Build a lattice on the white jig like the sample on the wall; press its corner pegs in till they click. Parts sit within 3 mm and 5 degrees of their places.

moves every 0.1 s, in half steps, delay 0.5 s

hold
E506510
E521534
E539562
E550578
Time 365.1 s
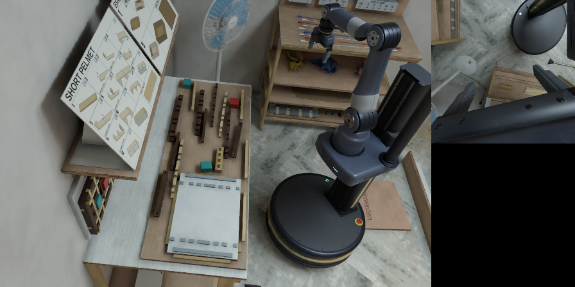C549 R646760624500600500543500410110e675681548

E546572
E530548
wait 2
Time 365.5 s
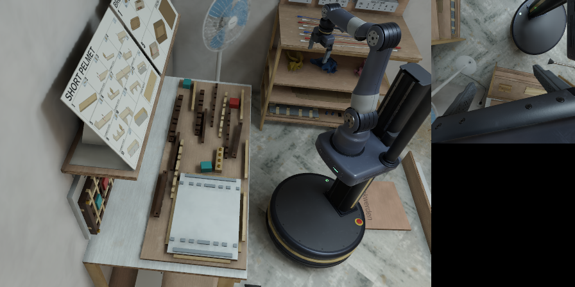C549 R646760624500600500543500410110e675681548

hold
hold
hold
hold
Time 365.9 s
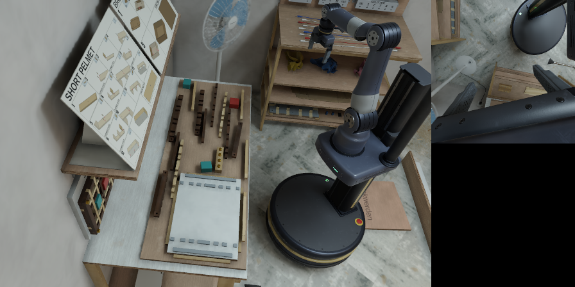C549 R646760624500600500543500410110e675681548

B501500500
B507498503
B518495508
B531492513
R493500497 B542490517
B551488521
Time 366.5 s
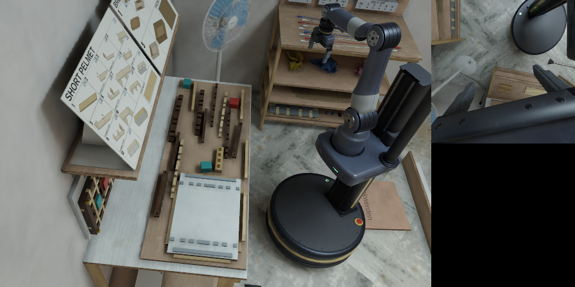C549 R646760624500600500543500410110e674681548

B557487523
B561486525
B562486526
B562485525
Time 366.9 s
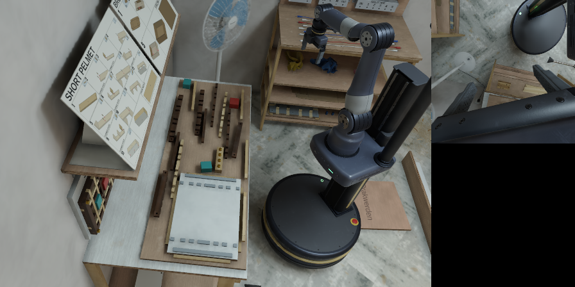C549 R631760620500600500546500411110e662681545

B558486524
B550488521
B541490517
B532492513
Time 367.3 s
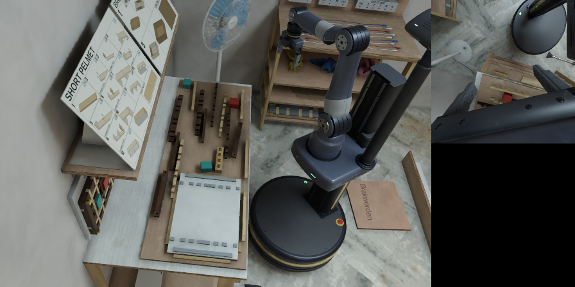C549 R595760608500600500553500416110e636681537

B520495508
hold
hold
B500500500
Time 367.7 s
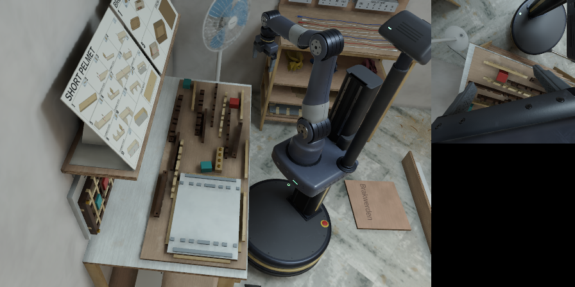C549 R572760598500600500558500418110e613681528

E490500
E465500
E433500
E405500
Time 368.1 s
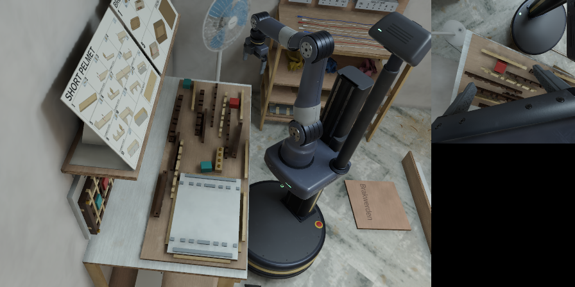C549 R567760595500600500559500419110e608681526

E394500
E403500
E431500
hold
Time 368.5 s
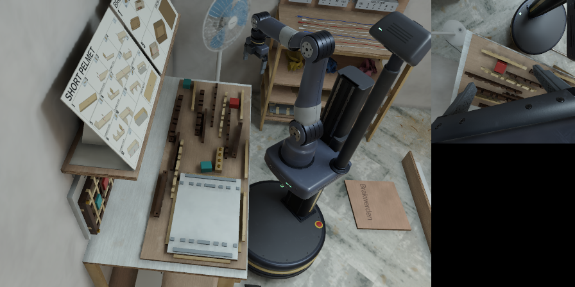C549 R566760595500600500559500419110e608681525

hold
hold
hold
hold
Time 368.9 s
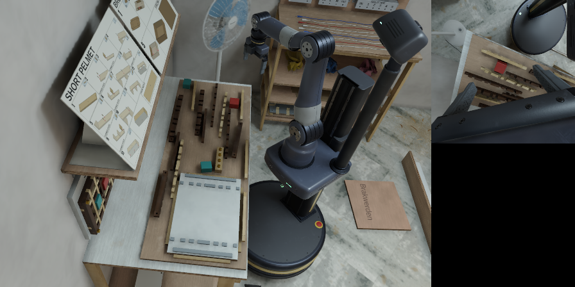C549 R566760595500600500559500419110e608681525

hold
R498502498
R490514499500504500500
R478530497500510500460
R460556496500520500460
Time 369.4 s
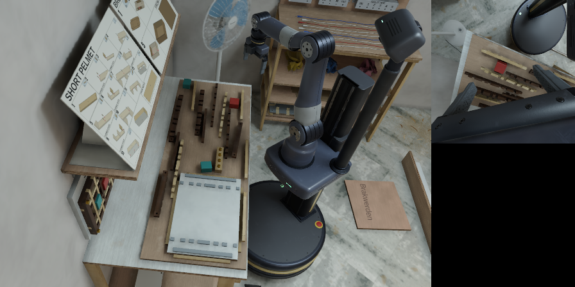C549 R566760595500600500559500419110e608681525

R446578495500528500460
R436592493500532500460
R432594493502532500462
R432594493500532500500
R426592494500536500500
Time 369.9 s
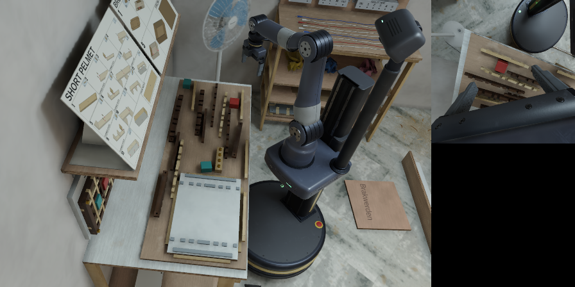C549 R560770595500600500550500413092e605682528

R416578492500540502500
R409566491502544502500
R419560492502540500500
R438558495500530500500
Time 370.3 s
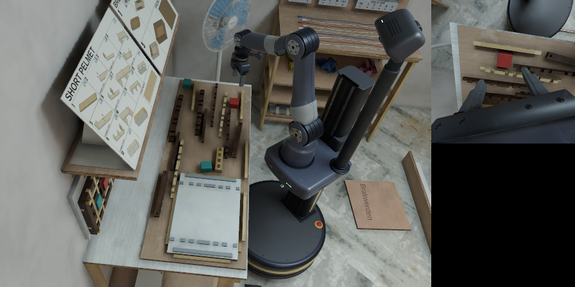C549 R547788594501600499530499405061e594688538

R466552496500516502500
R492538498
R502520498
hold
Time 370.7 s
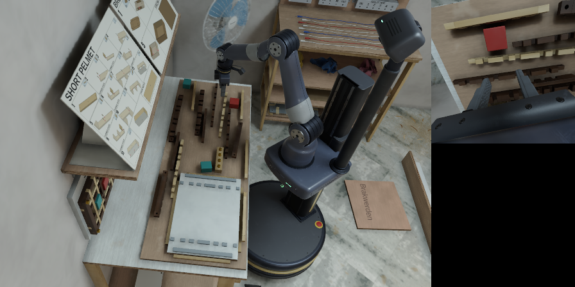C549 R529803592501600500500500400050e579697545

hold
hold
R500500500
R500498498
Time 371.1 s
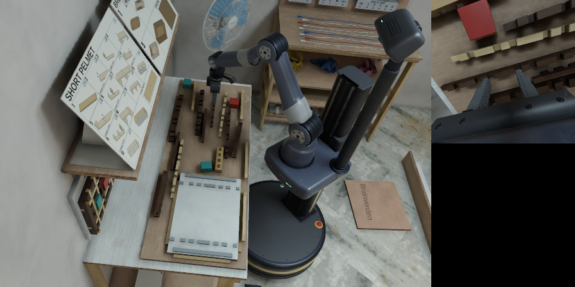C549 R524812592501600500493500400050e574701548

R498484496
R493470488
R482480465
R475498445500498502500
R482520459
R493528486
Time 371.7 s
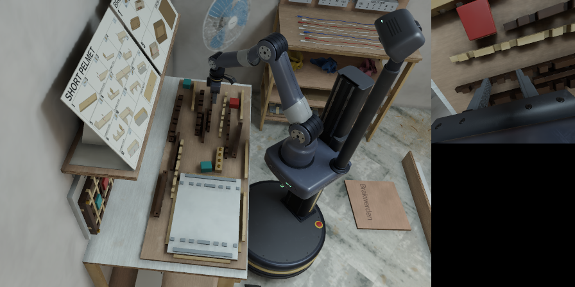C549 R524812592500600500493500400050e574701548

R500522498
hold
hold
hold
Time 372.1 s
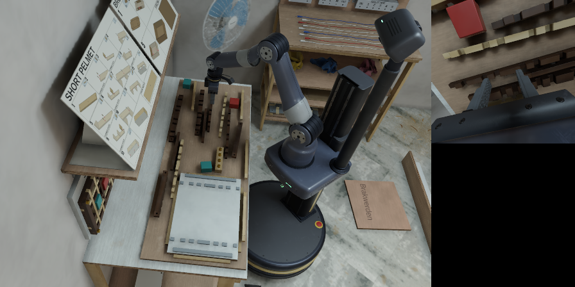C549 R520810583500600500494500400050e573700544

hold
hold
hold
hold
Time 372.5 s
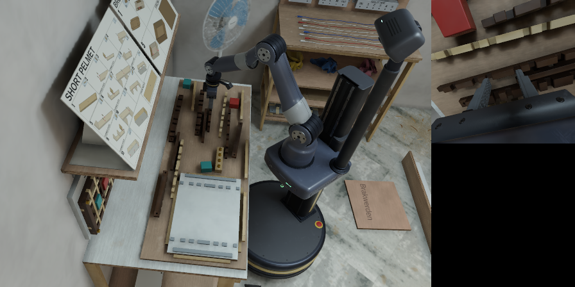C549 R520813583500600500494500400050e572701544

R502510498
R502520498
R502524498
R500520498
R500514500
R500508500
hold
R502500498500502500460
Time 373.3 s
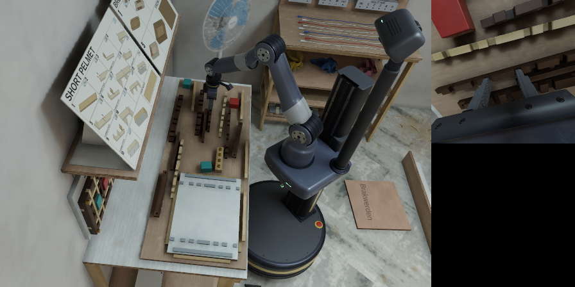C549 R520816583500600500494500400050e570702545

R502498498500502500460
R502498500500500502460
R500498500500500502490
R500496498500500500490
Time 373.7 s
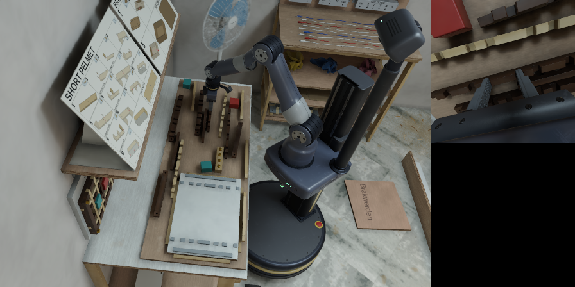C549 R520819583500600500494500400050e569703546

R500482498500500500490
R502464500
R502448500
R500438496
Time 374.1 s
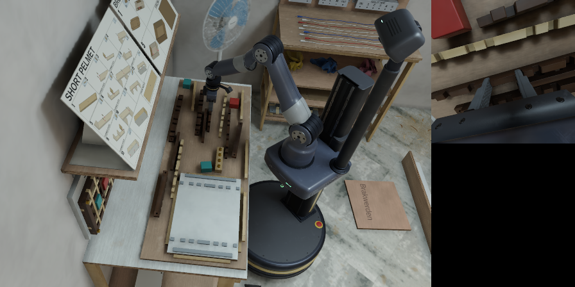C549 R520819583499600500493500400046e570703546

R499430476
R497428448
R496452412
R492482384
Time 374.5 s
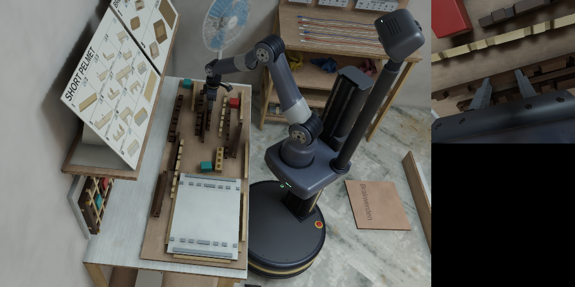C549 R520812583499600500493500400046e573700544

R490500370
R491502370
R491502368
R491502368
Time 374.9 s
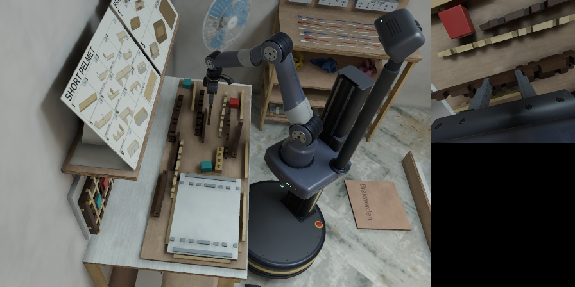C549 R520799576499600500493500400046e578693535

R491504368
R491504368498500498500
R491504368
R491504368
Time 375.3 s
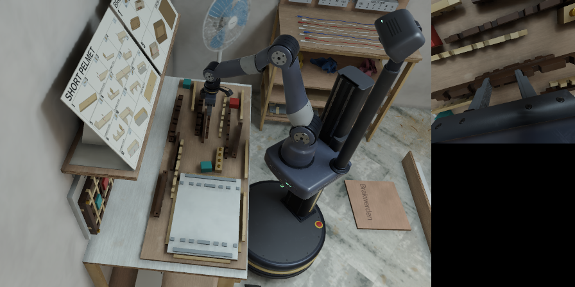C549 R518799545499600500493500400046e580689522

R491504368
R491504368
R491502370
R491502368
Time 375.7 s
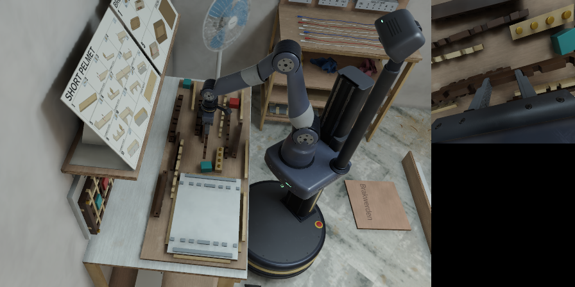C549 R516800517500600500493500400046e580688512

R491504370
R489504368
R490504372
R491504370
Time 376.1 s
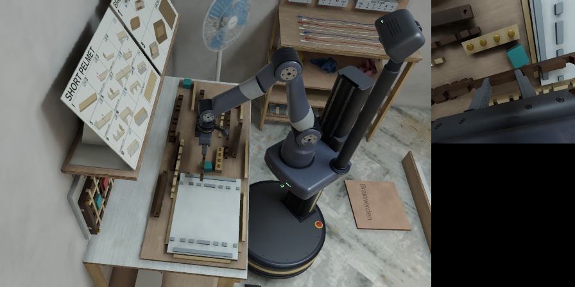C549 R514801488500600501493501400046e578689501

R492504372
R492502378
R493502408
R497502438
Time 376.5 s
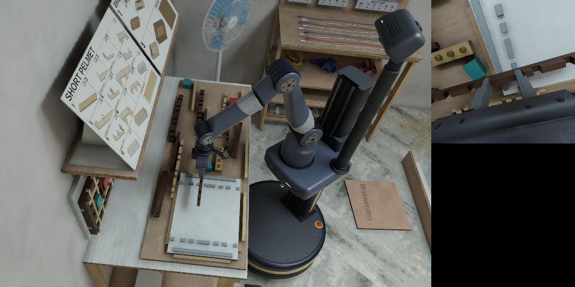C549 R512801460500600500493500400046e574693488

R498500470
hold
hold
hold
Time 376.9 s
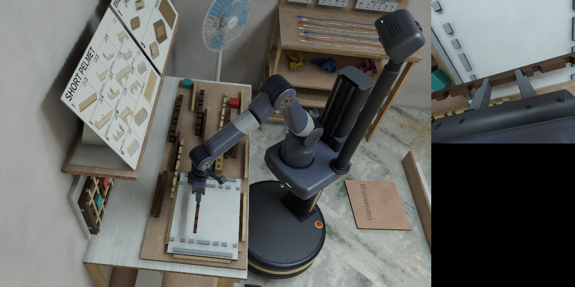C549 R511802435500600501493501400046e570700476

hold
hold
R500498504
hold
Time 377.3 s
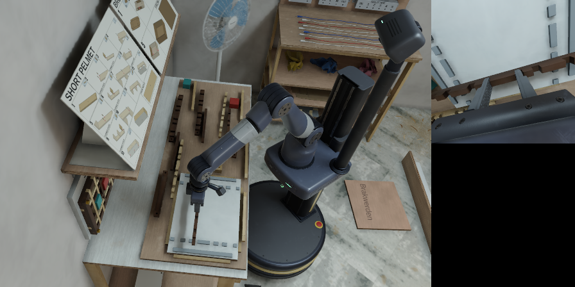C549 R511802431500600500493500400046e570702474

R500498504
hold
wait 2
R508514502496502500500
R514528501492502500500
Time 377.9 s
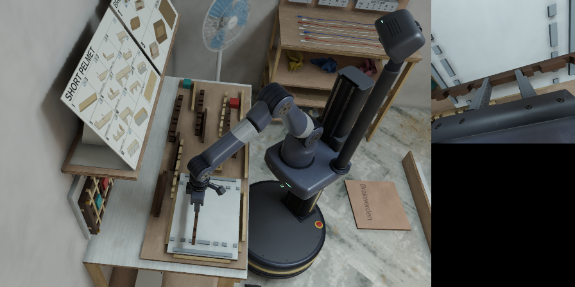C549 R511802431500600500493500400046e569701474

R512532501492500502500
R506526504
R502522504498500500500
R500520504
R500514504
R502508506502500500500
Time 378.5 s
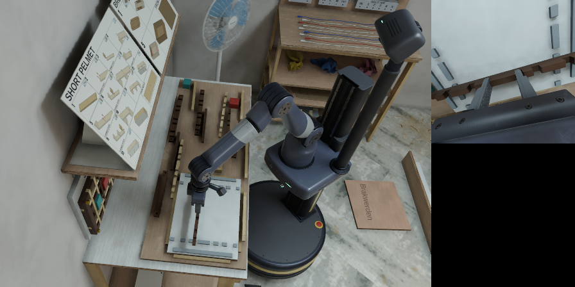C549 R512807431499600496493496400046e569701474

R502508506506500500500
R502510502508500500500
R500510500
R500506500502500500500
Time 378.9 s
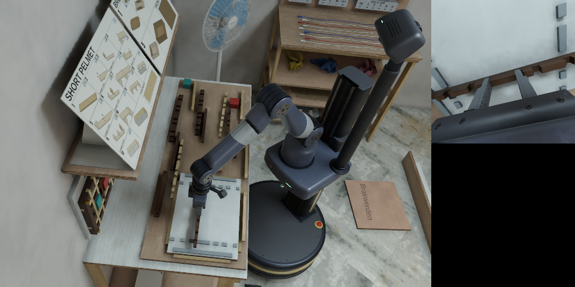C549 R513812432500600495493495400046e568703474

R502502502
hold
hold
R502502502500500500510
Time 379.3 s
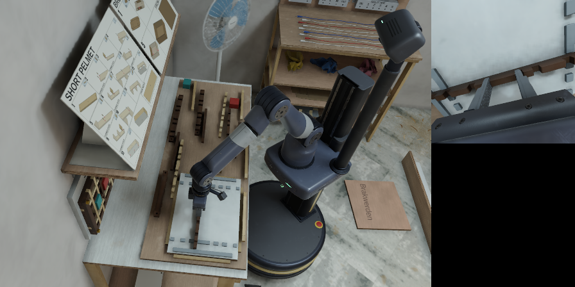C549 R512814432500600500493500400046e567705472

R502502502500500500504
R502490502
R502470502
R497450518
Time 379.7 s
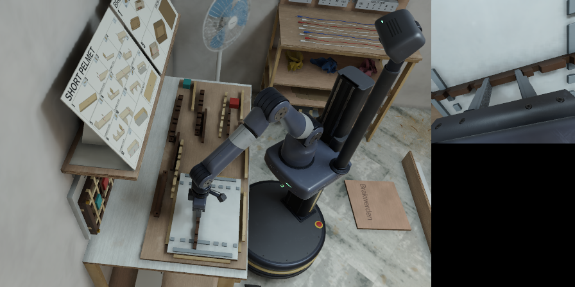C549 R512814432500600500493500400046e567705472

R488436545
R480446577
R475470603
R472492618
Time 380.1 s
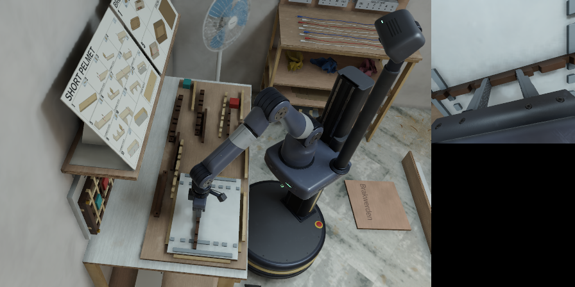C549 R513811432500600500493500400050e568704472

R470498626
R470498626
R470500624
R468500626
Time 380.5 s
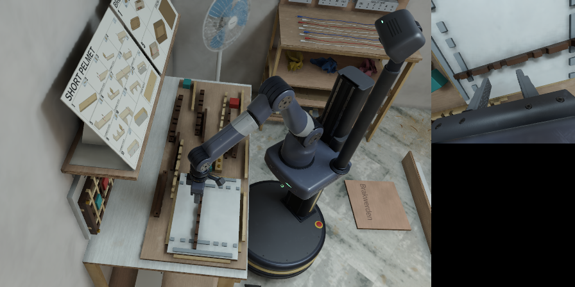C549 R509802447500600500493500400050e570698482

R468498624
R468498626
R470500624
R470500624
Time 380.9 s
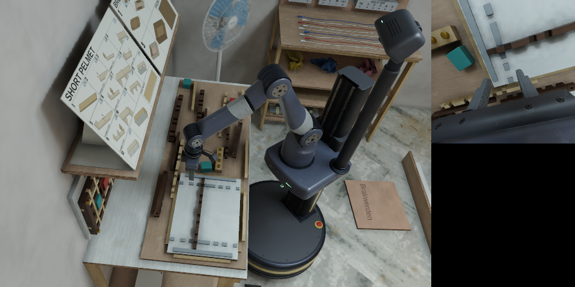C549 R502802474500600499493499400050e568696494

R470500624
R470500624
R470500622
R470498622
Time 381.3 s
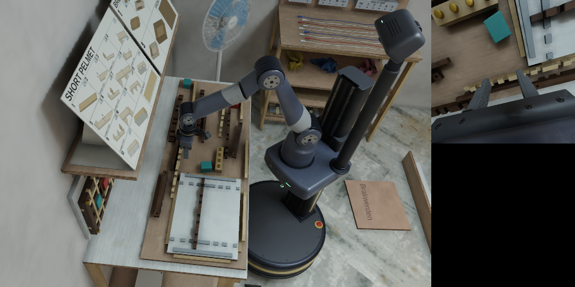C549 R495802500500600499493499400050e565697505

R470500624
R470500624
R470500624
R475512603
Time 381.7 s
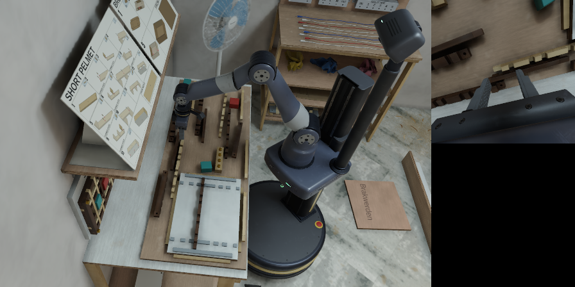C549 R487802530500600499493499400050e560701517

R484536573
R490548543
R497546516
R500534502
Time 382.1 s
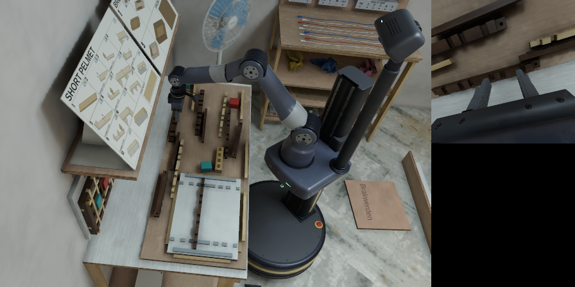C549 R481802554500600499493499400050e554709530

R502516498
hold
hold
hold
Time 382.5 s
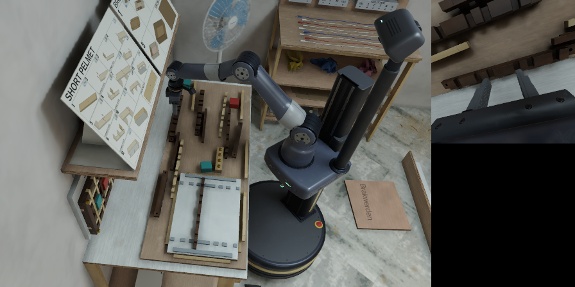C549 R478812565500600499493499400050e549718537

hold
R502498498
R502498496
R502498496
hold
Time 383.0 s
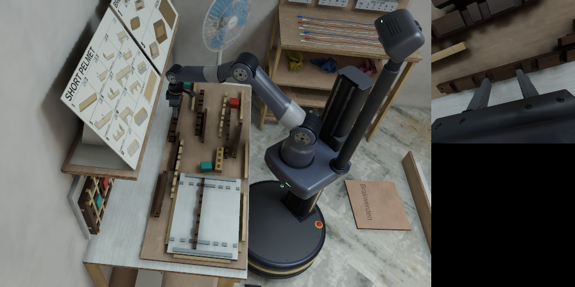C549 R478813565500600500493500400050e549718537

hold
R502510498
R502522498500502502500
R502524498
R502518498
R502512498
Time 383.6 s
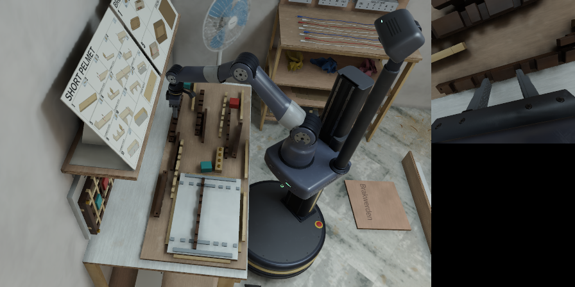C549 R478813564499600500493500400050e549718537

R502506500
R502502500
R502498500500500500460
R502498500500500500460
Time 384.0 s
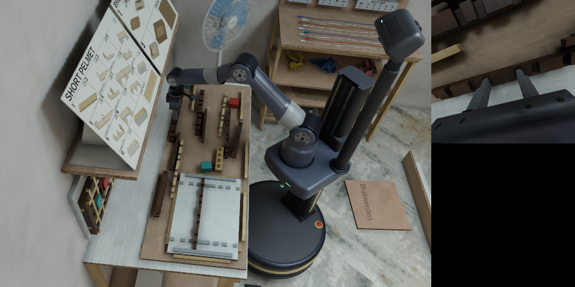C549 R478818564499600500492500400050e548720537

R502498500500500500490
R502498500500500500490
R502494498500500500490
R502480498
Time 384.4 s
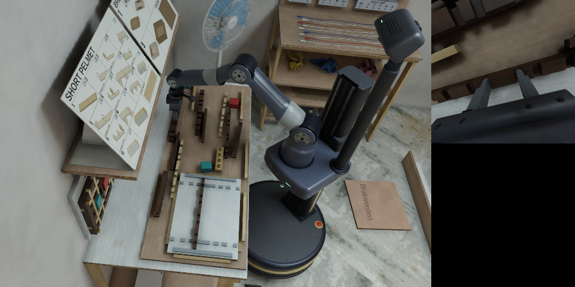C549 R478819564499600500492500400047e548720537

R502464500
R500450500
R502440496
R503428480
R506428458
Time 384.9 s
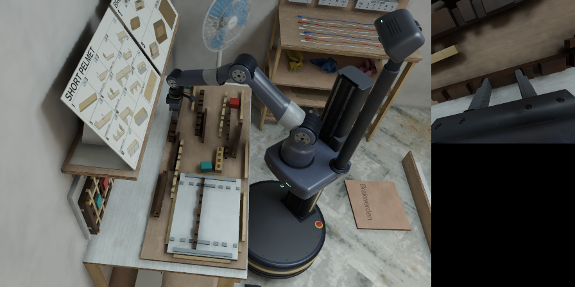C549 R478818564499600500492500400046e548719537

R510452421
R515478391
R518496377
R518502375500498500500
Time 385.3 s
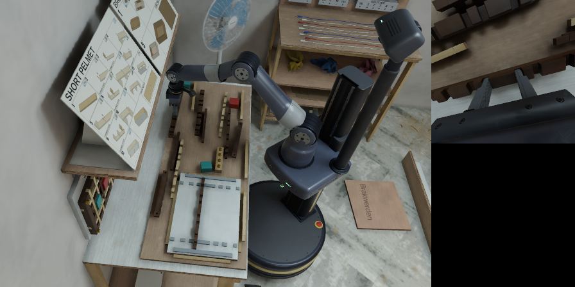C549 R478805562499600500492500400046e552714535

R518504377
R518504375
R518502373
R518502375
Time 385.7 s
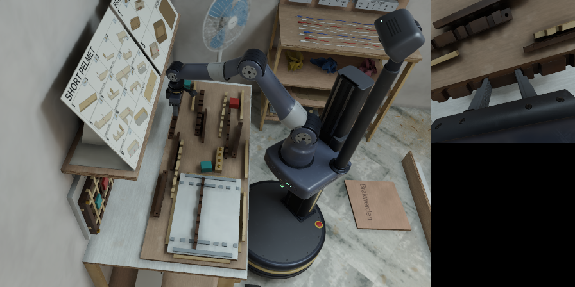C549 R481799541499600500492500400046e556705524

R516504375
R516504377
R518502377
R518502377
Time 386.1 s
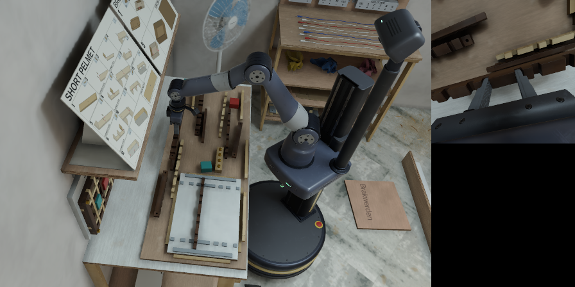C549 R484800518499600501493500400046e559701511

R518504375
R516504377
R516504377
R518504377498500498500
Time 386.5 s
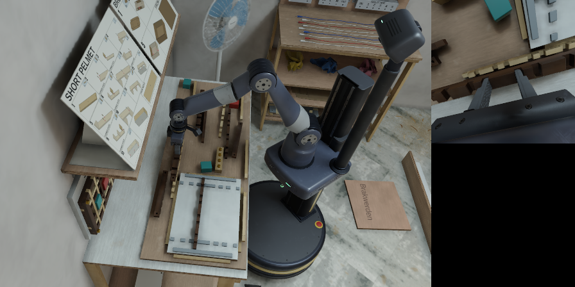C549 R488801491499600501492501400046e561700499

R516502381
R516502387
R514502411
R509502441
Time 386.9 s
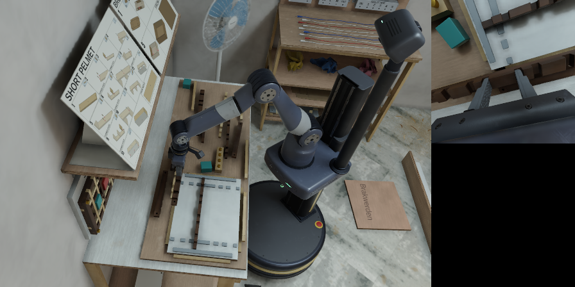C549 R491802464499600501492501400046e561703487

R505500476
R502498494
hold
R500498502
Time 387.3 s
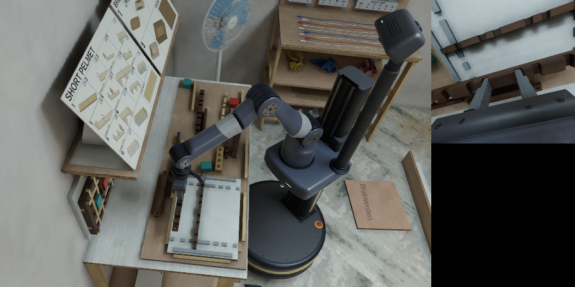C549 R495803438500600500492500400046e560708475

hold
hold
R502498504
R500498506
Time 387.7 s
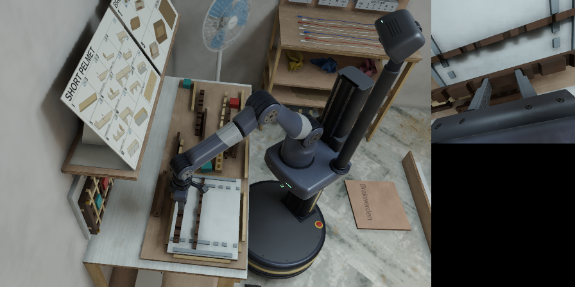C549 R495803433500600500492500400046e560709473

hold
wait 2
R504508502504498502500
R504520504508498502500
R502526504508500502500
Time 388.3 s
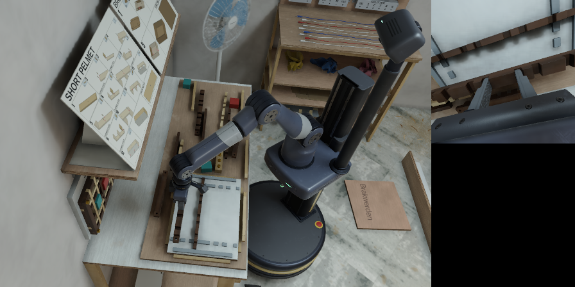C549 R495803433500600500492500400046e560709474

R500524502504500500500
R502522502502500500500
R502520502
R502514498
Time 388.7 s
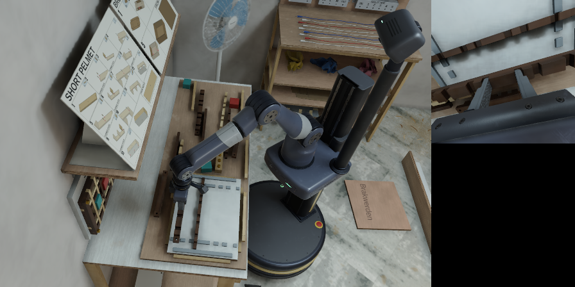C549 R496806434499600503493503400046e560710472

R500508496496500500500
R500508498494500500500
R502510502492500500500
R502508502
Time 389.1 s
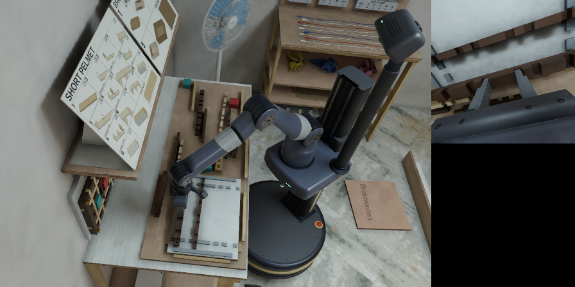C549 R495811434499600505493505400046e558713471

R502506502498500500500
hold
hold
R502502502500500500510
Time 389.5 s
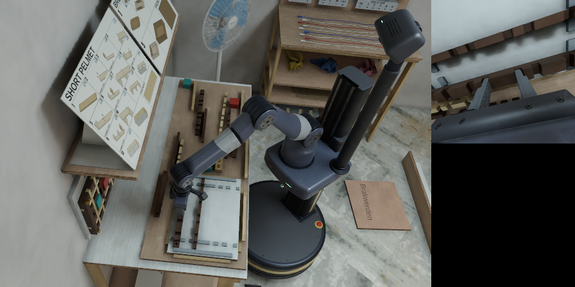C549 R495814433499600501493501400046e558713471

R502502502500500500504
R500496502
R500480502
R500462508
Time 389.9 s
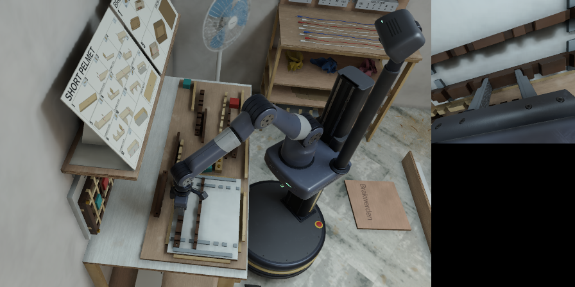C549 R495814433499600500493500400047e557713472

R496448534
R489446565
R483464593
R480484613
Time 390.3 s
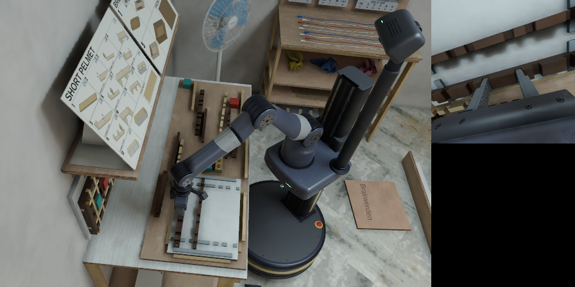C549 R495812433499600500493500400050e558713472

R480496619
R480498623
R480498621502500500500
R480500619
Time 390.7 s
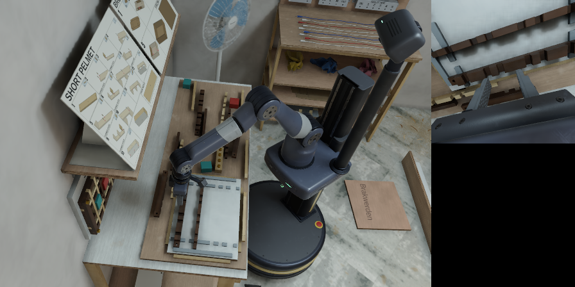C549 R493803445499600500493500400050e560706480

R483516597
R488532573
R494542538
R501538514
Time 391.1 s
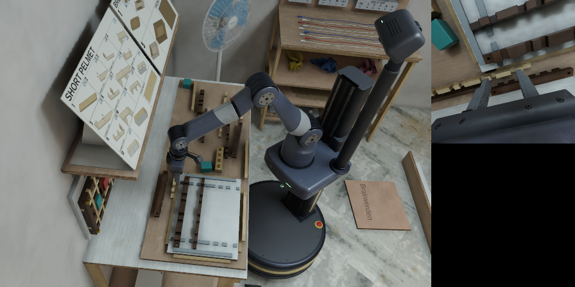C549 R488803475499600500493500400050e559703492

R502522500
R502506500
R500498500500500500500
R502498500
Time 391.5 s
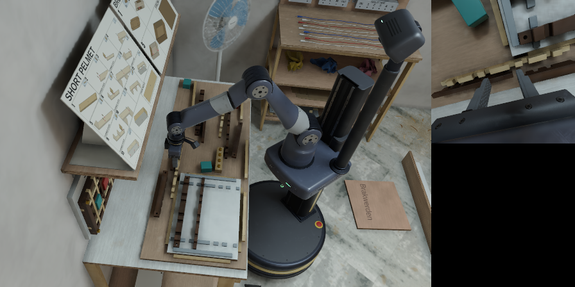C549 R485809487499600500493500400050e555705499

hold
R506502502
R510506503500500502500
R508512504
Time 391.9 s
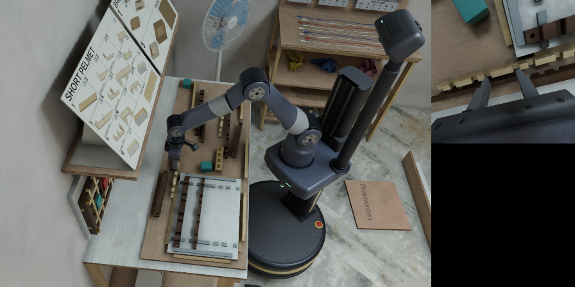C549 R485812487500600500493500400050e554706499

R504516502
R500522500
R500522500
R502516500
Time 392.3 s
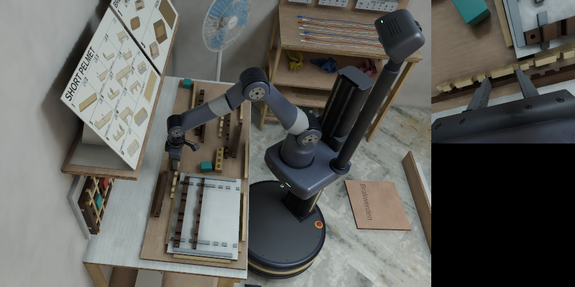C549 R486813488499600500493500400050e554706499

R502510502
hold
R502500500500500500460
R502498500500500500460
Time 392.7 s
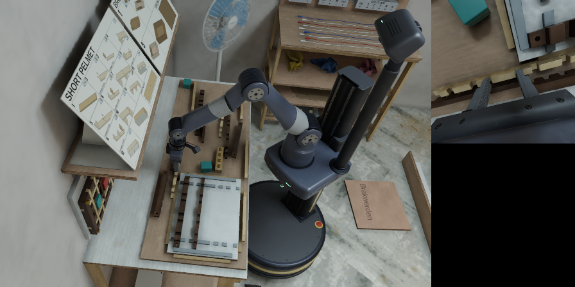C549 R486818488499600500493500400050e553708498

R502498500500500500460
R502498502500500500490
R502496502500500500490
R500482500500500502490
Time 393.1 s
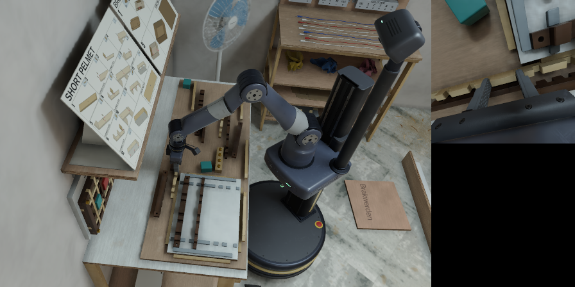C549 R486819488499600500493500400047e552708498

R500466500
R502454500500500500500
R502446500
R505436488
R512434467
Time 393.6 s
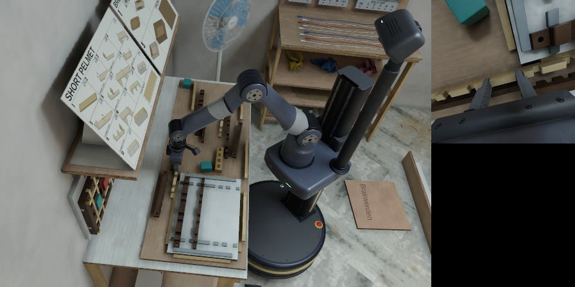C549 R486818488499600500493500400046e553708498

R523456435
R531484408
R537500392
R539504390498500498500
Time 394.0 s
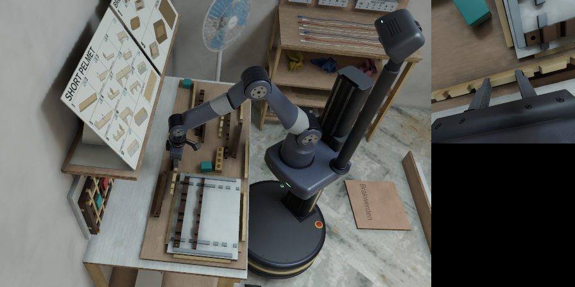C549 R486806487498600500493500400046e558703499

R539506390
R537506390
R537506390
R535506398
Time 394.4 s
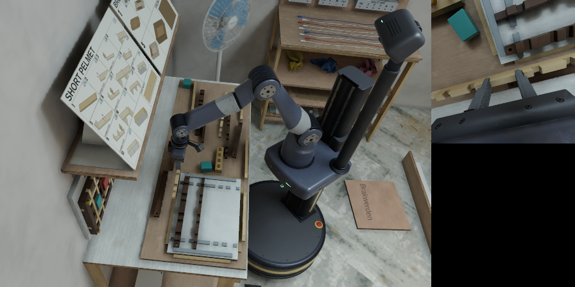C549 R492801472498600501493501400046e563700491

R528504424
R518500451
R509500480
hold
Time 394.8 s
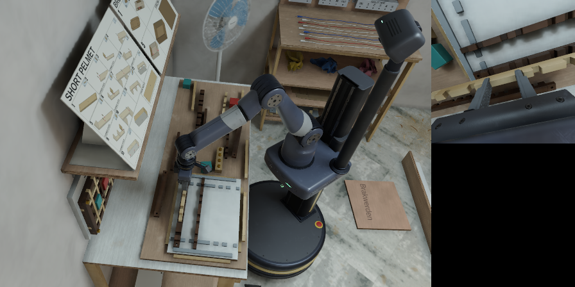C549 R499802448499600500493500400046e565702480

R500498502
hold
R500500502
R502510500496500498500
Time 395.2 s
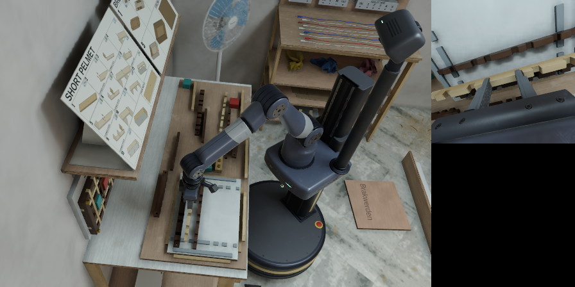C549 R505803432499600500493500400046e566704474

R502520498494500498500
R500526500494500498500
R502526502494500500500
R502524502
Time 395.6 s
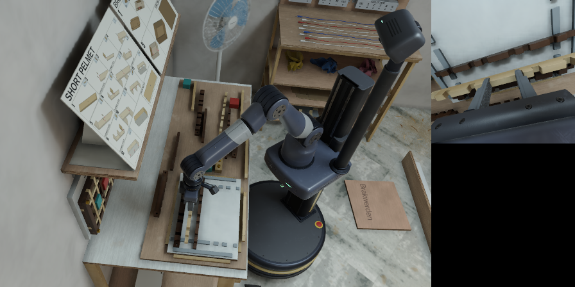C549 R505803432499600500493500400046e566704474

R502520502
R500514504
R502508508502500500500
R502508506504500500500
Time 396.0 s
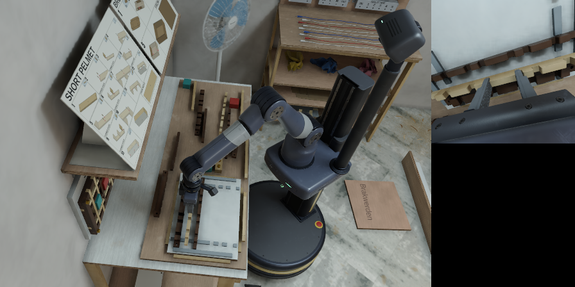C549 R505809432501600496493496400046e564706474

R502510502508500500500
R500510500
R500506500504500500500
R502502502
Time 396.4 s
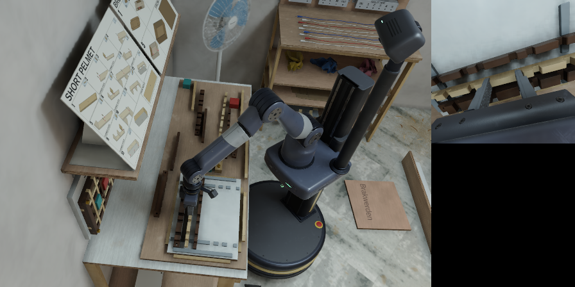C549 R505812433500600496493496400046e563707473

hold
hold
R502502502500500498510
R502502502500500498504
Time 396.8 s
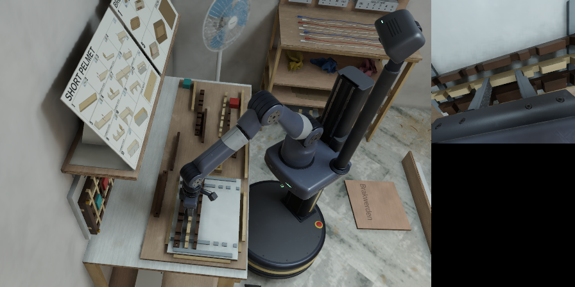C549 R504814432501600500493500400046e562709471

R502490502
R502472502
R505452516
R512436537
R523442569
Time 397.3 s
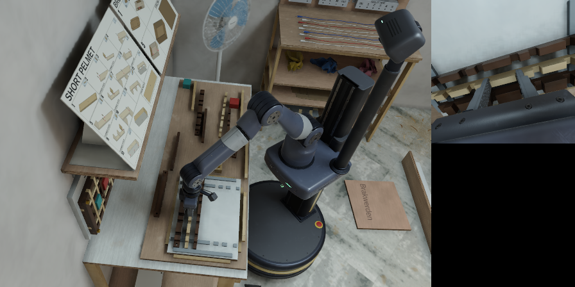C549 R505815432501600500493500400050e562709471

R533468594
R538490612
R540496618
R540498618
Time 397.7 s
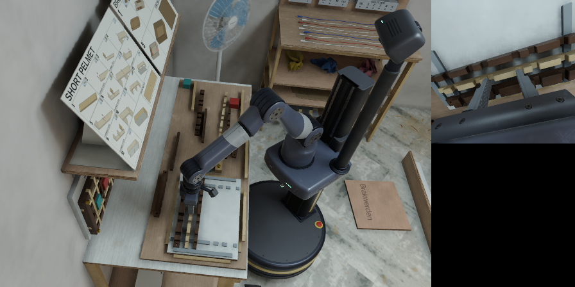C549 R506806436501600500493500400050e566704475

R540498616
R540498616
R540498616502500502500
R540500618
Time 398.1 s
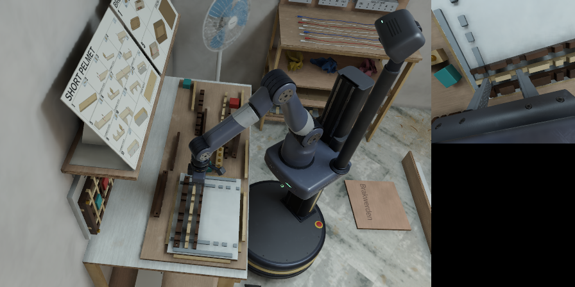C549 R514802462501600500493500400050e574694488

R538500616
R538500616
R540498618
R540498618
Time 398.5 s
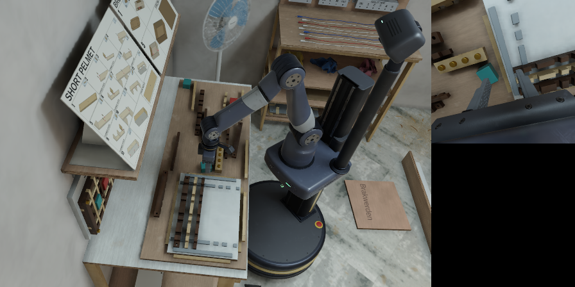C549 R522802484500600500493500400050e582687500

R538500618
R538500618
R538500618
R533512600
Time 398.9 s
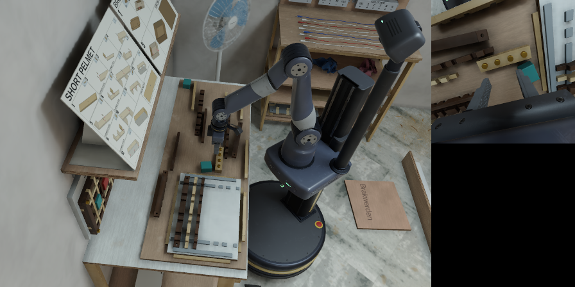C549 R531802512500600500493500400050e589684509

R524536571
R512550539
R503550516
R500534504
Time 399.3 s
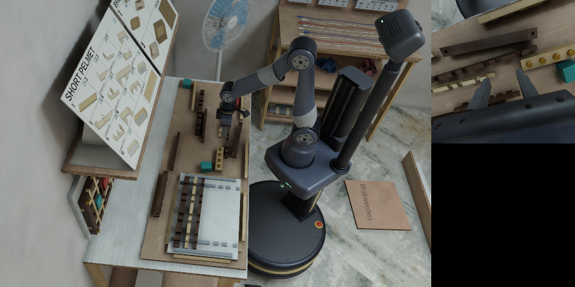C549 R539802537500600500493500400050e594683516

hold
hold
R500500498
hold
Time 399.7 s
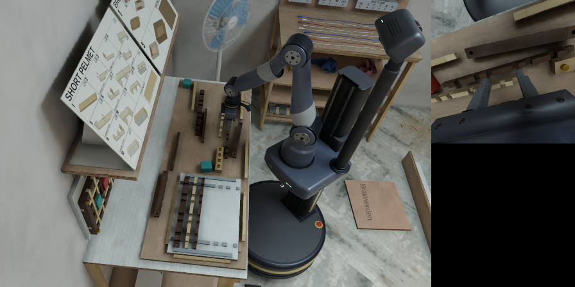C549 R542811544500600500493500400050e588686523

R500506500
R502518502500500502500
R504524502
R504524500
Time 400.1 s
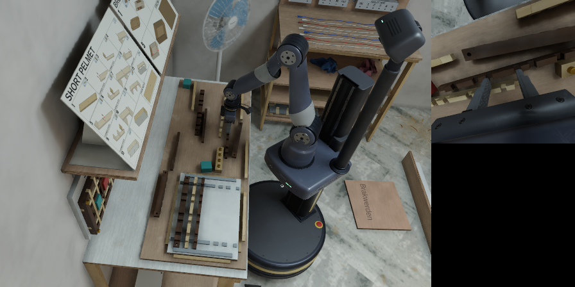C549 R541813544500600500493500400050e586686523

R500518500
R500512500
hold
R500502500
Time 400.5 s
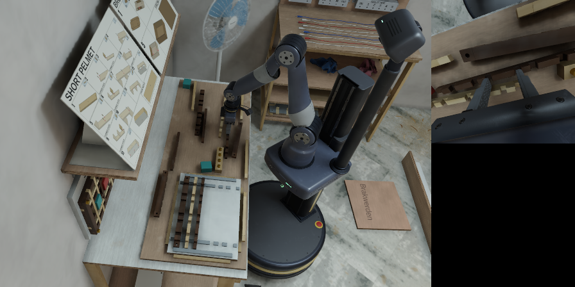C549 R542817544499600500493500400050e584687525

R500500500500500500460
R500500500500500500460
R500498498500500502460
hold
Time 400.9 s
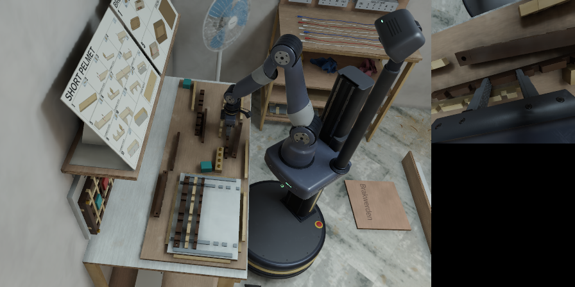C549 R542819544499600500493500400050e582689526

hold
R500500500500500500490
R500492500500500500490
R500476500500500500490
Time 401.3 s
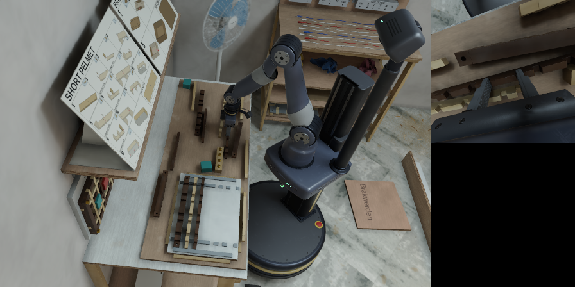C549 R542819544499600500493500400050e582689526

R502458500
R502448500
R500438492
R497430476
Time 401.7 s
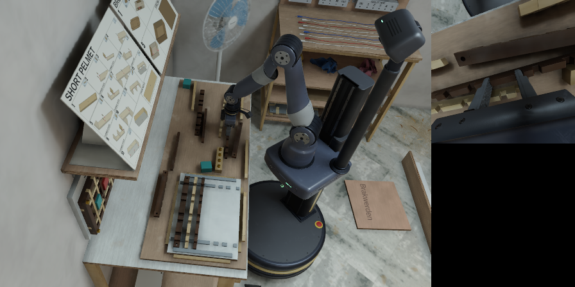C549 R542818544499600500493500400046e583688525

R493438446
R488466413498500498500
R484490389
R484500379
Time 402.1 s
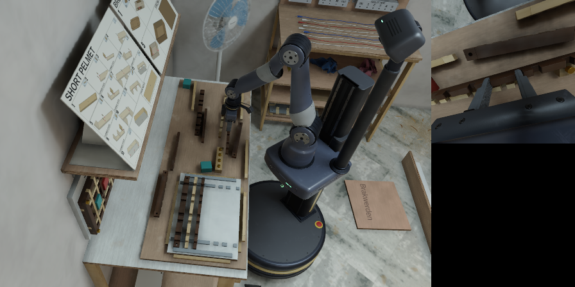C549 R542806543498600501493500400046e591684521

R484504377
R484506379
R484508377
R486506379
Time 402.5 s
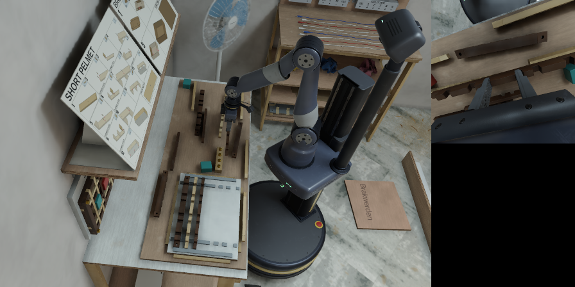C549 R539799523499600501493501400046e598682513

R484506379
R484506377
R484508377
R484508377
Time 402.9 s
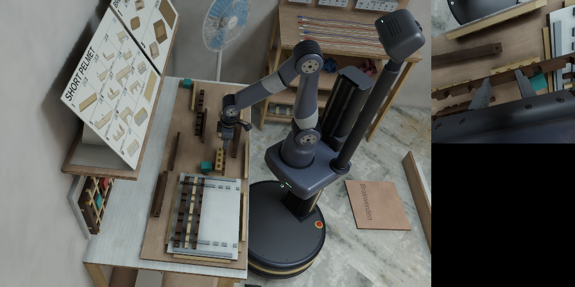C549 R536800497499600501493501400046e596682506

R484506379
R484506377
R484506381
R484508383
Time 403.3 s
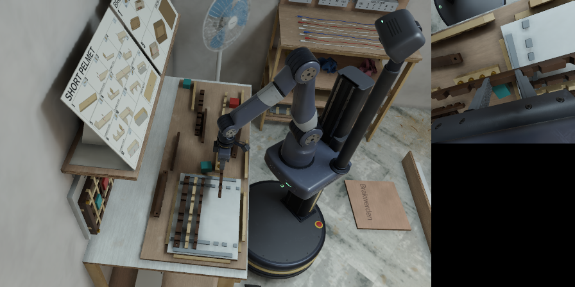C549 R533801474499600501493501400046e590685497

R487506399
R490504428
R494502460
hold
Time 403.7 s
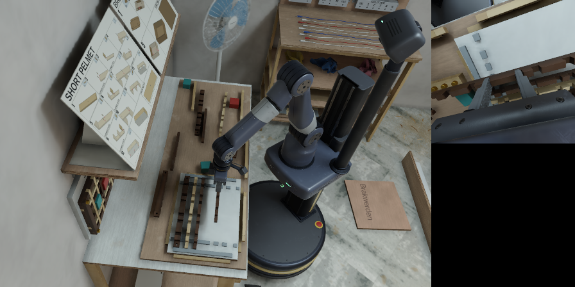C549 R530802448499600501493501400046e583690484

hold
R500498502
hold
R502506500498500500500
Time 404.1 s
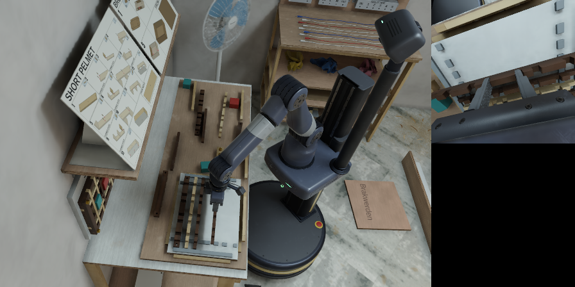C549 R528803431499600500493500400046e579695475

R502516500494500502500
R500524500494500502500
R500526502494500502500
R500524502
R502522504498500500500
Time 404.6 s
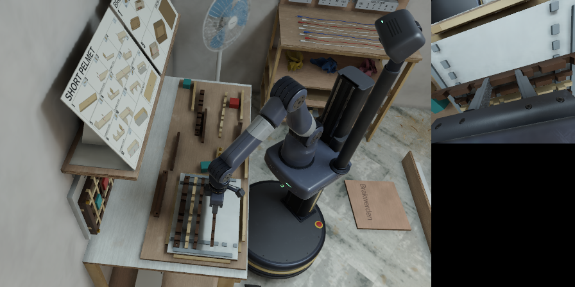C549 R528803431499600500493500400046e579695475

R502518504
R500512506502500500500
R500508506504500500500
R502508504506500500500
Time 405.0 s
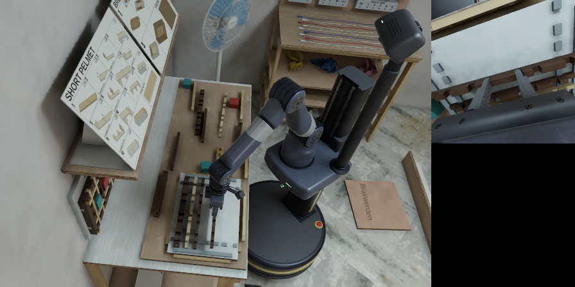C549 R528809431498600496493496400046e577696475

R502508502506500500500
R500508500504500500500
R500506500502500500500
hold
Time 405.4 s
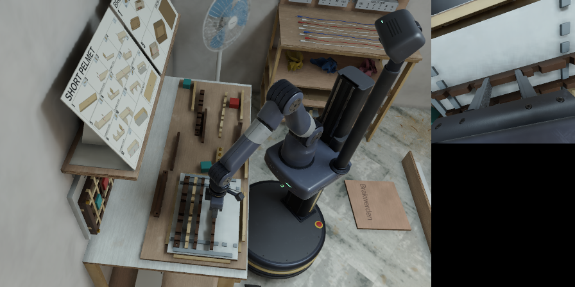C549 R528813431498600497493496400046e576698473

hold
R500502500500500500510
R500502500500500500504
R502490502
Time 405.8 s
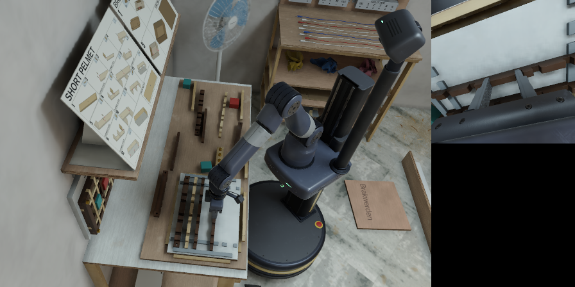C549 R528814431499600501493501400046e575699472

R502468504
R501448522
R503438552
R504448586
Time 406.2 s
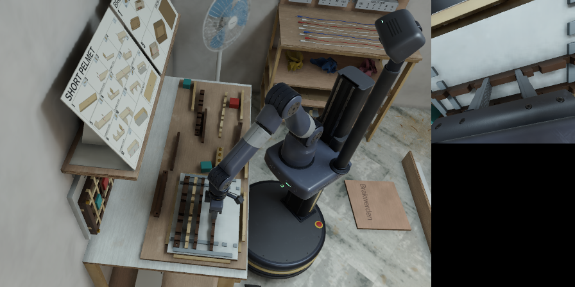C549 R528815431499600501493501400050e575699471

R508472614500502500500
R509492630
R509500634
R509500632
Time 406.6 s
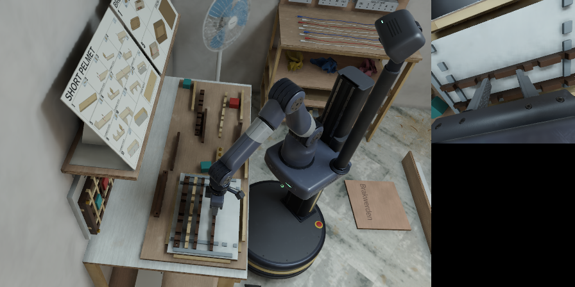C549 R528804438498600501493500400050e580694477

R509498634500502498500
R509498632
R509500632
R509500634
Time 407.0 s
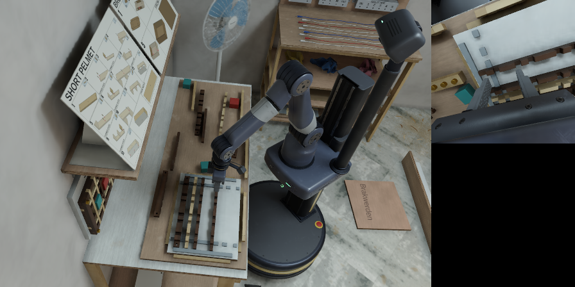C549 R530802466498600500492500400050e585687491

R509500636
R507500632502502500500
R507500634
R507500632
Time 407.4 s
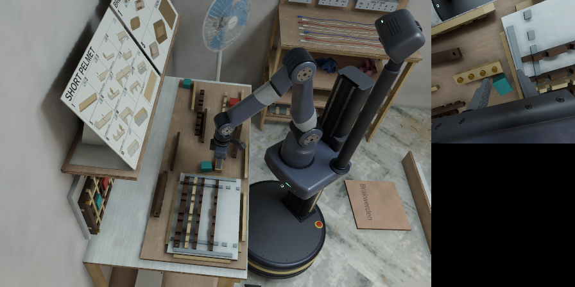C549 R531802490499600499491499400050e590684503

R509500636
R509500634504502500500
R507502636
R507502632
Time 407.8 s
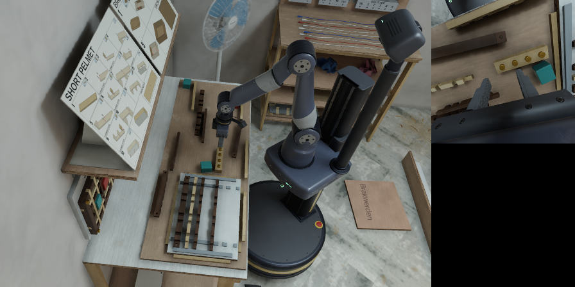C549 R533802519499600499490499400050e592683512

R509502634
R508512618502502498500
R505532590
R501548556
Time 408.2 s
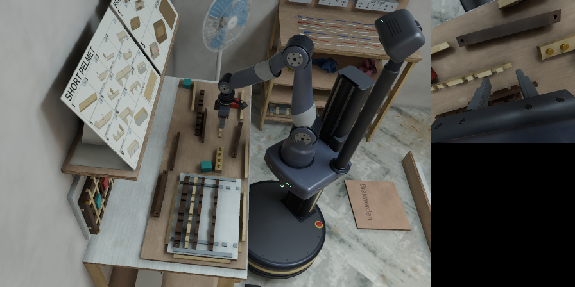C549 R535802551499600500490500401050e590685522

R501550524
R500536506
R500516500
hold
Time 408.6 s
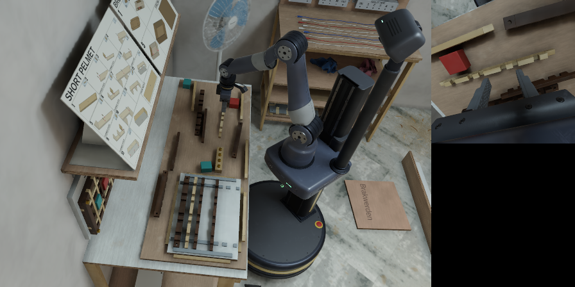C549 R536806573500600500489500401050e585690534

R500500498
hold
hold
hold
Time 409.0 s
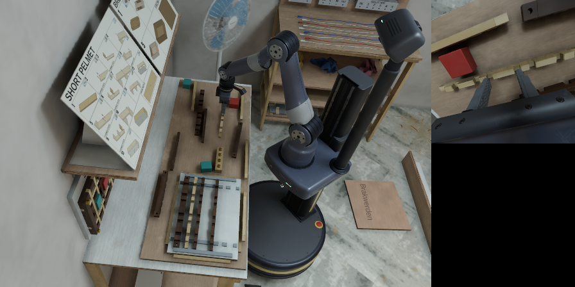C549 R536813575500600501489501401050e581693539

R500500498
hold
R500500498
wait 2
R502512500500500502500
R502522500
R502526500498500502500
R500522498
R500516500
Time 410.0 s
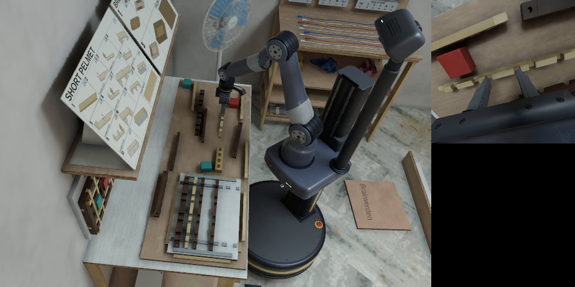C549 R536813575500600501489501401050e581693539

R500508498
R500504500
R500500500502500500460
R500498500502500500460
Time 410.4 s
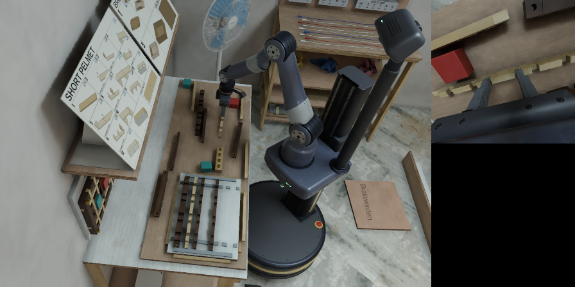C549 R536818575499600500489500401050e579695541

R502498498500500500460
R502500498500500500490
R500496500500500500490
R500482500500500500490
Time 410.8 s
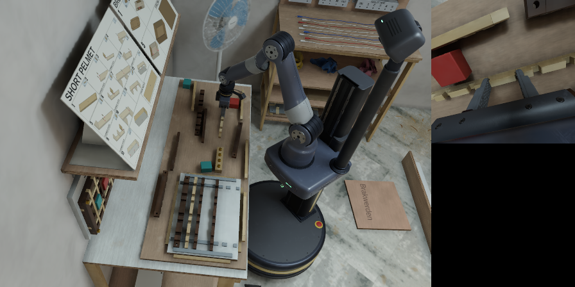C549 R536819575499600500489500401047e578696542

R500466500
R500452498
R500442496
R501432480
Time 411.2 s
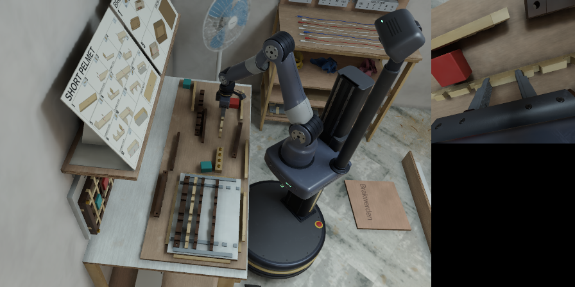C549 R536819575499600500489500401046e578695541

R500430460
R500450424
R499478392
R500496378498498500500
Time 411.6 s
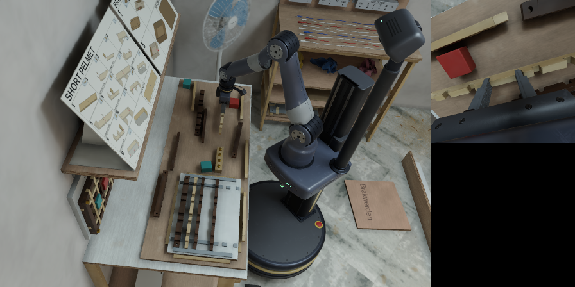C549 R536808574499600500489500401046e583691537

R500502374
R500504372
R498504374
R498504374498498500500
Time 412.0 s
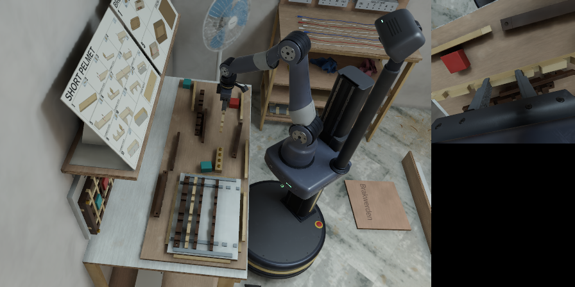C549 R536799559499600501489501401046e590685526

R500504374
R500504374
R500506372
R498506374498498500500
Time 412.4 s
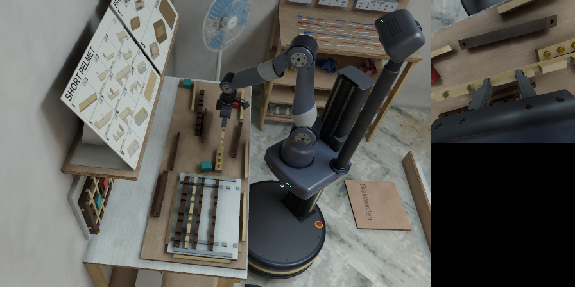C549 R536800529499600501490501401046e594683515

R498504374
R498504374
R498504372
R498504374496498500500
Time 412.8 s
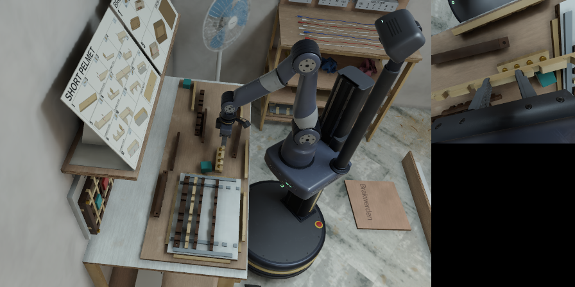C549 R536801505499600501490501400046e595682508

R498506374
R498506374
R500506374
R500504374498498498500
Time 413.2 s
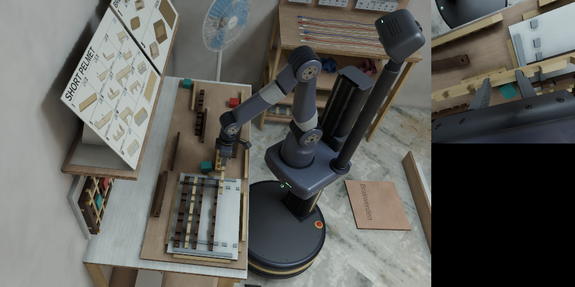C549 R536802478499600501491501400046e592684499

R498504382
R497504408
R499504440
R501500472
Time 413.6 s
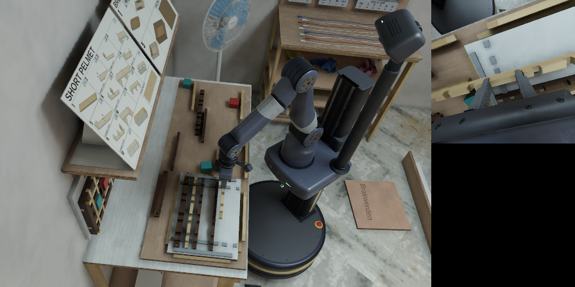C549 R536803451499600500492500400046e587687487

hold
hold
hold
hold
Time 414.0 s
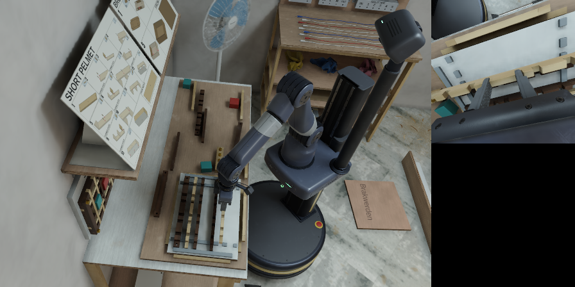C549 R536804431500600500493500400046e583692477

hold
R498498504
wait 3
R502512500498500500500
R502524498494500500500
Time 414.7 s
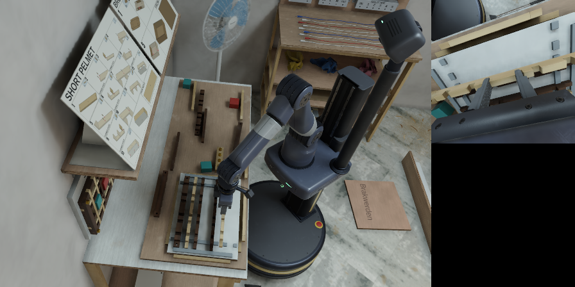C549 R535803430500600499493499400046e583693476

R502530500494500500500
R500526502494500500500
R500524502
R500520504
R502514506502500500500
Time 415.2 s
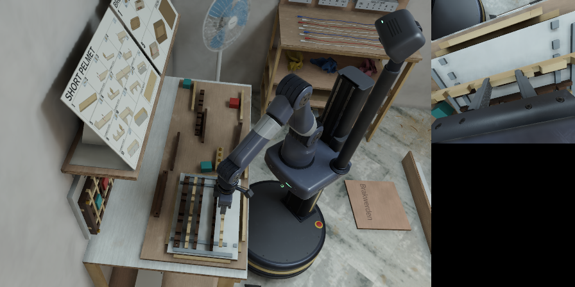C549 R535805430500600498493498400046e582693476

R500508508
R500508506504500500500
R500510504508500500500
R502510500
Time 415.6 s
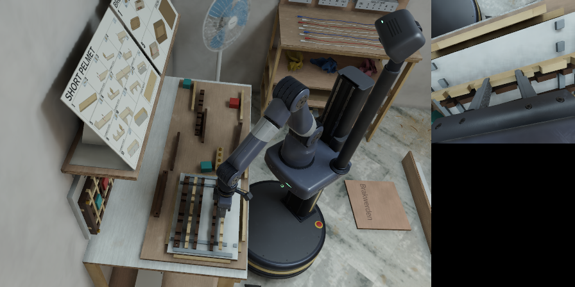C549 R535812430500600495493495400046e580695474

R500508500502500500500
hold
hold
R502502500500500500510
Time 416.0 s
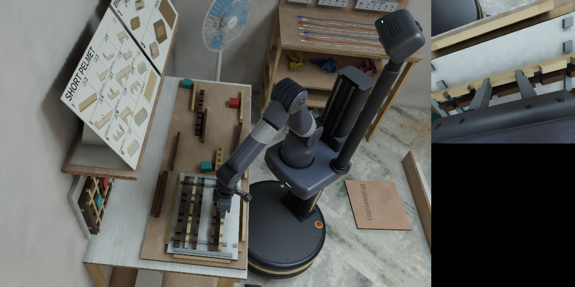C549 R535814431500600499493499400046e579696473

R502502500500500500504
R500492502
R500474502
R497452516
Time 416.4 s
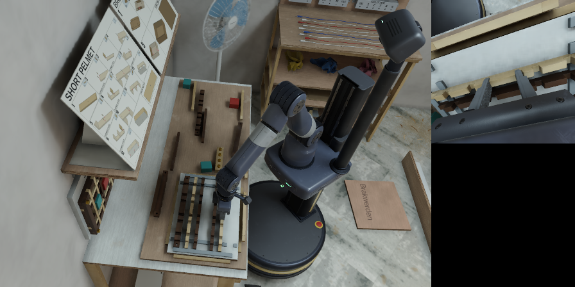C549 R535815431500600500493500400046e578697472

R494436540
R488442573
R481468603
R478492619
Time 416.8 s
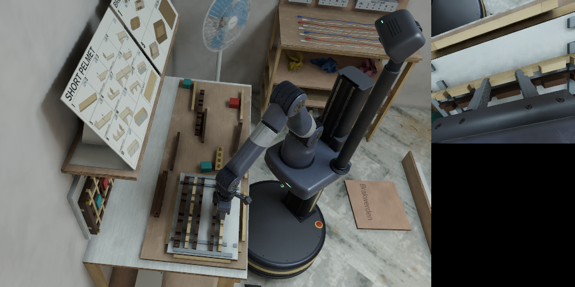C549 R535811431500600501493501400050e579696473

R476498623
R476498625
R476500625
R476500627
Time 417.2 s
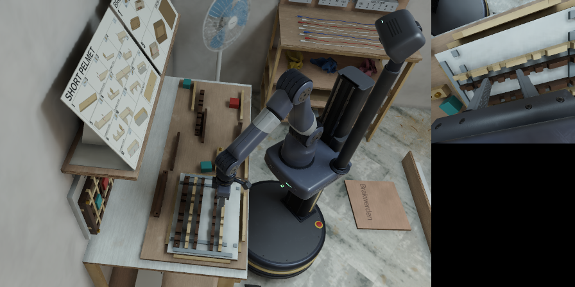C549 R532802448500600500493500400050e584690484

R476500625502498500500
R476500627
R474500627
R476500623
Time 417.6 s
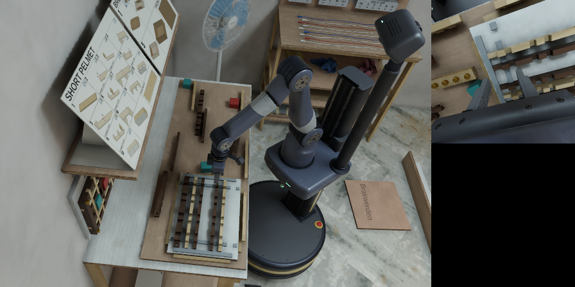C549 R527802472500600500493500400050e585687495

R474500625
R474500625
R476500625
R476500623
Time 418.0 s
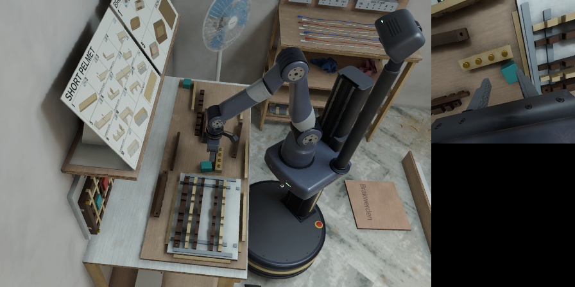C549 R521802502501600500494500400050e583686505

R476500623502498502500
R476500625
R474500627
R474500627
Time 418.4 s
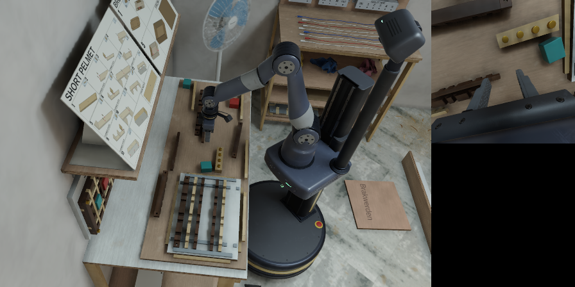C549 R516802529501600500494500400050e579688515

R476502625
R479514607
R484536577
R492550542
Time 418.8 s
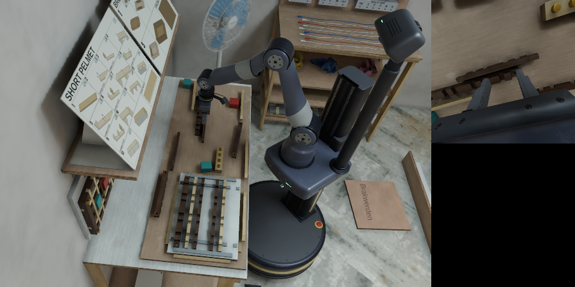C549 R511802552500600500495500400050e574693527

R497550516
R500534502
R500514498
hold
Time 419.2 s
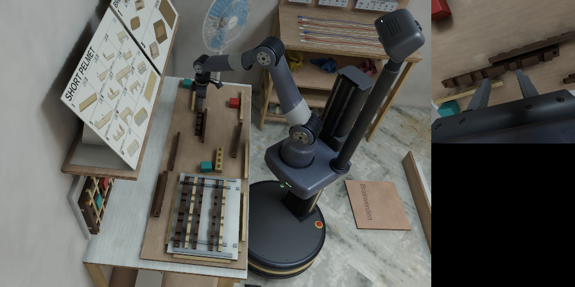C549 R507805575500600500495500400050e568701539

hold
hold
hold
R502498498
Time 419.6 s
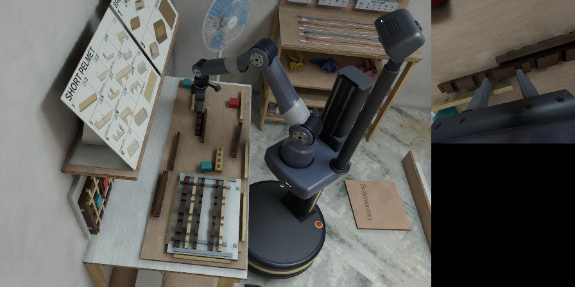C549 R506813577500600500495500400050e564705542

R502498496
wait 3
R502512498
R502522498
R502524498
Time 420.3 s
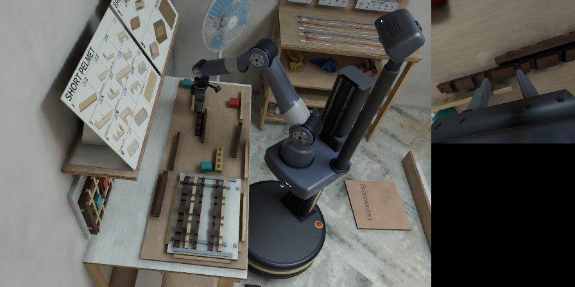C549 R506813577500600501495501400050e565705542

R502520500
R502514500
R502506500
hold
R502500498498500502460
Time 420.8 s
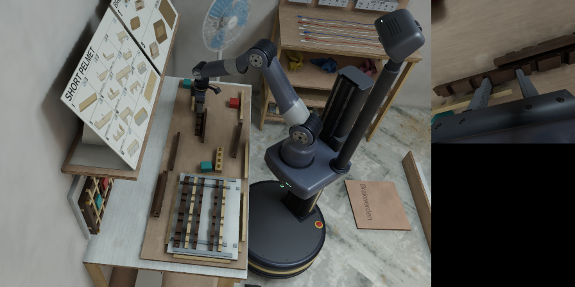C549 R506817577500600501495501400050e563706542

R500500498498500502460
R500498500500500500460
R500500500500500500490
R502496500500500500490
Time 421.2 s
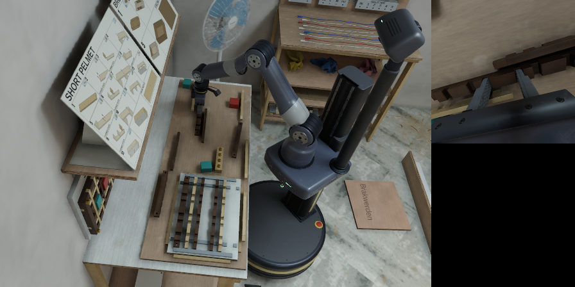C549 R506819577500600500495500400050e562707543

R502482498500500500490
R500462498
R500446498
R502440496
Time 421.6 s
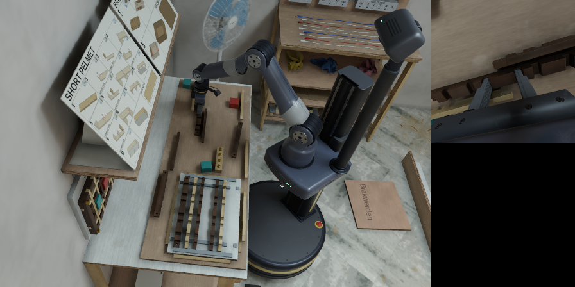C549 R506819577499600500495500400046e562707543

R507430478
R514428451
R522452415
R528480386
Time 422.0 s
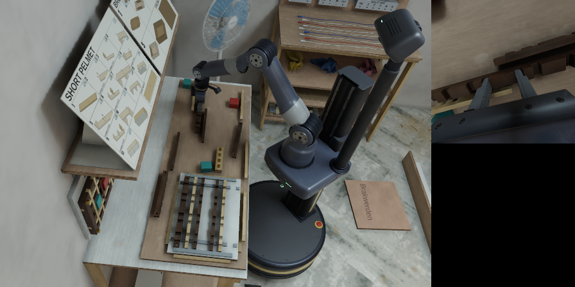C549 R506810577499600500495500400046e565704541

R532498374
R534502374
R534504374
R534504372
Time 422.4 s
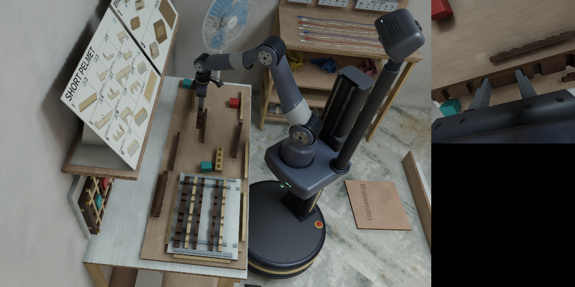C549 R510799563499600500495500400046e572696533

R532504374
R532502374498502500500
R534502372
R534504372
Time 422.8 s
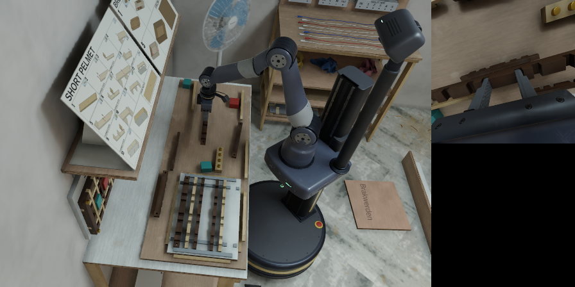C549 R516799539499600500495500400046e580689520

R532504374
R532504374
R532504372
R532504374
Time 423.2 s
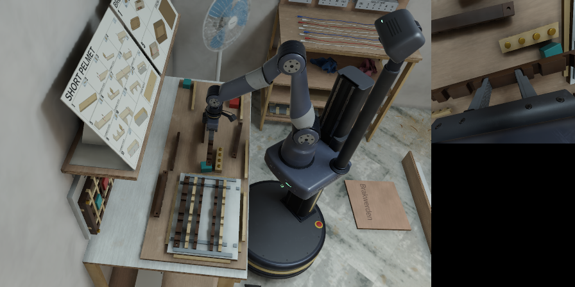C549 R524801509499600501494500400046e586685510

R532504374
R532504372
R532504372498502498500
R530504374
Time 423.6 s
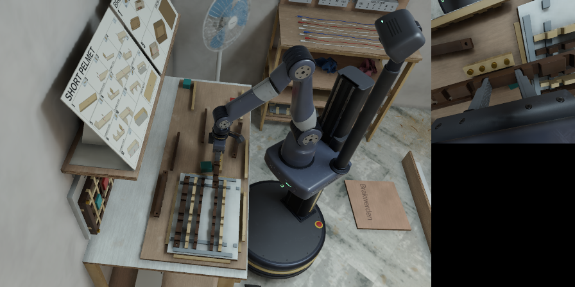C549 R531801485499600501494501400046e589684501

R530504376
R530504380
R523502407
R515502439
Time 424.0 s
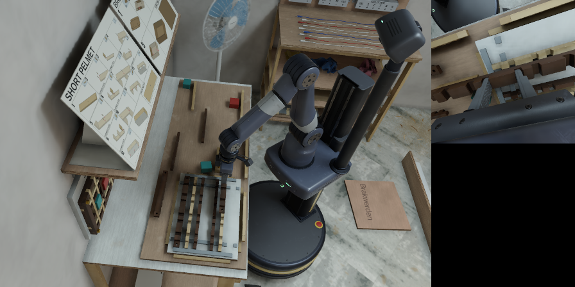C549 R539802455499600501493501400046e589686490

R506500470
hold
hold
hold
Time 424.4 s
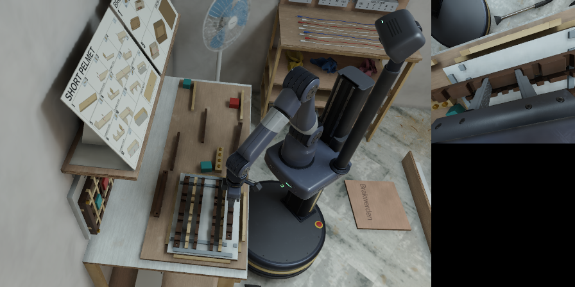C549 R544803432500600500493500400046e589689479

hold
hold
R500500504
hold
hold
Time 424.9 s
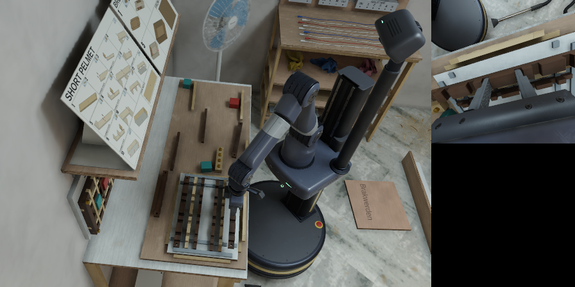C549 R545803430500600500493500400046e588690477

hold
R500510500496500502500
R500522498492500502500
R500526500
R500524502496500500500
R500524502496500500500
R500520502
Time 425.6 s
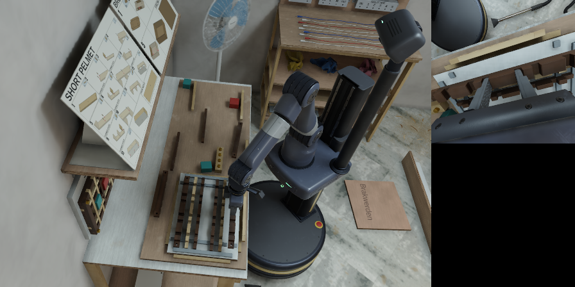C549 R545804430499600499493499400046e588690477

R500514504500500500500
R500508508502500500500
R500508506506500500500
R500510502508500500500
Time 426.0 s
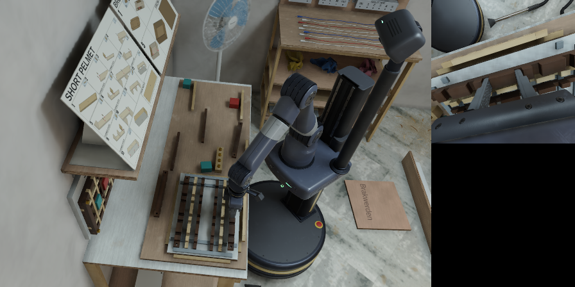C549 R545810430499600495493495400046e586692475

R502510500
R502506500502500500500
hold
R500502500500500500500
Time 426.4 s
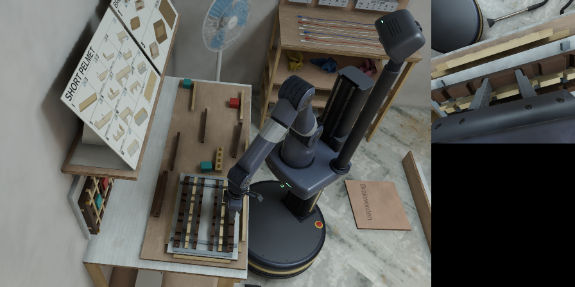C549 R545813430499600497493497400046e585693474

hold
hold
hold
R500504502500500500510
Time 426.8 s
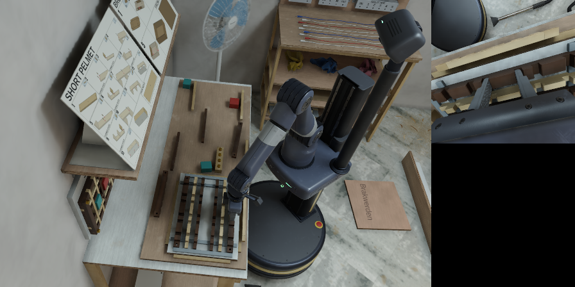C549 R545814430499600500493500400046e584694472

R500504502500500500504
R500498502
R500482502500500500497
R500462506500498500500
R503444528500488500500
R505438556500478500487
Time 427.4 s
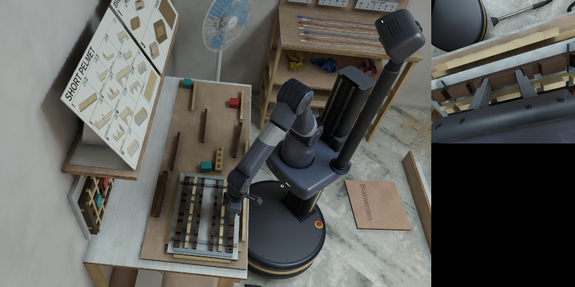C549 R545815430499600500493500400050e584694472

R506460588500466500500
R510488612500456500500
R510502622500452500500
R510504624502450500500
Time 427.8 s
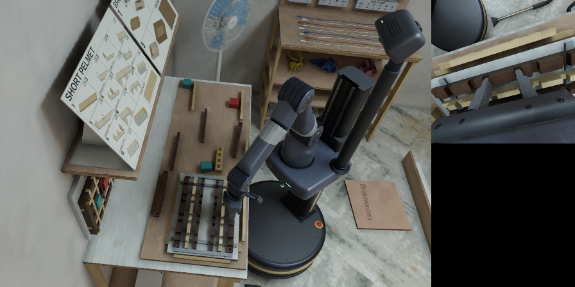C549 R545810431499600500495500400047e587691476

R510506622502450500500
R510506624502450500500
R510506624502450500500
R510506626502450500500
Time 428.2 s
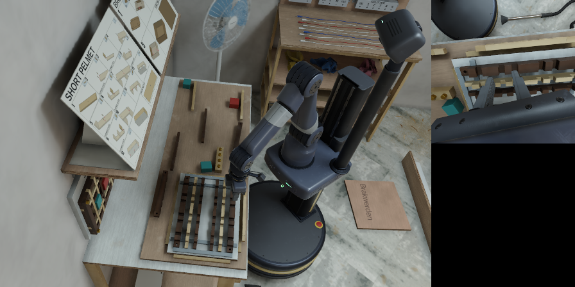C549 R547803455499600499527499404034e594684490

R510506626502450500500
R510506626502450500500
R508504622502450500500
R508506626504450500500
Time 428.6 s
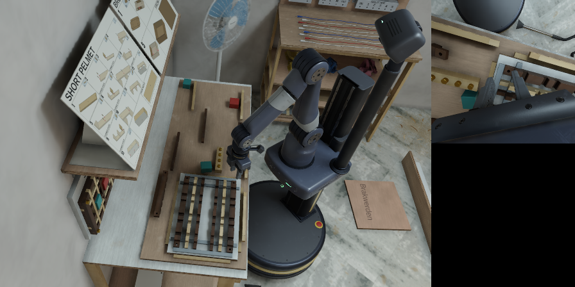C549 R548804477500600499557500418034e599682501

R510506624504450502500
R510506614504454500500
R506504588502466500500
R503504556502478500500
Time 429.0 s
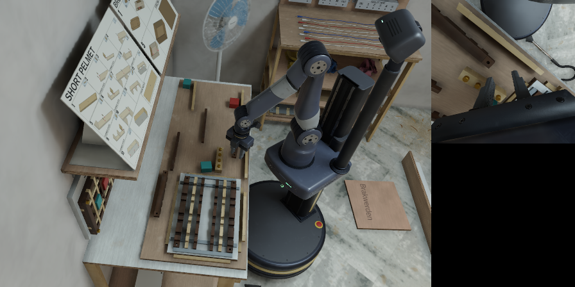C549 R551806507500600499586499448034e602681508

R501502528
R501500510502496500500
hold
hold
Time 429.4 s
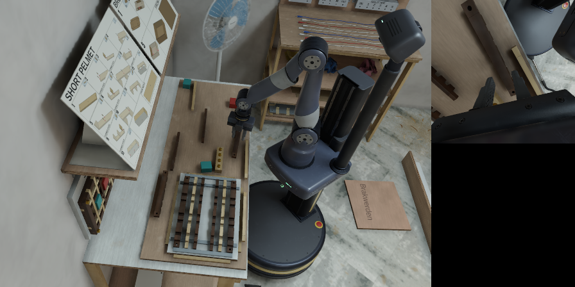C549 R553807528500600499597500476034e601681514

hold
hold
R498500498
hold
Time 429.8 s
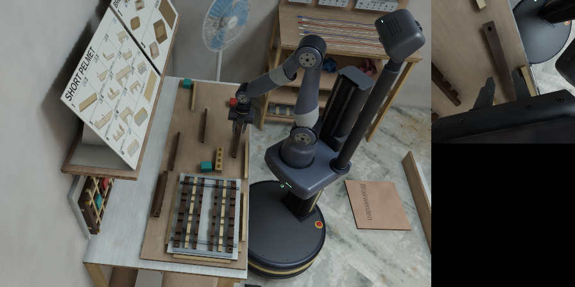C549 R553807534500600500599500483034e600681516

R500500498
hold
hold
hold
R502520500
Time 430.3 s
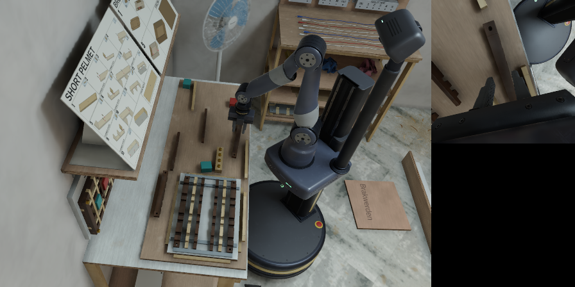C549 R553807533500600500599500483034e600681515

R502540498
R502550498
R500546500
R500536500
R500524500
R500514500
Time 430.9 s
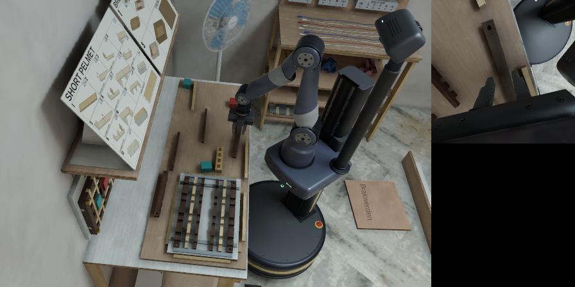C549 R553813533500600500599500483034e596682517

R500506500
hold
R502500500498500500466
hold
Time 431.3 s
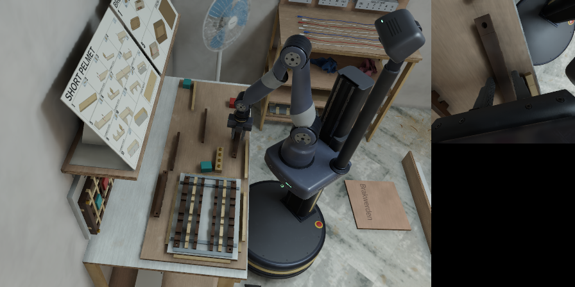C549 R553820533500600500599500483034e588685520

hold
hold
R500496500
R500482500
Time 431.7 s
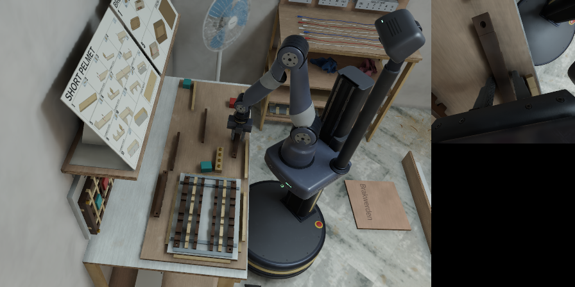C549 R553820533500600499599500483028e587686521

R500464500
R500450500
R498440496500502500500
R491430480500514500500
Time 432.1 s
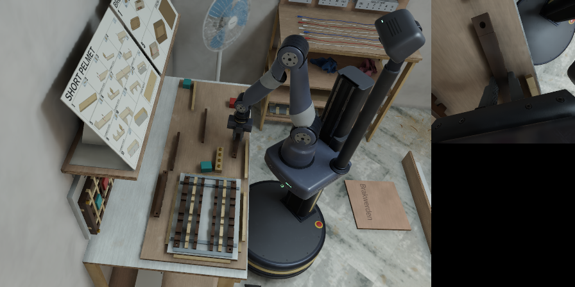C549 R553820533500600499599500483021e587686521

R480428459500528500500
R466454426500546500500
R453480398500564500500
R446496383498574500500
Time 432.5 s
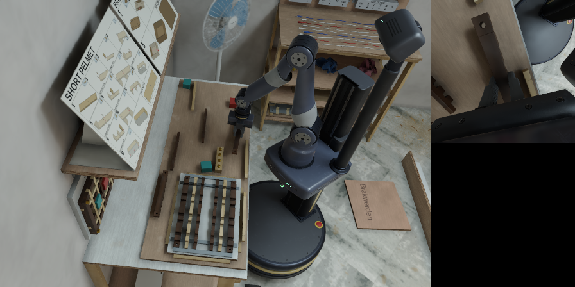C549 R553808532499600499598500481021e597682517

R446500383496576500500
R446500383498576500500
R446500381498576500500
R446500383498576500500
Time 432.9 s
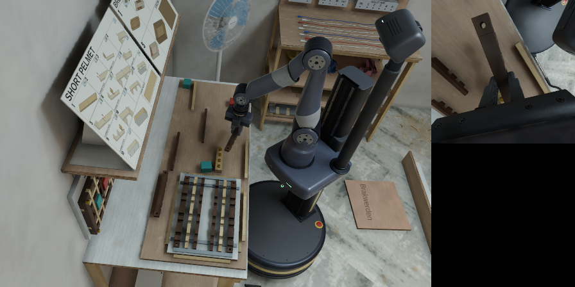C549 R545800515499600501584501445021e604680510

R446500387498574502500
R453508394498568502500
R459518410496558500500
R475532445496536500500
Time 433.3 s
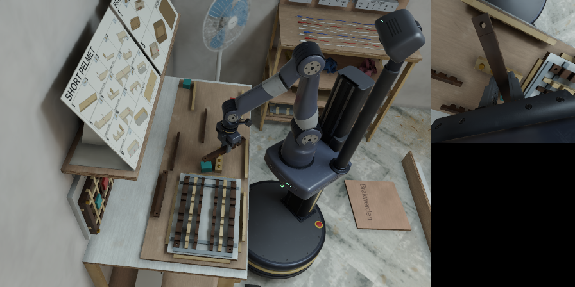C549 R535799493500600501547501412021e594683504

R491538482
R500526500
R500510502500500500500
hold
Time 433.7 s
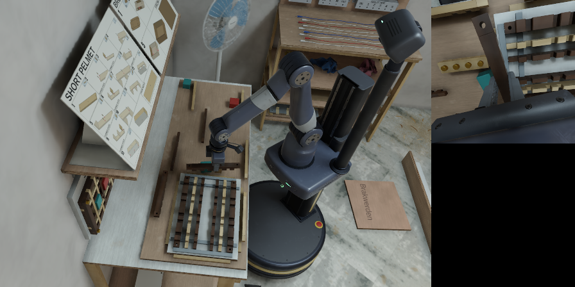C549 R525801470500600501499501400021e583687494

hold
hold
hold
R502500502
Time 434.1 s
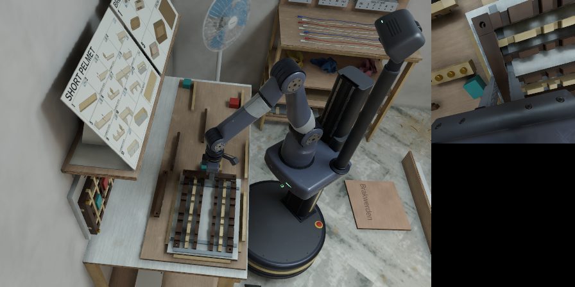C549 R523806468500600500493500400021e579690492

R502498504
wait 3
R506504504
R510508505500500502500
R508512504
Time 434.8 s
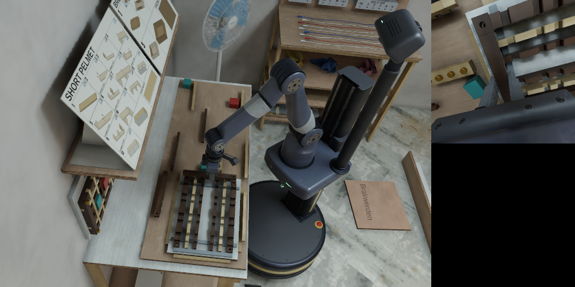C549 R524806468500600500493500400021e579690492

R504516502
R502520500
R502520502
R500520502
R500520502
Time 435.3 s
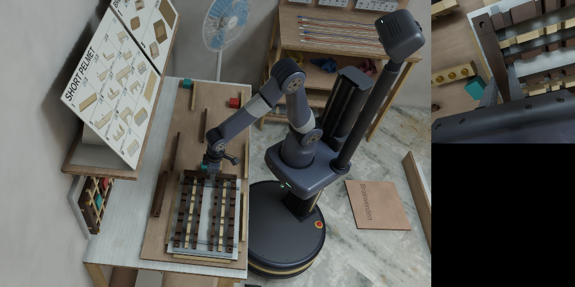C549 R525807469499600500493500400021e580690492

R502518500
R502516500
hold
R500502502
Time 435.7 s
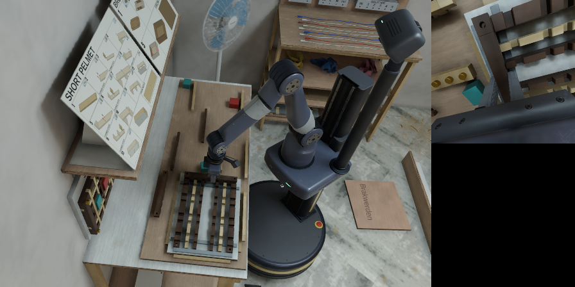C549 R525812469499600500493500400021e577691491

hold
hold
R500500502500500500510
R500500502500500500508
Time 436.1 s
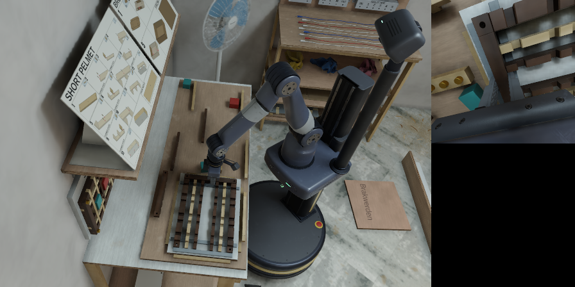C549 R525816468499600500493500400021e575692490

hold
hold
R500490500
R500472500
R499452512500504500500
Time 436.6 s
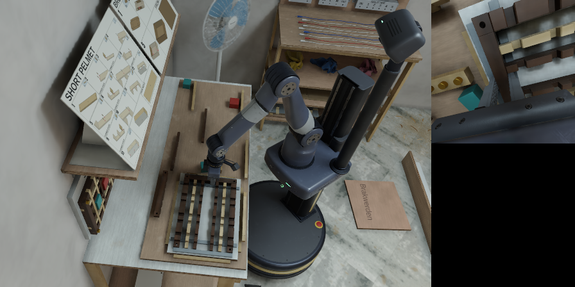C549 R525816469499600500493500400029e575693490

R494434534500512500500
R487442567500522500495
R481470599500532500500
R476494619500540500500
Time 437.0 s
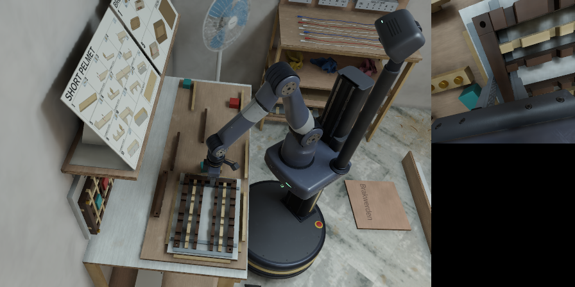C549 R525812469499600500493500400029e576692491

R476502625500542500500
R476504625500542500500
R476506627500542500500
R476506627502542500500
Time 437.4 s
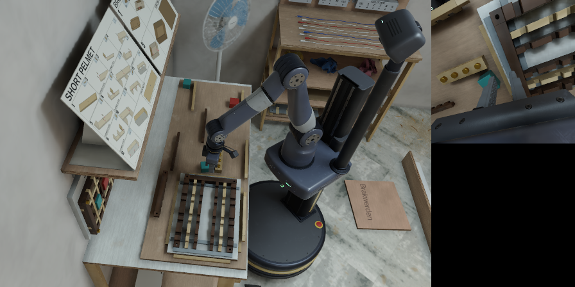C549 R522803482499600500478500402024e582687499

R476506625502540500500
R474504625502540500500
R474506625502542500500
R476506625502542500500
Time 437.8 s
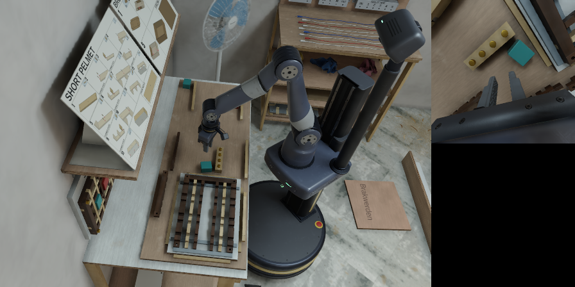C549 R517803509499600499449499414024e579688509

R474506627500542500500
R476506625500542500500
R476506625502542500500
R474504625502542502500
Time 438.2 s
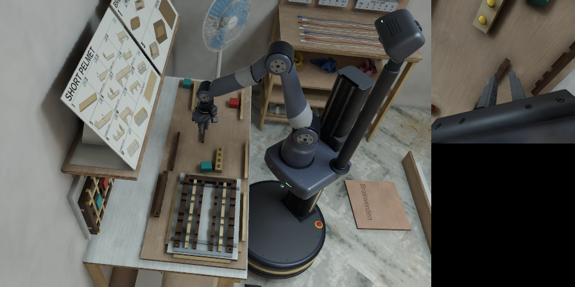C549 R511804536500600500425500434024e574692520

R474504625502542502500
R476506623502540500500
R478506621502540500500
R481504599500534500500
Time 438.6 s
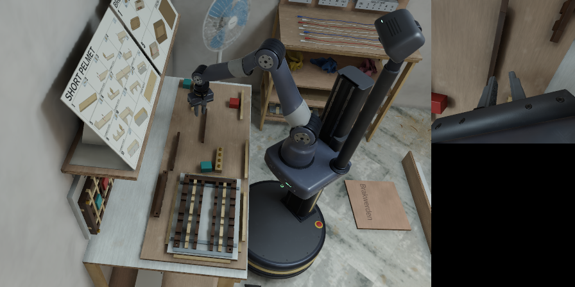C549 R505806566500600500407500464024e568699533

R488502571500524500500
R492502540502514502500
hold
hold
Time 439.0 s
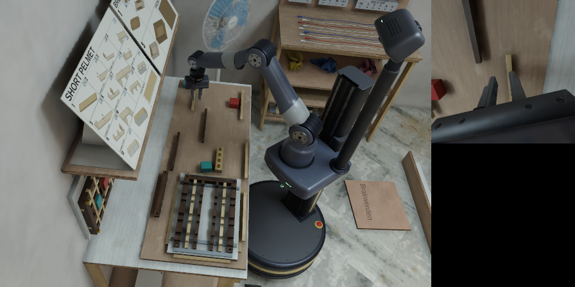C549 R500806590500600500400500490024e562710548

hold
hold
hold
R500496496
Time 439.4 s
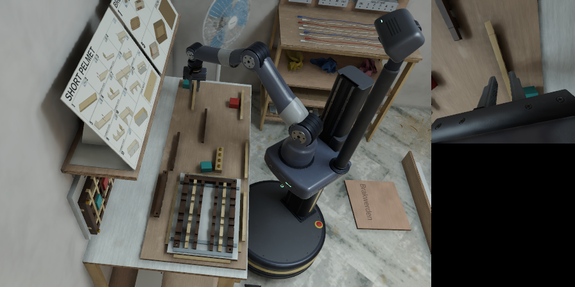C549 R498807601500600500400500503024e560716553

hold
hold
hold
R502518500
R504538500500500498500
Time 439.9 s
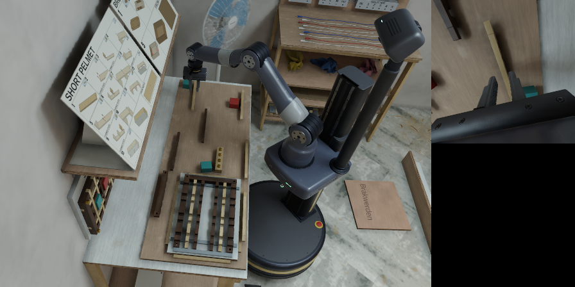C549 R498807600499600501400499502024e560716553

R502546500
R502544498
R502536498
R502522498
R502510498
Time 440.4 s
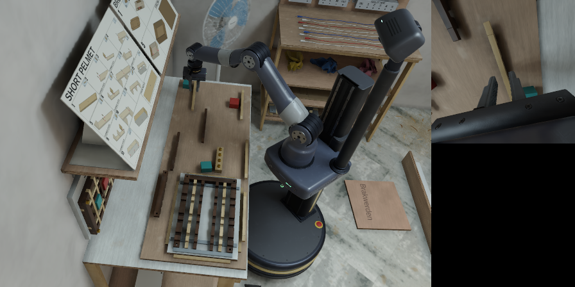C549 R498810600500600501400500502024e559718554

R502504498
hold
R500500500500500500476
hold
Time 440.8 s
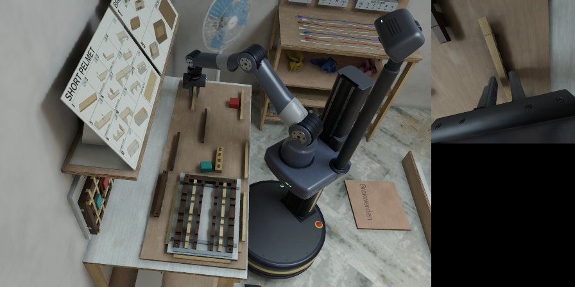C549 R498819600500600500400500502024e557721555

hold
hold
hold
hold
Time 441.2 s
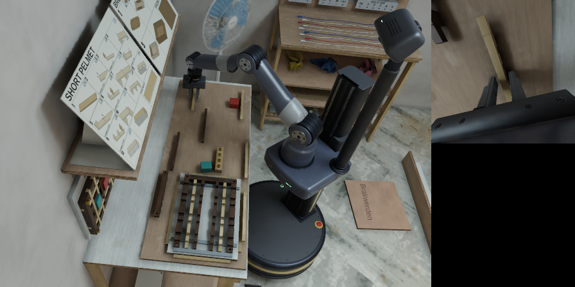C549 R498819600500600501400500502024e557722555

R502494498
R502480498
R502462498
R502448500
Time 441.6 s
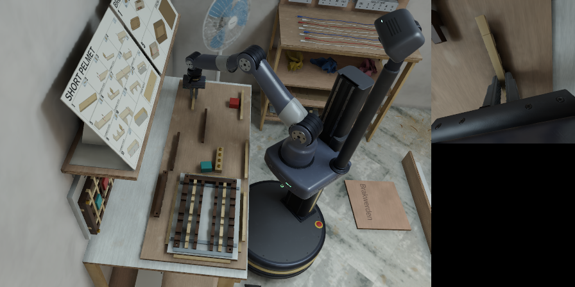C549 R498820600500600500400500502011e557722555

R502438496
R505428476500494500500
R509424449500484500500
R516450415500474500500
R520478387498466500500
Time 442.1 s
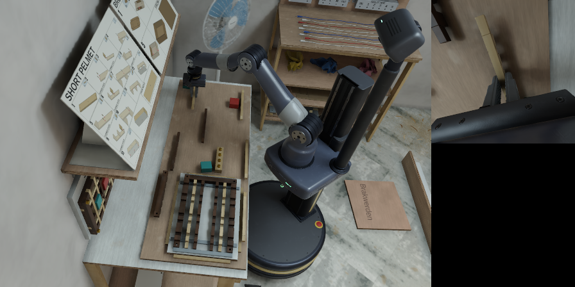C549 R498813600500600501400500502011e559719554

R524494373498462500500
R526498371500460500500
R526498371500460500500
R524498371500460500500
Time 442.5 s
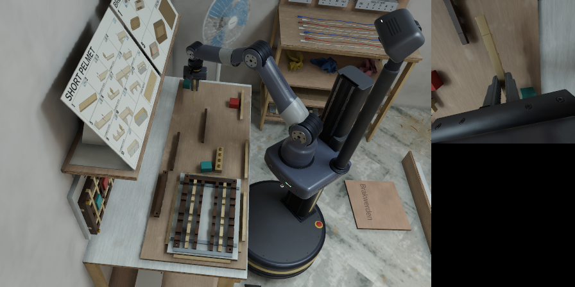C549 R499800593500600501400500494011e564708546

R524498371498460500500
R524500373498460498500
R524500371500460498500
R526498371500460500500
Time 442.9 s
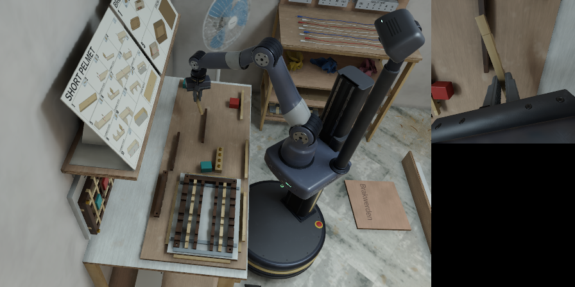C549 R505799562500600501407500463011e570697532

R524498373498462500500
R524498373498462500500
R522500373498460500500
R524500373498460500500
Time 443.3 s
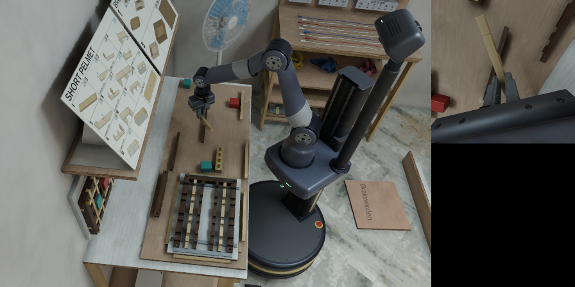C549 R510799534500600501423501437011e576690519

R524498373498460500500
R524498373498462500500
R522500371498460500500
R522502373500460500500
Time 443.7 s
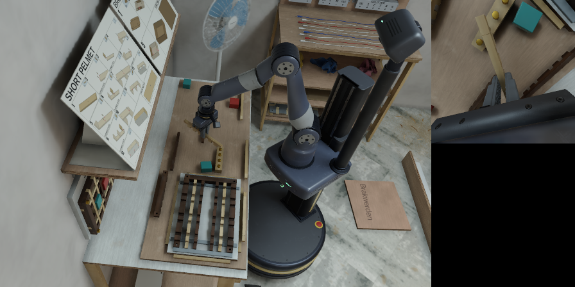C549 R515799507499600501445500417011e581687508

R520510383500464500500
R517522403498472498500
R507534444498484498500
R501538482498494500500
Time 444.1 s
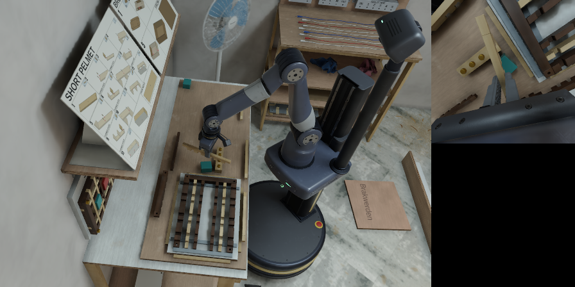C549 R521799479499600501472500404011e583687498

R500526500
hold
hold
hold
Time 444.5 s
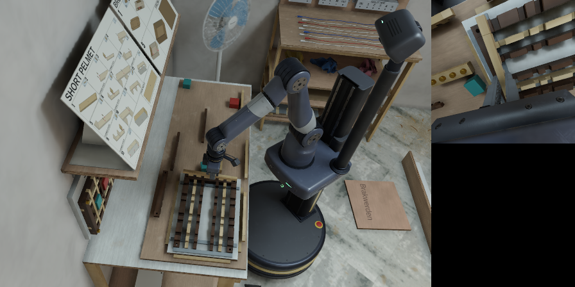C549 R525802460500600501492501400011e581690489

hold
hold
R498498504
hold
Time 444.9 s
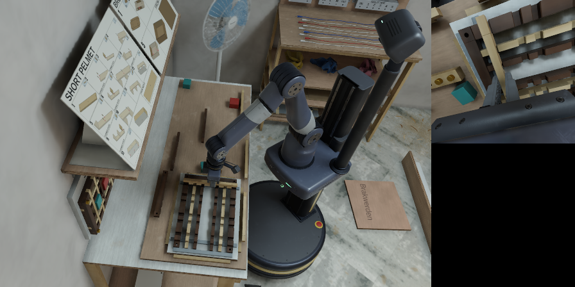C549 R525807459500600500493500400011e579691488

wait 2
R502508500
R502516502
R500520502
R500520502
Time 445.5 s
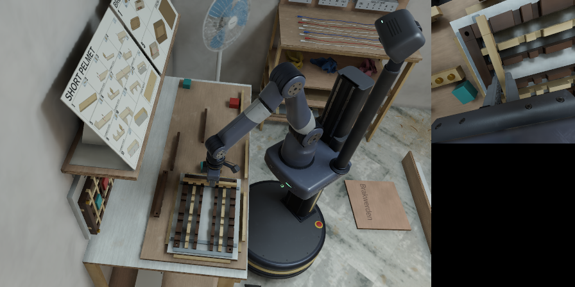C549 R524807459500600500493500400011e579691488

R502522500
R502520500
R500516502
R500516502
hold
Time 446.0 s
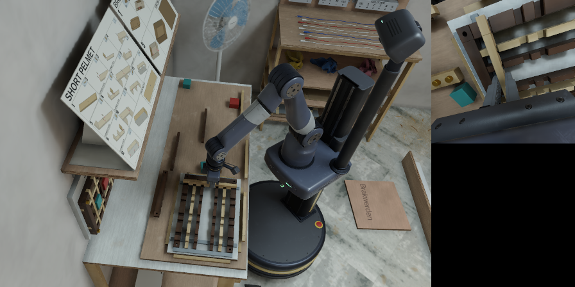C549 R524811459500600500493500400011e576692487

hold
hold
R502500502500500500510
R502500502500500500508
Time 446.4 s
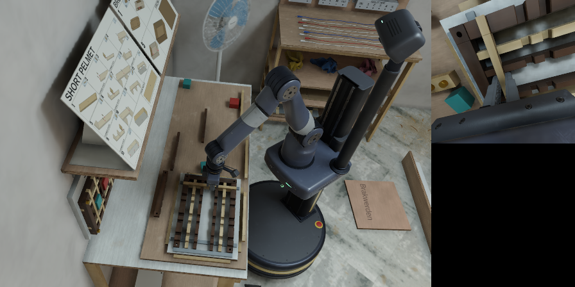C549 R524815459500600500493500400011e574694486

hold
R500500500
R500490500
R500472500
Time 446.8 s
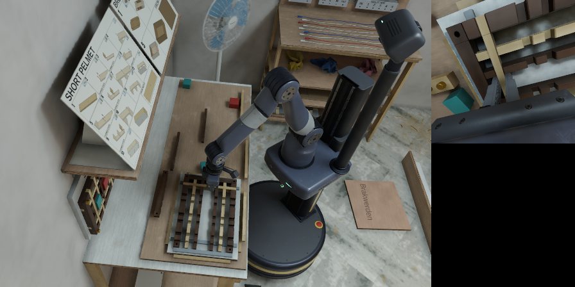C549 R524815459500600500493500400013e574694486

R499452512500506500500
R496436534500516500500
R491442565500530500505
R489470597500548500500
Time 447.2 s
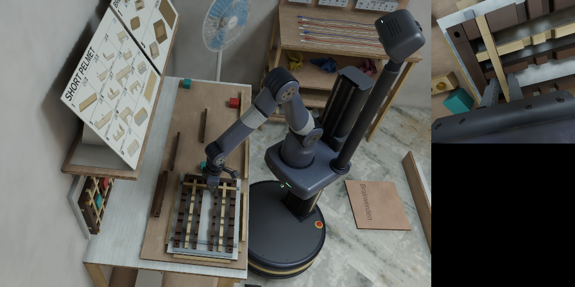C549 R524815459500600500493500400019e574694486

R486496619500558500500
R484506623500560500500
R484506623500562500500
R486506625500562500500
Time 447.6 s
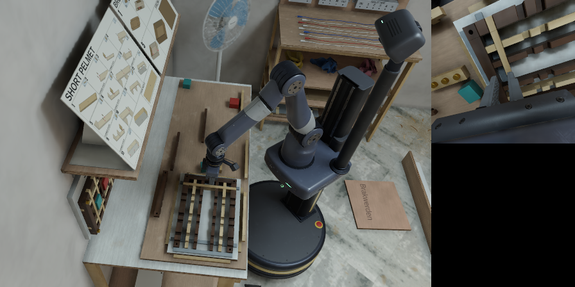C549 R523803469499600500476500403024e581689492

R486508625502562500500
R484508625502562500500
R484508623502562502500
R484506623502560502500
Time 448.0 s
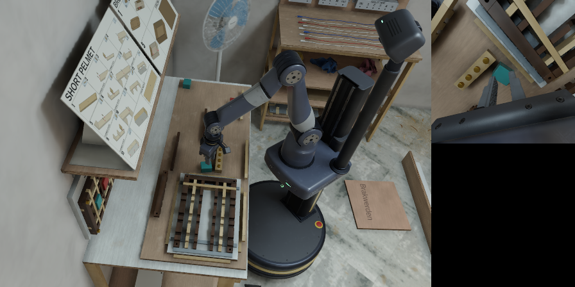C549 R520804492500600499440499420024e581688503

R484508623502560500500
R484508621502560500500
R489506597502550500500
R491504569500534500500
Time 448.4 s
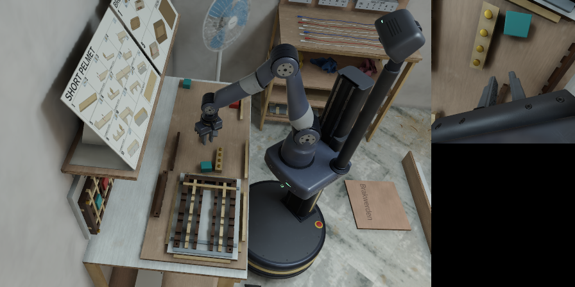C549 R517805519500600500411499455024e578689513

R496502538500518500500
R499500514
R500500502502502502500
hold
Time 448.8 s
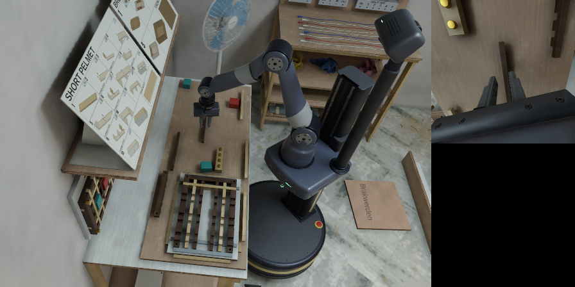C549 R513806543500600500400500496024e573692523

hold
R504502500
R506508502500500498500
R504520502
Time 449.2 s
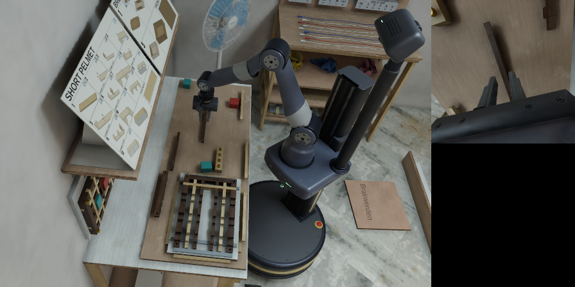C549 R513807548499600500400499505024e573693526

R500532500
R500540500
R502542500
R502534500
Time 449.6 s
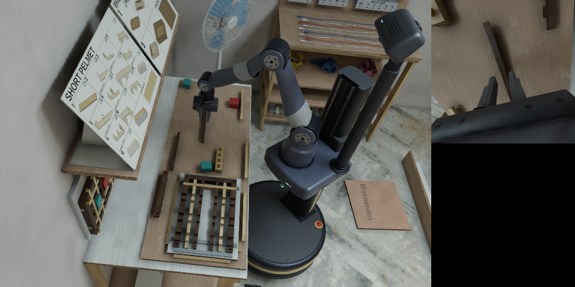C549 R513808548500600500400500505024e572694526

R502524500
R502512500
R502506500
hold
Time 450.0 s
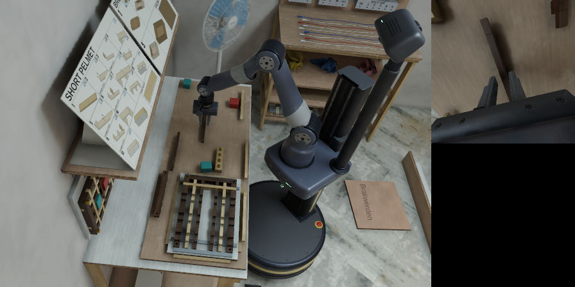C549 R513816549500600500400500505024e568697528

R500498498500500500476
R500498498
hold
hold
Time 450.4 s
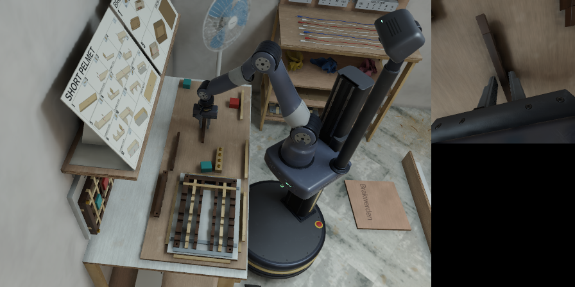C549 R513819549500600500400500505024e566699529

hold
hold
R502496500
R502482500
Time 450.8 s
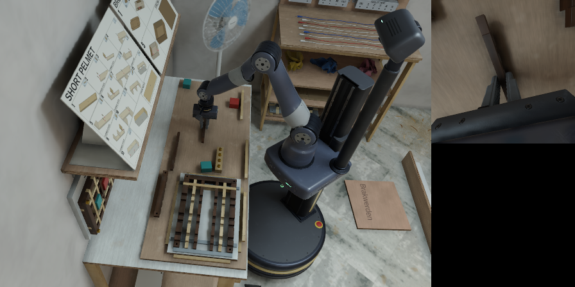C549 R513819548500600500400500505012e566699529

R500466500
R500450500
R502440498500498500500
R503430482500492500500
R504428460500484500500
R506450424500470500500
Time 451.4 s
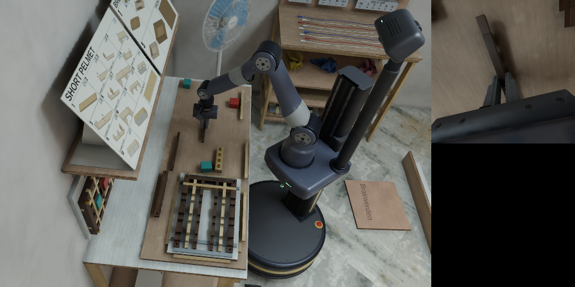C549 R513816548500600500400500505011e568697528

R509476391500456500500
R510494377500450500500
R512498375498450500500
R512500373498450498500
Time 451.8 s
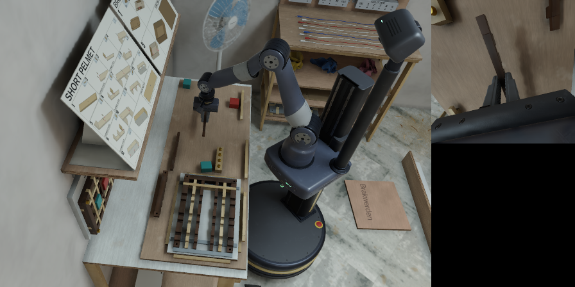C549 R514804546500600500400500501011e576691523

R512500373500448498500
R512500375500450500500
R512500373498450500500
R512500373498448500500
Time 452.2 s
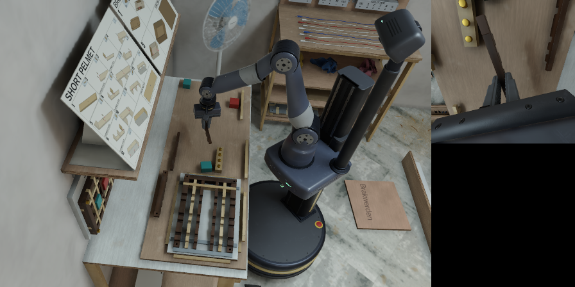C549 R516799520499600501407500464011e581687513

R512502373498448500500
R512502373498448500500
R510500371498448500500
R510500373498448500500
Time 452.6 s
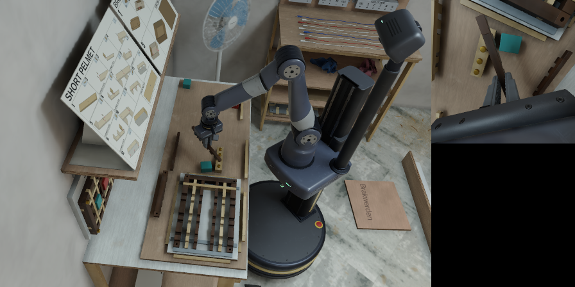C549 R518799496500600501423501436011e582687503

R510502375498450500500
R511514391500456498500
R509526409500464500500
R505536446498478500500
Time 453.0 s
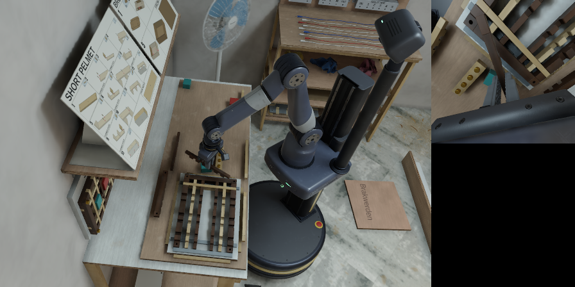C549 R521799469499600501453500412011e582689492

R501536484
R498524502
hold
hold
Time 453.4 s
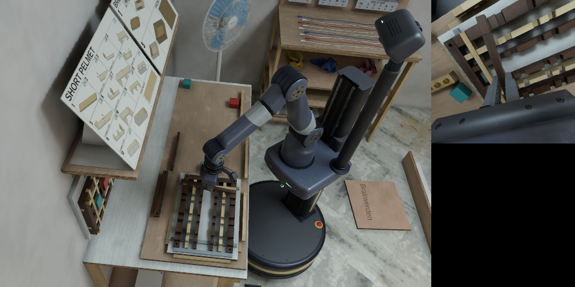C549 R523802441499600501490501401011e578693480

hold
R500504500
R500510500
R500516500
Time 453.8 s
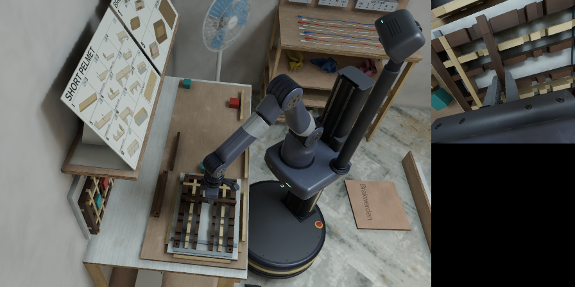C549 R523807439499600500493500400011e576696478

R500520502
R500520502
R502518502
R502518502
R500516502
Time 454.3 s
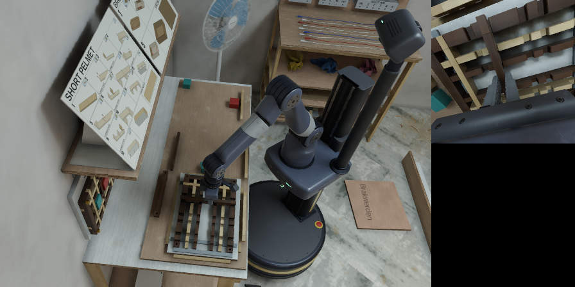C549 R523809439499600500493500400011e575697477

R500510502
hold
hold
R502500502500500500510
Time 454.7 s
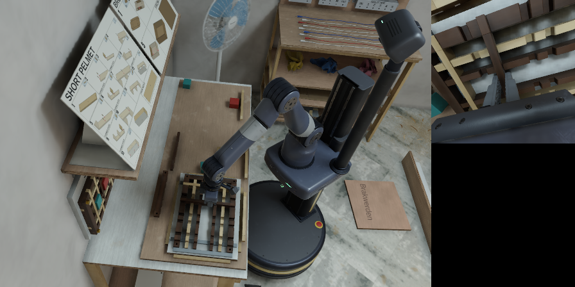C549 R523814439499600500493500400011e573698476

R502500502500500500508
R500498500
hold
R500496502
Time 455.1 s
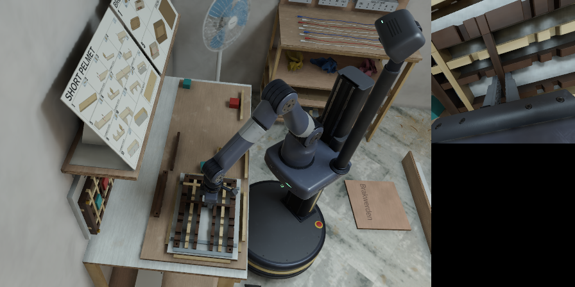C549 R523815439499600500493500400011e572699475

R502482502
R504464506500502500500
R513446523500516500500
R526440545500532500505
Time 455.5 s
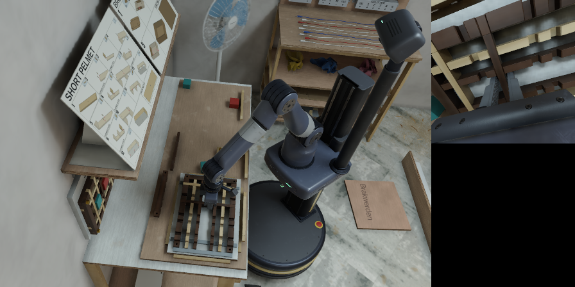C549 R523815439500600500493500400019e572699475

R546462570500550500500
R559490589500564500500
R563504599500572500500
R563506601500574500500
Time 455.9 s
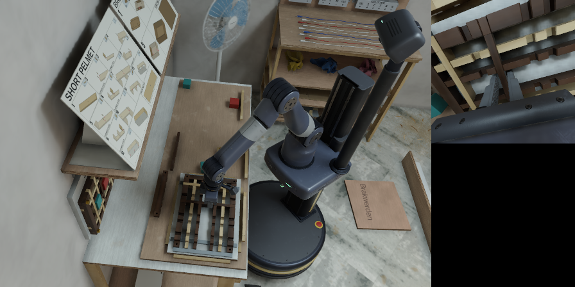C549 R523810440499600500491500400019e576695479

R563506599500572500500
R563506599500572500500
R565508601500572500500
R563508597500570500500
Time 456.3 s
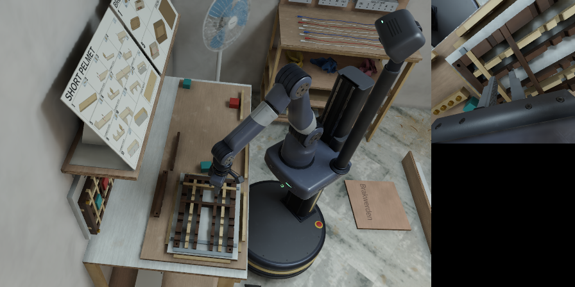C549 R534804456499600500452500412024e587687490

R561506595500570500500
R554504585502564500500
R539504564502546498500
R524504541502528498500
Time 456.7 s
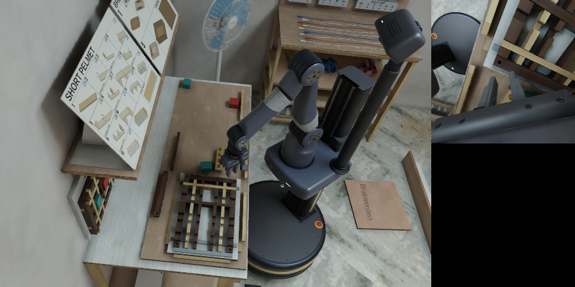C549 R549806480499600500410499456024e598682500

R511502519502514500500
hold
hold
hold
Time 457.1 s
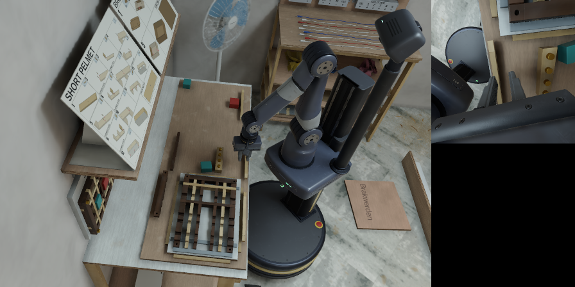C549 R560807496499600500400499497024e608680507

hold
R502502504
R504508508
R504520506
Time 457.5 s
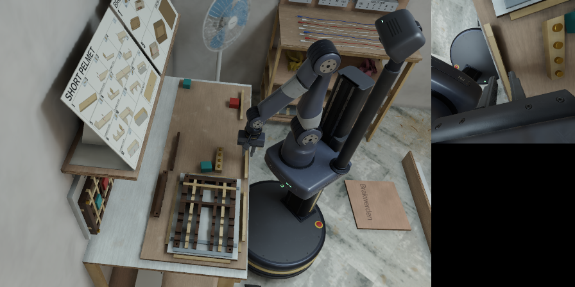C549 R562807500499600500400499507024e610680507

R502534502
R500542500
R500544500
R500534500
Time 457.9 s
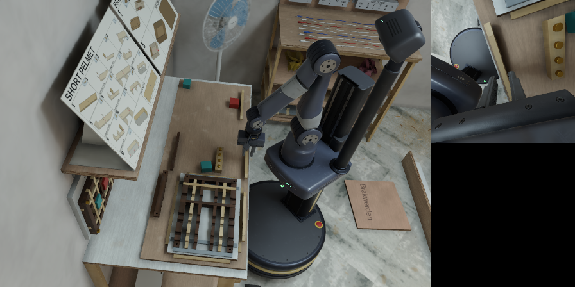C549 R562808501499600501400499506024e609680507

R500524500
R500512500
R500504502
R500502502
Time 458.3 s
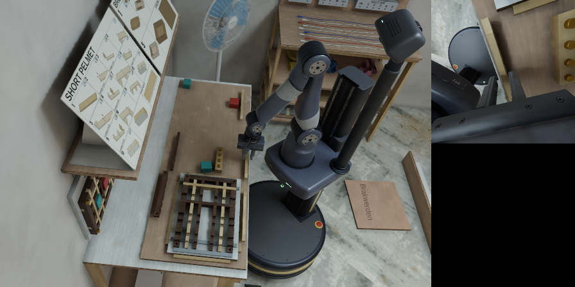C549 R563817501499600501400499506024e598682506

R500500500500500500476
hold
hold
hold
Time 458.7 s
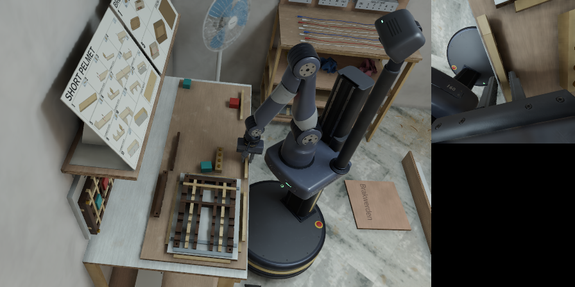C549 R563820501499600501400499506024e593683505

R500498500
R500484502
R500466502
R500452500
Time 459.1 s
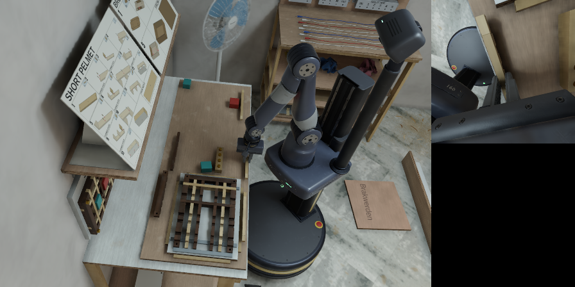C549 R563820501499600501400499506011e593683505

R498444498
R493432486500494498500
R484426469500482498500
R469448435500466500500
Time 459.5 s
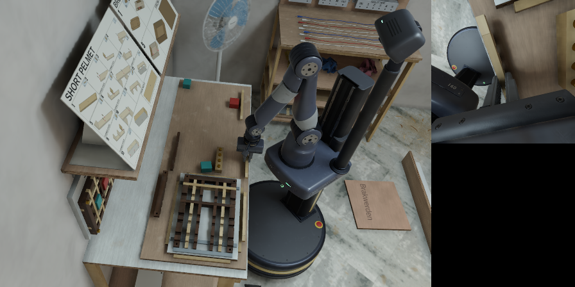C549 R563815501499600501400499506011e598682506

R453476406500450500500
R444494391500442498500
R444500389498440498500
R444502387498440500500
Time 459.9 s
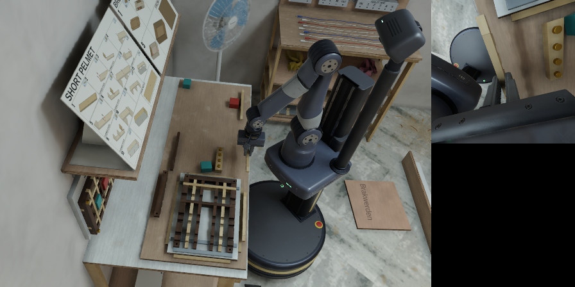C549 R561802497500600501400500500011e614679508

R446502389498440500500
R444502389498440500500
R444502389498440500500
R444502387498440500500
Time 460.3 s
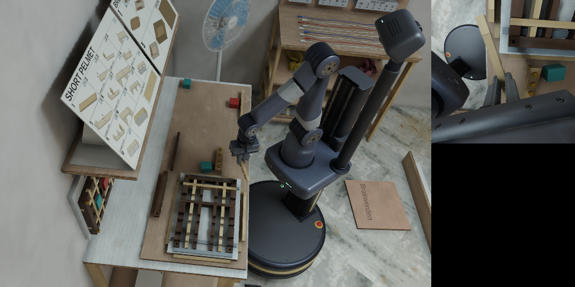C549 R549799473500600501410500456011e603681501

R444502387498438500500
R444502389500438500500
R447502393500442500500
R451514402498448500500
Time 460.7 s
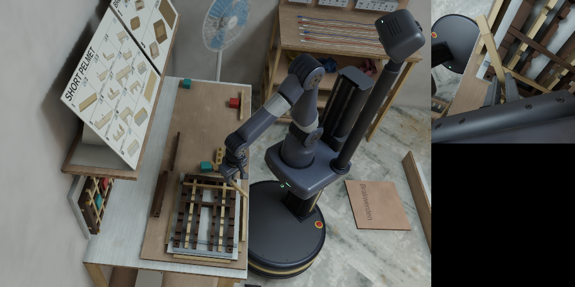C549 R537799449500600501438500422011e591686489

R462526424498458500500
R480534459498476502500
R493536488
R500522502
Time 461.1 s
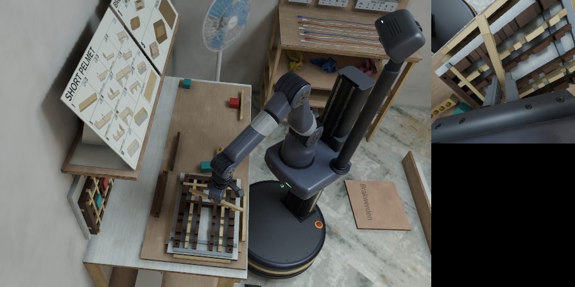C549 R525799424500600501478501402011e580695474

R500506504
hold
hold
R502506502
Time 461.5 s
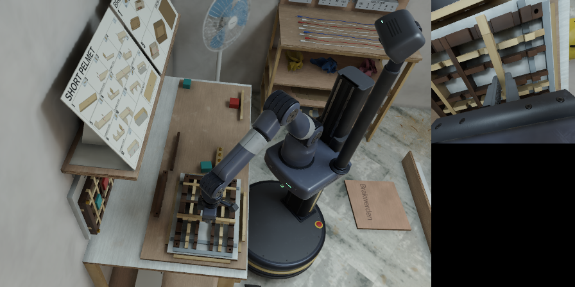C549 R521807416499600500493500400011e573703466

R502514502
R502520502
R500522502
R500520502
R500518502
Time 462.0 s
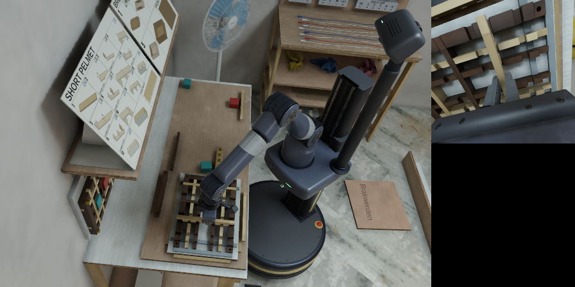C549 R521807417499600500493500400011e573704466

R502518502
R502516502
R500508502500500500500
R500502502
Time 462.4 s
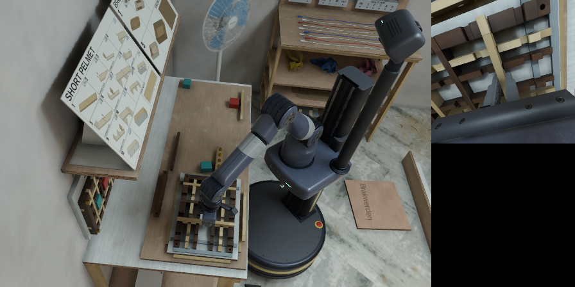C549 R521812416499600500493500400011e572706464

hold
hold
R500502502500500500510
R500502502500500500508
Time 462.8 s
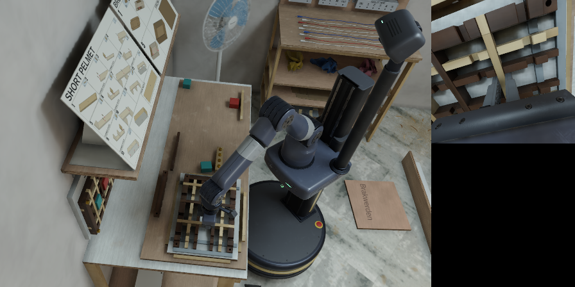C549 R522815416499600500493500400011e571707464

hold
hold
R500488502
R500474502
R492456508500492500500
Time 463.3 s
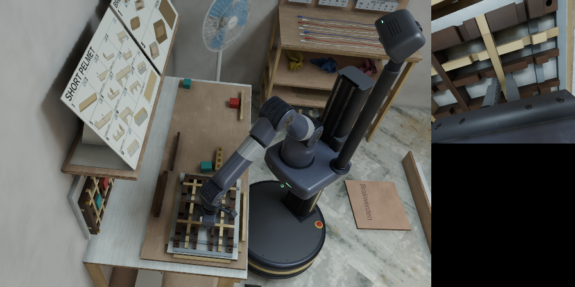C549 R522816416499600500493500400019e571707463

R479440521500478500500
R458446536500460500515
R437472553500442500500
R427498562502432498500
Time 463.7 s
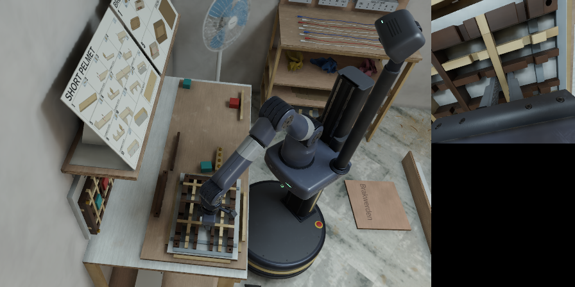C549 R521813416499600500493500400019e571706464

R423506564502428498500
R423506562500428500500
R423504564500428502500
R425504564500428502500
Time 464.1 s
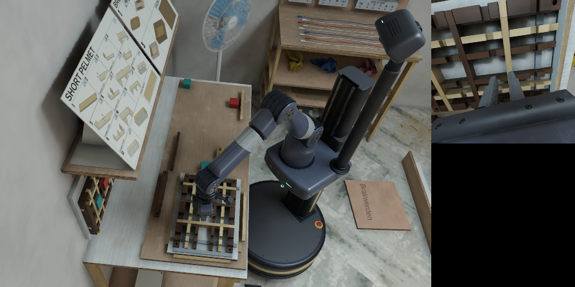C549 R513804423499600500521500402031e570704470

R425506564500428500500
R425504562500428500500
R429504560502430502500
R438504551502440502500
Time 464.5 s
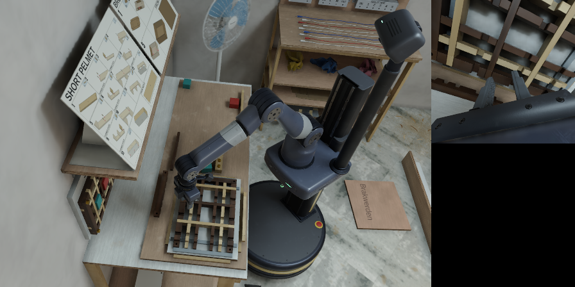C549 R496805437500600500569500427034e560708475

R458502536500458500500
R479500521500478500500
R493498510500492502500
R500498502500498502500
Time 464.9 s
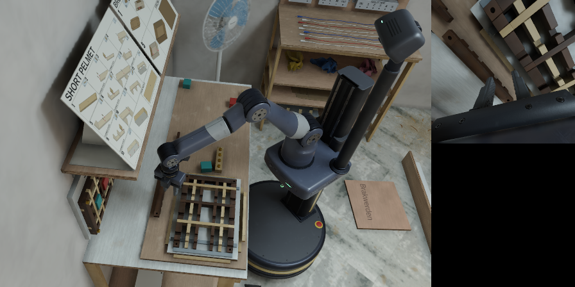C549 R479806450500600500596500472034e551716480

hold
hold
hold
R502500500
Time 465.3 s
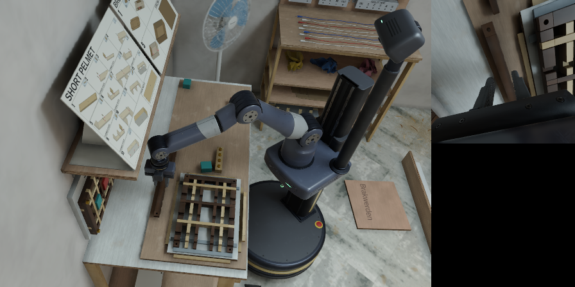C549 R473807455500600500600500493034e547719483

hold
hold
R502498500
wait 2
R502518500
R502538498498500498500
R502546498
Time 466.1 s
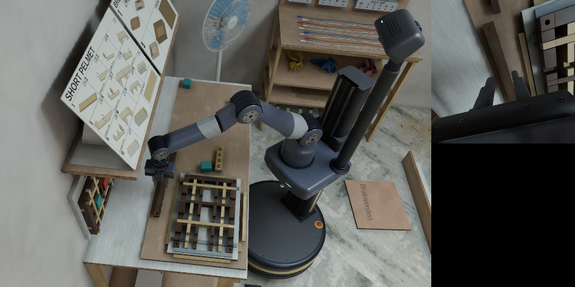C549 R473807455499600500600501493034e547719483

R502542500
R504534502
R502522500
R500512500
hold
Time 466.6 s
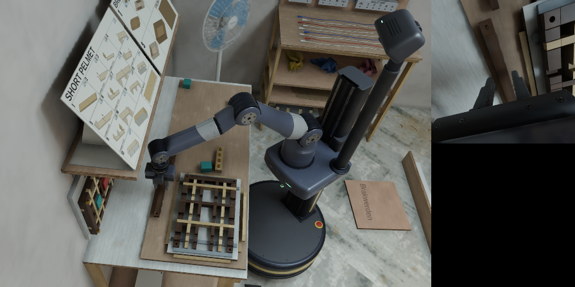C549 R473815454500600499600499493034e545722482

hold
R502498502500500500466
hold
hold
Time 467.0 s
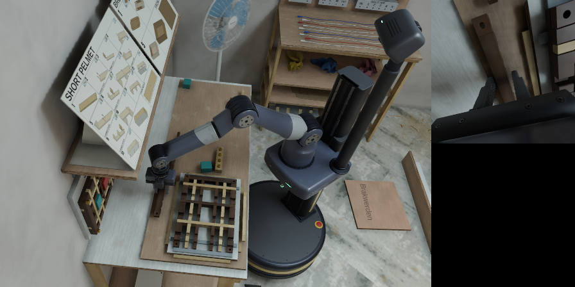C549 R473819454501600499600499493034e544725481

hold
hold
hold
R500494502
R500480502
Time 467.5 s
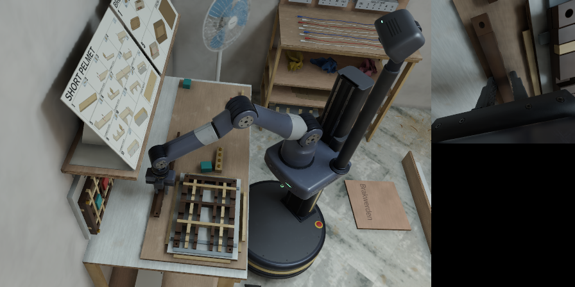C549 R473820454501600499600499493022e544725481

R502462500
R502448500
R504438498500496500500
R515430481500484500500
R530428458500470500500
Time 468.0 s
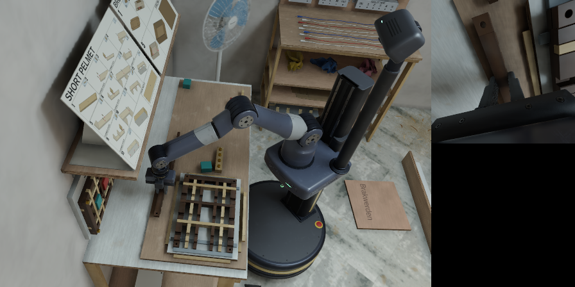C549 R473818454501600499600499493021e544724482

R551452431500448500500
R565482407500430500500
R573498398500422500500
R575500396500420500500
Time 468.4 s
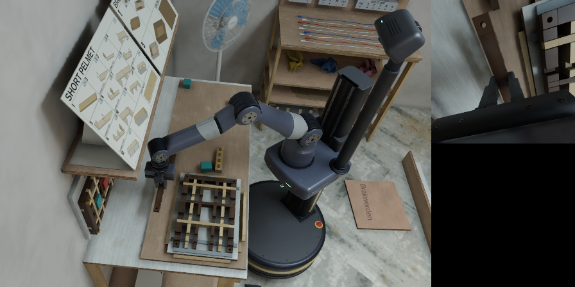C549 R475803451500600499600500501021e548719482

R575498398500422500500
R575498396500422500500
R573498396500422500500
R573500398500422500500
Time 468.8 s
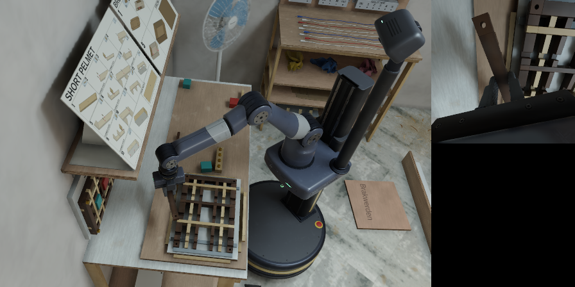C549 R489800431500600500586500551021e556714474

R567508408498428500500
R556516423498440500500
R534530454498464500500
R511536485
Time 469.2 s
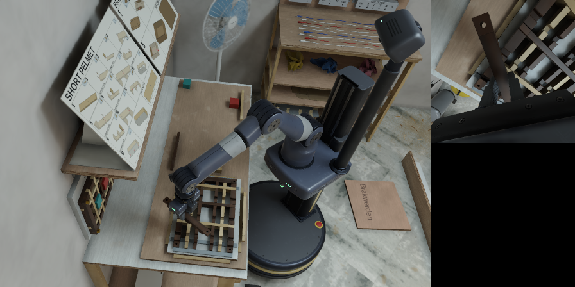C549 R503800411500600501549499587021e564714463

R502526502
hold
hold
hold
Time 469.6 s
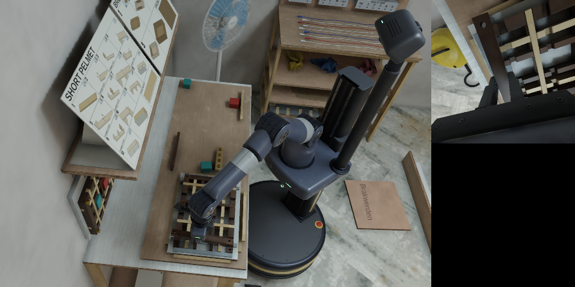C549 R515805394499600500507500600021e568717454

hold
hold
R498498504
hold
hold
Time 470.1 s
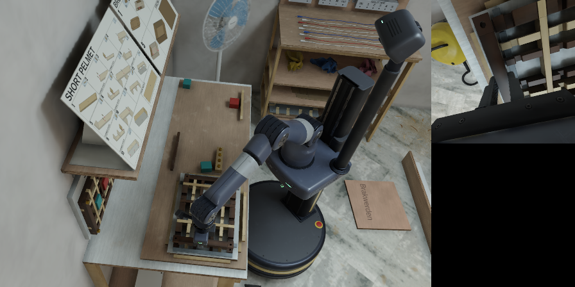C549 R515807394500600500507500600021e568718453

hold
R504496502
R506496502500498498500
R506504502
R502514502
R500518502
R500520502
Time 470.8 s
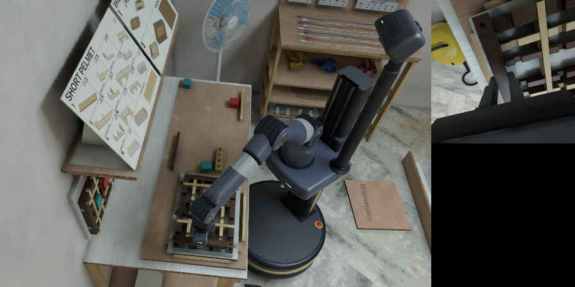C549 R515807395500600500507500600021e568718453

R502520502
R502520502
R500516502
R500514502
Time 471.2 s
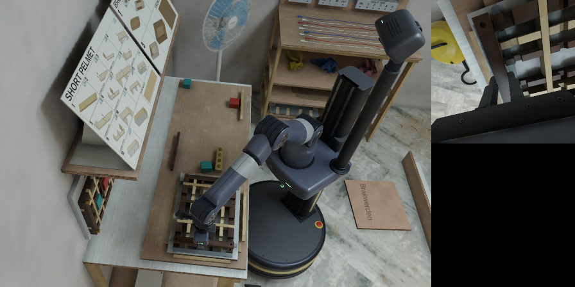C549 R516809395501600500506500600021e567719453

R500508502
hold
hold
R500500502500500500510
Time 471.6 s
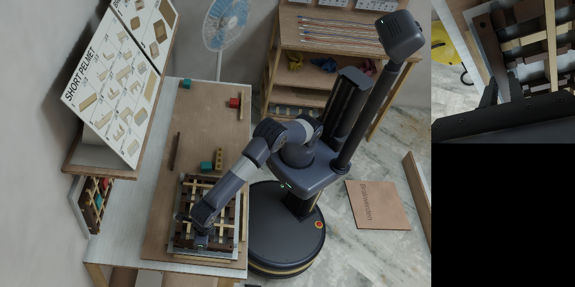C549 R516814395501600500506500600021e567721452

R500500502500500500508
hold
R502498504
R502490504
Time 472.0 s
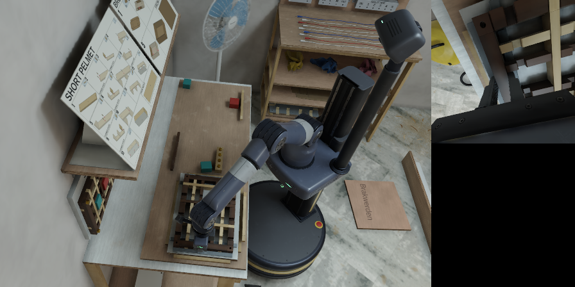C549 R516815394500600500507500600021e566721452

R500474502
R508456508500510500500
R521440521500524500500
R540446538500540500500
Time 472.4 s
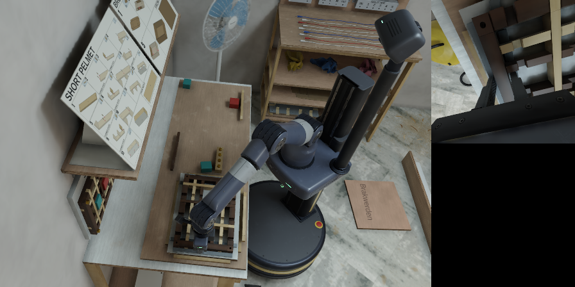C549 R516815394501600500507500600029e566721452

R557474551500558500500
R565498559500568500488
R567504563500572500500
R569502563500572500500
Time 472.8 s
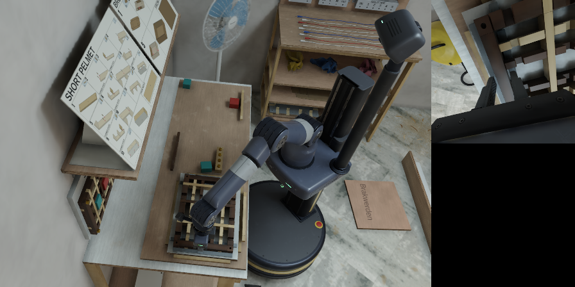C549 R518807396500600500515500599029e569716454

R567502563500572500500
R567504563500570500500
R567504563500570498500
R567504561500572498500
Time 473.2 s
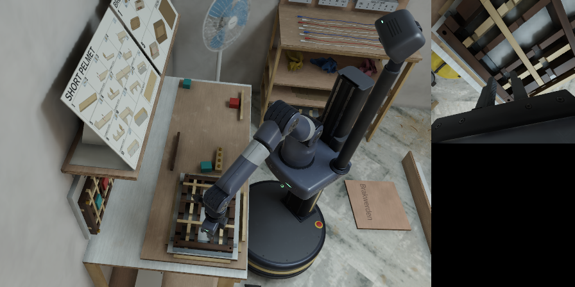C549 R531805408500600500559500581017e578703463

R565504559500570500500
R555502551502560500500
R538502536502542498500
R521502521500524498500
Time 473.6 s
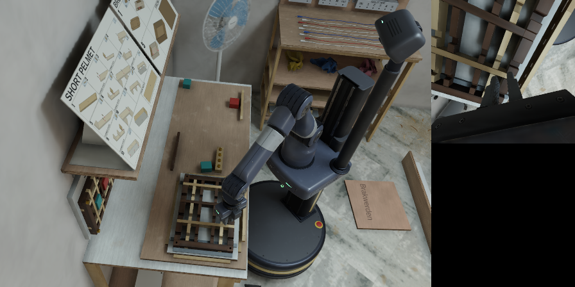C549 R543806420500600499589501546017e587693471

R508500510
hold
hold
hold
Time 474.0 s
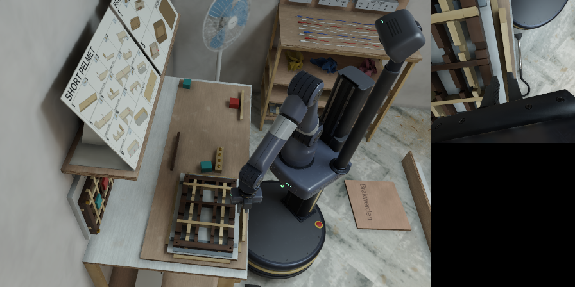C549 R557807432500600500600500497017e593688478

hold
hold
R500500500
hold
hold
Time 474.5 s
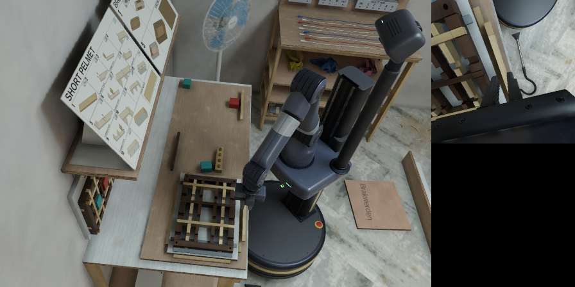C549 R558807433500600500600500493017e594688479

hold
R502518502
R502536502
R500540500
R500532500
R500524502
R500518502
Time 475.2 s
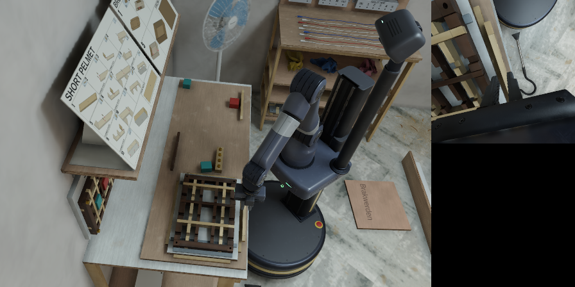C549 R558810433500600500600500493017e593688478

R500514502
R502512502
R502508502
R500506502
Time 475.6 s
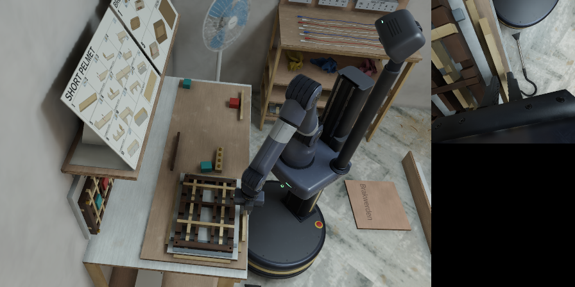C549 R558817433500600500600500493017e590691473

hold
hold
hold
R500500502498500500483
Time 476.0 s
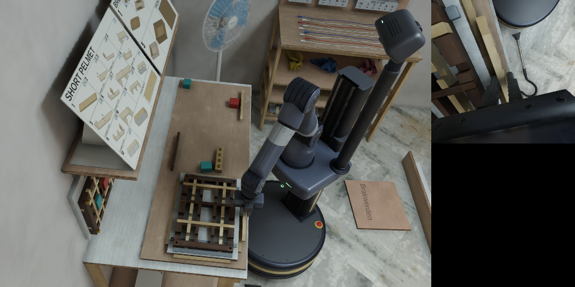C549 R558819433500600500600500493017e589692472

hold
hold
hold
R500490502
R500474502
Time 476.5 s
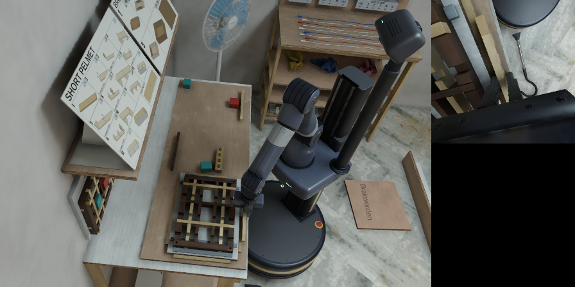C549 R558819433500600499600500493012e588693472

R500458500
R500448500
R494438496500510500500
R481432487500524500500
R465444474502544500500
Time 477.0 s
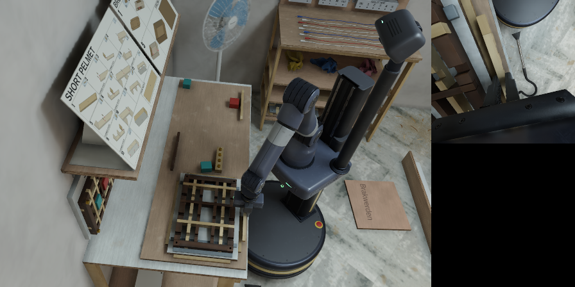C549 R558818433500600499600500493011e589691473

R448472461502562500500
R440494453500572500500
R437500451498576500500
R440500453498576500500
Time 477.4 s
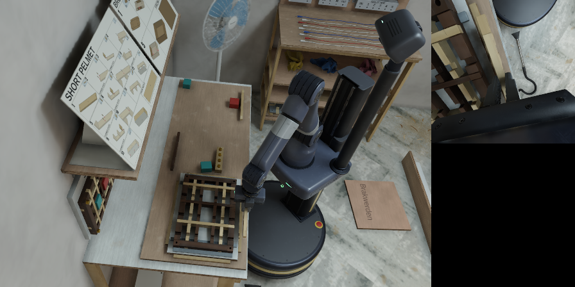C549 R556804431500600499599500485011e594688479

R440498453500576500500
R440498453500576500500
R440500453498576502500
R440502455498574502500
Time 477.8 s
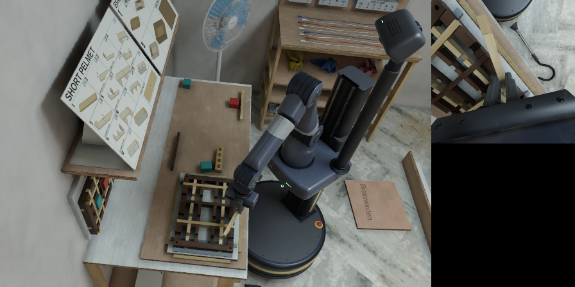C549 R544801422500600500579500439011e588692473

R440504455500574500500
R454514466500558500500
R479528485498528500500
R496528498498508502500
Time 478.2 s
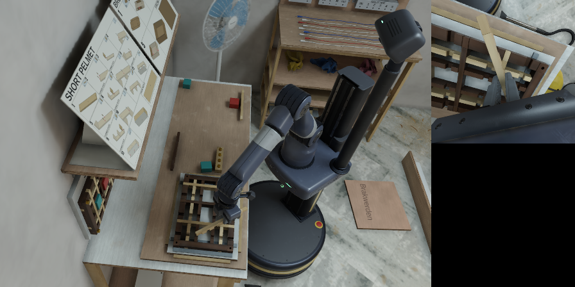C549 R531801411500600500533500406011e579700465

hold
hold
R500498502
hold
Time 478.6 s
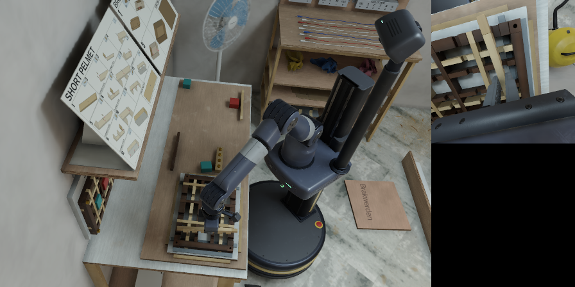C549 R522803404500600501495501400011e572709459

hold
R498498502
R496504504
R498512504
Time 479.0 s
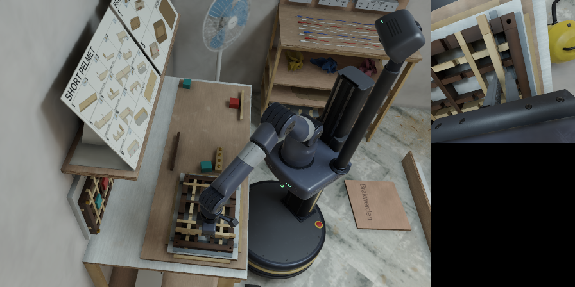C549 R521806403500600500493500400011e572709459

R500516502
R502518502
R502520502
R500520502
R500518502
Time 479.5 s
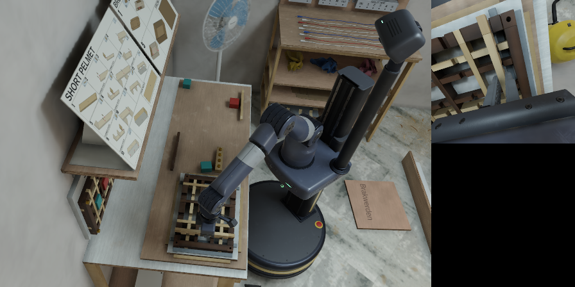C549 R521808404500600500493500400011e571710459

R500516502
R502512502
hold
hold
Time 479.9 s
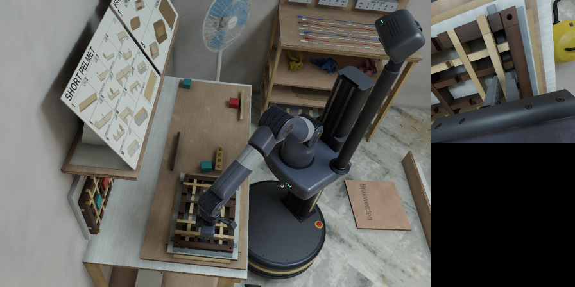C549 R521812403500600500493500400011e570712457

R500502502502500500510
R500502502502500500508
R500502502500500500500
hold
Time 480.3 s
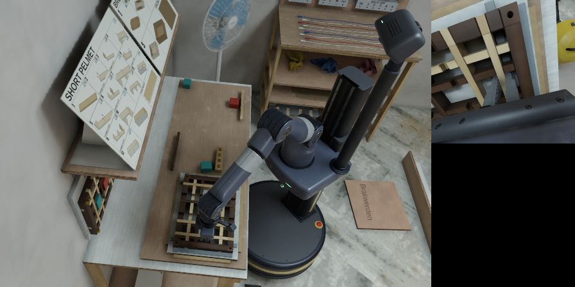C549 R521815403500600500493500400011e570713457

R502494504
R502478504
R498458506500502500500
R489440529500512500500
R479438559500526500505
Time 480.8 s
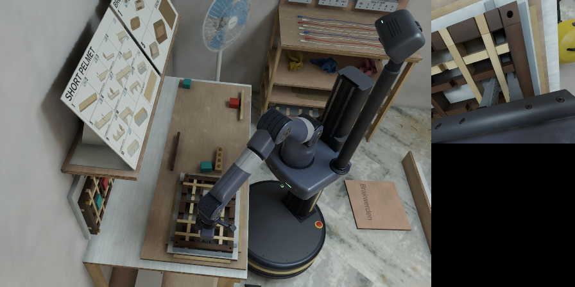C549 R521815403500600501493501400019e569714456

R469460592500538500500
R460488612500548500500
R456502620500552500500
R454504624500554500500
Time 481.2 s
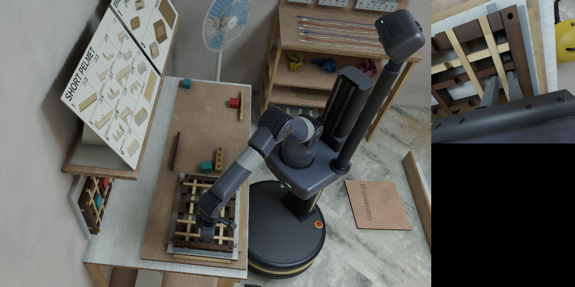C549 R520809404500600501492501400019e571710460

R456504622500552500500
R458504620500552500500
R456504620500552502500
R456504624500554500500
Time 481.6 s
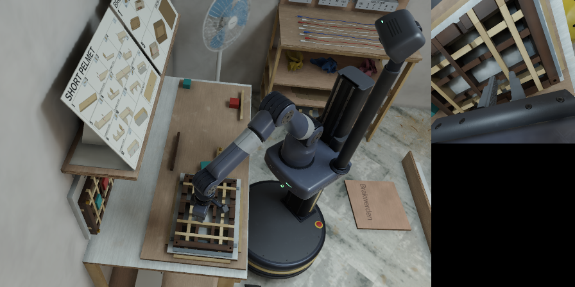C549 R511803428500600500457500410024e569703472

R458504620500552500500
R456506624502552500500
R456506624502552502500
R456506620500552502500
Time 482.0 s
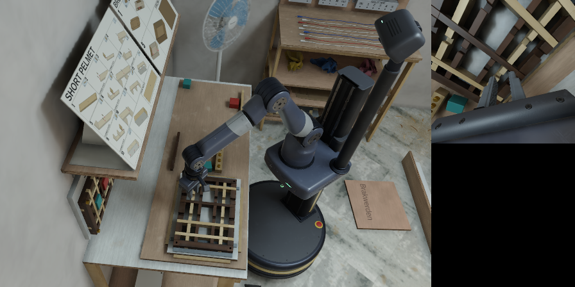C549 R503804451500600500429500430024e565700484

R458504616500552500500
R460504612502550500500
R470502586502536502500
R483502553500522502500
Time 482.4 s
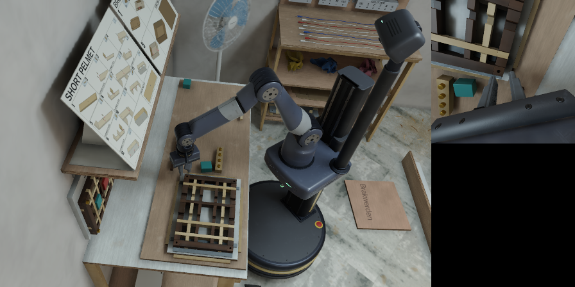C549 R492806480500600500405500468024e560701496

R491500526500512500500
hold
hold
hold
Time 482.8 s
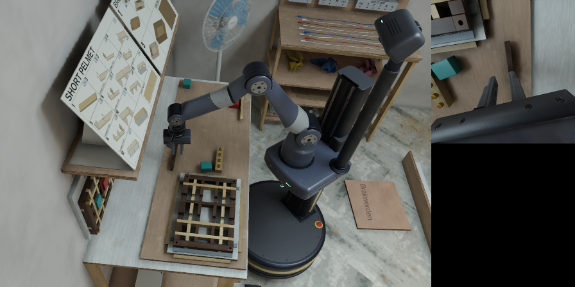C549 R484807501500600500400500500024e555705506

hold
hold
R502498498
hold
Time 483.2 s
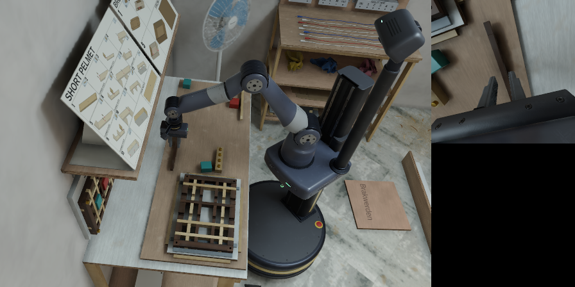C549 R482807506500600500400500507024e554706508

hold
hold
R504518502
R504538502
R502548502
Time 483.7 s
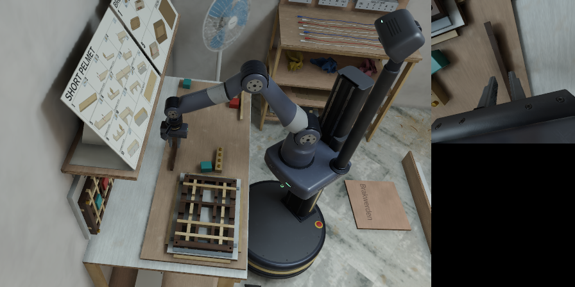C549 R482807506500600500400500507024e554706508

R502544502
R502534502
R502522500
R502512500
R502504500
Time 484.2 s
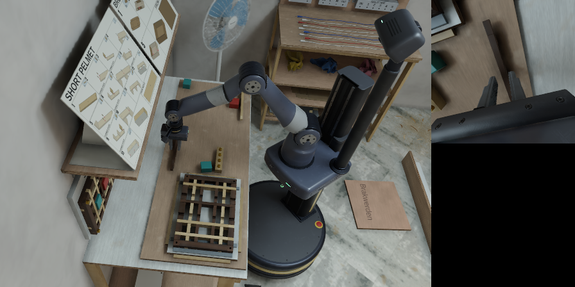C549 R482814506500600500400500507024e552708508

hold
R502498500502500500476
hold
R502498500500500500500
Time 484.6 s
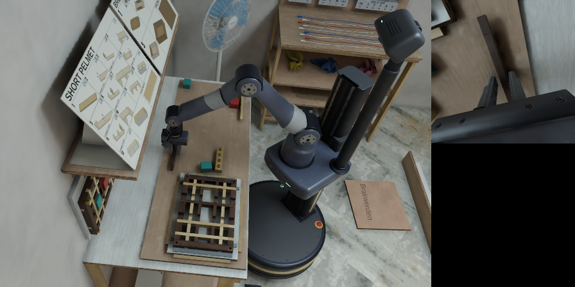C549 R482820506500600500400500507024e549711508

hold
hold
hold
R500496500
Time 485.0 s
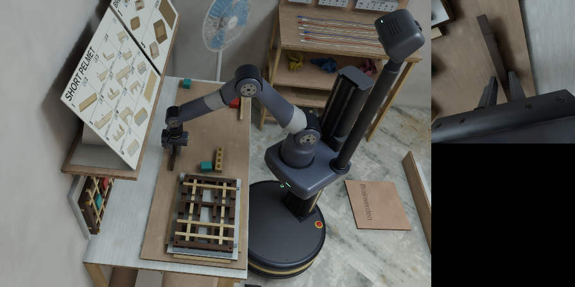C549 R482820506500600501400500507012e549711507

R500484500
R502466500
R502452500
R502444498500498500500
R507432488500492500500
R515426471500484500500
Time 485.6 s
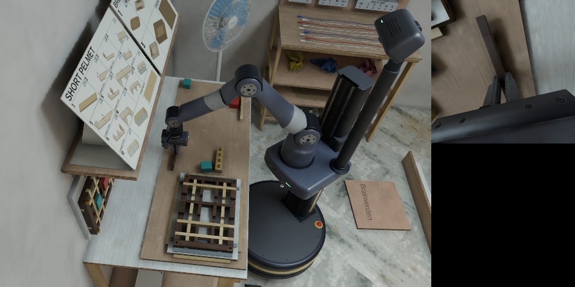C549 R482818506500600501400500507011e550710508

R531446440500468500500
R546472410500452500500
R553490393500442498500
R555496389500440498500
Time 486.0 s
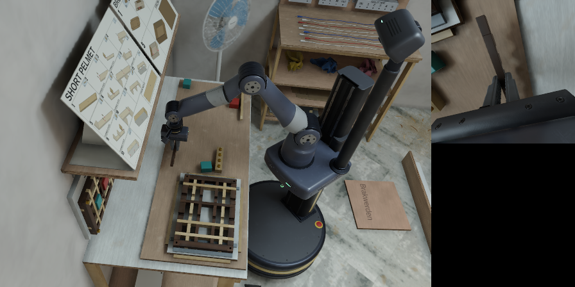C549 R483806505500600500400500504011e555705507

R555500389500440500500
R555500391498440500500
R553498391498440500500
R555498391498440500500
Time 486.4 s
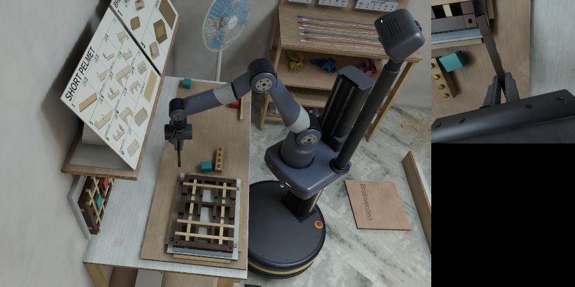C549 R491799488500600501404500472011e563698500

R555498391500440498500
R555500391500440498500
R555500389498440500500
R553502393498442500500
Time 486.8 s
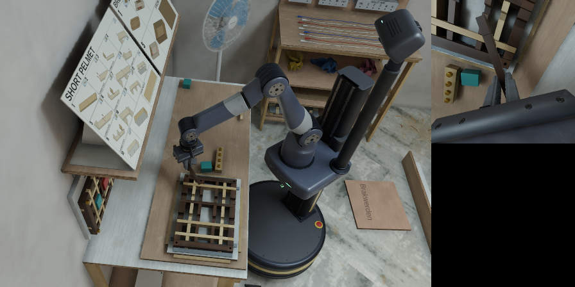C549 R501799467500600501422500437011e569696490

R547512406498448500500
R538524424500458498500
R522532457500476498500
R505534488
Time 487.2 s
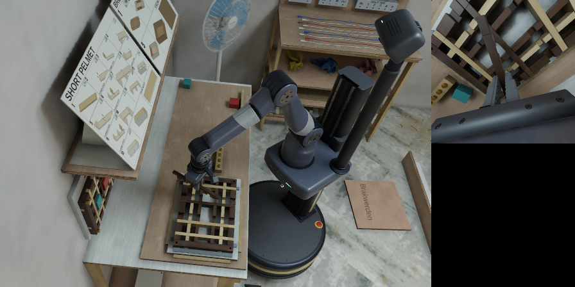C549 R514799440500600501463500407011e574696480

R500522502498500500500
R500508504
hold
hold
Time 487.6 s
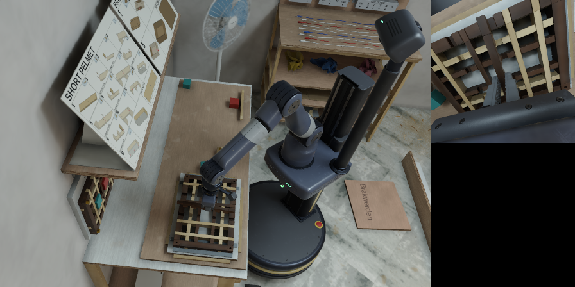C549 R522803424500600501492501400011e575700471

hold
hold
R500498504
hold
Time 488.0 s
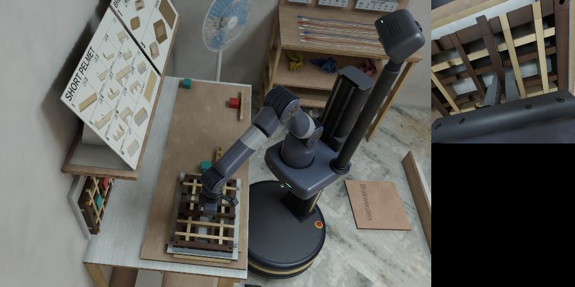C549 R522807424500600500493500400011e574701470

hold
R500498502
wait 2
R500506502
R502514502500500502500
R502520502
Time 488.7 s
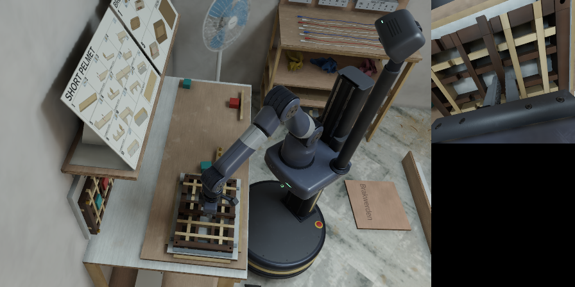C549 R522807424500600500493500400011e574701470

R502520502
R500520502
R500520502
R502518502
R502514502
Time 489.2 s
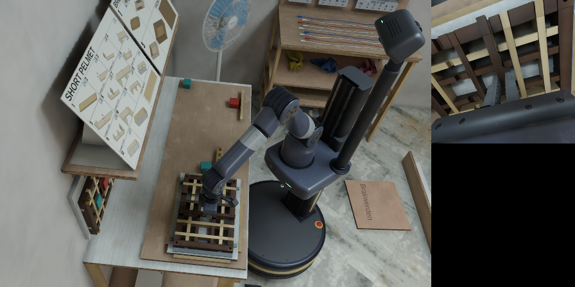C549 R522810424499600500493500400011e573701469

R500508502
hold
hold
R500502502500500500510
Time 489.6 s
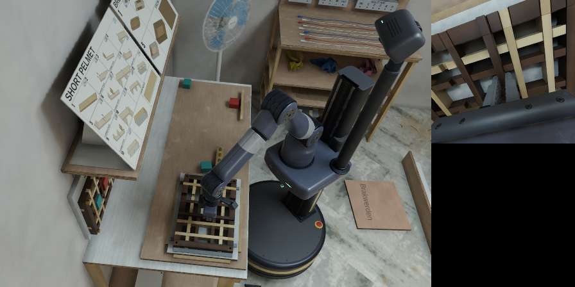C549 R522814424499600500493500400011e572703468

R500502502500500500508
hold
hold
R502488502
R502470502
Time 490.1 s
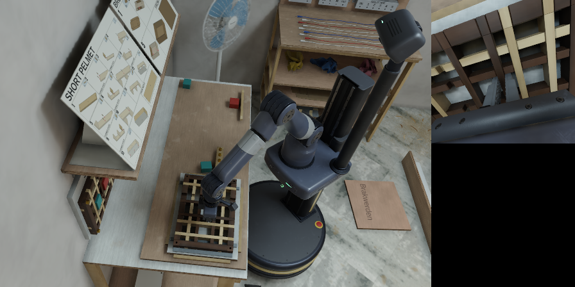C549 R522815424499600500493500400015e571704467

R503448516
R506432540
R512440576500500500540
R517468607
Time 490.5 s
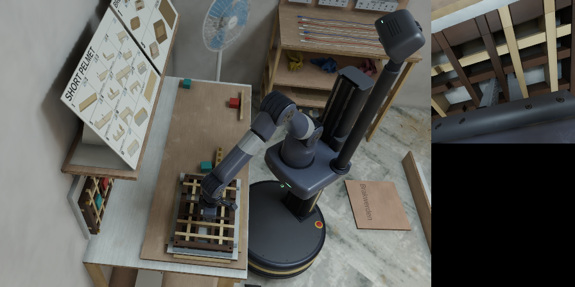C549 R522815424499600500493500400019e572704468

R522490625
R523496631
R523498629
R523500631502502498500
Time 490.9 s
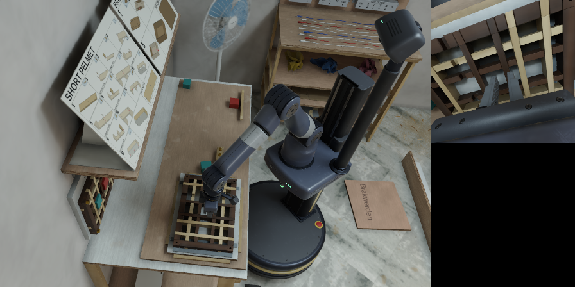C549 R523804430499600500493500400021e577696476

R523500631
R520498629
R522498629
R522500629
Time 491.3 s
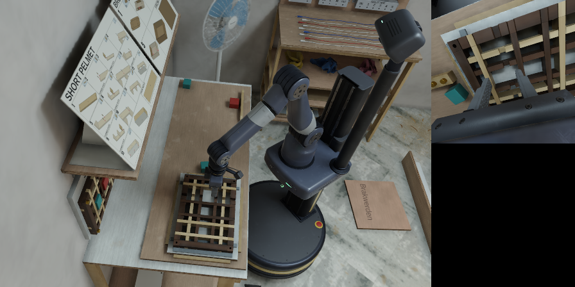C549 R527802456499600500493500400057e584688490

R523500631
R521500631
R521500631
R520500629
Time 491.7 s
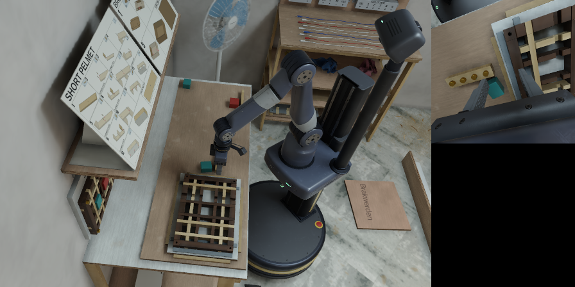C549 R533802487500600500492500400059e590684502

R520498629
R520498629
R521500631
R521502631
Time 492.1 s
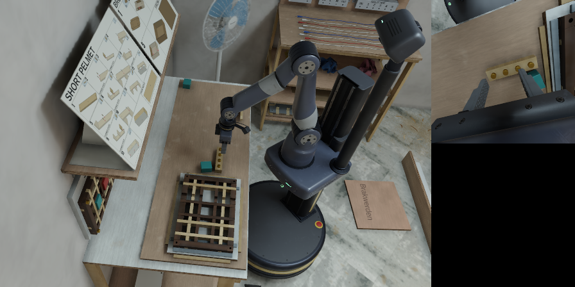C549 R537802515500600500492500400059e595682511

R523502633
R520500629502502500500
R520500629
R521500633
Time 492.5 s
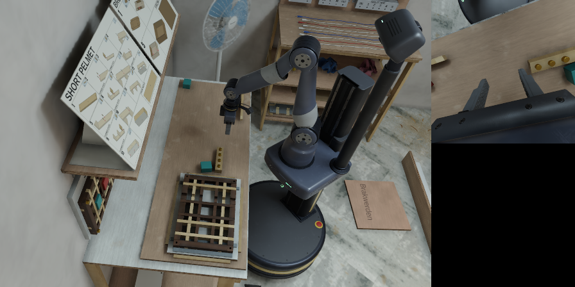C549 R541802539500600500492500400059e595683519

R518508621502500498500
R517524605
R512538572
R504542532
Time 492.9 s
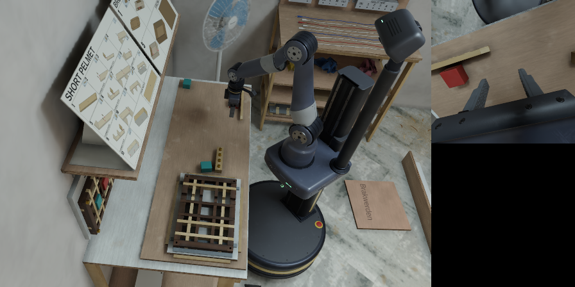C549 R546802567499600499491499400059e593686531

R498534508
R500518498
R500504498
hold
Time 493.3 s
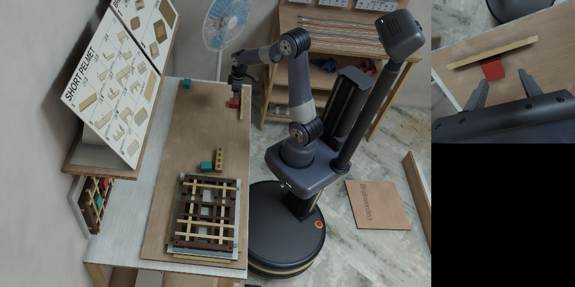C549 R550806592500600499491500400059e590692544

hold
hold
hold
R500500496
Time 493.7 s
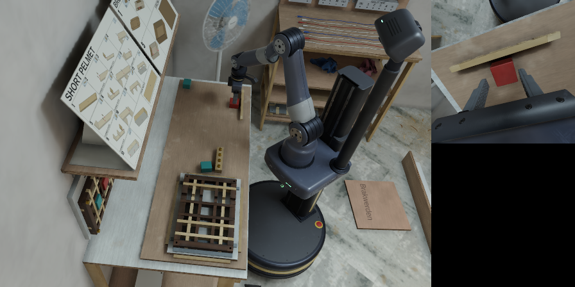C549 R550811593500600500491500400059e588694547

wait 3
R500512498
R498522498500500502500
R498522498
R500516500
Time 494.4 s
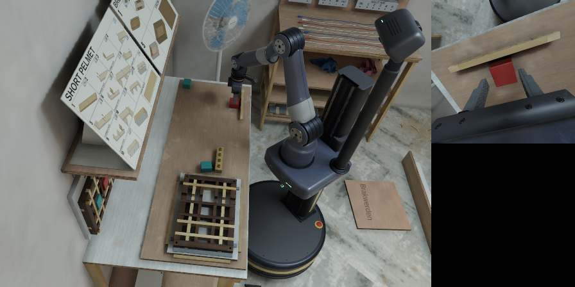C549 R550811593500600500491500400059e588693547

R500512500
R500506500
R500502498
R500500498500500500460
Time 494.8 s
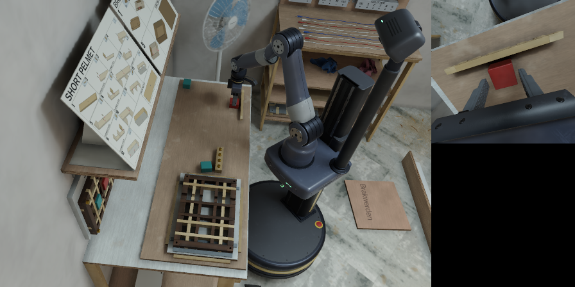C549 R550815593500600500491500400059e586695548

R500500498500500500460
R500498500500500500460
R500498498500500500460
R500496498500500500490
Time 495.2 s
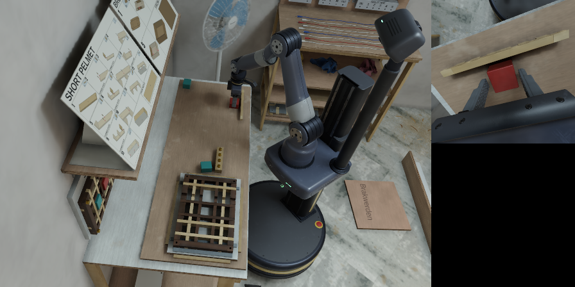C549 R550817593499600500491500400059e586696549

R502482498500500500490
R502466500500500500490
R500452500
R500442496
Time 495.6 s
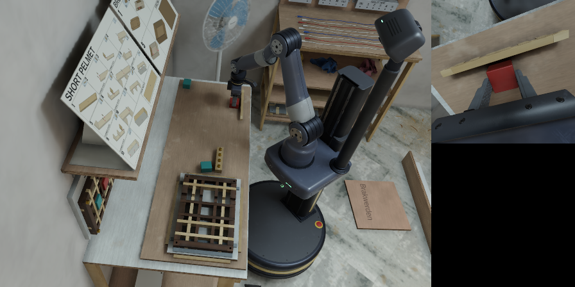C549 R549817593500600500491500400046e585696549

R497430482500504500500
R492426460500510500500
R486448425500520500500
R481476395500530500500
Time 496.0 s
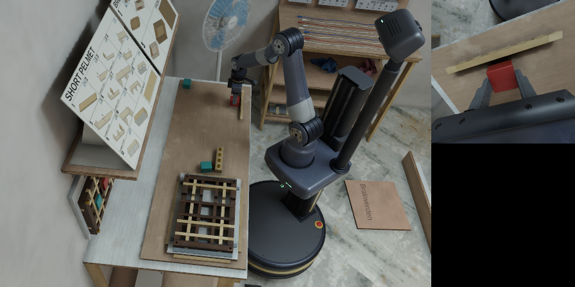C549 R550810593499600500491500400046e588693546

R476492379500534500500
R476498377498534500500
R478500377498532500500
R478500377498534500500
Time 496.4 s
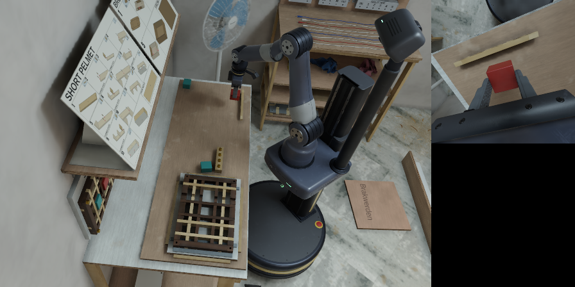C549 R548796581499600501480501402046e594687535

R476498375498534502500
R476500377498534502500
R476500375498534500500
R476500375498534500500
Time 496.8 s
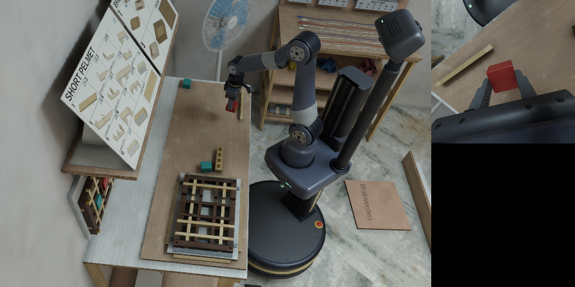C549 R543796558500600501459501409046e597683523

R476500373498534500500
R476500375498534500500
R476500377498534502500
R476500377498534502500
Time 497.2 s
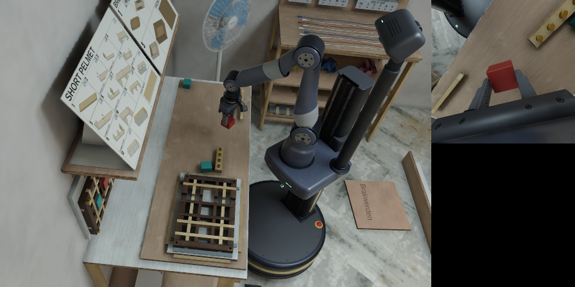C549 R538796532500600501437501422046e599681514

R476500377496534500500
R476500375496534500500
R476500377498534500500
R476500375498534500500
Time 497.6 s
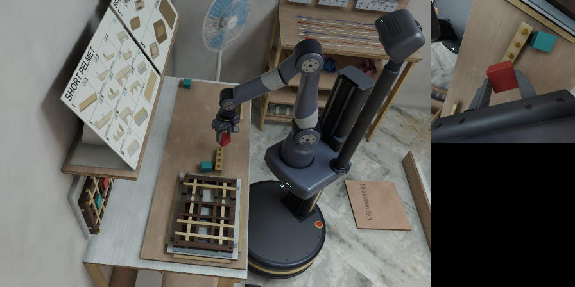C549 R533796501500600502418501443046e597682507

R476502377498534500500
R476502375498534500500
R476500377498534502500
R476502377498534502500
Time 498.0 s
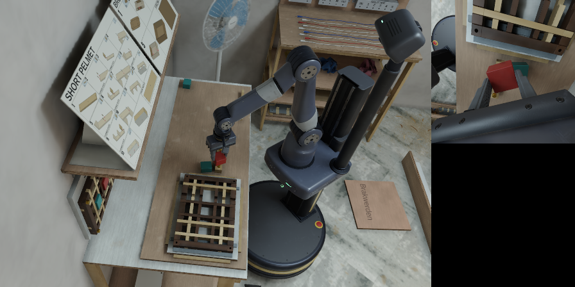C549 R528795475500600501406500466046e590684499

R478510385498532500500
R481520403498528500500
R487530443498516500500
R495534482
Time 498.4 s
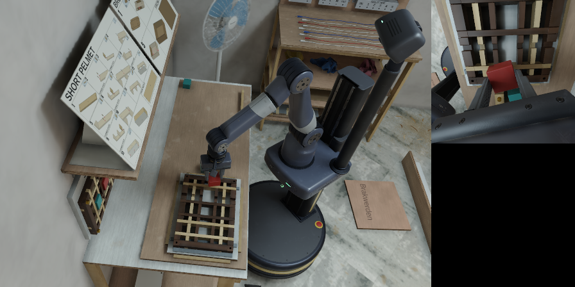C549 R524796452500600501401500488046e583689487

R500522500
R500508502
hold
hold
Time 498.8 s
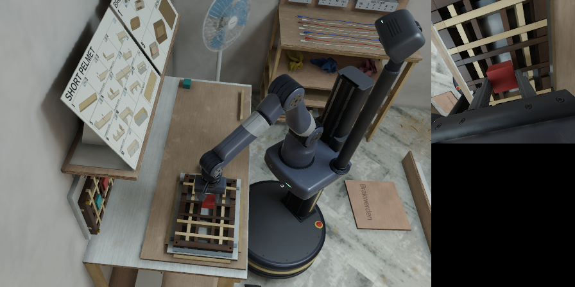C549 R520800432500600501400500507046e576696476

hold
hold
R502498504
hold
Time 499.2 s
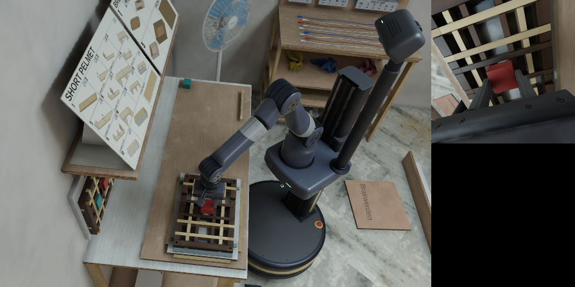C549 R520803431500600500400500507046e575698475

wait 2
R502506504502500500500
R504512504
R504516504
R502516504
R500522502
R500524502
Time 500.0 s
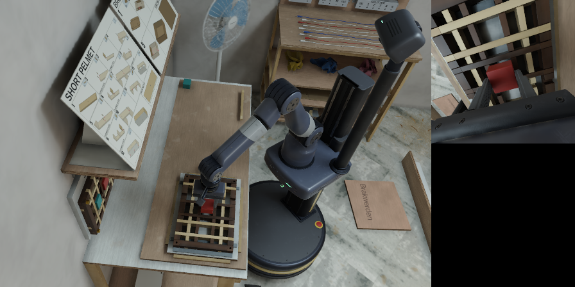C549 R520803432500600501400500507046e575698475

R502524502
R502520502
R502512502
R502504502
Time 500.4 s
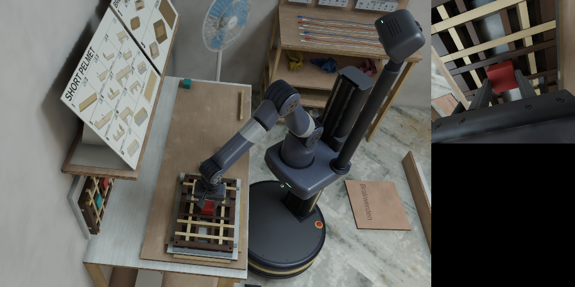C549 R520807432500600501400500507046e573699474

hold
hold
R502500502500500500510
R502500502500500500508
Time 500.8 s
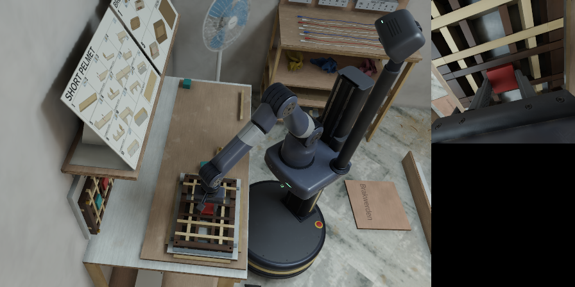C549 R520812432500600501400500507046e572701472

hold
hold
R500490502
R500472504
R505456524
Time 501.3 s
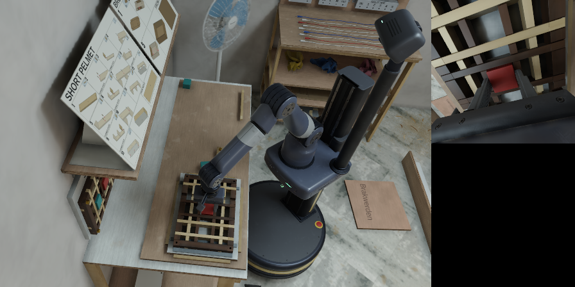C549 R521812432500600501400500507054e572701472

R515452559
R525466591500500500470
R530484613
R530498617
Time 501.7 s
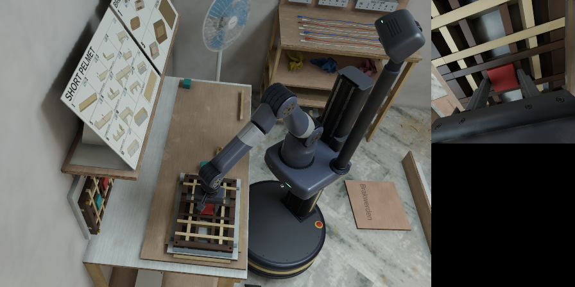C549 R521808433500600501400500507054e573700473

R530502621
R532504623
R532502623
R530502621
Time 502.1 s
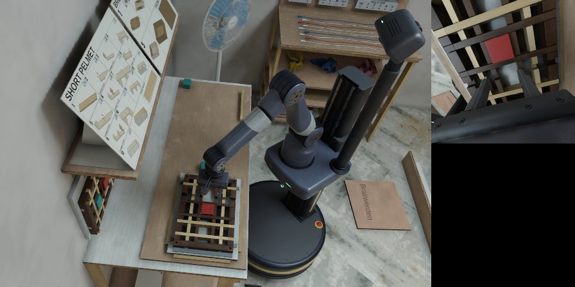C549 R525803449500600501400500507045e580691484

R530502619
R530504619
R530504621
R530504621
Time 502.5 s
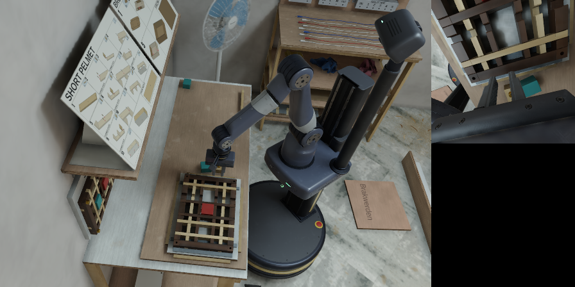C549 R532803479500600500400500507024e587686497

R530502623
R530502623
R530504621
R530504619
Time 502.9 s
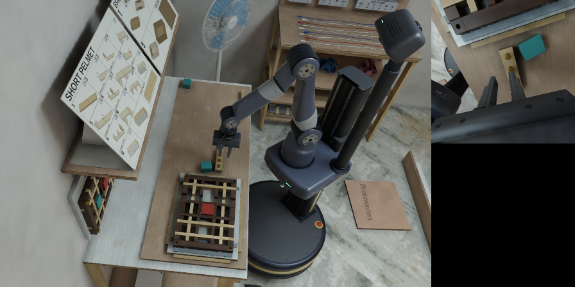C549 R538804501500600500400500507024e593683506

R530504621
R530504623502502498500
R530504621
R528504621
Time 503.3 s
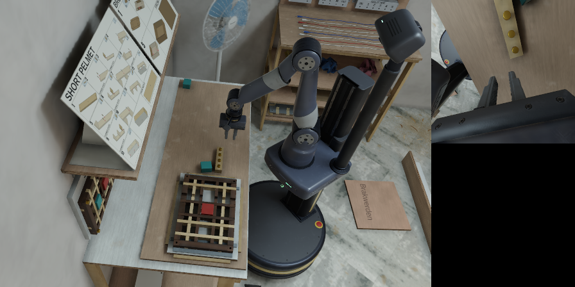C549 R544805527500600500400500507024e597682514

R530504623
R530504621
R530504619
R523504601
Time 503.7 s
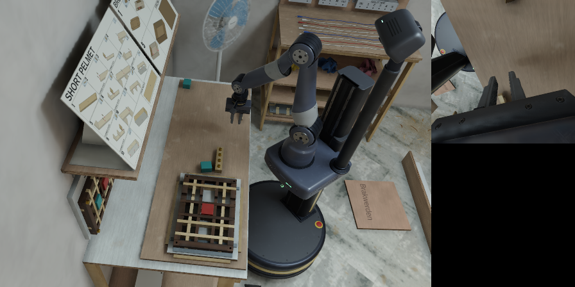C549 R551806552500600500400500508024e596683523

R516502573
R510502542
hold
R500500504
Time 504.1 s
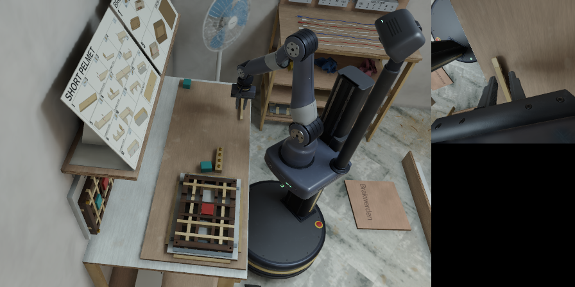C549 R557807578500600500400500508024e595686535

R498498500500500500500
hold
hold
R500520500
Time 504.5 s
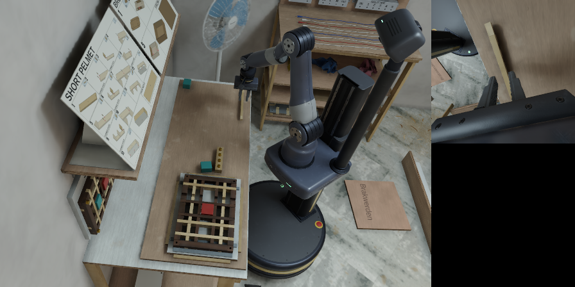C549 R560807588500600500400500508024e595689541

R502540500
R502548500
R500542500
R500534498
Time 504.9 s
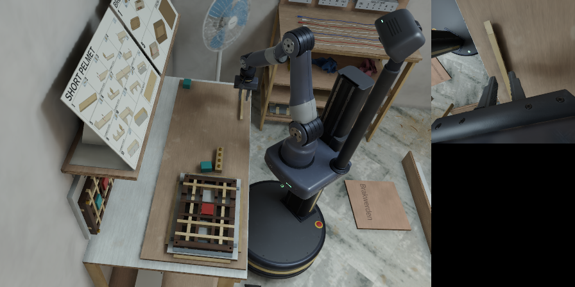C549 R560807589500600500400500508024e595689541

R500524498
R500512498
hold
hold
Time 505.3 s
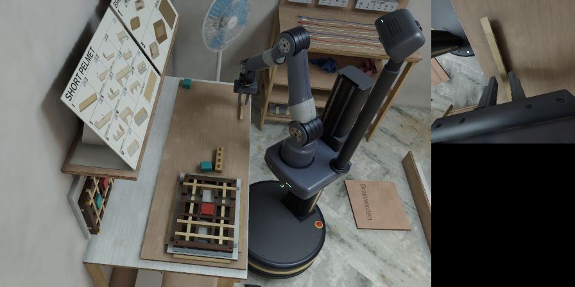C549 R560817589500600500400500508024e591692546

R502500500500500500476
hold
hold
hold
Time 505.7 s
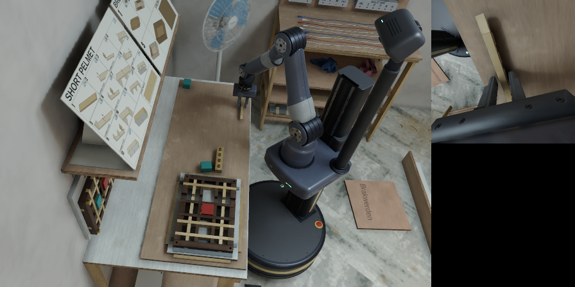C549 R560820589500600500400500508024e589694548

R500496498
R500482498
R500466498
R500454500
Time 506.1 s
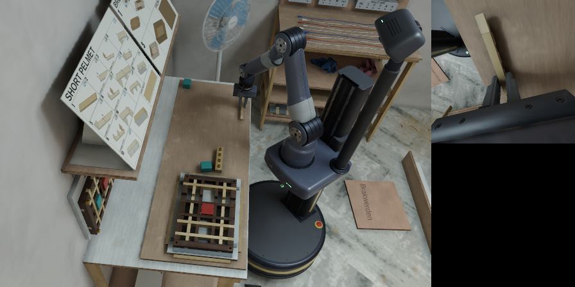C549 R560820589500600500400500508012e589694549

R498444498500498500500
R495432484500494500500
R490426464500490500500
R483446431500478500500
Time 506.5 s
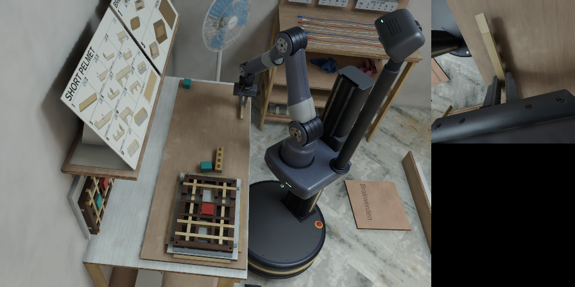C549 R560815589500600500400500508011e591692546

R475474399500468500500
R470492383500464500500
R468498379498462500500
R470500381498462500500
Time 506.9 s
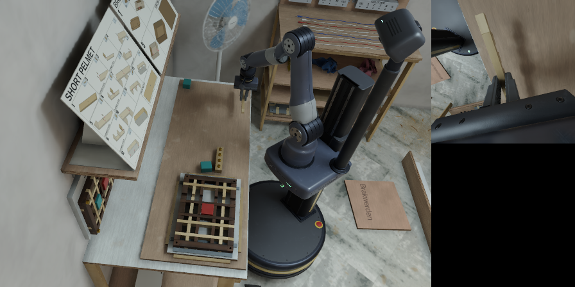C549 R559801583500600501400500502011e597686537

R470500379498462500500
R470500379498462500500
R468500381498462500500
R468500379498462500500
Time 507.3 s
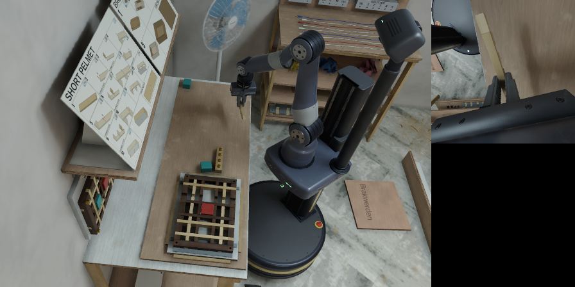C549 R553799562500600501402501478011e600682523

R470502379498462500500
R468502377498462500500
R468500377498462500500
R468500381498462500500
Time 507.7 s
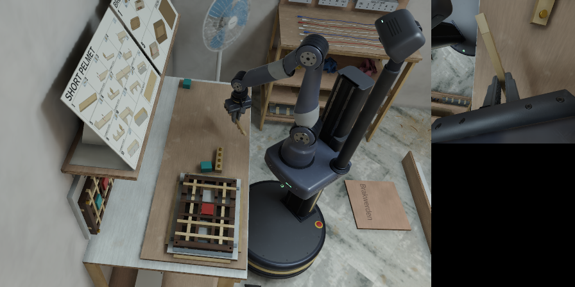C549 R547799536501600501413501451011e602681515

R468500381498462500500
R468502379498462500500
R468502377498462500500
R468500377498462500500
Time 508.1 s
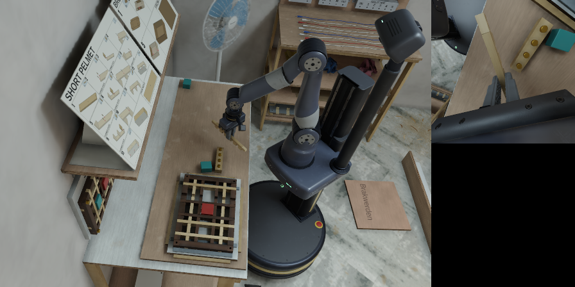C549 R540799510501600501430501429011e600681509

R468500381498462500500
R468502379498462500500
R468504381498462500500
R473514393498466500500
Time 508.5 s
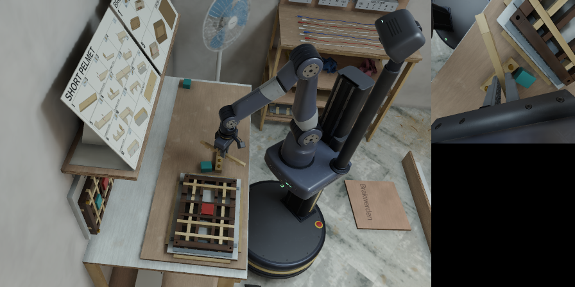C549 R533799481500600502456502410011e592683501

R478526415498472500500
R488536451498484500500
R495538482
R498522500
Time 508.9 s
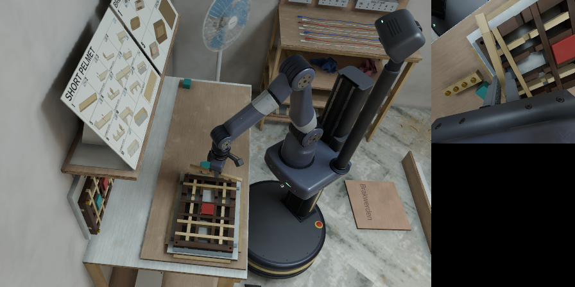C549 R527799459500600501480501402011e584688490

R500508504
hold
hold
R496498500
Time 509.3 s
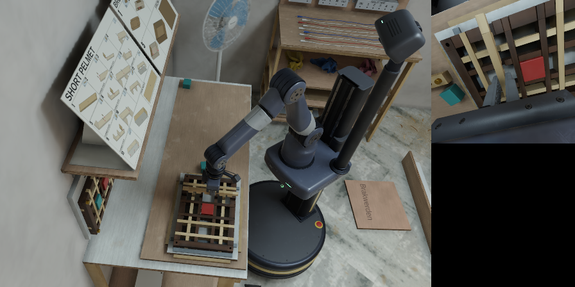C549 R524807446500600501493501400011e578693482

R492500500
R494508500498498500500
R498514500
R502518502500500502500
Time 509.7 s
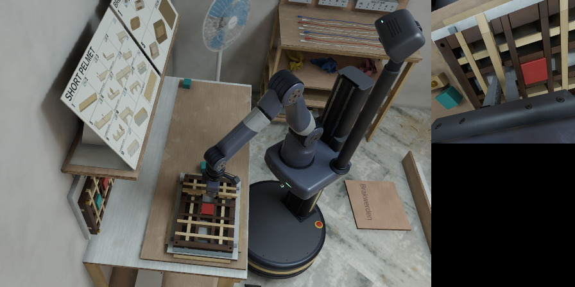C549 R524807447500600501493501400011e577694482

R502520502
R502520502
R502520502
R500518500
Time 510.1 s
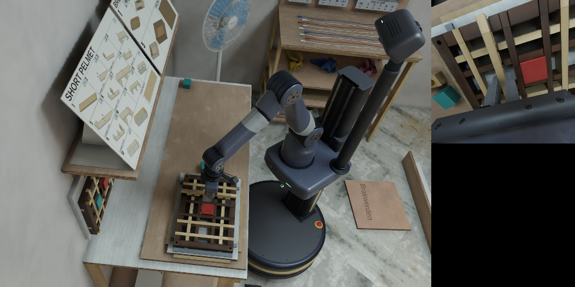C549 R523809446500600500493500400011e576695481

R500516502
R500510502
hold
hold
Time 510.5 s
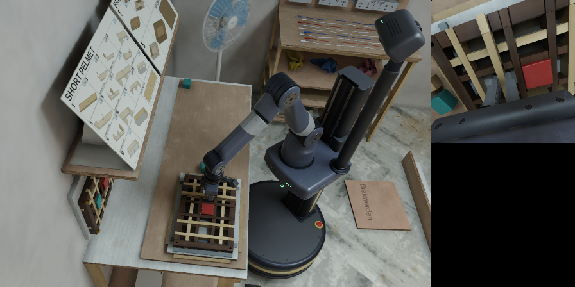C549 R523813447499600500493500400011e574696480

R502502502500500500510
R502502502500500500508
hold
R500498500
R500488500
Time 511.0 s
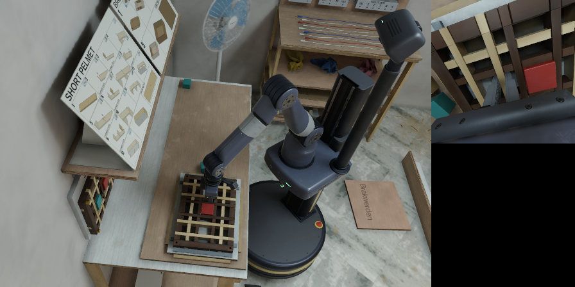C549 R523815447500600500493500400011e573697479

R500474502
R499458514500498500500
R494444536500496500500
R489448567500492500500
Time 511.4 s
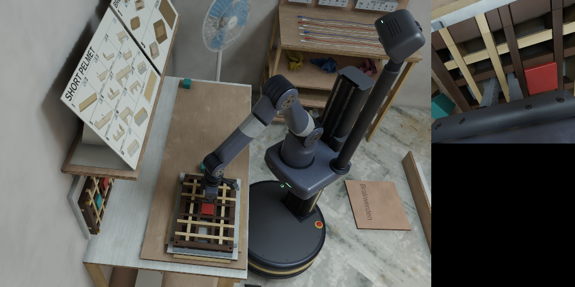C549 R523816447500600500493500400019e573697479

R485472597500486500500
R482492615500484498532
R482498619500484500500
R484502613502484500500
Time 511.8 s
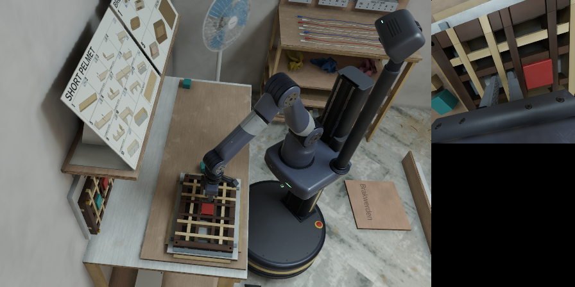C549 R523808450499600500495500400019e576693483

R485510603502484500500
R488522575502490500500
R494532534502496500500
R498528508
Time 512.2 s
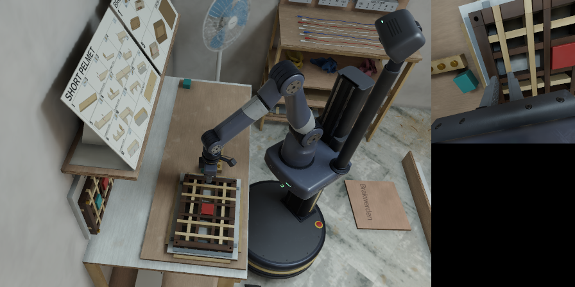C549 R519804469500600499504499400025e578690494

R502514500
R502502500
hold
hold
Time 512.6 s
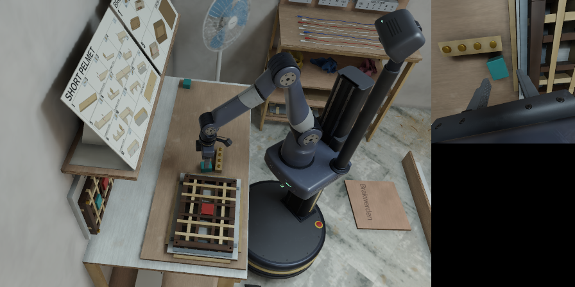C549 R516808488500600500513500401051e575691500

R504502504
R508506506498500502500
R508512504
R504518502
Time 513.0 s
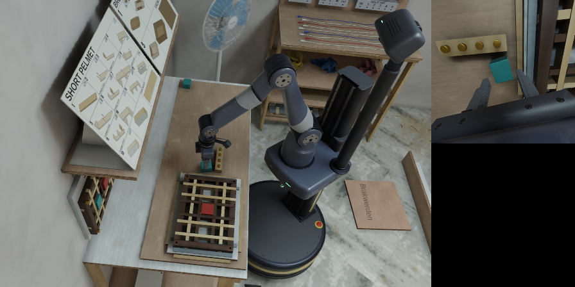C549 R516810488500600501513501401051e574691500

R502522500
R500520500
R500514500
R500508500
hold
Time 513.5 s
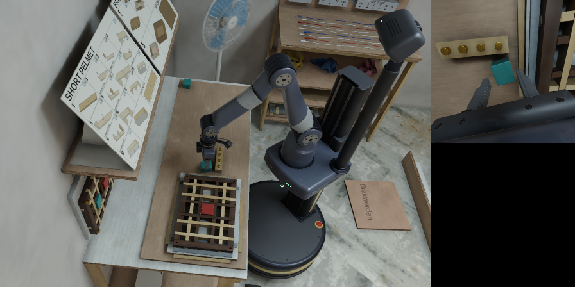C549 R517812489499600500513500401051e573692500

R502500502500500500460
R502498502500500500460
R500498500500500500460
R500500500500500500461
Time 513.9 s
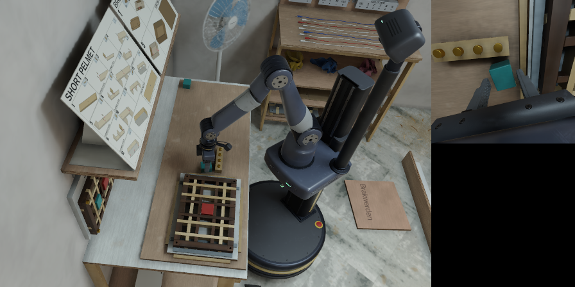C549 R517816489499600500513500401051e571693499

R502496500
R502482502
R500466500
R500450500
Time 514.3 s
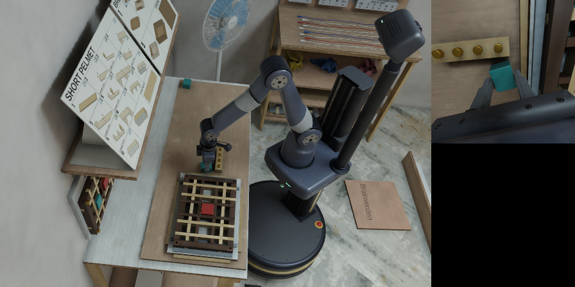C549 R517816489499600500513500401038e571693499

R502442496
R505440474500504500500
R507442446500510500500
R510462411500514500500
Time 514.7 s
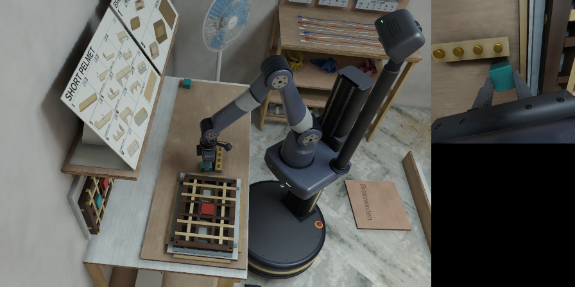C549 R517814489499600500513500401038e573692500

R512488387500518498500
R516500377500520498500
R514504387498520500500
R510516425498514500500
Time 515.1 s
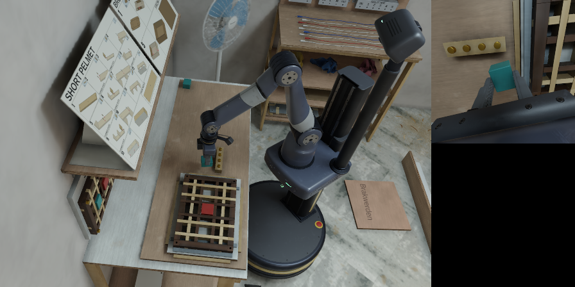C549 R518800483499600500510500400038e581688499

R504528464
R501522490
hold
hold
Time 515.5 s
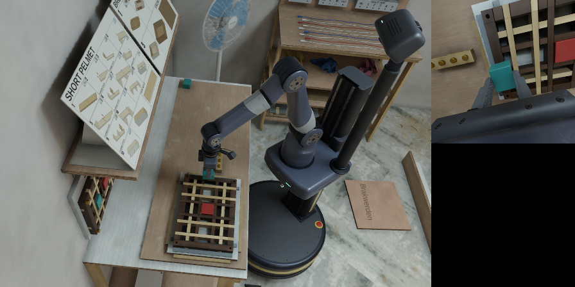C549 R521799458500600501496501400038e581690489

hold
R500504502
R500510502
R500516502
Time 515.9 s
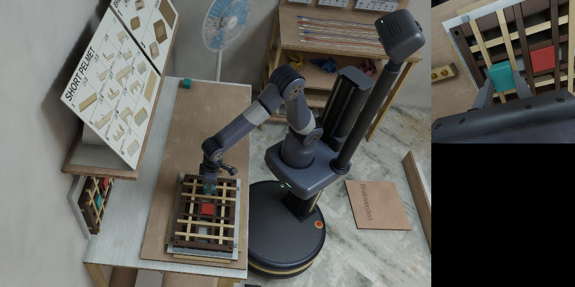C549 R522803453500600500493500400038e578692486

R500518500
R500520500
R502522502
R502524502
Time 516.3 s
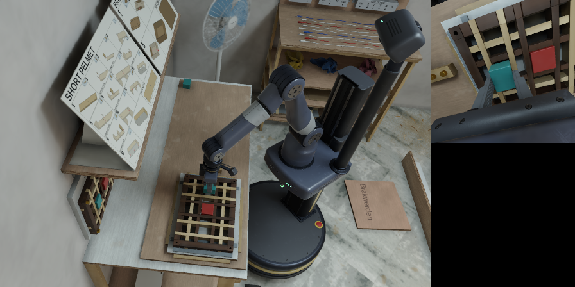C549 R522804453500600500493500400038e578692486

R500522502
R502512502
R502504502
hold
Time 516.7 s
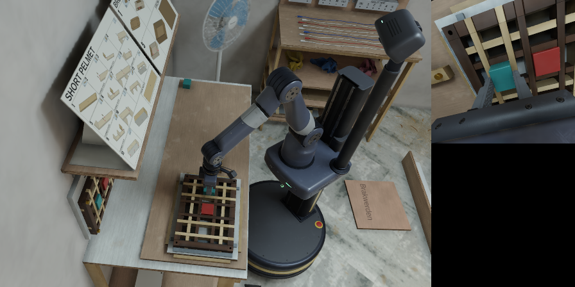C549 R522809453500600500493500400038e575694484

hold
R500500500500500500510
R500500500500500500508
hold
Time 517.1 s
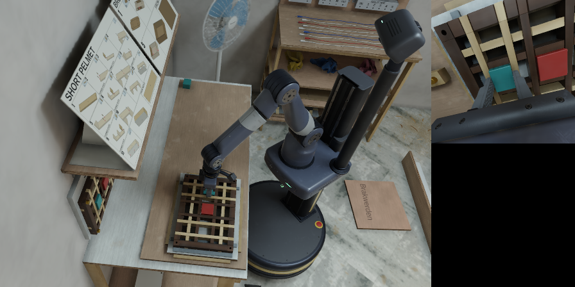C549 R522812453500600500493500400038e574695483

hold
R502488502
R500468504
R495454528500502502500
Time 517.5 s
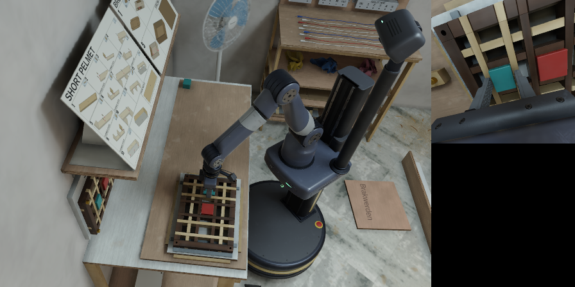C549 R521812453500600500493500400046e574695483

R487454569
R481466603500500504513
R476482621500502504500
R476496627500502504500
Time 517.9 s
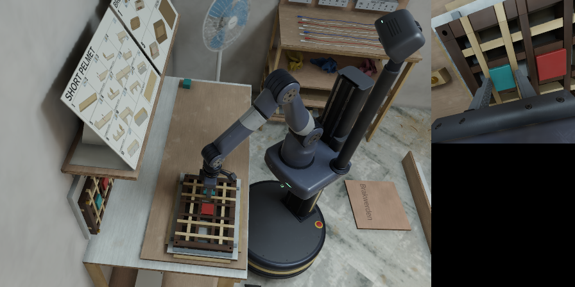C549 R521809453500600500493500400046e575694484

R476500629502502504500
R476498629502502506500
R477498631
R475500631502500504500
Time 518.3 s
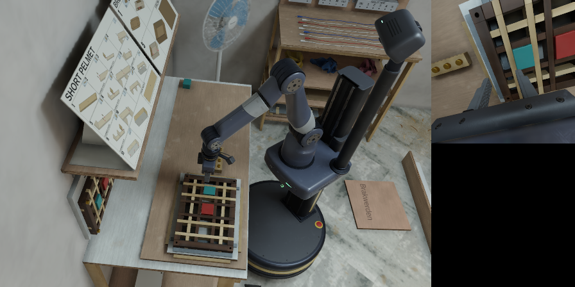C549 R517802476497600500492500400059e579689495

R474500629502502506500
R476500627
R476500627502502504500
R474500627502502504500
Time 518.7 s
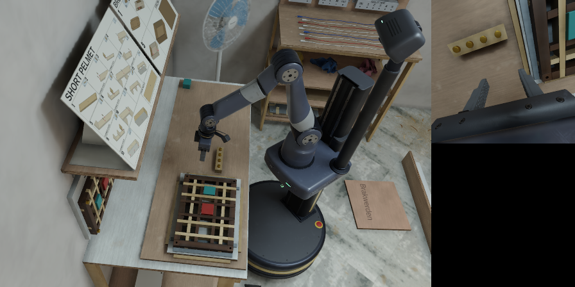C549 R512802504494600500491499400059e579688506

R474500627502502506500
R476500629
R476500629502502504500
R474500627502502506500
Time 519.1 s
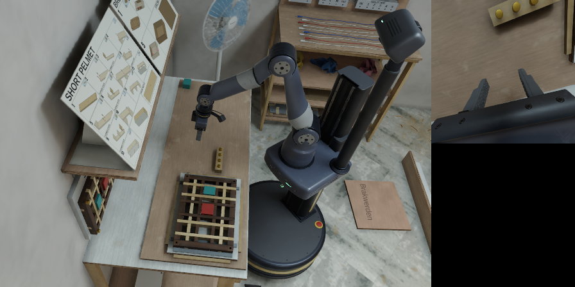C549 R506802531491600501489500401059e576690516

R474500629502502506500
R476500629502502504500
R476500627502502504500
R476500625502502506500
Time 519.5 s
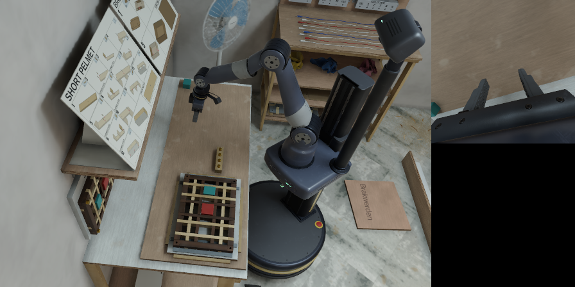C549 R501801555488599501488500401059e572695528

R476498627502502506500
R476498623
R476500625502502504500
R478508615502502506500
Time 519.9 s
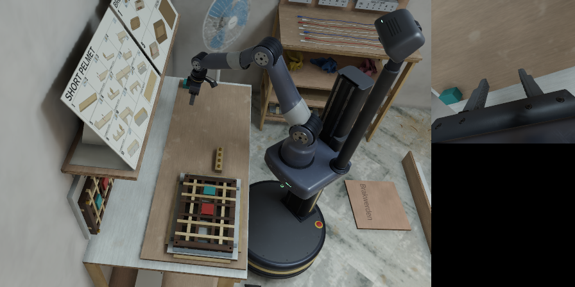C549 R495801587484599502487500401059e567703542

R483522599
R487536567502500504500
R493542528
R498530504
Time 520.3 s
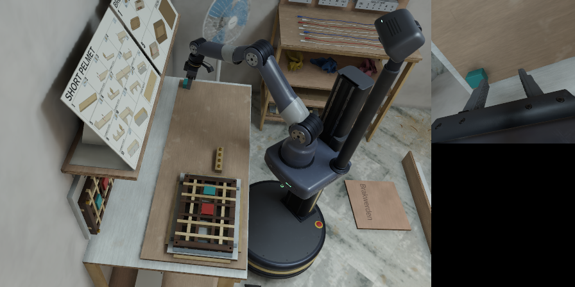C549 R489801614481598503486500401059e562718557

R500514498
hold
hold
hold
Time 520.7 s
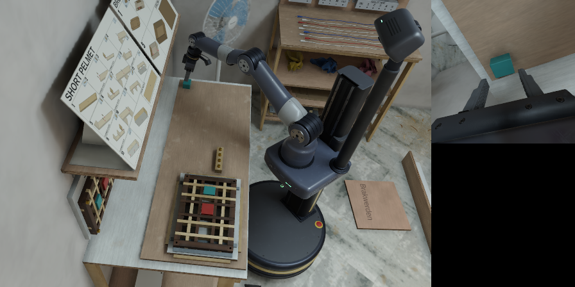C549 R487809626480598503486500401059e559734567

hold
R502498498
R502498496
hold
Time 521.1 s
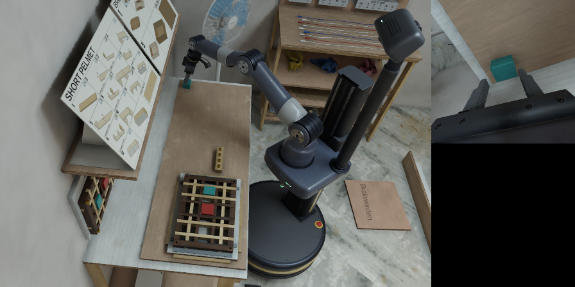C549 R487810626479598503486500401059e558734567

R502498496
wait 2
R496500498
R494504496500498500500
R496512496
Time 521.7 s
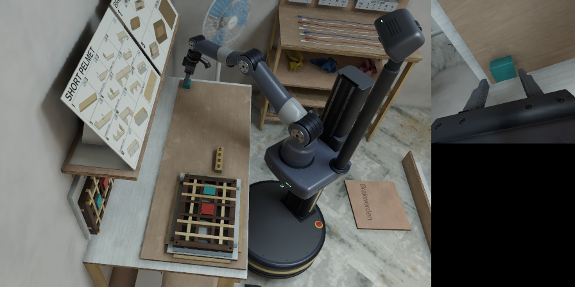C549 R487810625479598503486500401059e559733567

R500518498
R502518498
R502516498
R502512498
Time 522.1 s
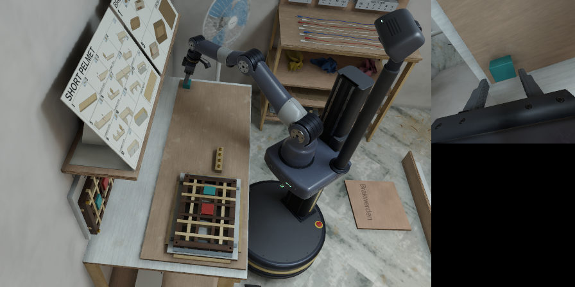C549 R486811625479598503487500401059e558734567

R502508498
hold
R500500500500500500460
R500498500500500500460
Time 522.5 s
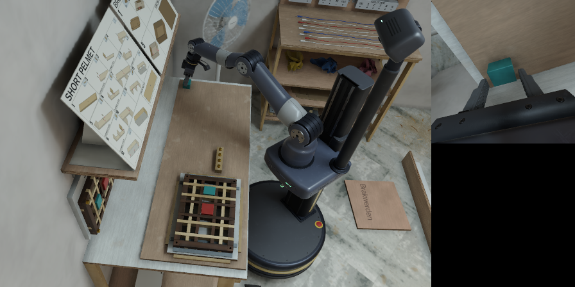C549 R486815625479598503487500401059e558736567

R502498498500500500460
R502498498500500500460
R500496498500500500490
R500480500500500500490
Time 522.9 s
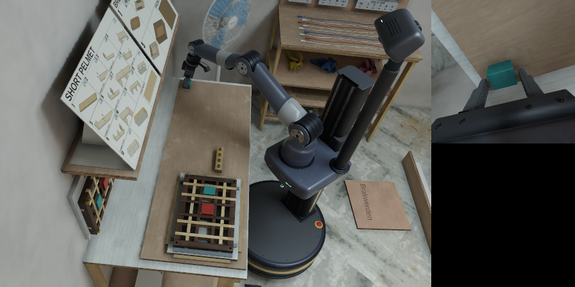C549 R486816625479598503487500401052e557736567

R502462498500500500490
R502448498
R502438494
R503428476500494500500
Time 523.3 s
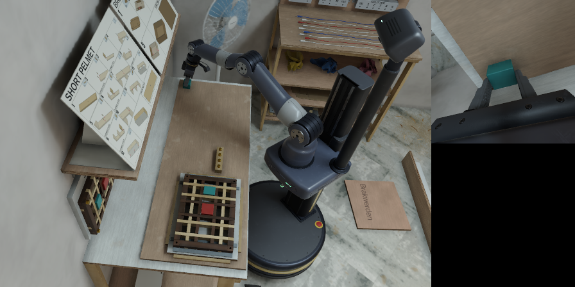C549 R486816625480598503487500401046e557737567

R507426450500488500500
R512450413500482500500
R516478383500476500500
R519494369500472500500
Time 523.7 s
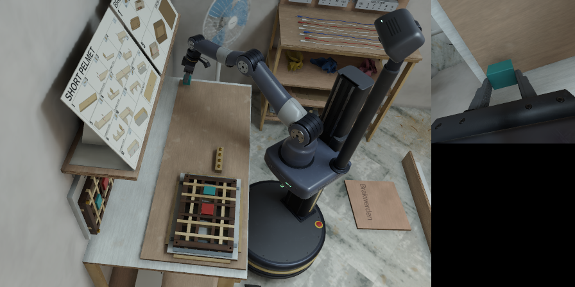C549 R486804624479598503487500401046e558733566

R519496367500472500500
R519498367500472498500
R519498369500472498500
R519498369498470500500
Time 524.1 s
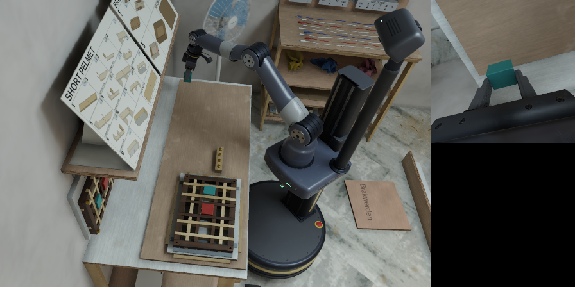C549 R489796604479598500502501400046e563715555

R519498369498470500500
R519498369498472500500
R520498371500472500500
R519498369500472500500
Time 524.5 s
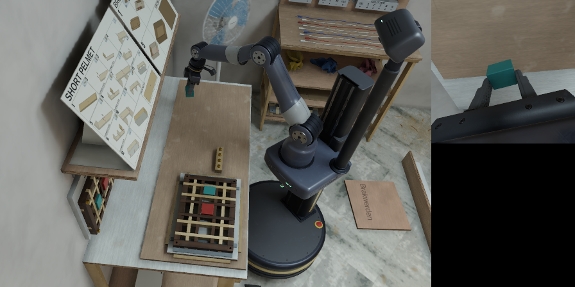C549 R493796576480598496523501403046e568701541

R519498369498472498500
R519498369498472498500
R519498369498472500500
R519498367498470500500
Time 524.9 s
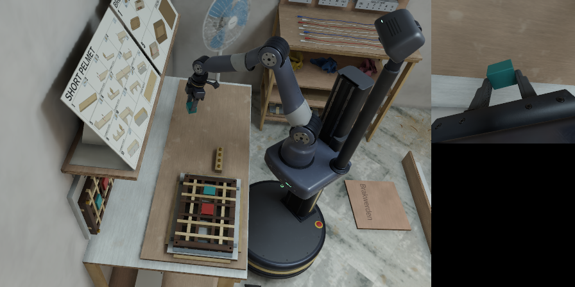C549 R497796551480598492541501409046e574693528

R520498371500470500500
R520498371500472500500
R519498369498472500500
R517500369498472500500
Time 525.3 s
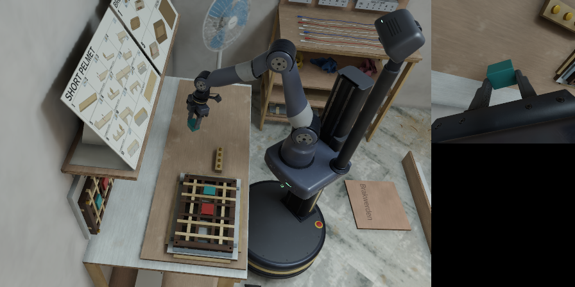C549 R502796519483598488562501421046e578689517

R518500371498472500500
R518498371498472500500
R519498369498472500500
R519498369498472500500
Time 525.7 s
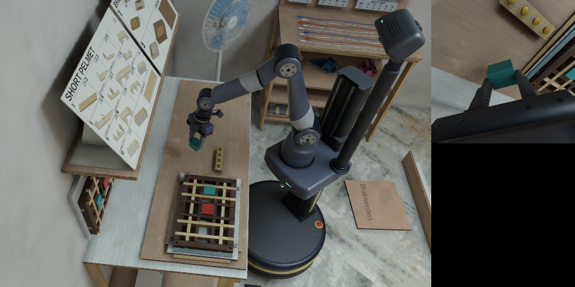C549 R506795494486598485575501434046e581687507

R518500371498472500500
R517500369498472498500
R520500371500472498500
R520498371500472500500
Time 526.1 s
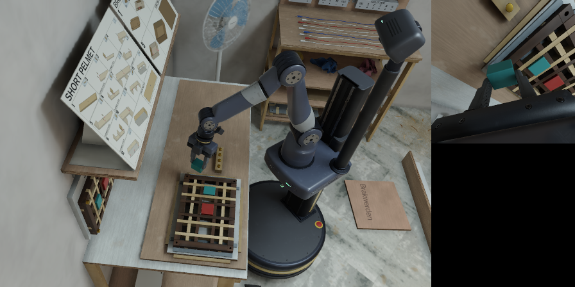C549 R511796463490598482589501454046e581688497

R518500371498470500500
R518506381498474500500
R517514395498478500500
R509528437498486500500
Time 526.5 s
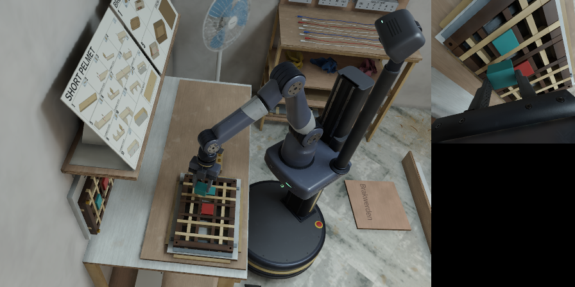C549 R514796438494598481596500471046e578692485

R503538480498494500500
R500526500
hold
hold
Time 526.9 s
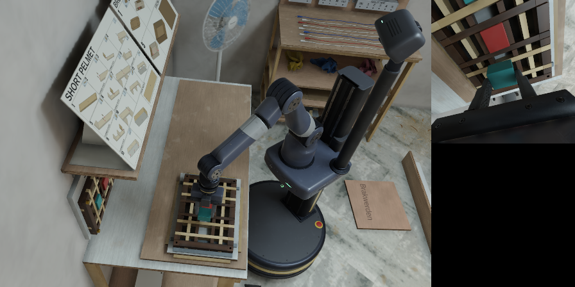C549 R519798410498598480600500492046e575699472

hold
hold
R500498504
R500498506
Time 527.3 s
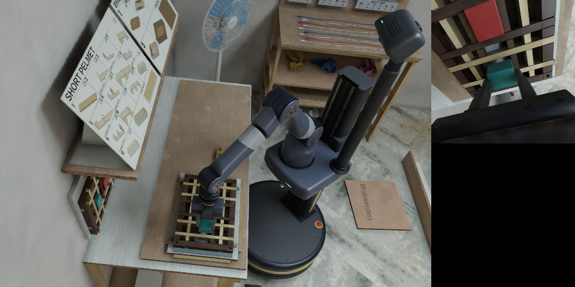C549 R519803409498598479600500493046e573701469

hold
R500498504
hold
R500498502
R500498500
R502498498
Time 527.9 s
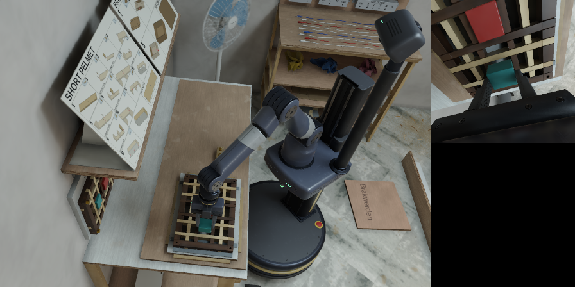C549 R519803410498598479600500493046e573701470

R504500498498500500500
R502506498
R500510500
R502514502
R502518504
R502522502
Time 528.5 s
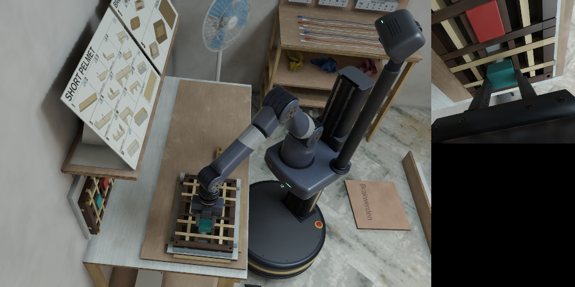C549 R519803409498598479600500493046e573701469

R500524502
R502524502
R502520502
hold
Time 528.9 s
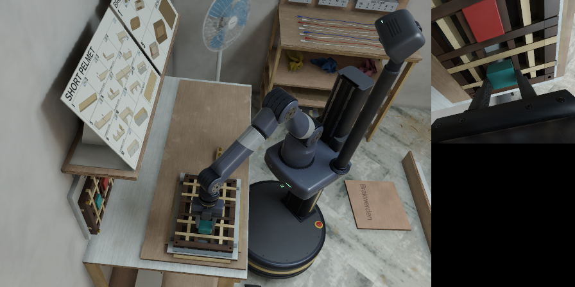C549 R519805409498598478600500493046e572703468

hold
R500500502500500500510
R500500502500500500508
hold
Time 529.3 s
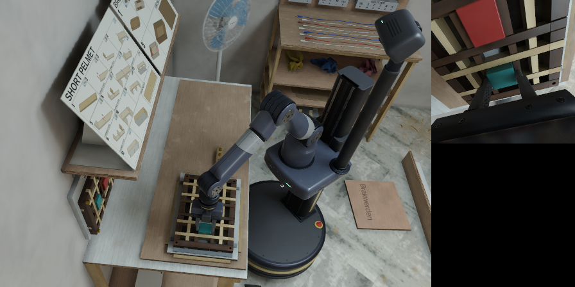C549 R519811409498598479600500493046e571705467

hold
R500498502
R500480504
R502460510
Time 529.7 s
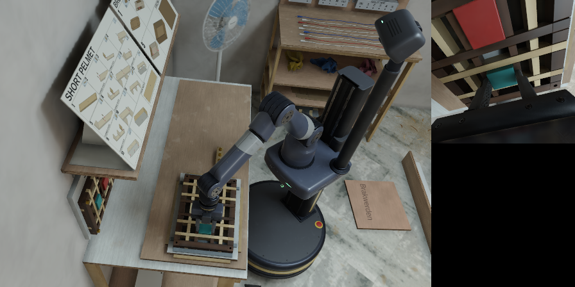C549 R519811409498598478600500493056e570705467

R506450546502500500500
R512456589506500500472
R516472621508500500500
R521490631510500499500
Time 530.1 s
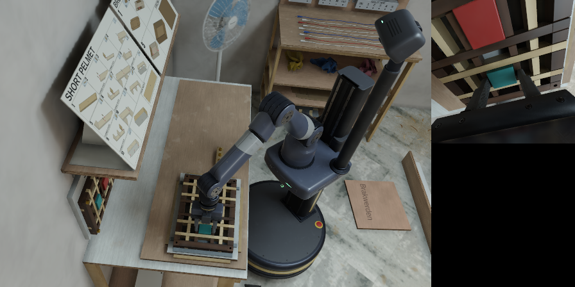C549 R519810409499598479600500493054e571704467

R521498637510500499500
R521500635510500499500
R519500637510500499500
R519500635510500499500
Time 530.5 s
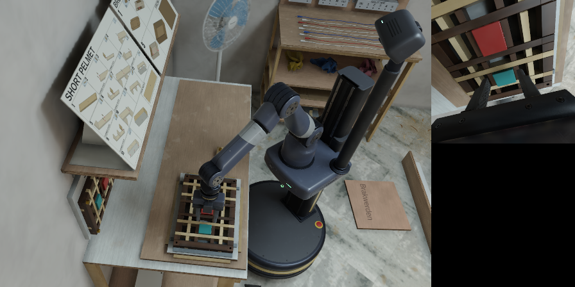C549 R520802422498598481600500493044e577695478

R521500639510500498500
R521500637510500498500
R519500635510500499500
R519502635510500499500
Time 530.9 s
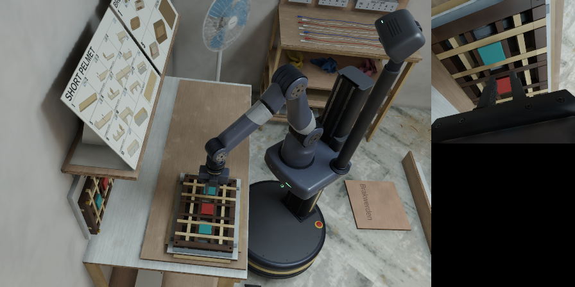C549 R525801451499599487600501493026e582689490

R518514621510500499500
R515526601510500499500
R509538560
R503542522
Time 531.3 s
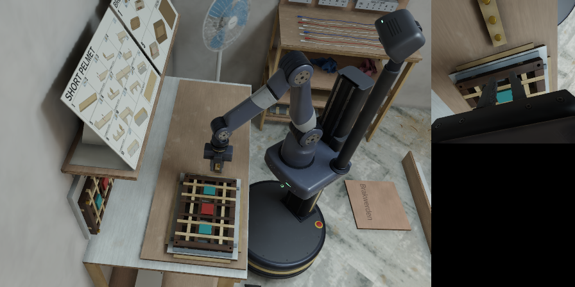C549 R529802483499600494600500493026e588685501

R498530504
hold
hold
hold
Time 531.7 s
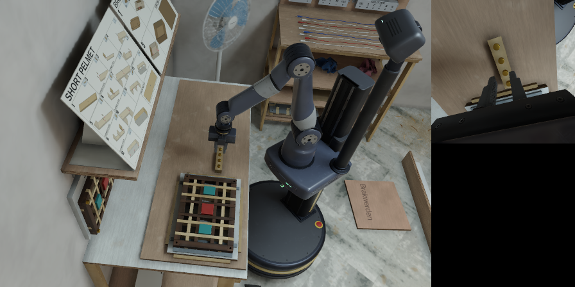C549 R532807504500600499600500493026e587685507

hold
hold
R502500500
hold
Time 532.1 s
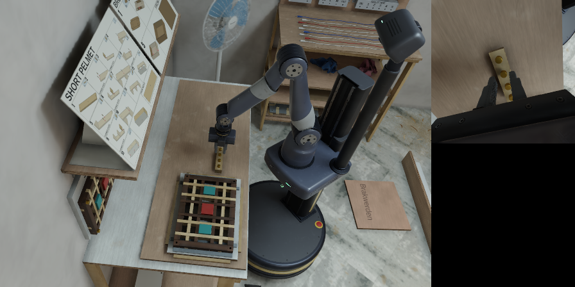C549 R532811504500600500600500493026e584686507

R500500498
hold
R500500500
R502502502
R502510502
R502520500
R500522500
R500516500
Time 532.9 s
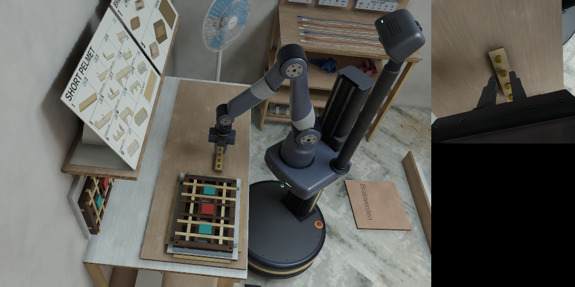C549 R532811504500600500600500493026e584686507

R500510500498500500500
R500506500
hold
R502500500500500500474
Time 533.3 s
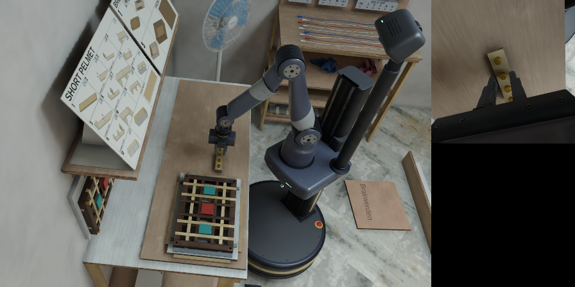C549 R532815504500600500600500493026e581687507

hold
hold
hold
R500498500
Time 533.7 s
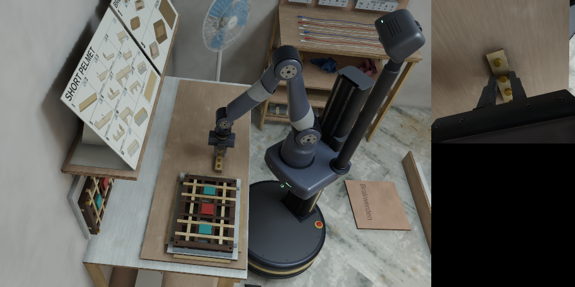C549 R532816504500600499600500492026e580688507

R500484500
R500468500
R500452500
R498444498
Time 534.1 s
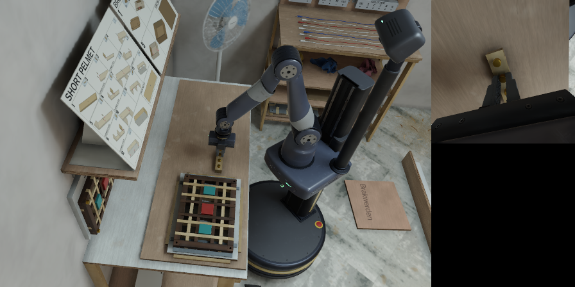C549 R532816504500600499600500492012e580688507

R481440483
R460440462
R437460439
R420486422
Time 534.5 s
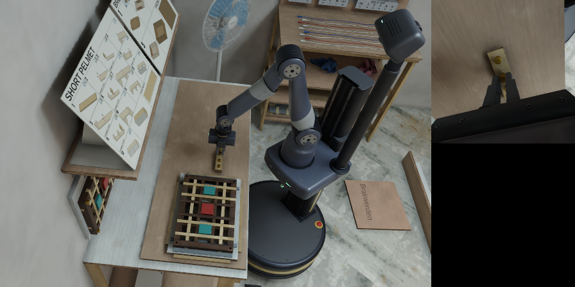C549 R532810504500600499600500492012e585686507

R412500414500500500500
R410502414
R412502416
R420506422
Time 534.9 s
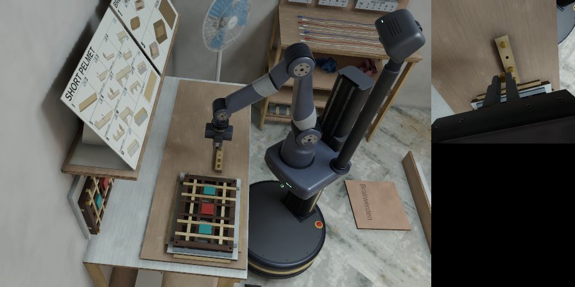C549 R524798496500600500600500493012e587685505

R447518447
R477532477
R494524496
hold
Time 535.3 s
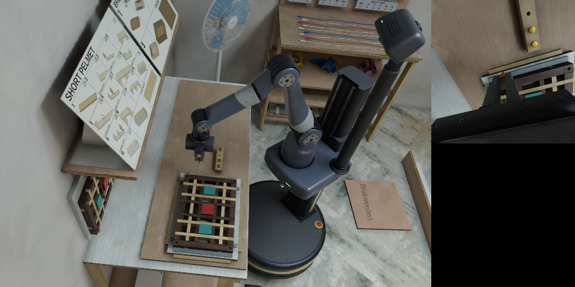C549 R503798476500600500600500493012e572693496

hold
hold
hold
hold
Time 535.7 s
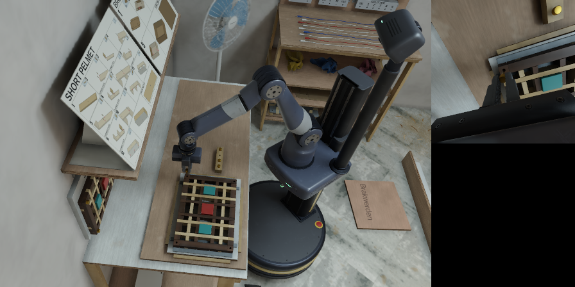C549 R497803470500600500600500493012e564699492

R502498502
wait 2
R504498500
R506500498
R504504498
R502510500
R502514500
R502514500498498500500
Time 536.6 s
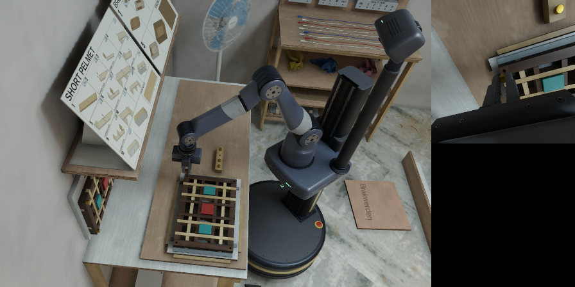C549 R498803470500600500600500493012e565698492

R500516500
R500516502500500500500
R502516502
R502516502
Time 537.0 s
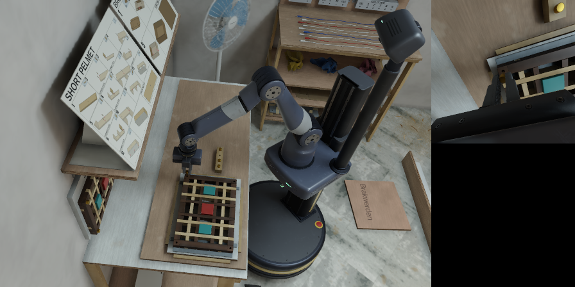C549 R498805470500600500600500493012e564699492

R502516502
R502512502
hold
hold
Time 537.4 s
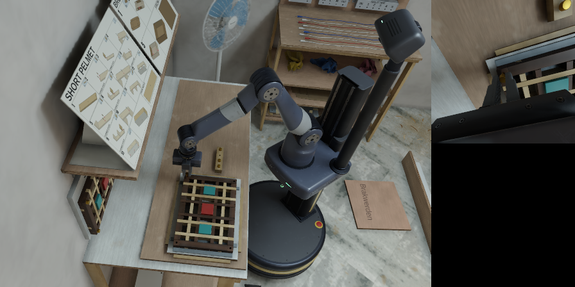C549 R498808470500600499600500493012e563700491

R502508500
hold
hold
R502514500
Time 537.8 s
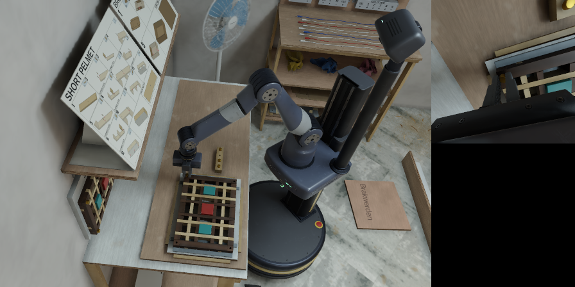C549 R498810470500600499600500493012e562701491

R502520500
R502524500
R502522500
hold
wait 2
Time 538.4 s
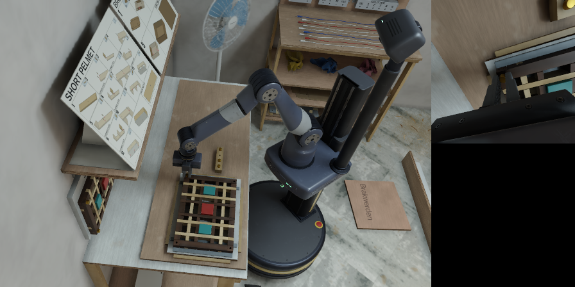C549 R498811470500600499600500493012e561701491

R502504500
R502492500
R502490500
hold
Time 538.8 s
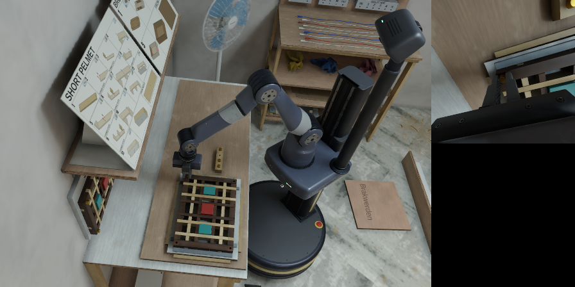C549 R498812470500600499600500493012e561702491

hold
hold
R502500502
R502504502498500500510
R502504502500500500509
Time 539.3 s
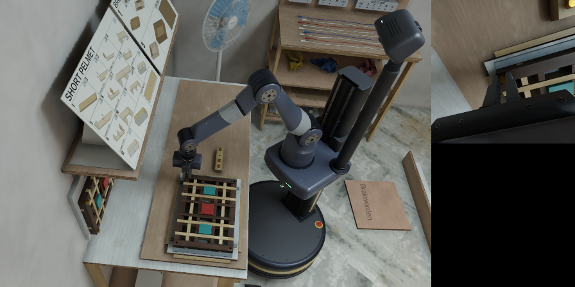C549 R498811470500600499600500493012e561701491

hold
hold
R502496500
R502478502
R506460510
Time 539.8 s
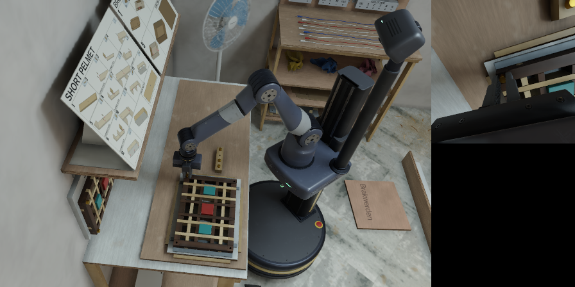C549 R498812470500600499600500493021e561701491

R534458542
R566472579500500500505
R583484598
R585494602
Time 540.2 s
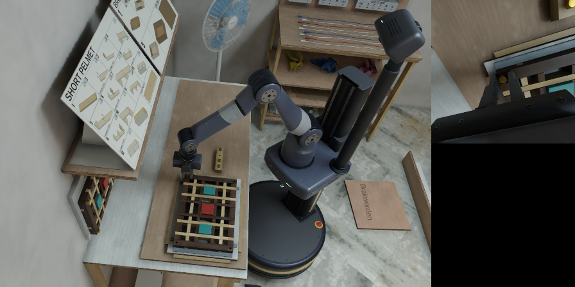C549 R498809470500600499600500493021e562701491

R585498602
R585500602
R583506598
R572516586
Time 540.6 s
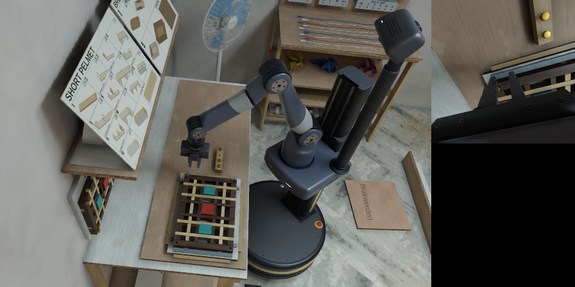C549 R512804487499600499600500493026e573692499

R545530554
R517538521
R502528504
R500510500502500500500
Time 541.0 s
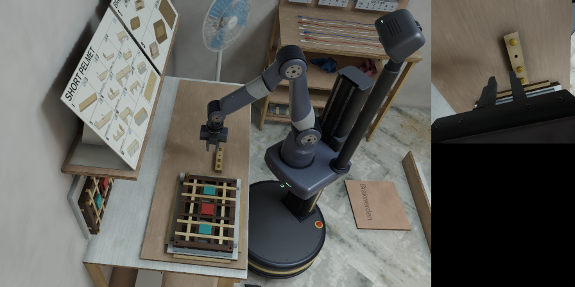C549 R529805508499600499600501493026e586685508

R500500500
hold
hold
hold
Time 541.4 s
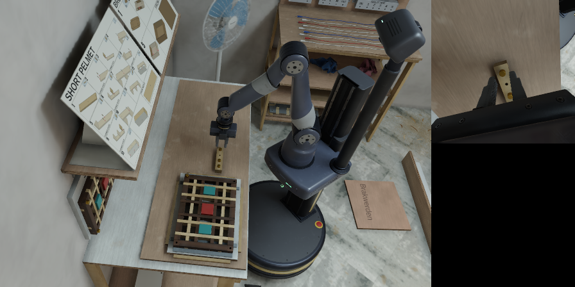C549 R533811512500600499600500493026e585686510

R500500498
R498500498
hold
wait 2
R502512500
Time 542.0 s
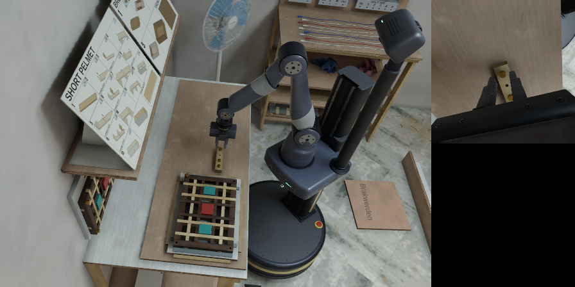C549 R533811512500600500600500493026e585686510

R502524500
R500522500
R500514500
R500510500
R500506502
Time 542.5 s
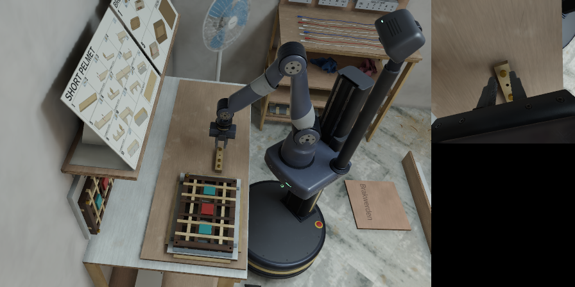C549 R533812512500600500600500493026e584686510

R500502502
R500500500500500500474
hold
hold
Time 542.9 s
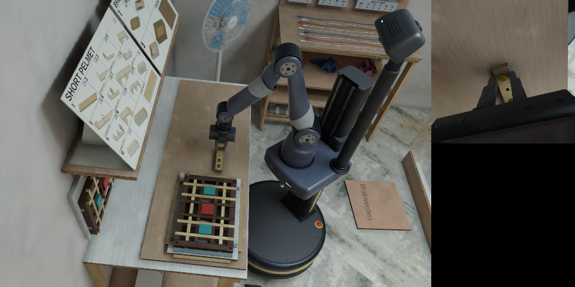C549 R533815512500600500600500493026e580688510

hold
R502498500
R502484500
R500466500
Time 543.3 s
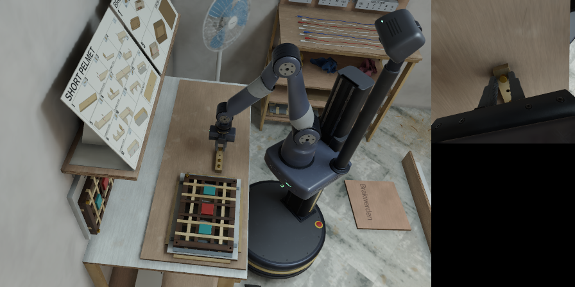C549 R533816512500600500600500493014e580688510

R500452500
R502444496
R509438476
R517442447
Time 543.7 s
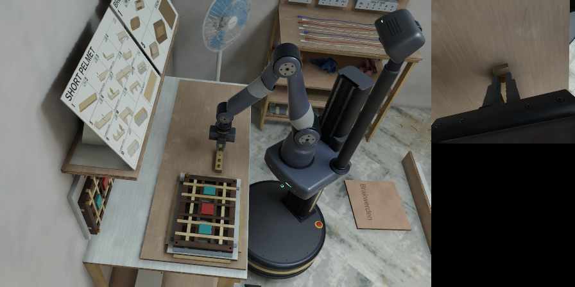C549 R533815512500600500600500493012e581687510

R528462415
R535486392
R536500384
R536502384
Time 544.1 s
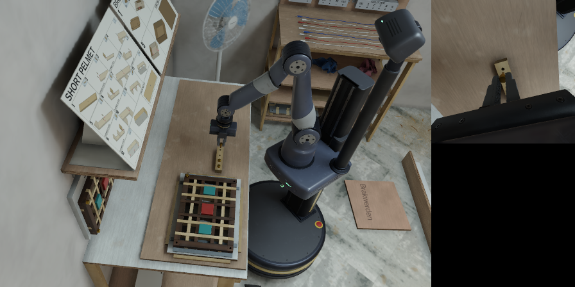C549 R534801508499600500600501493012e591683509

R538502384
R535506394
R522520429
R508532470
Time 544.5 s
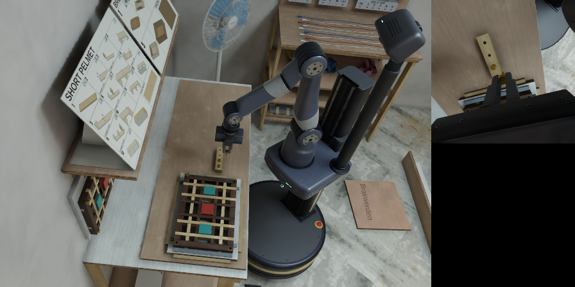C549 R541798486499600501600501493012e599681504

R502524494
hold
hold
hold
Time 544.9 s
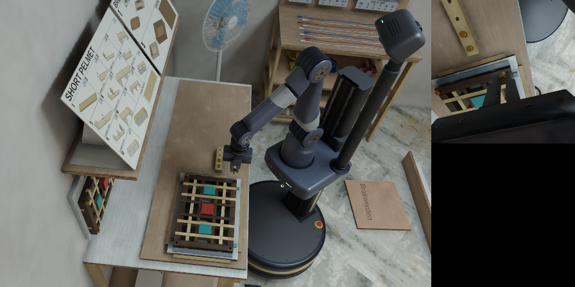C549 R547801467500600500600500493012e599682497

R500506500
R500514500
R500516500
R502516500
R502516500
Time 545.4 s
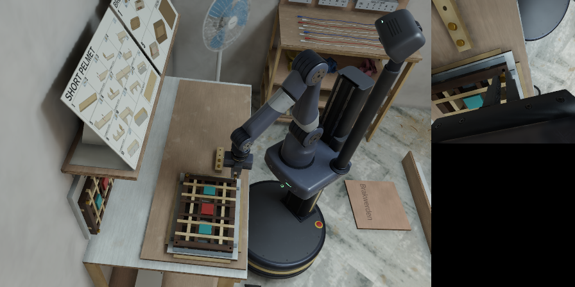C549 R547803467500600500600500493012e597683496

R500518500
R500516502
R500516502498500500500
R500516500
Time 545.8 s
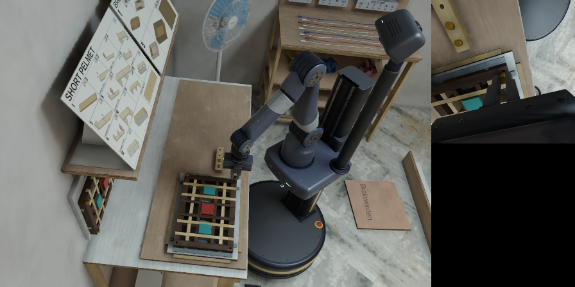C549 R547806467500600500600500493012e594684495

R500512500
R500510500
hold
hold
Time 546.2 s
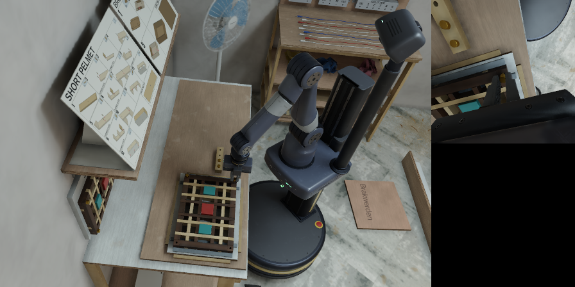C549 R547809467500600500600500493012e592685493

R500514500
R500520500
R500522500
R500520500
R500520500
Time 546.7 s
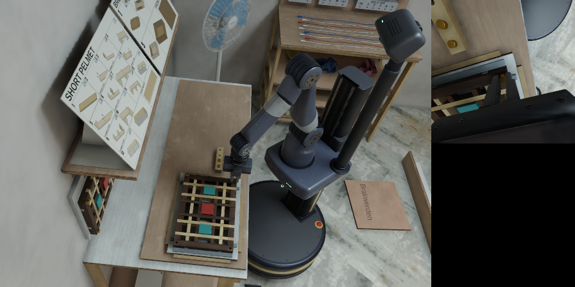C549 R547810467500600499600500493012e591685493

hold
hold
R500504500
R500494500
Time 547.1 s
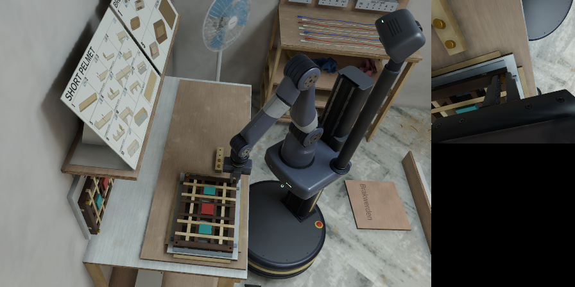C549 R547812467500600499600500493012e590685492

R500492500
hold
hold
hold
R500502500
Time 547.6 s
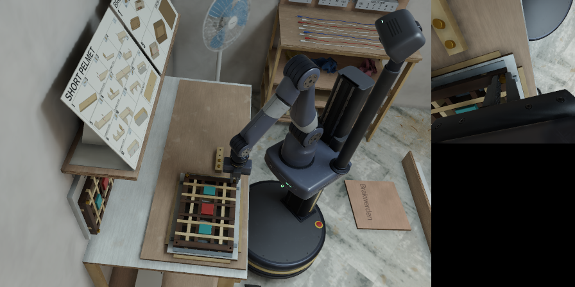C549 R547812467500600499600500493012e590685492

R500506500500500500510
R500504500500500500509
hold
hold
R502498502
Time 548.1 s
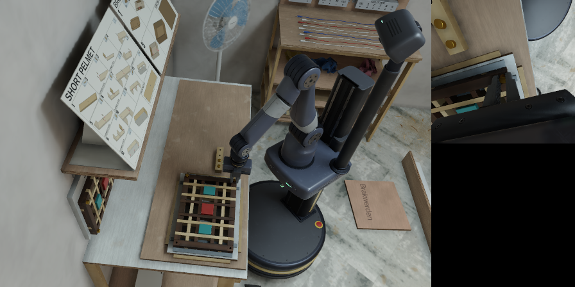C549 R547812467500600499600500493012e590685492

R500486502
R496470508
R480466539
R464472572500500500505
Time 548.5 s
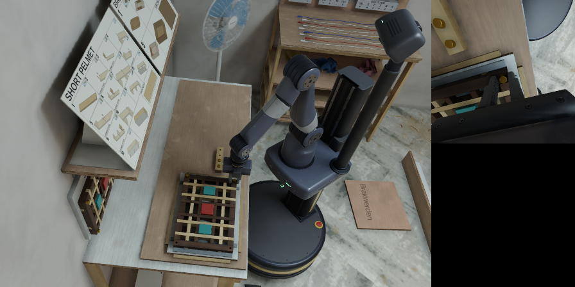C549 R547812467500600499600500493021e590685492

R452484590
R451496597
R451506595502500500500
R458514582
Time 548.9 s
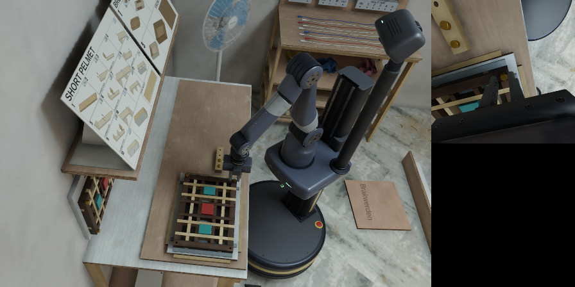C549 R544806472500600499600500493023e593684496

R475524551
R491530520
R500522504
hold
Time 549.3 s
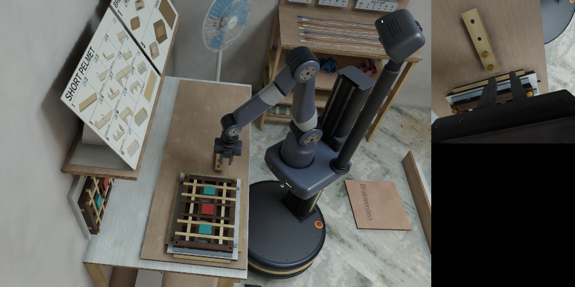C549 R535805490500600499600500493026e589684502

R500500500
hold
R500502500
R500512500
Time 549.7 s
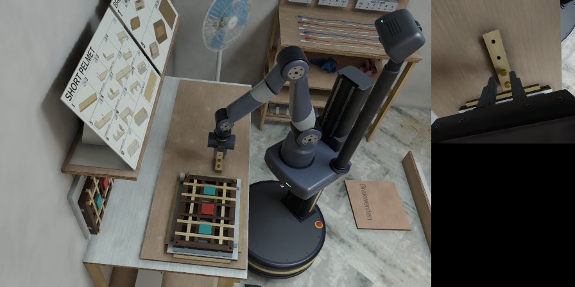C549 R532811496500600500600500493026e583686504

R502522500
R502522500
R500514500
R500510500
R502508500
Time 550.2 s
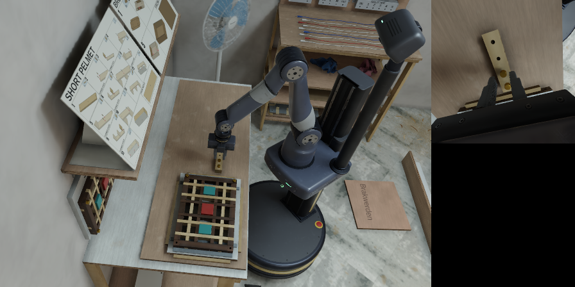C549 R532812496500600500600500493026e583687504

hold
R500500502500500500474
R500498502
hold
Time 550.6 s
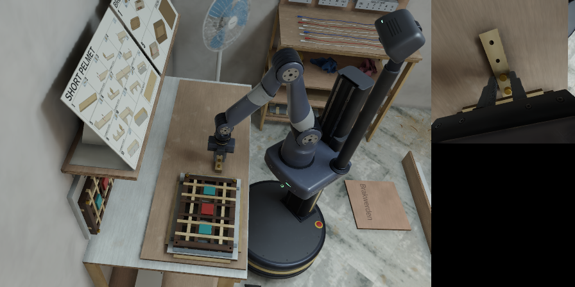C549 R532816496500600500600500493026e579688503

hold
R500496500
R500484500
R500468500
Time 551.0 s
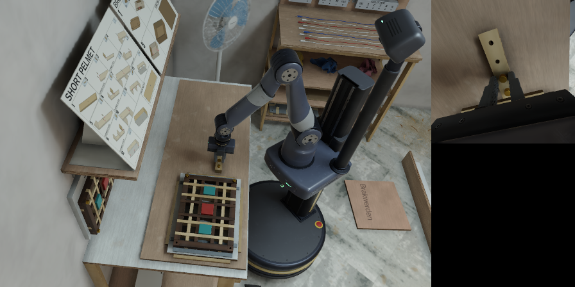C549 R532816496500600500600500493013e579688503

R502454500
R500444498
R493432482
R484430461
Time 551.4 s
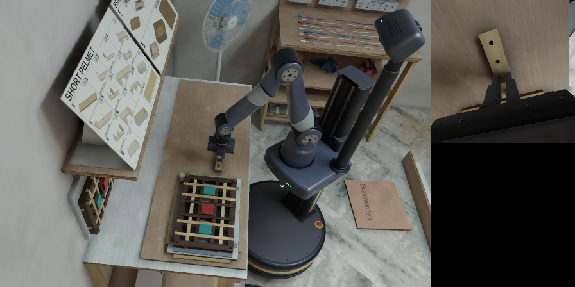C549 R532814496500600500600500493012e580688503

R472452427
R461480402
R456496390
R456500386
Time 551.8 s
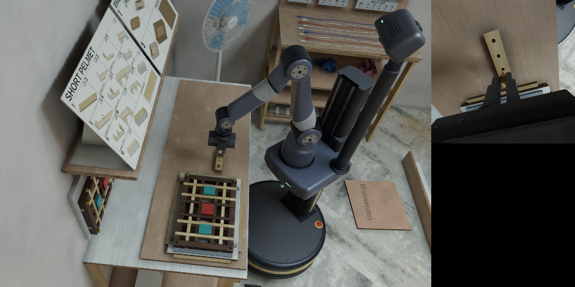C549 R531801493500600500600500493012e589684504

R456502386
R456502386
R456500386
R456500388
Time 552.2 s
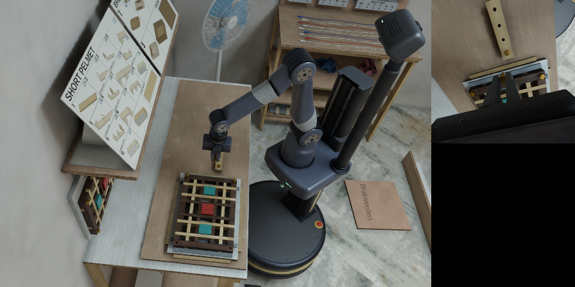C549 R523796473500600501600500493012e586686497

R456500388
R456502388
R456502388
R456500390
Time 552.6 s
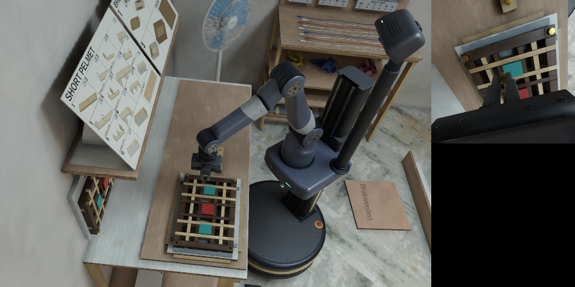C549 R513796448500600500600500493012e576693486

R456500390
R456502390
R461508400
R468516418
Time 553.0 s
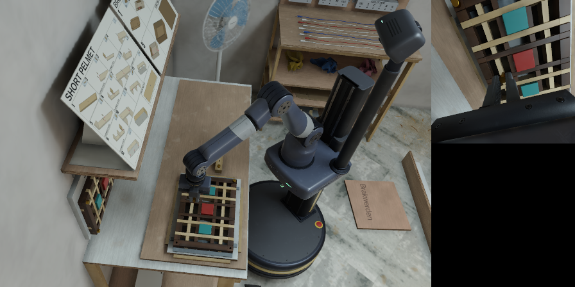C549 R504796423500600501600500493012e567705472

R479526449
R493534482
R498522498
R500508502
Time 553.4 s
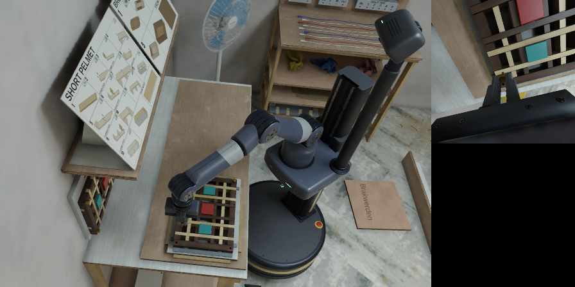C549 R495797400500600501600500493012e558725457

hold
hold
hold
hold
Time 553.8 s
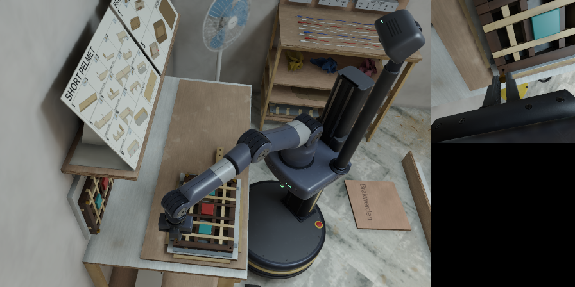C549 R493803396500600500600500493012e555736452

hold
R502496504
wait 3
R500502502
R500508502
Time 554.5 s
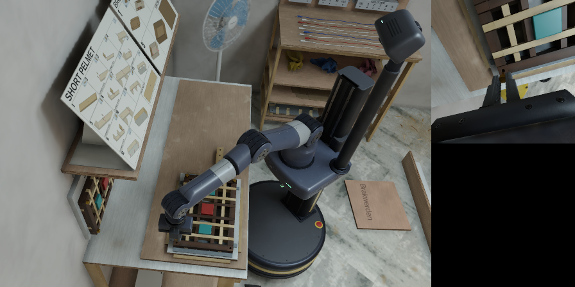C549 R493803396500600500600500493012e555736452

R500512502
R502514502
R502516502
R502516502
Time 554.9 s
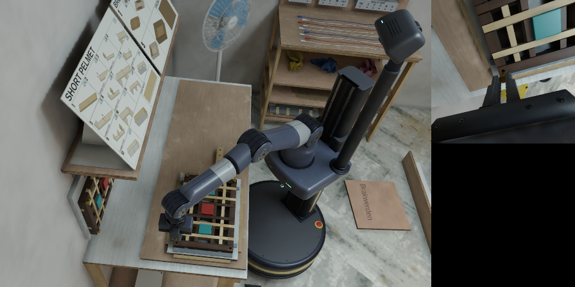C549 R493803396500600500600500493012e555736452

R502516502
R502516502
R502516502
R502512502
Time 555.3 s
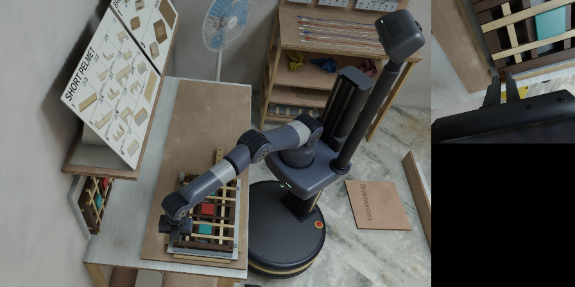C549 R493807396500600500600500493012e555736452

R502508502
R502508502
hold
hold
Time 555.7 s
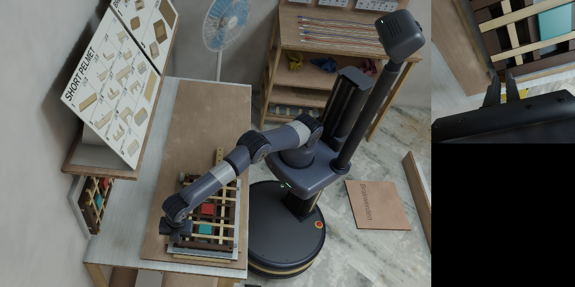C549 R493809396500600500600500493012e555737452

R502514502
R502518502
R502524502
R502524502
R502518502
R502518502
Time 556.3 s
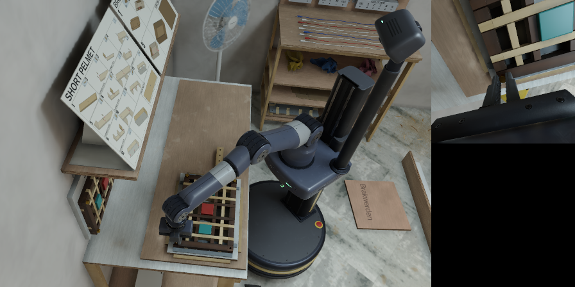C549 R493810396500600500600500493012e555737452

hold
hold
R502504502
R502492502
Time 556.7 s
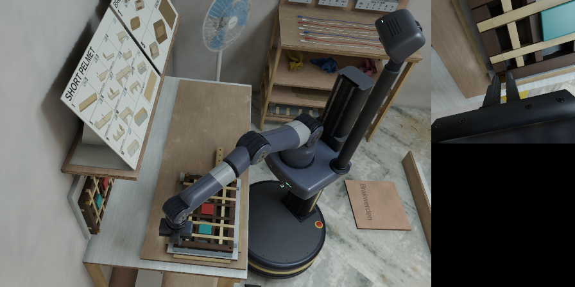C549 R493811396499600500600501493012e555738452

R502490502
hold
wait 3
R500500502
R500504502500500500510
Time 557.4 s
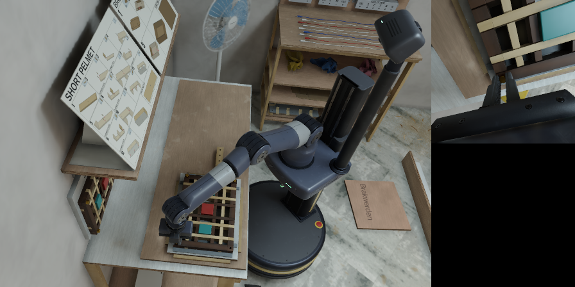C549 R493811396500600500600500493012e555738452

R500504502500500500509
hold
hold
R502496504
R502480504
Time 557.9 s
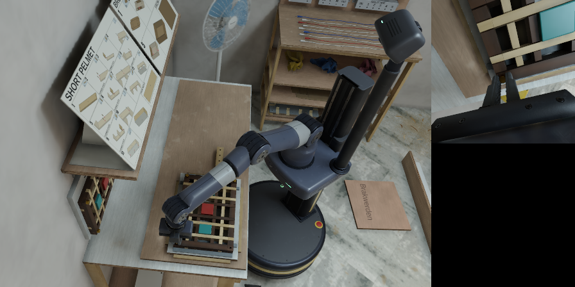C549 R493811396500600500600500493017e555738452

R504460510
R516454541
R532458576500500500505
R543470602
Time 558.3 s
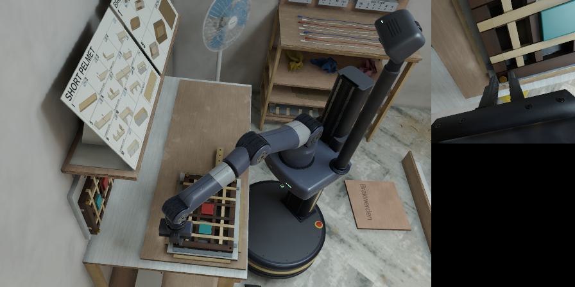C549 R493811396500600500600500493021e555738452

R548490612
R548498616
R548498618
R550498616
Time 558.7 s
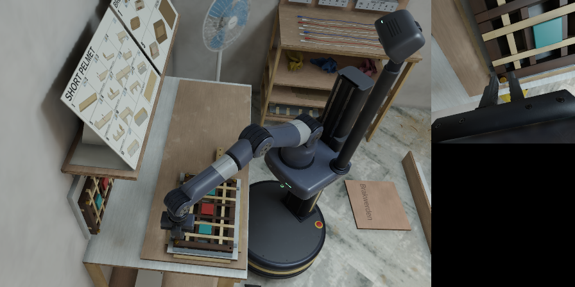C549 R498802407500600500600500493026e558724458

R550500618
R550500616
R550498618
R548498616
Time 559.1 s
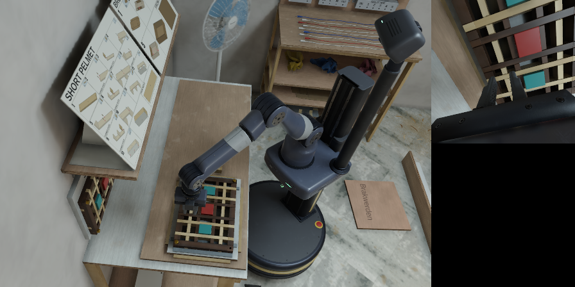C549 R508802432499600500600501493026e567704472

R548500614
R548500616
R546500612
R541514596
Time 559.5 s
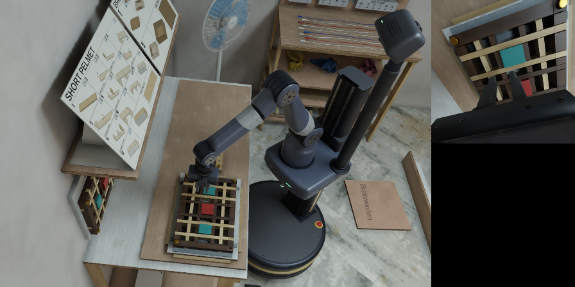C549 R518802457499600499600501493026e576693486

R532530576
R518540541
R505538514
R500524502
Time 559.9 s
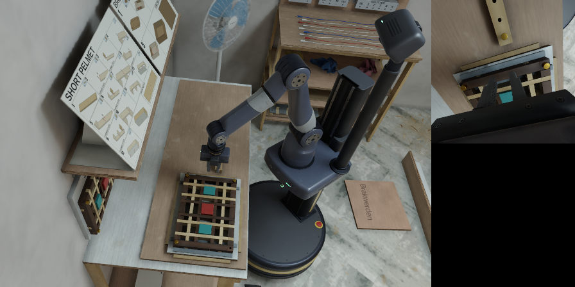C549 R527802478499600499600500493026e585686498

R500508500
hold
hold
hold
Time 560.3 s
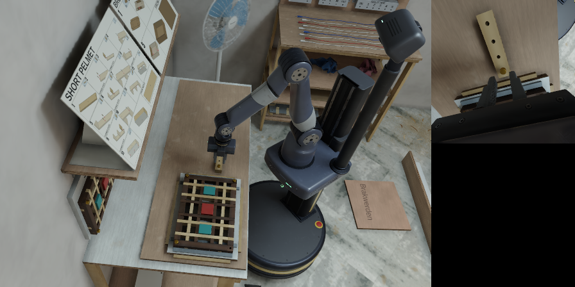C549 R531810488500600500600500493026e584686501

hold
R500500500
R500500498
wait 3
R500512502
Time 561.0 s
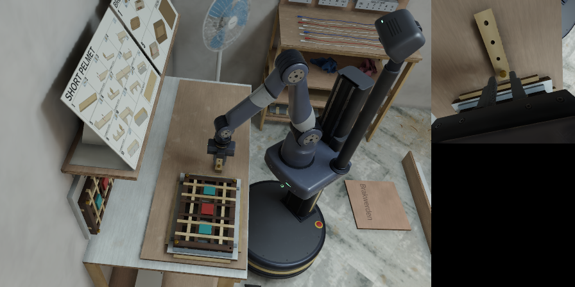C549 R531811488500600500600500493026e583687500

R502522502
R502522502
R502514500
R500510500
R500506502
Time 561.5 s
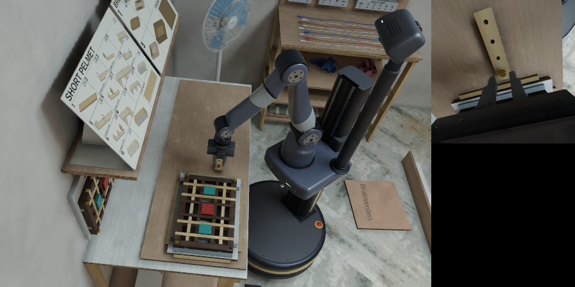C549 R531813488500600500600500493026e582687500

R500502502
R502500500500500500474
hold
hold
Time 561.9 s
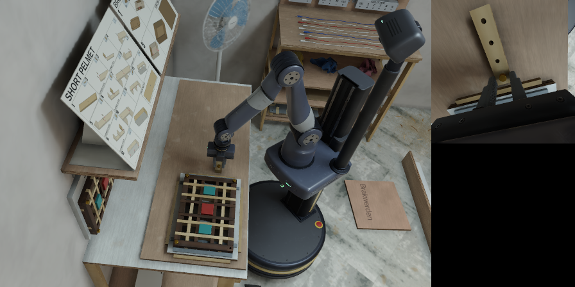C549 R531816488500600500600500493026e579689499

R500500502
R500496502
R500482502
R500466500
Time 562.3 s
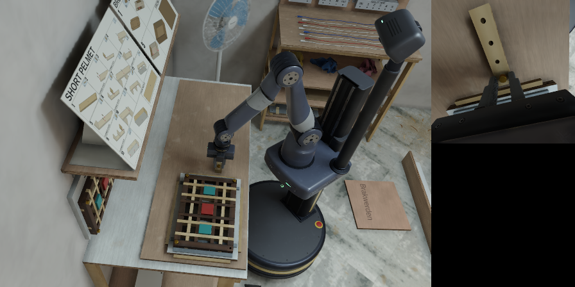C549 R531816488500600500600500493013e579689499

R500452500
R502444496
R503432478
R506430454
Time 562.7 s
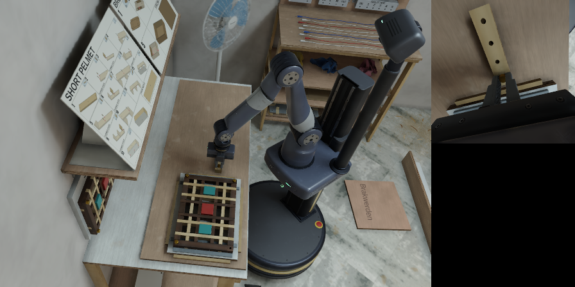C549 R531814488500600500600500493012e580688500

R510454421
R513482393
R512496381
R514500377
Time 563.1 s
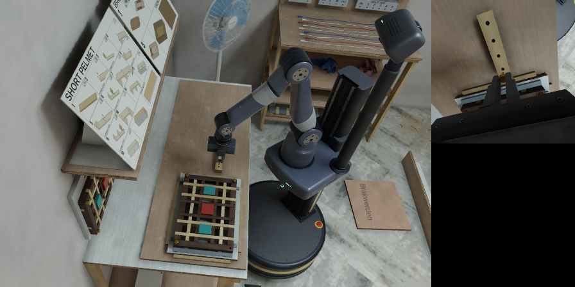C549 R532800485500600500600500493012e589684501

R514502377
R514502377
R514500377
R514500375
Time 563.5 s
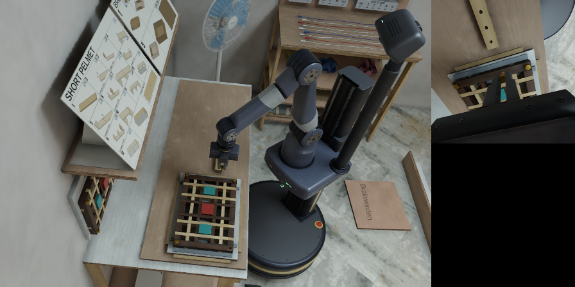C549 R534796462500600501600500493012e592684495

R514502379
R514502379
R514502379
R514502379
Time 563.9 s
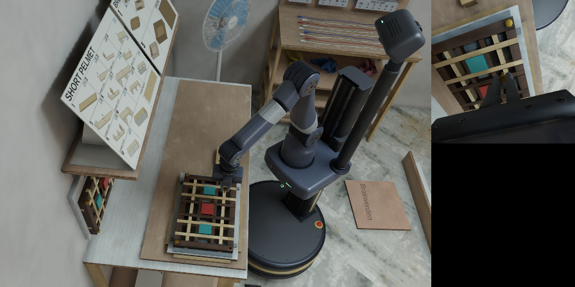C549 R537796435500600501600500493012e588688483

R512510389
R511518405
R507530446
R503534484
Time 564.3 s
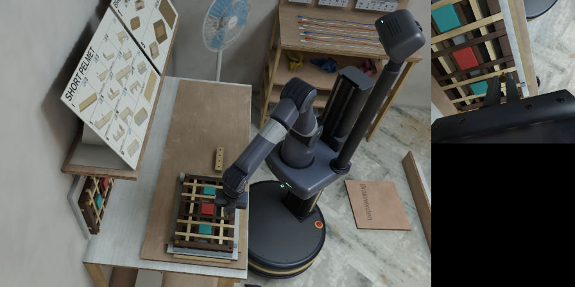C549 R541796409500600501600500493012e586695468

R500522502
R500506504498500500500
hold
hold
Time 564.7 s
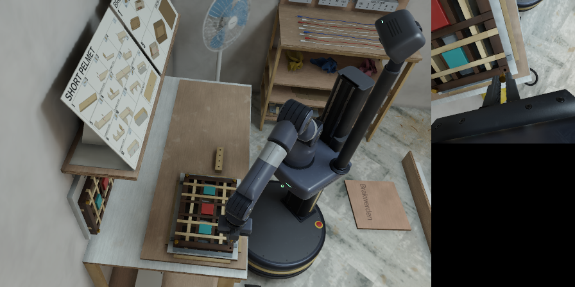C549 R543801392500600501600500493012e583705456

hold
hold
R500498504
hold
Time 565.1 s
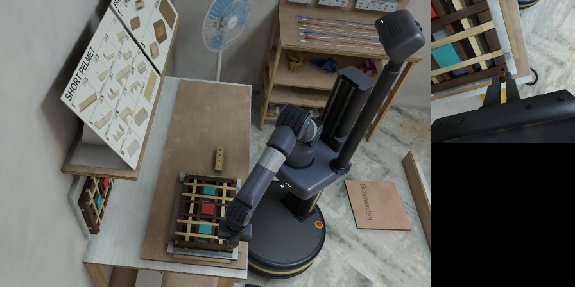C549 R543803392500600500600500493012e583706455

R500498504
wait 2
R500504504
R500510504
R500512504
R500514504
R500516502
R500516502
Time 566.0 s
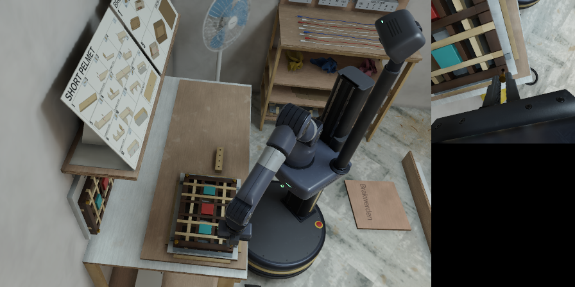C549 R543804393500600500600500493012e583705455

R502514502
R502516502
R502516502
R502512502
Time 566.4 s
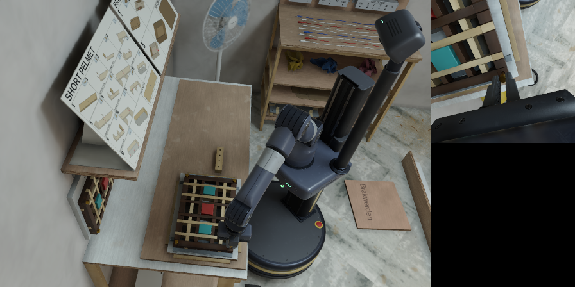C549 R542808393500600500600500493012e582707454

hold
hold
R502514504
R502520504
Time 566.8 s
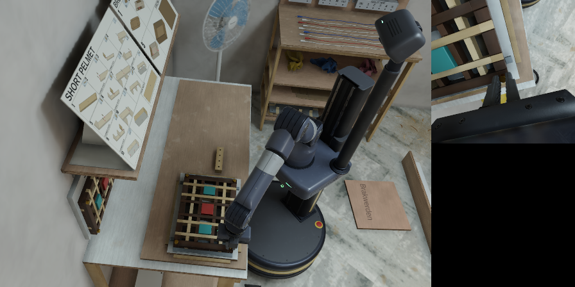C549 R542809393500600500600500493012e582708453

R502524504
R502524504
hold
hold
hold
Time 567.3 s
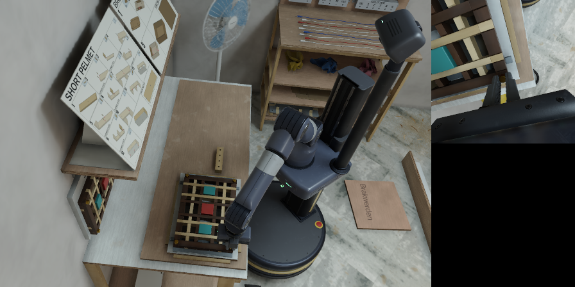C549 R542810393499600499600501493012e582708453

R500504504
R500492502
R502490502
hold
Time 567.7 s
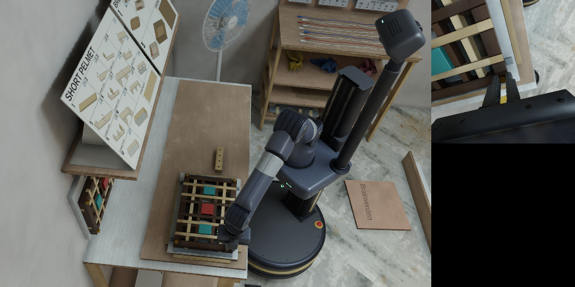C549 R543812393500600499600500493012e581709453

hold
hold
R500500502
R500504502500500500510
R500504502500500500509
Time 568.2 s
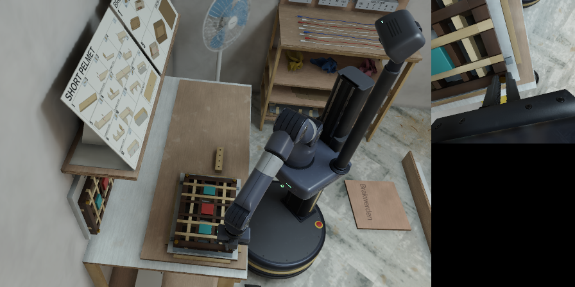C549 R543811393500600500600500493012e581708453

R500500504
hold
R500496504
R500476504
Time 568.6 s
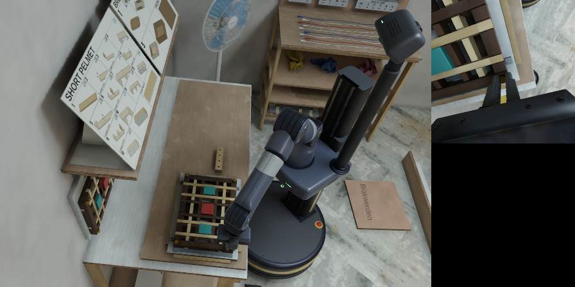C549 R543812392500600500600500493016e581709453

R501456512
R497448550
R493450590500500500540
R492460619500500500540
R490474629500500500540
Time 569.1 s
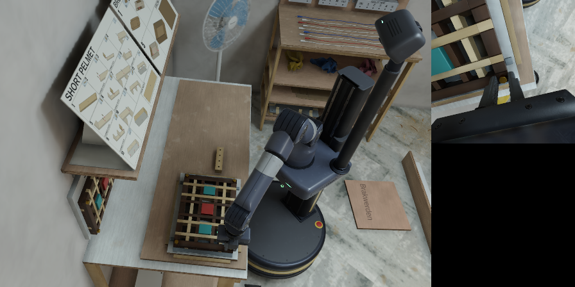C549 R543810393500600500600500493021e582708453

R491482637500500500540
R491484635500500500540
R491484635502500500540
R491482633502500500540
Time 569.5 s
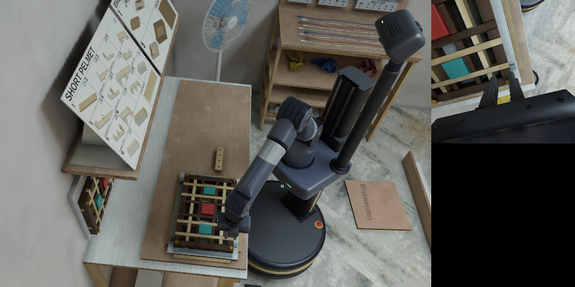C549 R541801406500600500600500493029e585697466

R489482635502500500540
R489484637
R491484633
R491484633
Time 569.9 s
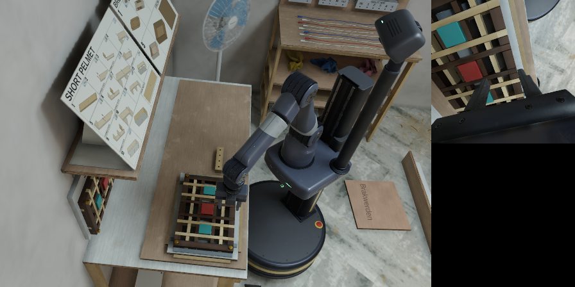C549 R539797438500600499600500493070e589688483

R489484631
R488486627
R493488598
R495492566
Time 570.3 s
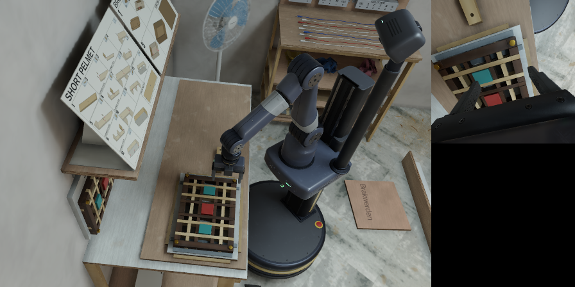C549 R537794463500600499600500493101e596683497

R496496532
hold
R498500502
hold
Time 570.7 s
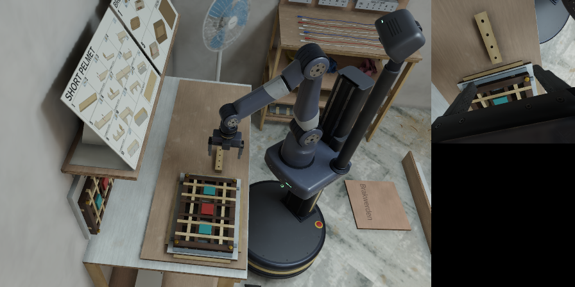C549 R535791490500600499600500493110e600681505

hold
hold
R500500498
hold
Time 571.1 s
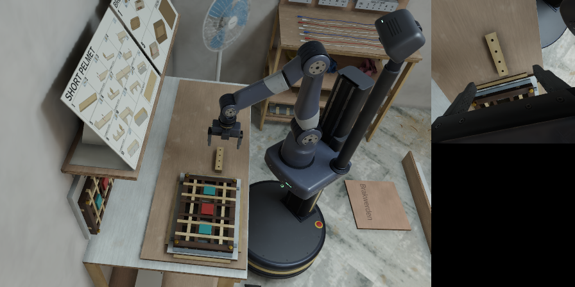C549 R534790496500600500600500493110e601681506

hold
hold
hold
hold
hold
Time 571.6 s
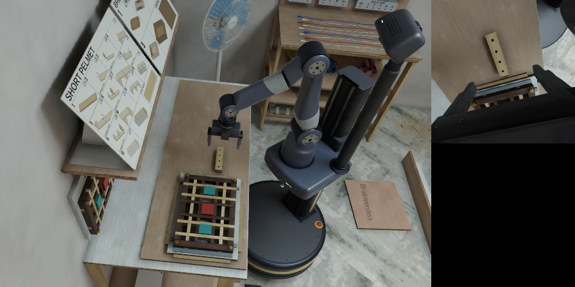C549 R534790496500600500600500493110e601681506

hold
hold
hold
hold
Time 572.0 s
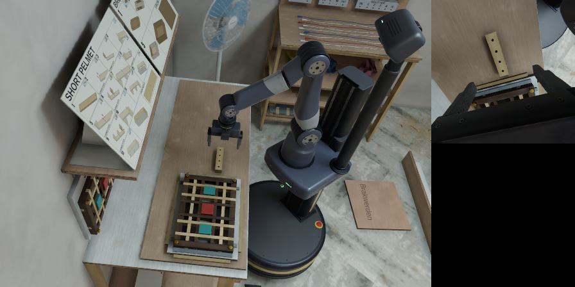C549 R534790496500600500600500493110e601681506

hold
hold
hold
hold
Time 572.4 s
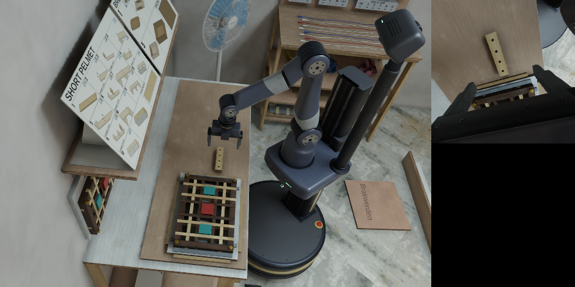C549 R534790496500600500600500493110e601681506

done
